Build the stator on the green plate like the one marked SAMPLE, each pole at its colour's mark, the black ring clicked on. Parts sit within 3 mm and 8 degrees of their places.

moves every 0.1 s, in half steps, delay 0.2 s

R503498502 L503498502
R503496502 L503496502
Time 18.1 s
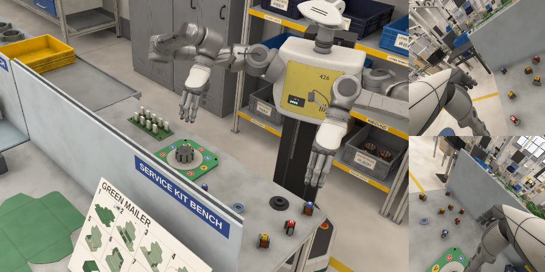C536 R499680535500600500457500410104t509490633i525612635m507613635r489613631e462664622 L583681464500600500543500591104t509510633i525388635m507387635r489387631e682648478

R502488501e501492496 L502488501e498492499
R502478501e501482496 L502478501e498482499
R503470502e501472496 L503470502e498474499
R503462502e499468494 L503462502e498468499
R503452502e500462493 L503454502e498460499
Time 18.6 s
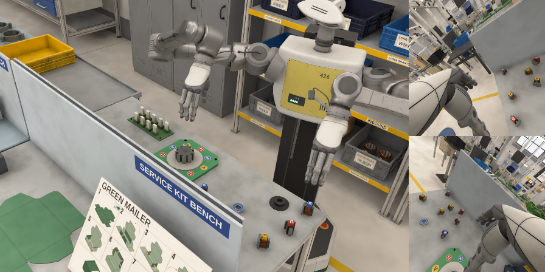C536 R499678535500600500457500410104t509490633i525612635m507613635r489613631e462662622 L583678464500600500542500591104t509510633i525388635m507387635r489387631e682646478

R503446502e501456491 L502446501e496456499
R503450502e500458493 L502450501e497458501
R502460501e499466494 L503462502e498466499
R502462501e501466496 L503464502e498466499
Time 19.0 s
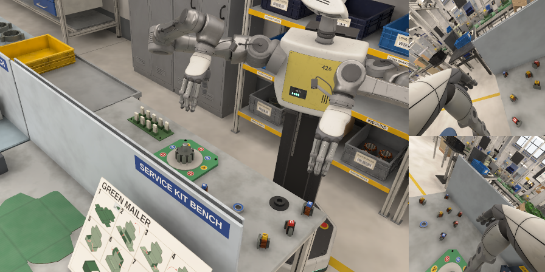C536 R499668535500600500457500409104t509490633i525612635m507613635r489613631e462653621 L583669464500600500542500591104t509510633i525388635m507387635r489387631e682637478

R502464501e501466496 L502462501e498466499
R503464502e501468496 L502462501e498468499
R503466502e501470496 L503466502e498470499
R503468502e501470496 L503470502e498472499
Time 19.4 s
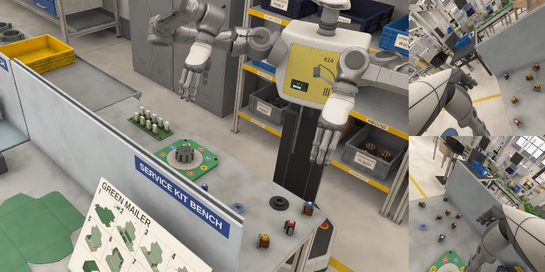C536 R499660535500600500457500409104t509490633i525612635m507613635r489613631e462645621 L583660464500600500542500591104t509510633i525388635m507387635r489387631e682628478

R502468501e501472496 L504470501e498472499
R502466501e499470494 L504466501e498470499
R503462502e499466494 L503462502e497466498
R503458502e499460494 L503458502e497462498
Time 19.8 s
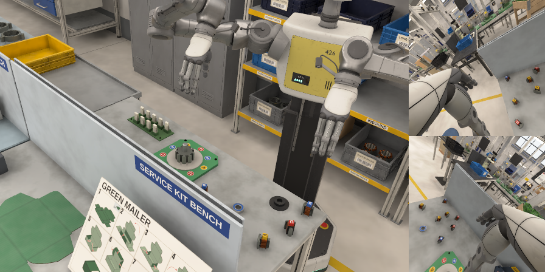C536 R499653536500600500457500409104t509490633i525612635m507613635r489613631e462638621 L583654464500600500542500591104t509510633i525388635m507387635r489387631e682621478

R503452502e499458494 L503452502e497458498
R503452502e500456493 L502452501e497456501
R504460501e501464496 L502460501e498462499
R503462502e501466496 L503462502e498466499
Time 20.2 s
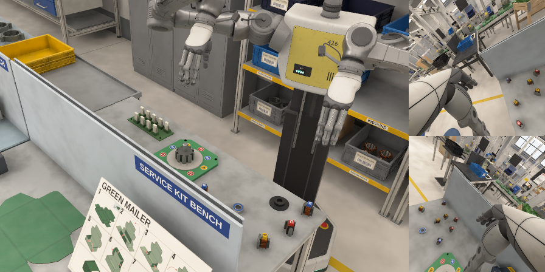C536 R499645535500600500457500410104t509490633i525612635m507613635r489613631e462629621 L583646464500600500542500591104t509510633i525388635m507387635r489387631e682613478

R502460501e499464494 L503460502e498466499
R503458502e499464494 L503460502e498464499
R503458502e499464494 L503458502e497462498
R503456502e501460496 L503456502e497462498
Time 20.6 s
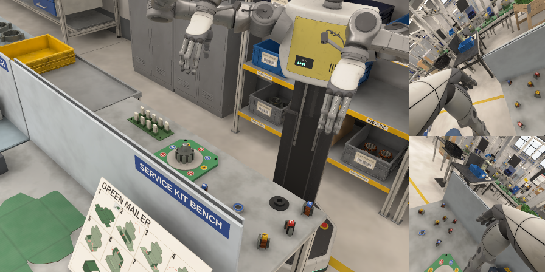C536 R499635535500600500457500410104t509490633i525612635m507613635r489613631e462620621 L583636464500600500542500591104t509510633i525388635m507387635r489387631e682604478

R503458502e501460496 L503458502e498462499
R503460502e501464496 L503460502e498462499
R503462502e501464496 L502462501e498464499
R503468502e499468497 L502468501e498468499
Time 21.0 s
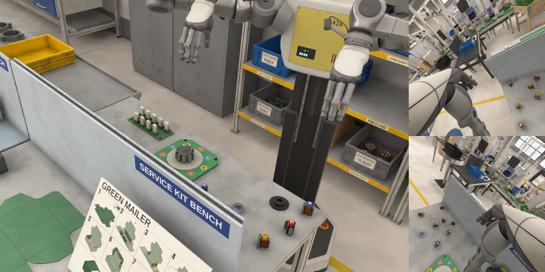C536 R499626535500600500457500410104t509490633i525612635m507613635r489613631e462611621 L583627464500600500543500591104t509510633i525388635m507387635r489387631e682595478

R503476502e499476497 L503478502e499478497
R502486501e499488497 L504486501e499488497
hold
R504498501
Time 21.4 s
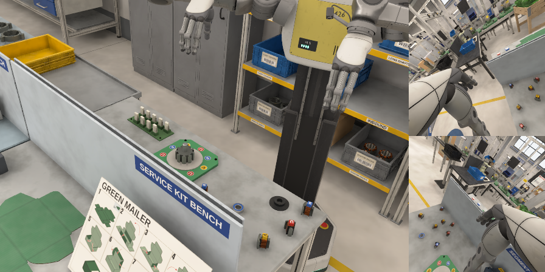C536 R499619536500600500457500410104t509490633i525612635m507613635r489613631e462604622 L583620464500600500543500591104t509510633i525388635m507387635r489387631e682588478

L503498502
hold
hold
B501497498
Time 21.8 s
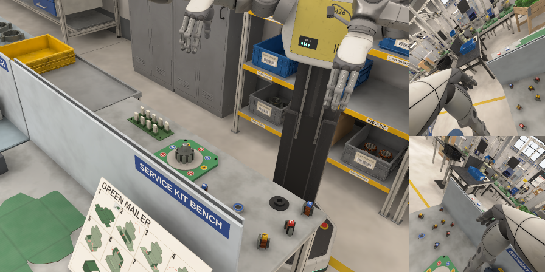C536 R499619535500600500457500410104t509490633i525612635m507613635r489613631e462603622 L583620464500600500543500591104t509510633i525388635m507387635r489387631e682587478

B502490492
B504479484
B506467476
B508457469
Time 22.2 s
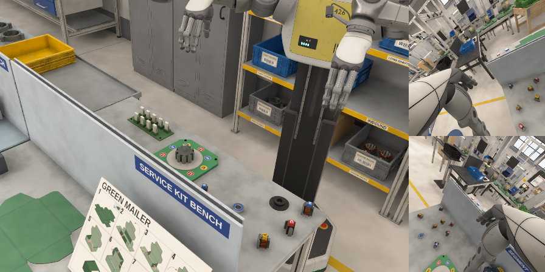C536 R498619537500600500457500410104t509490633i525612635m507613635r489613631e460603624 L581620465500600500543500590104t509510633i525388635m507387635r489387631e679587478

B509450463
B509444459
B510441457
B510441456
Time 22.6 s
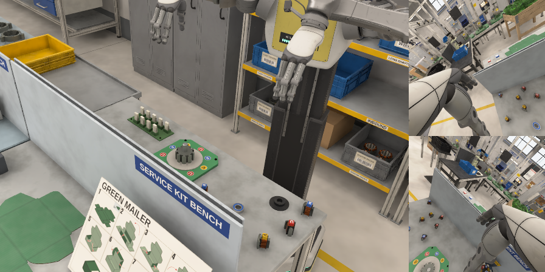C536 R473619553500600500448500414104t509490633i525612635m507613635r489613631e444603644 L549620474500600500551500586104t509510633i525388635m507387635r489387631e648587478

B509443457
L506498500 B508447460
B508452464
B507460470
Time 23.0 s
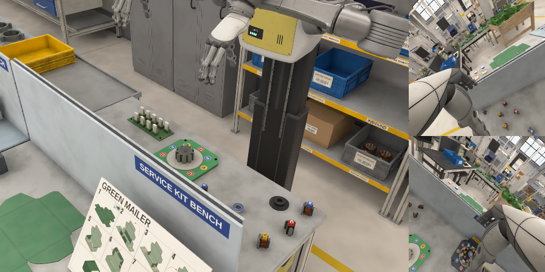C536 R444619578501600500439500421104t509490633i525612635m507613635r489613631e425603674 L511620490500600500561500579104t509510633i525388635m507387635r489387631e606587483

B506470478
B504481486
hold
hold
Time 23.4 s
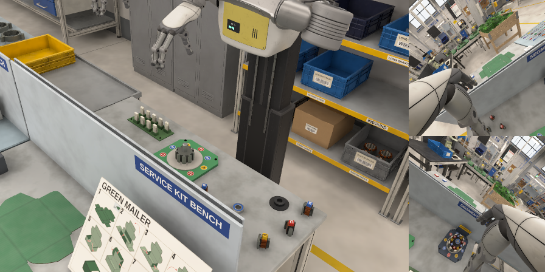C536 R420619604501600500431500428104t509490633i525612635m507613635r489613631e413603696 L477620510501600500569500572104t509510633i525388635m507387635r489387631e577587490

hold
hold
hold
hold
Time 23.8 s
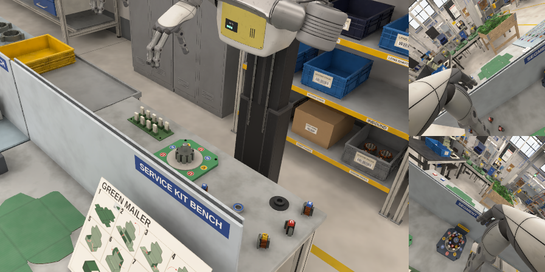C536 R420619604500600500430500428104t509490633i525612635m507613635r489613631e412603698 L477620510500600500570500572104t509510633i525388635m507387635r489387631e574587491

hold
hold
hold
hold
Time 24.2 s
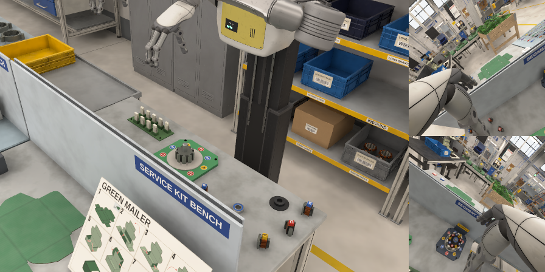C536 R419619605501600500430500429104t509490633i525612635m507613635r489613631e412603699 L475620511500600500570500572104t509510633i525388635m507387635r489387631e573587491

E502500
E518504
E547510
E581518
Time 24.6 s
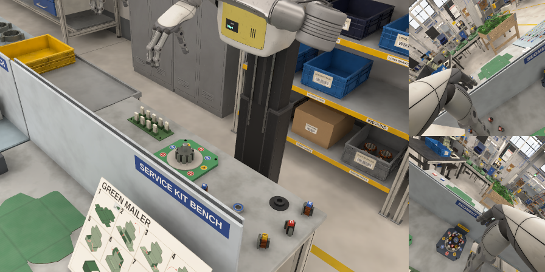C536 R420619605500600500430500428104t509490633i525612635m507613635r489613631e412603699 L476620510500600500570500572104t509510633i525388635m507387635r489387631e574587491

E609524
E623527
R504498500 E621526
E601521
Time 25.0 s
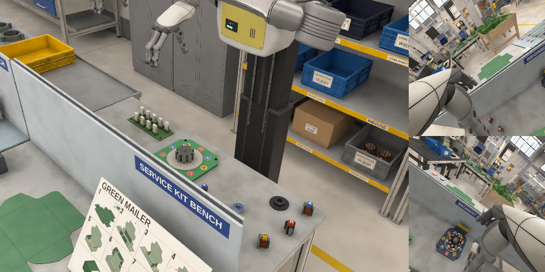C536 R419619605501600500430500428104t509490633i525612635m507613635r489613631e412603699 L475620511500600500570500572104t509510633i525388635m507387635r489387631e573587491

E568514
hold
hold
hold
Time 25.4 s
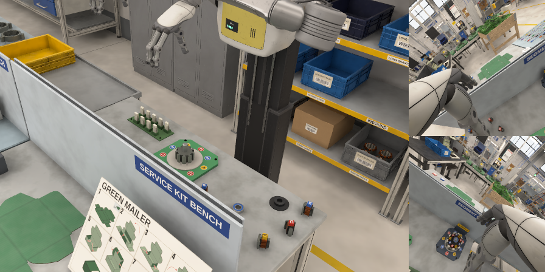C536 R419619605500600500430500428104t509490633i525612635m507613635r489613631e412603699 L475620511500600500570500572104t509510633i525388635m507387635r489387631e573587491

hold
hold
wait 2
R504498500499500498500
R511496496496500493500
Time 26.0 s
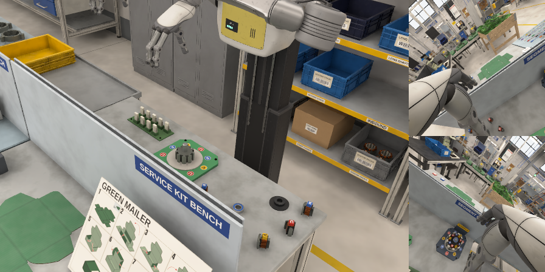C536 R419619605500600500430500428104t509490633i525612635m507613635r489613631e412603699 L475620511500600500570500572104t509510633i525388635m507387635r489387631e573587491

R524496490490502483500e499508498
R540500481483504471500e501510497
R559508470479506457500e499518498
R579516461477508441500e496532498
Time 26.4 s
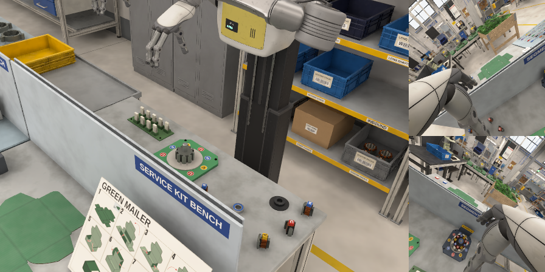C536 R423619603510599495429503429104t509490633i525612635m507613635r489613631e412604699 L475620511500600500570500572104t509510633i525388635m507387635r489387631e573587491

R595512453474512425500e496546493
R603498451473518407500e499554498
R602478452477524390500e501558502
R588456456482532374500e506564506
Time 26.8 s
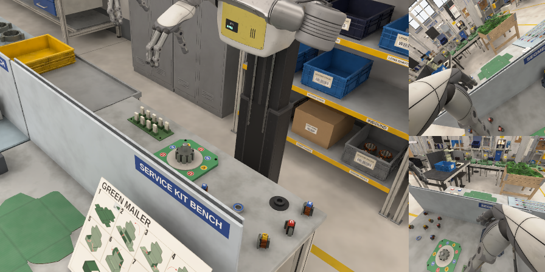C536 R442621593553581476431525432104t509490633i525612635m507613635r489613631e412610699 L475620511500600500570500572104t509510633i525388635m507387635r489387631e573587491

R561438457491540359500e509570511
R521428457501544344500e513574511
R475432457512548335500e517574513
R428448456521550330500e520566514
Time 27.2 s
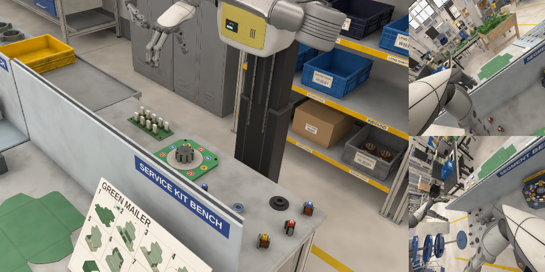C536 R459607582587503450464574443104t509490633i525612635m507613635r489613631e413622700 L475620511500600500570500572104t509510633i525388635m507387635r489387631e573587491

R389480456528550326500e520556514
R359526462531548324500e522554517
R347582472535550322500
R350636486538552324500
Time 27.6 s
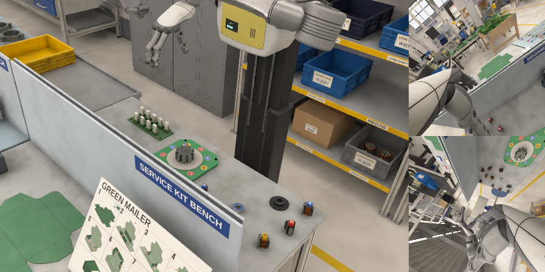C536 R442596573528441424541579454104t509490633i525612635m506613635r489613631e417634704 L475620511500600500570500572104t509510633i525388635m507387635r489387631e573587491

R373676505538554332500
R403702524538556343500
R435718543539558354500
R472718558539560366500
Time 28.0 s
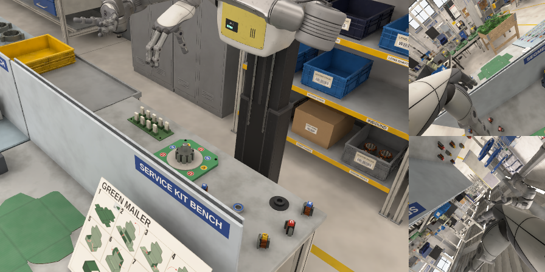C536 R403630570436502423577492436104t509490633i525612635m506613635r489613631e422644708 L475620511500600500570500572104t509510633i525388635m507387635r489387631e573587491

R505708571538560380500
R529686581539558396500e515516514
R543658581537552413500e511508510
R551626575536546430500e509508507
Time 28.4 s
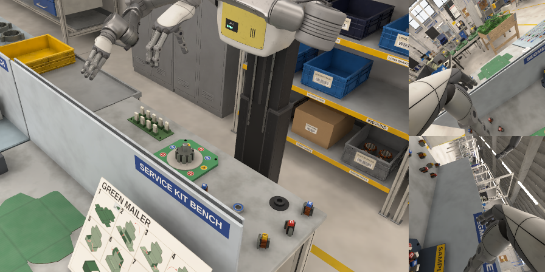C536 R399680584452579462516466408104t509490633i525612635m506613635r489613631e428650713 L475620511500600500570500572104t509510633i525388635m507387635r489387631e573587491

R551598563530538445500e506508503
R544572551525528460500e504506502
R533546536519518473500
R518522519510510485500
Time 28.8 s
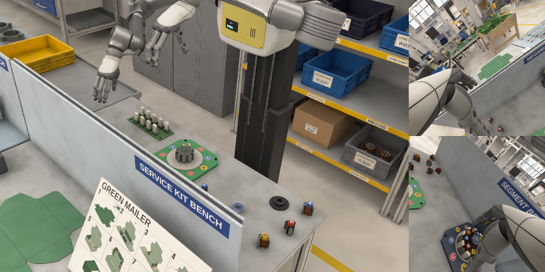C536 R411707601491599493474491404104t509490633i525612635m506613635r489613631e431652716 L475620511500600500570500572104t509510633i525388635m507387635r489387631e573587491

R509506507
hold
R503496501
hold
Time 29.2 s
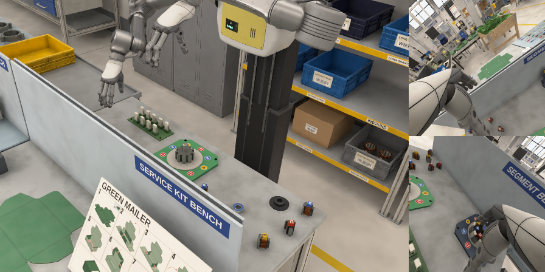C536 R414712605500600500467500406104t509490633i525612635m506613635r489613631e431653717 L475620511500600500570500572104t509510633i525388635m507387635r489387631e573587491

hold
hold
R503496501
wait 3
Li499500500m500502500
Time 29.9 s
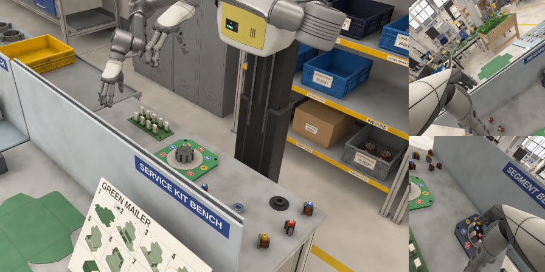C536 R414711605500600500467500406104t509490633i525612635m506613635r489613631e431652717 L475620511500600500570500572104t509510633i525388635m507387635r489387631e573587491

Li497500500m499521498r499511501
Li494500500m498547484r499545493
Li493500500m500558458r500563468
Lm501542454r501554444
Li497500500m502518467r502525449
hold
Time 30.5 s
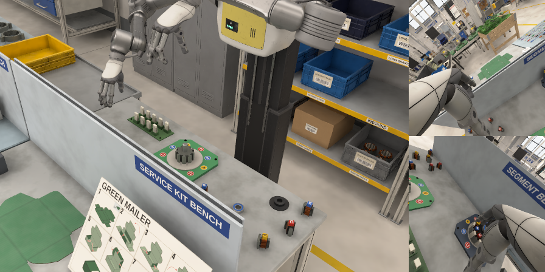C536 R414711605500600500467500406104t509490633i525612635m506613635r489613631e431652717 L475620511500600500570500572083t509510633i519388634m505435618r487432623e573587491

Lm500502493
Lt500498501i500503501m500500495r500500498
L503506498500504500500t501494501i500507501m500500496
L506518490500508500500t501491501i500510501
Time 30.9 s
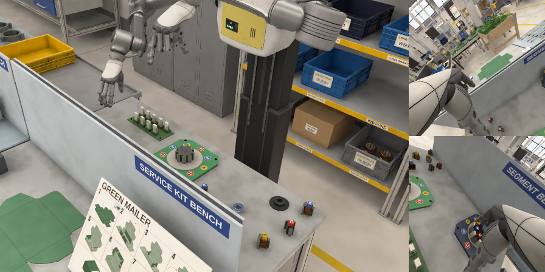C536 R414711605500600500467500406104t509490633i525612635m506613635r489613631e431652717 L475620511500600500570500572073t509510633i516388634m507453584r489457572e573587491

L507542477500516500500t502490500i500510500
L511568463499526503500t501493500i500510500
R504498500 L514588452499534503500i500510500
L515600447499538503500t501498499i500511500
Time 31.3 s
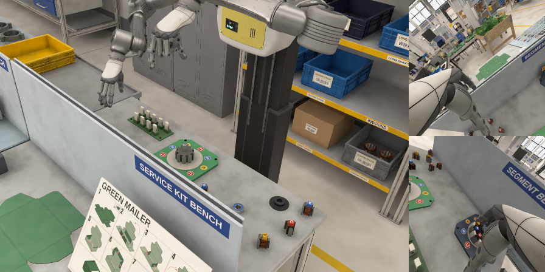C536 R414711605500600500467500406104t509490633i525612635m506613635r489613631e431652717 L476624508501600500574500567060t510502635i516399636m507453581r489457572e576591490

L514606445499540503500t501494500i500511500
L514608445499542503500t502491500i500511500e550552498
L513608444499542503500t502490500i500511500
L513608444499540503500t502490500i500511500
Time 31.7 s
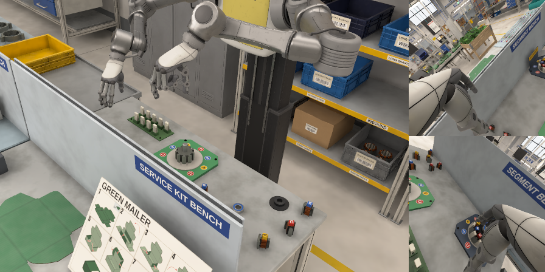C536 R414711605500600500467500406104t509490633i525612635m506613635r489613631e431652717 L478646497500600500590501544047t511496634i516412636m507453581r489457572e588604488

L513606444499540503500t502490500i500505500
L513606444499542503500t502491500i500505500
L511606445499542503500t501492500
L511606445499540503500t501491500
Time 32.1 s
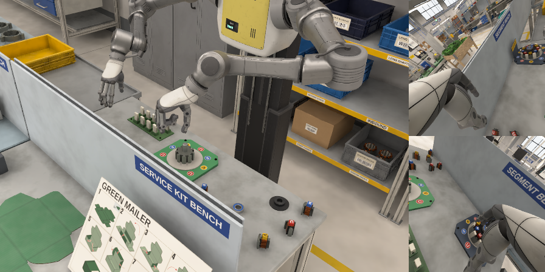C536 R414711605500600500467500406104t509490633i525612635m506613635r489613631e431652717 L480669485499600500599501514029t513484634i517424636m507453580r489457572e595613488

L512606446499540503500t500495499i500508498m500500499r500500499
L513606446499540503500t502480495i503522493m500500497r500500497
L510606450499538503500t500499500i499499500m500499500r501500500
L510608457498534501500t500498500i500498501m500500501
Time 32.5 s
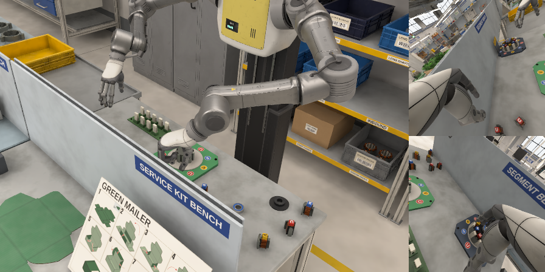C536 R414711605500600500467500406104t509490633i525612635m507613635r489613631e431652717 L482693472497600501598503483017t515474634i517428635m507453580r489457572e590623489

L508610470498526501500t499508502i498487503r500500501
L506608483498514501500i499494501
L505590492497506499500e442548527
L504562500
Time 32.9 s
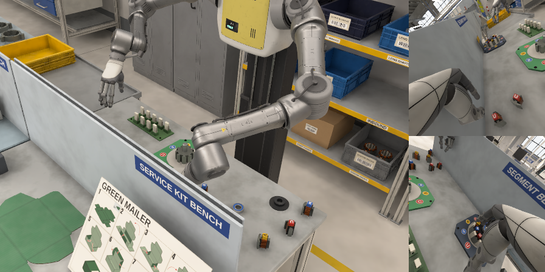C536 R414711605500600500467500406104t509490633i525612635m506613635r489613631e431652717 L484717463496600503591505459011t515469633i517432635m507453580r490457571e577640493

L503532501
L503512501
L502500499
hold
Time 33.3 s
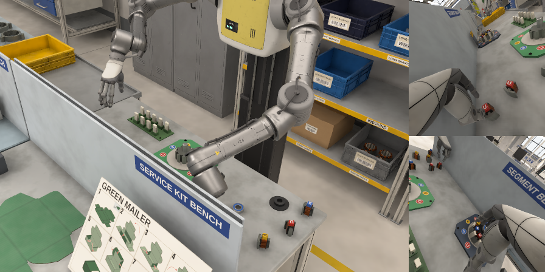C536 R414711605500600500467500406104t509490633i525612635m506613635r489613631e431652717 L484732462496600503590504456016t515472634i516427635m507453580r489457571e569648498

hold
hold
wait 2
L505496504
hold
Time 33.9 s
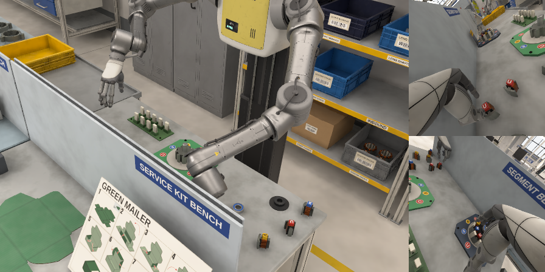C536 R414711605500600500467500406104t509490633i525612635m506613635r489613631e431652717 L484733462496600502590504457016t515472634i516427635m507453580r489457571e568648498

L504496502
hold
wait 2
L504506502
L504516502
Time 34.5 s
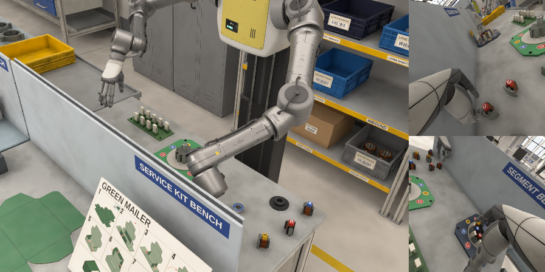C536 R414711605500600500467500406104t509490633i525612635m506613635r489613631e431652717 L484733462496600502590504457016t515472634i516427635m507453580r489457571e569648497

L504522502
L501524502t500499500i500501500
L503522501
L502518503t500495499i500505499m500500499
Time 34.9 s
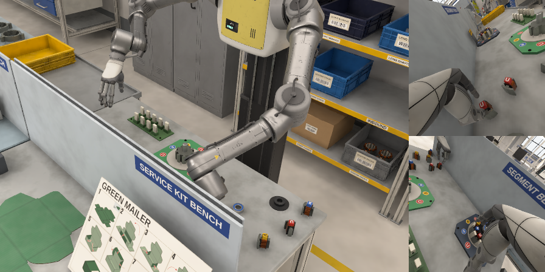C536 R414711605500600500467500406104t509490633i525612635m506613635r489613631e431652717 L484737462496600502590504457016t515472634i516427635m507453580r489457571e567650499

L504510502t500500501i500501500m500499500
L502504503t500497500i500503500m500500501
L504500502t500498501i500503501m500500501
Lt501496500
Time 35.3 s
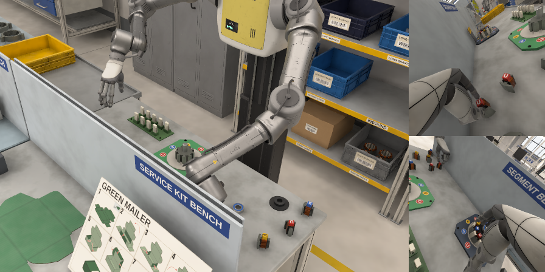C536 R414711605500600500467500406104t509490633i525612635m506613635r489613631e431652717 L484740462496600502590504457012t515469634i517430635m507453580r489457571e564652501

L504498502t500496500i500505500
Lt501495500i501506500
Li500502499
Lt501496500
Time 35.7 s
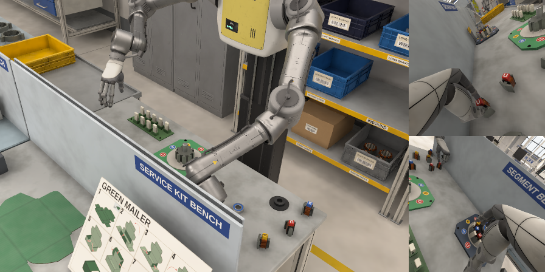C536 R414711605500600500467500406104t509490633i525612635m506613635r489613631e431652717 L484741462496600502590504457006t516466634i517434636m507453580r489457571e564652501

Lt500494498i501508498m500500499
Lt501488496i502515496m500500496r500500497
Lt502483494i504521493
L504496502t501482494m500500496r500500497
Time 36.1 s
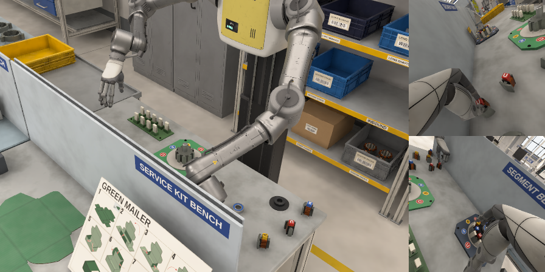C536 R414711605500600500467500406104t509490633i525612635m506613635r489613631e431652717 L484741462496600502590504457004t516464634i517435635m507453580r489457571e564652501

L504484502t502481494m500500497r500500497
L502466503t502481494m500500497r500500497
L502436503t502481494m500500497r500500497e526464478
L502412508500502500500t502481494m500500497r500499497e537452472
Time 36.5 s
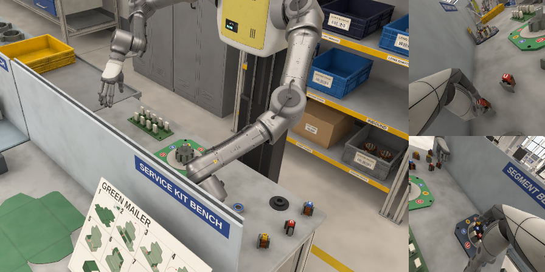C536 R414711605500600500467500406104t509490633i525612635m506613635r489613631e431652717 L484739462497600502590504457003t516464634i519438636m507453575r489456567e565652500

L505410532501510502500t502481494m500500497r500499497e545454474
L508426560501516502500t502481493m500500497r500499497e548462479
L511454589502524499500e537476488
L509478611502530499500t503481493m500499497r500499498e525492495
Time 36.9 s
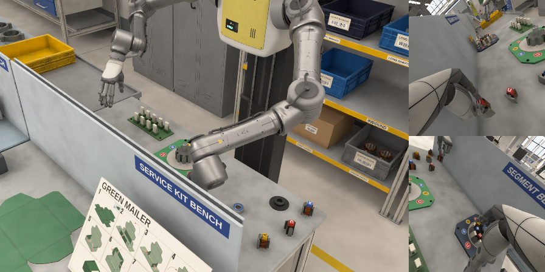C536 R414711605500600500467500406104t509490633i525612635m506613635r489613631e431652717 L485723466496600501588504452002t516464634i519437636m507453571r489455563e575643495

L510494619503534501500e519502501
L511498621503534501500e510504501
L511498621503534501500e501504502
L511498621503534501500
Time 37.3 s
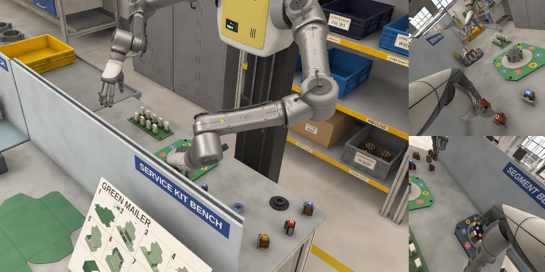C536 R414711605500600500467500406104t509490633i525612635m506613635r489613631e431652717 L486718490497600502575504434003t516464634i519437636m507452568r489454561e584639492

L512498623502534499500
L511498621502534499500
L511498621502534499500
L510500619502534499500e466514506
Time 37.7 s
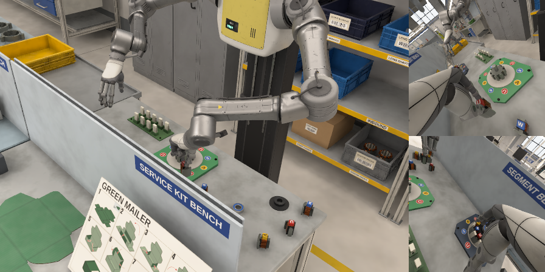C536 R414711605500600500467500406104t509490633i525612635m506613635r489613631e431652717 L489718516498600503556504417003t516464634i519437636m507452568r489454560e584640493

L509508611503532501500e461516509
L508518593503526501500
L507530559502516499500
L506534526502508499500
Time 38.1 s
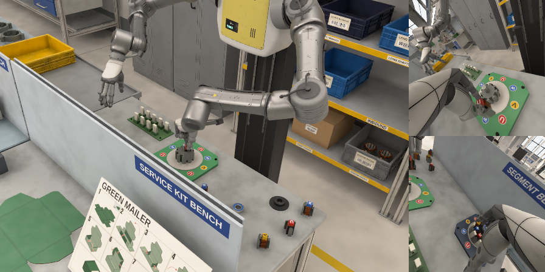C536 R414711605500600500467500406104t509490633i525612635m506613635r489613631e431652717 L490719538499600504537505407003t516464634i519437636m507452568r489454560e578643494

L504520507
L504506502
L503500501t505481493r500499500
Lt505481493i501518493
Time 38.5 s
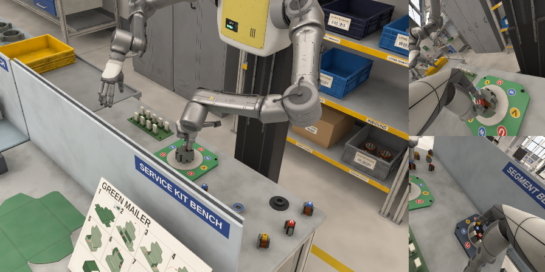C536 R414711605500600500467500406104t509490633i525612635m506613635r489613631e431652717 L491726547499600505529505404003t516464634i519437636m507452568r489454560e575648497

Lt505481493
Lt505481494
Lt505481493
Lt506481493
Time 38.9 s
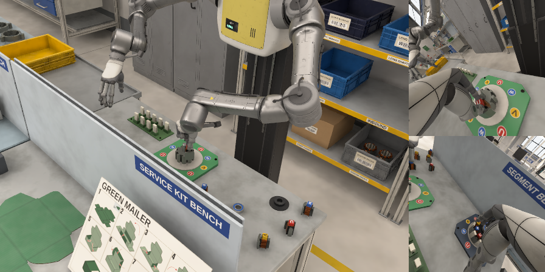C536 R414711605500600500467500406104t509490633i525612635m506613635r489613631e431652717 L491726547499600505529505405003t516463634i517437636m507452568r489454560e575648497

Lt506481493
Lt506481493
Lt506481493
L503498498t506481493
Lt506481494
L503498501t506481494
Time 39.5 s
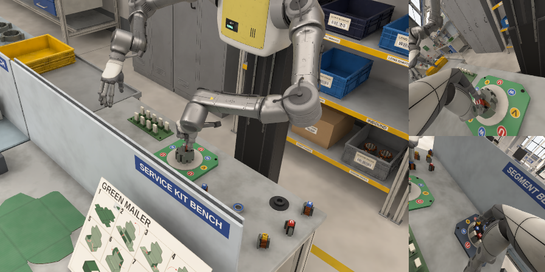C536 R414711605500600500467500406104t509490633i525612635m506613635r489613631e431652717 L491726547499600505529505405003t516463634i517437636m507452568r489454560e575648497

Lt506481494
Lt506481493
L503498501498498501500t506481493
L501500502496496500500t506481493
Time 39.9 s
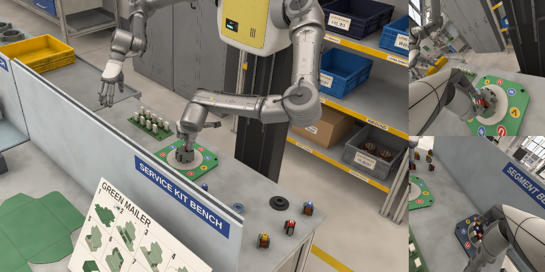C536 R414711605500600500467500406104t509490633i525612635m506613635r489613631e431652717 L491726546499600505529505405003t516464634i517437636m507452568r489454560e575648497

L501502502496496500500t506481493
L500502500t506482494
L503506501t506482494
L503508501t506482494
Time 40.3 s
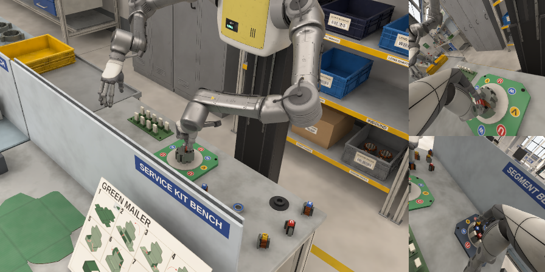C536 R414711605500600500467500406104t509490633i525612635m506613635r489613631e431652717 L491727546499600503532503405003t516463634i517437636m507452568r489454560e575648497

L503508501t506481493
L502504499t506481493
L503502501t506481493
Lt506481493
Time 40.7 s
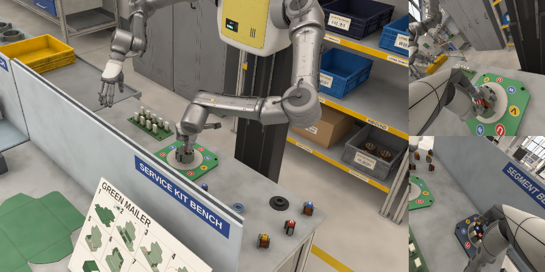C536 R414711605500600500467500406104t509490633i525612635m506613635r489613631e431652717 L491729546499600503531503405003t516463634i517437636m507452568r489454560e575649497

L503498501t505482494
Lt505482494
Lt505482494
Lt506481493
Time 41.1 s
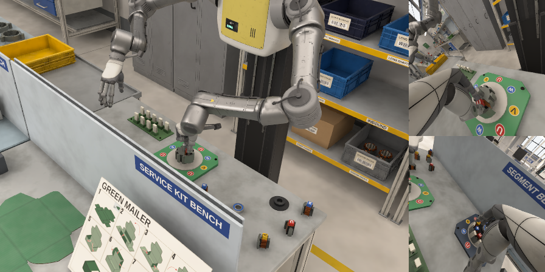C536 R414711605500600500467500406104t509490633i525612635m506613635r489613631e431652717 L491729546499600503531503405003t516463634i517437636m507452568r489454560e575650497

Lt506481493
L503502501t506481493
L502508503t505481494
L502516503t505482494
L501522502t505482494
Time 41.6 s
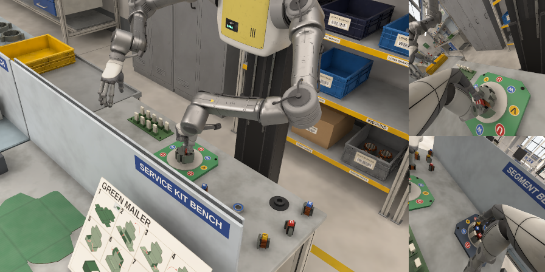C536 R414711605500600500467500406104t509490633i525612635m506613635r489613631e431652717 L491730546499600503531503405003t516463634i517437636m507452568r489454560e575650498

L503522501t506481493
L504518502t506481493
L504514502t506481493
L504510502t506481493
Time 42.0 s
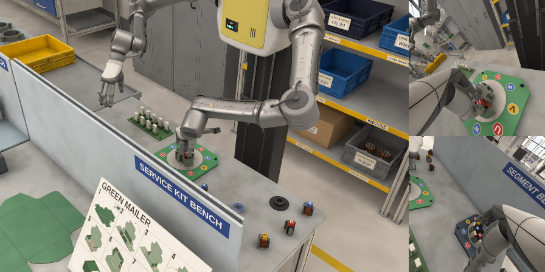C536 R414711605500600500467500406104t509490633i525612635m506613635r489613631e431652717 L490734547499600503532503405003t516463634i517437636m507452568r489454560e574653499

L501506502t506481493
Lt506481494
Lt506481494
Lt506481494
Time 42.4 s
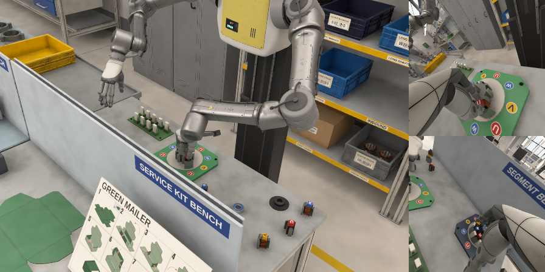C536 R414711605500600500467500406104t509490633i525612635m506613635r489613631e431652717 L491737547499600503532503405003t516464634i517438636m507452568r489454560e574654500

Lt506481494i503517494
Lt503490497i501509497
L504502500t500499500i499500500
Lt500501500i500499500
Li500499500
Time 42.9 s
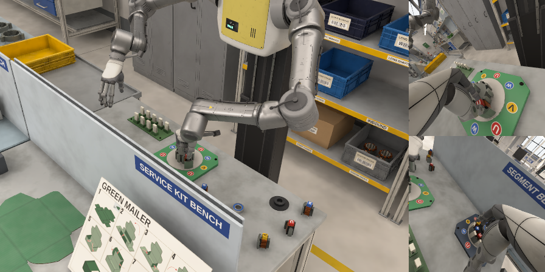C536 R414711605500600500467500406104t509490633i525612635m506613635r489613631e431652717 L490737547499600503532503405003t516464634i517438636m507452568r489454560e574654500

L503500498t500501500
Li500499500
L504490500t499504500i499496500
L503476501t499503499i499496499
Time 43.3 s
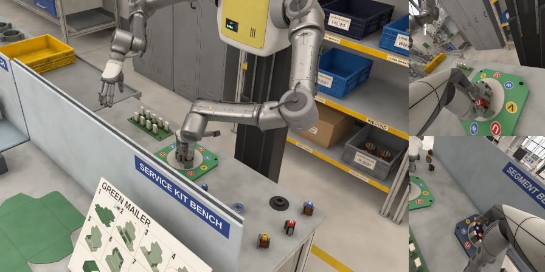C536 R414711605500600500467500406104t509490633i525612635m506613635r489613631e431652717 L491737546499600503531503405006t516466634i517436636m507452568r489454560e574654500

L503456498t500502500m500500501r500501501e498472485
L507440491500504500500t500504500i500495500m500501505r500502505
L519444466500514500500i500495500r500503507
L532460432500528500500t500502500m500501508r500502507
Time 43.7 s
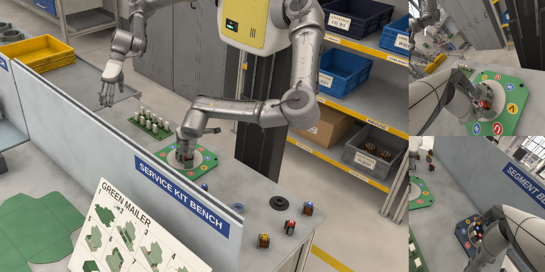C536 R414711605500600500467500406104t509490633i525612635m506613635r489613631e431652717 L491732546499600503532503405011t515469634i516432635m507452568r489454561e575651498

L545480406502538499500r500501506
L553494392502544499500m500499504
L553510392502546499500m500500502
L549526397502544499500m500500502e482494501
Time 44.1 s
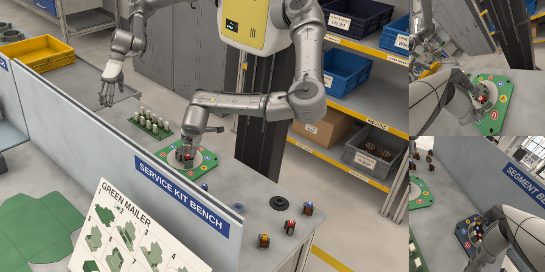C536 R414711605500600500467500406104t509490633i525612635m506613635r489613631e431652717 L497723533499600503513503401016t515472634i517427635m507453576r489457569e578643494

L538538422501534497500m500500502e474506506
L523542456499520498500m500500502
L511536484
L504518495497502499500
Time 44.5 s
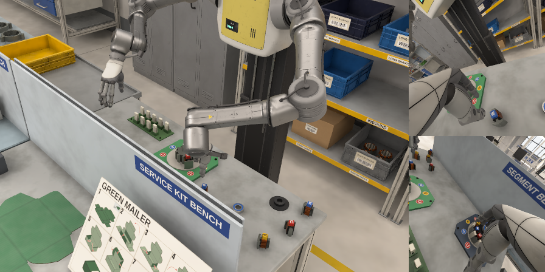C536 R414711605500600500467500406104t509490633i525612635m506613635r489613631e431652717 L506728512500600505483505402016t515472634i517427635m507453578r489457571e576642494

hold
hold
hold
hold
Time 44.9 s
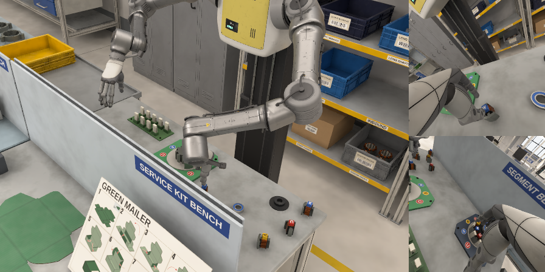C536 R414711605500600500467500406104t509490633i525612635m506613635r489613631e431652717 L507733510500600504479504402016t515472634i517427635m507453580r489457571e574644495

L500508500500504500500
L499518498500506500500
L500524500500504500500
L502526499500504500500t500499500
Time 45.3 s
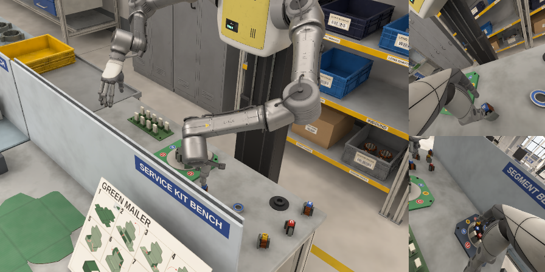C536 R414711605500600500467500406104t509490633i525612635m506613635r489613631e431652717 L507734510501600504478504403016t515472634i517427635m507453580r489457571e574645495

L503524501t501497500i500504500
L503518501t500496499
L501510502t500500501i500499500
L503506501t500498500i499501500
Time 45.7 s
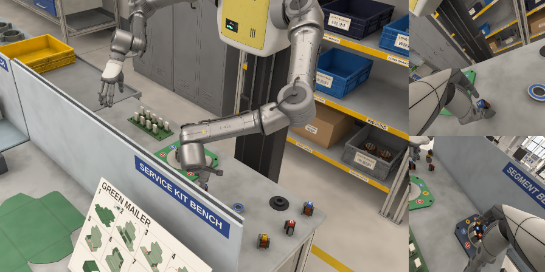C536 R414711605500600500467500406104t509490633i525612635m507613635r489613631e431652717 L507740509501600504475504403013t515470634i517428635m507453580r489457571e571648497

Lt500497500i500504500
Lt501495500i500504500
Li501505500
Lt500497500i500504500
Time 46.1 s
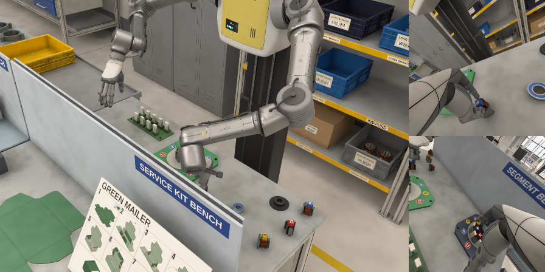C536 R414711605500600500467500406104t509490633i525612635m506613635r489613631e431652717 L507741509501600504475504403009t516467634i516431635m507453580r489457571e571650498

Lt500496500i500504500
Lt500501500i500504500
Lt500496499i500504499
Lt501489497i502510497m500500498r500499498
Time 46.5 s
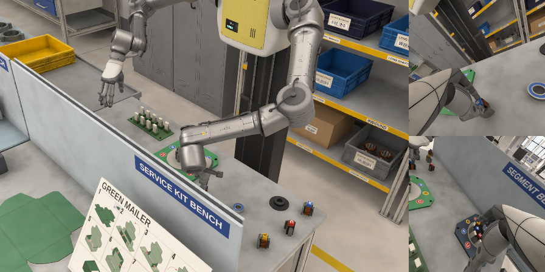C536 R414711605500600500467500406104t509490633i525612635m506613635r489613631e431652717 L507741509501600504475504403004t516465635i517435636m507453580r489457571e571650498

Lt502482494i503516494m500500496r500500497
L503496501t502481493i503516493r500500497
L503484501t502481493i503518493m500500497r500500497
L501468502t502482494m500500497r500500497
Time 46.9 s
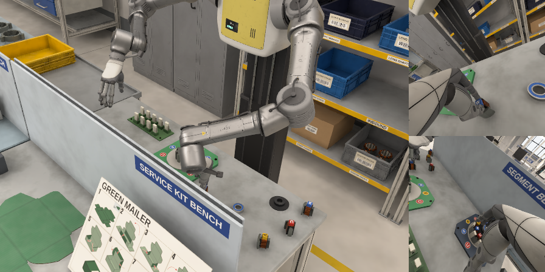C536 R414711605500600500467500406104t509490633i525612635m506613635r489613631e431652717 L507741509501600504475504403003t516464634i517436635m507453578r489456569e571650498

L501440502t502482494m500500497r500500497e507464484
L499416505t502482494m500500497r500499497e508452479
L486412524500502500500t502482494m500500497r500499497e500458484
L473426548500506500500t502482494m500500497r500499497e480472493
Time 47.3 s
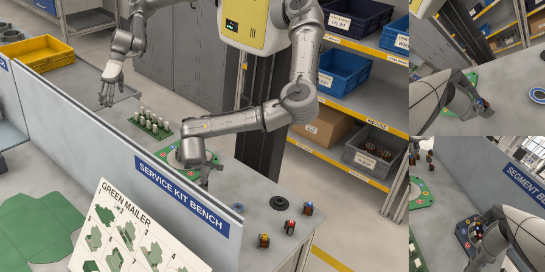C536 R414711605500600500467500406104t509490633i525612635m506613635r489613631e431652717 L507734509501600504475504403002t516463634i518437635m507453574r489456565e572645496

L455454573501508497500t502482494m500500497e455490506
L444480593502510499500t502482494m500499497r500499498e433508516
L439492601502512499500t502482494e424516524
L440498600502512499500t502482494r500498499e420520530
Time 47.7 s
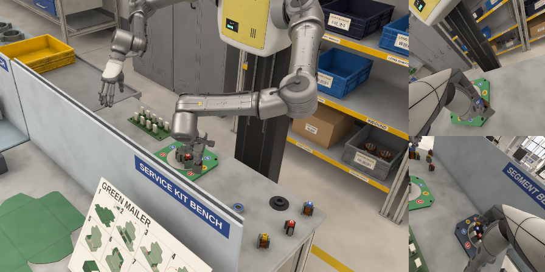C536 R414711605500600500467500406104t509490633i525612635m506613635r489613631e431652717 L499719522502600503471504404002t516463634i518437635m507453570r489455562e570639494

L445508592502510499500t502482494m500499499e424524536
L455520577501508502500t502482494e433526537
L473530548t502482494
L490532522501502502500t502482494
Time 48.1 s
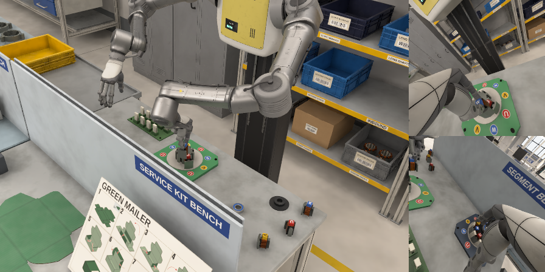C536 R414711605500600500467500406104t509490633i525612635m506613635r489613631e431652717 L486721542503600504463505407003t516463634i518437635m507451568r489453560e553643500

L501520506t502482494
L503506501t502482494
Lt502482494
L503498501t502482494
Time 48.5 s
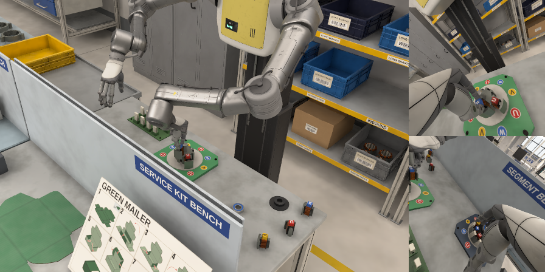C536 R414711605500600500467500406104t509490633i525612635m506613635r489613631e431652717 L483726547503600505462505408003t516463634i518437635m507451568r489453560e547647505

hold
hold
hold
L503498498497496502500
L502500499493492504500
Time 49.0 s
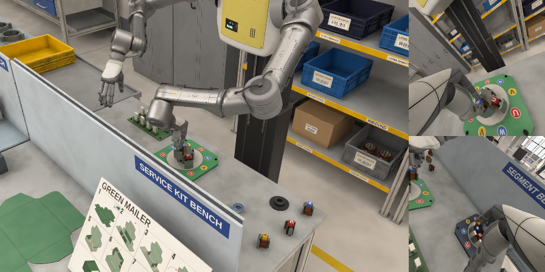C536 R414711605500600500467500406104t509490633i525612635m506613635r489613631e431652717 L483727547503600504462505408003t516463634i518437635m507451568r489453560e548647505

L502502499
L504504500
L504506500500498500500
L503508501
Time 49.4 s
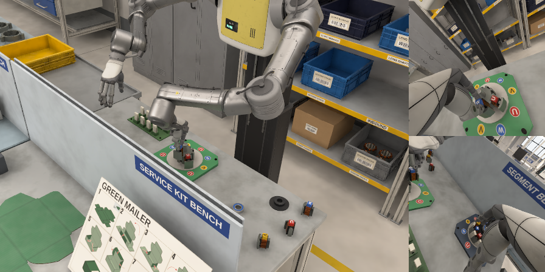C536 R414711605500600500467500406104t509490633i525612635m506613635r489613631e431652717 L483727547501600502465502406003t516463634i518437635m507451568r489453560e549647504

L503506501
L503504501
hold
hold
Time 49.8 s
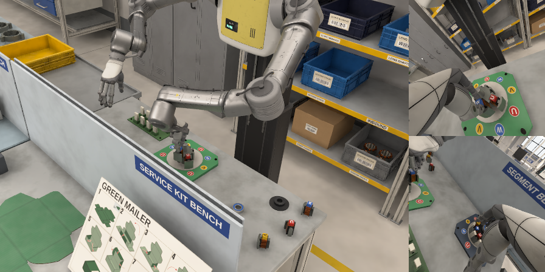C536 R414711605500600500467500406104t509490633i525612635m506613635r489613631e431652717 L483729547501600502466502406003t516463634i518437635m507451568r489453560e549648505

L504498500
hold
hold
hold
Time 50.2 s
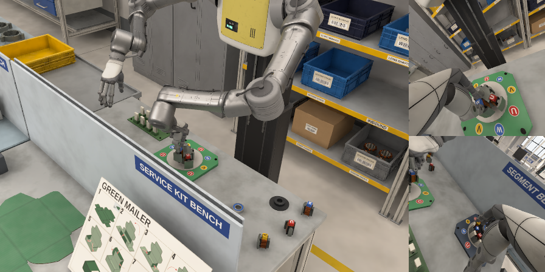C536 R414711605500600500467500406104t509490633i525612635m506613635r489613631e431652717 L483730547501600502466502406003t516463634i518437635m507451568r489453560e549649505

L504506502
L504514502
L504520502
L504522502
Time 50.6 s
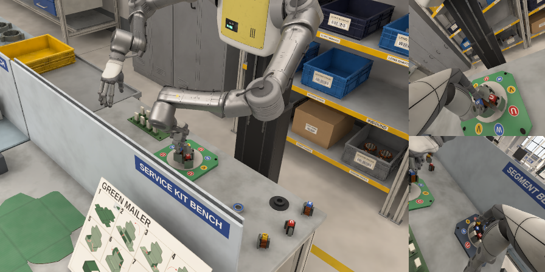C536 R414711605500600500467500406104t509490633i525612635m506613635r489613631e431652717 L483730547501600502466502406003t516463634i518437635m507451568r489453560e549649505

L503520501
L503516501
L504510502
L504506502
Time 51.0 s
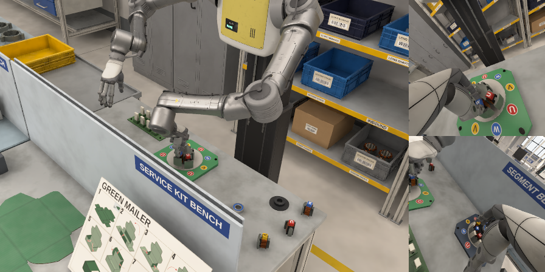C536 R414711605500600500467500406104t509490633i525612635m506613635r489613631e431652717 L483735547501600502466502406003t516464634i518437635m507451568r489453560e548652507

hold
L504500502t504481494i502516494
hold
hold
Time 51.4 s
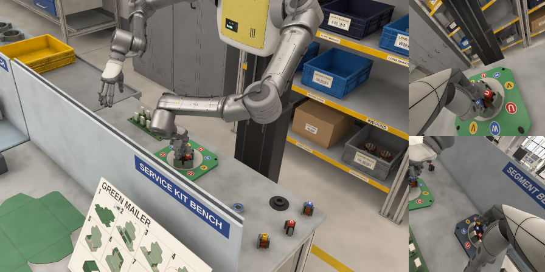C536 R414711605500600500467500406104t509490633i525612635m506613635r489613631e431652717 L483737547501600501466502406003t516464634i518437635m507451568r489453560e548653508

L503500501t503485496i502512496
L502498499t501495499i501504499
Lt500501500i500499500
L502498499
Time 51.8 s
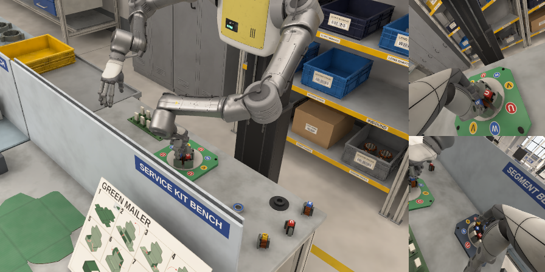C536 R414711605500600500467500406104t509490633i525612635m506613635r489613631e431652717 L483737547501600501466502406003t516464634i517437635m507451568r489453560e548653508

Lt500501500
L502496499t500501500i500500499
L503484501t500503500i500497500
L504468500t500501500i500499500
L507450496500498500500t500503499i500496500m500500501e507468480
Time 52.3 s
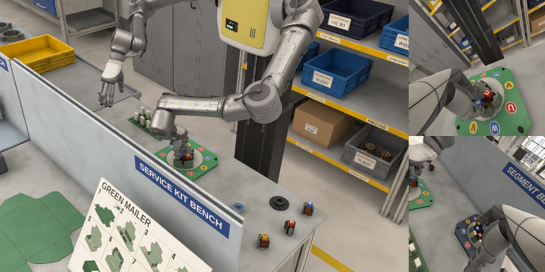C536 R414711605500600500467500406104t509490633i525612635m506613635r489613631e431652717 L483737547501600502466502406007t516466635i517435635m507451568r489453560e548653508

L514438485500494500500t499504499i499494500m500500502r500502505
L532448460500480500500t499504500m500502507
L554468434500466500500m499500506r500501506
L569486416503456501500i500498500m499501508r500501506
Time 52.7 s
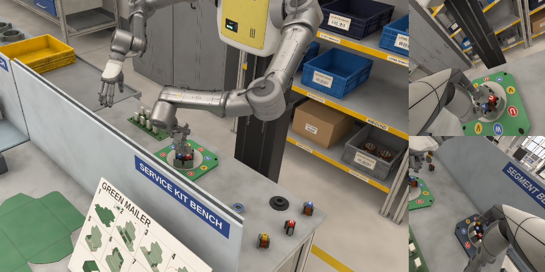C536 R414711605500600500467500406104t509490633i525612635m506613635r489613631e431653717 L484727546501600501468501405012t515469634i517431635m507451568r489454561e551647503

L576496409503452501500m499500506r500501505e615480467
L579500405502450499500m500501504r500501504e613476475
L574498405500450500500m500500502r500501502e609476485
L575498407500450500500m500500502e604476492
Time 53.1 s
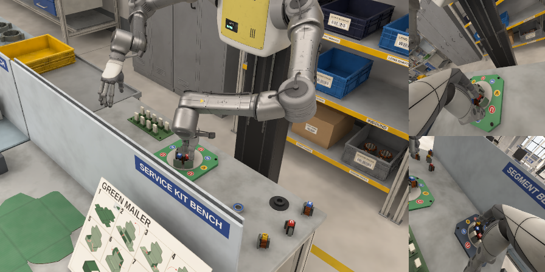C536 R414711605500600500467500406104t509490633i525612635m506613635r489613631e431653717 L495723531500600502493502400016t515472634i517427635m507453576r489455568e573642494

L575500407501450502500e598474498
L576500404501450502500
L577500406500450500500
L576500409500450500500
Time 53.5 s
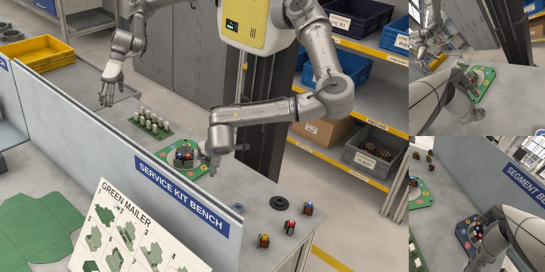C536 R414711605500600500467500406104t509490633i525612635m506613635r489613631e431652717 L511723510499600502531502405016t515472634i517426635m507453580r489457571e597636492

L574498408500452500500
L575498407500452500500e555476511
L575500407500450500500e549478513
L575502407500450500500e542482512
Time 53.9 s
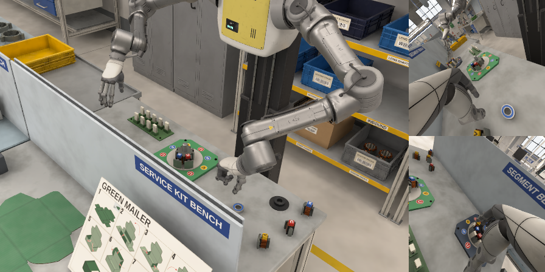C536 R414711605500600500467500406104t509490633i525612635m506613635r489613631e431652717 L529723487498600503568503427016t515472634i517426635m507453580r489457571e615631495

L573504411498452501500
L567516417498454501500
L560532428500460500500
L540540453500474500500
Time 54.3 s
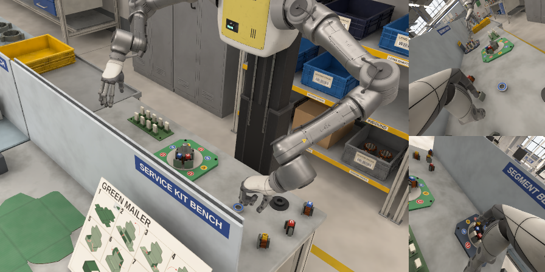C536 R415711605500600500467500406104t509490633i525612635m506613635r489613631e431653717 L545724466497600502590504457016t515472634i517426635m507453580r489457571e625627497

L518540480
L502524496497498499500
hold
hold
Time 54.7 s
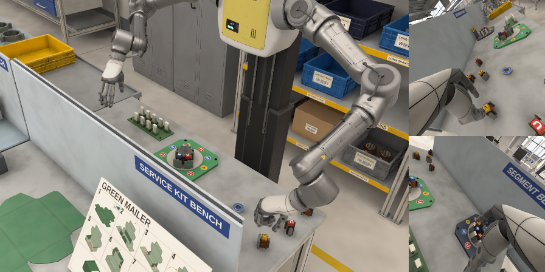C536 R415711605500600500467500406104t509490633i525612635m506613635r489613631e431653717 L554732455496600502597504476016t515472634i517426635m507453580r489457571e626633499

L500498504
hold
hold
hold
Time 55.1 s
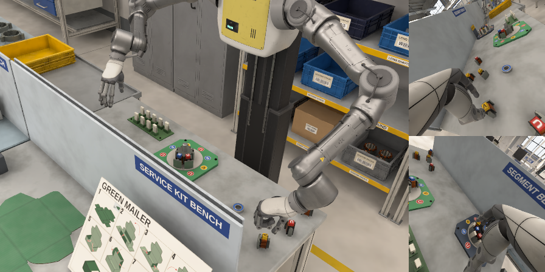C536 R414711605500600500467500406104t509490633i525612635m506613635r489613631e431653717 L554733455496600501597504476016t515472634i517426635m507453580r489457571e626633499

hold
hold
L498498504
hold
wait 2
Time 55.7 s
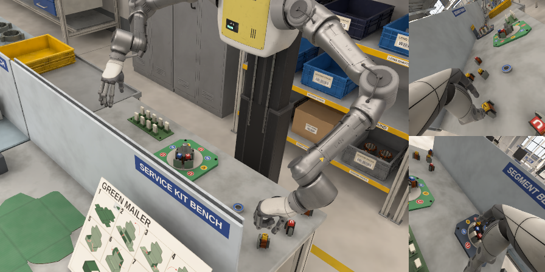C536 R414711605500600500467500406104t509490633i525612635m506613635r489613631e431653717 L554733455496600501597504476016t515472634i517426635m507453580r489457571e626633499

L500506504500498500500
L500514504501496502500
L501522502e486516499
L501526502t500498500
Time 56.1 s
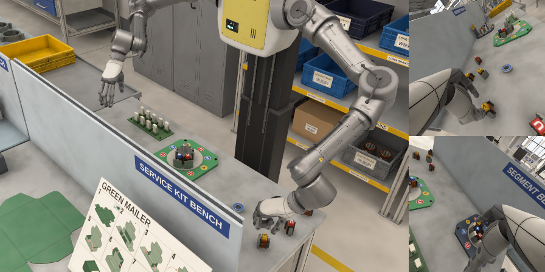C536 R414711605500600500467500406104t509490633i525612635m506613635r489613631e431653717 L554734455496600501597504477016t515472634i517426635m507453580r489457571e626634499

L499522503t501497500i500503500
L500518504
L501508502i499503500
L501504502t500496499i500502499
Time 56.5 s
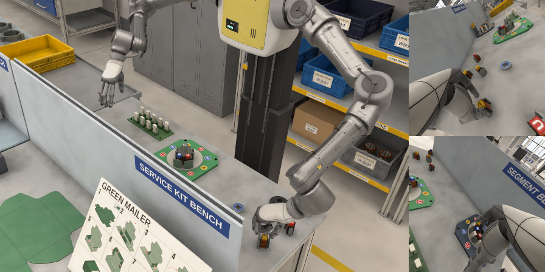C536 R414711605500600500467500406104t509490633i525612635m506613635r489613631e431652717 L554740455496600501597505478013t515470634i517427635m507453580r489457571e624638499

Lt500499500i499500500
Lt501496500i500503500
Li500502501
Lt500496500i500504500
Lt500501500i500504500
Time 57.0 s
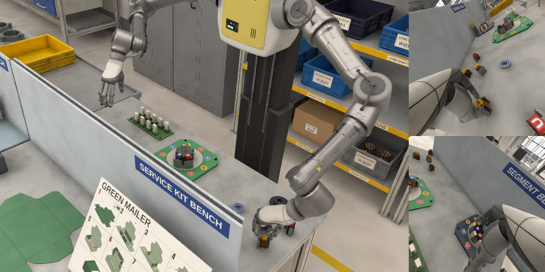C536 R415711605500600500467500406104t509490633i525612635m506613635r489613631e431652717 L554741455496600501597505478010t516467634i516429635m507453580r489457571e623639499

Li501505500
Li501504500
Lt500499500i500501500
Lt501492498i501506498m500500499r500500499
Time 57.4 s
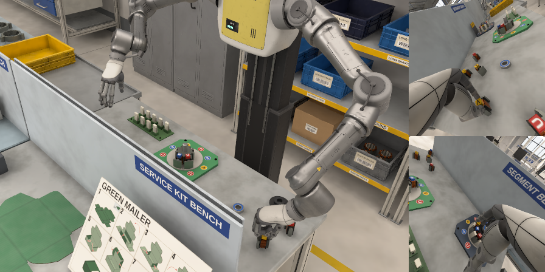C536 R414711605500600500467500406104t509490633i525612635m506613635r489613631e431652717 L554741455496600501597504478006t516465634i517433635m507453580r489457571e623639499

Lt501485496i501512495m500500496r500500497
Lt502482494i503517493
L499496503t501483494m500500496r500500497
L499482503t502483494i503516494m500500497r500500497
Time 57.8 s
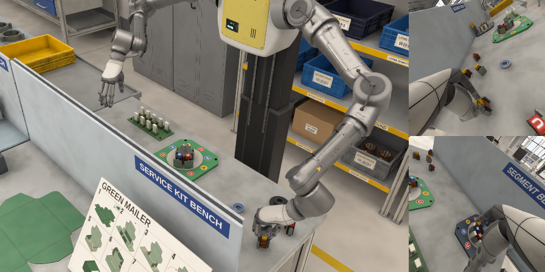C536 R414711605500600500467500406104t509490633i525612635m506613635r489613631e431652717 L554741455496600501597504478003t516464634i517437635m507453578r489457569e623639499

L501464502t501483494m500500497r500500497
L501434502t501483495m500500497r500500497
L499408505t501484495m500500497r500499497
L492400521500506500500t501483494m500500497r500499497e523428496
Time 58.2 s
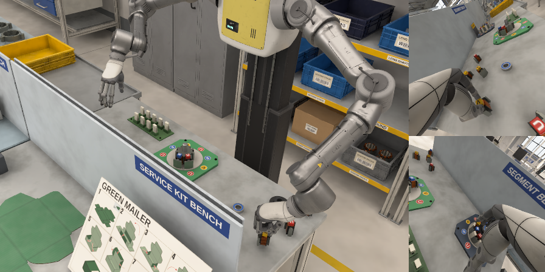C536 R414711605500600500467500406104t509490633i525612635m506613635r489613631e431652717 L554738455496600501597504478002t516463634i518437635m507453575r489457566e624637499

L480412542500514500500t501483494m500500497r500499497e513436495
L461440567500524500500t501483494m500500497
L447468591502532499500t501484494m500499497r500499498
L441488604503536501500t501484494
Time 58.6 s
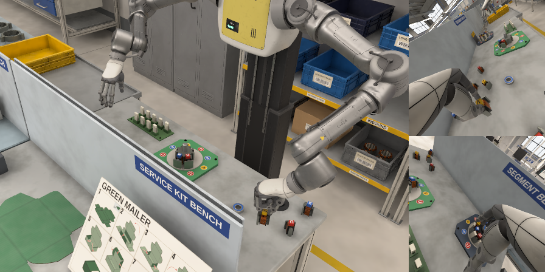C536 R415711605500600500467500406104t509490633i525612635m506613635r489613631e431652717 L550717461496600500596504471002t516463634i518437635m507453570r489455562e630622499

L440496607501536502500t501484494r500498499e472512488
L439496610501538502500t501483495e463512485
L439496610502538499500t501483495
L438498608502538499500t501483495
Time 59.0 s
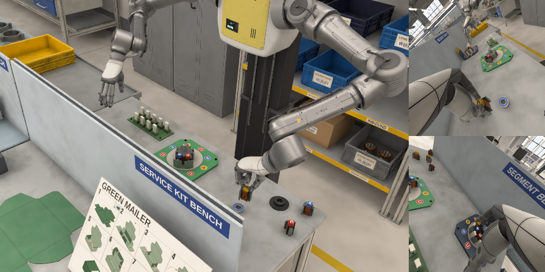C536 R414711605500600500467500406104t509490633i525612635m506613635r489613631e431652717 L539715480496600502586504450003t516463634i518437635m507452568r489454561e628621498

L438496608501538502500t501483494
L442496606501536502500t501483494e438530485
L442496606501536502500t501483494e429532486
L441498609502538499500t501483494e418536488
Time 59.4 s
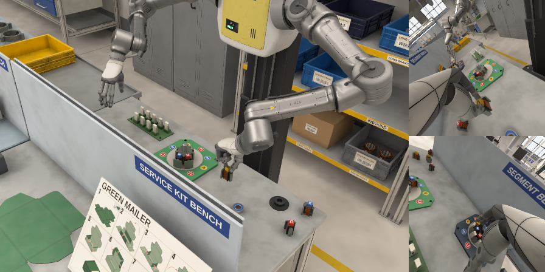C536 R414711605500600500467500406104t509490633i525612635m506613635r489613631e431653717 L524715507497600503566504425003t516463634i518437635m507452568r489453560e618625494

L440498607502538499500t501483494e411536490
L439496605501536502500t502483494e402536495
L440496607501536502500t502483494e396536501
L441496609500538500500t502483494e388536508
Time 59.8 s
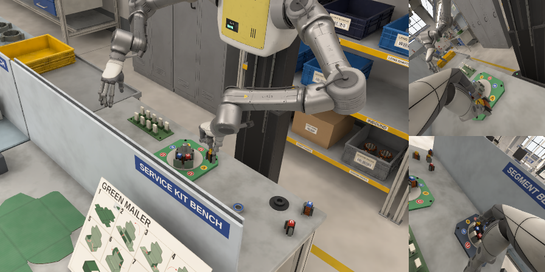C536 R414711605500600500467500406104t509490633i525612635m506613635r489613631e431652717 L511715530499600504542505409003t516463634i518437635m507452568r489453560e601632492

L441498609500538500500t502484494e384534515
L442498606501536502500t502484494e380532524
L443502601501534502500t502484494e382528532
L455520582500528500500t502483494
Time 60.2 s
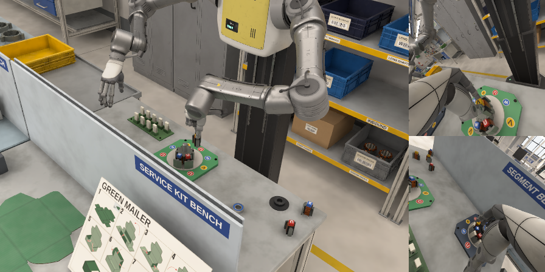C536 R414711605500600500467500406104t509490633i525612635m506613635r489613631e431652717 L497715553500600505514505401003t516463634i518437635m507452568r489453560e578640493

L471538557500520500500t502483494
L487544529501510502500t502483494
L500542507t502484494
L506524499t502484494
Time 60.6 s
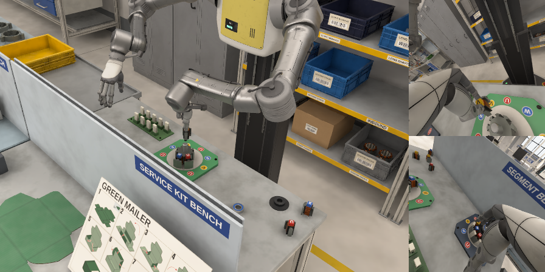C536 R414711605500600500467500406104t509490633i525612635m506613635r489613631e431652717 L488721569502600505495505400003t516463634i518437635m507452568r489453560e557647501

L504506500t502483494
Lt502483495
Lt502483495
L503498501t502483495
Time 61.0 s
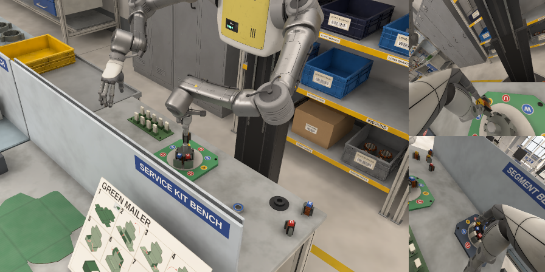C536 R414711605500600500467500406104t509490633i525612635m506613635r489613631e431653717 L488726569501600505495505400003t516463633i518437635m507452568r489453560e556651503

Lt502483494
Lt502483494
Lt502483494
Lt502483494
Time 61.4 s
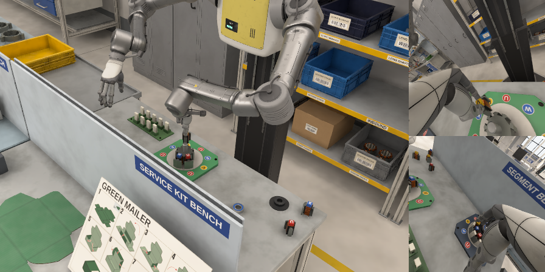C536 R414711605500600500467500406104t509490633i525612635m506613635r489613631e431652717 L488726570501600505495505400003t516463634i518437635m507452568r489453560e556651503

Lt502483494
L504498500t502483494
L506498499t502483494
Lt502483494
Lt502483494
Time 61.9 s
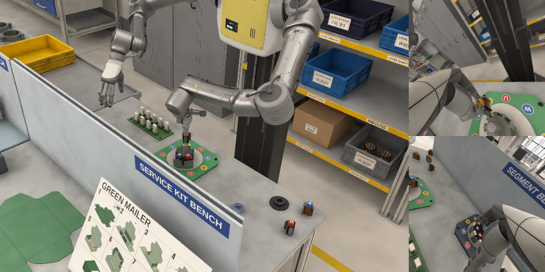C536 R414711605500600500467500406104t509490633i525612635m506613635r489613631e431652717 L488726569501600505495505400003t516463634i518437635m507452568r489453560e556651503

Lt502483494
Lt502483494
L502498499502498499500t502483494
L502498499503494501500t502483494
L504500500503494501500t502483494
L504502500t502483494
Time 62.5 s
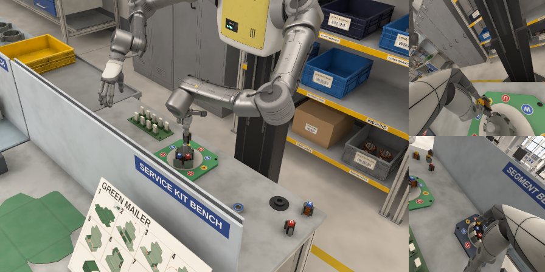C536 R414711605500600500467500406104t509490633i525612635m506613635r489613631e431652717 L488726569501600505496505400003t516463634i518437635m507452568r489453560e556651503

L504506500t502483494i502516494
L503508501t502483494
L503508501t502483494
L503506501t502483494
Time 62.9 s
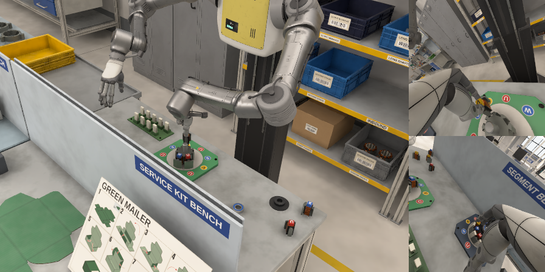C536 R414711605500600500467500406104t509490633i525612635m507613635r489613631e431652717 L488727569501600507498507400003t516463634i518437635m507452568r489453560e558652503

Lt502483494
Lt502483494
L503498501t502483494
Lt502483494
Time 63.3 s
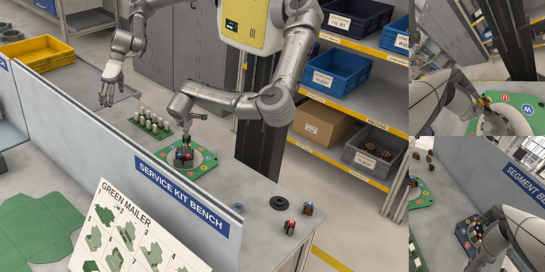C536 R414711605500600500467500406104t509490633i525612635m506613635r489613631e431652717 L488729569501600507498507400003t516463634i517436635m507452568r489453560e557653503

Lt502483494
Lt502483494
Lt502483494
L504502500t502483494
L503510498t502483494
L503516498t502483494
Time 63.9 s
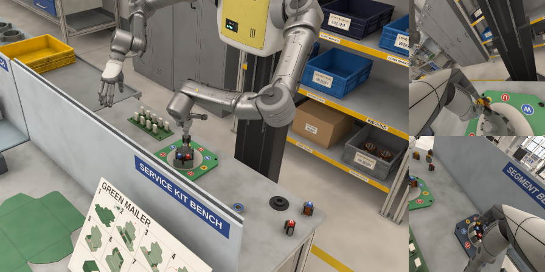C536 R414711605500600500467500406104t509490633i525612635m506613635r489613631e431652717 L488729569501600506498506400003t516463634i517436635m507452568r489453560e557653503

L503520498t502483494
L502522499t502483494
L502520499t501484494
L503516498t502484494
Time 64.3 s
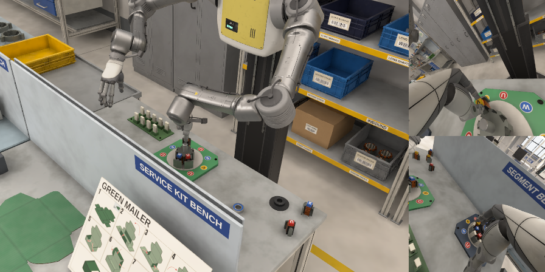C536 R414711605500600500467500406104t509490633i525612635m506613635r489613631e431652717 L488733569501600507498507400003t516463634i517436635m507452568r489453560e558655504

L504510500t501484494
L503504498t501484494
L502500499t501484495
Lt501484495
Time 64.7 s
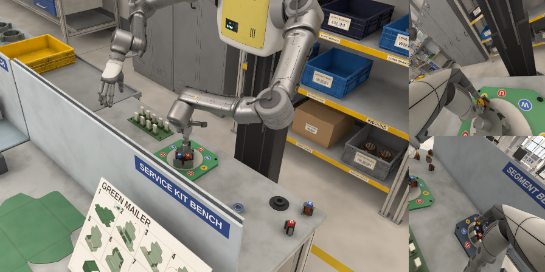C536 R414711605500600500467500406104t509490633i525612635m506613635r489613631e431653717 L488737569501600507498507400003t516463634i517436635m507452568r489453560e557657506

Lt501484495
Lt501484495
Lt500492497i501509497
Lt500500499i500501500
L503498501t500501500i500499500
hold
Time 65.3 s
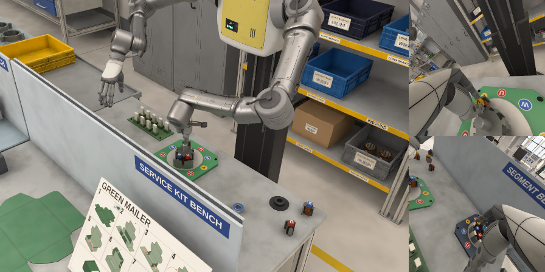C536 R414711605500600500467500406104t509490633i525612635m506613635r489613631e431653717 L488737569501600507498507400003t516463634i517436635m507452568r489453560e557657506

L503496501t500501500i500500499
Lt500502500i500499500
L503490501t500503500i500498500
L503478501
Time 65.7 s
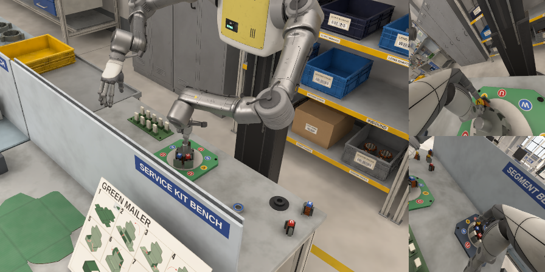C536 R414711605500600500467500406104t509490633i525612635m506613635r489613631e431653717 L488737569501600506498506400005t516464634i517434635m507452568r489453560e557657506

L506458499t499505500i499497500e501474486
L513442495500498500500t499505500i499496500m500502504r500502505e509462476
L533444481500492500500i499496500m500501508
L560462460500484500500i500497500m500501505r500501506
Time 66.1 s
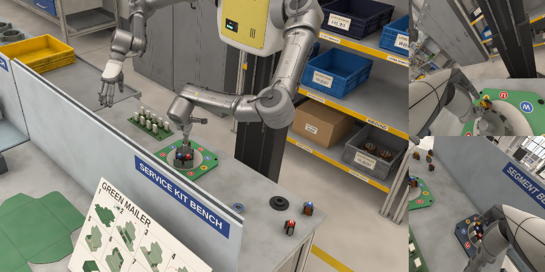C536 R414711605500600500467500406104t509490633i525612635m506613635r489613631e431652717 L488734569501600506498506400009t516467634i517432635m507452568r489453560e558654504

R504496500 L586480440500476500500m500500503r500501506
L599492432500474500500m500500502r500501505
L605498429502472499500r500501504
L605500429500472500500t500501500m500500502e630458489
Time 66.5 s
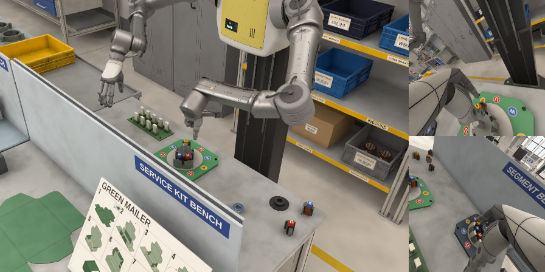C536 R414711605500600500467500406104t509490633i525612635m506613635r489613631e431652717 L499723561500600506510506401015t515471634i517427635m507453574r489455567e574647496

L603500430500472500500m500500502
L600500430499472498500m500500502
L600500430499472498500m500500502
L603500430500472500500m500500502
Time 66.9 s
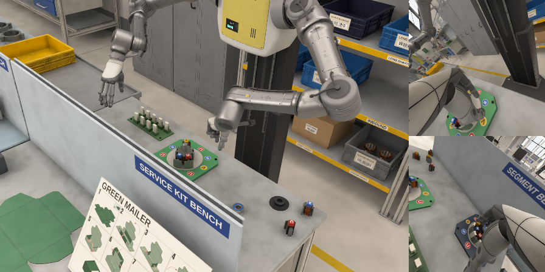C536 R414711605500600500467500406104t509490633i525612635m506613635r489613631e431652717 L519723547498600506528506404015t515471634i517427635m507453576r489456571e603638494

L603500430500472500500m500500502
L603500430499472498500m500499502e578438526
L600500430499474498500e566436526
L600500430499474498500
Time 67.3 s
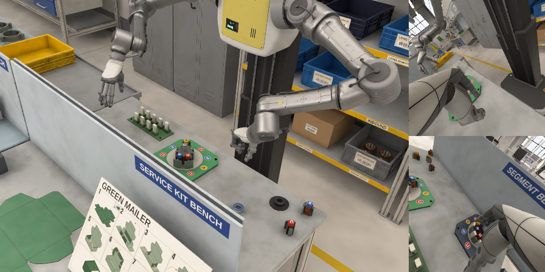C536 R414711605500600500467500406104t509490633i525612635m506613635r489613631e431652717 L544723529497600505550506414015t515472634i517427635m507454579r489456571e627626498

L600500430499472498500
L600500430499472498500
L601500431499472498500
L601502431499472498500
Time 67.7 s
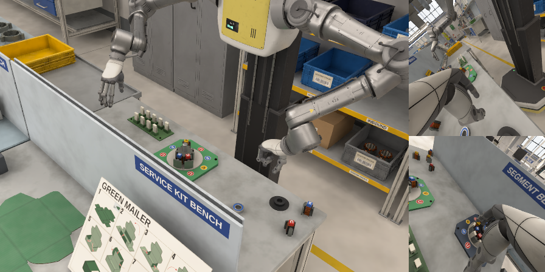C536 R414711605500600500467500406104t509490633i525612635m506613635r489613631e431652717 L563723515497600504565505424016t515472634i517427635m507453580r489456571e642612505

L595512433500474500500
L587526439500476500500
L566536454499482498500e502522499
L537542476499490498500e493530492
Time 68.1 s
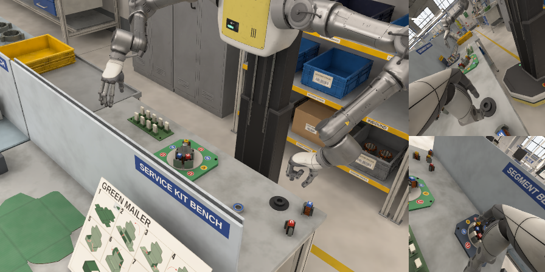C536 R415711605500600500467500406104t509490633i525612635m506613635r489613631e431652717 L585724500496600503580505440016t515472634i517427635m507453580r489456571e649606510

L514534492499496498500
hold
L500500504
L500498504
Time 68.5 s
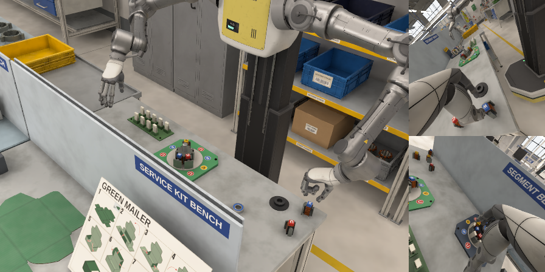C536 R415711605500600500467500406104t509490633i525612635m506613635r489613631e431653717 L597732491496600503586505450016t515472634i517427635m507453580r489456571e649611510

hold
hold
hold
hold
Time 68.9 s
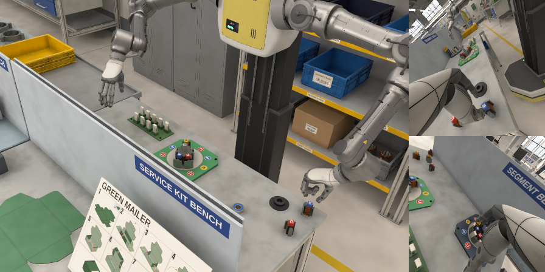C536 R415711605500600500467500406104t509490633i525612635m506613635r489613631e431653717 L597733491497600502586504450016t515472634i517427635m507453580r489456571e649611510

L499498503
L498498504
L498498504
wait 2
L499506503
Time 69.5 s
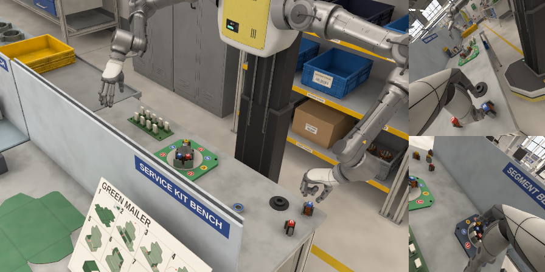C536 R415711605500600500467500406104t509490633i525612635m506613635r489613631e431653717 L597733491497600502586504450016t515472634i517427635m507453580r489456571e649611510

L500516504500498500500
L500522504
L499524503498498501500
L499522503t501497500i500503500
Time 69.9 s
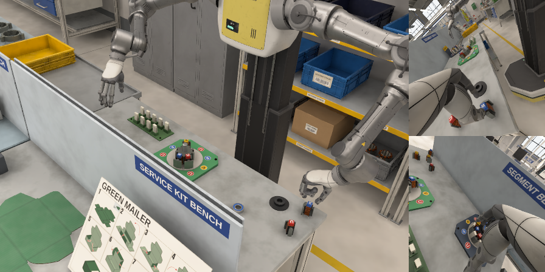C536 R415711605500600500467500406104t509490633i525612635m506613635r489613631e431653717 L597735491497600502587504450016t515472634i517427635m507453580r489456571e649613510

L501516502i500504499
L501510502t500501500i499500500
L500506504t500499501i500502501
Lt500498501i500502501
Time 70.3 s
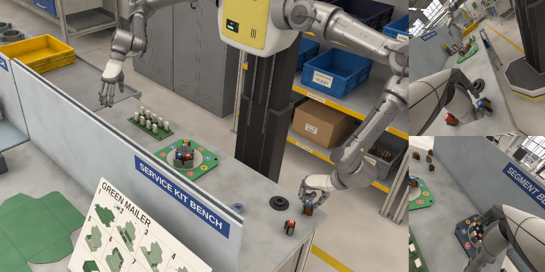C536 R415711605500600500467500406104t509490633i525612635m506613635r489613631e431653717 L596740491496600502587504451012t515469634i517430635m507453580r489456571e648617510

Li500505500
Lt501495500i501507500
Lt501494500i501506500
Li501506500
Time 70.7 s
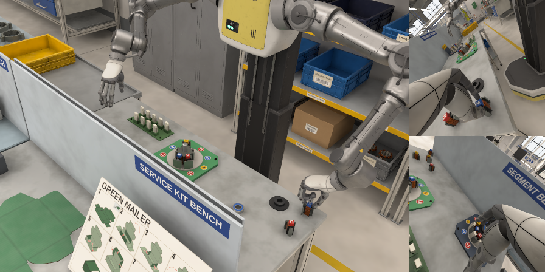C536 R415711605500600500467500406104t509490633i525612635m506613635r489613631e431653717 L596741492496600502587504451009t515468635i517432636m507453580r489456571e648618510

Lt500499499
Lt501492498i501509497m500500499r500500499
Lt501485495i502516494m500500496r500500497
Lt502480493i503519492
L501496502t502481493m500500497r500500497
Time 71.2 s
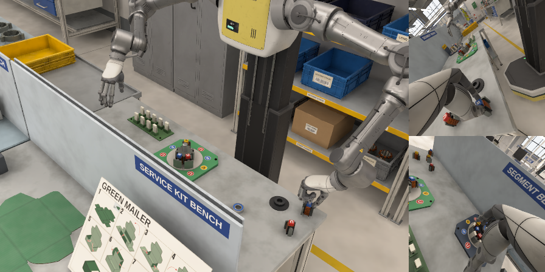C536 R415711605500600500467500406104t509490633i525612635m506613635r489613631e431653717 L596741492496600502587504451005t516466635i517436636m507453580r489456571e648618510

L501484502t502480494i504519493m500500497r500500497
L499464503t502480494m500500497r500500497
L498436504500502500500t502480494i503519493m500500497r500500497
L492412507500506500500t502481494m500500497r500499497
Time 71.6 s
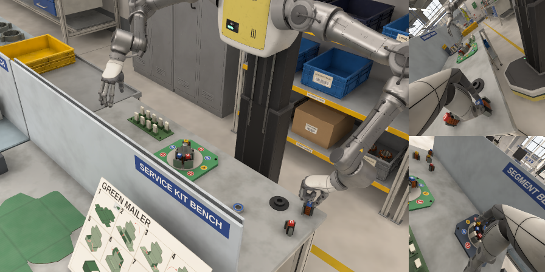C536 R415711605500600500467500406104t509490633i525612635m506613635r489613631e431653717 L596740491496600502587504451003t516464634i518438636m507453576r489456567e648617510

L473412521500520500500t502482494i500520492m500500497r500499497
L449428539502538499500t502481494m500500497r500499497
L426458552502552499500t502481494m500500497
L414482560502562499500t502481493m500499497r500499498e463530468
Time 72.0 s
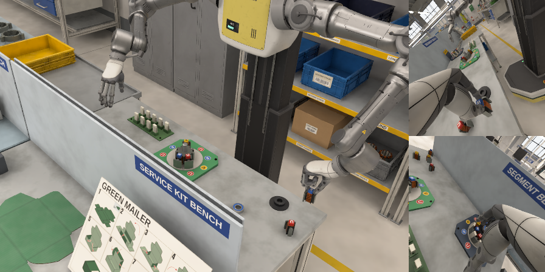C536 R415711605500600500467500406104t509490633i525612635m507613635r489613631e431653717 L594724493496600501583504445003t516464634i519438636m507452572r489455563e650604511

L407494564501568502500t502481493
L407496564501568502500t502481493r500498499
L410498567500568500500t502481493
L410496567500568500500t502481493
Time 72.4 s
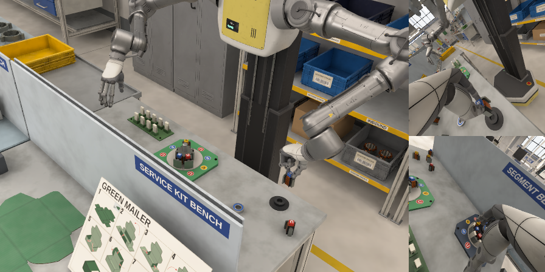C536 R414711605500600500467500406104t509490633i525612635m506613635r489613631e431652717 L576719505498600503551504414003t516464634i517438636m507452568r489454561e643609506

L410496567500566500500t502481493
L407498566500566500500t502481493e383570462
L408498565500568500500t502481493e370564468
L408496565500568500500t502481494e360560478
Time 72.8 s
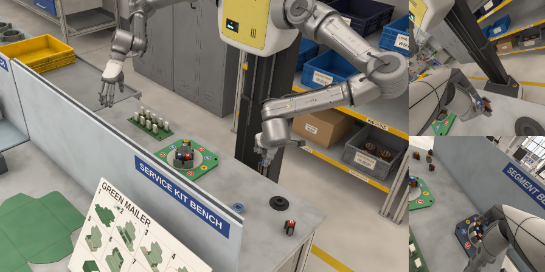C536 R415711605500600500467500406104t509490633i525612635m507613635r489613631e431652717 L556719520500600504501504400003t516464634i517438636m507451568r489453560e626624497

L410498567500566500500t502481494e352556489
L411498566500566500500t502481494e345548501
L411496566500566500500t502480493e339540514
L408496565500568500500t502480493i503519492e335530527
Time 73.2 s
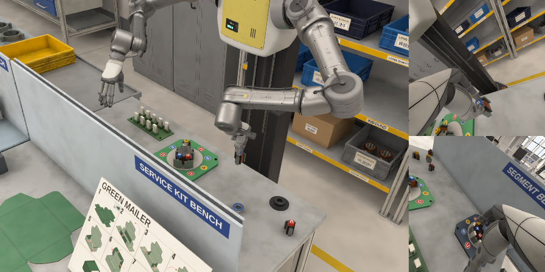C536 R414711605500600500467500406104t509490633i525612635m506613635r489613631e431652717 L536719534502600504452504413004t516465634i517438636m507451568r489453560e597638492

L410498567500568500500t502480493
L413500565500566500500t502480493
L420506561498562501500t502481494e356500559
L429516553498554501500t502481494e369486561
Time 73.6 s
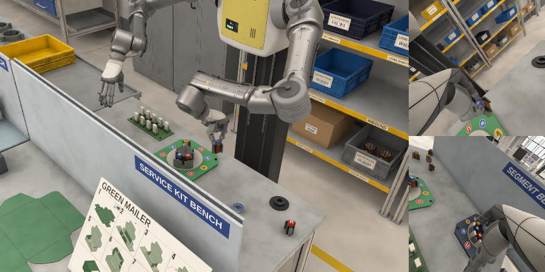C536 R414711605500600500467500406104t509490633i525612635m506613635r489613631e431652717 L515719548504600502415505448004t516465634i517438636m507451568r489453560e562645498

L455528534498536501500t502481494e417498549
L481534516501516502500t502480494e464514530
L498522504501504502500t502480494
L504506500t502480494
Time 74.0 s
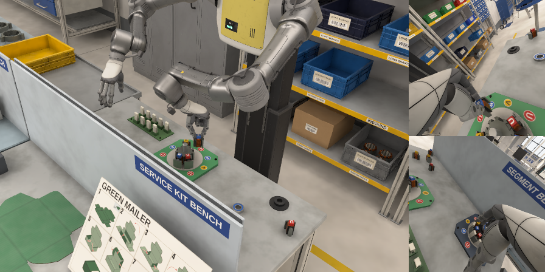C536 R414711605500600500467500406104t509490633i525612635m506613635r489613631e431652717 L500723559506600500401506485004t516465634i517439636m507451568r489453560e536645510

Lt502480493
L503498501t502480493
Lt502480493
L503498501t502480493
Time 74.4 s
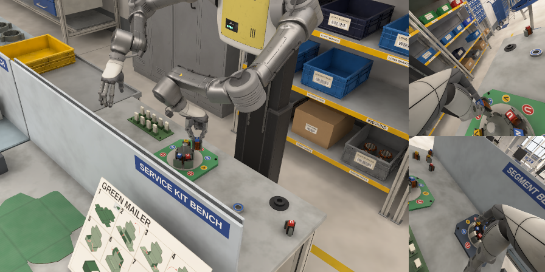C536 R414711605500600500467500406104t509490633i525612635m506613635r489613631e431653717 L499726559505600500401505487004t516465635i517438636m507451568r489453560e535646512

Lt502481493
Lt502481493
Lt502481494
Lt502480494
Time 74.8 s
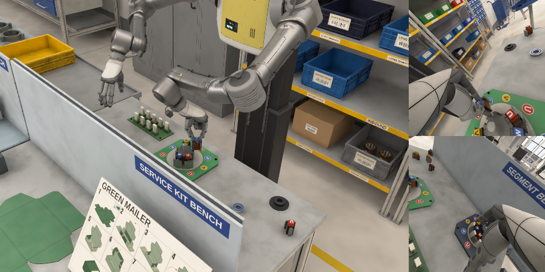C536 R414711605500600500467500406104t509490633i525612635m506613635r489613631e431652717 L499726559505600500401505487004t516465634i517438636m507451568r489453560e535646512

L504498500t502480494
L506498499t502480493
Lt501480493
Lt501480493
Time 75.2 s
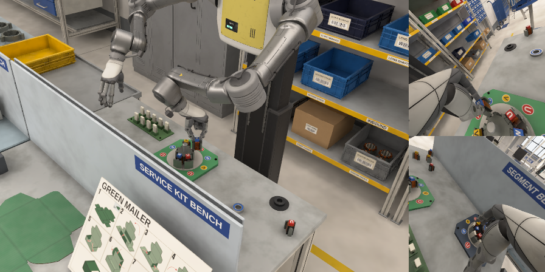C536 R414711605500600500467500406104t509490633i525612635m506613635r489613631e431652717 L499726559505600500401505487004t516465635i517438636m507451568r489453560e535646512

Lt501481493
Lt501481493
Lt501480494
L504498500502498499500t501480494
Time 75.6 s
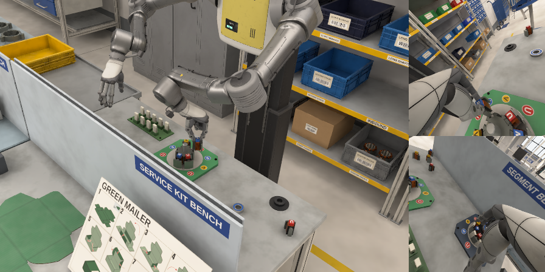C536 R414711605500600500467500406104t509490633i525612635m506613635r489613631e431652717 L500726559505600500401505487004t516465634i517438636m507451568r489453560e535646511

L504500500501498497500t501480494
L504504500t501480493
L503506501t501480493
L502508499t501480493
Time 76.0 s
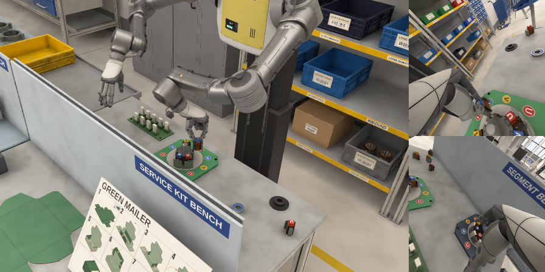C536 R414711605500600500467500406104t509490633i525612635m506613635r489613631e431652717 L500726559506600501401506486004t516465635i517438636m507451568r489453560e535647512

L503508501t501480493
L504506500t501480493
Lt501481493
Lt501481493
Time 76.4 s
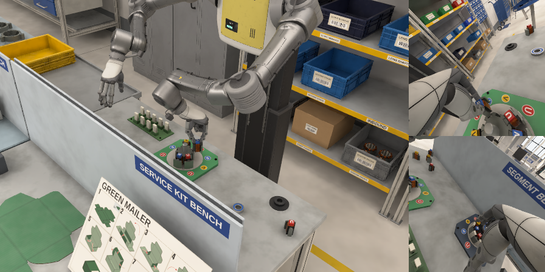C536 R414711605500600500467500406104t509490633i525612635m506613635r489613631e431652717 L500729559507600500401507486003t516465634i517438636m507451568r489453560e535648512

Lt501481493
L503498501t501481494
Lt501481494
Lt501481494
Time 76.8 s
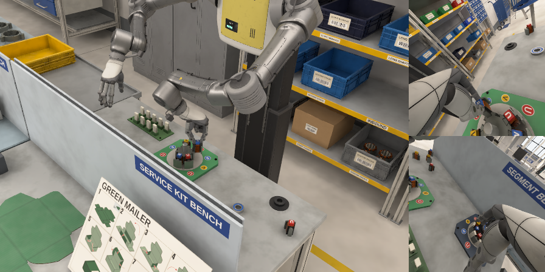C536 R414711605500600500467500406104t509490633i525612635m506613635r489613631e431652717 L500729559506600500401506486004t516465634i517438636m507451568r489453560e535648512

Lt501480494
L502502499t501480494
L500510500t501480494
L500516500t501480493
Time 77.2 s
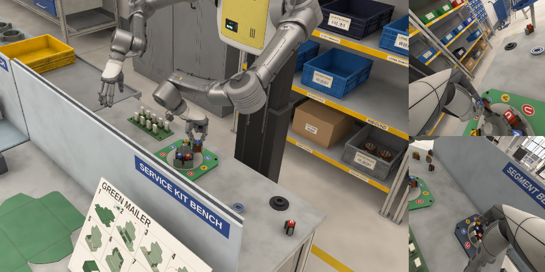C536 R414711605500600500467500406104t509490633i525612635m506613635r489613631e431652717 L500729559506600500401506486004t516465634i517438636m507451568r489453560e535648512

L502520499t501480493
L503522501t501480493
L503520501t501481493
L503514501t501481493
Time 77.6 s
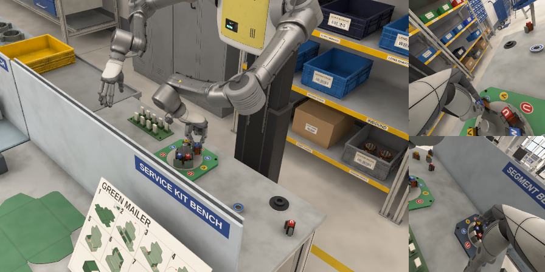C536 R414711605500600500467500406104t509490633i525612635m506613635r489613631e431652717 L499732559507600500401507486004t516465634i517438636m507451568r489453560e535650514

L503508501t501481493
L502504499t501480494
Lt501480494
L503498501t501480494
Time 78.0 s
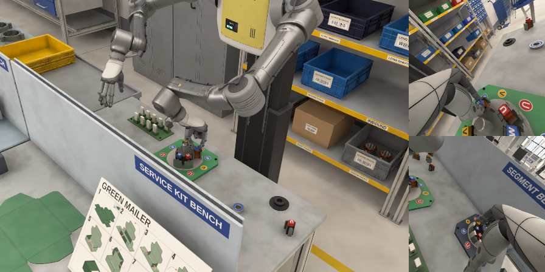C536 R414711605500600500467500406104t509490633i525612635m506613635r489613631e431652717 L500737559507600500401507486004t516465634i517438636m507451568r489453560e535652515

Lt501480493
Lt501481493
Lt500490497i502510497
L504498500t500500501i500501500
Lt500501500i500499500
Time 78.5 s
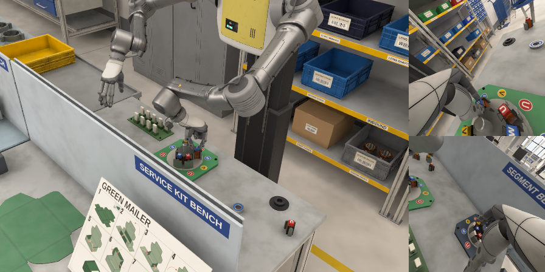C536 R414711605500600500467500406104t509490633i525612635m506613635r489613631e431652717 L499737559506600500401506486003t516464634i517438636m507451568r489453560e535653515

L504498500
L504498500t500500499i500499499
Lt500501500
L504490500t499504500i499495500m500500501
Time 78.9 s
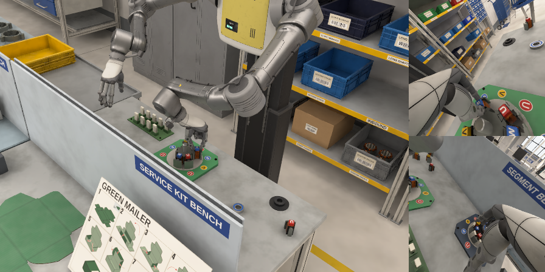C536 R414711605500600500467500406104t509490633i525612635m506613635r489613631e431652717 L500737559506600500401506486007t516467635i517436636m507451568r489453560e535653515

L504476500i499494500m500499504r500502505
L505460497
L509444495500496500500t500503500i500495500m500502507r500501506
L524444477500488500500i500496500m499502506r500501505
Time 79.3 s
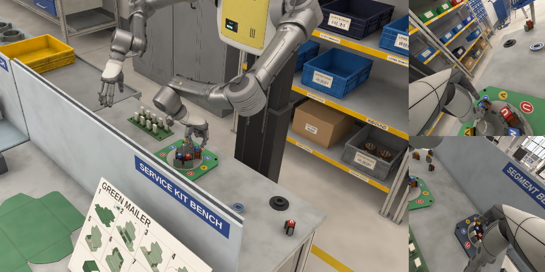C536 R414711605500600500467500406104t509490633i525612635m506613635r489613631e431652717 L500733559506600500401506486013t515470635i516431635m507451570r489454563e536651514

L549460448500480500500t500501500m499500504r500501505
L568480426501470502500m500500502r500502504
L579492414501464502500m500500502
L584498409502462499500m500501504e610472450
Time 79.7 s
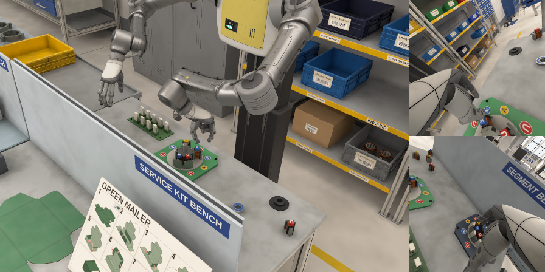C536 R414711605500600500467500406104t509490633i525612635m506613635r489613631e431652717 L507724551505600501403505475017t515472635i516427635m507452576r489456569e543645506

L584500409502464499500m500500502
L582500410500464500500m500500502
L582498410500462500500
L581498408500462500500
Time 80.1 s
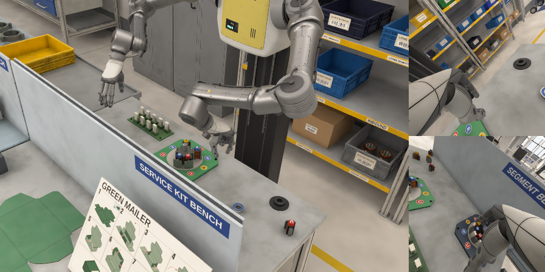C536 R414711605500600500467500406104t509490633i525612635m506613635r489613631e431652717 L524723531504600503414505449016t515472635i516426635m507453579r489457571e568639494

L582500407499464498500e590466491
L582500410497464499500e584464497
L582500410498462501500e580468502
L582498410500462500500
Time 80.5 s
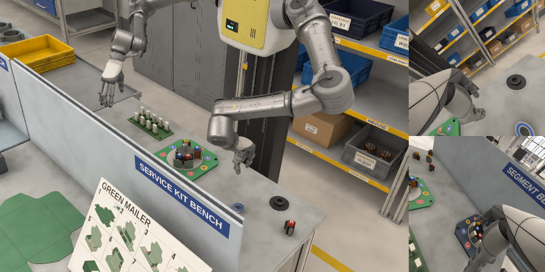C536 R414711605500600500467500406104t509490633i525612635m506613635r489613631e431652717 L542723511504600504432505426016t515472635i516426635m507453580r489457571e592632490

L582498410500464500500
L581500408498464501500
L580502411497462499500
L578510415497464499500e525496506
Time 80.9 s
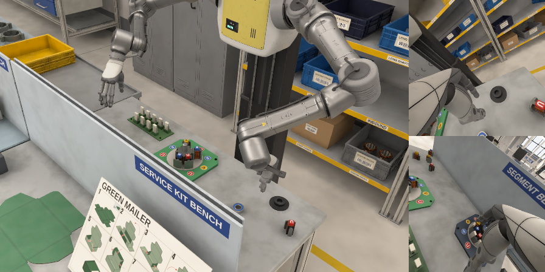C536 R414711605500600500467500406104t509490633i525612635m506613635r489613631e431652717 L557723493502600505453505412016t515472635i516426635m507453580r489457571e608625492

L571526423498468501500e505514501
L554538443500476500500
L528540469499488498500
L510530489497496499500
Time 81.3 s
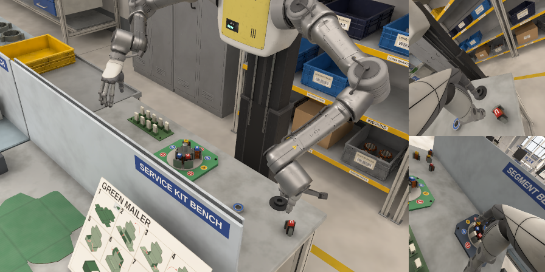C536 R415711605500600500467500406104t509490633i525612635m506613635r489613631e431652717 L574726474500600505478505402016t515472635i516426635m507453580r489457571e615625493

L501514502
L499502503
hold
hold
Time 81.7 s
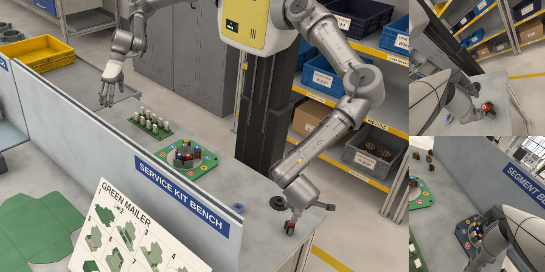C536 R414711605500600500467500406104t509490633i525612635m506613635r489613631e431652717 L578733470500600504484504401016t515472635i516426635m507453580r489457571e614630494

hold
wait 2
L498496504
hold
L499498503
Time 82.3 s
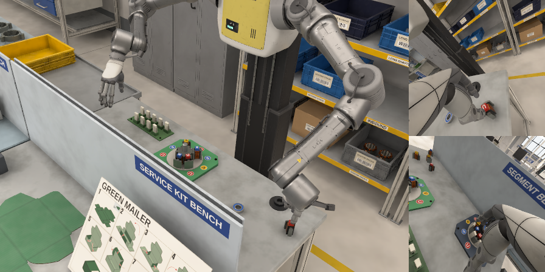C536 R414711605500600500467500406104t509490633i525612635m506613635r489613631e431652717 L578733470500600504484504401016t515472635i516426635m507453580r489457571e614630494

hold
hold
L501506502
L501516502
L501524502
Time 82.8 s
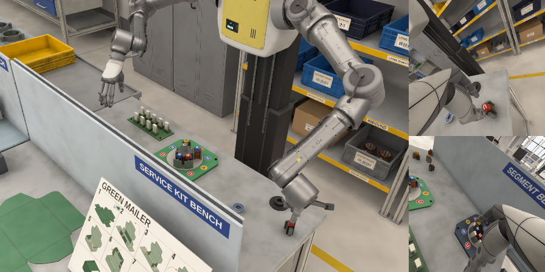C536 R414711605500600500467500406104t509490633i525612635m506613635r489613631e431652717 L577733470500600504484504401016t515472635i516426635m507453580r489457571e613630494

L501526502500498500500t501497500i500502500
L501522502i500501500
L501516502t501492498i501506499m500500499r500500499
L501510502t500499500i499501500m499500500r500500501
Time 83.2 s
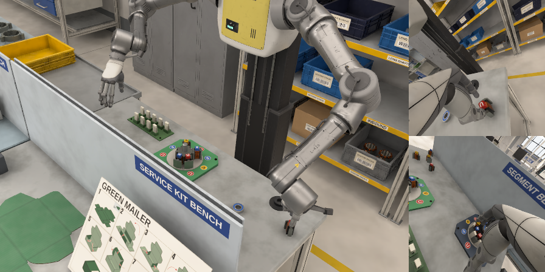C536 R414711605500600500467500406104t509490633i525612635m506613635r489613631e431652717 L577737470500600504484504401016t515472635i516426635m507453580r489457571e611634494

L501504502t500498500i500502500m499500500
Lt500494499i500505499m500500499r500499499
Lt500499500i500502500m500500501r500499500
Lt501497500i500504500
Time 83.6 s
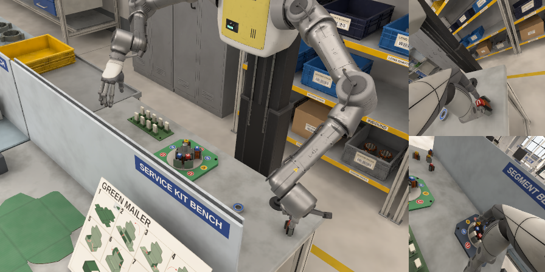C536 R414711605500600500467500406104t509490633i525612635m506613635r489613631e431652717 L577741470500600504485504401010t516468634i516429635m506453580r489457571e610636494

Lt500503501m500500501r500500501
Li500504500
Li500504500
Lt501493498i501505498m500500499r500500499
Lt502485496i502511496m500500497r500500497
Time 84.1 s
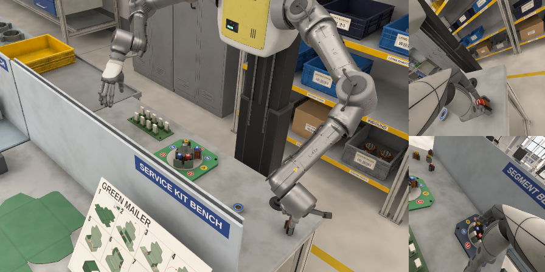C536 R414711605500600500467500406104t509490633i525612635m506613635r489613631e431652717 L577741470500600504485504401006t516465634i517433635m507453580r489456571e610636494

Lt502480494i503516494m500500496
Lt501483494r500500497
L499484503t501483494i502516494m500500497r500500497
L499466503t501483495m500500497r500500497
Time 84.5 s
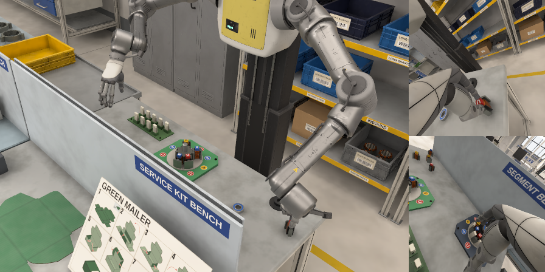C536 R414711605500600500467500406104t509490633i525612635m506613635r489613631e431652717 L577741469500600504485504401002t516463634i517436635m507453578r489456569e610636494

L500436504t501484495m500500497r500500497e518452494
L498412508500502500500t501483495m500500497r500499497
L481412527500504500500t501483494m500500497r500499497
L461428548500508500500t501483494m500500497r500499497
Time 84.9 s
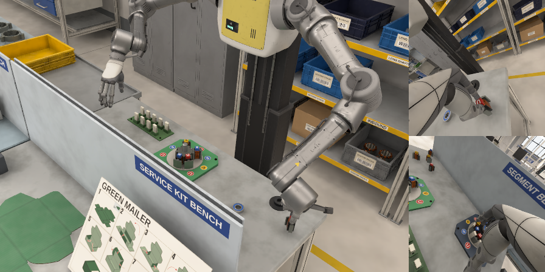C536 R414711605500600500467500406104t509490633i525612635m506613635r489613631e431652717 L577737470500600504485504401002t516463634i517436635m507453575r489456566e613631494

L442456571502512499500t501483494m500500497r500499497
L428480586502514499500t501483494m500500497e476494491
L422494592502516499500t501484494m500499497r500499499
L420496596503516501500t501484494
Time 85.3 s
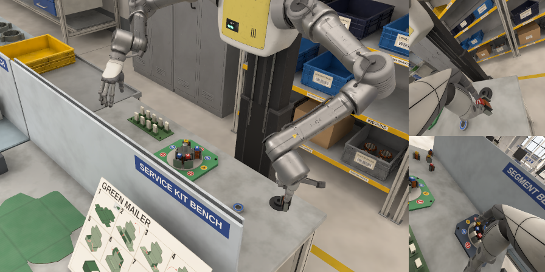C536 R415711605500600500467500406104t509490633i525612635m506613635r489613631e431652717 L571720477501600503480503402002t516463634i517436635m507453571r489455562e617621493

L422498597501516502500t501484494m500499499
L424498596501516502500t501483495
L423498594503516501500t501483495e432528491
L423498594502516499500t501483495e423524492
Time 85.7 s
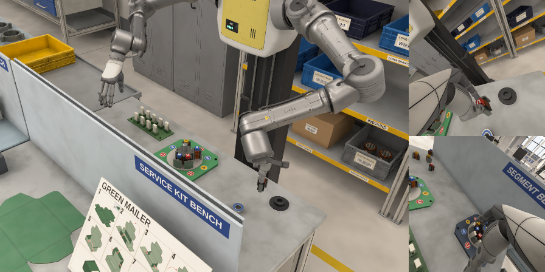C536 R414711605500600500467500406104t509490633i525612635m506613635r489613631e431653717 L552719499502600503467504406003t516463634i517436635m507452568r489454561e610623492

L421496595500516500500t501483494
L422496592501514502500t501483494
L425498593501514502500t501483494
L425498593500516500500t501484494e402532511
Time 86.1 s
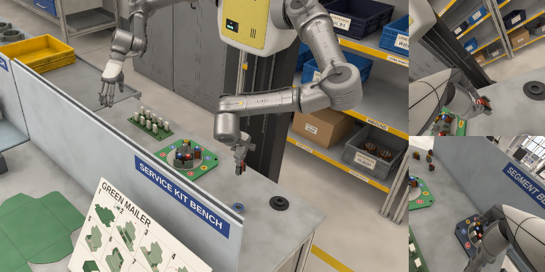C536 R414711605500600500467500406104t509490633i525612635m506613635r489613631e431652717 L535719520503600503456504410003t516463634i517436635m507452568r489454561e594629490

L426498595501516502500t501484494e395530518
L423496594501516502500t501484494e394530525
L425496593501516502500t501483494e392530533
L426498592501516502500t501483495e392524541
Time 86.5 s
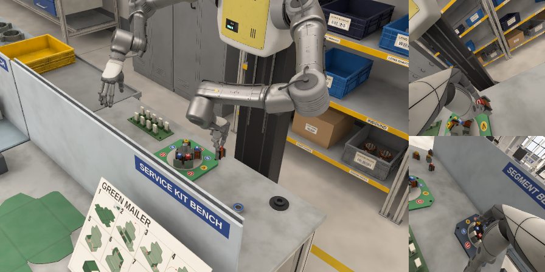C536 R414711605500600500467500406104t509490633i525612635m506613635r489613631e431652717 L520719538503600503447504416003t516463634i517436635m507451568r489454561e574636493

L433508583500514500500t501483495
L442518571500512500500t501483495
L465530546501508502500t501483494
L487534521t500483494
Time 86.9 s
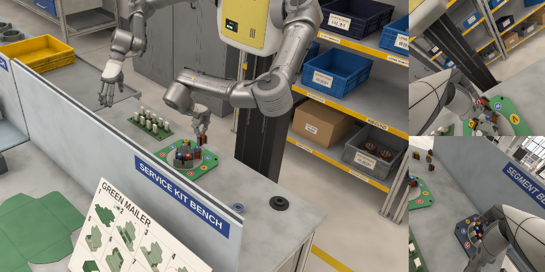C536 R414711605500600500467500406104t509490633i525612635m506613635r489613631e431652717 L501720560504600502436505424003t516463634i517436635m507451568r489454561e550642501

L500522504t500483494
L504506500501500502500t500484494
L503498498t500484494i503517494
Lt500483494
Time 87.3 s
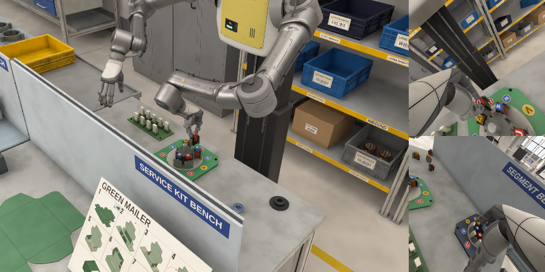C536 R414711605500600500467500406104t509490633i525612635m506613635r489613631e431652717 L495726567504600503433505426003t516463634i517436635m507451568r489454561e543648507

Lt500483494
Lt500483494
Lt500483494
Lt500483494
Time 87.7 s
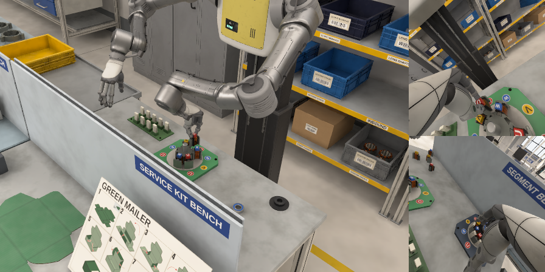C536 R414711605500600500467500406104t509490633i525612635m506613635r489613631e431652717 L495726566504600503433505426003t516463634i517436635m507451568r489454561e543648507

Lt500483494
Lt500483494
L504498500t500483494
L506498499t500483494
Lt500483494
Lt500483494
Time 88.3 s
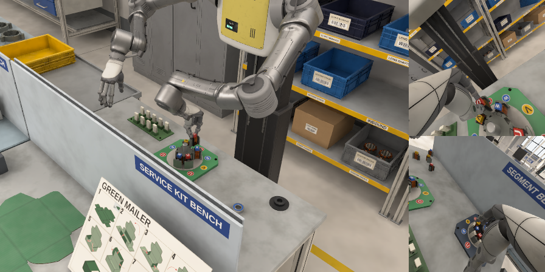C536 R414711605500600500467500406104t509490633i525612635m506613635r489613631e431652717 L496726566504600503433505426003t516463634i517436635m507451568r489454561e544648507

Lt500483494
Lt500483494
Lt500483494
L503498501503502498500t500483494
L503500501505504497500t500483494
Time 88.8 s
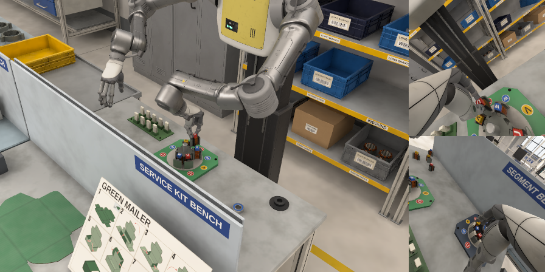C536 R414711605500600500467500406104t509490633i525612635m506613635r489613631e431652717 L496726566504600503433505426003t516463634i517436635m507451568r489454561e544648507

L503504501t500483494
L503506501t500483494
L503508501t500483494
L503508501t500483494
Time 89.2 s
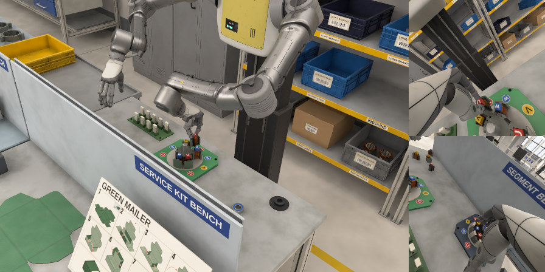C536 R414711605500600500467500406104t509490633i525612635m507613635r489613631e431652717 L496727566505600505432507427003t516463634i517436635m507451568r489454561e543649508

L503506501t500483494
Lt500483494
Lt500484494
Lt500483494
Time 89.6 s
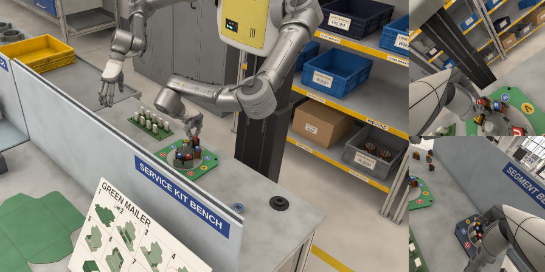C536 R414711605500600500467500406104t509490633i525612635m506613635r489613631e431652717 L496729566505600505432507427003t516463634i517436635m507451568r489454561e543650508

L504498500t500483494
Lt500483494
Lt500483494
Lt500483494
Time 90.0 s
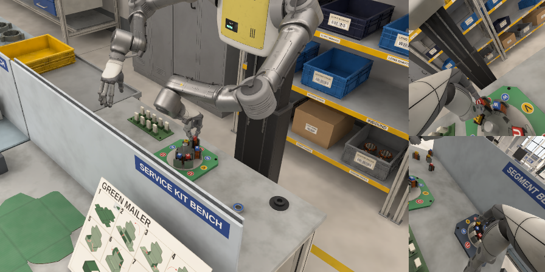C536 R414711605500600500467500406104t509490633i525612635m506613635r489613631e431652717 L496729566505600505432507427003t516463634i517436635m507451568r489454561e543650508

L502502499t500483494
L502508499t500483494
L502516499t500483494
L502522499t500483494
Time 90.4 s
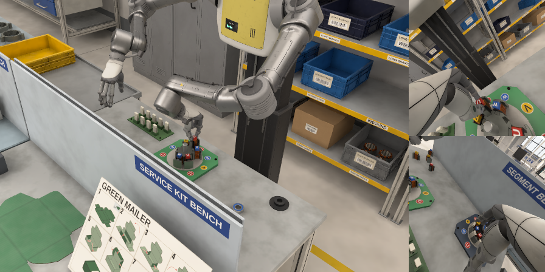C536 R414711605500600500467500406104t509490633i525612635m506613635r489613631e431652717 L496730566505600505432507427003t516463634i517436635m507451568r489454561e543650509

L502522499t500483494
L502518499t500483494
L502514499t500483494
L503510501t500484494
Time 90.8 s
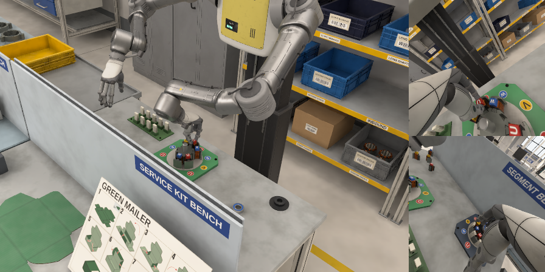C536 R414711605500600500467500406104t509490633i525612635m506613635r489613631e431652717 L495735566505600505432508427003t516463634i517436635m507451568r489454561e543653510

L502506499t500484494i503517493
Lt500484494
Lt500484495
Lt499484495
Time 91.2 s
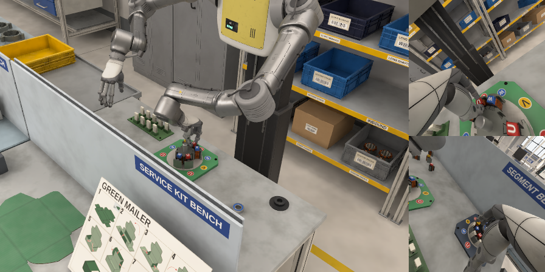C536 R414711605500600500467500406104t509490633i525612635m506613635r489613631e431652717 L495737566505600505432508427003t516463634i517436635m507451568r489454561e543654511

Lt499484495
L504500500t500492497i501509497
L504498500t500500499i500501500
Lt500501500i500499500
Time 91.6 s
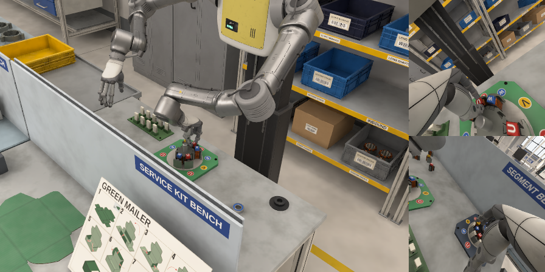C536 R414711605500600500467500406104t509490633i525612635m506613635r489613631e431652717 L495737566505600505432507427003t516463634i518436635m507451568r489454561e543654511

L504498500
L504498500t500501500i500499500
L503498501t500501500
L503490501t500502500i500498500
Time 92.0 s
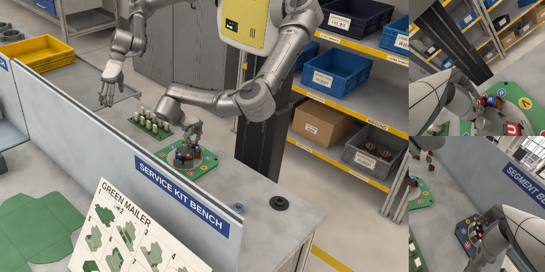C536 R414711605500600500467500406104t509490633i525612635m506613635r489613631e431652717 L496737566505600505432507427005t516464634i518434635m507451568r489454561e543654511

L503478501
L503462498t500503500i500498500e497476488
L504446495500498500500t499505500i499496500m500500502r500501503e502464480
L506444475500488500500t499505500i499495500m500501508r500501506
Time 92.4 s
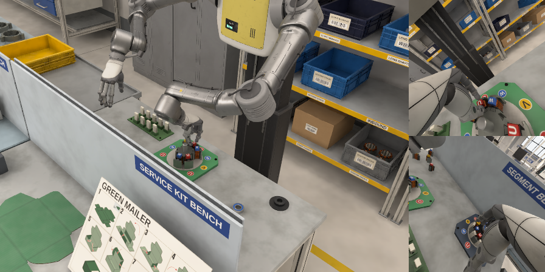C536 R414711605500600500467500406104t509490633i525612635m506613635r489613631e431652717 L496736566505600505432507427007t516466634i518433635m507451568r489454561e543653510

L510458443500474500500m500502508r500501506
L514476413500464500500m500501504r500501506
L515490396500456500500m500500502r500501505
L516498389500452500500m500500502r500501504
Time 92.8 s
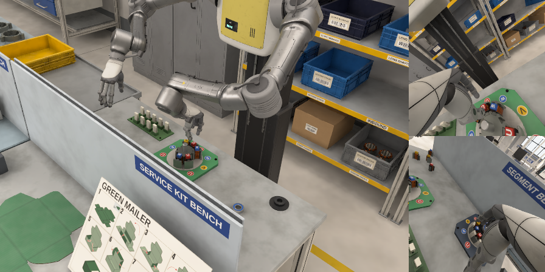C536 R414711605500600500467500406104t509490633i525612635m506613635r489613631e431652717 L496724560504600505439506421014t515471634i517428635m507453574r489455566e548646504

L516500389498450501500r500501502e572482472
L516500389498450501500m500500502e565480476
L514498390498452501500m500500502
L515498387498452501500m500500502
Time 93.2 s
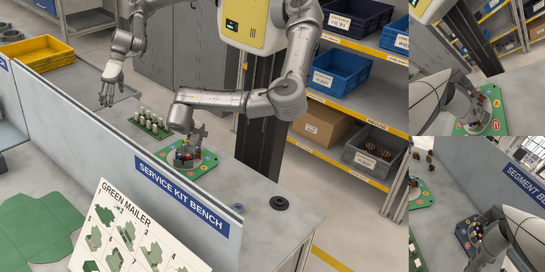C536 R414711605500600500467500406104t509490633i525612635m506613635r489613631e431652717 L499723536502600506470506405015t515471634i517427635m507453577r489456571e566642496

L515498387498452501500m500500502
L516500389498452501500m500499502
L516500389498452501500e529488494
L516498389498452501500
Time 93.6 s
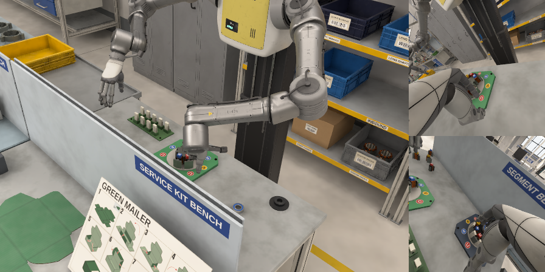C536 R414711605500600500467500406104t509490633i525612635m506613635r489613631e431652717 L501723511500600506507506400015t515471634i517427635m507454579r489457571e578639493

L514498390498452501500
L515500391497452499500
L514502390497450499500
L513514395497454499500
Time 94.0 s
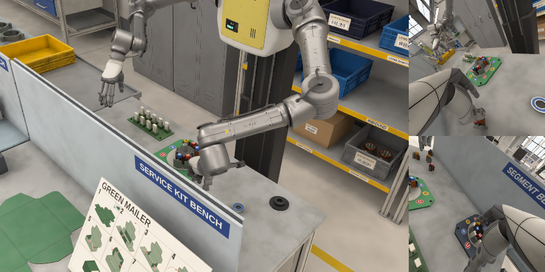C536 R414711605500600500467500406104t509490633i525612635m506613635r489613631e431652717 L504723487498600505542506410015t515471634i517427635m507453580r489457571e584638492

L511528408498458501500e469518507
L507538433498470501500
L505540465497484499500
L501530490497494499500
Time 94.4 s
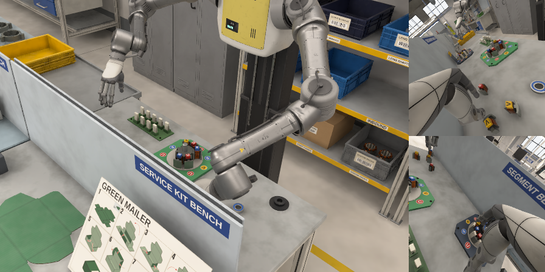C536 R414711605500600500467500406104t509490633i525612635m506613635r489613631e431652717 L507727463497600504571505430015t515471634i517427635m507453580r489457571e583640493

L501512502
hold
L502500503
hold
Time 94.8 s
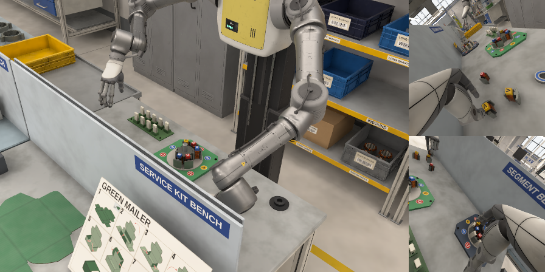C536 R414711605500600500467500406104t509490633i525612635m506613635r489613631e431652717 L507733458497600503576505436015t515471634i517427635m507453580r489457571e578644495

hold
hold
hold
hold
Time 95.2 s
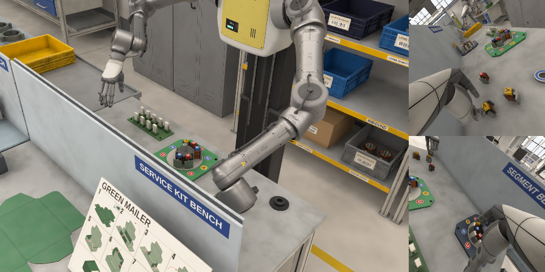C536 R414711605500600500467500406104t509490633i525612635m506613635r489613631e431652717 L507733458497600503576504435015t515471634i517427635m507453580r489457571e578644495

hold
L502496503
hold
L502498503
hold
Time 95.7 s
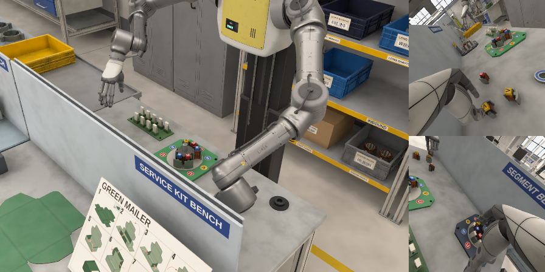C536 R414711605500600500467500406104t509490633i525612635m506613635r489613631e431652717 L507733458497600503576504435015t515471634i517427635m507453580r489457571e578644495

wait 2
L502506503
L502516503
L502522503498498501500
L502524503t500499500i499501500
L502522503t500500501i499500500
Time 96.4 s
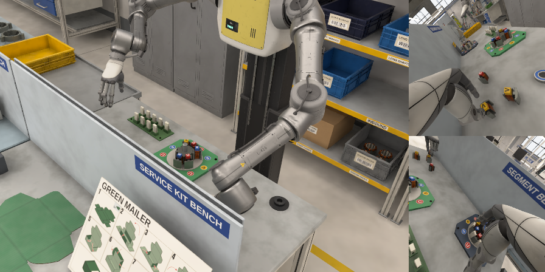C536 R414711605500600500467500406104t509490633i525612635m506613635r489613631e431652717 L507735459497600503576504435015t515471634i517427635m507453580r489457571e577645495

L502516503500500500500t500495499i500505499m500500499
L501508502t500499500i500501500m499500500
L501504502t500497500i500504500
Lt500498501i500503501m500500501
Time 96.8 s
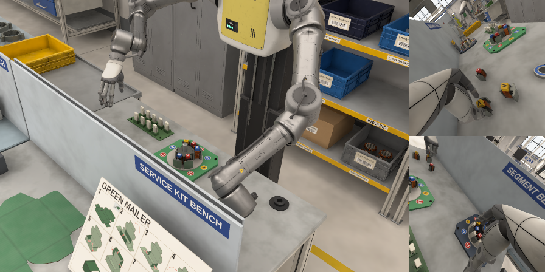C536 R414711605500600500467500406104t509490633i525612635m506613635r489613631e431652717 L507740459497600502577504436014t515470634i516428635m507453580r489457571e574648497

Lt500497500i500504500
Lt501495500i501505500
Lt501495500i501506500
hold
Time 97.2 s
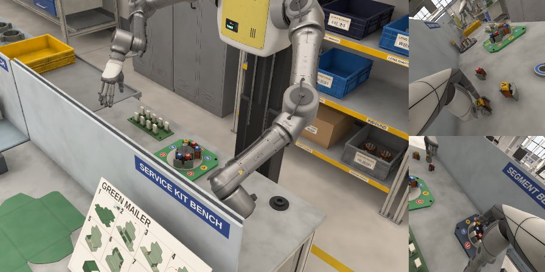C536 R414711605500600500467500406104t509490633i525612635m506613635r489613631e431652717 L507741459497600502577504436009t516467634i516432636m507453580r489457571e573649497

Lt500498499i500502499
Lt501491497i501509497m500500498r500500499
Lt501484495i502515494m500500496r500500497
Lt502482494i503518493
L502494503t501482494m500500497r500500497
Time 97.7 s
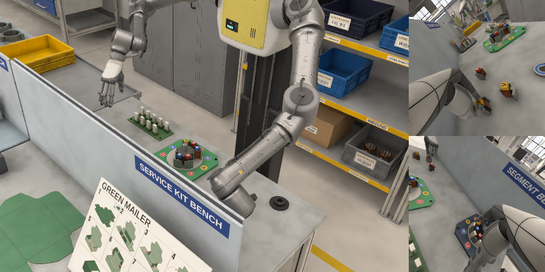C536 R414711605500600500467500406104t509490633i525612635m506613635r489613631e431652717 L507741459497600502577504436004t516464634i517435636m507453580r489457571e573649497

L502482503t501482494m500500497r500500497
L502466503t501482494i503518494m500500497r500500497
L502438503t501482494m500500497r500500497e530460480
L501414509500498500500t501482494m500500497r500499497
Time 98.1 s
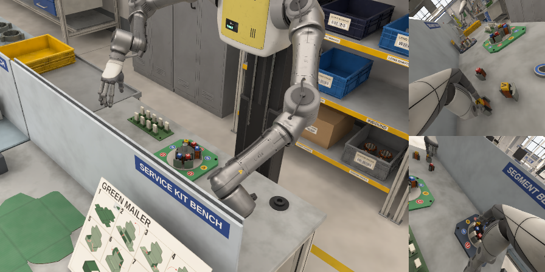C536 R414711605500600500467500406104t509490633i525612635m506613635r489613631e431652717 L507741459497600502577504436002t516463634i517437635m507452576r489457568e575648497

L493410532500490500500t501481494m500500497r500499497
L485426557500480500500t501481494m500500497r500499497
L473454585501470502500t501481494i503517493m500500497r500499498
L469480604501462502500t501482494m500500497e542456492
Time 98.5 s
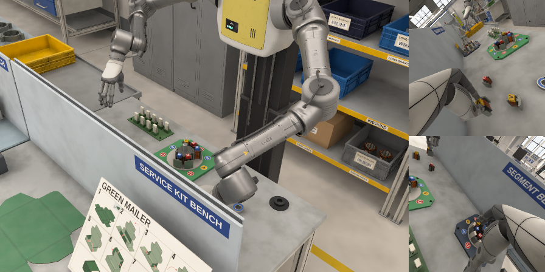C536 R414711605500600500467500406104t509490633i525612635m506613635r489613631e431652717 L506725461497600501579503438003t516463634i517437636m507452572r489456563e587637492

L469492604503462501500t501482494i503518493m500499497r500498499
L471496593501466502500t501482493
L474498585501470502500t501482493
L475498587502474503500t501482493e515542510
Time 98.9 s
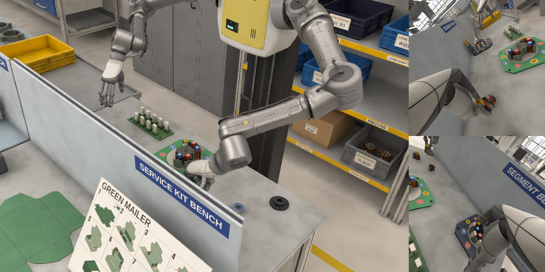C536 R414711605500600500467500406104t509490633i525612635m506613635r489613631e431652717 L500719481497600501592503460003t516463634i517437635m507452568r489454561e597627490

L475498584502474503500t501482494e530592524
L476500586501470502500t501482494e524608532
L472500598499464503500t501482494e507616540
L465500611499460503500t501482494
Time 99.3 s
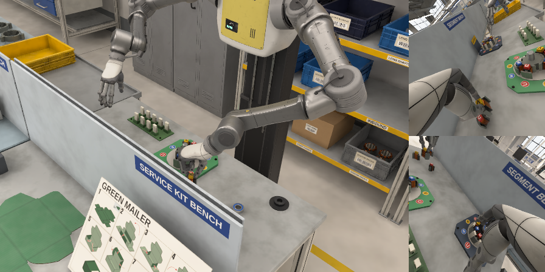C536 R414711605500600500467500406104t509490633i525612635m506613635r489613631e431652717 L494719499497600501598503480003t516463634i517437635m507451567r489453560e601633492

L463500615499458503500t501482494
L462498613499456503500t501482494
L463498615498456501500t501482494
L466502613500460500500t501482494e422598576
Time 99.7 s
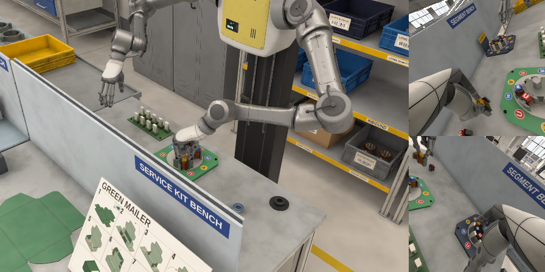C536 R414711605500600500467500406104t509490633i525612635m506613635r489613631e431652717 L487719522496600500600504509003t516463634i517437635m507451567r489453560e600659502

L470514603500464500500t501482494e424584580
L474526582500472500500t501482494e437568574
L485536550499484498500t501482494e465542551
L496534521497494499500t501482494e488520528
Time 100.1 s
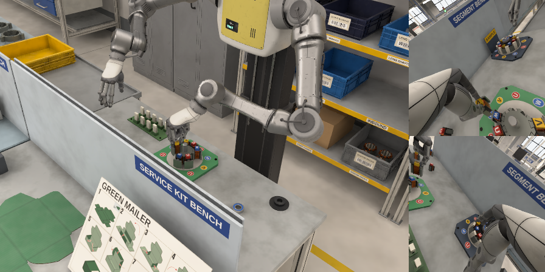C536 R414711605500600500467500406104t509490633i525612635m506613635r489613631e431652717 L479720546495600499592505539003t516463634i517437635m507451567r489453560e586681518

L503518505498498501500t501482494e499508510
Lt501482494
L503498501t501482494
Lt501482494
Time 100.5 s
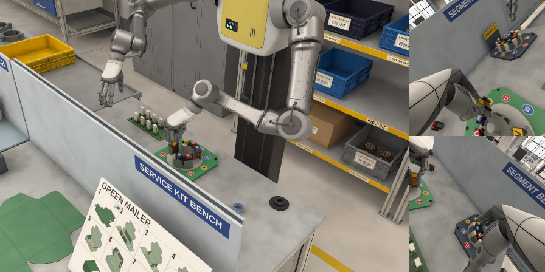C536 R414711605500600500467500406104t509490633i525612635m506613635r489613631e431652717 L477726552495600498588505546003t516463634i517437635m507451567r489453560e582687526

Lt501482494
Lt501482494
Lt501482494
Lt501482494
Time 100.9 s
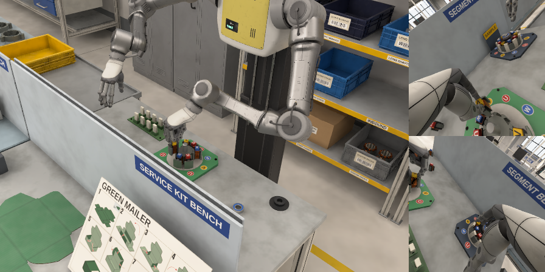C536 R414711605500600500467500406104t509490633i525612635m506613635r489613631e431652717 L477726552495600498589505546003t516463634i517437635m507451567r489453560e581687526

Lt501482494
Lt501482494
L503498498t501482494
Lt501482494
Lt501482494
Lt501482494
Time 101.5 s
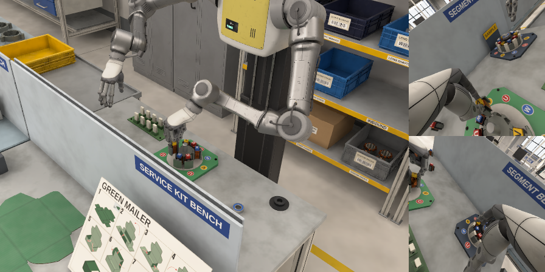C536 R414711605500600500467500406104t509490633i525612635m507613635r489613631e431652717 L477726552495600498589505546003t516463634i517437635m507451567r489453560e581687526

Lt501482494
L503498501t501482494
L503498501501502502500t500482494
L504500502500504504500t500482494
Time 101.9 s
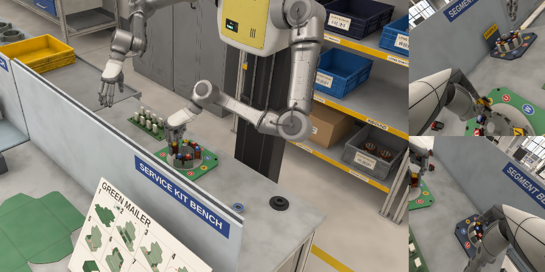C536 R414711605500600500467500406104t509490633i525612635m506613635r489613631e431652717 L477726552495600498589505546003t516463634i517437635m507451567r489453560e582687526

L504502502t500482494
L503504501499500503500t500482494
L503506501t500482494
L503508501t500482494
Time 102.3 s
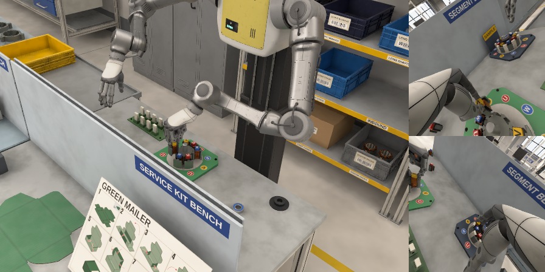C536 R414711605500600500467500406104t509490633i525612635m506613635r489613631e431652717 L477727552493600498589507545003t516463634i517437635m507451567r489453560e583687526

L503508501t500482494
L504506500t500482494
Lt500482494
Lt500482494
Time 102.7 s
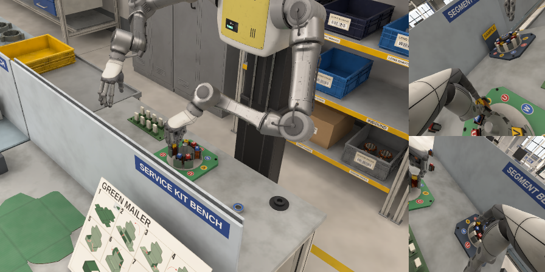C536 R414711605500600500467500406104t509490633i525612635m506613635r489613631e431652717 L477729552493600498589507545003t516463634i517437635m507451567r489453560e583688527

Lt500482494
Lt500482494
Lt500482494
Lt500482494
Lt500482494
L503504501t500482494
L505512501t500482494
L505518501t500482494
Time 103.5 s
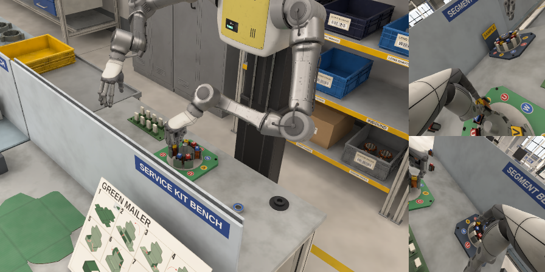C536 R414711605500600500467500406104t509490633i525612635m506613635r489613631e431652717 L477730552493600498589507545003t516463634i517437635m507451567r489453560e584688527

L503522501t500482494
L503522501t500482494
L503518501t500482494
L504512500t500482494
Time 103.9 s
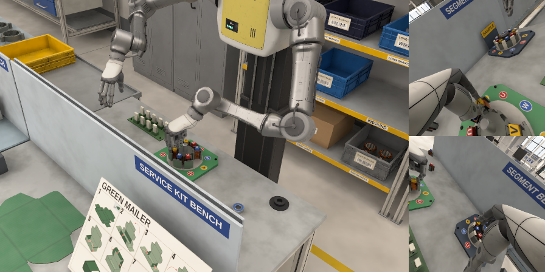C536 R414711605500600500467500406104t509490633i525612635m506613635r489613631e431652717 L477734552493600498589507545003t516463634i517437635m507451567r489453560e585689528

L504508500t500482494
Lt500482494
Lt500482494
Lt500482494
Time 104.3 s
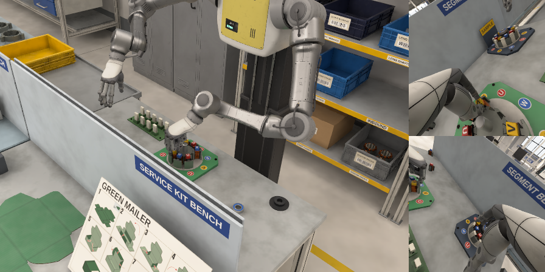C536 R414711605500600500467500406104t509490633i525612635m506613635r489613631e431652717 L477737552493600498589507545003t516463634i517437635m507451567r489453560e585690530

Lt500483494
L504500500t500485495i503516494
L503500501t500494498i501507498
Lt500501500i500499500
L502498499
L502498499t500501500
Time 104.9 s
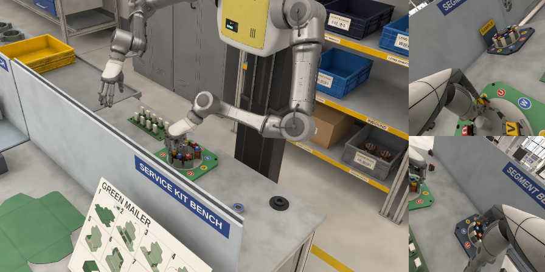C536 R414711605500600500467500406104t509490633i525612635m506613635r489613631e431652717 L477737552493600498589507545003t516463634i517436636m507451567r489453560e585690530

L502498499t500501500i500500499
Lt500503500i500498500
L503486501t499505500i499496500e496492489
L503472501t499503500i499499500
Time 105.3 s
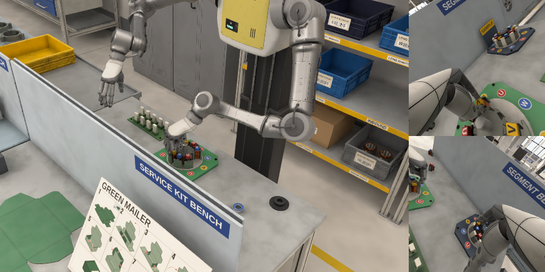C536 R414711605500600500467500406104t509490633i525612635m506613635r489613631e431653717 L477737552493600498589507545006t516464634i517434635m507451567r489453560e585690530

L505454497t499506500i499496500m500500502r500501502
L507440489500502500500t499505500i500495500r500502505
L523446464500504500500t500503500m500502507r500503507
L539466433500506500500t500501500m500503507r500502507e545454446
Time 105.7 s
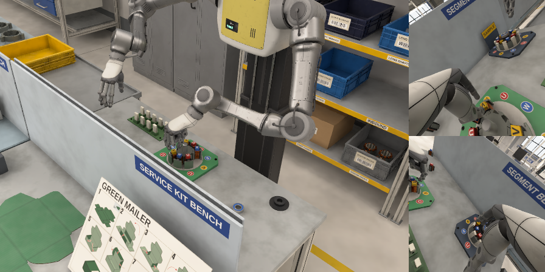C536 R414711605500600500467500406104t509490633i525612635m506613635r489613631e431652717 L477730552493600498589507545012t515470634i516431636m507451568r489454561e584688527

L551482410502508499500m499501508r500501505e566440438
L559494398501510497500r500500504e575434442
L559498396499510498500m499499504e576432451
L558498394500510500500e573428455
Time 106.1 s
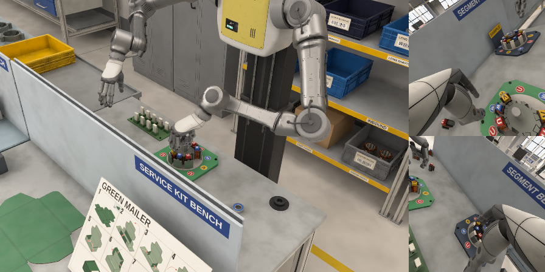C536 R414711605500600500467500406104t509490633i525612635m506613635r489613631e431652717 L486723536493600499591507540016t515472634i516426636m507454577r489457570e593679517

L558498394502508499500m500500502e567426460
L558498394499508498500e559424466
L558498394499510498500
L559498396500510500500
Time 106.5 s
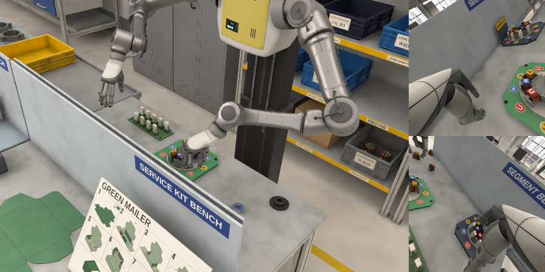C536 R414711605500600500467500406104t509490633i525612635m506613635r489613631e431652717 L498723513494600499594506533016t515472634i517426636m506453580r489456571e610664507

L559500396500508500500
L559504396499508498500
L553514401499508498500
L547530414499508498500
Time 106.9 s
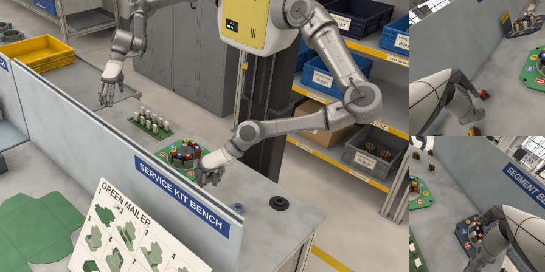C536 R414711605500600500467500406104t509490633i525612635m506613635r489613631e431652717 L509724492495600499596505527016t515472634i516426636m507453580r489456571e620647501

L533538441
L516538472500502500500
L506526494
hold
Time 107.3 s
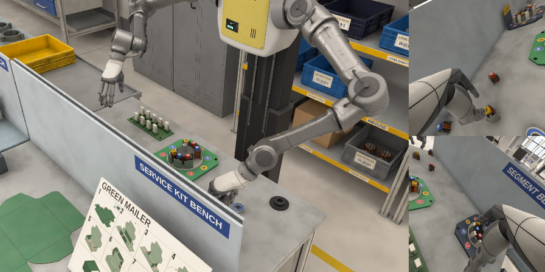C536 R414711605500600500467500406104t509490633i525612635m506613635r489613631e431652717 L519731473496600499598504522016t515472634i516426636m507453580r489456571e621638498

L502500503
L502500503
hold
hold
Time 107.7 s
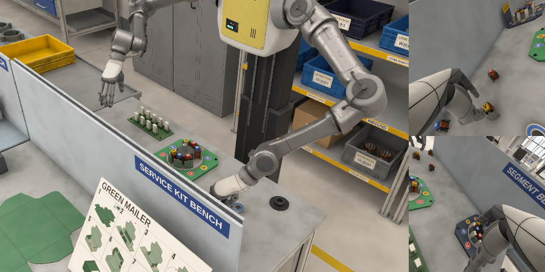C536 R414711605500600500467500406104t509490633i525612635m506613635r489613631e431652717 L519733473496600499598504521016t515472634i516426636m507453580r489456571e620640498

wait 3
L499498503
hold
L499498503
hold
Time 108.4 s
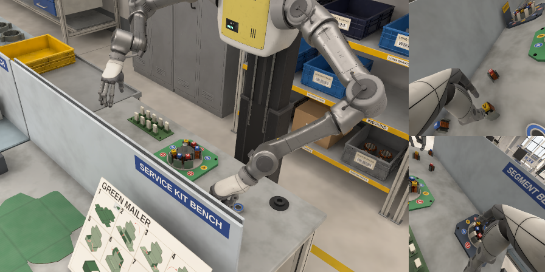C536 R414711605500600500467500406104t509490633i525612635m506613635r489613631e431652717 L519733473496600499598504521016t515472634i516426636m507453580r489456571e620640499

hold
L502506503500502500500
L502514503500504500500
L502522503
L502524503500502500500t500499500i500503500
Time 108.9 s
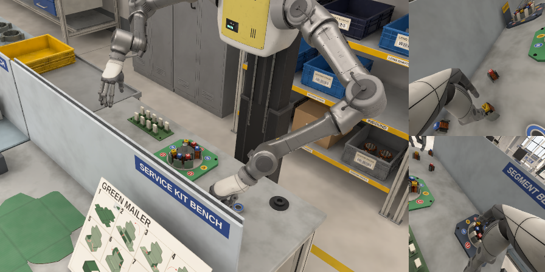C536 R414711605500600500467500406104t509490633i525612635m506613635r489613631e431652717 L519734473496600499598504521016t515472634i516426636m507453580r489456571e619640499

L501522502i500502500
L501518502t500494499i500507498m500500499r500500499
L501512502t500499500i500502499m500500501r500501500
L501504502t501497500i500503500r500500501
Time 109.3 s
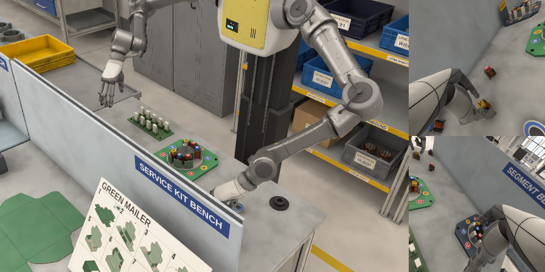C536 R414711605500600500467500406104t509490633i525612635m506613635r489613631e431652717 L519739473496600499598504519015t515471634i517427636m507453580r489456571e617643499

Lt500498501i500501501r500500501
Li500503501m500499500
Lt500496500i500505500
Lt501495500i500506500
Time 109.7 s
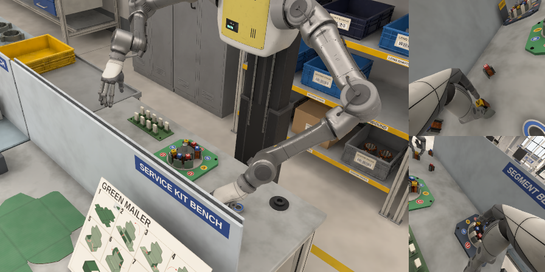C536 R414711605500600500467500406104t509490633i525612635m506613635r489613631e431652717 L519741473496600499598504519010t515468634i517431635m507454580r489457572e617645499

Lt500499500i500506500
Lt500499500i500502500
L501500502t501492497i502508497m500500499r500500498
Lt502484495i503514494m500500496r500500497
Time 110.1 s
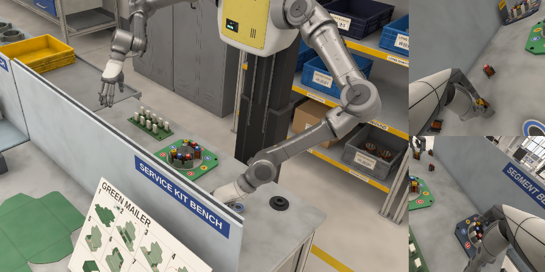C536 R414711605500600500467500406104t509490633i525612635m506613635r489613631e431652717 L519741473496600499598504519005t516465635i517435636m507453580r489457572e617645499

Lt502480493i503518493r500500497
L501496502t502481494m500500497r500500497
L502484503t502481494m500500497r500500497
L501468502t502481494m500500497r500500497
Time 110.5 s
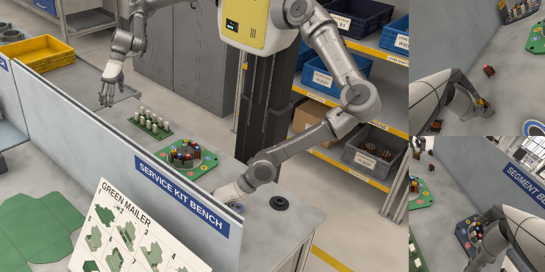C536 R414711605500600500467500406104t509490633i525612635m506613635r489613631e431652717 L519741473496600499598504519003t516464634i518437635m507453578r489457570e617645499

L501442502t502482494m500500497r500500497
L500418507500502500500t502482494m500500497r500499497
L495412526500508500500t502482494m500500497r500499497
L487426554500514500500t502482494m500500497r500499497e501442486
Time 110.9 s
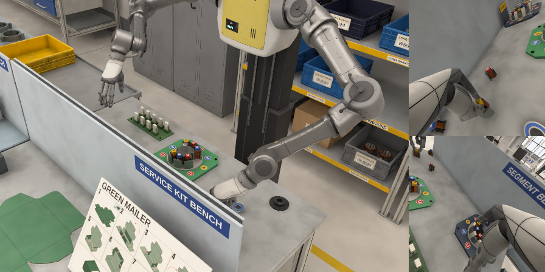C536 R414711605500600500467500406104t509490633i525612635m506613635r489613631e431652717 L519735473496600499598504519003t516464634i517437635m507452574r489457565e619640498

L479452582500522500500t502482494m500500497e491466489
L472476602502528499500t502482494m500500497r500499498e484494493
L468492612502530499500t502482494m500499497e475510494
L469496613500532500500t502482494r500499499
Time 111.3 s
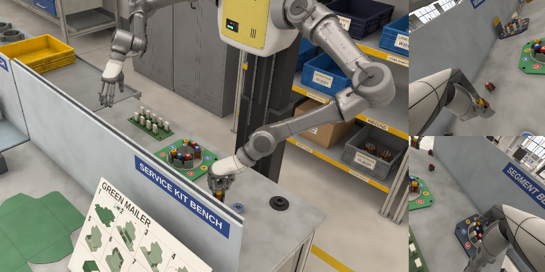C536 R414711605500600500467500406104t509490633i525612635m506613635r489613631e431652717 L517720484496600499599504509003t516464634i517437635m507452570r489455562e621629496

L469498613501532502500t502482494r500499499
L467498614503532501500t502482494
L468498612503532501500t502482494
L469498613503532501500t502482494
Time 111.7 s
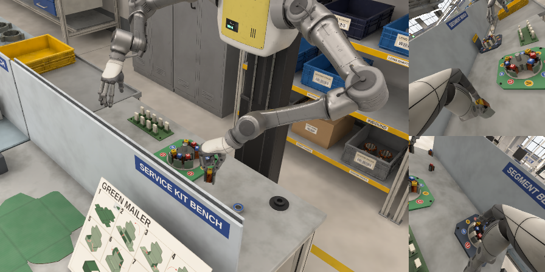C536 R414711605500600500467500406104t509490633i525612635m506613635r489613631e431652717 L509719508496600500599504486003t516464634i517437635m507451567r489454560e616633495

L469498613502530499500t502482494
L470498611500530500500t502482494
L474508601501528502500t502482494
L478520585503524501500t502482494
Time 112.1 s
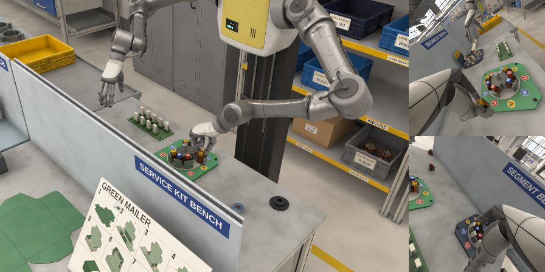C536 R414711605500600500467500406104t509490633i525612635m506613635r489613631e431652717 L502719532496600502593504463003t516464634i517437635m507451567r489454560e605639494

L487530554502514499500t502482494
L496532525500506500500t502482494
L502520508t502482494
L503506501t502482494
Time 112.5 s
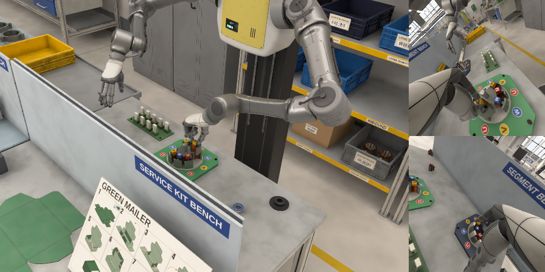C536 R414711605500600500467500406104t509490633i525612635m506613635r489613631e431652717 L497724550497600503585504448003t516464634i517437635m507451567r489454560e593647496

Lt501482494
Lt501482494
Lt501482494
Lt501482494
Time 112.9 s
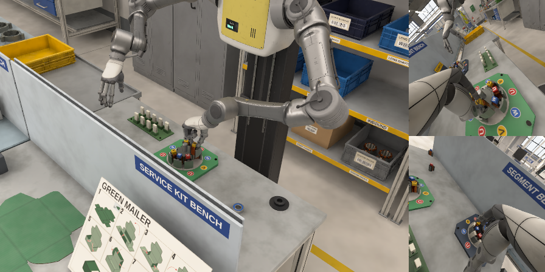C536 R414711605500600500467500406104t509490633i525612635m506613635r489613631e431652717 L497727551497600503585505447003t516464634i517437635m507451567r489454560e593650497

Lt501482494
Lt501482494
Lt501482494
Lt501482494
Lt501482494
L504498500t501482494
Lt501482494
Lt501482494
Lt501482494
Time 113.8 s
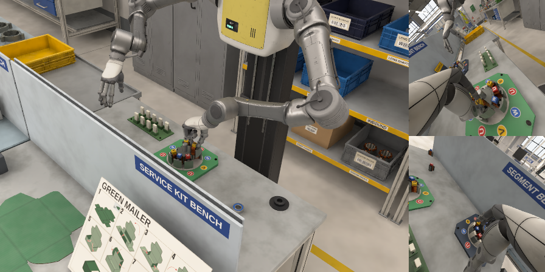C536 R414711605500600500467500406104t509490633i525612635m506613635r489613631e431652717 L497727551497600503585504447003t516464634i517437635m507451567r489454560e593649497

Lt501482494
L501498502500502500500t501482494
L503498501499502498500t501482494
L503500501498502497500t501482494
L503502501t501482494e485490495
L501506502t501482494
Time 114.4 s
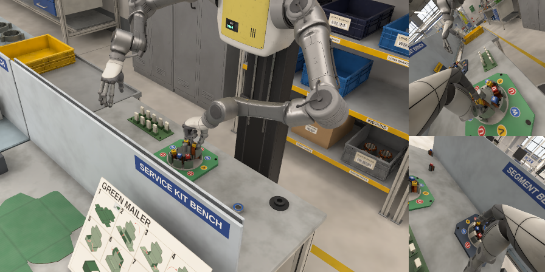C536 R414711605500600500467500406104t509490633i525612635m506613635r489613631e431652717 L497727551497600503584504446003t516464634i517437635m507451567r489454560e592649496

L503508501t501482494
L503508501t501482494
L503506501t501482494
Lt501482494
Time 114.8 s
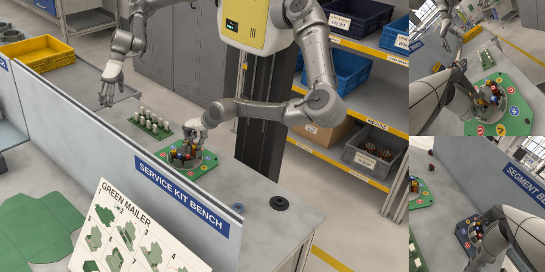C536 R414711605500600500467500406104t509490633i525612635m506613635r489613631e431652717 L497728551498600502584503446003t516464634i517437635m507451567r489454560e591649496

L503500501t501482494
Lt501482494
Lt501482494
Lt501482494
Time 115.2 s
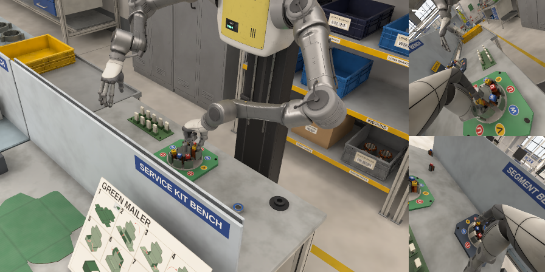C536 R414711605500600500467500406104t509490633i525612635m506613635r489613631e431652717 L497730551498600502584503446003t516464634i517437635m507451567r489454560e591649496

Lt501482494
Lt501482494
L501502502t501482494
L502508503t501482494
L502516503t501482494
L501522502t501482494
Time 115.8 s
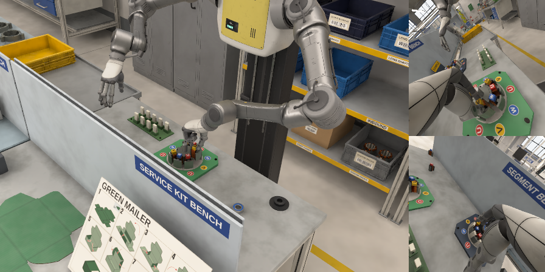C536 R414711605500600500467500406104t509490633i525612635m506613635r489613631e431652717 L497730551498600502584503446003t516464634i517437635m507451567r489454560e591650497

L501522502t501482494
L501518502t501482494
L503514501t501482494
L501510502t501482494
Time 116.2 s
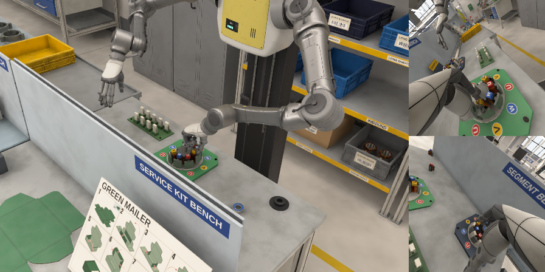C536 R414711605500600500467500406104t509490633i525612635m506613635r489613631e431652717 L497735551498600502584503446003t516464634i517438635m507451567r489454560e590653498

L501504502t501482494
Lt501482494
Lt502481494
Lt502482494
Lt502481494
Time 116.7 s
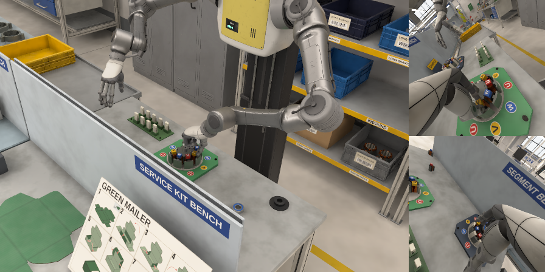C536 R414711605500600500467500406104t509490633i525612635m506613635r489613631e431652717 L497737551498600502584503446004t516465634i518437635m507451567r489454560e590654499

Lt501490497i502508497
L503500501t500499500i500501500
Lt500501500i500499500
L504498500
Lt500501500i500499500
hold
L502492499t499504499i499496499
L502478499
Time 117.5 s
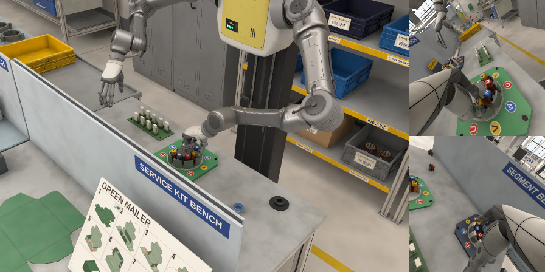C536 R414711605500600500467500406104t509490633i525612635m506613635r489613631e431652717 L497737551498600502584503446007t516466634i517436636m507451567r489454560e591654499

L503460498t500502500m500500501r500500501
L505442492t500503500i500495500m500500502r500502505
L509442472498494501500i500495501m500502508r500503507
L515460438495488503500m500501505r500503507
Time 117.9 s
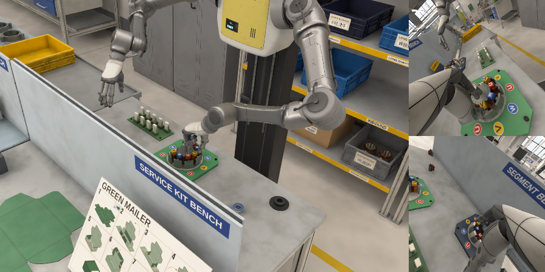C536 R414711605500600500467500406104t509490633i525612635m506613635r489613631e431652717 L497731551498600502584503446012t515470634i516432635m507451568r489454560e591651497

L518478408493484504500m500501507r500501506
L522490392493480504500m500500506r500500504
L524498384493478504500
L523500382491478505500r500500501
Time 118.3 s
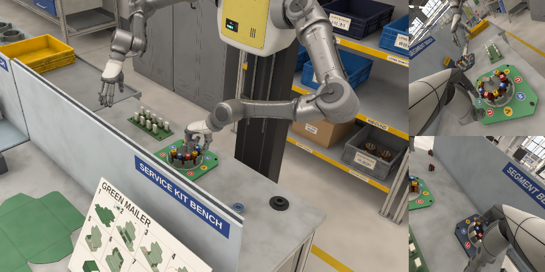C536 R414711605500600500467500406104t509490633i525612635m506613635r489613631e431652717 L499723538496600499588503453016t515472634i517427636m507453574r489457568e598642494

L523500385489480504500m500500502r500500501
L521500386489480504500
L523500385490478503500
L523498385490478503500
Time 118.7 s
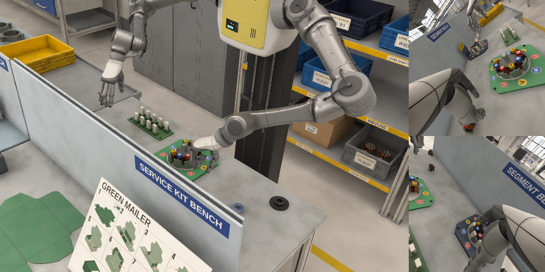C536 R414711605500600500467500406104t509490633i525612635m506613635r489613631e431652717 L504723509494599491595503469016t515472634i517427636m507453580r489457571e608636494

L523498385489478502500
L521500386489478502500
L520498384489478502500
L521498386489480502500
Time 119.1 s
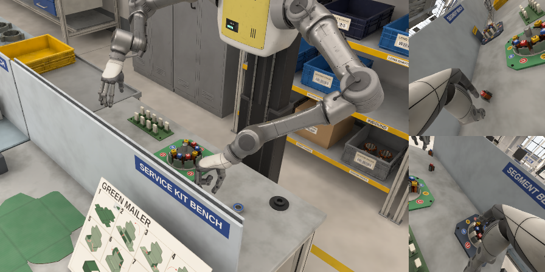C536 R414711605500600500467500406104t509490633i525612635m506613635r489613631e431652717 L509723483494598483599503485016t515472634i517427636m507453580r489457571e613633494

L521498386488480500500
L521500386488478500500
L521500386488478500500
L518500385488478500500e463508492
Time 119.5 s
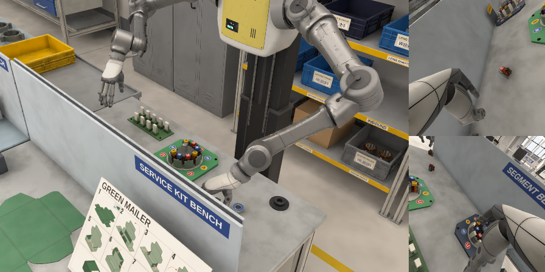C536 R414711605500600500467500406104t509490633i525612635m506613635r489613631e431652717 L513724457497597476600503500016t515472634i517427636m507453580r489457571e612632494

L517510390488480500500
L516526400490480499500
L513538427492486498500
L505540462495492499500
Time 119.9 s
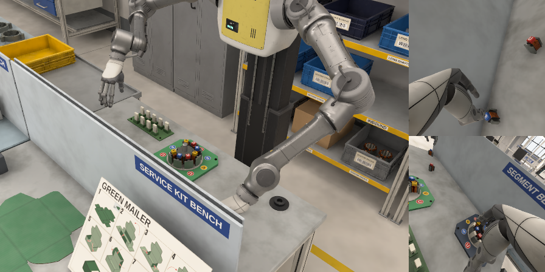C536 R414711605500600500467500406104t509490633i525612635m506613635r489613631e431652717 L518725432501595469599504516016t515472634i517427636m507453580r489457571e606633493

L502532487
L500516500
hold
hold
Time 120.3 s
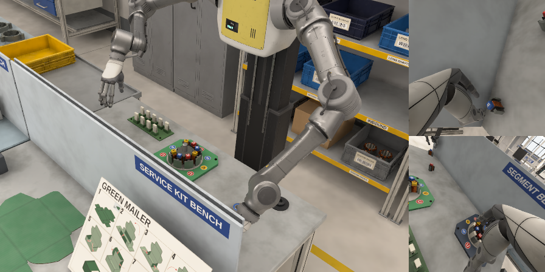C536 R414711605500600500467500406104t509490633i525612635m506613635r489613631e431652717 L519733423504594467598504521016t515472634i517427636m507453580r489457571e598639493

hold
hold
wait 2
L500498504498500501500
hold
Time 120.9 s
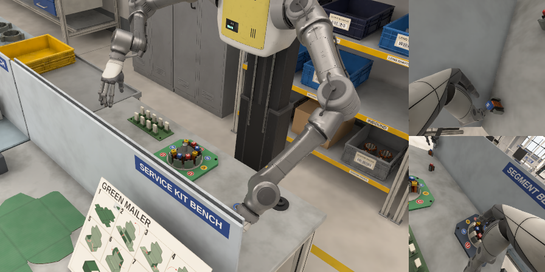C536 R414711605500600500467500406104t509490633i525612635m506613635r489613631e431652717 L519733423504594466598504521016t515472634i517427636m507453580r489457571e598640493

hold
hold
hold
L503506505500498500500
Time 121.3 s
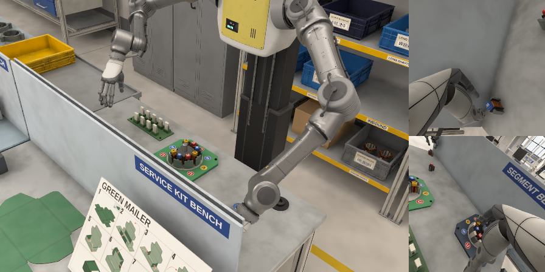C536 R414711605500600500467500406104t509490633i525612635m506613635r489613631e431652717 L519733423503594466598504521016t515472634i517427636m507453580r489457571e599641494

L504516507
L503522505500498500500
L502524503500498500500i500503500
L502522503t501497501
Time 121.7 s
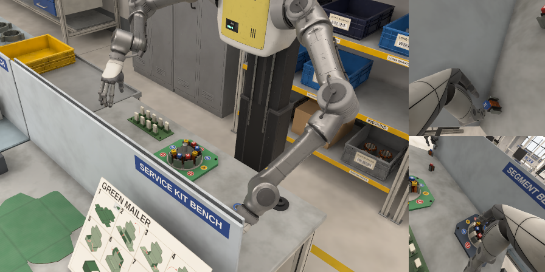C536 R414711605500600500467500406104t509490633i525612635m506613635r489613631e431652717 L519735424504594466598504522016t515472634i517427636m507453580r489457571e599643494

L502516503t500496500i500506499m500500499
L500510504t500500501i500502499m499500500
L502504503t500498500i500502500
Lt501496500i500503500
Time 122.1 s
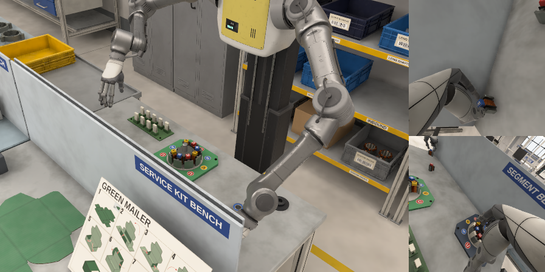C536 R414711605500600500467500406104t509490633i525612635m506613635r489613631e431652717 L519741424504594466597504522011t515469634i517431635m507453580r489457571e597646495

Lt501494500
Lt501495500i500505500
Lt501495500i500504500
Lt500501499i500504500
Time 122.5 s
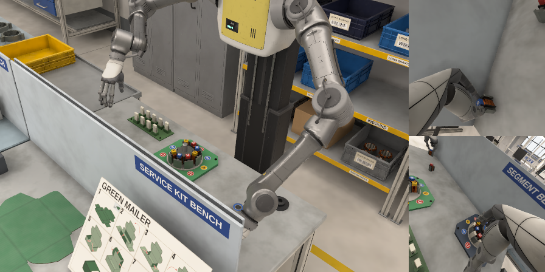C536 R414711605500600500467500406104t509490633i525612635m506613635r489613631e431652717 L519741424504594466597504523006t516466635i517434635m506453580r489457571e596647496

Lt501493498i501505498m500500499r500500499
Lt501486496i502512496m501500497r500500497
Lt502479493i503516493
L502486503t502481494m500500496r500500497
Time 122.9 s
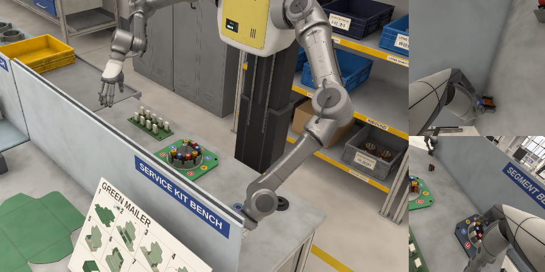C536 R414711605500600500467500406104t509490633i525612635m506613635r489613631e431652717 L519741424504594466597504522004t516465634i517436635m506453580r489457571e596647496

L502468503t502481494i503517494m500500497r500500497
L501438502t502482494i503517494m500500497r500500497
L501414506t502482494m500500497r500500497
L497404518500502500500t501482494i502518493m500500497r500499497
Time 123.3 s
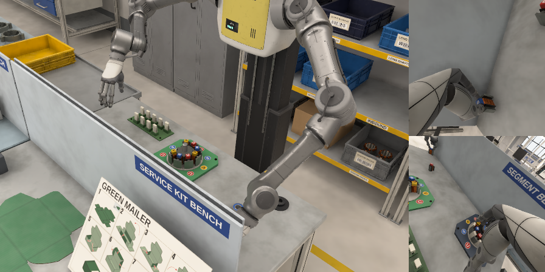C536 R414711605500600500467500406104t509490633i525612635m506613635r489613631e431652717 L519737424504594466597504522002t516463634i518436635m507453575r489457567e598645495

L492410537500508500500t501482494m500500497r500499497
L484434567500516500500t502482494m500500497r500499497
L479462594500522500500t501482494m500500497
L473484608503524501500t501482494m500500497r500499498
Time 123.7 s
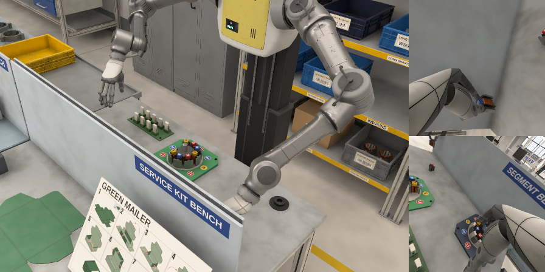C536 R414711605500600500467500406104t509490633i525612635m506613635r489613631e431652717 L518718429503594465598504518002t516463634i517436635m507453572r489456563e607633493

L473496616503526501500t501482494m500499498
L471498617501528502500t501482494m500499498r500498499
L471500617503526501500t501482494e503500501
L471498617503526501500t501482494
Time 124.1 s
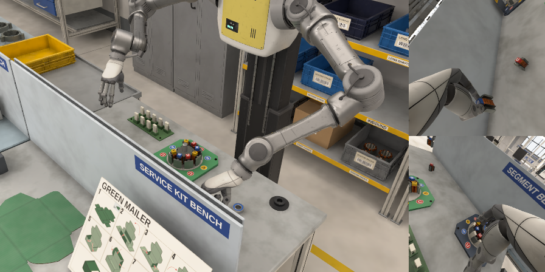C536 R414711605500600500467500406104t509490633i525612635m506613635r489613631e431652717 L512715452496594465600504500002t516463634i517436635m507452569r489455561e614631494

L472500618502528499500t501482494
L471500617500528500500t501482494
L471500617501528502500t501482494
L473500616503526501500t501482494
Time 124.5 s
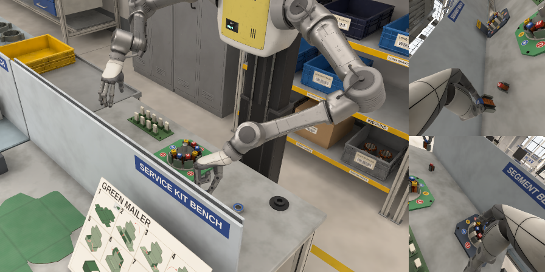C536 R414711605500600500467500406104t509490633i525612635m506613635r489613631e431652717 L505715477490594467598504480003t516463634i517436635m507452568r489453560e615632495

L472498614503526501500t501482494
L472498614503528501500t501482494
L472498614502528499500t501482494
L474498613500526500500t501482494
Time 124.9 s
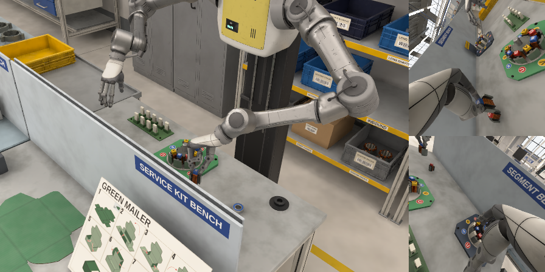C536 R414711605500600500467500406104t509490633i525612635m506613635r489613631e431652717 L498715502483594470592505461003t516463634i517436635m507452568r489453560e611637495

L473498611501526502500t501482494
L474498613503526501500t501482494
L474496613502526499500t501482494
L472496614502526499500t501482494e429522502
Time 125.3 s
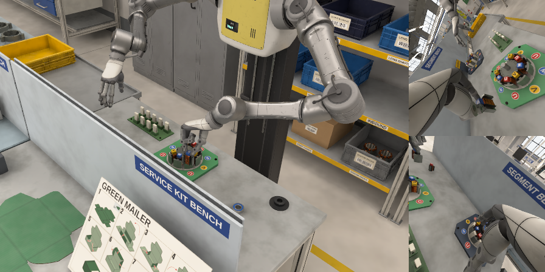C536 R414711605500600500467500406104t509490633i525612635m506613635r489613631e431652717 L492715527477594474583505444003t516463634i517436635m507452568r489453560e603643495

L473498611501528502500t501482494e424520505
L473500611501528502500t501482494
L476506605502524499500t501482494
L481522583502518499500t501482494
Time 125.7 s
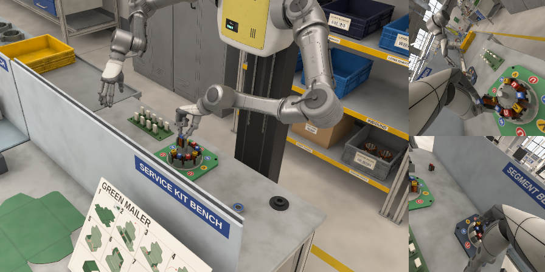C536 R414711605500600500467500406104t509490633i525612635m506613635r489613631e431652717 L485715551472594480569505428003t516463634i517436635m507452568r489453560e589648496

L487538554501512502500t501482494
L497544527501506502500t501482494
L504540507t501482494
L504524500t500483494
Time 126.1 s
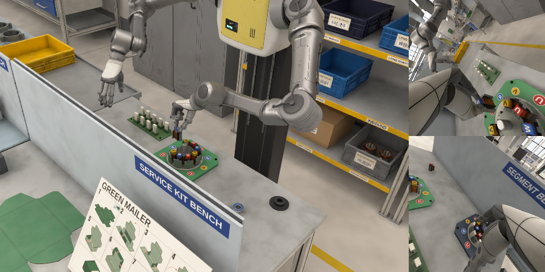C536 R414711605500600500467500406104t509490633i525612635m506613635r489613631e431652717 L480722568470594484560505420003t516463634i517436635m507452568r489453560e576656500

Lt500483494
Lt500482494
L503498501t500482494
Lt500482494
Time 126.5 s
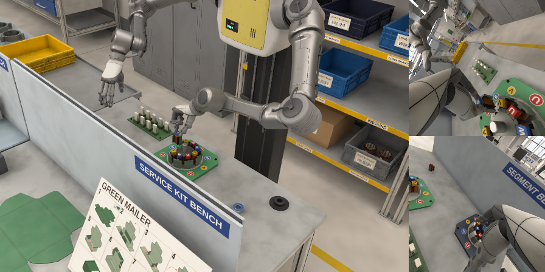C536 R414711605500600500467500406104t509490633i525612635m506613635r489613631e431652717 L481726568470594484560505420003t516463634i517436635m507452568r489453560e576660503

Lt500483494
Lt500483494
Lt500483494
Lt500483494
Lt500483494
L503498498t500483494
L505498497t500483494
Lt500483494
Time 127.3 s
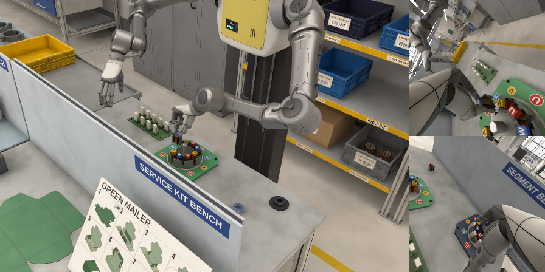C536 R414711605500600500467500406104t509490633i525612635m506613635r489613631e431652717 L481727568470594484560505420003t516463634i517436635m507452568r489453560e576660503

Lt500483494
Lt500483494i503519493
Lt500483494
L504498500501502502500t500483494
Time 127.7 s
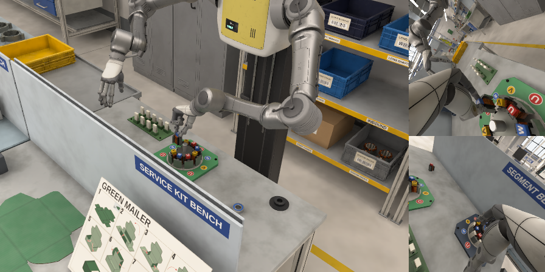C536 R414711605500600500467500406104t509490633i525612635m506613635r489613631e431652717 L481727567470594484560505420003t516463634i517436635m507452568r489453560e577660502

L504498500503504501500t500482494i503518493
L504500500503504501500t500482494
L503502498t500482494
L504504500t500482494
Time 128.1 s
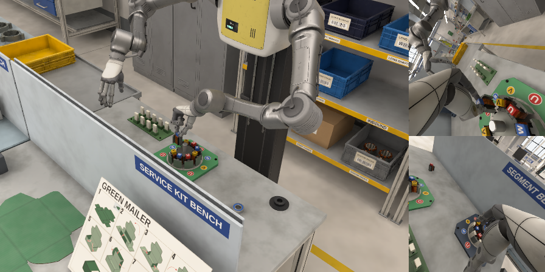C536 R414711605500600500467500406104t509490633i525612635m506613635r489613631e431652717 L481727567470594486558506419003t516463634i517437635m507452568r489453560e577659502

L503508501t500482494
L503508501t500482494
L503506501t500482494
Lt500482494
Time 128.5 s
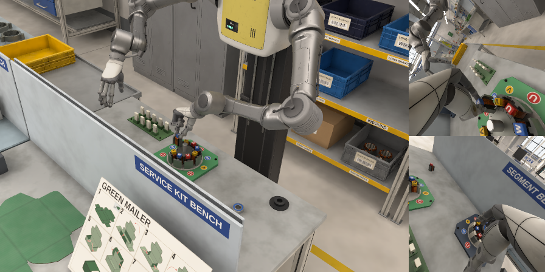C536 R414711605500600500467500406104t509490633i525612635m506613635r489613631e431652717 L481729567469594486558507419003t516463634i517437635m507452568r489453560e577660502

Lt500482494
L503498501t500482494
Lt500482494
Lt500482494
Lt500482494
Lt500482494
L504502500t500482494
L505508497t500482494
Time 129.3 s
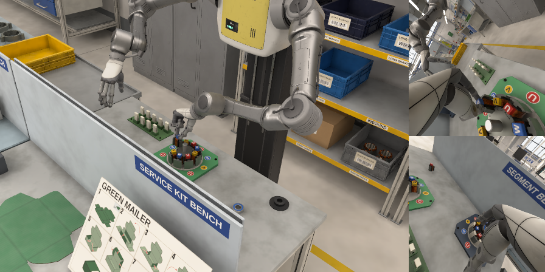C536 R414711605500600500467500406104t509490633i525612635m506613635r489613631e431652717 L481730567469594486558507419003t516463634i517437635m507452568r489453560e577660503

L505516497t500482494
L504522500t500482494
L503522501t500482494
L504520500t500482494
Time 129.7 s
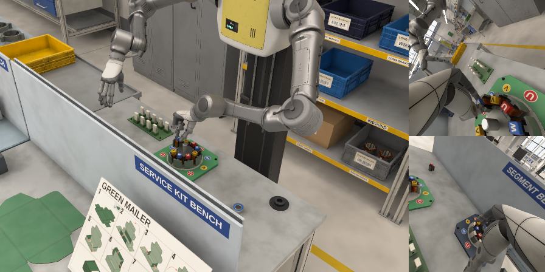C536 R414711605500600500467500406104t509490633i525612635m506613635r489613631e431652717 L481732567469594486558507419003t516463634i517437635m507452568r489453560e578661503

L503516498t500482494
L503510498t500483494
L504504500t499483494
Lt499483494
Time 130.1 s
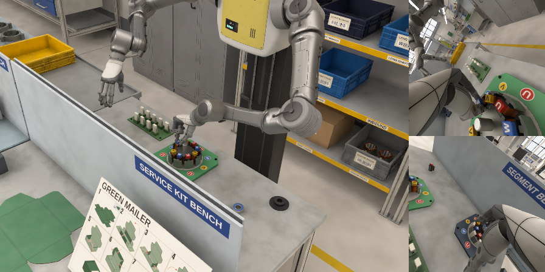C536 R414711605500600500467500406104t509490633i525612635m506613635r489613631e431652717 L481737567469594486558507419003t516463634i517436635m507452568r489453560e578664505

L503500498t499483494
Lt499483494
Lt499483494
Lt500491498i502510497
L504500500t500500501i500501500
L503500501t500501500i500499500
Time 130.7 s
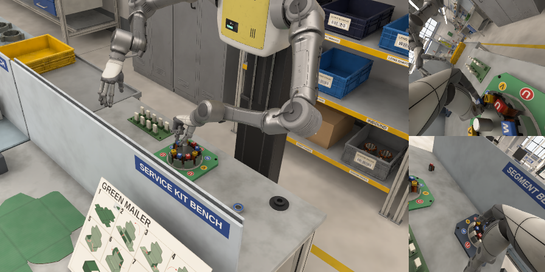C536 R414711605500600500467500406104t509490633i525612635m506613635r489613631e431652717 L481737567469594486558507419003t516463634i517436635m507452568r489453560e578665505

hold
L501498502t500501499i500500499
Li500500499
L503490501t499504500i499497500
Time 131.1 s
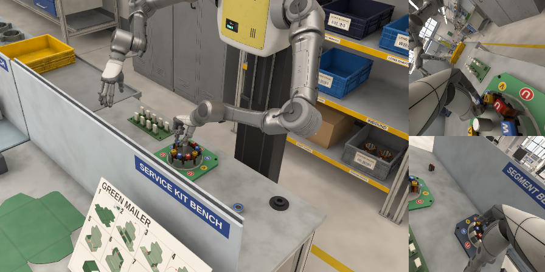C536 R414711605500600500467500406104t509490633i525612635m506613635r489613631e431653717 L481737567469594486558507419005t516464634i517434636m507452568r489453560e578665505

L503476501i499496500
L502458496500496500500t499504500m500500501r500501501
L503442489500490500500t499504500i500495500m500501505r500502505
L505442474503476498500r500501506
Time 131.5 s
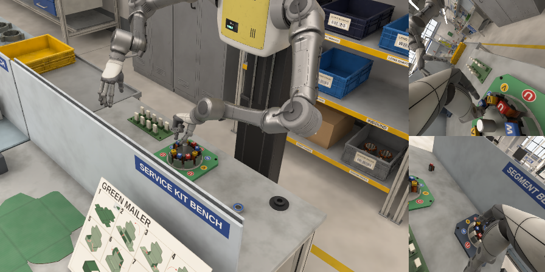C536 R414711605500600500467500406104t509490633i525612635m506613635r489613631e431652717 L481734567469594486558507419010t515468634i516431635m507452568r489453560e578664505

L507460452504454495500m500501508r500501506
L507480433506438494500t500501500m500500505r500501506
L508492423506428494500m499499504e548544530
L510498418507426496500m499500502r500501503e538544533
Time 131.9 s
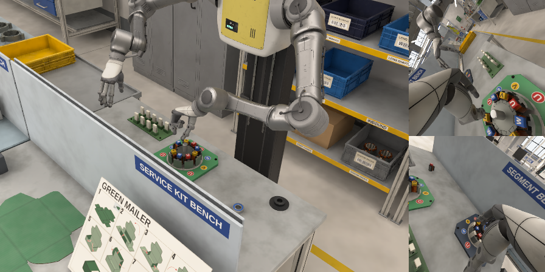C536 R414711605500600500467500406104t509490633i525612635m506613635r489613631e431652717 L482724559476595481577507437015t515471634i516427635m507453575r489455567e583663504

L508500419508424498500m500500502e530544536
L508500419508424498500m500500502e520544537
L508500419506424499500m500500502r500500501e510542536
L510500418507424500500m500500502
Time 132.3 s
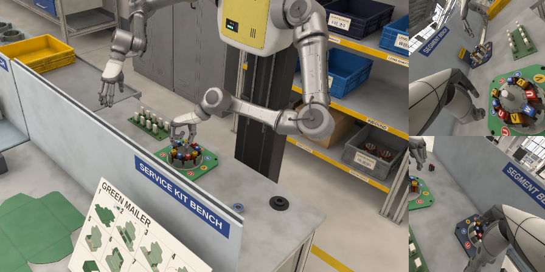C536 R414711605500600500467500406104t509490633i525612635m506613635r489613631e431652717 L484723541491597479599506488016t515471634i517426635m507453578r489457571e592672510

L510498418508424502500
L510500415506426503500
L510502415506424503500e476528530
L510500418505424504500e467524526
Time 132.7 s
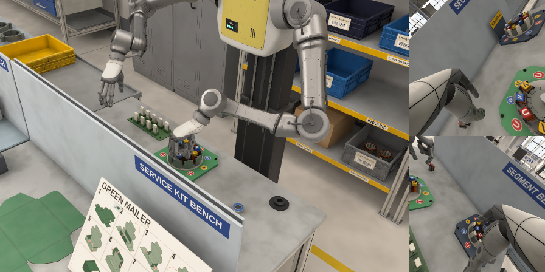C536 R414711605500600500467500406104t509490633i525612635m506613635r489613631e431652717 L486723523502599485590505543016t515471634i517426635m507453580r489456572e594680517

L511500419506426506500e462524527
L511502417504424507500e458522527
L513504416502424508500e451518524
L512514421502426508500e449514523
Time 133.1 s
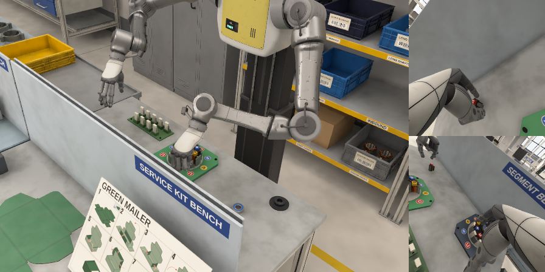C536 R414711605500600500467500406104t509490633i525612635m506613635r489613631e431652717 L488723505504600493553504585016t515471634i517426635m507453580r489456572e588685523

L511526424500430507500
L509536441499446505500
L508540465498468504500
L505532485498484501500
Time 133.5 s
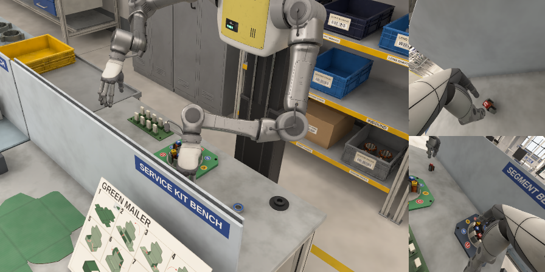C536 R414711605500600500467500406104t509490633i525612635m506613635r489613631e431652717 L490727489501600497502503600016t515471634i517426635m507453580r489456572e578689528

L502516496
hold
hold
L503500501
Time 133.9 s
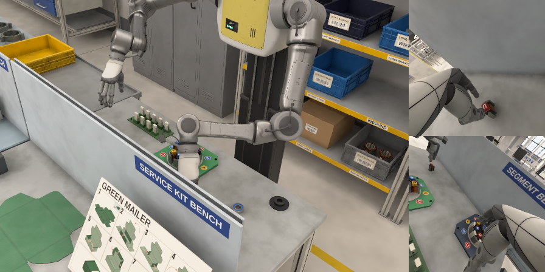C536 R414711605500600500467500406104t509490633i525612635m506613635r489613631e431652717 L490733485501600496491504600016t515471634i517426635m507453580r489456572e575690531

hold
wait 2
L503506501
L503516501
L503524501
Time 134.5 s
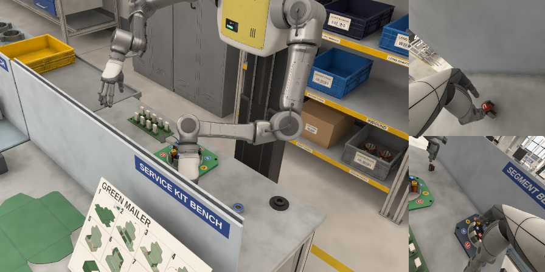C536 R414711605500600500467500406104t509490633i525612635m506613635r489613631e431652717 L490733485501600496492504600016t515471634i517426635m507453580r489456572e575690531

L503526501t500498500i499501500
L503522501499500503500t500499500i500502500
L503518501t500495499i500505499r500500499
L503510501t500499500i500501500r500500499
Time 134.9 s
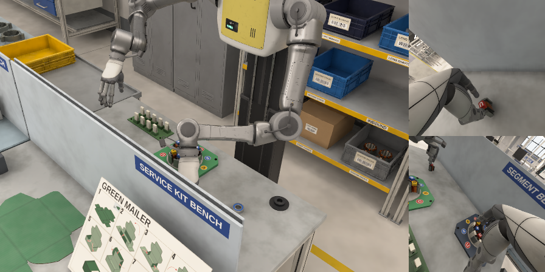C536 R414711605500600500467500406104t509490633i525612635m506613635r489613631e431652717 L490738486501600496492504600015t515471634i516426635m507453580r489456572e575691532

L503504501t501497500i500503500r499500500
Lt500497501i500503501r500500501
L503500498i500504500
Lt501496500i501505500
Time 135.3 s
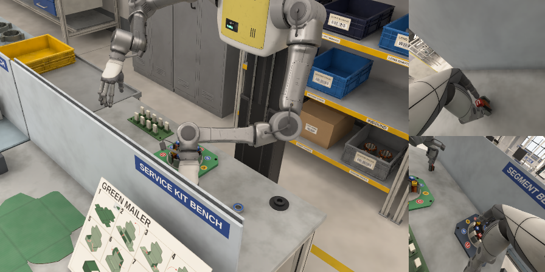C536 R414711605500600500467500406104t509490633i525612635m506613635r489613631e431652717 L490741486500600496492504600011t515469634i516429635m507453580r489456571e575691533

Lt501494500i501506500
L503498501
Lt500498499i500502499
Lt501492497i501509497m500500499r500500498
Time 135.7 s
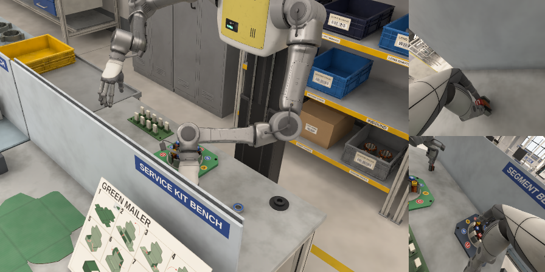C536 R414711605500600500467500406104t509490633i525612635m506613635r489613631e431652717 L490741485500600496492504600005t516465635i517434636m507453580r489456572e575691533

Lt501485494i502516494m500500496r500500497
Lt502481493i503519493r500500497
L503496501t502482493i503518493m500500497r500500497e498494492
L503484501t501482494m500500497r500500497
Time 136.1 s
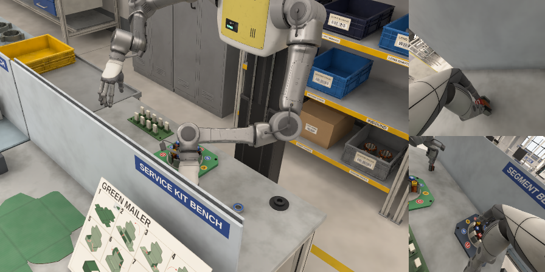C536 R414711605500600500467500406104t509490633i525612635m506613635r489613631e431652717 L490741485500600496492504600002t516463634i517436635m507453578r489456570e575691533

L502466499t501482494m500500497r500500497
L503436501t501482494m500500497r500500497
L502412503500502500500t501482494m500500497r500499497
L499404519500514500500t501482494m500500497r500499497e501484474
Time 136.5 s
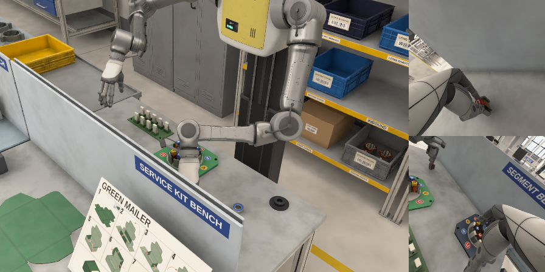C536 R414711605500600500467500406104t509490633i525612635m506613635r489613631e431652717 L490737485500600496492504600002t516463634i517436635m507453574r489456566e575691532

L495410538502528499500t501482494m500500497r500499497e510484473
L492436565502546499500t501482494m500500497r500499497e525490483
L488466586500562500500t501482494m500499497e540494488
L486488599500570500500t501482494r500499499e544496488
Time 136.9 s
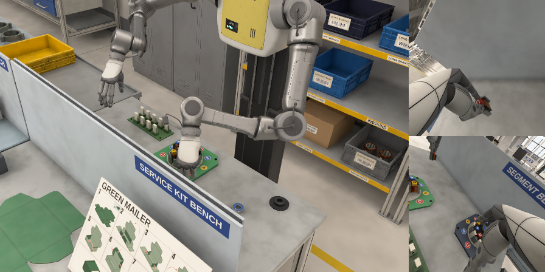C536 R414711605500600500467500406104t509490633i525612635m506613635r489613631e431652717 L489717491499600496507504600002t516463634i517436635m507452570r489455562e577688528

L484494600500572500500t501482494r499499499e540494486
L484498600500574500500t501482494e535490484
L484500600503574501500t501482494e529486483
L484500600503572501500t501482494e520482479
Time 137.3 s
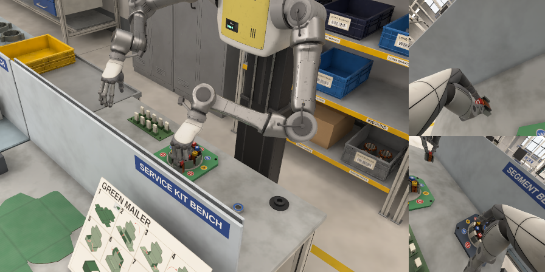C536 R414711605500600500467500406104t509490633i525612635m506613635r489613631e431652717 L485715512498600495555505583003t516463634i517436635m507451568r489454560e585687525

L484498600503572501500t501482494i503518493e511478475
L485498601503574501500t501482494e502474471
L485498601504574502500t501482494e491472468
L484500600504572502500t501482494e479470468
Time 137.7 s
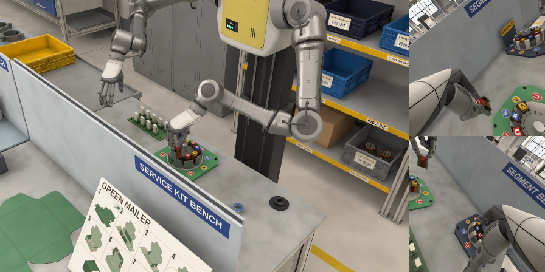C536 R414711605500600500467500406104t509490633i525612635m506613635r489613631e431652717 L481715534496600498590504543003t516463634i517436635m507451568r488454560e589683521

L484504595503570501500t501482494
L487520577503558501500t500482494
L493538555503542501500t500482494
L498546532503522501500t500482494
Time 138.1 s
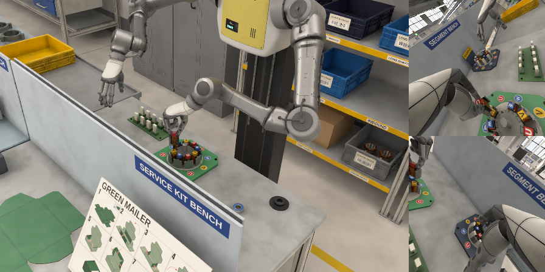C536 R414711605500600500467500406104t509490633i525612635m506613635r489613631e431652717 L477716554496600500600504492003t516463634i517436635m507451568r488454560e585678515

L502542511t500482494
L504526502501502502500t500482494
Lt500482494
Lt500482494
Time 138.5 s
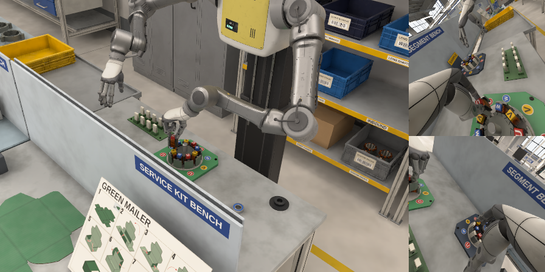C536 R414711605500600500467500406104t509490633i525612635m506613635r489613631e431652717 L476726560496600502597504478003t516463634i517436635m507451568r488454560e583678516

Lt500482494
Lt500482494
Lt500482494
Lt500482494
Lt500482494
Lt500482494
L504500500501500502500t500482494
L505500501502500503500t500482494
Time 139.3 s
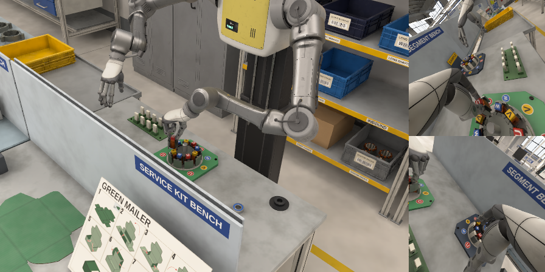C536 R414711605500600500467500406104t509490633i525612635m506613635r489613631e431652717 L476726560495600502597505478003t516463634i517436635m507451568r488454560e583679516

L503502501t500482494
L503504501t500482494
L503506501t500482494
L503508501t500482494
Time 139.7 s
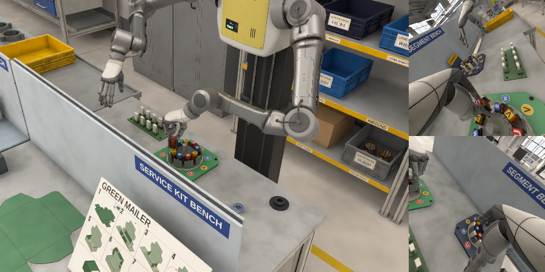C536 R414711605500600500467500406104t509490633i525612635m506613635r489613631e431652717 L476727560494600503597507478003t516463634i517436635m507451568r488454560e584679517

L503508501t500482494
L503504501t500482494
Lt500482494
Lt499482494
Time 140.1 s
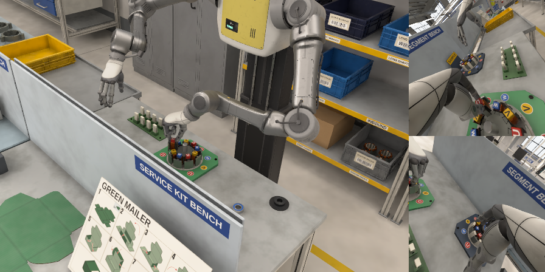C536 R414711605500600500467500406104t509490633i525612635m506613635r489613631e431652717 L476729560494600503597506478003t516463634i517436635m507451568r488454560e584680518

Lt499482494
Lt499482494
Lt499482494
Lt499482494
L504500500t499482494
L504506500t499482494
L506512499t499482494
L506518499t499482494
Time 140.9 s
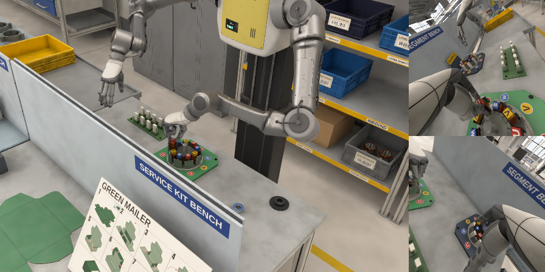C536 R414711605500600500467500406104t509490633i525612635m506613635r489613631e431652717 L476730560494600503597507478003t516463634i517436635m507451568r488454560e584680518

L504524500t499482494
L503522501t499482494
L503516501t499482494
L504512500t499482494
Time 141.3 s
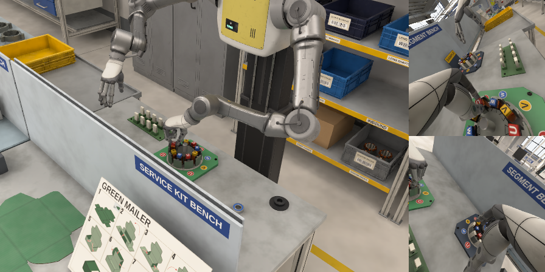C536 R414711605500600500467500406104t509490633i525612635m506613635r489613631e431652717 L477734560494600503597507478003t516463634i517436635m507451568r488454560e585682519

L504508500t499482494
Lt499482494i503519493
Lt499482494
Lt499482494
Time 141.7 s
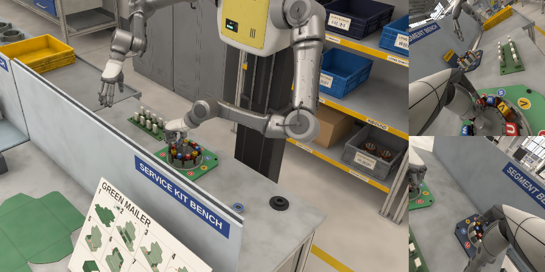C536 R414711605500600500467500406104t509490633i525612635m506613635r489613631e431652717 L476737560494600503597507478003t516463634i517436635m507451568r488454560e586683521

Lt499483494
Lt499483494
Ri499500500m500493500r500498500 Lt499483494
Ri496500500m499472494r499479500 Lt499483494
Ri493500500m499446474r499445485 Lt499483494
Ri493500499m500445451r500437458 Lt499483494
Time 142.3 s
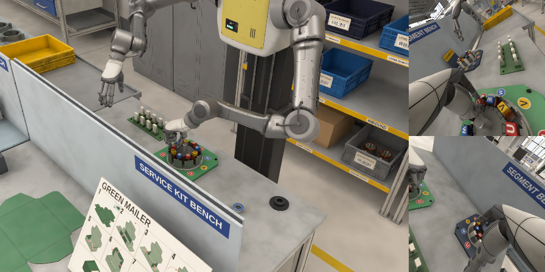C536 R414711605500600500467500406104t509490633i524612635m506608635r489612631e431652717 L477737560494600503597507478002t516462634i517436635m507451568r488454560e586683521

Rm501466457r501455444 Lt498483494
Rm501489476r502484457 Lt498483494
Rm501497492 Lt498483494
Rm500499494r501500494 Lt498483494
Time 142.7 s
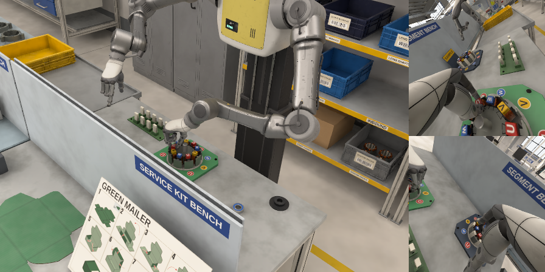C536 R414711605500600500467500406072t509490633i517608636m506548588r488543583e431652717 L477737560494600503597507478002t516462634i517436635m507451568r488454560e586683521

R504498500t501504501i500501500r500500498 Lt499487496i503515495
R510498501500492500500t501507501i500498500 Lt500496499i501505499
R517500502500480500500t502510501i500494500 L503498501t500501500i500499500
R529504502500462500500t502510500i500491500 L500498500
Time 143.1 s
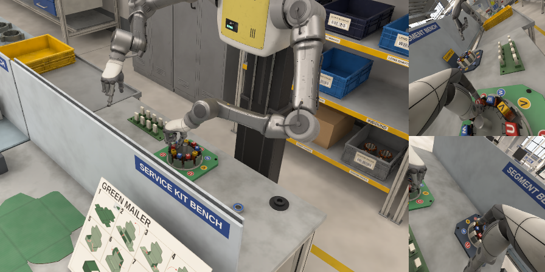C536 R414711605500600500468500405069t509492634i517608636m506547581r489543572e431653717 L477737560494600503597507478003t516462634i517436636m507451568r488454560e586683521

R539506500500444500500t502510500i500490500 L500498500t500501500
R548508499500432500500t502509500i500490500 Lt500501500i500500499
R552508502499426498500t502509500i500490500 L503494501t499503500i499497500
R553508504499424498500t502510500i500490500 L503484501t499504500i499496500
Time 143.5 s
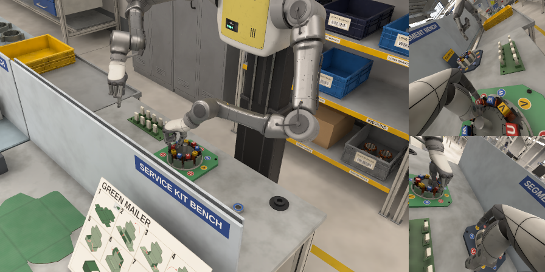C536 R421713605499600500501500400051t511505634i517597636m506547580r489543572e427645716 L476737560494600503597506478005t516464634i517434636m507451568r488454560e585683521

R555508503499422498500t502510500i500490500 L503468498t499504499
R556510500499422498500t502509500i500490500e473496446 L507448496i500499500
R556508500501422497500t501508500i499489499e480516442 L513436487t500501500m500501505r500502505
R557508502501420497500t501507500i499489499e481522437 L535442461m500501504
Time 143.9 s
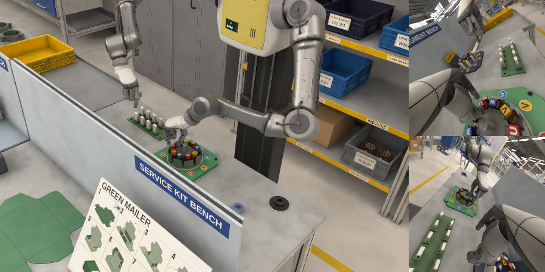C536 R432716606499600499555499417033t513517634i517584636m506547580r489543572e419634709 L476733560494600503597506478011t516468634i516430636m507451568r488454560e585682520

R558508501501420497500t501507500i499494500 L555458433499500498500m500501508r500500507
R557510499501422497500t501509500i500495500 L570474415r501501506
R557508499501420497500t500503499i501495499r500500499 L575480407499500498500r501501505
R557512502503420498500t502520494i504477493m500500498r500500497 L578484408501500497500m499500502r501501504e576414455
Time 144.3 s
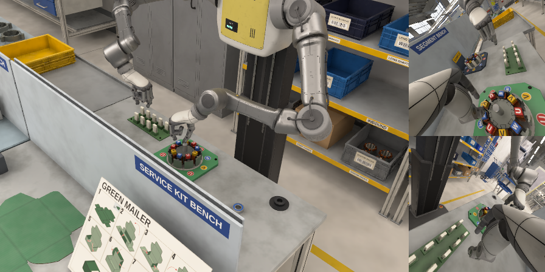C536 R443718606501600498592498461019t514525634i516574636m507547580r489543572e416638697 L485722550494600502597506478011t515469634i516430636m507453574r488455566e592673511

R555514503503422498500t500501500i500498500m500501500r500500499 L578484408500500496500m499500502
R554516501502422499500t500503500i500499500m500501500 L575484407m500500502r500500501
R554520501502422499500t500514496i501489496m500500498r500501499 L575484407m500500502
R552528502503424501500t500497501i499505501m500499501r500500501 L578484408498500497500m500500502
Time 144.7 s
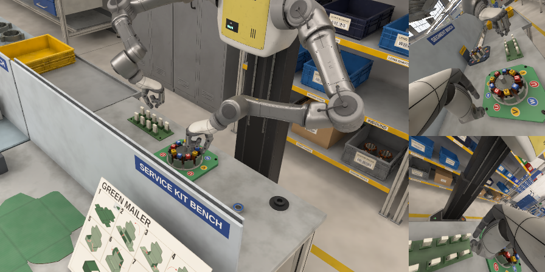C536 R455721606503600500598497519002t516536632i518562633m507547579r489543570e414645681 L501718529496600501597504478011t515469634i516430636m507453578r490456571e610656502

R548536502503432501500t499494502 L578484408
R536540502502452499500m500500502 L575484407500500496500
R520536502500474500500 L574484408
R506524503500488500500 L570482415
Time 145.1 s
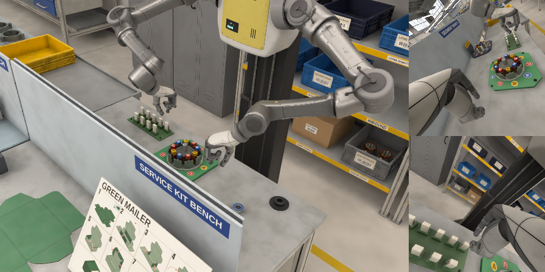C536 R464727606503600502578496563004t516536633i517565634m507547580r489543571e416652663 L516716511497600500597503478011t515469634i516430636m507453579r489456571e624635499

L564484423498500497500
L549488441
L533490462
L518494483
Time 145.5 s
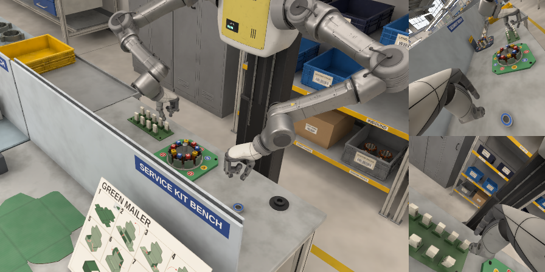C536 R467733606503600503569495572010t515531634i517569635m507547581r489543571e419656658 L532713491499600500598501478011t515469634i516430636m507453580r489456571e630617498

hold
L501498502
hold
hold
hold
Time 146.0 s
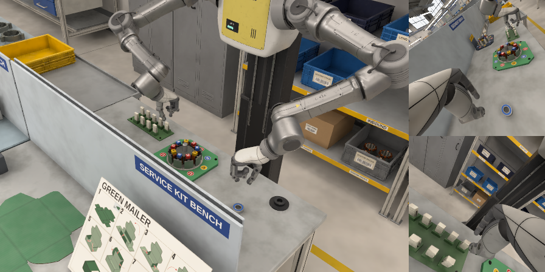C536 R467732606503600503569495572011t515531634i517569635m507547581r489543571e419656658 L536712485499600500597501478011t515469634i516430636m507453580r489456571e632614499

hold
hold
R499500505 L497498506
hold
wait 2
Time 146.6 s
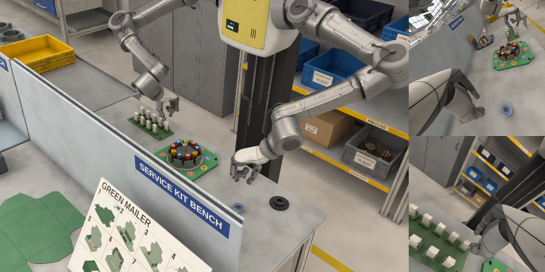C536 R467733606503600503569495572011t515531634i517569635m507547581r489543571e419656659 L536712485500600500597500478011t515469634i516430636m507453580r489456571e631614499

R499508503
R497518502498500501500
R497524502
R498526504t500502500
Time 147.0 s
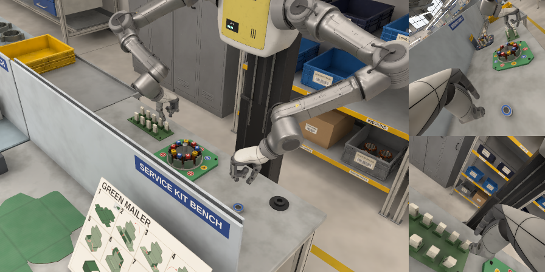C536 R467734606503600503569496572011t515531634i517569635m507547581r489543571e419656659 L536712485500600500597500478011t515469634i516430636m507453580r489456571e631614499

R499524503e505506492
R499518503t500506498i500496499m500500499r500500499
R499510503t500502500i499500501r500500501
R500506504t500502500i500498500r500500501
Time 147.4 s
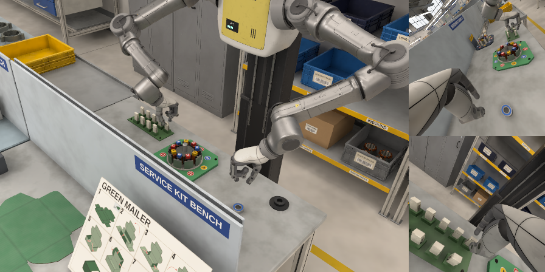C536 R466739606503600503569496572009t516533634i517569635m507547581r489543571e420658658 L536712485500600500597500478011t515469634i516430636m507453580r489456571e631614499

Rt500502501i500498501r500500501
Rt501503500i501495500m500500501
Rt501504500
Rt501504500i501494500
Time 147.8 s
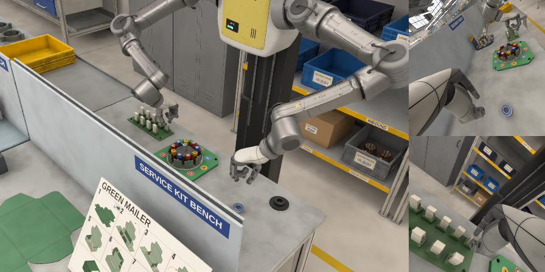C536 R466741606503600503569496572004t516536634i517566636m507547580r489543572e420659658 L536712485500600500597500478011t515469634i516430636m507453580r489456571e631614499

Ri500495500
Rt500501500i500497500
Rt501506498i501493497m500500499r500500498
Rt501513495i502488495m500500496r500500497
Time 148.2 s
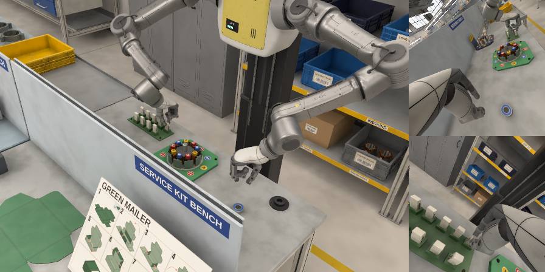C536 R466741606503600503569496572000t517539635i517562636m507547581r489543572e420659658 L536712485500600500597500478011t515469634i516430636m507453580r489456571e631614499

Rt502518493i503484493r500500497
R501498502t502517494m500500496r500500497
R501486502t501516494i503484494m500500497r500500497
R499468503t501516494m500500497r500500497
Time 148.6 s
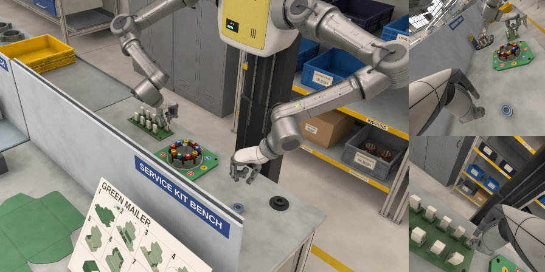C536 R466741606503600503569496572000t517540634i517561635m507547577r489543569e420659658 L536712485500600500597500478011t515469634i516430636m507453580r489456571e631614499

R499442503t501516494m500500497r500500497
R504422500t501516495m500500497r500501497
R518422483500494500500t501516495m500500497r500501497
R533436462502488499500t501516495m500500497r500501497
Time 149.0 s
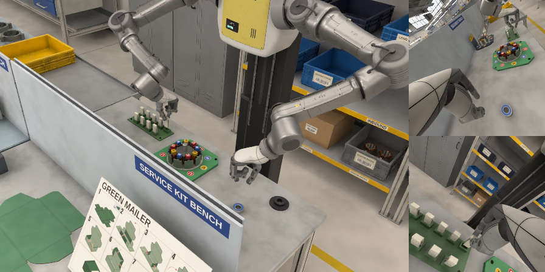C536 R466731606503600502569497572000t517541634i518561635m507547573r489543565e418656659 L536712485500600500597500478011t515469634i516430636m507453580r489456571e631614499

R553460436502482499500t501516494m500500497 L499498503
R568482418502478499500t501516494m500500497r500501498
R576494412500476500500t501516494m500501498
R578500412500476500500t501515494r500502499
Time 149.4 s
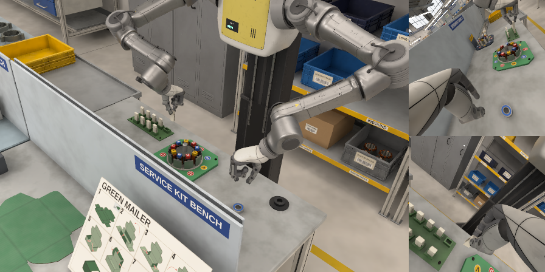C536 R475720595503600503561496579000t517541634i518561635m507548570r489545562e418652647 L536711486500600500597500478011t515469634i516430636m507453580r489456571e631614499

R572510421500478500500t501515494m500501499
R559520435500482500500t501515494
R537530460497488499500t501516494
R516534484497494499500t501516494
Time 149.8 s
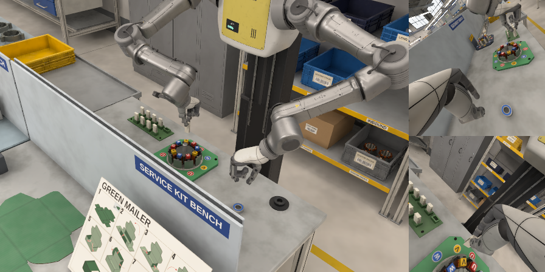C536 R491722576502600505547495588000t517541634i518561635m507549568r489547560e431655621 L536712485500600500597500478011t515469634i516430636m507453580r489456571e631614499

R503522498t501516494
Rt501516494
Rt501516494
R499500503t501516494
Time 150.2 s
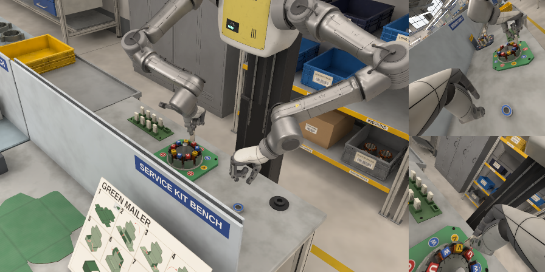C536 R494727572502600505543495590000t517541634i518561635m507549568r489547560e438659614 L536712485500600500597500478011t515469634i516430636m507453580r489456571e631614499

Rt502516494
Rt502516494
Rt502516494
Rt502516494
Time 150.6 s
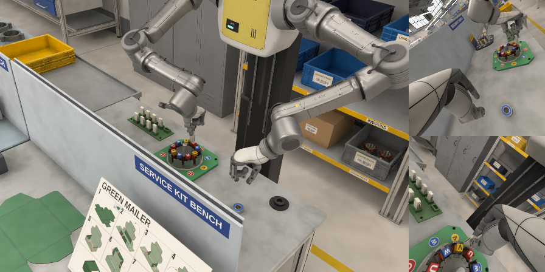C536 R494727572502600504543495590000t517541634i518561635m507549568r489547560e438659614 L536712485500600500597500478011t515469634i516430636m507453580r489456571e631614499

Rt502516494
R499500503502500499500t502516494
R499500503502500496500t502516494
R499502503t502516494
R500504504t502516494
R500506504t502516494
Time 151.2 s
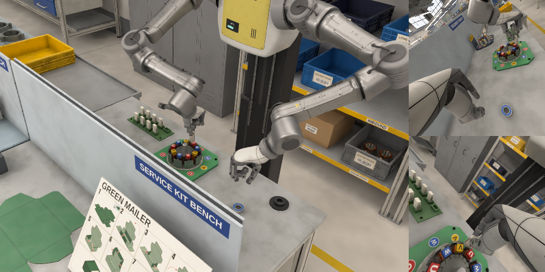C536 R494728572503600505543494590000t517541634i518561635m507549568r489547560e439659614 L536712485500600500597500478011t515469634i516430636m507453580r489456571e631614499

R499508503t502516494
R501506502t502516494
R501504502t502516494
Rt502516494
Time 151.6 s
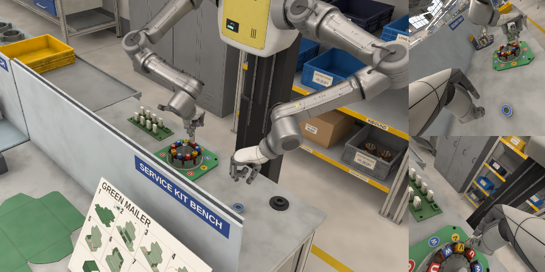C536 R494729572504600505543493590000t517541634i518561635m507549568r489547560e439660615 L536712485500600500597500478011t515469634i516430636m507453580r489456571e631614499

hold
hold
R499508503
R499518503
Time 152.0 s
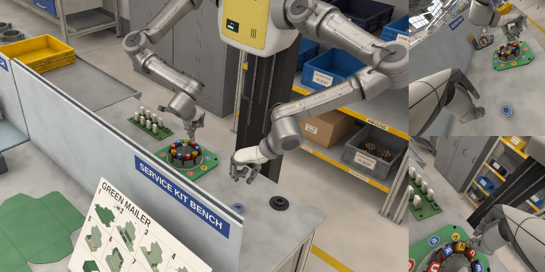C536 R494730572504600505543493590000t517541634i518561635m507549568r489547560e439660615 L536712485500600500597500478011t515469634i516430636m507453580r489456571e631614499

R499522503
R501524502
R501522502
R500518504
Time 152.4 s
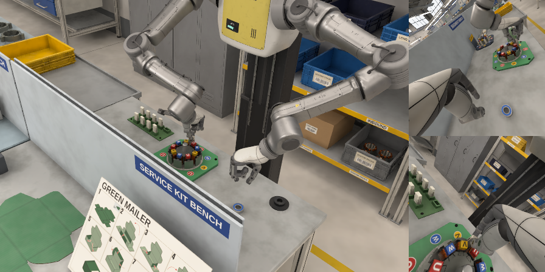C536 R494734572504600506543493590000t517541634i518561635m507549568r489547560e440662615 L536712485500600500597500478011t515469634i516430636m507453580r489456571e631614499

R499512503
R499508503
hold
hold
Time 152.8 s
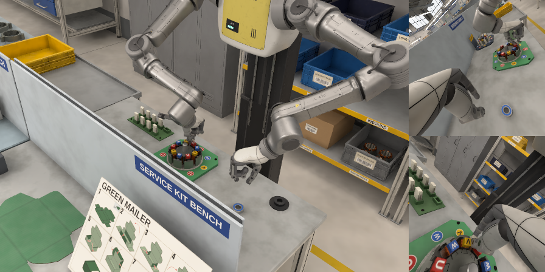C536 R494738572504600505543493590000t517541634i518561636m507549568r489547560e442664615 L536712485500600500597500478011t515469634i516430636m507453580r489456571e631614499

R500500504t502511496i502487495
R501500506t500504499i500496499
R501500506t500499500i500501500
R502498508
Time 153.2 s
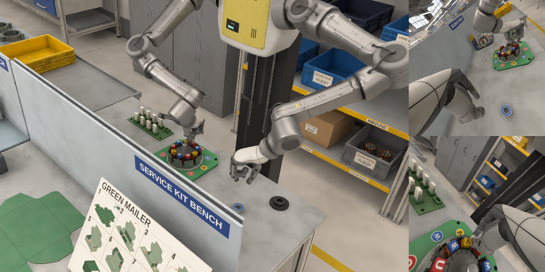C536 R494738572504600505543494590000t517541634i518561635m507549568r489547560e442664615 L536712485500600500597500478011t515469634i516430636m507453580r489456571e631614499

Ri500501500
R501498506t500500499i500501500
R500486504t500498500i500503500
R500470504t500500499i500502500
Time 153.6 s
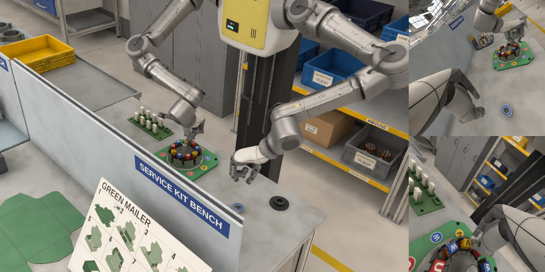C536 R494738573504600505543494590001t517538634i518562636m507549568r489547560e442664615 L536712485500600500597500478011t515469634i516430636m507453580r489456571e631614499

R496448505500502500500t500498500i499505500m500500501r500499501
R489436509500504500500t499495500i498506500m500499505r500498505e472466500
R465448527500508500500m500499504r500499506
R437466546500514500500m500499508r500499506
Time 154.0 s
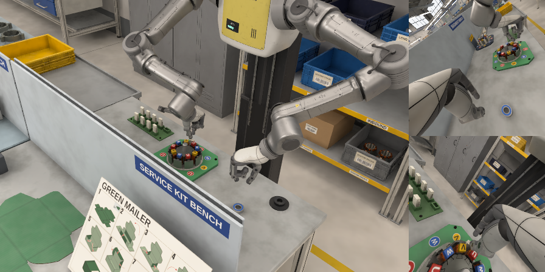C536 R494730573504600505544494590005t516536633i518566636m507549568r489546561e439661616 L536712485500600500597500478011t515469634i516430636m507453580r489456571e631614499

R415484561500518500500m500501505r500499506
R403494568499522503500m500501504
R400500570499522503500m500500502r500499503
R404506570501522502500m499500502
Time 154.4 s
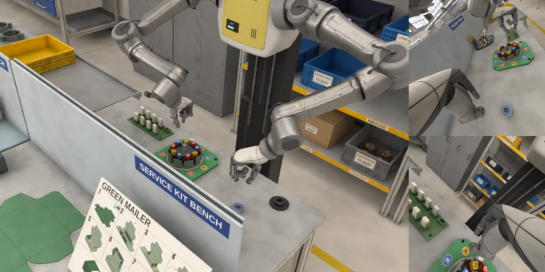C536 R479723583504600504554495584011t516532634i516570636m507548576r489544569e427655628 L536712485500600500597500478011t515469634i516430636m507453580r489456571e631614499

R412518563500520500500
R421530556501518502500m500500502
R448538538501510502500
R476538519498504501500
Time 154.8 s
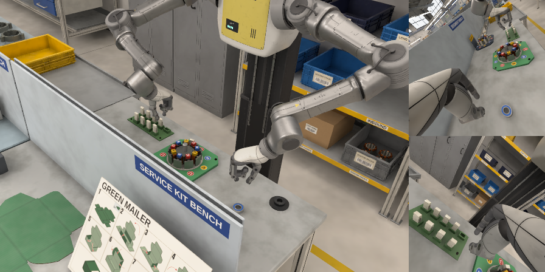C536 R459726597503600503567496574011t516532634i516570636m506548578r489543571e417651650 L536712486500600500597500478011t515469634i516430636m507453580r489456571e631614499

R492522507m500499501
R499506503501500502500
hold
R502500503
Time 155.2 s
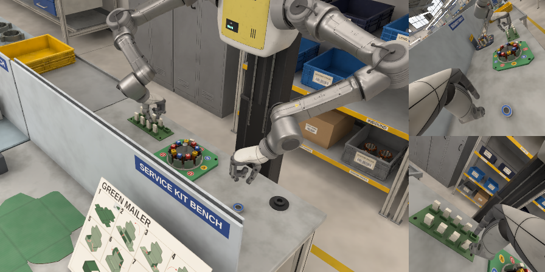C536 R453733601503600503569496572011t516532634i516570636m507547579r489543571e417653656 L536712485500600500597500478011t515469634i516430636m507453580r489456571e631614499

hold
hold
hold
R503508501
R503516501
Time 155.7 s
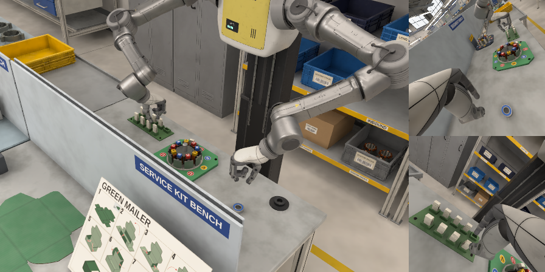C536 R454733601503600503569496572010t516532634i516570636m507547580r489543571e417653656 L536712485500600500597500478011t515469634i516430636m507453580r489456571e631614499

R501522502
R501524502i500498500
R502522503
R499518503t500504499i501494498
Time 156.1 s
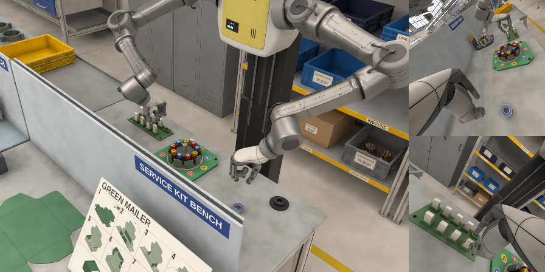C536 R454736601503600503569496572010t516532634i516570636m507547580r489543571e418655655 L536712485500600500597500478011t515469634i516430636m507453580r489456571e631614499

R499512503t500500501i500498500
R502506503t500503501i500497500
Ri500498501
Rt501505500i501496500
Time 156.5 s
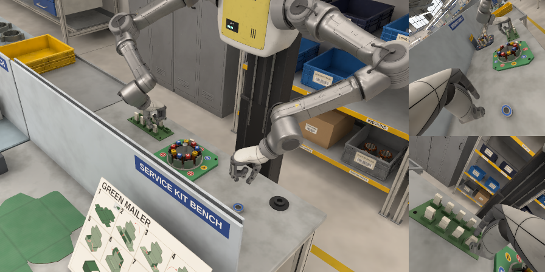C536 R454740600503600503569496572006t516534633i517566635m507547580r489543571e420657655 L536712485500600500597500478011t515469634i516430636m507453580r489456571e631614499

Rt501506500i501495500
Rt501505500i500495500
Rt501505500i500495500
R499500503t500504499i500496499
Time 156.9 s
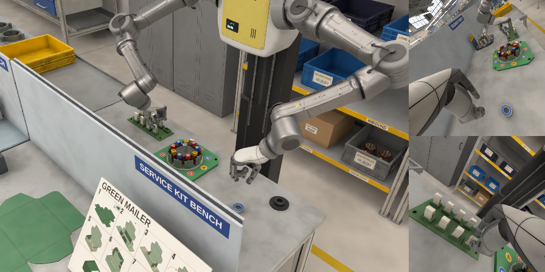C536 R454741601503600503569496572001t516537634i518563636m507547580r489543571e420657655 L536712485500600500597500478011t515469634i516430636m507453580r489456571e631614499

Rt501510496i502490496m500500498r500500498
Rt502516493i503484493m500500496r500500497
Rt502517493i503484493r500500497
R499496503t502518494i503484494m500500497r500500497
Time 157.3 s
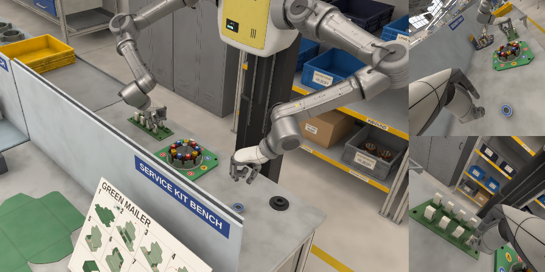C536 R454741601503600503569496572000t517539635i517561636m507547579r489543571e420657655 L536712485500600500597500478011t515469634i516430636m507453580r489456571e631614499

R499484503t501517494m500500497r500500497
R501466502t501517495m500500497r500500497e488478500
R501438502t501516494i502483493m500500497r500500497e480462502
R502416496500504500500t501516494m500500497r500501497
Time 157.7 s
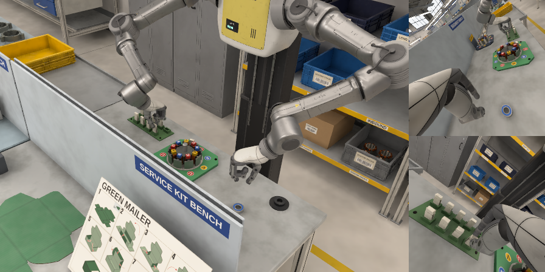C536 R454739601503600503569496572000t517540634i519560636m507547575r489543566e419657655 L536712485500600500597500478011t515469634i516430636m507453580r489456571e631614499

R513420471499516498500t501516494m500500497r500501497
R522438443499528498500t502516494m500500497
R535466414502540499500t502517494m500501497r500501498
R543486396502550499500t502517494
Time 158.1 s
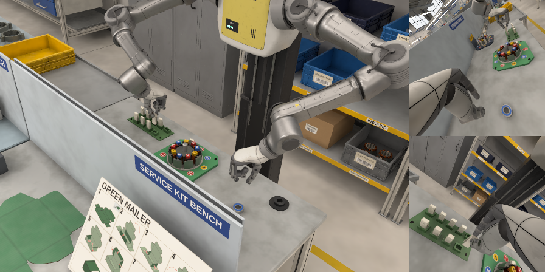C536 R455724598503600502573497568000t517540634i519560635m507547571r489544563e415649655 L536711486500600500597500478011t515469634i516430636m507453580r489456571e631614499

R546496389499554498500t502517494m500501499r500501499
R545500390497554499500t502517494m500501499r499502499
R543508396497550499500t502517494e530522445
R538518410496544498500t502517494e530522452
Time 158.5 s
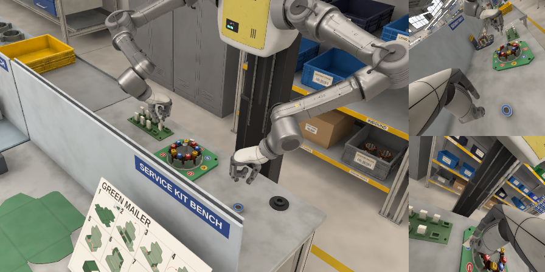C536 R464720576504600503592495540000t517540634i519560635m507548568r489545561e419651643 L536712485500600500597500478011t515469634i516430636m507453580r489456571e631614499

R525530444497528499500t502516494
R511538475497514499500t502516494
R503526494496506500500t502517494
R501510502t502517494
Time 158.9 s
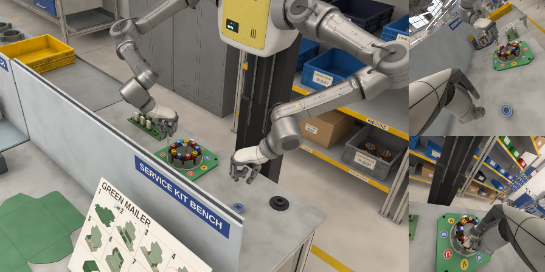C536 R472723557505600501599495510000t517540634i519560635m507549567r488547560e425656633 L536712485500600500597500478011t515469634i516430636m507453580r489456571e631614499

Rt502517494
Rt502516494
Rt502516494
hold
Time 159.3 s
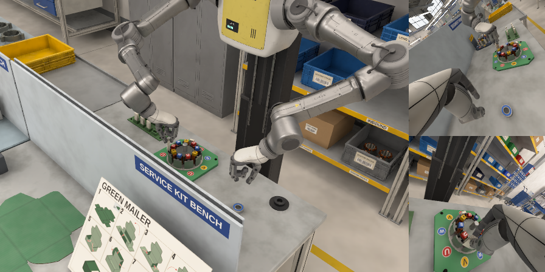C536 R472727556505600500600495507000t517540634i519560635m507549567r488547560e427658633 L536711486500600500597500478011t515469634i516430636m507453580r489456571e631614499

hold
R499500503499502498500
R499500503500504496500
R499502503
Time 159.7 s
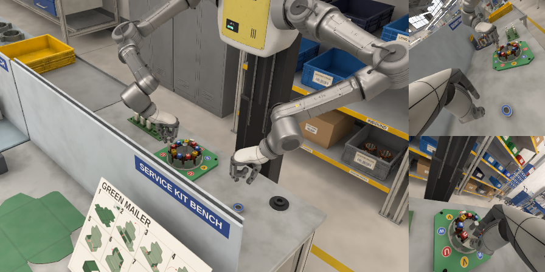C536 R472727555505600500600495508000t517540634i519560635m507549567r488547560e427658633 L536712485500600500597500478011t515469634i516430636m507453580r489456571e631614499

R499506503
R501506502
R502506503
R500506504
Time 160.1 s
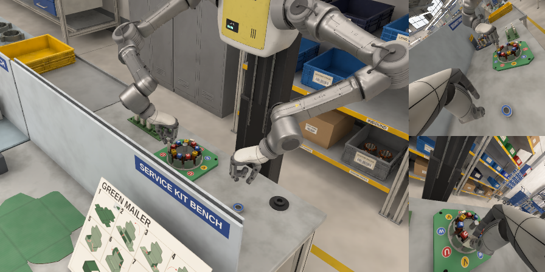C536 R472728555507600500600493506000t517540634i519560635m507549567r488547560e427659633 L536712485500600500597500478011t515469634i516430636m507453580r489456571e631614499

R499504503
hold
hold
hold
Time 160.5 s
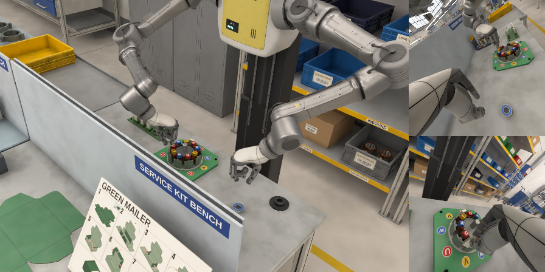C536 R472730555507600500600493506000t517540634i519560635m507549567r488547560e428660633 L536712485500600500597500478011t515469634i516430636m507453580r489456571e631614499

R500508504
R501518506
R500524504
R499524503
R502522503
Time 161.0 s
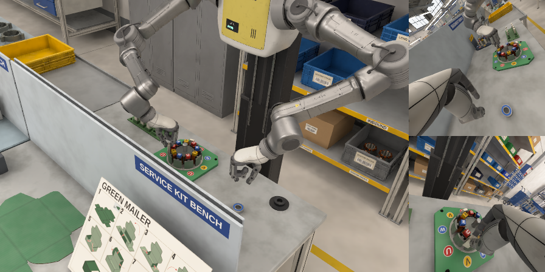C536 R472733556507600500600493506000t517540634i519560635m507549567r488547560e428661633 L536712485500600500597500478011t515469634i516430636m507453580r489456571e631614499

R502518503
R500512504
R499506503
R501502502
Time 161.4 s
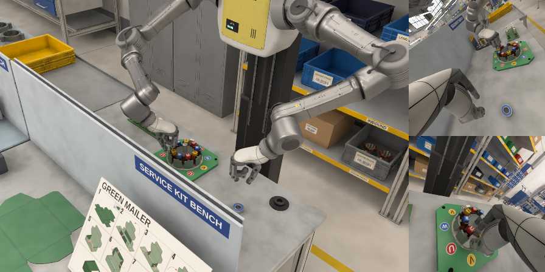C536 R472737556507600500600493506000t517540634i519560635m507549567r488547560e430663633 L536712485500600500597500478011t515469634i516430636m507453580r489456571e631614499

hold
hold
R498500504t502513496i501488495
R497500502t501504499i500496499
R497498502t500499500i501500500
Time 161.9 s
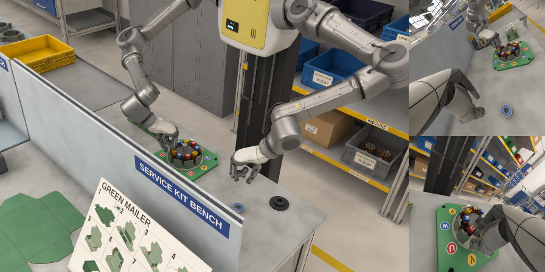C536 R472738556507600499600493506000t517540634i519560635m507549567r488547560e431664633 L536712485500600500597500478011t515469634i516430636m507453580r489456571e631614499

R495498503i501500500
Rt500499500i500500499
R497496502t500499500i500500499
R499486503t500497500i500502500
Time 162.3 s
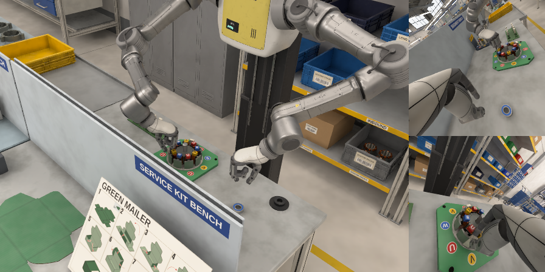C536 R472738556507600499600493506001t517538634i519562636m507549567r488547560e430664633 L536712485500600500597500478011t515469634i516430636m507453580r489456571e631614499

R499470503t500498500i500500499
R500450507500498500500t499495500i499504500m500500502r500499502
R499438514500496500500t499495500i498506500m500499506r501497506
R493446539500486500500r501497507e472468516
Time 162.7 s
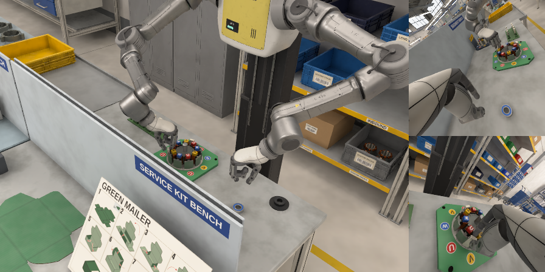C536 R471736555507600500600493506003t516537634i519564636m507549567r488547560e429662633 L536712485500600500597500478011t515469634i516430636m507453580r489456571e631614499

R487462568500476500500m500499508r501498507e469470530
R480480596501466502500r500499505
R475494612501460502500m500500505r500500504
R477500618503458501500
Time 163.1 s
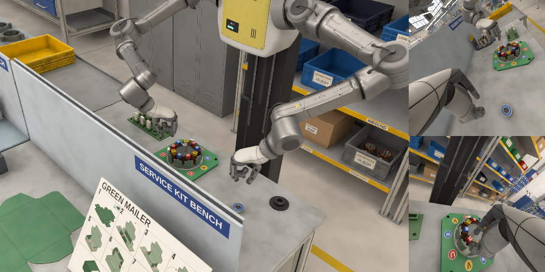C536 R470724563506600500599494516011t515532634i517570635m507548574r489544567e423656639 L536712485500600500597500478011t515469634i516430636m507453580r489456571e631614499

R477502618503456501500m499500502
R476504616503456501500
R477508615503458501500m500500501
R478518605501462502500m500500501
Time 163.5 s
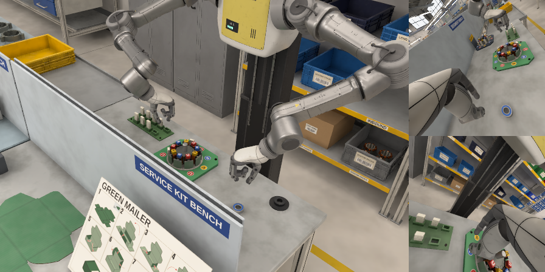C536 R465723584505600501591495541011t515532634i517570635m507547579r489544571e417652652 L536711486500600500597500478011t515469634i516430636m507453580r489456571e631614499

R480532593501466502500
R487540561503478501500
R495538531503490501500
R499524510
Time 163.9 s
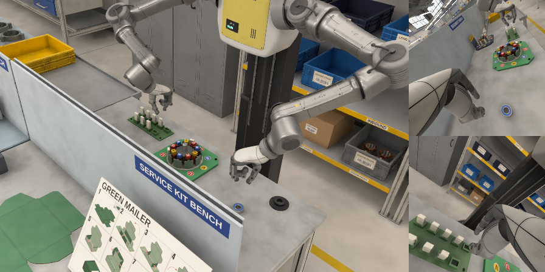C536 R459727610503600502573497568011t515531634i517570635m507547580r489544571e415650665 L536712486500600500597500478011t515469634i516430636m507453580r489456571e631614499

R499508503500498500500
hold
hold
hold
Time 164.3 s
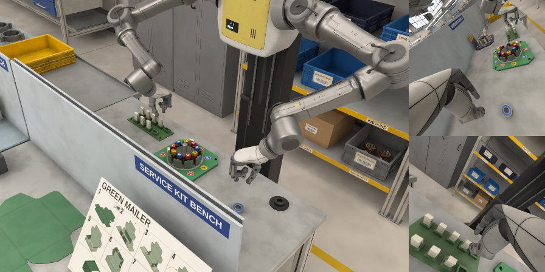C536 R459733613503600503569496572011t515531634i517570635m507547580r489544571e416652667 L536712485500600500597500478011t515469634i516430636m507453580r489456571e631614499

hold
hold
R501508502
R501518502
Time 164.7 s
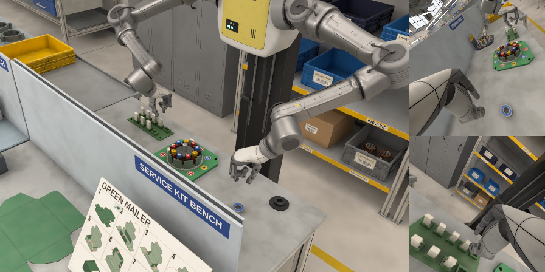C536 R459733613503600503569496572011t515531634i517570635m507547580r489544571e416652667 L536712486500600500597500478011t515469634i516430636m507453580r489456571e631614499

R500524504
R500526504t500501500i499498500
R499524503i500498500
R501518502t501507498i501493498m500500499r500500499
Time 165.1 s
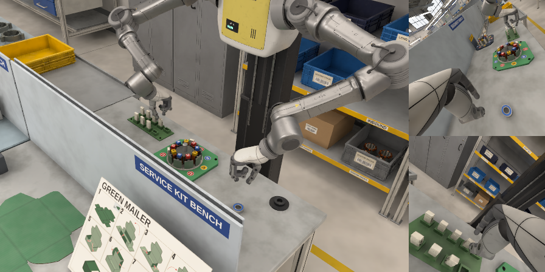C536 R459737613503600503569496572011t515531634i517570635m507547580r489544571e417654666 L536712485500600500597500478011t515469634i516430636m507453580r489456571e631614499

R501512502t500502500i500498500m500500501r500499500
R501506502t500502499i500497499m500500499
Rt500505499i501494499m500500498r500500498
Rt500499501i500499501m500500501r500500501
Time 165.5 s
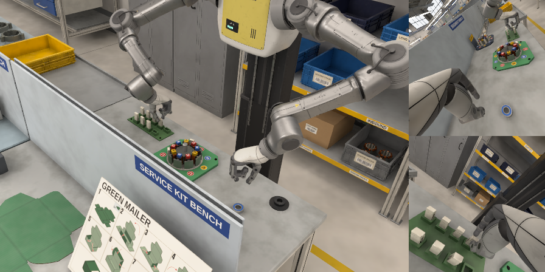C536 R459741613503600503569496572005t516535633i517566635m507547580r489543571e418656666 L536712485500600500597500478011t515469634i516430636m507453580r489456571e631614499

Rt500500501i500499501m500500501r500500501
Rt499495501i499499501
Ri500495500
hold
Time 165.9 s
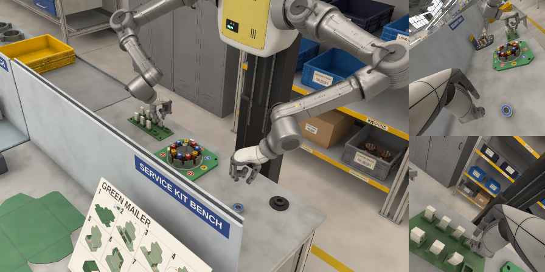C536 R459741613503600503569496572004t516536634i517564636m507547580r489543571e418657666 L536712485500600500597500478011t515469634i516430636m507453580r489456571e631614499

Ri501494500
Rt500501500
Rt501509498i502492497m500500499r500501499
Rt501516496i502487494m500500496r500500497
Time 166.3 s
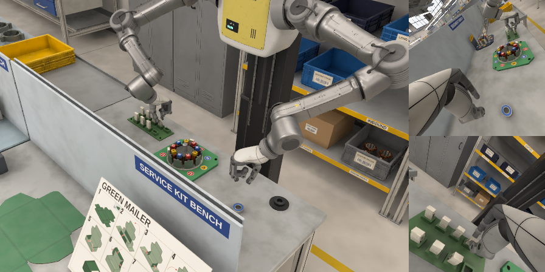C536 R459741613503600503569496572004t516533634i518558636m507547580r489543571e418657666 L536712485500600500597500478011t515469634i516430636m507453580r489456571e631614499

R499500503t502518495i503484493
R499498503t501517495m500500497r500500497
R499486503t501516495m500500497r500500497e494488494
R499472503t501514496i501482492m500500497r500500497
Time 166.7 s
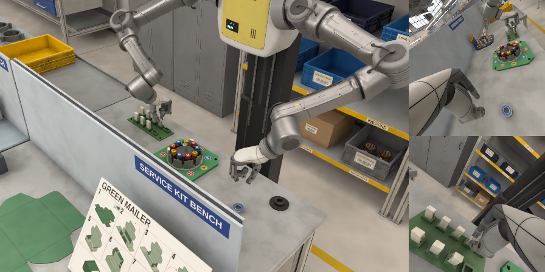C536 R459741613503600503569496572000t516537634i519557636m507547577r489543569e418657666 L536712485500600500597500478011t515469634i516430636m507453580r489456571e631614499

R501446502t501513496m500500497r500500497
R503424501t501513496m500500497r500501497
R513424487500504500500t502514495m500500497r500501497
R528434472502508499500
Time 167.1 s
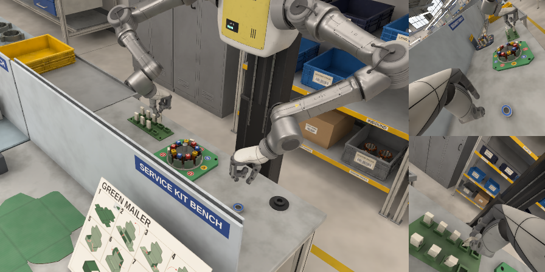C536 R459732613503600502569497572000t516537634i526555635m507547573r489543565e416653666 L536712485500600500597500478011t515469634i516430636m507453580r489456571e631614499

R550456447502512499500t503515495i495484492m500500497r500501498
R566478427502516499500
R575492419501518497500
R577496418499520498500t505515495i496483492m500501499r500501499
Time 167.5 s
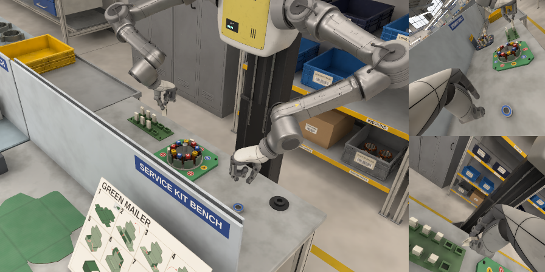C536 R465721607503600503573496568000t516537633i526555635m507547570r489545562e415648661 L536711486500600500597500478011t515469634i516430636m507453580r489456571e631614499

R577500418497520499500t505515495
R575500419497520499500t506515495i498484493
R575498419499520498500t506516495i503486494
R573500420499520498500t506516495e543518424
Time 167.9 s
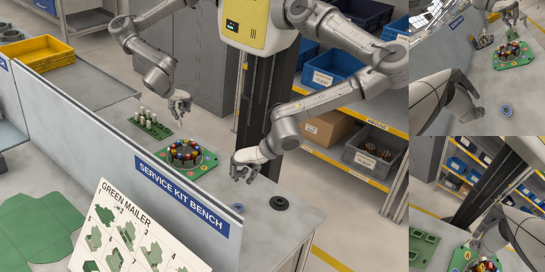C536 R481720588504600503582495557000t516536634i518556635m507548568r489546561e421655644 L536712485500600500597500478011t515469634i516430636m507453580r489456571e631614499

R568512425497518499500t506516495i503485494
R557524439497514499500t506515495i502484493
R534532464497508499500t506515495
R515534486497504499500t506515495
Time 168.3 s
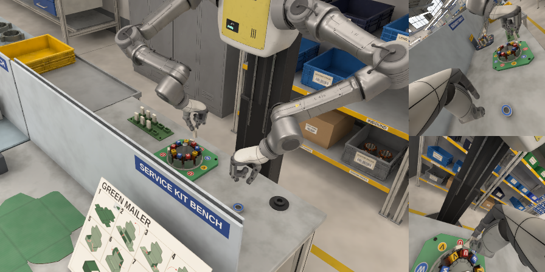C536 R499722568505600503590494544000t516537634i520557636m507548568r489546561e430660628 L536712485500600500597500478011t515469634i516430636m507453580r489456571e631614499

R504522500t506515495
Rt506515496
R499500503t506515496
R499500503t506515495
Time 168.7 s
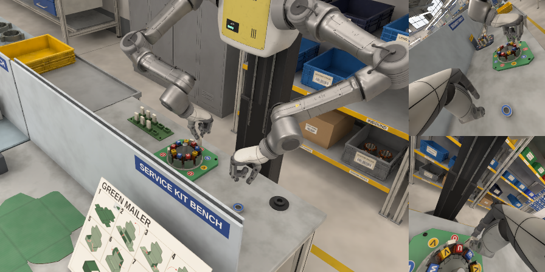C536 R502727565505600503591494541000t516537634i520557635m507548568r489546561e436664624 L536712485500600500597500478011t515469634i516430636m507453580r489456571e631614499

Rt506515495
Rt507515495
Rt507515495
Rt507515495
R500498504498502501500t507515495
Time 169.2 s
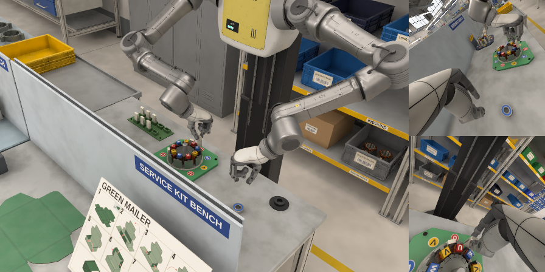C536 R502727564505600502591494541000t516537634i520557636m507548568r489546561e436664624 L536712485500600500597500478011t515469634i516430636m507453580r489456571e631614499

R505500504498512504500t507515495
R508502505499520505500t507515495
R506502506498514504500t507515495
R500504504t507515495
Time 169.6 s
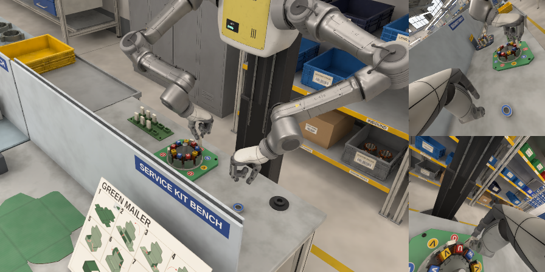C536 R503728565503600501593497536000t516537634i520557636m507548568r489546561e435665625 L536712485500600500597500478011t515469634i516430636m507453580r489456571e631614499

R499506503t508515495
R501508502500500500500t508515495
R501506502t508515495
R499504503t508515495
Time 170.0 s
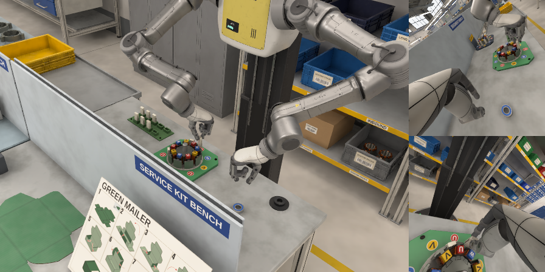C536 R503729565502600500595498532000t516537634i520557636m507548568r489546561e435666627 L536712485500600500597500478011t515469634i516430636m507453580r489456571e631614499

R500502504t508515495
Rt508515495
Rt508515495
Rt508515495
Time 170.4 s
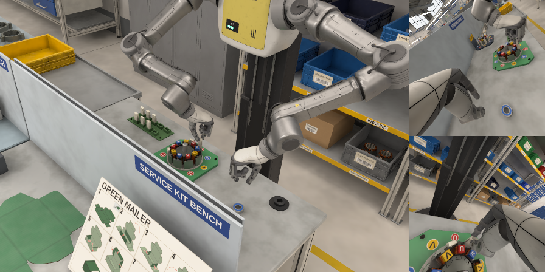C536 R503730565502600500595498532000t516537634i520557636m507548568r489546561e436666627 L536712485500600500597500478011t515469634i516430636m507453580r489456571e631614499

Rt508515495
Rt508515495
R499500503t508515495
R499508503t508515495
R501516502t508515495
R501522502t508515495
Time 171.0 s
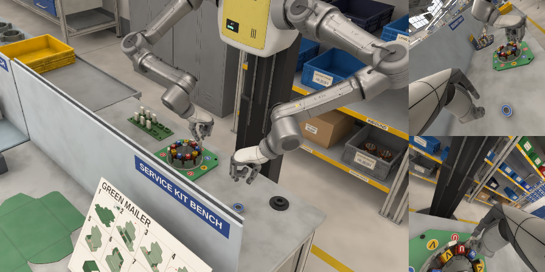C536 R503730565502600500595498532000t516537634i520557636m507548568r489546561e436666627 L536712485500600500597500478011t515469634i516430636m507453580r489456571e631614499

R499524503t508515495
R499522503t508515495
R499516503t508515495
R499512503t508515495
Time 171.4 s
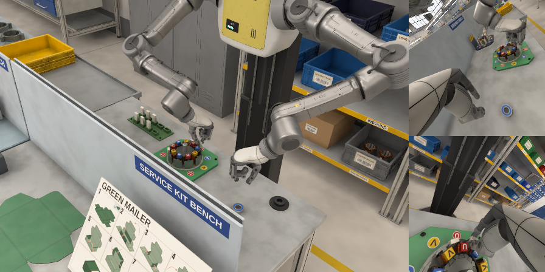C536 R503735565502600501595498532000t516537634i520557636m507548568r489546561e437668627 L536712485500600500597500478011t515469634i516430636m507453580r489456571e631614499

R499508503t508515495
Rt508515495
Rt508514495i500484493
Rt508514495
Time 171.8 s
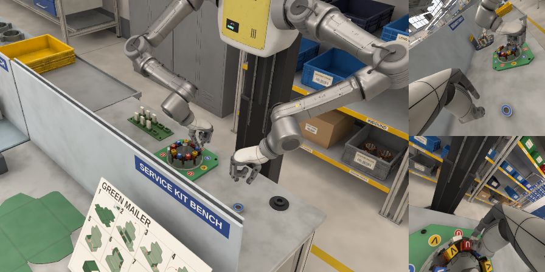C536 R503738565502600500595498532000t516538633i520557636m507548568r489546561e438670627 L536712485500600500597500478011t515469634i516430636m507453580r489456571e631614499

Rt508514495
Rt508515495i502486494
Rt508515495
Rt508515495
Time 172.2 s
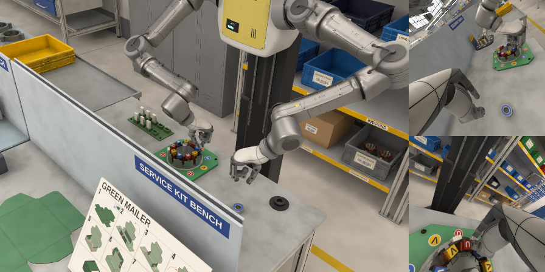C536 R503738565502600500595498532000t516537633i518557635m507548568r489546561e438670627 L536712485500600500597500478011t515469634i516430636m507453580r489456571e631614499

Rt508515495i503485494
Rt508515495
Rt508515495
Rt508514495i502484493
Rt508514495
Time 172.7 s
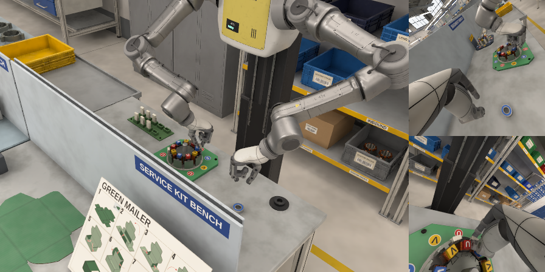C536 R503738565502600500595498532000t516538633i519558635m507548568r489546561e438670627 L536712485500600500597500478011t515469634i516430636m507453580r489456571e631614499

Rt507512496i502486494
R502500503t503505499i501494498
Rt500501500i501501500
R503498505t500499500
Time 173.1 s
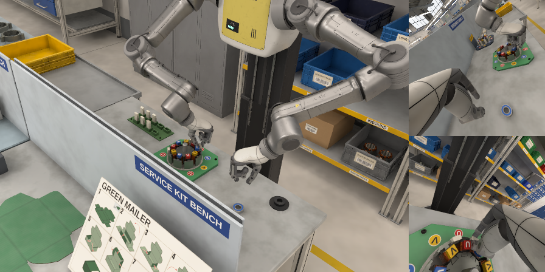C536 R503738565502600500595498532000t516537633i518557635m507548568r489546561e438670627 L536712485500600500597500478011t515469634i516430636m507453580r489456571e631614499

R504498507i500501500
Ri500501500
R502498503t500499499i500503500
R502488503i500503500
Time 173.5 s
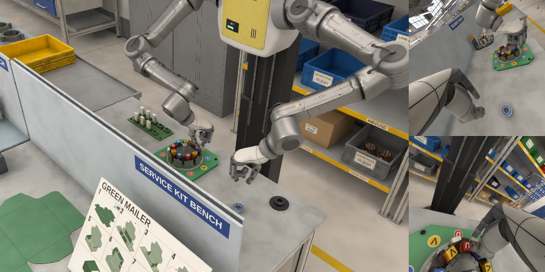C536 R503738565502600500595498532003t516534634i519558635m507548568r489546561e438670627 L536712485500600500597500478011t515469634i516430636m507453580r489456571e631614499

R500474504i500502500
R499454505t499497500i499505500m500500502r500499502
R494438506500498500500t499495501i498508500m500499505r500498505
R474444520500494500500t499496501i498508500m500499504r500499506
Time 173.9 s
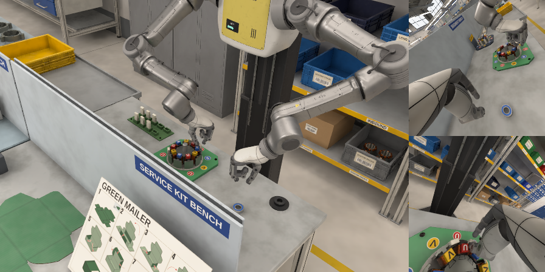C536 R504735565502600500595498532005t516533633i519561635m507548568r489546561e437669627 L536712485500600500597500478011t515469634i516430636m507453580r489456571e631614499

R452460540500488500500t500499501m500499508r500499506
R427478557502484499500t500502500i499502500r500499505
R412492568502480499500t500502500m500500505r500499504
R405498572502478499500
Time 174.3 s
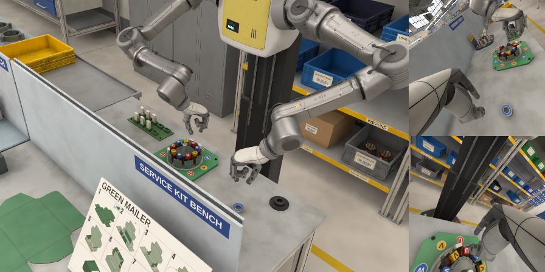C536 R496724571502600500593498538013t515529634i517570635m507547575r489544568e431663631 L536712485500600500597500478011t515469634i516430636m507453580r489456571e631614499

R405500572502476499500m500500502
R408500573502476499500
R406500574503478501500
R405502572503478501500e471462554
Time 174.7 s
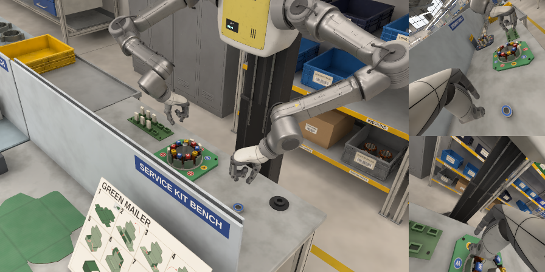C536 R478723584503600500586497551011t515531634i517570635m507547579r489543571e421656644 L536711486500600500597500478011t515469634i516430636m507453580r489456571e631614499

R405506572503478501500e476462549
R412516568503478501500
R423530562503480501500
R448538542503486501500
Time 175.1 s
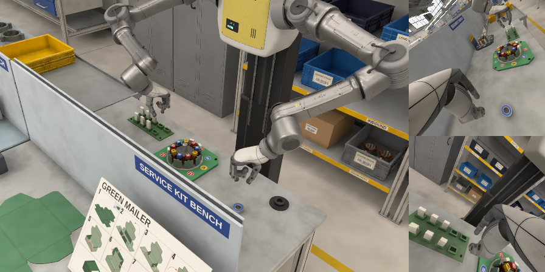C536 R456724601503600501575497566011t515531634i517570635m507547580r489543571e415648657 L536712485500600500597500478011t515469634i516430636m507453580r489456571e631614499

R474540522
R491528508
R499510503
hold
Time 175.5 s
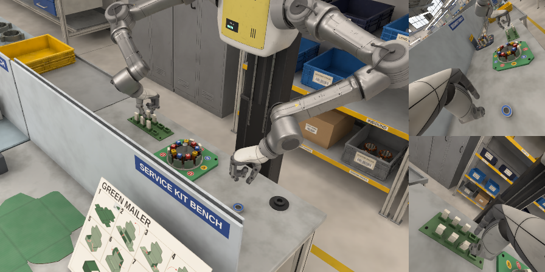C536 R446732608503600503570496571011t515531634i517570635m507547580r489543571e415648663 L536712486500600500597500478011t515469634i516430636m507453580r489456571e631614499

R500500504
hold
hold
hold
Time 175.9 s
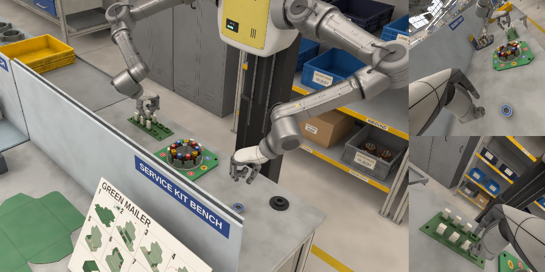C536 R446733608503600503570496571011t515531634i517570635m507547580r489543571e415649663 L536712485500600500597500478011t515469634i516430636m507453580r489456571e631614499

R501508502
R501516502497498499500
R501522502
R499526503i500499500
R499524503t501504500i500497500
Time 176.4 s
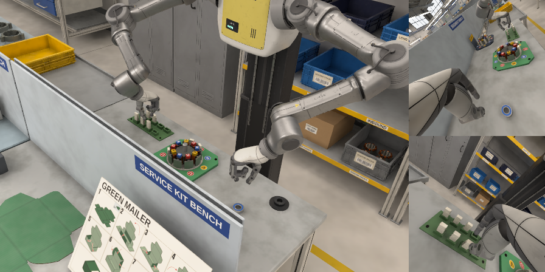C536 R446735608503600503569496572011t515531634i517570635m507547580r489543571e415650663 L536712485500600500597500478011t515469634i516430636m507453580r489456571e631614499

R499518503i500496499
R501512502t500500501i500499500
R501506502t500501500i500498500
Rt500503501i500498501
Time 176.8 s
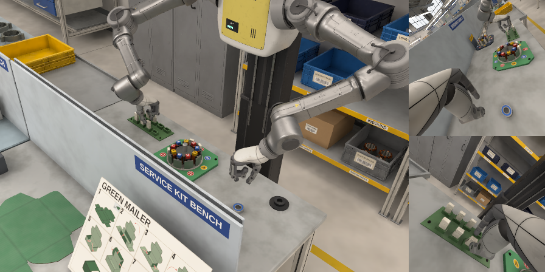C536 R446740608503600502569496572007t516534634i517568635m507547580r489543571e417653662 L536712485500600500597500478011t515469634i516430636m507453580r489456571e631614499

Rt501505500i500496500
Rt501505500i501495500
Rt501506500i501495500
Ri501495500
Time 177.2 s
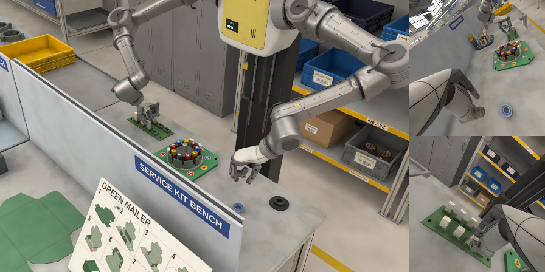C536 R446741608503600502569496572004t516536635i517565636m507547580r489543571e417654662 L536712485500600500597500478011t515469634i516430636m507453580r489456571e631614499

Rt500501500i500499500
Rt501507497i501492497m500500499r500500499
Rt501514494i502486494m500500497r500500497
Rt502517493i503483493m500500496
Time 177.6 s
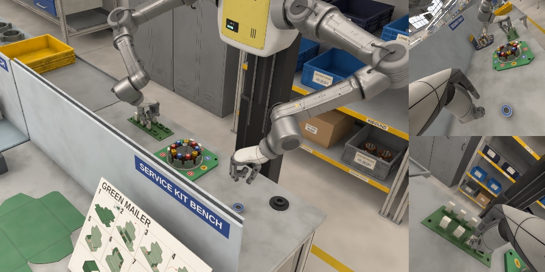C536 R446741608503600502569496572000t517539635i518562636m507547580r489543571e417654662 L536712485500600500597500478011t515469634i516430636m507453580r489456571e631614499

R500498504t501517494i502485494r500500497
R500486504t501517494m500500497r500500497
R501470502t501516494i502485494m500500497r500500497
R501446502t502516494m500500497r500500497
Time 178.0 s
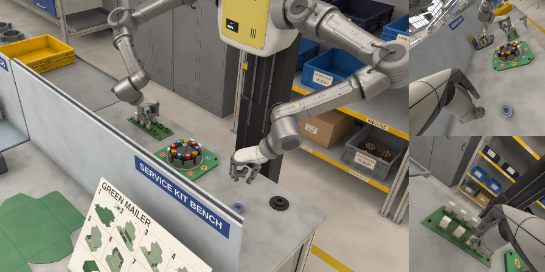C536 R446741608503600502569496572000t517540634i518560635m507547576r489543568e417654662 L536712485500600500597500478011t515469634i516430636m507453580r489456571e631614499

R501426502t502516494m500500497r500501497
R507416496502504499500t501516494m500500497r500501497
R518420487502510499500t501516494m500500497r500501497
R540440465502522499500t501516494m500500497r500501498e493478476
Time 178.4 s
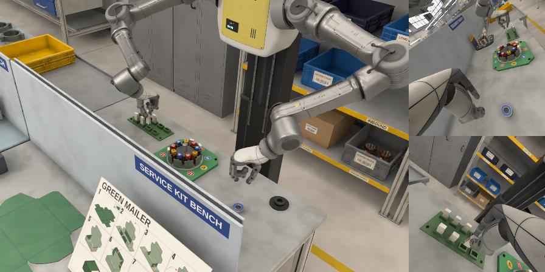C536 R446732608503600502569497572000t517540634i517560635m507547573r489543564e414648664 L536712485500600500597500478011t515469634i516430636m507453580r489456571e631614499

R560462444500532500500t501516494m500501497
R575482430499540498500t501516494r500502499
R582494426501544497500t501516494
R584500425499546498500t501516494m500501499
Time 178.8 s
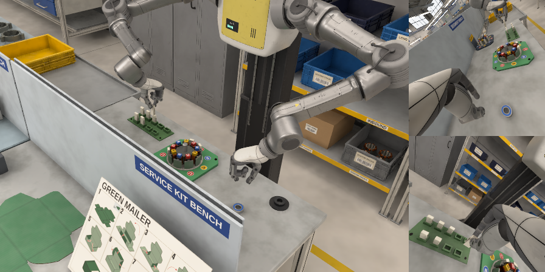C536 R454717600502600502579497561000t517540634i517560635m507547569r489545561e413643660 L536711486500600500597500478011t515469634i516430636m507453580r489456571e631614499

R582500426499546498500t501516494
R582498426498544497500t501516494
R583500424496544498500t501516494
R583500424497546499500t501516494e528532456
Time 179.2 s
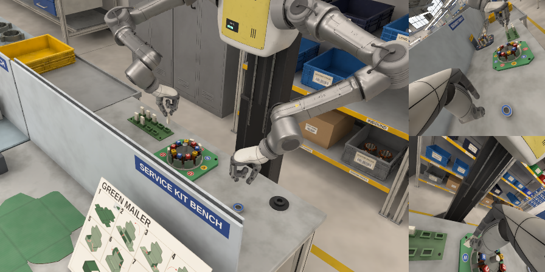C536 R472716584504600502595496531000t517540634i517560635m507549568r489547560e417650651 L536712485500600500597500478011t515469634i516430636m507453580r489456571e631614499

R582500426497546499500t501516494
R582502426496544498500t501516494
R578508431495542499500t501516494
R560526448496534500500t501516494
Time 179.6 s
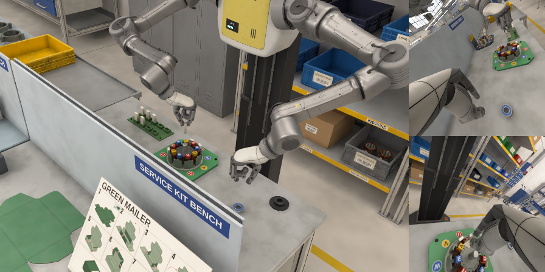C536 R490716567504600501600496498000t517540634i517560635m507549568r489547560e423657641 L536712485500600500597500478011t515469634i516430636m507453580r489456571e631614499

R539542468497522499500t501516494
R520546486497510499500t501516494
R505542497t501516494
R501526502t501516494
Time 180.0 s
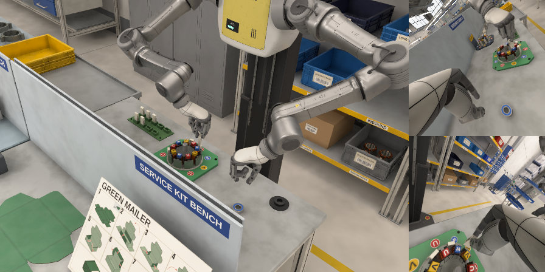C536 R503721554505600499597495474000t517540634i517560635m507549568r489547560e432666634 L536712485500600500597500478011t515469634i516430636m507453580r489456571e631614499

Rt501516494
Rt501516494
R499500503t501516494
Rt501516494i503484494
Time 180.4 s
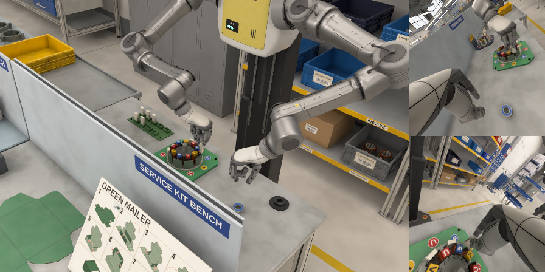C536 R503727554505600498596495473000t517540634i517560635m507549568r489547560e434669635 L536712485500600500597500478011t515469634i516430636m507453580r489456571e631614499

Rt501516494
Rt501516495
Rt500516495
Rt500516495
R500500504500502500500t500516494
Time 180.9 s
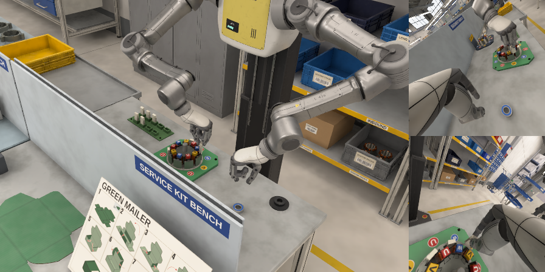C536 R503727554505600498596495473000t517540634i518560635m507549567r489547560e434669635 L536712485500600500597500478011t515469634i516430636m507453580r489456571e631614499

R502500503501502502500t500516494
R502502503t500516494
R500504504t500516494
R500506504t500516494
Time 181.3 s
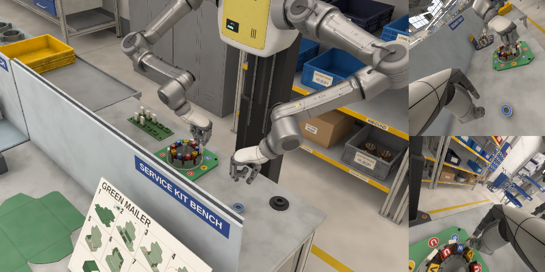C536 R503728554504600498596495472000t517540634i518561635m507549567r489547560e434670635 L536712485500600500597500478011t515469634i516430636m507453580r489456571e631614499

R499508503t500516494
R499506503t500516494
R499504503t500516494
Rt500516494
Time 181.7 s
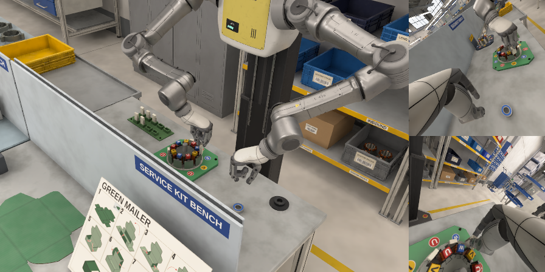C536 R503729554504600498596496472000t517540634i518561635m507549567r489547560e435670635 L536712485500600500597500478011t515469634i516430636m507453580r489456571e631614499

Rt500516494
Rt500516494
Rt500516494
Rt500516494
Rt501516494
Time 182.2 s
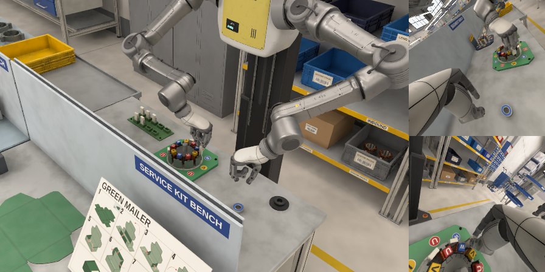C536 R503730554504600498596496472000t517540634i518561635m507549567r489547560e435670635 L536712485500600500597500478011t515469634i516430636m507453580r489456571e631614499

R501500502t501516494
R499508503t501516494
R499516503t501516494
R499522503t501516494
R499524503t501516494
R502522503t501516494
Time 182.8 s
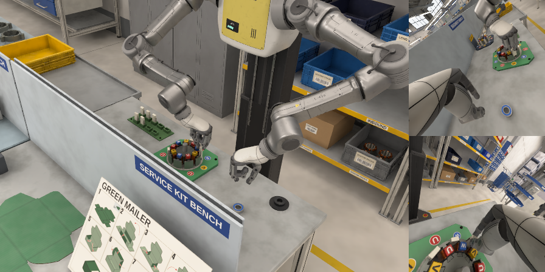C536 R503733554504600498596496472000t517540634i518561635m507549567r489547560e435671635 L536712485500600500597500478011t515469634i516430636m507453580r489456571e631614499

R502518503t501516494
R499512503t501516494
R499508503t501516494
Rt501516494
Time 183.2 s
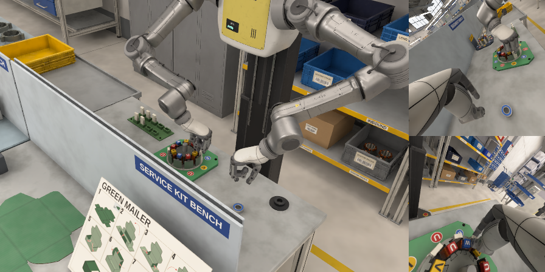C536 R503737554504600498596496472000t517540634i518560635m507549567r489547560e437673635 L536712485500600500597500478011t515469634i516430636m507453580r489456571e631614499

Rt501516494
Rt501516494
Rt501516494
Rt501512496i502488495
R501500502t500504499i500496499
R504498502t500499500i500501500
R504498502
R505498501i500501500
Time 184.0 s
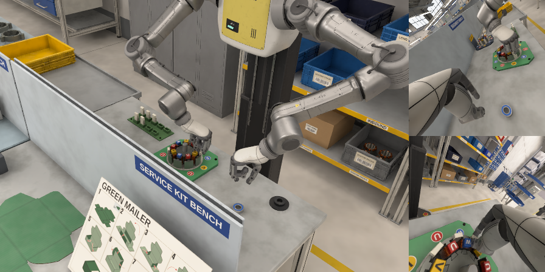C536 R503738554504600498596496472000t517540634i518561635m507549567r489547560e438673635 L536712485500600500597500478011t515469634i516430636m507453580r489456571e631614499

Rt500500499i500501500
R501496502t500498500i500503500
R501486502t500499499
R499470503
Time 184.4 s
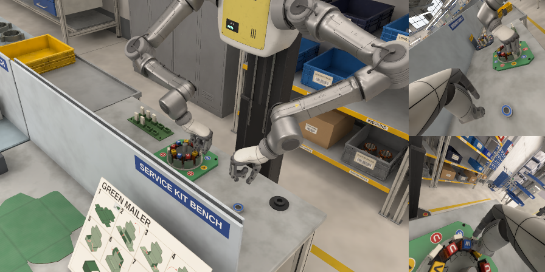C536 R504738554504600499596496472002t516537634i518562635m507549567r489547560e438674635 L536712485500600500597500478011t515469634i516430636m507453580r489456571e631614499

R499450505t500497499i499505500m500500502r500499503
R494438513500496500500t499496500i498505500m500497505r500498506
R476446535500486500500t499496501m500498509r500497507
R455464557500474500500i499502500m500499504r500498507
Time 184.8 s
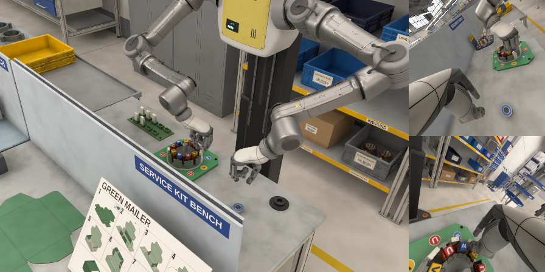C536 R504732554504600498596496472005t516535633i518565635m507549568r489546561e436671635 L536712485500600500597500478011t515469634i516430636m507453580r489456571e631614499

R439484578500464500500i500501500m500500503r500499505
R430494590502460499500m499500502
R427500594502458499500
R427500596503456501500m500500502r500500501
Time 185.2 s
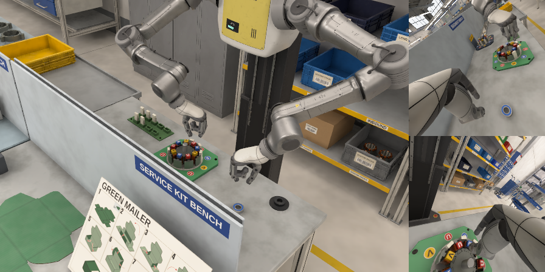C536 R495723564504600498599496490011t515531634i516570635m507547574r489543570e427663641 L536712485500600500597500478011t515469634i516430636m507453580r489456571e631614499

R427500596503456501500m500500502
R428500595503456501500m500500502
R427502594503456501500m500500502
R426502595503456501500m500500502
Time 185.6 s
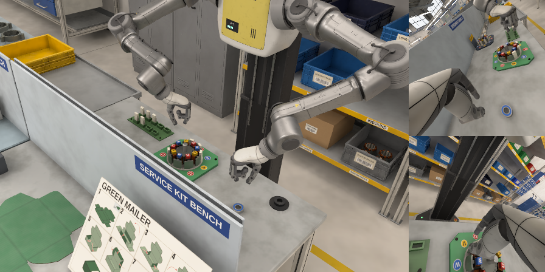C536 R480723585504600499598496521011t515531634i517570635m507546577r489543571e418655653 L536712485500600500597500478011t515469634i516430636m507453580r489456571e631614499

R427502596503456501500m500501502
R428506595503458501500
R433520588503460501500
R443534577503466501500
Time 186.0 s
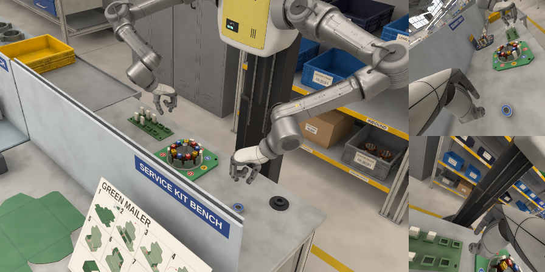C536 R464723604504600500586497551011t515531634i517570635m507546579r489543571e414647665 L536712485500600500597500478011t515469634i516430636m507453580r489456571e631614499

R463540552503478501500
R483538526503488501500
R495524508
R499508503
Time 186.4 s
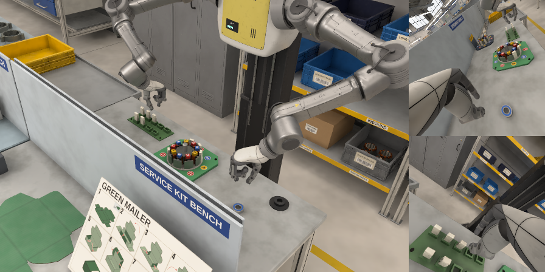C536 R452730620504600502571496570011t515531634i517570635m507547580r489543571e413644673 L536711486500600500597500478011t515469634i516430636m507453580r489456571e631614499

hold
hold
hold
R499508503
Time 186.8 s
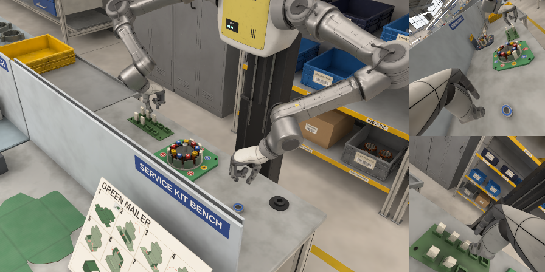C536 R451733621503600503570496572011t515531634i517570635m507547580r489543571e414646673 L536712485500600500597500478011t515469634i516430636m507453580r489456571e631614499

R498518501
R500524500
R500526500t500502500i499499500
R501524502499500503500i500499500
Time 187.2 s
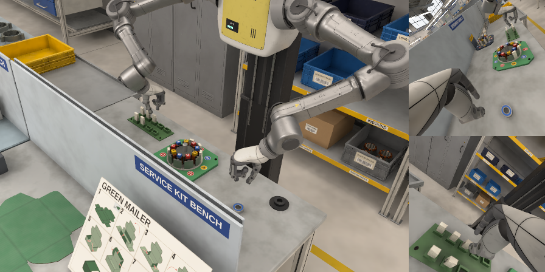C536 R451735621503600503570496572011t515531634i517570635m507547580r489543571e414647673 L536712486500600500597500478011t515469634i516430636m507453580r489456571e631614499

R501518502t501506499i501494499m500500499r500500499
R499510503t500501500i500499500m499500500r499500500
R499506503t500502500i500496500r500500501
Rt501503501i500497501m500500501r500500501
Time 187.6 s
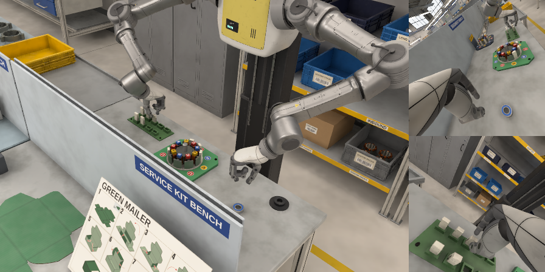C536 R451740620502600503570496572009t516533634i516570635m507547580r489543571e415650672 L536712485500600500597500478011t515469634i516430636m507453580r489456571e631614499

Ri500496500
Rt501505500i501495500
Rt501506500i501494500
Rt501506500
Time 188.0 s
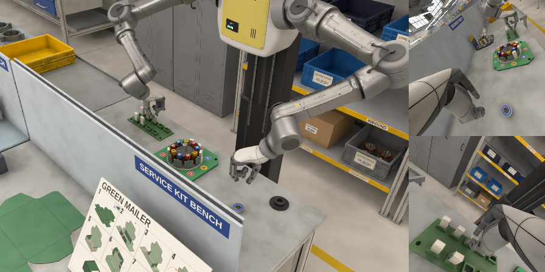C536 R451741620502600503570497572002t516537635i517564636m507547580r489543572e416651672 L536712485500600500597500478011t515469634i516430636m507453580r489456571e631614499

Rt500505498i500495498m500500499r500500499
Rt501512495i501489495m500500497r500500497
Rt502518492i503483492m500500496
Rt502517493r500500497
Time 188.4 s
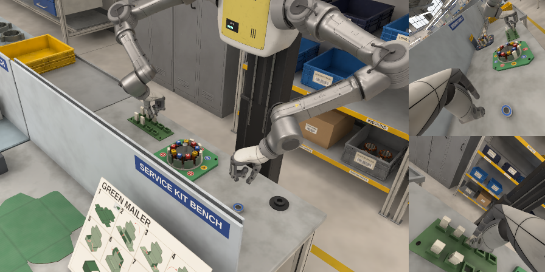C536 R451741620502600503570497572000t517540635i517562636m507547580r489543572e416651672 L536712486500600500597500478011t515469634i516430636m507453580r489456571e631614499

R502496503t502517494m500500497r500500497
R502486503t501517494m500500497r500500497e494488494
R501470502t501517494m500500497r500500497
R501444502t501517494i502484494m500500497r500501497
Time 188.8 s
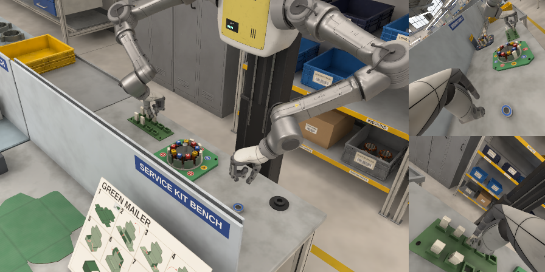C536 R451741620502600503570497572000t517541634i518561635m507547577r489543568e416651672 L536712485500600500597500478011t515469634i516430636m507453580r489456571e631614499

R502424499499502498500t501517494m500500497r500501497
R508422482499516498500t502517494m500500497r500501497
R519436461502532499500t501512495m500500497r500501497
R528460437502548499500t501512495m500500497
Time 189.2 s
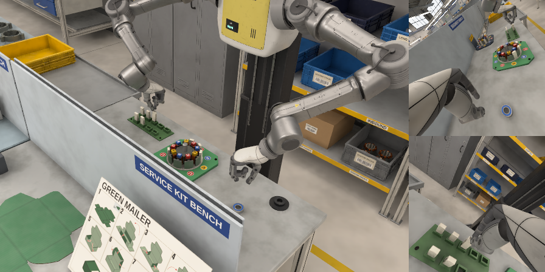C536 R451730620502600502570497571000t518545633i518556634m507547572r489544564e413644673 L536712485500600500597500478011t515469634i516430636m507453580r489456571e631614499

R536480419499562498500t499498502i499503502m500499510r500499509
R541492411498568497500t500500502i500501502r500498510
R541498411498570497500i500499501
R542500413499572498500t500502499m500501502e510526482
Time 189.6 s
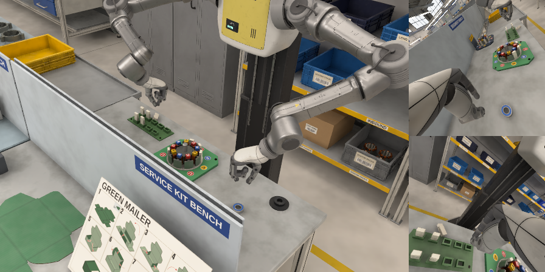C536 R457720607503600502590497544000t518545633i518557634m507547571r489545563e412642670 L536712485500600500597500478011t515469634i516430636m507453580r489456571e631614499

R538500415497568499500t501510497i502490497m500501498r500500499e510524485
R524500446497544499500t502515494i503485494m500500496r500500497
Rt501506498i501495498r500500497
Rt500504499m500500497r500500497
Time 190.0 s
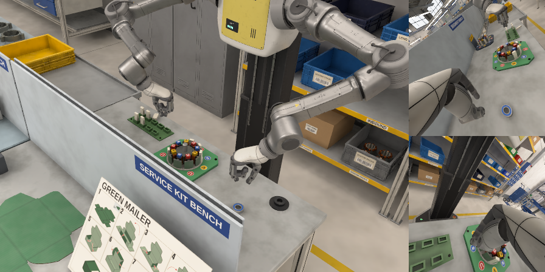C536 R465720588504600501600496494000t517544634i518557636m507547580r489543571e414647666 L536711485500600500597500478011t515469634i516430636m507453580r489456571e631614499

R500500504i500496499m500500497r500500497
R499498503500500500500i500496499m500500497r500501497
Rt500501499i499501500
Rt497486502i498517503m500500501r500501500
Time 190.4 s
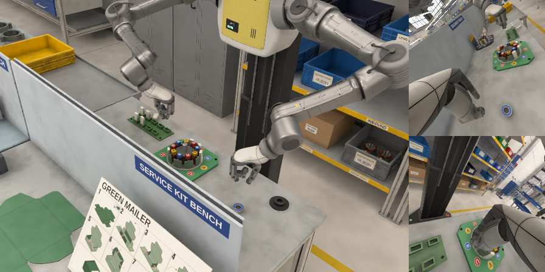C536 R466720585504600500599496487000t518545634i518557636m507547576r489543567e415648666 L536712485500600500597500478011t515469634i516430636m507453580r489456571e631614499

Rt495473503i497539502m500500504r500500503
Rt493459501i499544499m500500505r500499505
Rt494460497i500538495m500500505r500499505
Rt496470496
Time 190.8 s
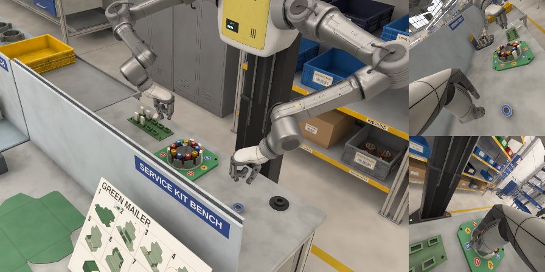C536 R466720585504600500599496487002t516538635i517567638m507547574r489544565e414648666 L536712485500600500597500478011t515469634i516430636m507453580r489456571e631614499

Rr500500502
Rt499493498
hold
hold
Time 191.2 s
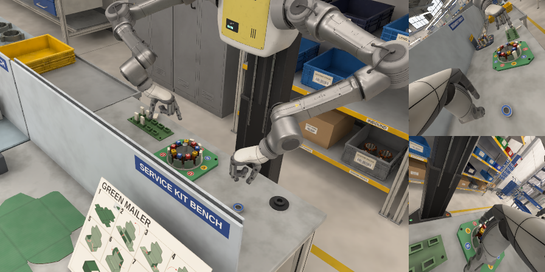C536 R466720585504600500599496487071t509492633i516612634m507547580r489543571e414648666 L536712485500600500597500478011t515469634i516430636m507453580r489456571e631614499

hold
hold
R499500514496500500500t501507501i500492501
R494502529492500502500t501511501i500488501
R489506553486502504500t502513501i500487501
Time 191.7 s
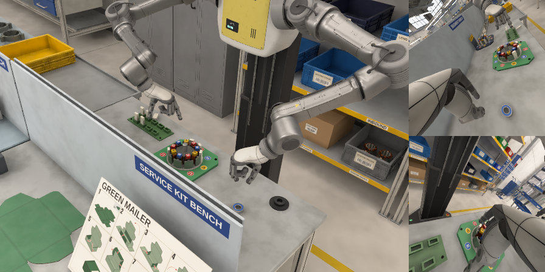C536 R466720585504600500599496487074t509490633i516613634m507547580r489543572e414648666 L536712485500600500597500478011t515469634i516430636m507453580r489456571e631614499

R483508573479504503500t502511500i500489499
R479510591473504505500t502510497i500490496
R478512601469504507500t502510494i500489493
R477514604469504507500t502510490i500490490
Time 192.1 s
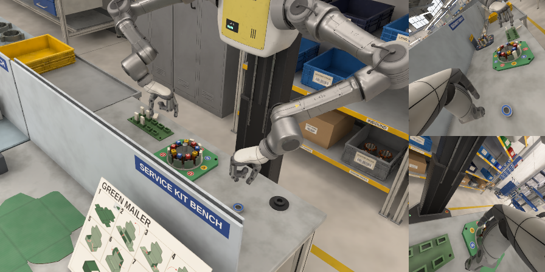C536 R464721592503600492599496486055t511502634i516599635m507547580r489543572e415647681 L536712485500600500597500478011t515469634i516430636m507453580r489456571e631614499

R476514602469504507500t503510491i501490492
R475516600470504508500t502510494i501490495
R477520599470504508500t502509498i501496499
R478530597472504507500i500496500
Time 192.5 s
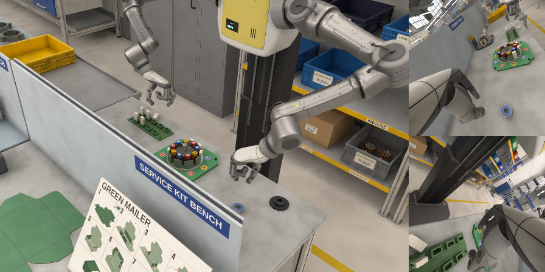C536 R458724616497594467599498483032t514517624i516583625m507547580r489543572e421637710 L536711486500600500597500478011t515469634i516430636m507453580r489456571e631614499

R478546589474502506500t500500502i500499500
R485566565482502506500t498496503i500495499m500500499r500500499
R492576535490500503500t499493500i500499500m499500500r500500499
R498566513t500499498i500499500r500501500
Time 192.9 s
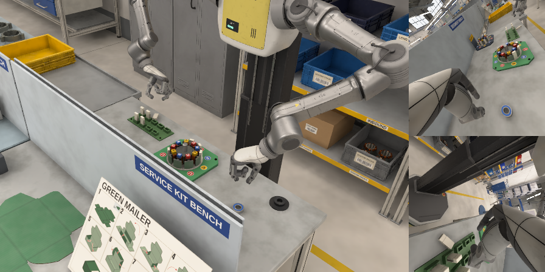C536 R453730635490585448598499480021t515525623i517577624m507547580r489543572e429626727 L536711486500600500597500478011t515469634i516430636m507453580r489456571e631614499

R500548504498500501500m500500501r500500501e504538491
R501524502t501504499e499518491
R503506501t501506500
Rt500505499i500496499m500500499r500500499
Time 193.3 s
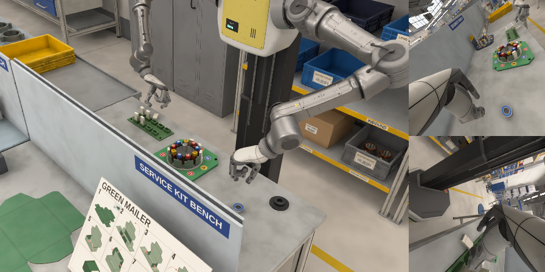C536 R452744640489582443598499480024t515521622i517575623m506547580r489544571e432636728 L536711486500600500597500478011t515469634i516430636m507453580r489456571e631614499

Rt500501500i500500501m500501500
Rt500501500i500499500
Ri500502500
Ri500501500r500500501
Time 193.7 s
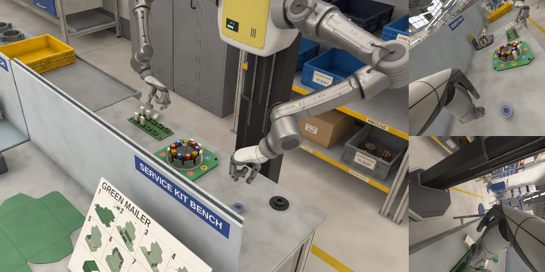C536 R452745640489582443598500480019t516525622i517574624m507547580r489543571e432637728 L536711486500600500597500478011t515469634i516430636m507453580r489456571e631614499

hold
Rm500499500
hold
hold
R503500501
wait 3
R498506497500494500500
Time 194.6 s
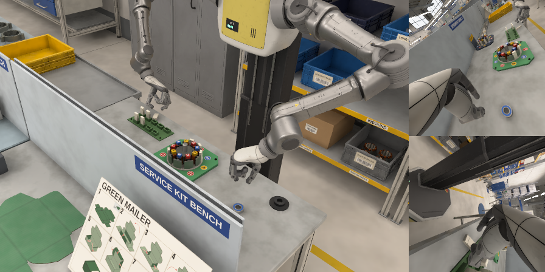C536 R452746640489582444598500480018t516526622i517575624m507547580r489543572e432637728 L536711486500600500597500478011t515469634i516430636m507453580r489456571e631614499

R498514492500490500500
R498520492500492500500
R500524496500494500500
R500522500
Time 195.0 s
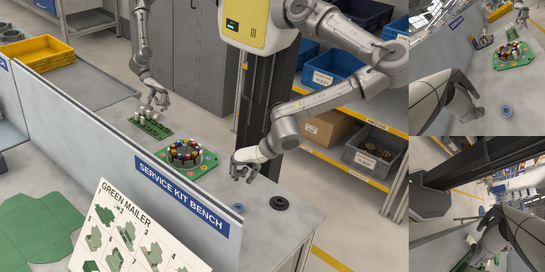C536 R452748638491582443599500484018t516526622i517575624m507547580r489543572e432639726 L536711486500600500597500478011t515469634i516430636m507453580r489456571e631614499

R501520502501498502500
R501516502
R501510502
hold
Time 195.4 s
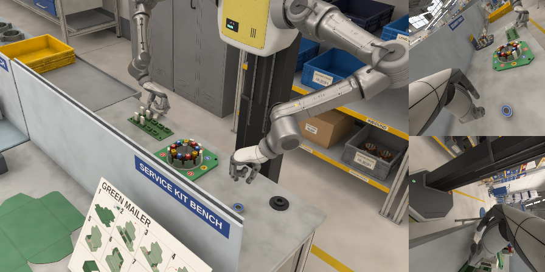C536 R451753638492582443599500487018t516526622i517575624m507547580r489543572e433644725 L536711486500600500597500478011t515469634i516430636m507453580r489456571e631614499

hold
Rt500502500i500499500
R501502502500500500500t501505500i501496501
hold
Rt501505500i501496501
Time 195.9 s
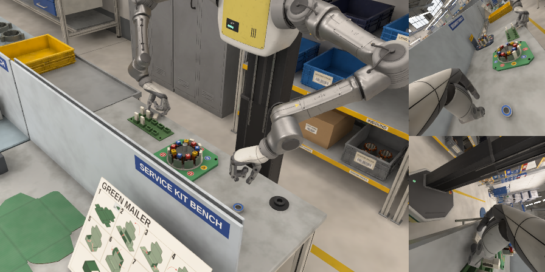C536 R452753638492582443599500487018t516526622i517575623m507547580r489543572e433645724 L536712486500600500597500478011t515469634i516430636m507453580r489456571e631614499

Rt501505500i501495500
Rt501505500i501494500
Rt501505500
Rt501505500i501495500
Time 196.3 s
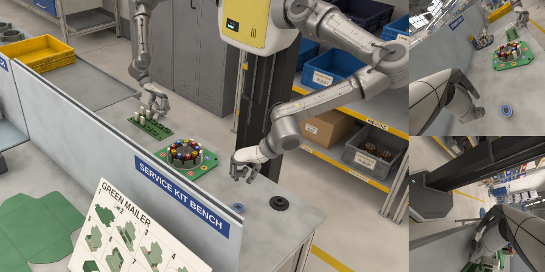C536 R452753638493582443599500487012t517532622i518573624m507547580r489543572e433645724 L536711486500600500597500478011t515469634i516430636m507453580r489456571e631614499

Rt501505500i501495500
Rt500501499i500498499
Rt500504498i501495498m500500498r500500498
Rt500507497i501491496m500500496r500500497
Rt501508498i502490497r500500497
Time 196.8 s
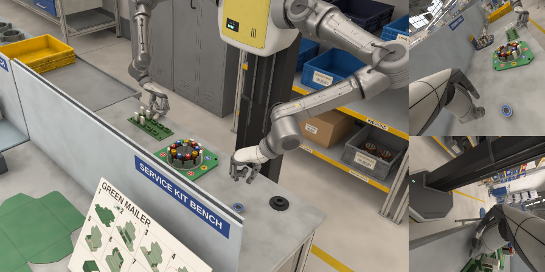C536 R452753638493582443599500487004t517538623i518570624m507547580r489543572e433645724 L536712486500600500597500478011t515469634i516430636m507453580r489456571e631614499

R499498503t500507498i501491497m500500496r500500497
R499490503t500507498m500500497r500500497
R501480502t500506498i501494498m500500497r500500497
R501472502t500504499i501497499m500500497r500500497
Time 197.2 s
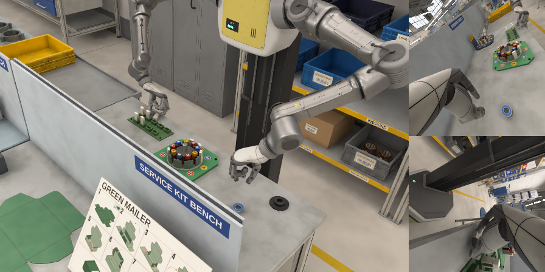C536 R452753638493582443599500487003t518538622i518568623m507547575r489544568e433645724 L536712486500600500597500478011t515469634i516430636m507453580r489456571e631614499

R501466502t500503499i500498499m500500497r500501497
R503460501t500503499m500501498
R501454502t500503499i500497499
R501454502t500503499r500501499e489462502
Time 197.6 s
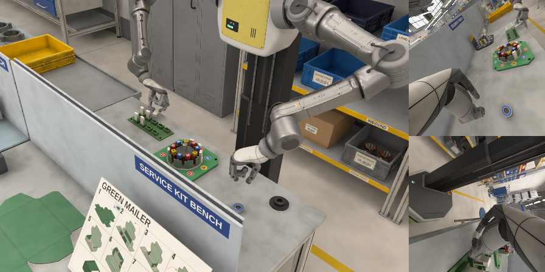C536 R451747638492582443599500487004t518538622i518569623m507547572r489544564e432640726 L536711486500600500597500478011t515469634i516430636m507453580r489456571e631614499

R500470500
Rt500503499
Rt500503499
Rt500503499
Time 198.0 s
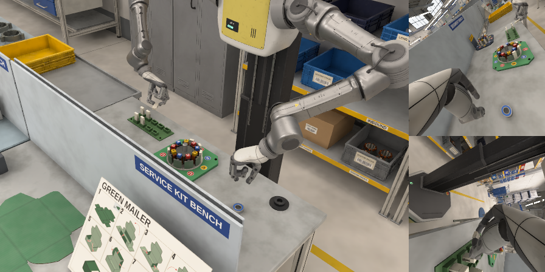C536 R451739638492582443599500487005t518538622i518569623m507548571r489545563e430632727 L536712486500600500597500478011t515469634i516430636m507453580r489456571e631614499

R502498503t500503499r500500501
R501486502t500503499
R501472502502500499500
R497460502506504499500
R489458502515506498500
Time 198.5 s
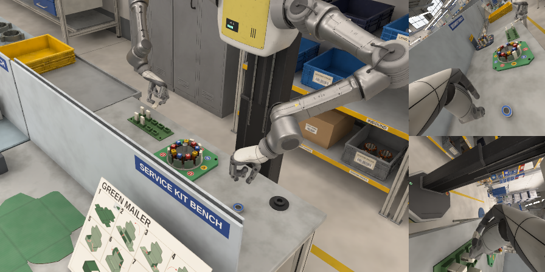C536 R451738638493582443599500487005t518538622i518569623m507548571r489545563e430632727 L536711486500600500597500478011t515469634i516430636m507453580r489456571e631614499

R483466503526510496500
R479480503531512493500
R474490504533514492500
R474496504533514492500
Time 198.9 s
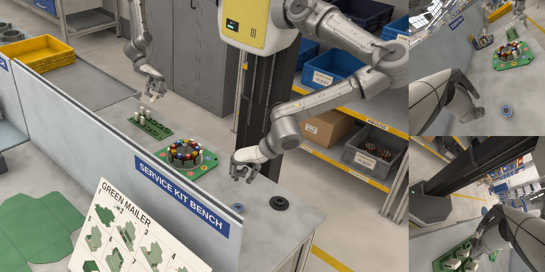C536 R449730639492588453598500482005t518538622i518569623m507548571r489545564e428623726 L536711486500600500597500478011t515469634i516430636m507453580r489456571e631614499

R475500505534514491500
R474500506534514491500
R473500505533514490500
R474500504534514487500
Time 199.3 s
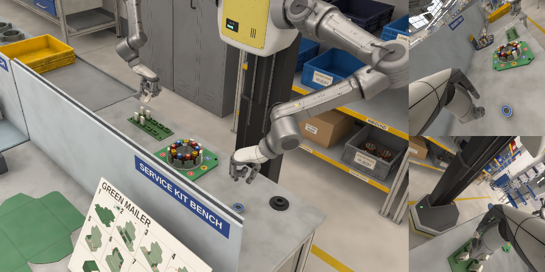C536 R443730641495598481596500471005t518538622i518569623m507548571r489545564e424623721 L536711486500600500597500478011t515469634i516430636m507453580r489456571e631614499

R474500504534514487500
R473502505532514488500t500503499i501496499
R473502505532514488500t500503499
R473502505533514485500t500503499e481518456
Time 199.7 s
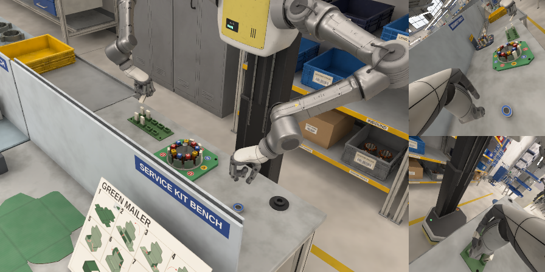C536 R437730642503600506592499461005t518538622i518569623m507548571r489545564e421626714 L536711486500600500597500478011t515469634i516430636m507453580r489456571e631614499

R473502505532514483500t500503499i500497499
R471502506532514483500t500503499
R471504506529514483500t500503499
R471506506529514483500t500504499i501496499
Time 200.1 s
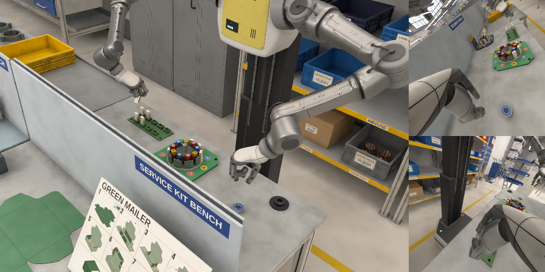C536 R431731644517594529587499451005t518537622i518569623m507548571r489545564e417630706 L536712486500600500597500478011t515469634i516430636m507453580r489456571e631614499

R472504507531514482500t500505498m500500499r500500499
R472504507530514480500t500506498i501495498m500501498r500501498
R472506507529514478500t500506498i501494498
R472508507527512479500t500507497i501493497m500501498r500501498
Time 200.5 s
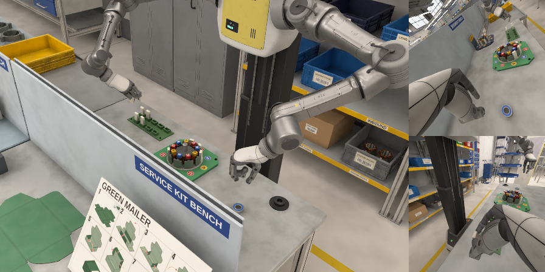C536 R426731646532584545582499443005t518537622i518569624m507548571r489545563e415637697 L536711486500600500597500478011t515469634i516430636m507453580r489456571e631614499

R472510507527512479500t500508497i501492497
R472514507527512479500t500508497
R475526508524512481500t500508497
R481536507519508484500t500508497
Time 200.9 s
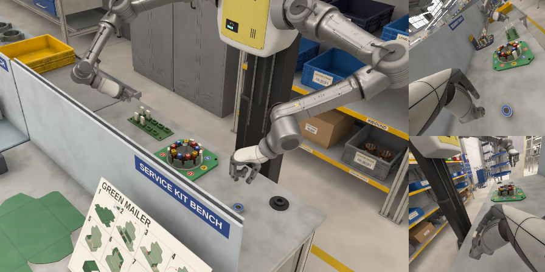C536 R419733648552563557574499433005t518538622i518568623m507549568r489547561e415645685 L536711486500600500597500478011t515469634i516430636m507453580r489456571e631614499

R491542505511504491500t500508497
R499542503t500508497r500500499e525544425
R504526502t500508497
Rt500508497
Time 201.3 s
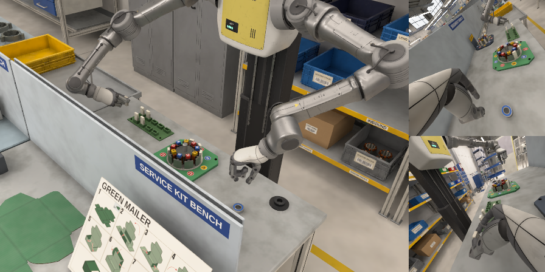C536 R416740649562551560570499428004t518538622i518568623m507549568r489547561e419658668 L536712486500600500597500478011t515469634i516430636m507453580r489456571e631614499

R502500503t500507498i501494498m500500499
Rt500504499i501496499
Rt500503499i501497499m500499501r500500502
Rt500503499m500499502r500499502
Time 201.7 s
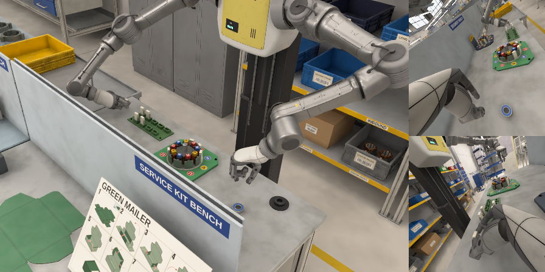C536 R416743649561551560570500429005t518538622i518568623m507549568r489547560e421661663 L536711486500600500597500478011t515469634i516430636m507453580r489456571e631614499

Rt500503499i500497499m500499503r500499502
Rr500499502
hold
hold
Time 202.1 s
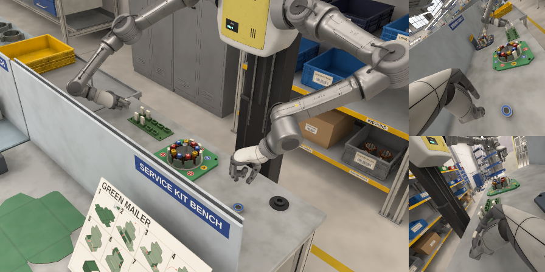C536 R416743649561551561570500429005t518537622i518569623m507548570r489546562e421661663 L536712486500600500597500478011t515469634i516430636m507453580r489456571e631614499

hold
R504498502
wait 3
R502502503
R502506503
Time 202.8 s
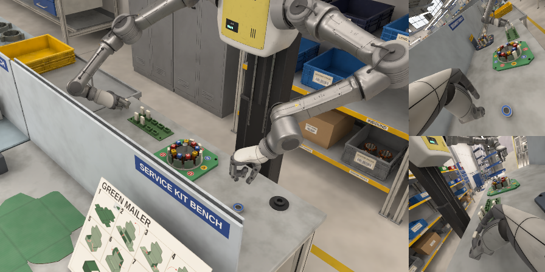C536 R416743649561551561570500429005t518537622i518569623m507548571r489545563e421661663 L536712486500600500597500478011t515469634i516430636m507453580r489456571e631614499

R504506502
R503504501
R503504501
R503504501
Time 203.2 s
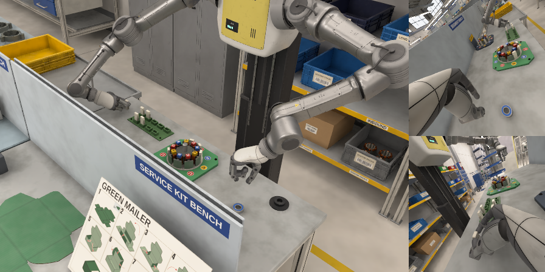C536 R416744649561551561570500429005t518537622i518569623m507548571r489545563e422662662 L536712486500600500597500478011t515469634i516430636m507453580r489456571e631614499

R504502502
Rt500503499
R504500502t500501500i500499500
Rt500499500i500501500
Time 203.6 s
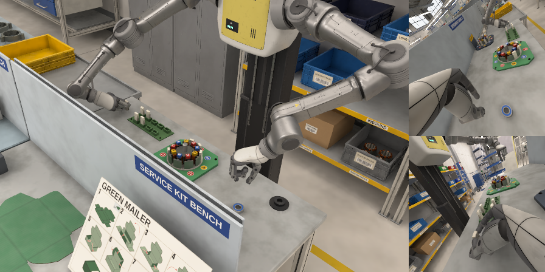C536 R416745649561551560570500429004t518537622i518569623m507548571r489545563e423663659 L536712486500600500597500478011t515469634i516430636m507453580r489456571e631614499

hold
Rt500499500i500501500
Rt500499500i500501500
Rt499497500i499503500
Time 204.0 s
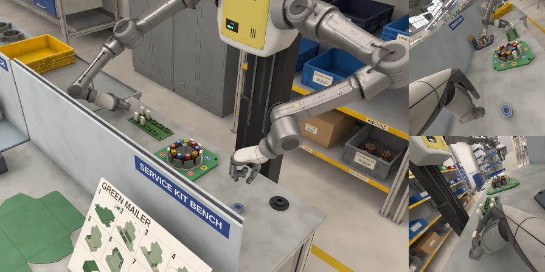C536 R416746649561551561570500429006t517536622i518570623m507548571r489545563e423664659 L536712486500600500597500478011t515469634i516430636m507453580r489456571e631614499

Rt498491500i499507500m500500503r500499502
Ri499505500m500499506r500499505
Ri500502500m500500506r500499506
Ri500499500m500500506r500499505
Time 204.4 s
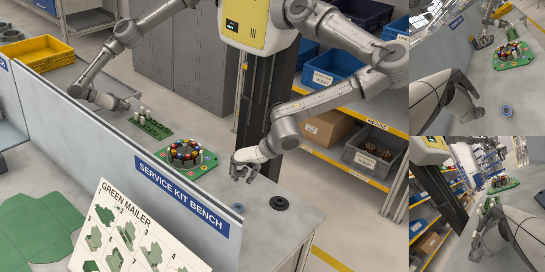C536 R416746649561551561570500429014t516531622i517575624m507547572r489545564e423664659 L536711486500600500597500478011t515469634i516430636m507453580r489456571e631614499

Rr500499503
Rm500500503
Rr500500501
R501494502
R495486496
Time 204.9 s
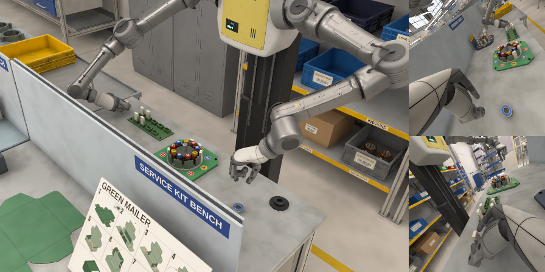C536 R416746649561551561570500429018t516527622i517575624m507547579r489543570e423664659 L536712486500600500597500478011t515469634i516430636m507453580r489456571e631614499

R488476488
R486470485496500505500
R487468487492500510500
R492470495484500516500
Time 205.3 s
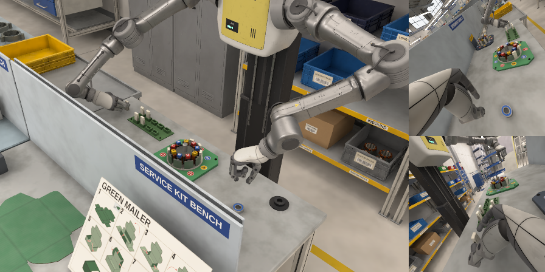C536 R414743648561551560570500429018t516527622i517575624m507547580r489543571e422662658 L536711486500600500597500478011t515469634i516430636m507453580r489456571e631614499

R499472498477500520500
R502472503474502522500
R502474503473502525500e484442579
R504478502473502525500
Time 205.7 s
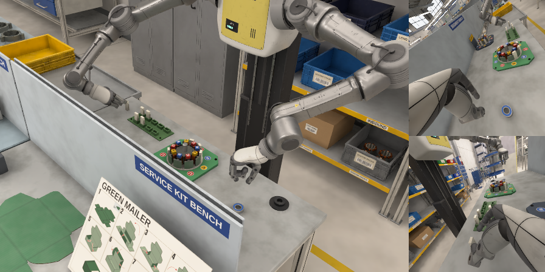C536 R412738645554564555571500430018t516527622i517575624m507547580r489543571e416652673 L536712486500600500597500478011t515469634i516430636m507453580r489456571e631614499

R503478501473502525500
R502478503473500525500
R503478505473500525500
R504478502473502525500
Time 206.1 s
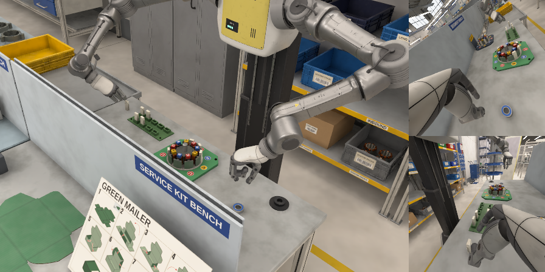C536 R411734644540582540571500429018t516527622i517575624m507547580r489543571e414639691 L536712486500600500597500478011t515469634i516430636m507453580r489456571e631614499

R503480505475502524500
R502480503475500524500
R504480502475500524500
R504482502475500524500e514462540
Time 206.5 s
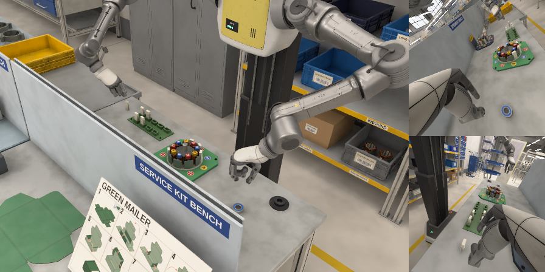C536 R411730644525593525570500429018t516527622i517575624m507547580r489543571e416629705 L536711486500600500597500478011t515469634i516430636m507453580r489456571e631614499

R505484504477500520500e513462534
R502486503481500516500
R502492503488500512500
R501494502494500506500
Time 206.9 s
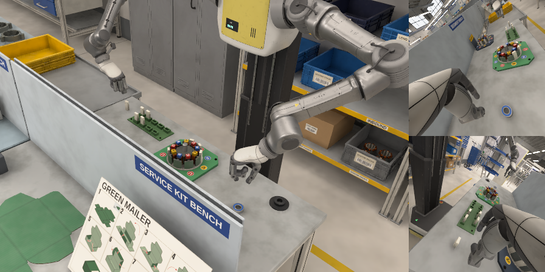C536 R411726644507599508571500429018t516527622i517575624m507547580r489543571e420620715 L536711486500600500597500478011t515469634i516430636m507453580r489456571e631614499

R503498501
hold
hold
hold
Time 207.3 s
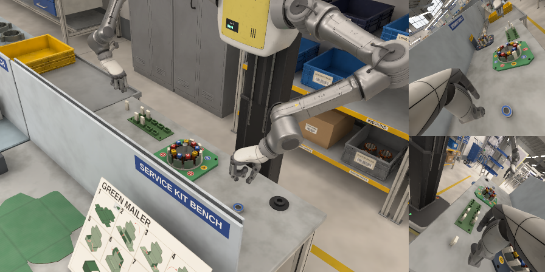C536 R410725644500600500571500429018t516527622i517575624m507547580r489543571e421618717 L536711486500600500597500478011t515469634i516430636m507453580r489456571e631614499

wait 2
Rt499497503i499505504
Rt497488510i498516511
Rt495474512i499529511
R501498502t494470508i500529506
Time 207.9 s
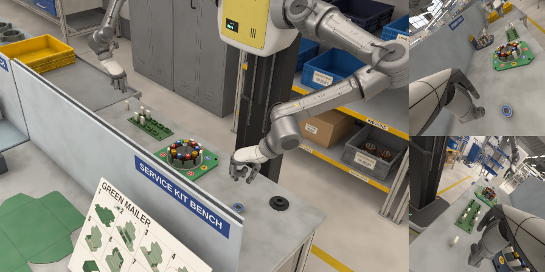C536 R411725644500600500571500429019t516526622i517576625m507547580r489543571e421618717 L536711486500600500597500478011t515469634i516430636m507453580r489456571e631614499

Rt496476501i501517500
Ri501508499
Rt499494498
hold
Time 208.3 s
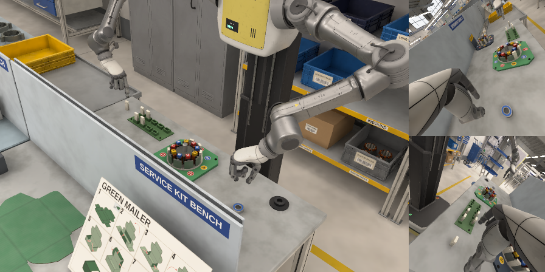C536 R410725644500600500571500429068t509494634i516609635m507547580r489543571e421618717 L536711486500600500597500478011t515469634i516430636m507453580r489456571e631614499

Rt500499500
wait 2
R504500502498492501500t501504501i500495501
R505502504498480501500t501508501i500492501
R506506506500462500500t502510501i500490501
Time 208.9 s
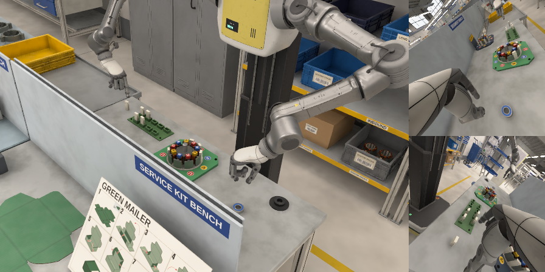C536 R410725644500600500571500429073t509490633i516612634m507547580r489543571e421618717 L536711486500600500597500478011t515469634i516430636m507453580r489456571e631614499

R509510507499444498500t502511500i500490500
R510512508499432498500t502510500i500490500
R510512508502426499500t502510500i500489500
R511512510502422499500t502510500i500489500e480534447
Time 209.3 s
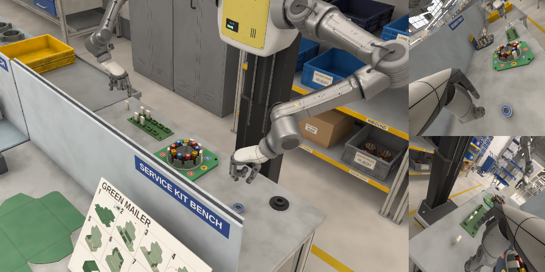C536 R412727645501600499587499451057t510501634i517601636m507547580r489543571e420622714 L536711486500600500597500478011t515469634i516430636m507453580r489456571e631614499

R512512509502422499500t502511500i500489500e482526450
R512512509502422499500t502510500i500489500e486528453
R512514509502422499500t502509500i500489500e488526456
R511512507502426499500t501508500i499489500
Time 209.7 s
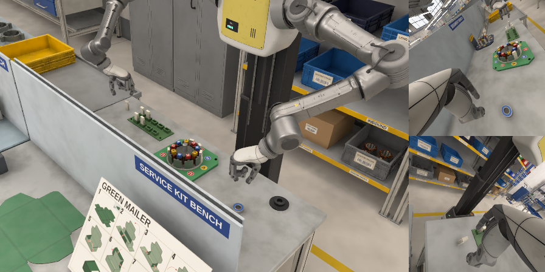C536 R414730647502600499600498506037t512513634i517587636m507547580r489543571e416629705 L536712486500600500597500478011t515469634i516430636m507453580r489456571e631614499

R511510507502432499500t501507500i500495500
R509508507503448501500t501508500i500494500
R506506506503464501500t499498500i500497500
R504502502502480499500t500502499i501492498m500500499r500500499
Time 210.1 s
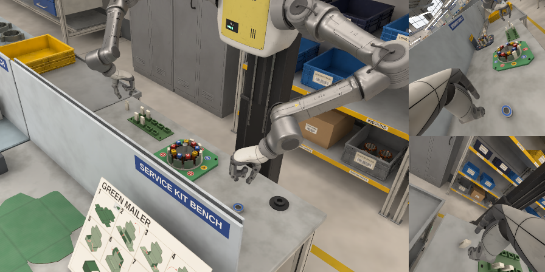C536 R416733648503600501582497557021t514524634i516574636m507547580r489543571e415633698 L536712486500600500597500478011t515469634i516430636m507453580r489456571e631614499

R504500502500494500500t500500501i500498500m499500500r500500501
Rt501504500
Rt500504501m500500501r500500501
Rt500503499i500498499
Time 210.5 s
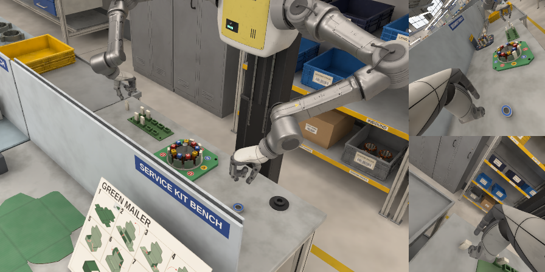C536 R416734649503600502571496570015t515526634i517568635m507547580r489543571e414635696 L536711486500600500597500478011t515469634i516430636m507453580r489456571e631614499

Rt501507498i501492498m500500498r500500498
Rt500502500i499500500m500501500r500500499
Rm500500501
Ri499504501m500500501r500500501
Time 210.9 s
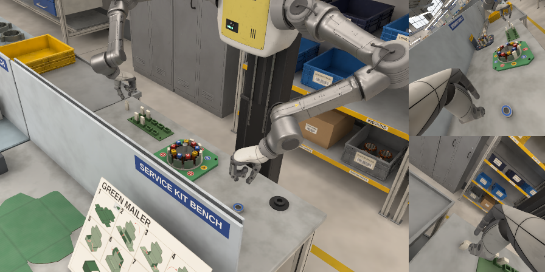C536 R417734649503600502571496570010t515531634i517567635m507547580r489543571e414635696 L536711486500600500597500478011t515469634i516430636m507453580r489456571e631614499

hold
R501500502
R498500501
hold
hold
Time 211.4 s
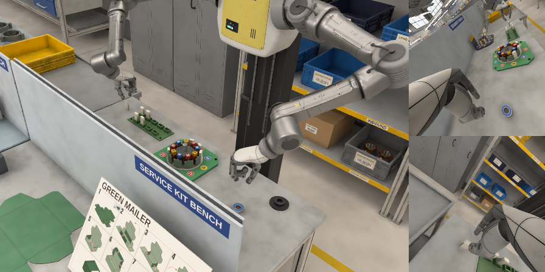C536 R417734649503600502571496570011t515531634i516569636m507547580r489543571e414635696 L536711486500600500597500478011t515469634i516430636m507453580r489456571e631614499

hold
R503508501500494500500
R502516499501490502500
R500522500501492502500
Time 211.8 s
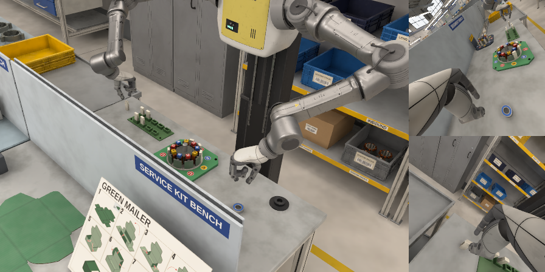C536 R416734649503600502571496571011t515531634i516569636m507547580r489543571e414635696 L536711486500600500597500478011t515469634i516430636m507453580r489456571e631614499

R500524500500496500500t500503500i500498500
R501524502500498500500t500505499i500496499
R501518502t501510498i501491498m500500498r500500498
R501510502t500502500i500498500m500500501r500500499
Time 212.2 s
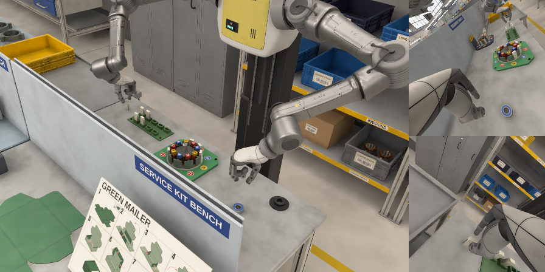C536 R416739648503600503567496574010t515532634i516569636m507547580r489543571e415639693 L536712486500600500597500478011t515469634i516430636m507453580r489456571e631614499

R501506502t500505499i501496499m500500499r500500499
Rt500509497i501491497m500500497r500500497
R503498501t501515495i502485495
R503486501t501513496m500500497r500500497
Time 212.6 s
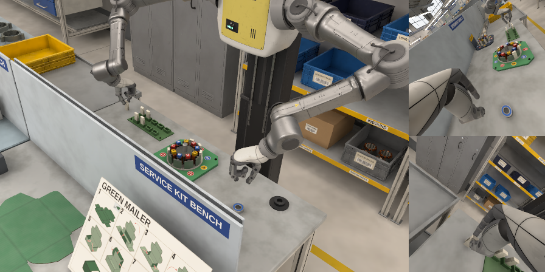C536 R416742648503600503567496574002t516537634i517564635m507547580r489543570e415641692 L536711486500600500597500478011t515469634i516430636m507453580r489456571e631614499

R501470502t501513496i502488496m500500497r500500497
R501444502t501513496m500500497r500500497
R503424501t501514495i502487495m500500497r500501497
R512422488500506500500t501514495m500500497r500501497
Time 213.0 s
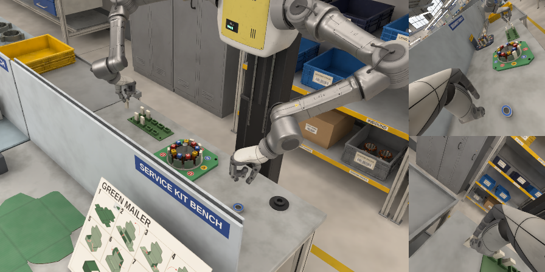C536 R416739648502600503567496574000t517540633i517561634m507547576r489544566e415639693 L536712486500600500597500478011t515469634i516430636m507453580r489456571e631614499

R523430472500516500500t501514495m500500497r500501497
R539452444499530498500t501514495m500500497e490486476
R555476424501540497500t501514495m500500497r500501498
R564490411501546497500t501514495m500501497
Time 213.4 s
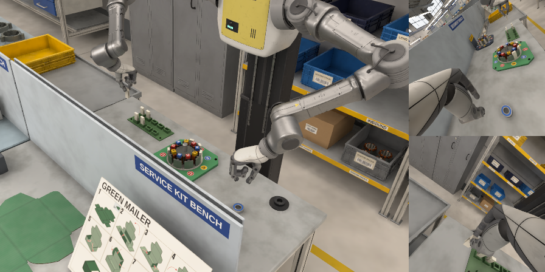C536 R420722644502600503573497568000t517540633i517561634m507548571r489545562e413630696 L536711486500600500597500478011t515469634i516430636m507453580r489456571e631614499

R567496409499548498500t501514495r500502499
R567500409499548498500t500514495
R569500408497548499500t500514495
R567500409497548499500t500514495e501530462
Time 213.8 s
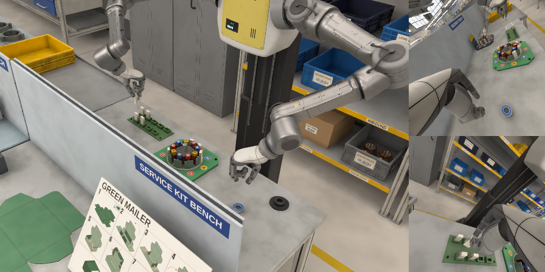C536 R431720627503600503590496544000t517540633i517561634m507548568r489546560e412633689 L536712485500600500597500478011t515469634i516430636m507453580r489456571e631614499

R567500409496548498500t500514495e503528461
R567500409496548498500t500514495
R567500409497548499500t500514495
R567500409497548499500t500514495
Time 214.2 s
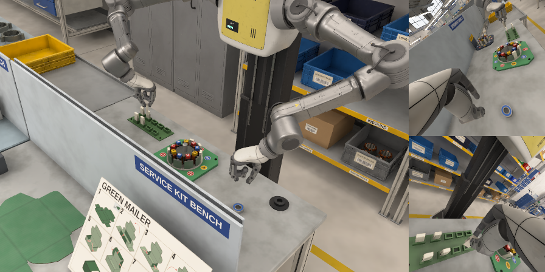C536 R447720604504600501600496506000t517540633i517561634m507549568r489547560e412639680 L536711486500600500597500478011t515469634i516430636m507453580r489456571e631614499

R567498409497548499500t500514495
R570498410496548500500t500514495
R568502411496548500500t500514495
R562512420496544500500t500514495
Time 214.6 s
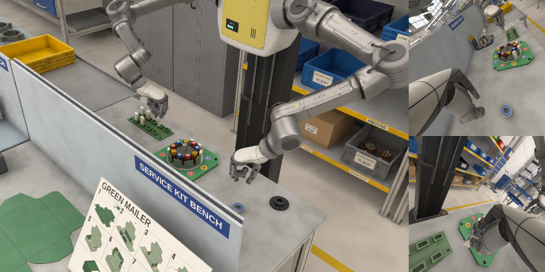C536 R460720587504600500597496475000t517540633i517561634m507549568r489547560e414647672 L536712485500600500597500478011t515469634i516430636m507453580r489456571e631614499

R551522433496536500500t500514495
R534530459497524499500t500514495
R516534484497512499500t500514495
R505524497t500514495
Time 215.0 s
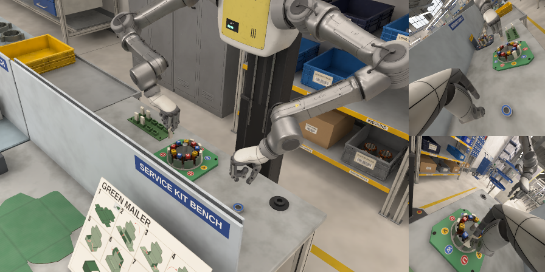C536 R474723568504600498583496444000t517540633i517561634m507549568r489547560e420659663 L536712485500600500597500478011t515469634i516430636m507453580r489456571e631614499

Rt500513495
Rt500513495
R501500502t500513495
Rt500513496
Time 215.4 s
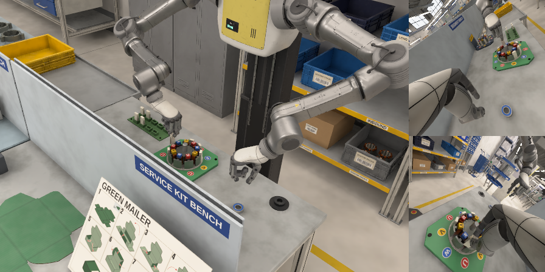C536 R475727566504600497581495442000t517540633i517561634m507549568r489547560e423663662 L536712486500600500597500478011t515469634i516430636m507453580r489456571e631614499

Rt500513496
Rt500513496
Rt500514495
Rt500514495
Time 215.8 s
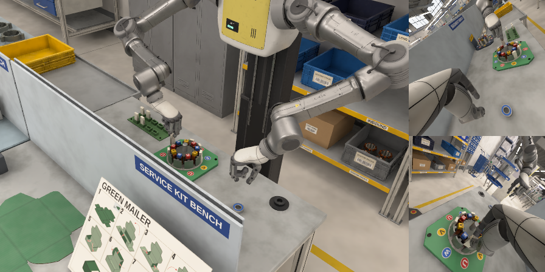C536 R475727566504600497581495442000t517540633i517561634m507549568r489547560e423663662 L536712485500600500597500478011t515469634i516430636m507453580r489456571e631614499

R499498503t500514495
R498498504t500514495
Rt500514495
Rt500514495
Rt500514495
Rt500514495
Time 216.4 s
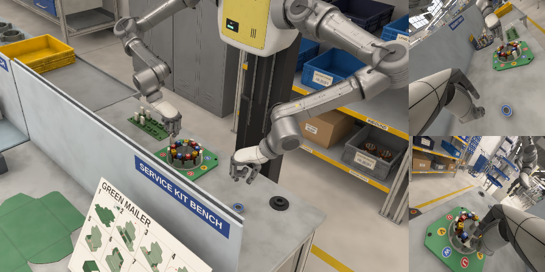C536 R475727566504600497581495442000t517540633i517561634m507549568r489547560e423663662 L536712485500600500597500478011t515469634i516430636m507453580r489456571e631614499

Rt500514495
Rt500514495
R498500504501498497500t500514495
R498502504t500514495
R498504504t500514495
R500506504t500514495
R502506503t500514495
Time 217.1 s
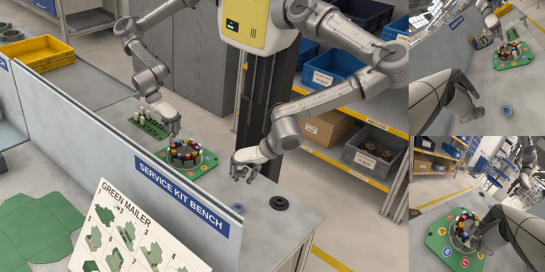C536 R474728566505600497581494442000t517540633i517561634m507549568r489547560e422663662 L536712485500600500597500478011t515469634i516430636m507453580r489456571e631614499

R502506503t500514495
R500506504t500514495
R499504503t500514495
Rt500513495
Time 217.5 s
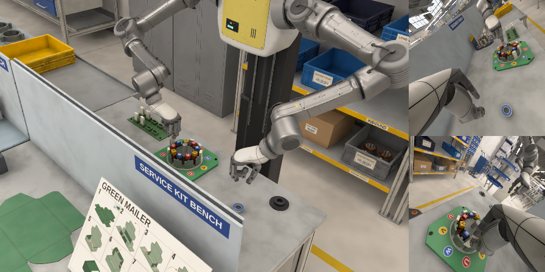C536 R474729566505600497581494442000t517540633i517561634m507549568r489547560e423664662 L536712485500600500597500478011t515469634i516430636m507453580r489456571e631614499

Rt500513495
Rt500513495
Rt500513495
Rt500513495
Rt500513495
R500504504t500513496
R502512503t500513496
R501520502t500513496
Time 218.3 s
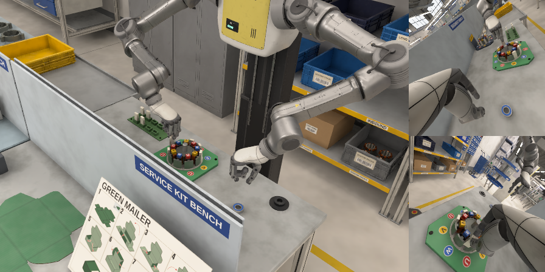C536 R474730566505600497581494442000t517540633i517561634m507549568r489547560e423664662 L536712485500600500597500478011t515469634i516430636m507453580r489456571e631614499

R501524502t500514495
R502522503t500514495
R499520503t500514495
R499516503t500513495
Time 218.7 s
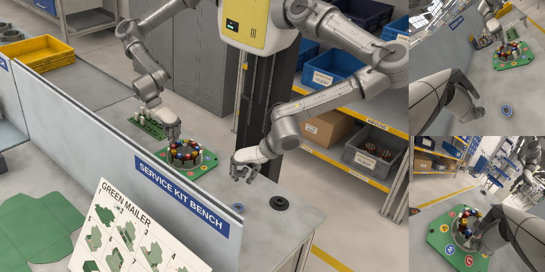C536 R474733566505600498581495442000t517540633i517561634m507549568r489547560e424666661 L536712485500600500597500478011t515469634i516430636m507453580r489456571e631614499

R502510503t500513495
R501504502t499513495
R499502503t499513495
Rt499513495
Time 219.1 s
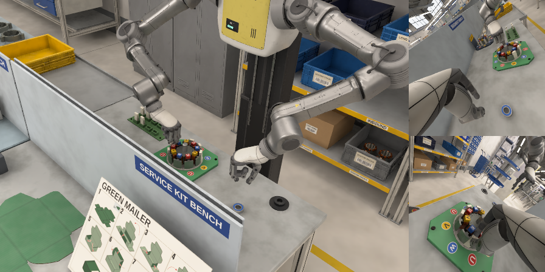C536 R474738566505600497581494442000t517540633i517561634m507549568r489547560e426667661 L536712485500600500597500478011t515469634i516430636m507453580r489456571e631614499

Rt499513496
R499500503500498500500t499513496
Rt499513496
Rt499513495
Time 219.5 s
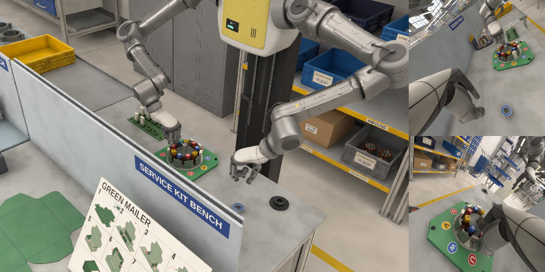C536 R474738566505600497582494442000t517540633i517561634m507549568r489547560e426667661 L536712485500600500597500478011t515469634i516430636m507453580r489456571e631614499

Rt499507498i501493498
R499500505t500499500i500499500
R497500506i500501500
R496498505t500499500
R496498505
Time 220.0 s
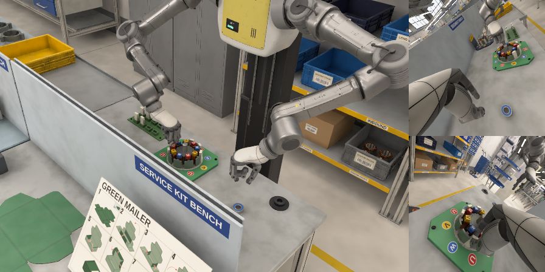C536 R474738566505600497582494443000t517540633i517562635m507549568r489547560e425667661 L536712485500600500597500478011t515469634i516430636m507453580r489456571e631614499

hold
R500492504
R500480504
R498462504t500497500i500501499
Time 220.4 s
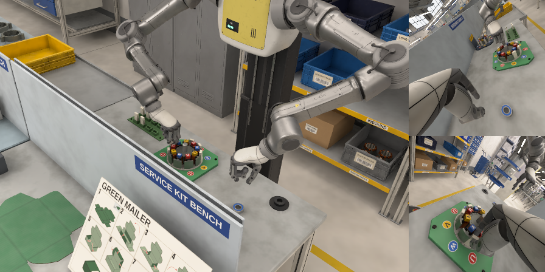C536 R474738567505600497582494443001t517539633i517564635m507549568r489547560e425667661 L536712485500600500597500478011t515469634i516430636m507453580r489456571e631614499

R498444504500498500500t499496500i499502499
R490442518500488500500t499494500i499504500m500498503r500498504
R476454538500470500500i499504501m500497505r500497507
R459472557500454500500t499496500i499504501m500499508r500497507
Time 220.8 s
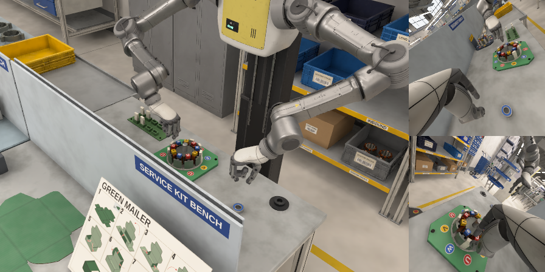C536 R473729568505600497583494444004t516536633i517565634m507549568r489547560e423663662 L536712485500600500597500478011t515469634i516430636m507453580r489456571e631614499

R447486571500442500500t500498501r500499506
R444494579502436499500m500500504r500500504
R444498582503432501500m500500502r500500503
R443500580503432501500m500500502
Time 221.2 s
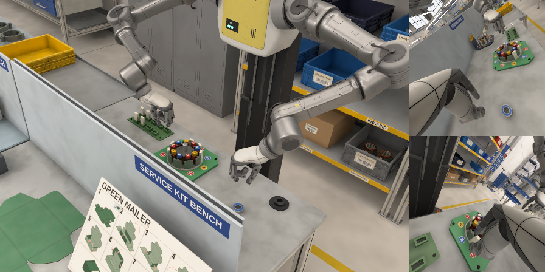C536 R464723580505600498597495477010t515532634i516570635m507547576r489544569e416652664 L536712485500600500597500478011t515469634i516430636m507453580r489456571e631614499

R443500580503432501500m499500502
R443500580503434501500m499500502
R443504580503434501500m500501502e489474502
R445514576503436501500m500501502
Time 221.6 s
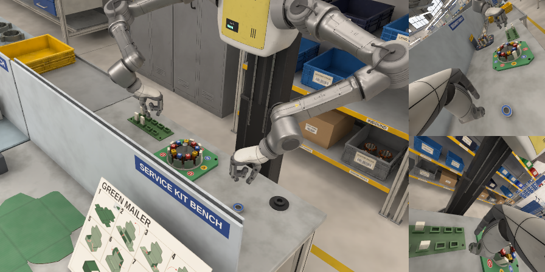C536 R452723597504600500596496527010t515532634i516570635m507546578r489544571e413645666 L536712485500600500597500478011t515469634i516430636m507453580r489456571e631614499

R449526572501440502500
R462536555501454502500
R480540533503476501500
R492530514503490501500
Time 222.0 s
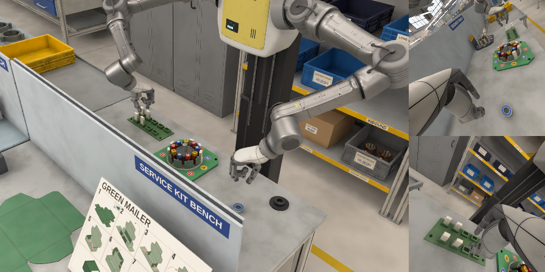C536 R440727613503600502575496566011t515532634i516570635m507547580r489544571e412641669 L536712486500600500597500478011t515469634i516430636m507453580r489456571e631614499

R499514505501496502500
hold
hold
R500500504
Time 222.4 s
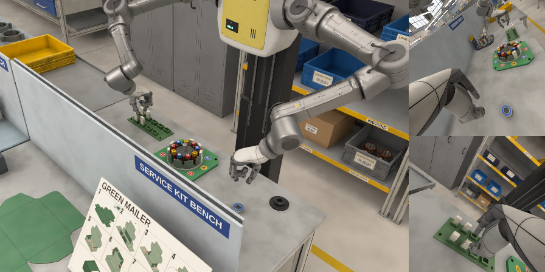C536 R438733615503600503569496572011t515532634i516570635m507547580r489544571e413644668 L536712485500600500597500478011t515469634i516430636m507453580r489456571e631614499

hold
hold
hold
hold
hold
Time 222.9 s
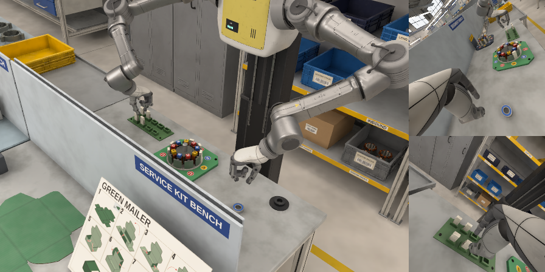C536 R438733615503600503569496572011t515532634i516570635m507547580r489544571e413644669 L536712485500600500597500478011t515469634i516430636m507453580r489456571e631614499

R503500501
hold
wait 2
R501508502
R504516502
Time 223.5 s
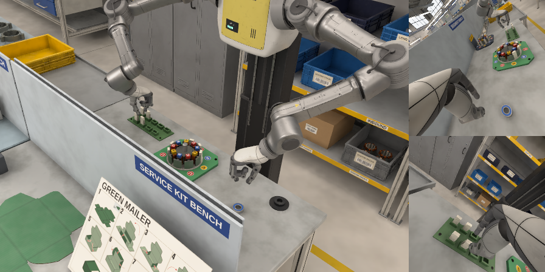C536 R439733615503600503569496572011t515532634i516570635m507547580r489544571e413644668 L536712486500600500597500478011t515469634i516430636m507453580r489456571e631614499

R504522502
R501526502t500502500
R501524502
R501518502t501506498i501496499m500500499
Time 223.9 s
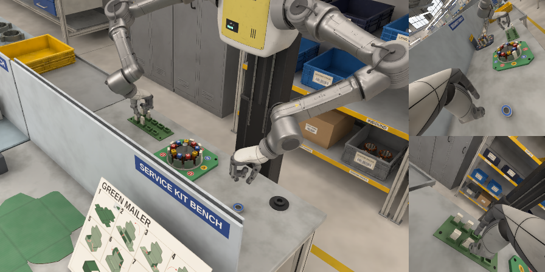C536 R439736615503600503570496572011t515532634i516570635m507547580r489544571e413646668 L536712486500600500597500478011t515469634i516430636m507453580r489456571e631614499

R499510503t500501500i500500501m500500501
R501504502t500502500i500497500m500500501
R502502503t500501501i500497501m500500501
Rt500503500i500494500
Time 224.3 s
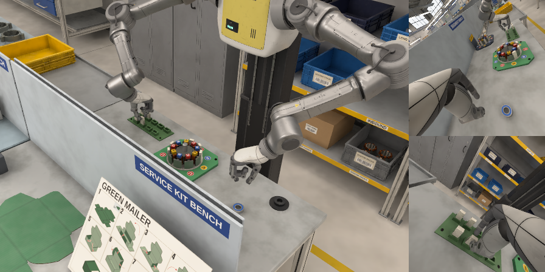C536 R439741615503600503569496572006t516535634i517569635m507547580r489544571e415649667 L536712485500600500597500478011t515469634i516430636m507453580r489456571e631614499

Rt501504500i501495500
Rt501504500i501494500
Rt501504500i501494500
Rt500501500i500498500
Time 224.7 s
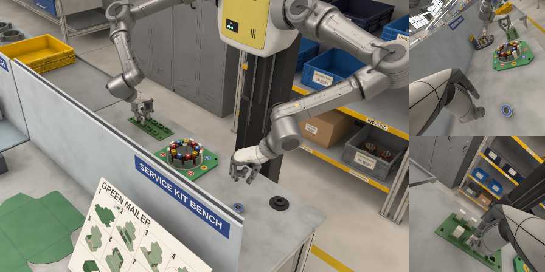C536 R439741615503600503569496572001t517538634i517563636m507547581r489544571e415649667 L536712486500600500597500478011t515469634i516430636m507453580r489456571e631614499

Rt501507498i501493497m500500498r500500499
Rt501514495i502487494m500500496r500500497
Rt502517494i503483493
R501496502t502516494i503484494m500500496r500500497
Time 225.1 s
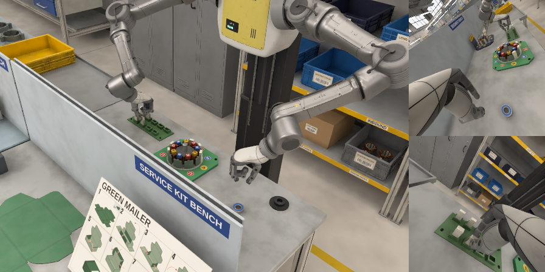C536 R439741615503600503569496572000t517539634i517561636m507547580r489544570e415649667 L536712485500600500597500478011t515469634i516430636m507453580r489456571e631614499

R501486502t501516494i503483494m500500497r500500497
R501470502t501516494m500500497r500500497
R499442503t501516494m500500497r500500497
R501420502t501516494m500500497r500501497
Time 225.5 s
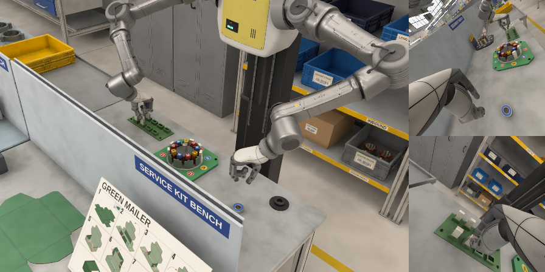C536 R439739615503600503569496572000t517540634i518561636m507547575r489544566e414648667 L536712485500600500597500478011t515469634i516430636m507453580r489456571e631614499

R508414493500506500500t501516494m500500497r500501497e483450503
R518420480499516498500t502516494m500500497r500501497
R537442457501534497500t502516494m500500497r500501498
R557468434501550497500t502516494m500501497
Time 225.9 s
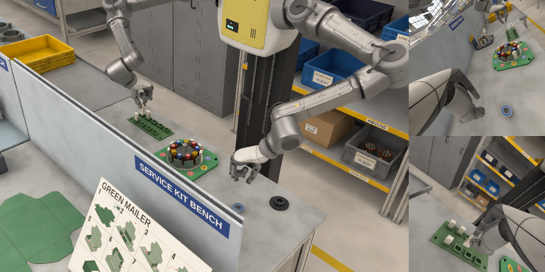C536 R440722614502600502572497570000t517540634i518560636m507547571r489545563e411639670 L536711486500600500597500478011t515469634i516430636m507453580r489456571e631614499

R567486421501558497500t502516494r500502499
R570496417499560498500t502516494m500501499
R571500419499562498500t502516494e511528471
R572500418499564498500t502516494e512528472
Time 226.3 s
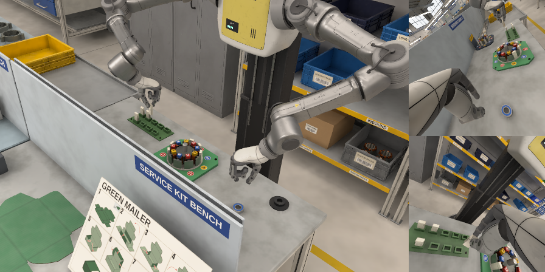C536 R452716599504600502592496539000t517540634i518560636m507548568r489546561e411639665 L536712485500600500597500478011t515469634i516430636m507453580r489456571e631614499

R572498418497564499500t502516494e513530474
R572500418497562499500t502516494
R571500419497562499500t502516494
R572500418495562499500t502516494
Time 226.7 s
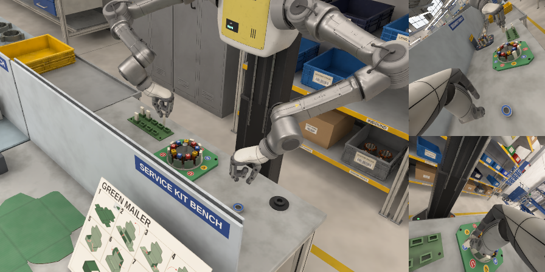C536 R468716580504600501600496493000t517540634i518560636m507548568r489547560e413645659 L536712486500600500597500478011t515469634i516430636m507453580r489456571e631614499

R574500417495564499500t502516494
R573500420496564500500t502516494
R573500420496562500500t502516494
R570506422495558499500t502516494
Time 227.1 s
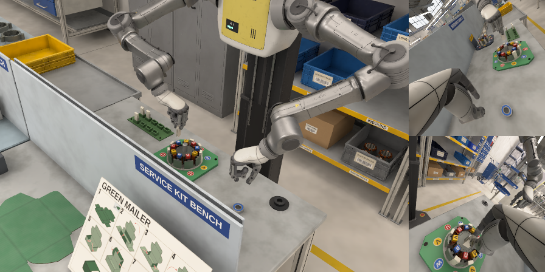C536 R483716562504600499586496449000t517540634i518560636m507548568r489547560e419655652 L536712485500600500597500478011t515469634i516430636m507453580r489456571e631614499

R554524438496548500500t502516494
R538542459496534500500t502516494
R519548482496518500500t502516494
R506544499t502516494
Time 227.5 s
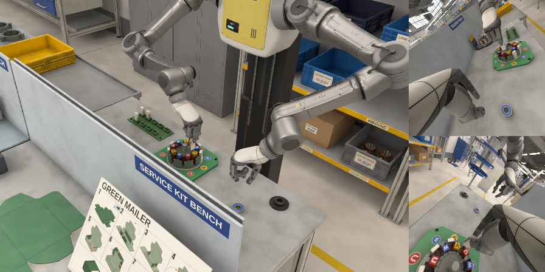C536 R496720546503600497560496420000t517540634i518560636m507548568r489547560e433672644 L536712485500600500597500478011t515469634i516430636m507453580r489456571e631614499

R502526503t502516494
Rt502516494
R501502502t502516494
Rt502516494
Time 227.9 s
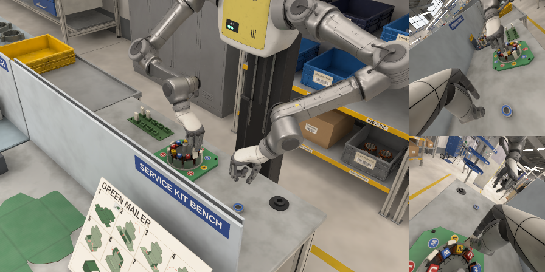C536 R497727545503600495556494417000t517540634i518560636m507548568r489547560e440680644 L536711486500600500597500478011t515469634i516430636m507453580r489456571e631614499

Rt502516494
Rt502516494
Rt502516494
Rt502516494
Rt502516494
R499498503t502516494
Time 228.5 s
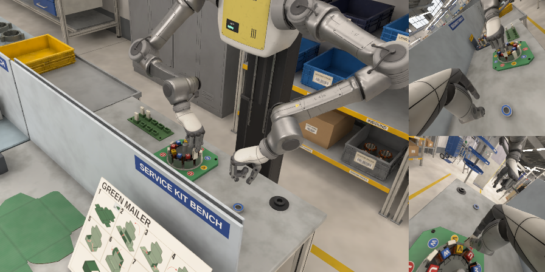C536 R497727544503600495556494417000t517540634i518560636m507548568r489547560e440680644 L536712485500600500597500478011t515469634i516430636m507453580r489456571e631614499

Rt502516495
R498498504t502516495
Rt502516494
Rt502516494
Rt502516494
hold
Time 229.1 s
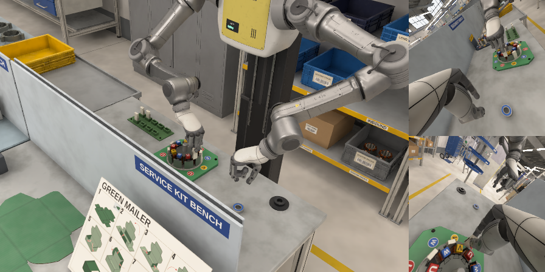C536 R497727545503600495556494417000t517540634i518560636m507548568r489547560e440680645 L536712485500600500597500478011t515469634i516430636m507453580r489456571e631614499

hold
R499500503
R498502501
R499504503
R499504503
R499506503
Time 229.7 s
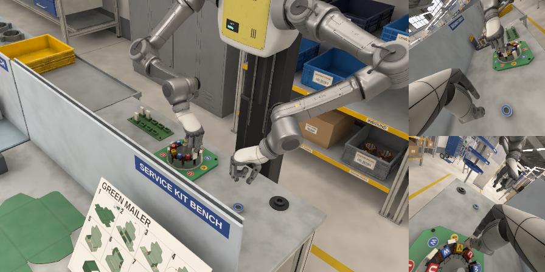C536 R497728544503600495556494417000t517540634i518560636m507548568r489547560e440680645 L536712485500600500597500478011t515469634i516430636m507453580r489456571e631614499

R502506503
R502504503
R499502503
hold
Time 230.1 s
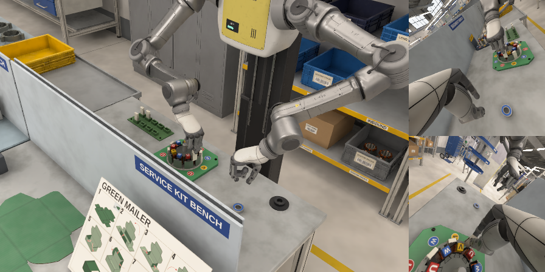C536 R497729544503600495556494417000t517540634i518560636m507548568r489547560e440680645 L536712485500600500597500478011t515469634i516430636m507453580r489456571e631614499

R499500503
hold
hold
hold
R500508504
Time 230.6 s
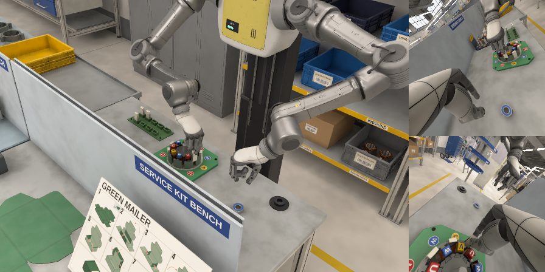C536 R497730544503600495556494417000t517540634i518560636m507548568r489547560e440680645 L536712485500600500597500478011t515469634i516430636m507453580r489456571e631614499

R500516504
R500522504
R500524504
R499522503
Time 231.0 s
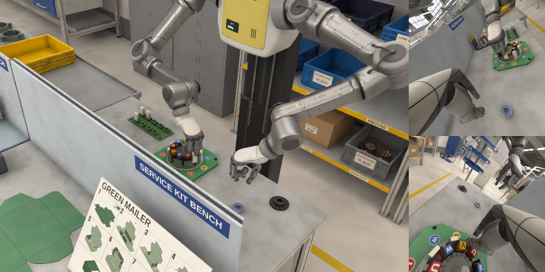C536 R497732545503600495556494417000t517540634i518560636m507548568r489547560e441681645 L536712485500600500597500478011t515469634i516430636m507453580r489456571e631614499

R499518503
R501512502
R501508502
hold
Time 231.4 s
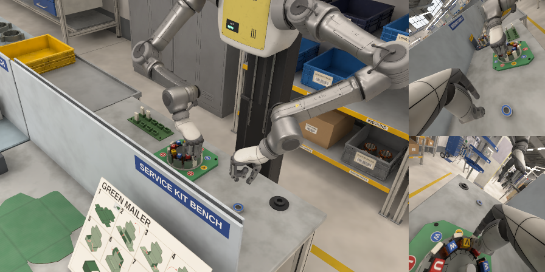C536 R497737545503600495556494417000t517540634i518560636m507548568r489547560e443683646 L536712485500600500597500478011t515469634i516430636m507453580r489456571e631614499

hold
Rt502512496i502487495
R500498500t501504499i501496499
R502498499t500499500i500501500
R502498499
R502498499i500501500
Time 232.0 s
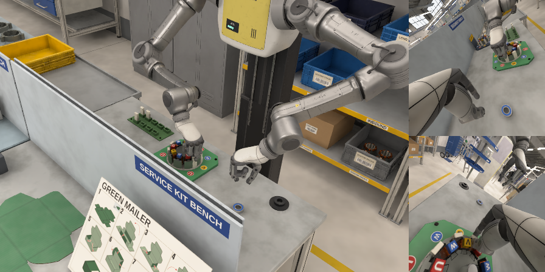C536 R497738544503600495556494417000t517540634i518560636m507548568r489547560e443683646 L536712485500600500597500478011t515469634i516430636m507453580r489456571e631614499

R500496500t500500499i500501500
R500484500t500498500i500504500
R499468503t500500499i499502500
R499448505500498500500t500497500i499505500m500500501r500499501
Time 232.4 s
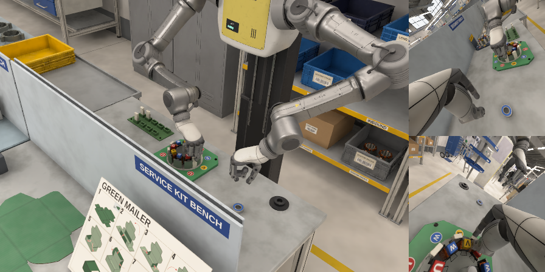C536 R497738544503600495556495417001t516537634i518562636m507548568r489547560e443683645 L536712486500600500597500478011t515469634i516430636m507453580r489456571e631614499

R493436516500492500500t499494500i499506500m500498504r500498505
R477446539500478500500t499495501m500499508r500499506
R458466566502462499500m500499505r500499506
R444484586502448499500i499501500r500499505e418408534
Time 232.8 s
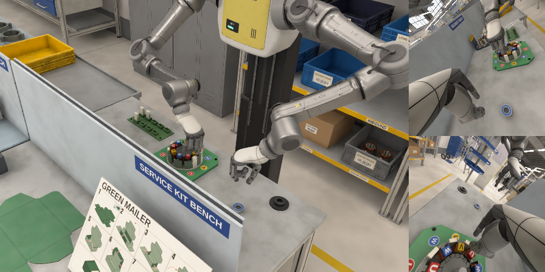C536 R497728545503600495558494419007t516534634i517567636m507548569r489546562e439679645 L536712485500600500597500478011t515469634i516430636m507453580r489456571e631614499

R437494598502442499500m500500502r500498505e424402536
R436498600502440499500e434404534
R436498600502440499500m500500502e450416529
R436498600504438500500m500500502e463432528
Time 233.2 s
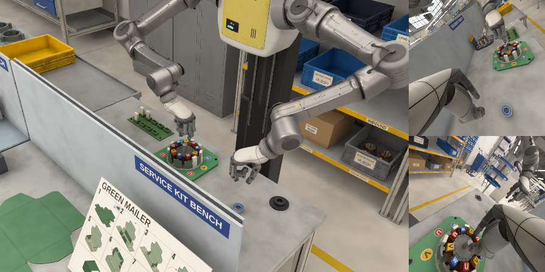C536 R486723562504600496583495444011t515531635i516570636m507547575r489544569e422661653 L536712485500600500597500478011t515469634i516430636m507453580r489456571e631614499

R437498602504438500500m499500502e474446527
R436498600503440501500m499500502e480454528
R434500601503440501500m500500502
R437500602504438500500m500500502
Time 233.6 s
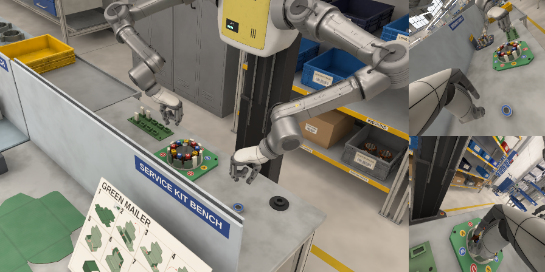C536 R472723583504600498599495486011t515531635i516570636m507547577r489543571e414646661 L536712485500600500597500478011t515469634i516430636m507453580r489456571e631614499

R437500602503438501500m500501502
R436502600503438501500
R438506599503440501500
R442518594503444501500e496480521
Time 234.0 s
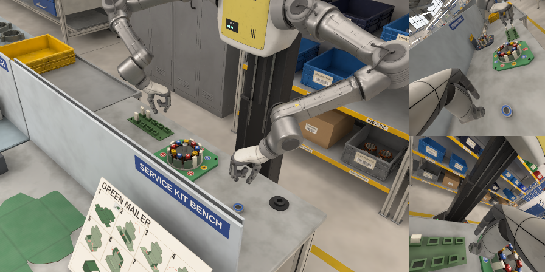C536 R458723605504600500595496531011t515531635i516570636m507547580r489543571e411638669 L536712486500600500597500478011t515469634i516430636m507453580r489456571e631614499

R449532583504450502500
R465538555504466502500
R484538528501484502500
R495526512501494502500
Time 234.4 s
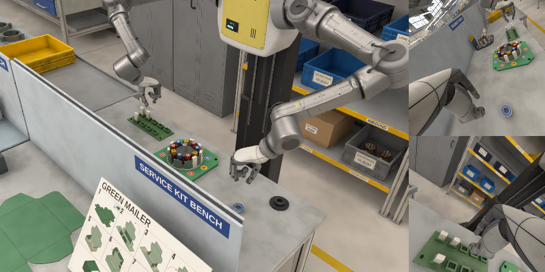C536 R446727624503600502575496567011t515531635i516570636m507547580r489543571e410634676 L536711486500600500597500478011t515469634i516430636m507453580r489456571e631614499

hold
hold
R501500502500500500500
hold
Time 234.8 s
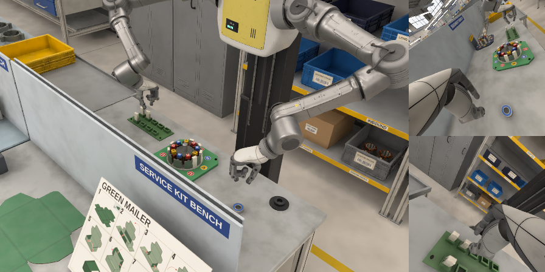C536 R444733628503600503569496572011t515531635i516570636m507547580r489543571e411637676 L536712486500600500597500478011t515469634i516430636m507453580r489456571e631614499

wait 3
R502498503
hold
hold
R501500502
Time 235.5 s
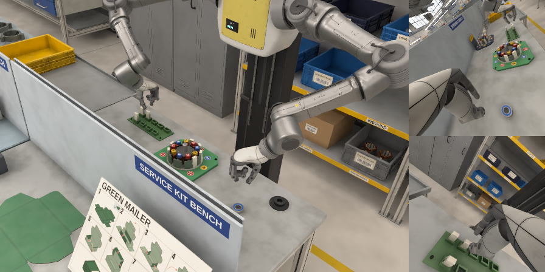C536 R444733628503600503569496572011t515531635i516570636m507547580r489543571e411637676 L536712486500600500597500478011t515469634i516430636m507453580r489456571e631614499

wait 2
R499508503
R499516503
R499522503
R498526504t500503500i500497500
R499524503t501505499i501495499
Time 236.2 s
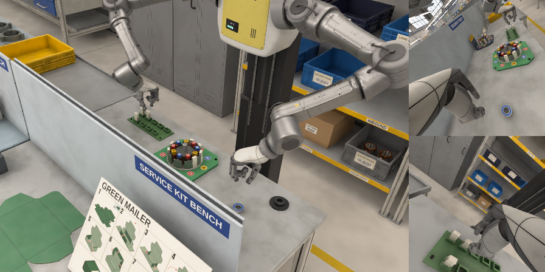C536 R444735628503600503569496572011t515531635i516570636m507547580r489543571e411638675 L536712486500600500597500478011t515469634i516430636m507453580r489456571e631614499

R501518502t501510497i502490497m500500497r500501498
R501510502t500501500i500499500m500499500r500500501
R501506502t500499501i500501501m500500501r500500501
Rt499498501i499502501m500500501r500500501
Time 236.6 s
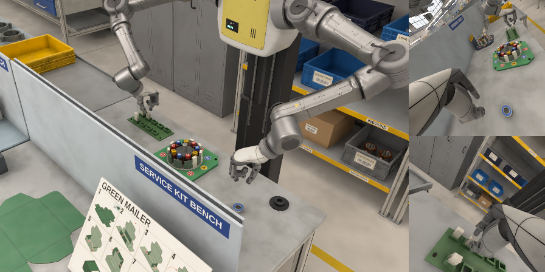C536 R444740628503600503569496572003t516536634i517565635m507547580r489543571e412642674 L536712486500600500597500478011t515469634i516430636m507453580r489456571e631614499

Rt501508498i501492498m500500498r500500498
Rt500502500i500499500m499500500r500500499
Rt500503501i500497501m500500501r500500501
Rt500502499i500498499m500500501r500500501
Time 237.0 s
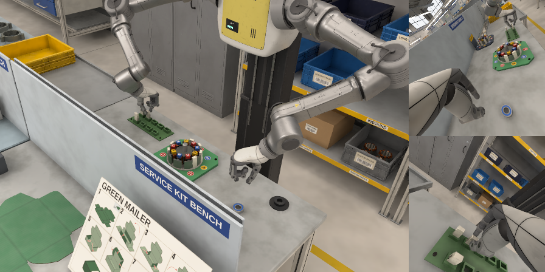C536 R444741628503600503569496572002t516537634i517564635m507547579r489544571e412642674 L536712486500600500597500478011t515469634i516430636m507453580r489456571e631614499

Rt501511496i502489496m500500497r500500498
Rt502518493i503483493r500500497
R501496502t502517495i503485495m500500496r500500497
R501486502t501516495m500500497r500500497
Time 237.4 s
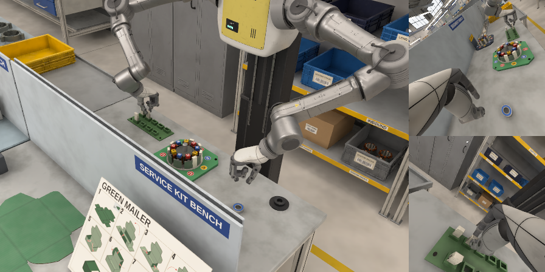C536 R444741628503600503569496572000t517539634i517561635m507547579r489544571e412642674 L536712486500600500597500478011t515469634i516430636m507453580r489456571e631614499

R499470503t501516495m500500497r500500497
R501444502t501515495m500500497r500500497
R504424500500498500500t501515495i501484494m500500497r500500497
R514422485500490500500t501515495m500500497r500501497
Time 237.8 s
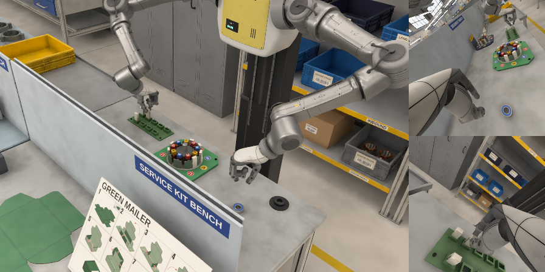C536 R443738628503600503569496572000t517541634i519561635m507547575r489544567e412640675 L536712486500600500597500478011t515469634i516430636m507453580r489456571e631614499

R530436464502480499500t502515495m500500497r500501497
R549460437502466499500t502516494i503485494m500500497e498504406
R562480415502456499500t502516494m500500497r500501498
R568492407502450499500t502516494m500501498
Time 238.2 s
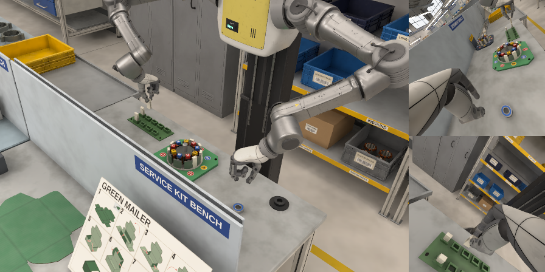C536 R447722624502600503564496577000t517540634i517561635m507547571r489544563e410633673 L536711486500600500597500478011t515469634i516430636m507453580r489456571e631614499

R571498407502450499500t502516494m500501498r500501499
R572500409500450500500t502516494r500501499
R570498410497450499500t502516494e554502355
R570498410499450498500t502515494e563482351
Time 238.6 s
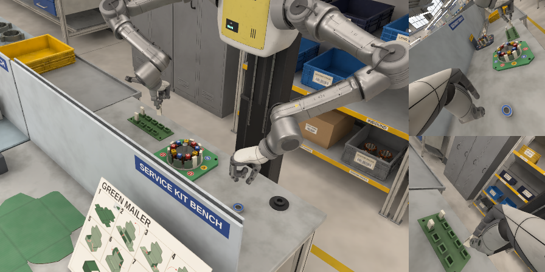C536 R460720604502600505532495594000t517541634i518561635m507548568r489545561e414639644 L536712485500600500597500478011t515469634i516430636m507453580r489456571e631614499

R568500411500452500500t502515494e573474360
R562508420498456501500t502515495e580480376
R551520433498462501500t502516495e575498410
R531530458499476498500
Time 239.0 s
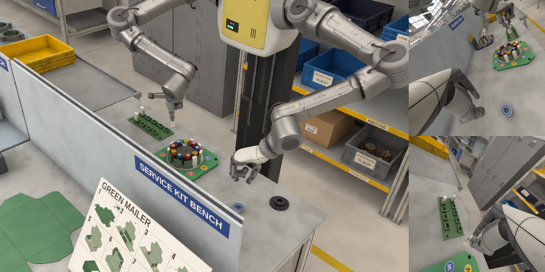C536 R474720586501600506500494600000t517541634i518561635m507548568r489546560e427637613 L536712485500600500597500478011t515469634i516430636m507453580r489456571e631614499

R514532485497488499500
R503522501
R499508503
hold
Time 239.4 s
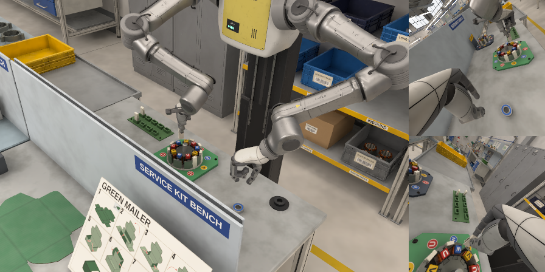C536 R484726573499600506475494597000t517541634i518561635m507548568r489546560e439639600 L536712485500600500597500478011t515469634i516430636m507453580r489456571e631614499

hold
hold
hold
hold
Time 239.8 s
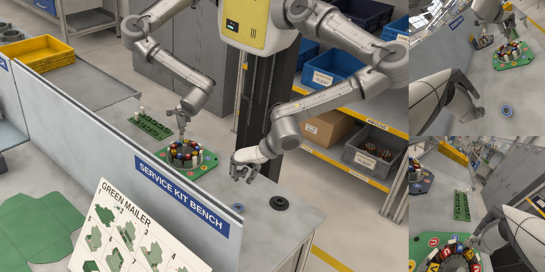C536 R484727573499600505475495597000t517541634i518561635m507548568r489546560e440640600 L536712485500600500597500478011t515469634i516430636m507453580r489456571e631614499

hold
hold
hold
R500498504
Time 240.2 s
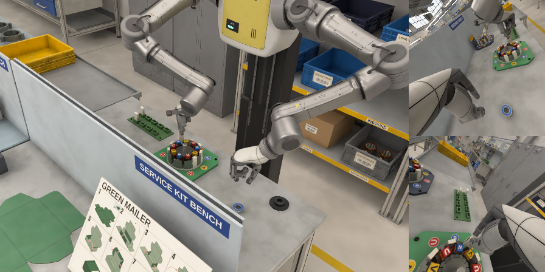C536 R483727573499600505475495597000t517541634i518561635m507548568r489546560e439640600 L536712485500600500597500478011t515469634i516430636m507453580r489456571e631614499

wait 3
R499500503502502499500
R502502503502504499500
R502504503
R500504504
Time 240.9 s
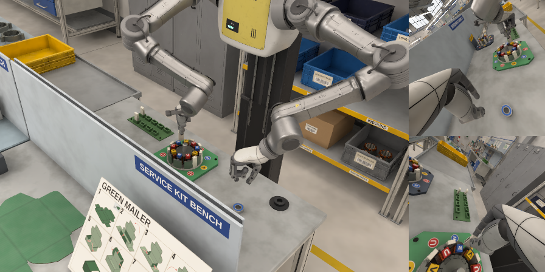C536 R483727573500600506476494597000t517541634i518561635m507548568r489546560e439640600 L536712485500600500597500478011t515469634i516430636m507453580r489456571e631614499

R499506503
R499506503
R500506504
R500504504
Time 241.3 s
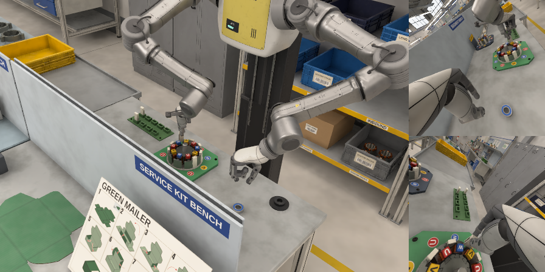C536 R484729573500600506477494597000t517541634i518561635m507548568r489546560e440641601 L536712485500600500597500478011t515469634i516430636m507453580r489456571e631614499

R499502503
hold
hold
R499508503
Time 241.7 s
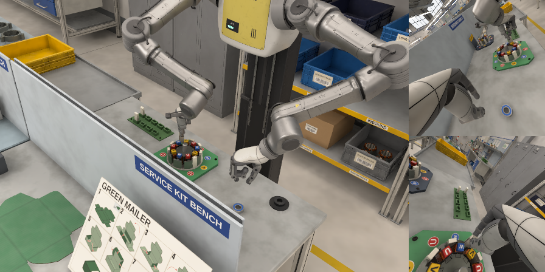C536 R484730573500600506477494597000t517541634i518561635m507548568r489546560e440641601 L536712485500600500597500478011t515469634i516430636m507453580r489456571e631614499

R499518503
R501522502
R501524502
R499522503t504516494
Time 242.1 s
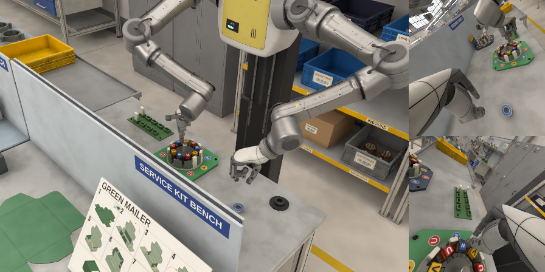C536 R484732573500600506477494597000t517541634i518561635m507548568r489546560e441643601 L536712485500600500597500478011t515469634i516430636m507453580r489456571e631614499

R499518503
R500512504
R500508504
hold
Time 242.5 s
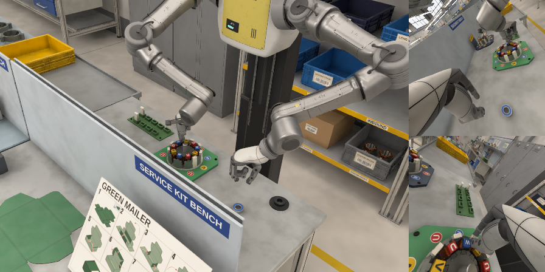C536 R484737573500600506477494597000t517541634i518561635m507548568r489546560e442646601 L536712485500600500597500478011t515469634i516430636m507453580r489456571e631614499

hold
Rt503512496i501489496
R499498505t501504499i500496499
R498498508t500499500i500501500
hold
R500498507i500501500
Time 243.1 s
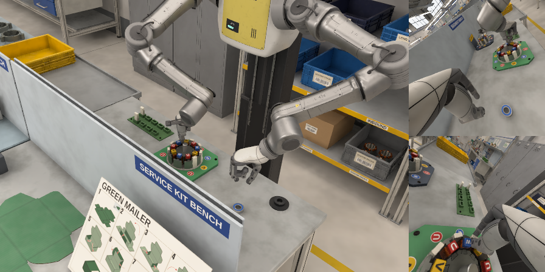C536 R484738573500600506477494597000t517541634i518561635m507548568r489546560e442647601 L536712485500600500597500478011t515469634i516430636m507453580r489456571e631614499

Rt500500499i500502500
R500486504t500499499i500503500
R500472504t500501499i500501500
R499450505t500498499i500504500m500500501r500500501
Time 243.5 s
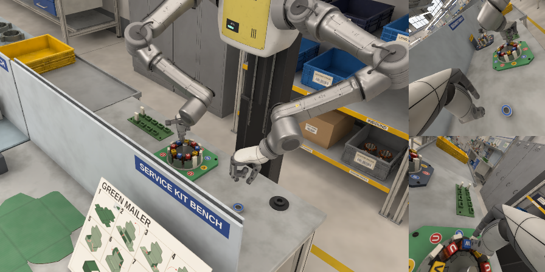C536 R483738574500600506477494597002t516537634i518562635m507548568r489546560e442646601 L536712485500600500597500478011t515469634i516430636m507453580r489456571e631614499

R492438510500504500500t499495500i499505500m500499505r500498505
R472446528500516500500i498505500r500497507
R449464548500528500500m500499508r500497507e442468548
R428482568500538500500i499502500m500500505r500499506
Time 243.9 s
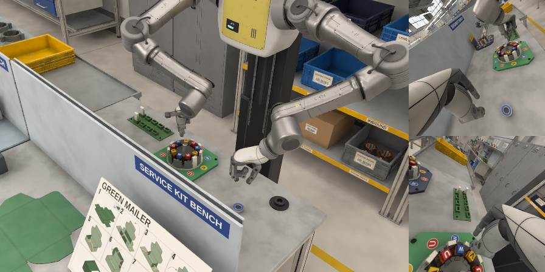C536 R483728575500600505478495597006t516535633i518566635m507548569r489546562e438641602 L536712485500600500597500478011t515469634i516430636m507453580r489456571e631614499

R418494578500544500500m500501504
R414498583500546500500m500500502
R414498583500546500500m500500502r500500501
R416498582500548500500m500500502
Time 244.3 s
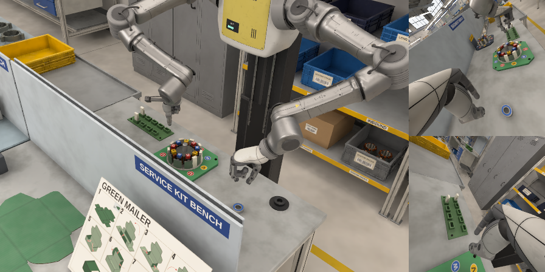C536 R471723585500600505500495600011t515531634i516570635m507547576r489543569e423635619 L536712485500600500597500478011t515469634i516430636m507453580r489456571e631614499

R418500581500548500500m500500502e459474612
R417502579500546500500m500500502e470474606
R417506579500544500500e477474604
R422518573500542500500
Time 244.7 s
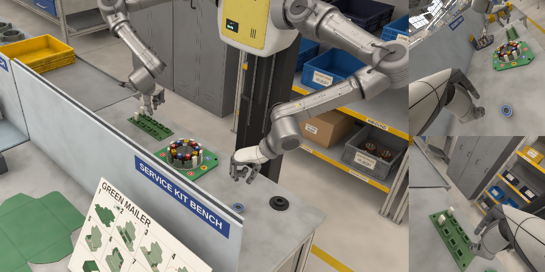C536 R452723603502600504535496593011t515531634i516571635m507547578r489543571e411630645 L536712486500600500597500478011t515469634i516430636m507453580r489456571e631614499

R435532564500536500500
R457538541501522502500
R482536520501510502500
R497522506
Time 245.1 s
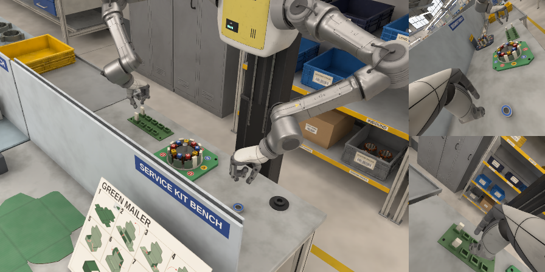C536 R434728620503600503566496575011t515531634i516571635m507547580r489543571e408627665 L536711486500600500597500478011t515469634i516430636m507453580r489456571e631614499

R501506502
hold
hold
hold
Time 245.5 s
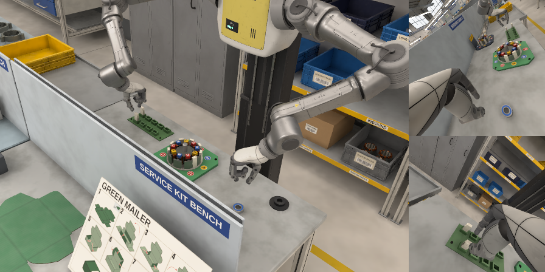C536 R431733622503600503569495572011t515531634i516571635m507547580r489543571e409630667 L536712485500600500597500478011t515469634i516430636m507453580r489456571e631614499

R501508502
R501518502498500501500
R501524502
R503526501i500499500
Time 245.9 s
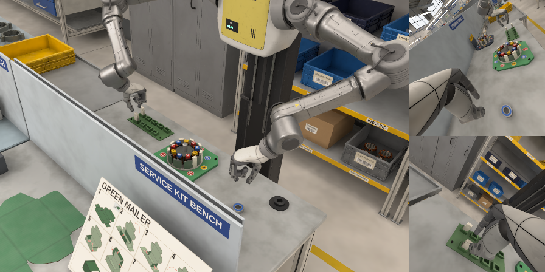C536 R431734623503600503569496572011t515531634i516571635m507547580r489543571e409630667 L536711486500600500597500478011t515469634i516430636m507453580r489456571e631614499

R501522502t500501500i500498500
R501518502t500504499i500495499
R501512502t500500501i500499500
R501506502t500502500i500497500
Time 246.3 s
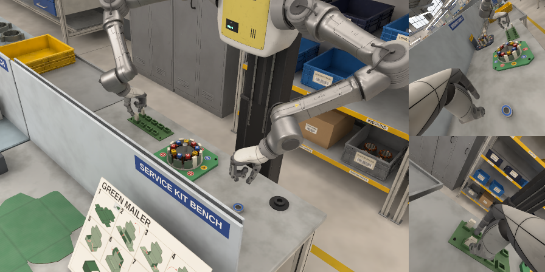C536 R431739622503600503569496572010t515532634i517569635m507547580r489543571e410634666 L536712485500600500597500478011t515469634i516430636m507453580r489456571e631614499

Rt500502501i500497501
Rt501504500
Rt501504500i501495500
Rt501505500i501494500
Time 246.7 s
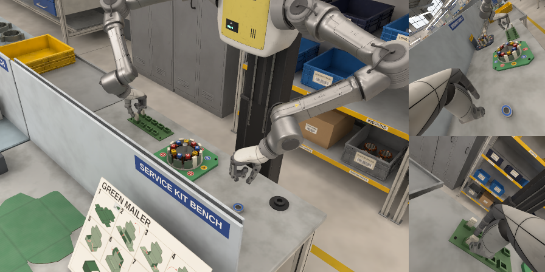C536 R431741622503600503569496572006t516534634i517566636m507547580r489543571e410635665 L536712486500600500597500478011t515469634i516430636m507453580r489456571e631614499

Ri501494500
Rt501504500i501494500
Rt500504499i501494498
Rt501511496i502488495m500500497r500501498
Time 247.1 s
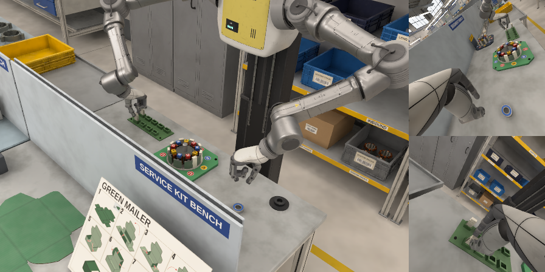C536 R431741622503600503569496572000t516538635i517561636m507547580r489543571e410635665 L536712486500600500597500478011t515469634i516430636m507453580r489456571e631614499

Rt502517493i503483492r500500497
R499498503t502517494m500500496r500500497
R499484503t502517494i503483493m500500497r500500497
R501466502t502517494m500500497r500500497
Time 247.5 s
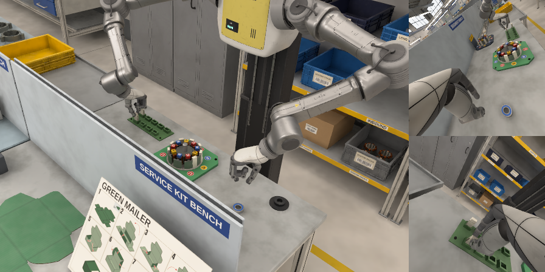C536 R431741622503600503569496572000t517539634i518559636m507547577r489543569e410635665 L536712486500600500597500478011t515469634i516430636m507453580r489456571e631614499

R503438501t501517494m500500497r500500497e491460508
R505418497t502517494m500500497r500501497e489446504
R518422475t502516494i500482493m500500497r500501497
R533438450
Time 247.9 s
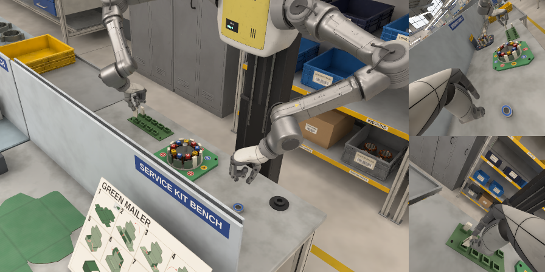C536 R431731622502600502569497572000t517540634i521559636m507547573r489543565e409630667 L536711486500600500597500478011t515469634i516430636m507453580r489456571e631614499

R548464421m500500497r500501497
R559486403501502497500
R565496394e518524397
R566498396t503517494m500501498r500502499e525522393
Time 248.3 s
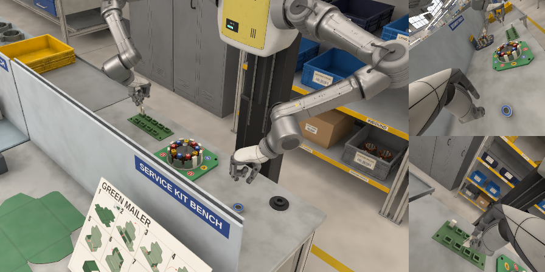C536 R439720609502600503569496572000t517540634i520559636m507547570r489545561e408625661 L536711486500600500597500478011t515469634i516430636m507453580r489456571e631614499

R565498397500502500500e531524396
R566498399e538524399
R566498399e547526398
R563498398497502499500e552520402
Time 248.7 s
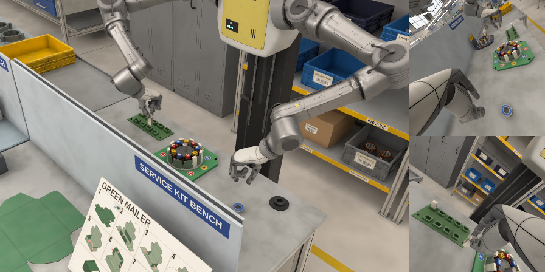C536 R453720585503600504570495571000t517540634i520559636m507548568r489547560e413630638 L536712485500600500597500478011t515469634i516430636m507453580r489456571e631614499

R563498398e561522402
R563500398e569520404
R558508406499502498500e574520413
R550518420t505517494e575524423
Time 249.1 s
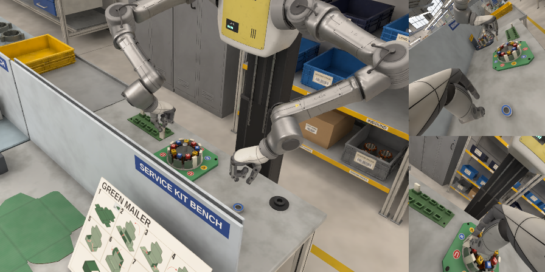C536 R468720562504600504571495570000t517540634i520559636m507548567r489547560e424634616 L536712485500600500597500478011t515469634i516430636m507453580r489456571e631614499

R533530450t505517494
R514536480t505517494
R501526497t505517494
Rt505517494
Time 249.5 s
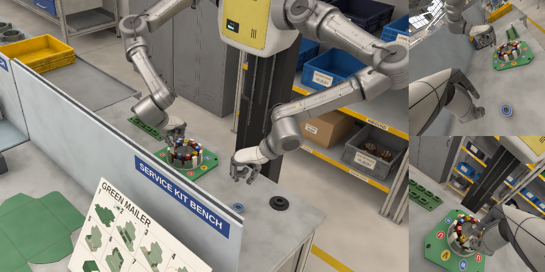C536 R477725546504600505572493570000t517540634i520559636m507548567r489547560e439639600 L536712485500600500597500478011t515469634i516430636m507453580r489456571e631614499

Rt506517494
Rt506517494
Rt506517494
Rt506517494
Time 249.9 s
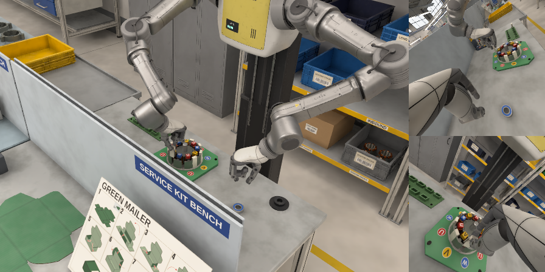C536 R477727546504600504572494570000t517540634i520559636m507548567r489547560e441641600 L536711486500600500597500478011t515469634i516430636m507453580r489456571e631614499

Rt506517494
Rt507517494
R500500504500502500500t507517494
R499500503500514500500t507517494
R500500500501524497500t507517494
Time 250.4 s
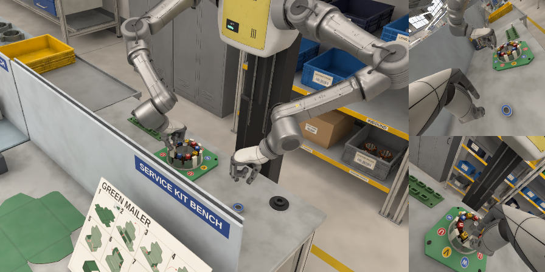C536 R477727546504600504572494570000t517540634i520559636m507548567r489547560e441641600 L536712485500600500597500478011t515469634i516430636m507453580r489456571e631614499

R499502503501518497500t507517494
R499506503t507517494
R502506503t508517494
R502506503500500500500t508517494
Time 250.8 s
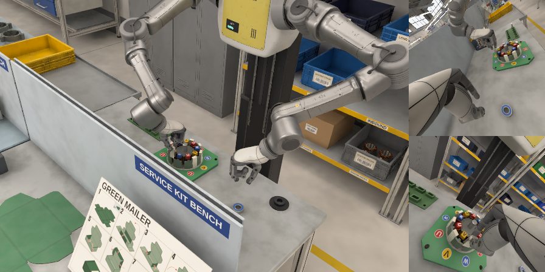C536 R477728546506600504579493561000t517540634i520559636m507548567r489547560e439643602 L536712485500600500597500478011t515469634i516430636m507453580r489456571e631614499

R499506503t508517494
R499504503t508517494
Rt508517494
Rt508517494
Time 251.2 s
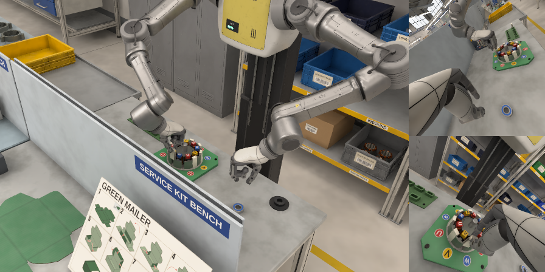C536 R477730546506600504580493560000t517540634i520559636m507548567r489547560e440644602 L536712485500600500597500478011t515469634i516430636m507453580r489456571e631614499

Rt509517494
Rt509517494
Rt509517494
Rt509517494
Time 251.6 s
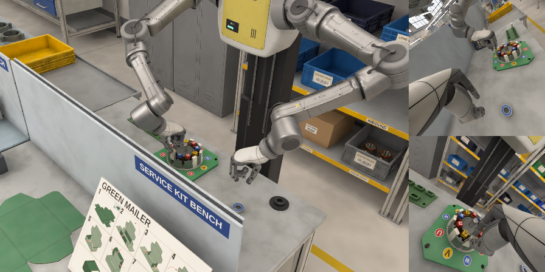C536 R477730546506600504580493560000t517540634i520559636m507548567r489547560e440644602 L536712485500600500597500478011t515469634i516430636m507453580r489456571e631614499

R500500504t509517494
R500508504t509517494
R500516504t509517494
R500522504t509517494
R500524504t509517494
R502522503t509517494e519510489
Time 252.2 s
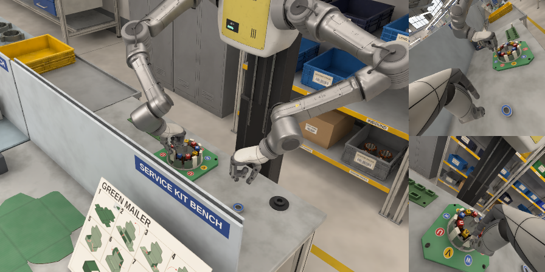C536 R477732546506600504580493560000t517540634i520559636m507548567r489547560e441645602 L536712485500600500597500478011t515469634i516430636m507453580r489456571e631614499

R501516502t509517494
R499510503t509517494
R500508504t509517494
Rt509517494
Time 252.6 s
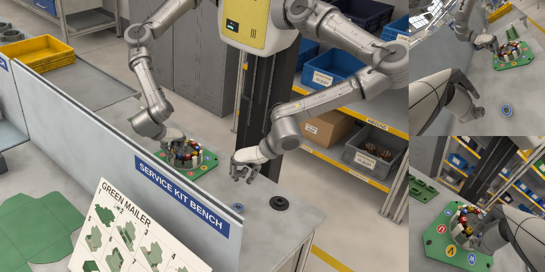C536 R477737546506600504580493560000t517540634i520559636m507548567r489547560e444648601 L536712485500600500597500478011t515469634i516430636m507453580r489456571e631614499

Rt508517494
Rt508517494
Rt508517494
Rt507513496i500485494
R499500503t502504499i499495498
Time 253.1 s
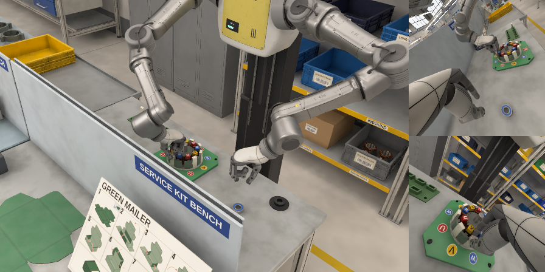C536 R477738546506600504580493560000t517540634i520559636m507548567r489547560e444648601 L536712485500600500597500478011t515469634i516430636m507453580r489456571e631614499

R498498501t500499500i501500500
R497498499i501501500
R497498499t500499500
Rt500499500i500500499
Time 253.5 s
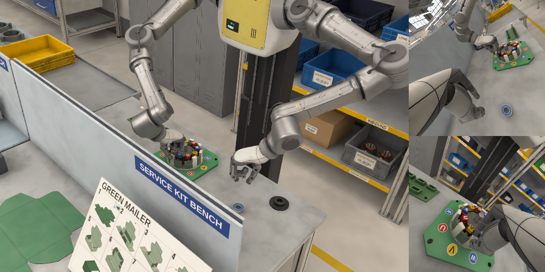C536 R477738546506600504580493560000t517539634i519561636m507548567r489547560e444648601 L536712485500600500597500478011t515469634i516430636m507453580r489456571e631614499

R499496503t499497500i500501499
R499484503i500502499
R499470503t500499500i500501500
R499450505t499497500i499505500m500499503r500499503
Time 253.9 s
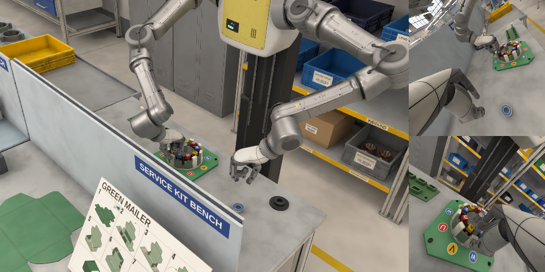C536 R477738545506600504580493560003t516537634i520564636m507548567r489547560e444648600 L536712485500600500597500478011t515469634i516430636m507453580r489456571e631614499

R496436514t499496500i497506500m500499507r500499505
R484446540500498500500m500498508r500499506e453464527
R471464568m500499508r500499506e441466549
R459480592500496500500i499500500m500500505r500499505
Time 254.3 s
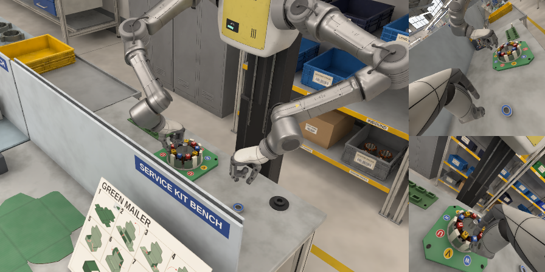C536 R476727547505600503580494560009t516533634i518569636m507547572r489546564e439643603 L536712485500600500597500478011t515469634i516430636m507453580r489456571e631614499

R453494606502494499500m500501504r500498504
R452500612502494499500r500498503
R452500612500494500500i499500500r500499502e448482586
R451500610500494500500e455478585
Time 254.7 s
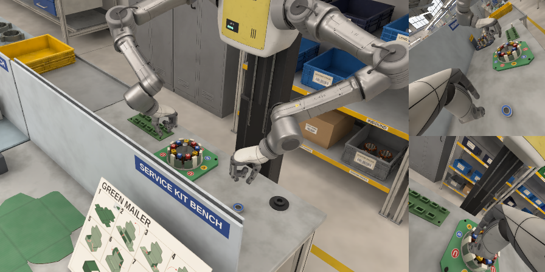C536 R467723567505600503577494563010t516532634i517570636m507547579r489544570e424637618 L536712486500600500597500478011t515469634i516430636m507453580r489456571e631614499

R451500610502494499500e462482585
R452502612502494499500e467480586
R451502610501496502500
R451500610501496502500
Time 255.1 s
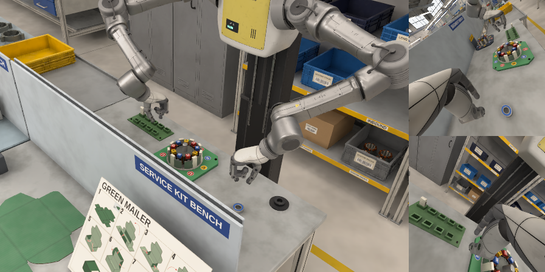C536 R458723587504600503575495566011t515532634i516570636m507547580r489544571e414633638 L536712485500600500597500478011t515469634i516430636m507453580r489456571e631614499

R452500612501494502500
R451502610500494500500
R452506607500494500500
R457518597501494502500e499484566
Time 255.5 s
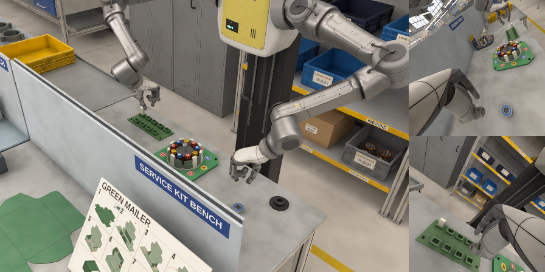C536 R445723614503600502572496569011t515532634i516570636m507547580r489544571e408628659 L536712486500600500597500478011t515469634i516430636m507453580r489456571e631614499

R465532586
R476538554501498502500
R490536527
R498522508
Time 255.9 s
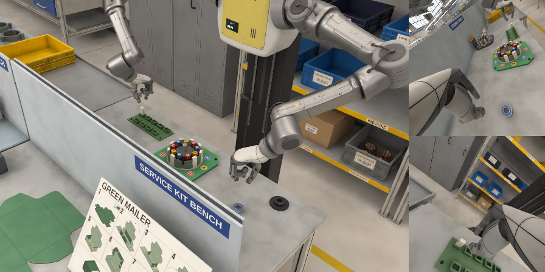C536 R437728632503600502570496571011t515532634i516570636m507547580r489544571e408624676 L536711486500600500597500478011t515469634i516430636m507453580r489456571e631614499

hold
hold
hold
hold
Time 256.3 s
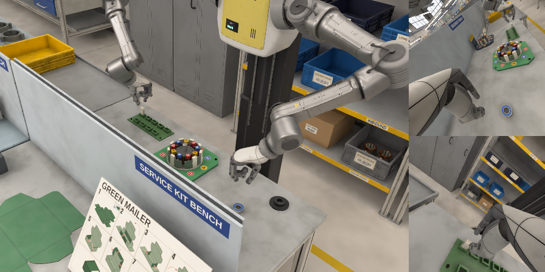C536 R436733635503600503570496572011t515532634i516570636m507547580r489544571e409627677 L536712485500600500597500478011t515469634i516430636m507453580r489456571e631614499

R501500502
hold
hold
hold
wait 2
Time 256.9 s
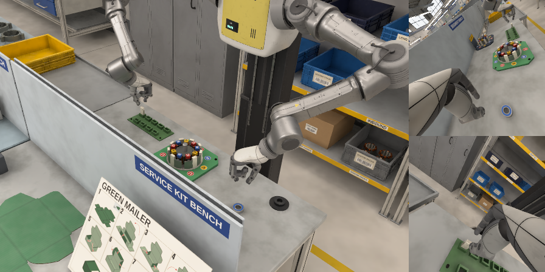C536 R436733635502600503570496572011t515532634i516570636m507547580r489544571e409627677 L536712486500600500597500478011t515469634i516430636m507453580r489456571e631614499

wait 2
R501508502
R501516502
R501522502500498500500
R501526502i500497500
R501524502i500497499
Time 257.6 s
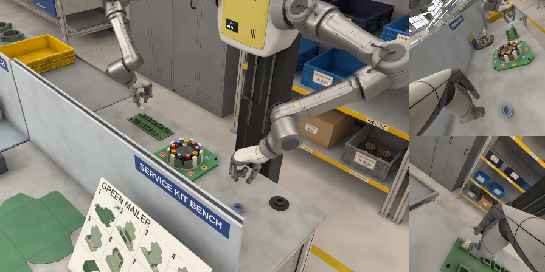C536 R436735635502600503570496572011t515532634i516570636m507547580r489544571e409628677 L536712486500600500597500478011t515469634i516430636m507453580r489456571e631614499

R502518503500500500500t500505499i501493498m500500499r500500499
R501510502t500500501i500498500m500500501r499500500
R501506502t500503501i500498501r500500501
Rt500502501i500498501r500500501
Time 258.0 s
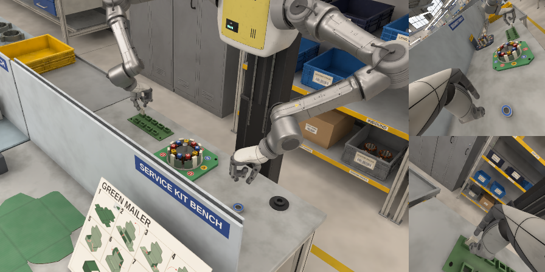C536 R436740635503600503569496572008t516532634i517567635m507547579r489544571e410632675 L536712486500600500597500478011t515469634i516430636m507453580r489456571e631614499

Rt501505500i501495500
Rt501506500i501494500
Rt501506500i501494500
Rt500503500i500497500
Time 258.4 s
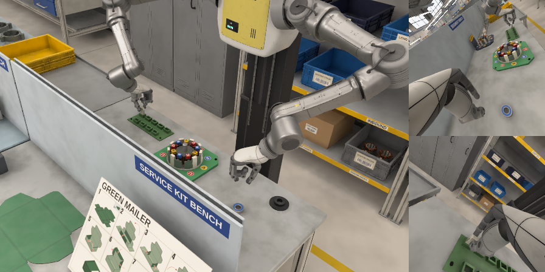C536 R436741635503600503569496572004t516535635i517564636m507547580r489544572e410633675 L536712486500600500597500478011t515469634i516430636m507453580r489456571e631614499

Rt501506497i501493497m500500499r500500499
Rt501513495i502486494m500500496r500500497
R499498503t502518493i503482492
R499486503t502518494m500500496r500500497
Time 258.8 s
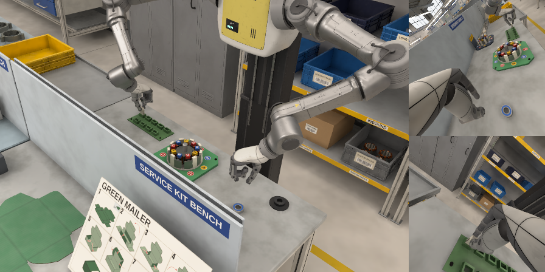C536 R436741635503600503569496572000t516538635i517561637m507547580r489544572e410633675 L536712486500600500597500478011t515469634i516430636m507453580r489456571e631614499

R501470502t502518494i503484494m500500497r500500497
R501444502t502517494m500500497r500500497
R502420499500502500500t502517494m500500497r500500497e491444512
R508412493500508500500t501517494m500500497r500501497
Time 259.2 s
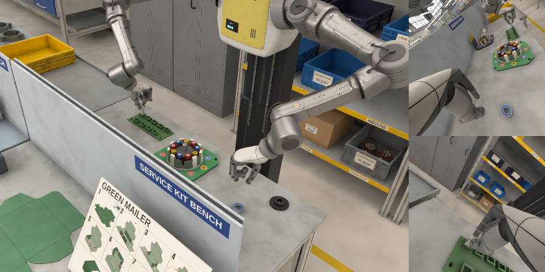C536 R436739635503600503569496572000t517539634i517559635m507547576r489544568e409631676 L536712486500600500597500478011t515469634i516430636m507453580r489456571e631614499

R514420480501518497500t501516494i502483493m500500497r500501497
R526444454501538497500t501516494m500500497r500501497
R539468428500554500500t501517494i503483493m500500497r500501497
R546486417500564500500t501517494m500501497e498510473
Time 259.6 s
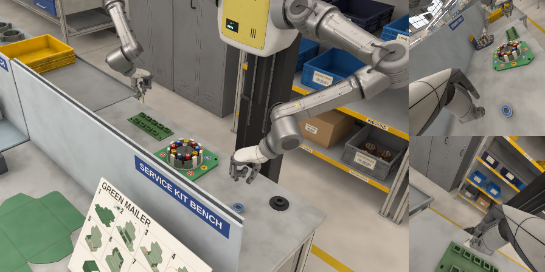C536 R437720633503600503574496568000t517540634i517560636m507547572r489544564e408619680 L536711486500600500597500478011t515469634i516430636m507453580r489456571e631614499

R549494413499568498500t501517494r500501498e499514475
R551498412498568497500t501517494r500501499e500518477
R551500412498570497500t501517494e501518481
R552500414497570499500t501517494e501516481
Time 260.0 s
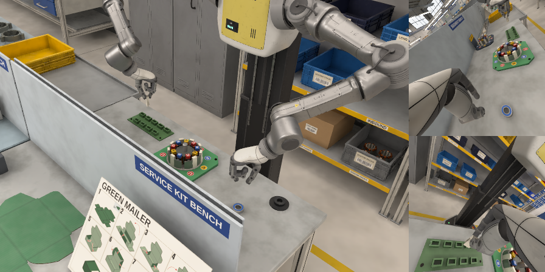C536 R446716616503600502596496529000t517540634i517560635m507548568r489546561e407620675 L536712485500600500597500478011t515469634i516430636m507453580r489456571e631614499

R549500413497570499500t501517494e501516478
R549500413497568499500t501517494
R549500413496570500500t501517494
R553500413496570500500t501517494
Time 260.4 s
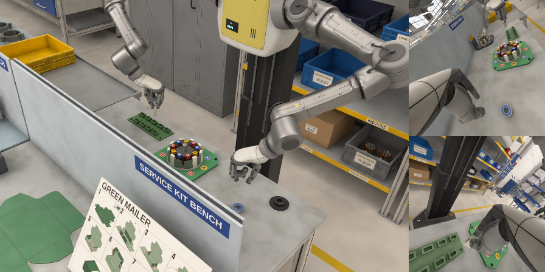C536 R457716596504600500597496478000t517540634i517560635m507548568r489546560e407623671 L536711486500600500597500478011t515469634i516430636m507453580r489456571e631614499

R556498414495568499500t501517494
R556498414495568499500t501517494
R554500415495568499500t501517494
R552500414494570501500t501517494
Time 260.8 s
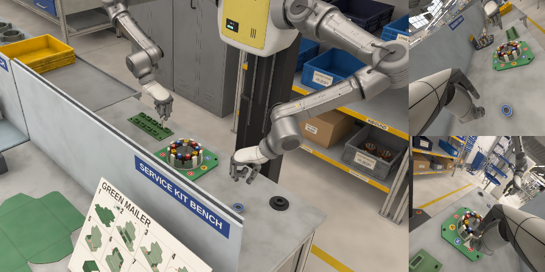C536 R467716577503600499574497433000t517540634i517560635m507548568r489546560e409633665 L536712485500600500597500478011t515469634i516430636m507453580r489456571e631614499

R551498412494570501500t501517494
R551500412496570500500t501517494
R550508415497568502500t501517494
R539526433497554502500t501517494
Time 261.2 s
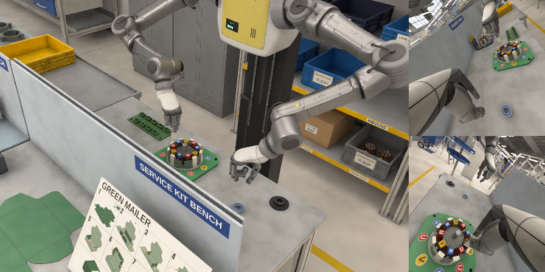C536 R478716558502600496532496405000t517540634i517560635m507548568r489546560e423664659 L536711486500600500597500478011t515469634i516430636m507453580r489456571e631614499

R529540455497538502500t501517494
R514546480497520502500t501517494
R505542497t501517494
R502526503t501516494
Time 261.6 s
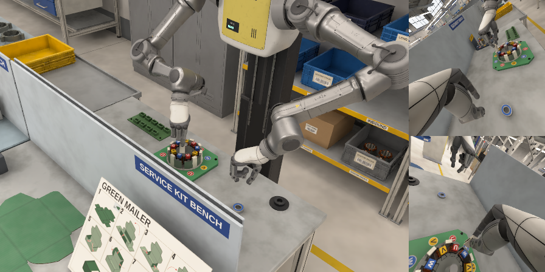C536 R486721542500600495493495400000t517540634i517560635m507548568r489546560e443683646 L536712485500600500597500478011t515469634i516430636m507453580r489456571e631614499

R502510503t501516494
R501502502500500500500t501517494
Rt501517494
Rt501517494
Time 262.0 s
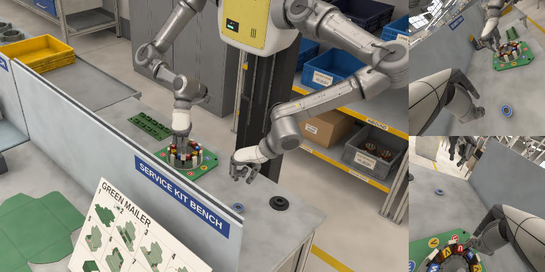C536 R487727542499600494490494401000t517539634i517560635m507548568r489546560e447686647 L536711486500600500597500478011t515469634i516430636m507453580r489456571e631614499

Rt501517494
Rt501517494
Rt501517494
Rt501517494
Rt501517494
R499498503500498500500t501517494
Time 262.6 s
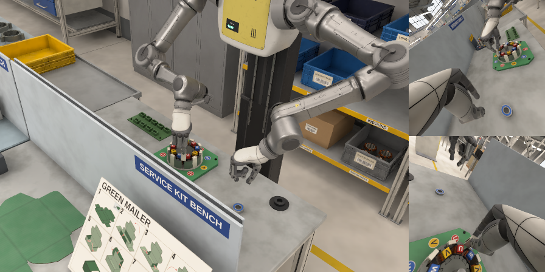C536 R487727542499600495490495401000t517539634i517560635m507548568r489546560e447686647 L536712485500600500597500478011t515469634i516430636m507453580r489456571e631614499

R498500501503494501500t501517494
R498502501503492501500t501517494
R498504501t501517494
R499506503t501517494
R500506504t501517494e496498498
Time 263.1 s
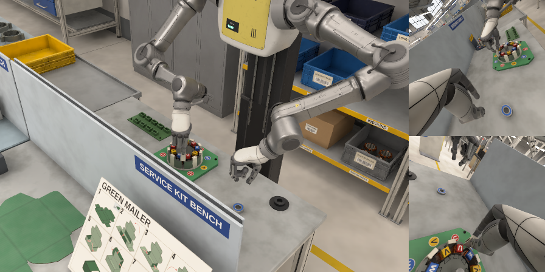C536 R487728541499600496494496400000t517539634i517560635m507548568r489546560e445684646 L536712485500600500597500478011t515469634i516430636m507453580r489456571e631614499

R502506503t501517494
R499504503t501517494
R499502503t501517494
Rt501517494
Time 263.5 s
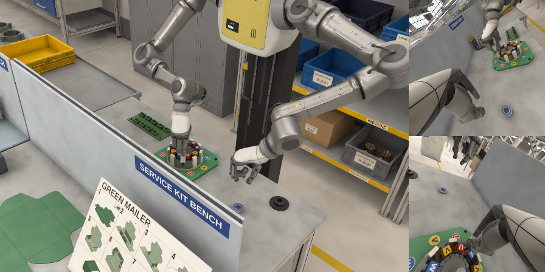C536 R487729541499600496494496400000t517539634i517560635m507548568r489546560e445684646 L536712485500600500597500478011t515469634i516430636m507453580r489456571e631614499

Rt500517494
Rt500517494
Rt500517494
Rt500517494
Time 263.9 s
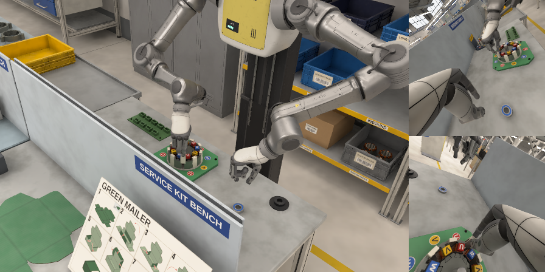C536 R486730541499600496494496400000t517539634i517560635m507548568r489546560e445685646 L536712485500600500597500478011t515469634i516430636m507453580r489456571e631614499

Rt500517494
Rt500516494
Rt500516494
Rt500517494
Rt500517494
Rt500517494
Rt500517494
Rt500517494
Rt500517494
R499494503t500517494
R500490504t500517494
R500486504t500517494
R499486503t500517494
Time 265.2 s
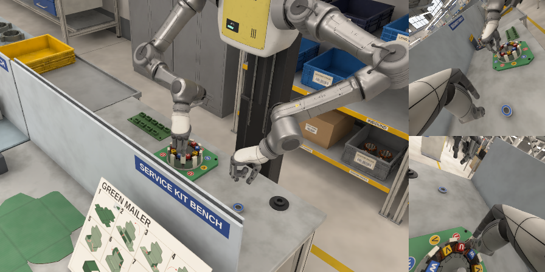C536 R486730541499600496494496400000t517539634i518559635m507548568r489546560e445684646 L536712485500600500597500478011t515469634i516430636m507453580r489456571e631614499

R499490503t500517494
Rt500517494
Rt500517494
Rt500517494
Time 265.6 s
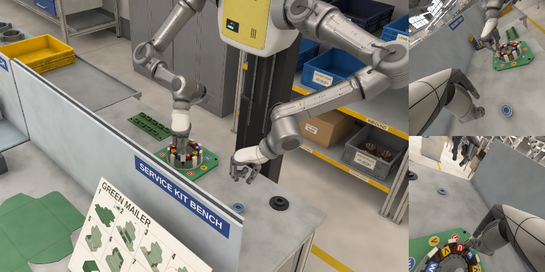C536 R486727541499600496494496400000t517539634i518559635m507548568r489546560e444684646 L536712485500600500597500478011t515469634i516430636m507453580r489456571e631614499

Rt500517494
Rt500516494
Rt500516494
Rt500517494
Rt500517494
R499494503497500499500t500517494
R499492503t500517494
R500494504497500499500t500517494
Rt500517494
Rt500517494
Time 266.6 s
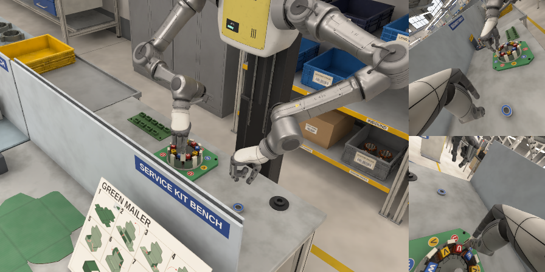C536 R486727541499600495494495400000t517539634i518559635m507548568r489546560e444684646 L536712485500600500597500478011t515469634i516430636m507453580r489456571e631614499

Rt500517494
R501498502t500517494
Rt500517494
Rt500517494
Rt500517494
Rt500516494
R499498503498500501500t500516494
R501500502499500503500t500517494
R501504502t500517494
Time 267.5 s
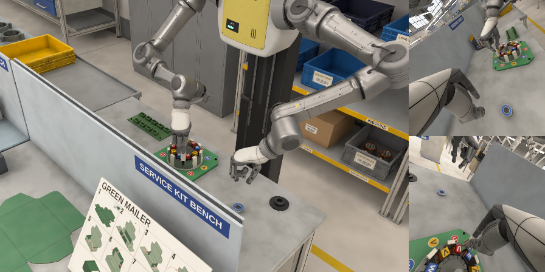C536 R487726541500600494494494400000t517539634i518559635m507548568r489546560e444684647 L536712485500600500597500478011t515469634i516430636m507453580r489456571e631614499

R501504502t500517494
R499506503t500516494
R499506503t500516494
R499506503t500517494
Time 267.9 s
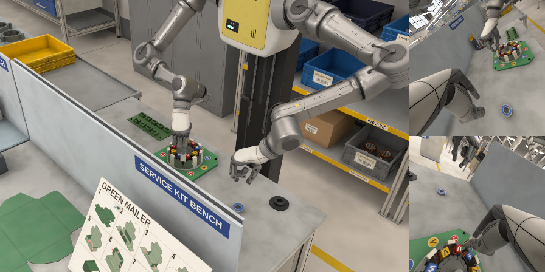C536 R487727541499600494494494400000t517539634i518559635m507548568r489546560e445684646 L536712485500600500597500478011t515469634i516430636m507453580r489456571e631614499

R501504502t500517495
Rt500516495
Rt500516494i503483493
R499500503t500517494
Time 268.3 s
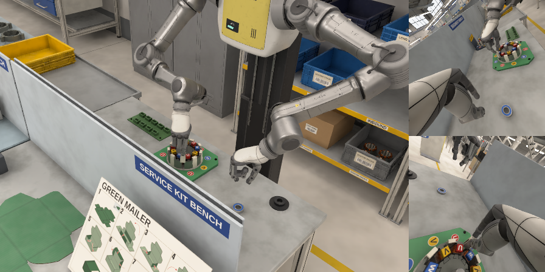C536 R486729541498600494494494400000t517539634i518559635m507548568r489546560e445685647 L536712485500600500597500478011t515469634i516430636m507453580r489456571e631614499

Rt500517494
Rt500516494
Rt500516494
Rt500516494
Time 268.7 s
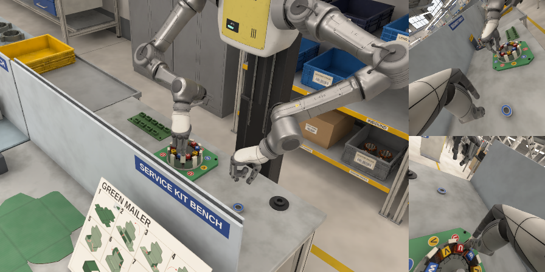C536 R486729541498600494494494400000t517539634i517559635m507548568r489546560e445685647 L536712485500600500597500478011t515469634i516430636m507453580r489456571e631614499

R500506504t500516494
R501516506t500516495
R503524505t500516495
R502524503t500516495
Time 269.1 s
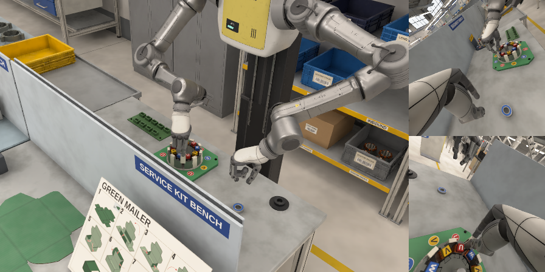C536 R486730541499600494494494400000t517539634i517559635m507548568r489546560e446685647 L536712485500600500597500478011t515469634i516430636m507453580r489456571e631614499

R499520503t500517494
R499518503t500517494
R501512502t500517494
R501508502t500517494
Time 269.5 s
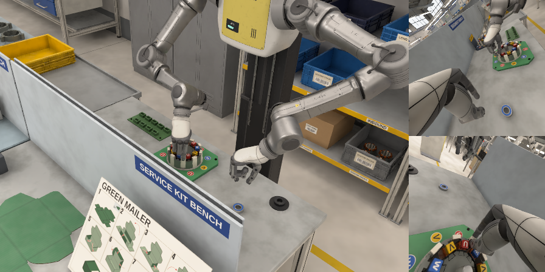C536 R487735541498600494494494400000t517539634i517559635m507548568r489546560e447687648 L536712485500600500597500478011t515469634i516430636m507453580r489456571e631614499

Rt500517494
Rt499516494
Rt499516494
Rt499516494
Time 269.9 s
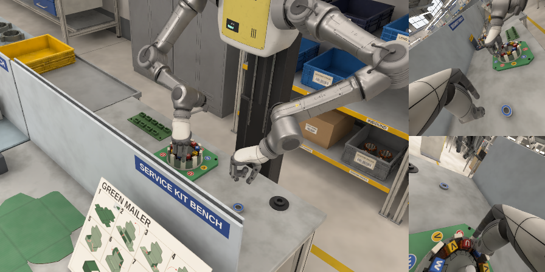C536 R487737541499600494494494400000t517539634i518559635m507548568r489546560e448688648 L536712485500600500597500478011t515469634i516430636m507453580r489456571e631614499

Rt499512496i502487495 L502498503t500502500i500498500
R498500501t500504499i501496499 L512502509500506500500t499505500i500495500
Rt500499500i500501500 L528506516500516500500t499508500i500492500
R499498498 L552514525500530500500t498510500i499489500
Ri500501500 L577522536501542502500t498511500i499489500
R500498500t500500499i500501500 L591528544502550503500i500492500
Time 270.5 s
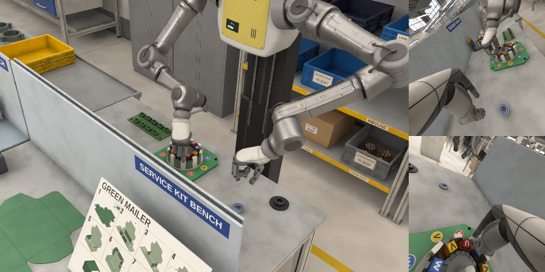C536 R487737541499600494494494400000t516538634i518560636m507548568r489546560e448688648 L539712487499600500596500472017t515473634i517426636m507453580r489456571e632614499

R500496500t500499500i499504500 L600534548502554503500
R500484500e490490492 L599544546503556501500
R499468503t500499500 L591556544503552501500t501495500i500502500
R493450509t500500499i500502500m500500501 L568574532502538499500t502491500i500506500
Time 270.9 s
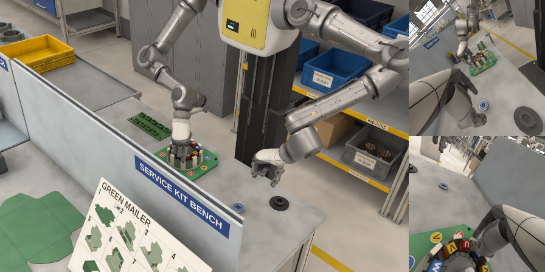C536 R487737541499600494494494400003t516535634i518561635m507548568r489546560e448688648 L555718494497600500583502445033t513483634i516415636m507453580r489456571e639613503

R486438515t500501500i500502500m500499505r500498505 L543586521502524499500t500501500i500499500e484562496
R461444537i500502500r500499506 L520574511501512497500i500498500
R433460560502500499500m499499508r500499507 L506552506501504497500
R416474577r500499506e439456578 L501524506
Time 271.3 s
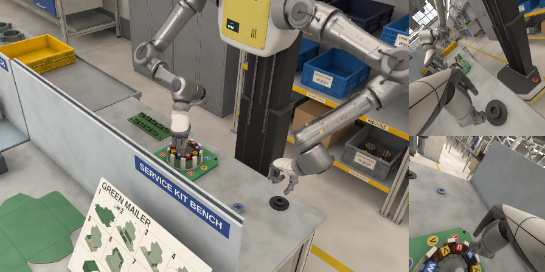C536 R485727542498600494494494400006t516534634i517564635m507548570r489546561e444684648 L573734502496600503560505420026t514478634i516418636m507453580r489456571e640622504

R411482585503500498500m500500505r500499505e440448587 L500506504
R410482583r500499503e446444590
R410484580503500501500m500500502e453440590
R410484580503500501500m500500502e459432589
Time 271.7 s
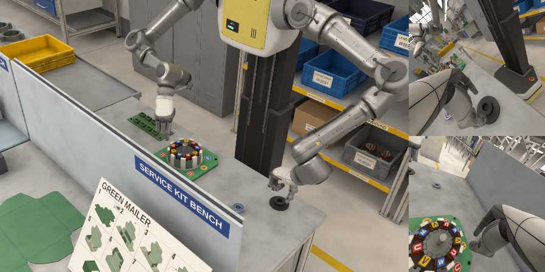C536 R468720557499600495494495400005t516535634i517566635m507547577r489544570e432675664 L573742502497600504558504419034t513484634i516415636m507453580r489456571e638628504

R411484582503500498500
R409484581
R410484583503500501500
R410484583503500501500 L500498504
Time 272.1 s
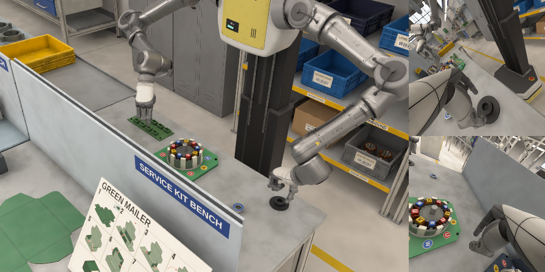C536 R449717574499600497494497400005t516535634i517566635m507547580r489543571e423661685 L573742502497600504558504419034t513484634i516415636m507453580r489456571e638628504

R410484580503500498500
R413486577
R421486572503500501500
R440488556503500501500
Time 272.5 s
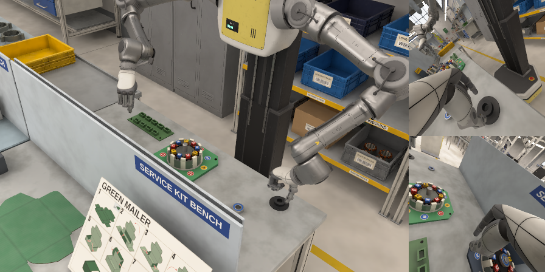C536 R429714592500600498494498400005t516535634i517566635m507547580r489543571e419642703 L573742502498600503558504419034t513484634i516415636m507453580r489456571e638628504

R461492537
R481496518
R495498508
hold
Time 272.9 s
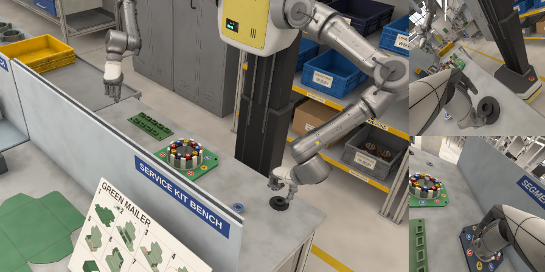C536 R416712603500600499494499400005t516535634i517566635m507547580r489543571e419628711 L573742502498600503558504419034t513484634i516415636m507453580r489456571e638628504

hold
hold
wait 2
R503498501 L502498499
hold
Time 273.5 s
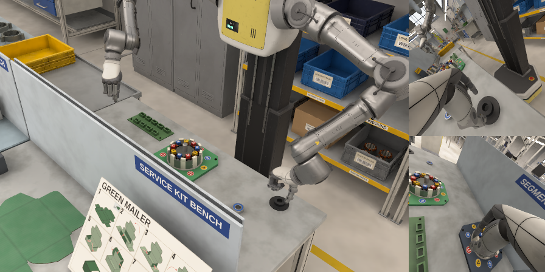C536 R415711605500600500494500400005t516535634i517566635m507547580r489543571e419627711 L573742502498600503558504419034t513484634i516415636m507453580r489456571e638628504

hold
hold
L501508502
L503516501
R501500502 L503522501
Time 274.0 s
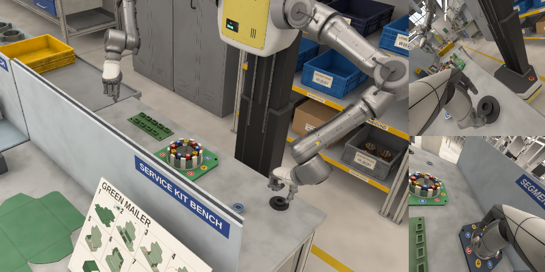C536 R415711605500600500494500400005t516535634i517566635m507547580r489543571e419627711 L573742502498600503558504419034t513484634i516415636m507453580r489456571e638628504

L500524500t501497500i500502500
L501522502t500496500i500503500
L501518502t501486498i501513498m500500498r500500498
L501512502t500498500i500502500m500500501r500501500
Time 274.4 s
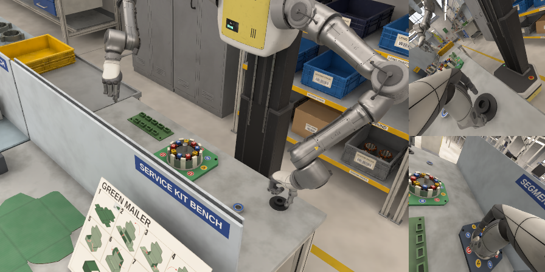C536 R415711605500600500494500400005t516535634i517566635m507547580r489543571e419627711 L574747502498600504558504419033t513483634i516415636m507453580r489456571e637632504

L501506502t500493499i500508499m500500499r500500499
Lt500486497i501515497m500500497r500500498
Lt502475493i503527492r500500497
Lt502473492i504527491m500500497r500500497
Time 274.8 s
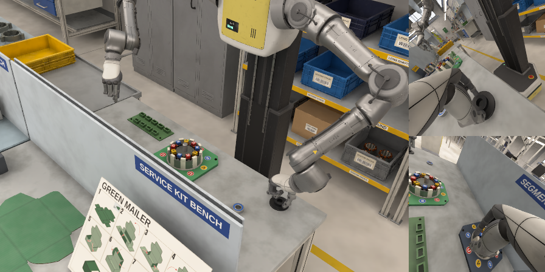C536 R415711605500600500494500400005t516535634i517566635m507547580r489543571e419627711 L574749502498600503558504419022t514476633i517421635m507453580r489457571e636634505

L502498503t502471491i504529490m500500497r500500497
L502488503t502471491m500500497r500500497
L501470502t503471491m500500497r500500497
L501440502t502471491i505528491m500500497r500499497e511452496
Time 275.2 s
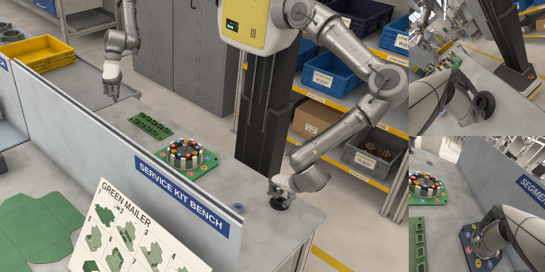C536 R415711605500600500494500400005t516535634i517566635m507547580r489543571e419627711 L574749502498600503558504419019t515474633i517425635m507453575r489457567e636634505

L501414502t502471491m500500497r500499497e517434497
L499396503t502471491m500500497e522420501
L495390508500502500500t502470491m500499497r500499498
L476402519500506500500t502470490
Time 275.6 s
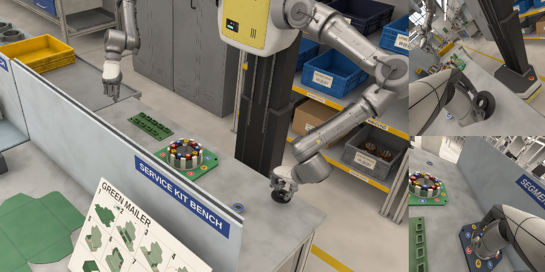C536 R415711604500600500494500400005t516535634i517566635m507547580r489543571e419627711 L574738502498600503558504419019t515474634i517425635m507453571r489456563e639624504

L454424532502512499500t502471490r500499499
L430456546503518501500t502471490m500499499r499498499
L409480558501520502500t502471490
L401494565500522500500t502471490e439548467
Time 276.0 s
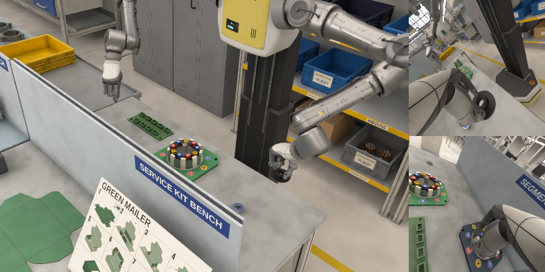C536 R415711605500600500494500400005t516535634i517566635m507547580r489543571e419627711 L569717505498600503554503416019t515474634i517425635m507452568r489455561e641611505

L401498568500524500500t502471491
L402498567501522502500t502472491
L402498567501522502500t502471491
L404498566500522500500t502471490
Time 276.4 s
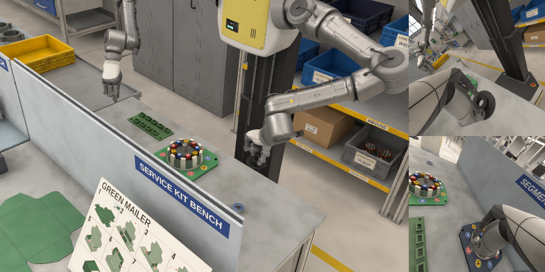C536 R415711604500600500494500400005t516535634i517566635m507547580r489543571e419627711 L550715517499600503542503409019t515473633i517424635m507451568r488453560e629621498

L404498566500522500500t502471490e391552480
L404498566501522502500t502471490e385546486
L402498567501524502500t502471491
L404498566498524501500t502471491
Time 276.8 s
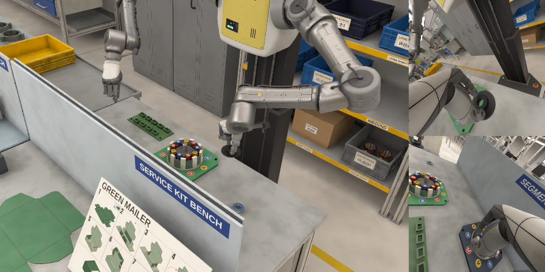C536 R415711605500600500494500400005t516535634i517566635m507547580r489543571e419627711 L529715531500600504526504403019t515473633i517424635m507451568r488453560e609633493

L403496564498522501500t502471490
L406500565501522502500t502471490
L411506562501520502500t502471490e379524527
L431522548499516503500t502471490
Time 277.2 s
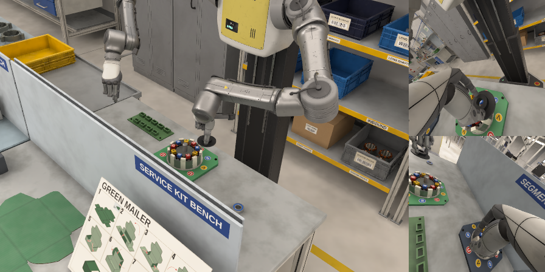C536 R415712605500600500494500400005t516535634i517566635m507547580r489543571e419627711 L507715545500600503508503400019t515473634i517424635m507451568r488453560e582642494

L454538532499512503500t502471490
L481546516t502471490
L499540503t502471491
L506524499t502471491
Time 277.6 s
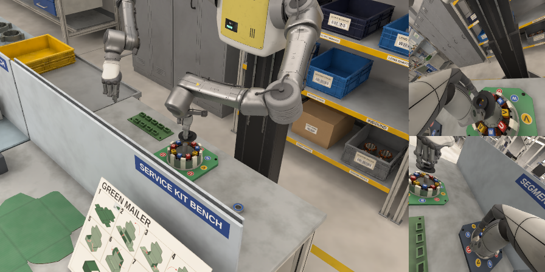C536 R414712605500600500494500400005t516535634i517566635m507547580r489543571e419627711 L488720558501600504493504400019t515473633i517424635m507451568r488453560e561648500

L504508500t502471490
Lt502471490
Lt502471490
R503498501 Lt502471490
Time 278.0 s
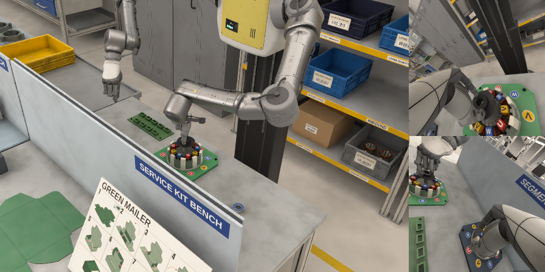C536 R415711605500600500494500400005t516535634i517566635m507547580r489543571e419627711 L488726558500600504492504400019t515473634i517424635m507451568r488453560e560652502

Lt502471490
Lt502471490
Lt502471490
Lt502471490
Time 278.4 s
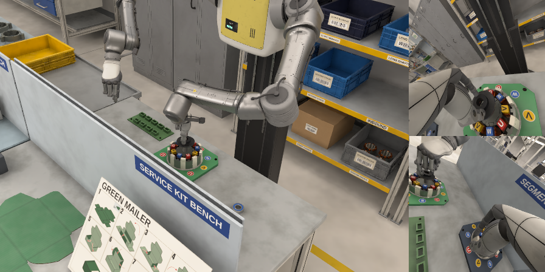C536 R414711605500600500494500400005t516535634i517566635m507547580r489543571e419627711 L487726558500600504492504400019t515473633i517424635m507451568r488453560e560652502

Lt502471490
Lt502471490
L504498500t502471490
Lt502471490
Lt502471490
Lt502471490
Lt502471490
L502500499t502471490
L501502497499500498500t502471490
L501502497t502471490
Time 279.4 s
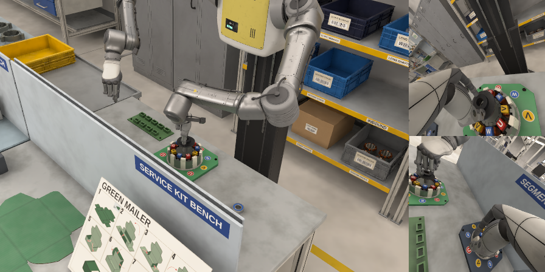C536 R415711605500600500494500400005t516535634i517566635m507547580r489543571e419627711 L488726558500600504492504400019t515473633i517424635m507451568r488453560e560652502

L499502498t502471490
L502506499t502471490
L503508501t503471490
L503510501t503471490
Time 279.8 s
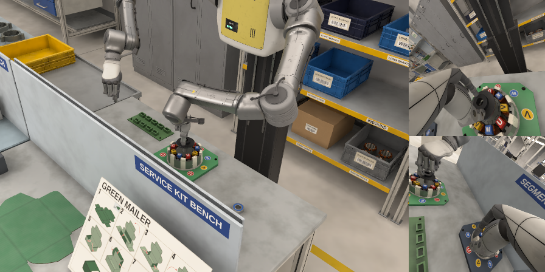C536 R415711605500600500494500400005t516535634i517566635m507547580r489543571e419627711 L487727557501600503492503400019t515473633i517424635m507451568r488453560e559652502

L504512500t503471490
L504514500t503471490
L503516501t503471490
L503516501t503471490
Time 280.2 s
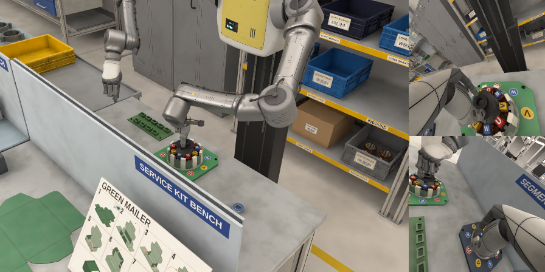C536 R415711605500600500494500400005t516535634i517566635m507547580r489543571e419627711 L487729557501600503492503400019t515473633i517424635m507451568r488453560e559653503

L504516500t503471490
L504514500t503471490
L503514501t503472491
L503514501t503471490
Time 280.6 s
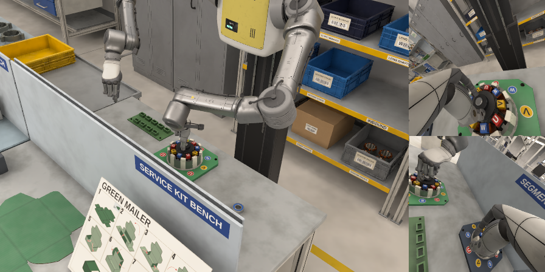C536 R415712605500600500494500400005t516535634i517566635m507547580r489543571e419627711 L487733557501600503492503400019t515473633i517424635m507451568r488453560e559655504

L504514500t503471490
L504514500t503471490
L504518500t503472491
L504522500t503472491
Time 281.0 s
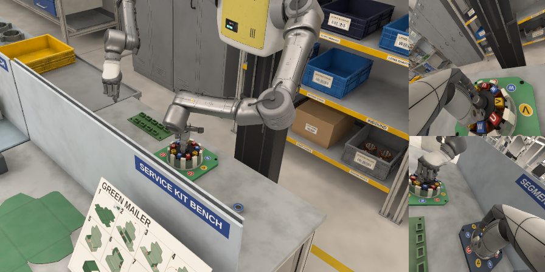C536 R415711605500600500494500400005t516535634i517566635m507547580r489543571e419627711 L487736557501600503492503400019t515473633i517424635m507451568r488453560e559657505

L504528500t503472491i504529490
L504532500t503472491
L506534499t502472491
L506536499t503472491
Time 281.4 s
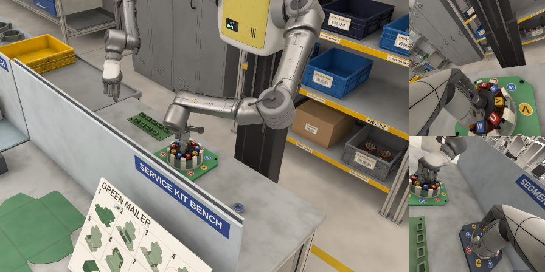C536 R415711605500600500494500400005t516535634i517566635m507547580r489543571e419627711 L487737557500600502493502400019t515473633i517424635m507451568r488453560e558657506

Lt503472491
Lt502472491
Lt502472491
Lt502472492
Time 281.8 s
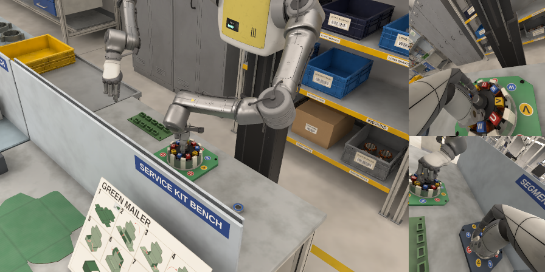C536 R415711605500600500494500400005t516535634i517566635m507547580r489543571e419628711 L487737557500600502493502400019t515473633i518424635m507451568r488453560e558657506

L506530499t502472492
L506522499t502472492
L506514499t502472492
L506504499t502472491e499496498
L506498499t503472491
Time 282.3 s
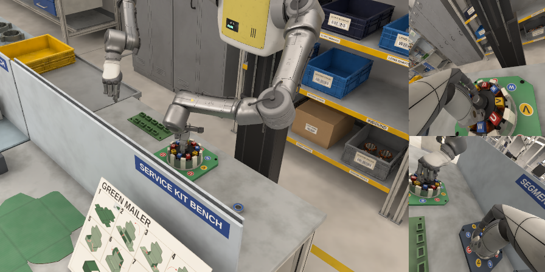C536 R415712605500600500494500400005t516535634i517566635m507547580r489543571e419628711 L487737557501600502493502400019t515473633i519425635m507451568r488453560e558658506

L506494499t503472491
Lt503472491
Lt503472491
Lt503472491
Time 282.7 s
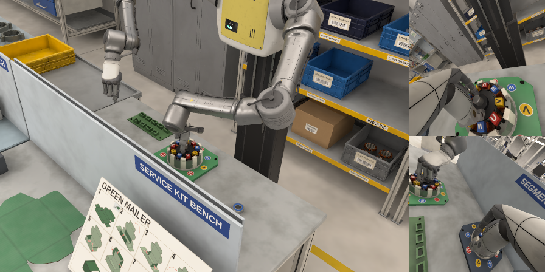C536 R414712605500600500494500400005t516535634i517566635m507547580r489543571e419627711 L487736557501600503493503400019t515473633i519424635m507451568r488453560e558657505

Lt503472491i502529490
Lt503472491
Lt501485497i501515497
Lt500499500i501500500
Lt500501500i501500500
Li501500500
L504498500t500500499i501500500
Lt500501500i501500500
Lt499503500i500498500
hold
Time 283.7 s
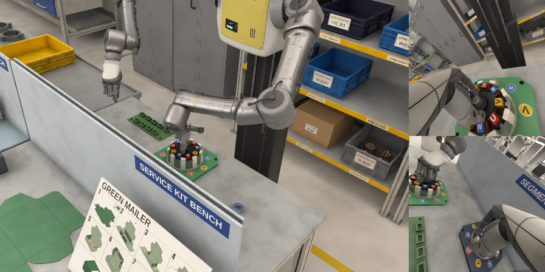C536 R415711605500600500494500400005t516535634i517566635m507547580r489543571e419627711 L487736557501600503492503400023t514476633i519422636m507451568r488453560e559656505

Lt500501500
L503500501t500502500i499499500m500501504r500502504
Lm500502507r500501505
Li498499500m500501509r500501506
L503492501t500501501m500500507r501501506
L503478501
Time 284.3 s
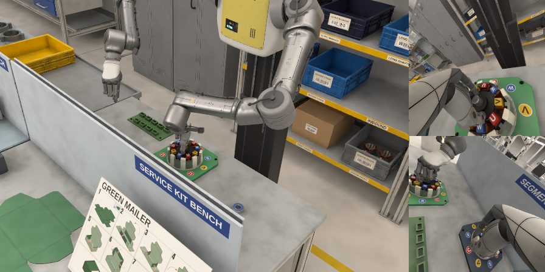C536 R415711605500600500494500400005t516535634i517566635m507547580r489543571e419627711 L487736557501600503492503400027t514479633i518420636m507453571r488454563e559656505

L505460497t499504501i499496500m500500503r501502504
L510444489500498500500t499505500i500494500r500501502
L527448470500490500500i500495500r500501502
L548466444500482500500m500500501
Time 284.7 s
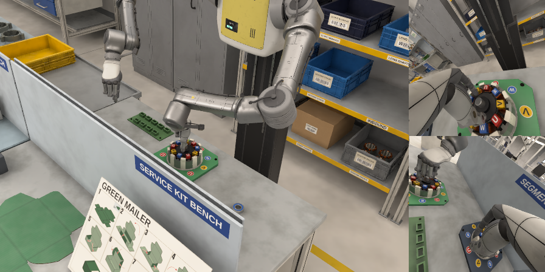C536 R415711605500600500494500400005t516535634i517566635m507547580r489543571e419627711 L487732557501600503492503400029t513480634i516418636m507453578r489456569e559654503

L565482420502476499500
L574492408503472501500e602470472
L578498403501470502500
L577500406500470500500
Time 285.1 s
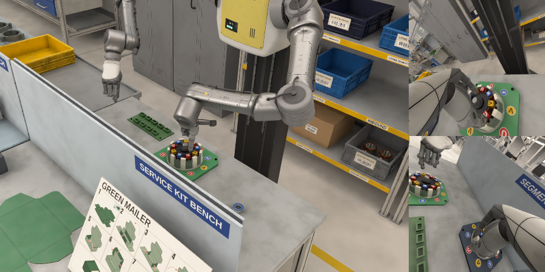C536 R415711605500600500494500400005t516535634i517566635m507547580r489543571e419627711 L496723546500600503505503400035t513485634i516413636m507453580r489457571e574648497

L577500406500470500500
L577500406500470500500
L576500404500470500500e580464502
L574502405499470498500
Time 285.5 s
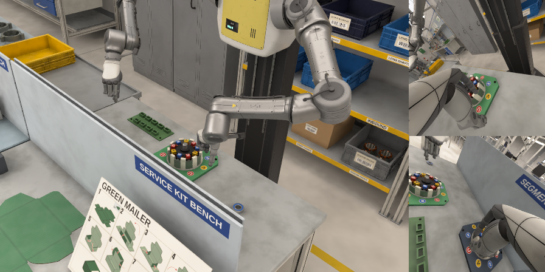C536 R415711605500600500494500400005t516535634i517566635m507547580r489543571e419627712 L510723528499600504524504403035t513485634i516413636m507453580r489457571e597641494

L572510409499472498500
L570526415500472500500
L555548433500478500500
L534568459500488500500e499534510
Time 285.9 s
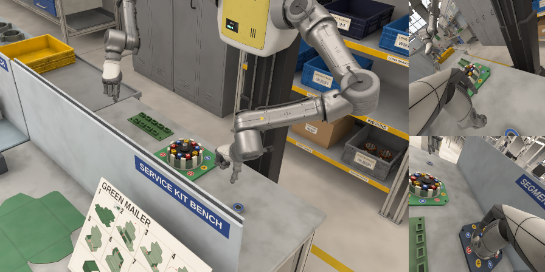C536 R415711605500600500494500400005t516535634i517566635m507547580r489543571e419627711 L528724504498600504548504412035t513485634i516413636m507453580r489457571e614635495

L516572484498494501500e482540506
L504560495497498499500
L501538502
L500514504
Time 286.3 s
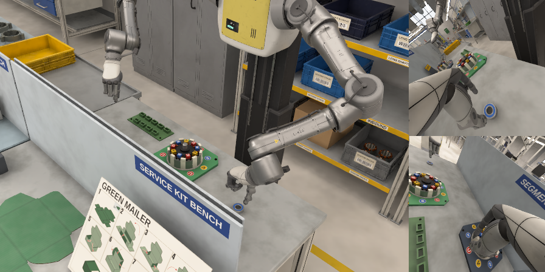C536 R415711605500600500494500400005t516535634i517566635m507547580r489543571e419627711 L537738493497600504558505419035t513485634i516413636m507453580r489457571e616640497

hold
L501498502
hold
hold
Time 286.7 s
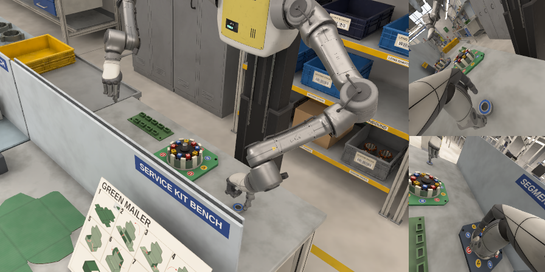C536 R415711605500600500494500400005t516535634i517566635m507547580r489543571e419627711 L537743493498600503558504419035t513485634i516413636m507453580r489457571e615643498

hold
hold
hold
L500498504
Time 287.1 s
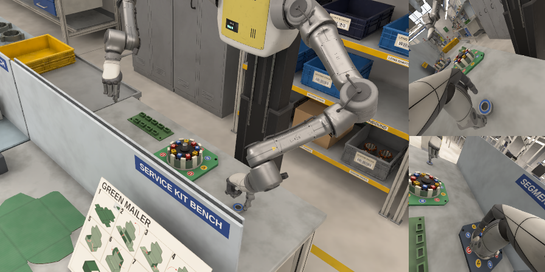C536 R415711605500600500494500400005t516535634i517566635m507547580r489543571e419627711 L537743493498600503558504419035t513485634i516413636m507453580r489457571e615643498

hold
hold
hold
L501508502
L501516502
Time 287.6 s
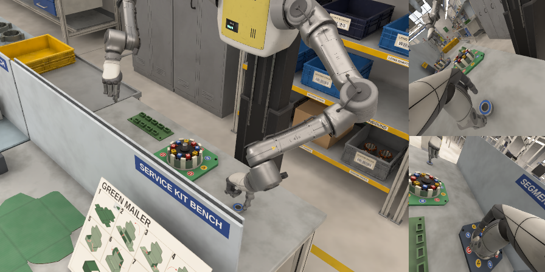C536 R415711605500600500494500400005t516535634i517566635m507547580r489543571e419627711 L536743494498600503558504419035t513485634i516413636m507453580r489457571e615643498

L500522504
L499524503t500498500i500502500
L501522502t500499500i500501500
L501518502t500494500i500506500m500500499r500500499
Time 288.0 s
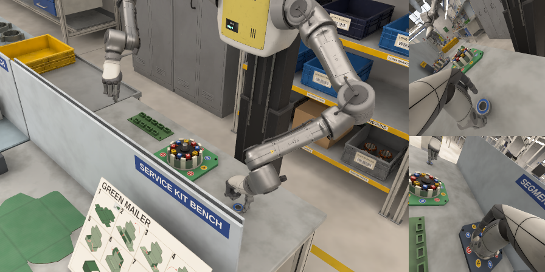C536 R415711605500600500494500400005t516535634i517566635m507547580r489543571e419627711 L536747494498600503558504419035t513485634i516413636m507453580r489457571e613646499

L503512501t500499500i500501500m500500501r499500500
Lt501497500i500504500m500500501r499500500
L501500502t501497500i500505500m500500501r500500501
hold
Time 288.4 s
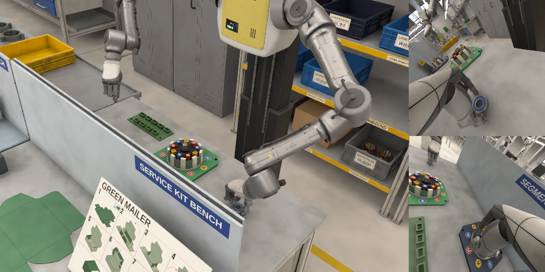C536 R415711605500600500494500400005t516535634i517566635m507547580r489543571e419627711 L536750494498600503558504419030t513481634i516417636m507453580r489457571e612649499

L501500502t501497500i500506500
Lt501496500i500506500
Li500506500
Lt500499500i500502499
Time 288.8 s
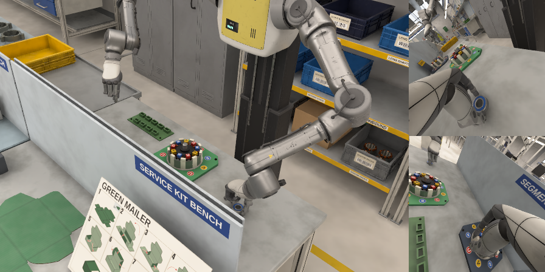C536 R415711605500600500494500400005t516535634i517566635m507547580r489543571e419627711 L536750494498600503558504419025t514480634i517423636m507453581r489457572e612649499

Lt501491499i501509498m500500498r500500498
Lt501483497i502516496m500500496r500500497
Lt502479495i503520494r500500497
L502498503t501479495i502518495m500500496r500500497
L502486503t502478495i502520494m500500497r500500497
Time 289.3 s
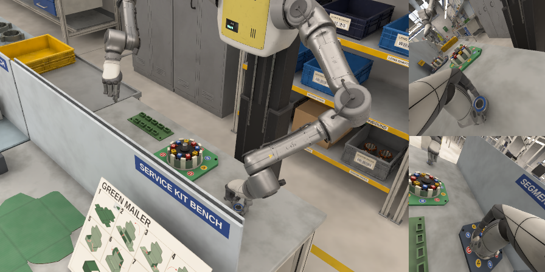C536 R415711605500600500494500400005t516535634i517566635m507547580r489543571e419627711 L536750494498600503558504419024t514479634i517425635m507453580r489457571e612649499

L503468501t502478495m500500497r500500497
L502438499t502479495m500500497r500500497
L501410502t502479495m500500497r500499497e521442485
L500392504t502479495m500500497r500499497e523430484
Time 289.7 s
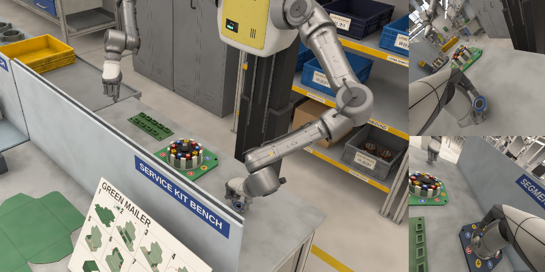C536 R415711605500600500494500400005t516535634i517566635m507547580r489543571e419627711 L536748494498600503558504419022t514478634i516426635m507453574r489457566e613647499

L496388509t502479495m500500497r500499497e521432488
L480404528503508501500t502479495m500500497e503452489
L462428550502516499500t502479495m500499497r500499498
L444458575502524499500t502479495
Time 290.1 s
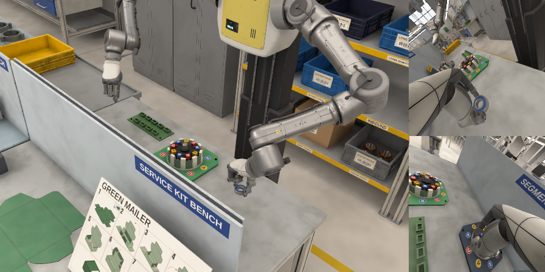C536 R415711605500600500494500400005t516535634i517566635m507547580r489543571e419627711 L536726495498600502558503419022t514478634i516426635m507453571r489456563e620632496

L432482589500528500500t501479496m500499499r500498499
L427496596500530500500t501479495
L428498598501530502500t501479495e413534491
L429498597503530501500t501478495i503519495e405530493
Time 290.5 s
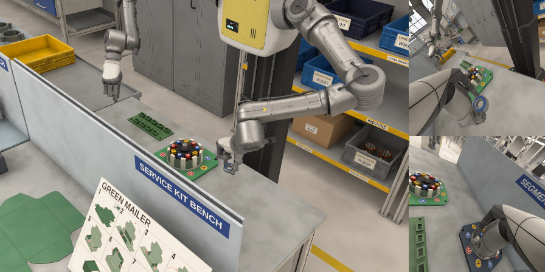C536 R415711605500600500494500400005t516535634i517566635m507547580r489543571e419627711 L525716509499600503544503410023t514478634i516426635m507452568r489454561e612631494

L428496598501530502500t501478495
L429498597500530500500t501478495
L429498597500530500500t501479495
L428500595501530502500t501479495
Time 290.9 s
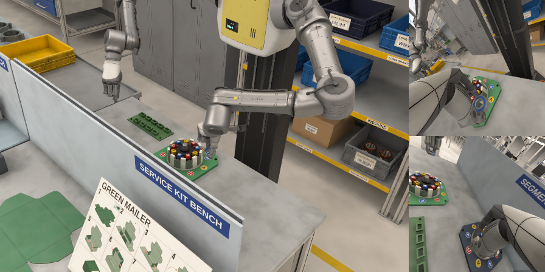C536 R415712605500600500494500400005t516535634i517566635m507547580r489543571e419627711 L508716531499600504522504403023t514478634i517426635m507452568r489453560e593639492

L433504591501528502500t501479495e388526526
L448522573500522500500t501479495i502520494e408522529
L467540550498516501500t501479495e435530531
L486544524t501479495e469532525
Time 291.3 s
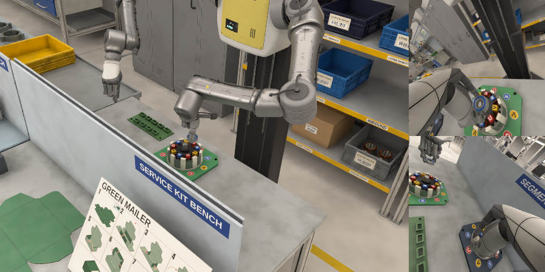C536 R415712605500600500494500400005t516535634i517566635m507547580r489543571e419627711 L492717551500600504500504400023t514478634i517426635m507452568r489453560e568646497

L499540505t501479495e489526516
L504524500t501479495
L504508500501500502500t501479495
Lt501479495
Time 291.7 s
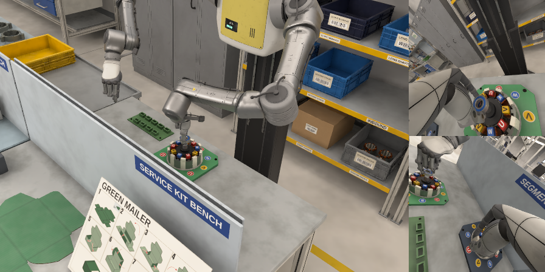C536 R414712605500600500494500400005t516535634i517566635m507547580r489543571e419627711 L487726558501600504492504400023t514478634i516426635m507452568r489453560e559651502

Lt501479495
Lt501479495
Lt500479495
Lt500479495
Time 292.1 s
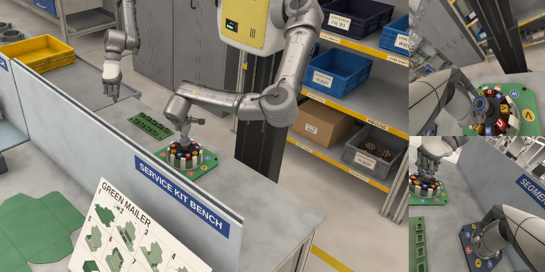C536 R415711605500600500494500400005t516535634i517566635m507547580r489543571e419627712 L487727558500600504492504400023t514478634i516426635m507452568r489453560e560652502

Lt500479495
Lt500479495
Lt500479495
Lt500479495
L504500500t500479495
Lt500479495
Lt500479495
Lt500479495
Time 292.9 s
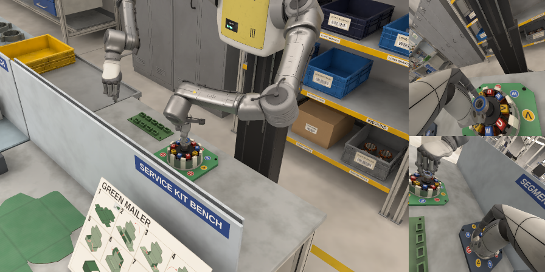C536 R415712605500600500494500400005t516535634i517566635m507547580r489543571e419627711 L488727558500600504492504400023t514478634i516426635m507452568r489453560e560652502

Lt500479495
L503498501499500498500t499479495
L504500502t499479495
L502502503499500498500t499479495i504520494
L503504501t499479495
L502504499t499479495
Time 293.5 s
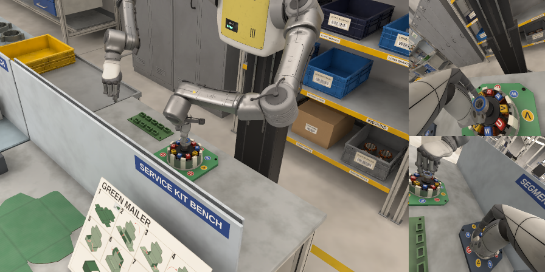C536 R415711605500600500494500400005t516535634i517566635m507547580r489543571e419627711 L488727558501600504492504400023t514478634i516426635m507452568r489453560e559652502

L503508501t499479495
L503510501t499479495
L504512500t499479495
L504512500t499479495
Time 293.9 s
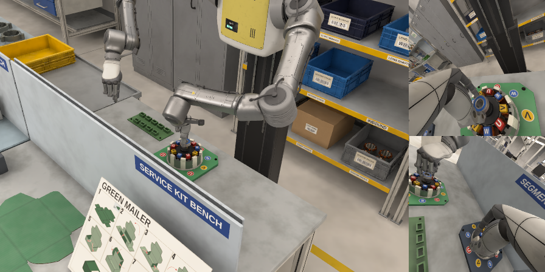C536 R415711605500600500494500400005t516535634i517566635m507547580r489543571e419627711 L487729558502600503492503400023t514478634i518426635m507452568r489453560e559653503

L504512500t499479495
L504512500t499479495
L504510500t500479495
L504506500t500479495
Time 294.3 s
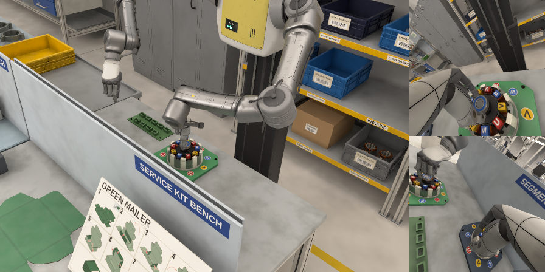C536 R414712605500600500494500400005t516535634i517566635m507547580r489543571e419627711 L487732558502600503492503400023t514478634i518426635m507452568r489453560e559655504

Lt500479495
L504500500t500479495
Lt500479495
Lt500479495
Lt500489498i501510498
Lt500499500i500501500
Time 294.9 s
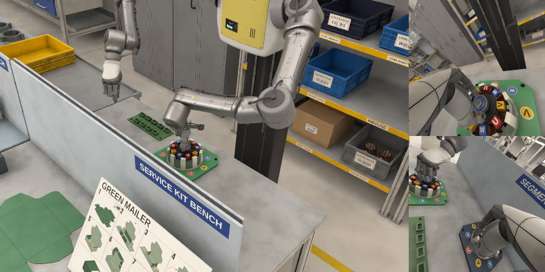C536 R415712605500600500494500400005t516535634i517566635m507547580r489543571e419627711 L487734558502600503492503400024t514479634i517425636m507452568r489453560e559656504

Lt500501500i500499500
hold
Lt500501500i500500499
L503498501t500501500i500499500
Lt499505500i500495500m500500501
Li500492500m500501506r500502505
Lt500502500i500494500m500502508r500503507
Lt500499500i499497500m500502508r500503507
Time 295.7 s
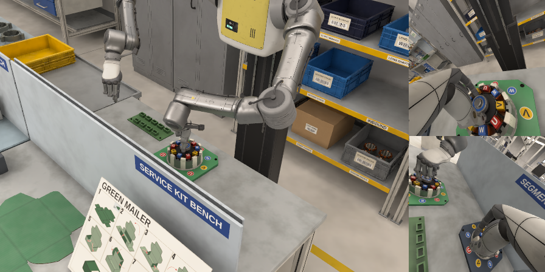C536 R415711605500600500494500400005t516535634i517566635m507547580r489543571e419627711 L488734558502600503492503400030t513482634i517421635m507452568r489453561e559656504

Li499500500m500500506r500501506
Lm500499504
L503496501r500500503
Lm500500502
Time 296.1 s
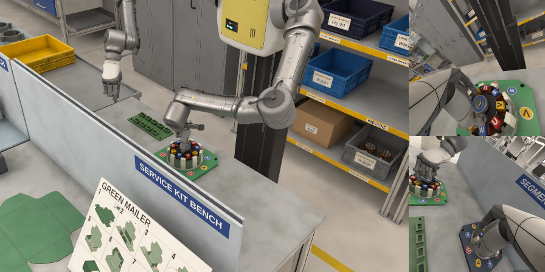C536 R415711605500600500494500400005t516535634i517566635m507547580r489543571e419627711 L488734558502600503492503400032t513483634i516416635m507454577r489457568e559656504

L503490501
L503478501
L508462490500494500500t499504500i500496500
L520448474500486500500t499507500i500493500
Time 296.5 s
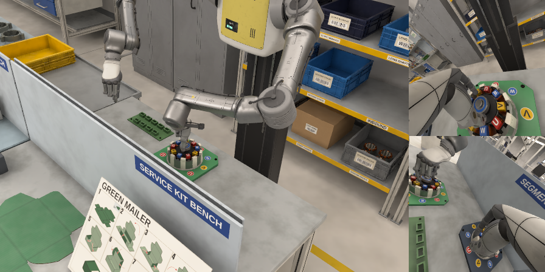C536 R415711605500600500494500400005t516535634i517566635m507547580r489543571e419627711 L488732558502600503492503400031t513482634i516416635m507453580r489457571e559655504

L538450450500472500500t498510500i500490500
L557464423500458500500t498511500i500489500e601462462
L570478406500448500500t498511500i500489500e620460467
L571482400498446501500i500492500
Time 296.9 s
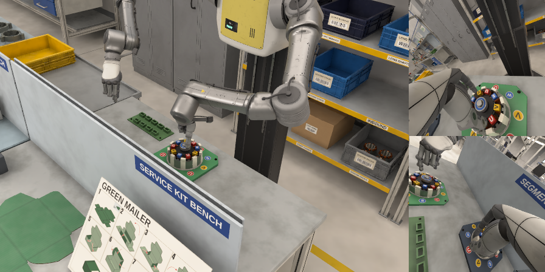C536 R414712605500600500494500400005t516535634i517566635m507547580r489543571e419627711 L493722550501600503508503400044t512490634i516408635m507453580r489457571e568650499

L570484401498446501500
L570484401499444498500
L569484404499446498500
L569482404497446499500
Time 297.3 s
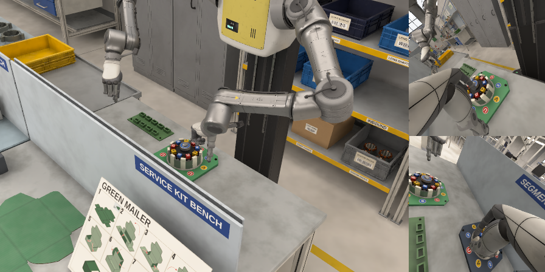C536 R415711605500600500494500400005t516535634i517566635m507547580r489543571e419627712 L506719531500600502542502409057t510499634i516399635m507453580r489457571e595641493

L568482402498446501500
L568484402498446501500e576450515
L567484405497446499500e565446515
L565484409499448498500
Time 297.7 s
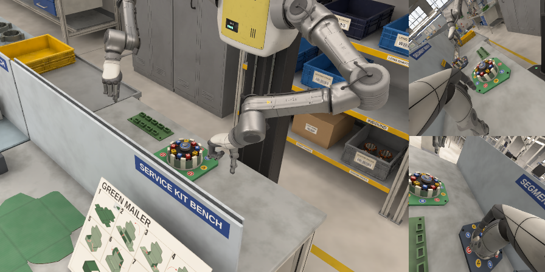C536 R415711605500600500494500400005t516535634i517566635m507547580r489543571e419627711 L522715507499600501579501439058t510500634i516398635m507453580r489457571e618631495

L553486425499458498500
L539490447497470499500
L521494469497482499500
L510498489
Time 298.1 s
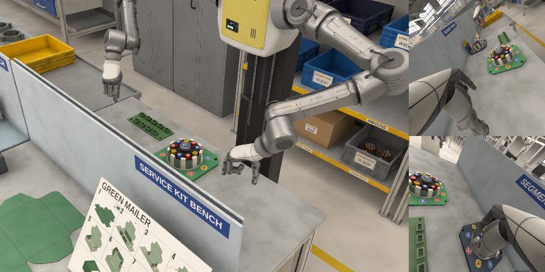C536 R415711605500600500494500400005t516535634i517566635m507547580r489543571e419627711 L535712488500600501595500470058t510500634i516398635m507453580r489457571e631620499

L503498498
L501498502500500500500
hold
hold
hold
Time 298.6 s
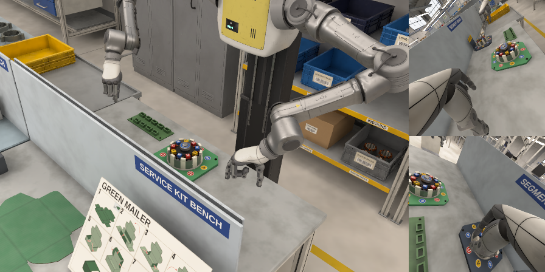C536 R415711605500600500494500400005t516535634i517566635m507547580r489543571e419627711 L537711485500600500597500475058t510500634i516398635m507453580r489457571e633618500

hold
L499498503
hold
hold
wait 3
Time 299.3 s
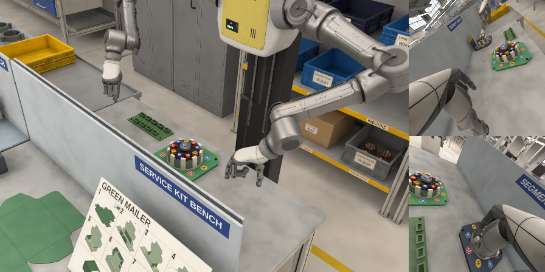C536 R415711605500600500494500400005t516535634i517566635m507547580r489543571e419627711 L536711485500600500597500475058t510500634i516398635m507453580r489457571e633618500

hold
hold
hold
hold
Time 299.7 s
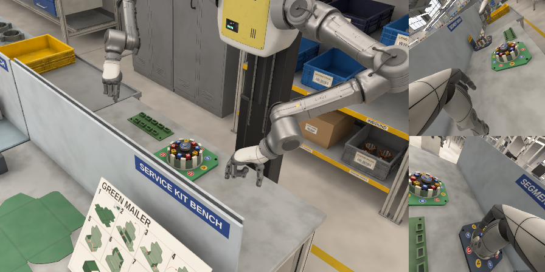C536 R415711605500600500494500400005t516535634i517566635m507547580r489543571e419627711 L536711485500600500597500475058t510500634i516398635m507453580r489457571e633618500

hold
hold
hold
hold
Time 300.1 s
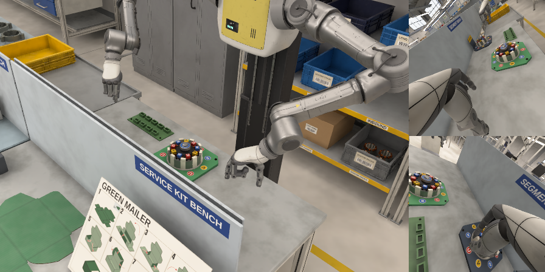C536 R415711605500600500494500400005t516535634i517566635m507547580r489543571e419627711 L536711485500600500597500475058t510500634i516398635m507453580r489457571e633618500

done
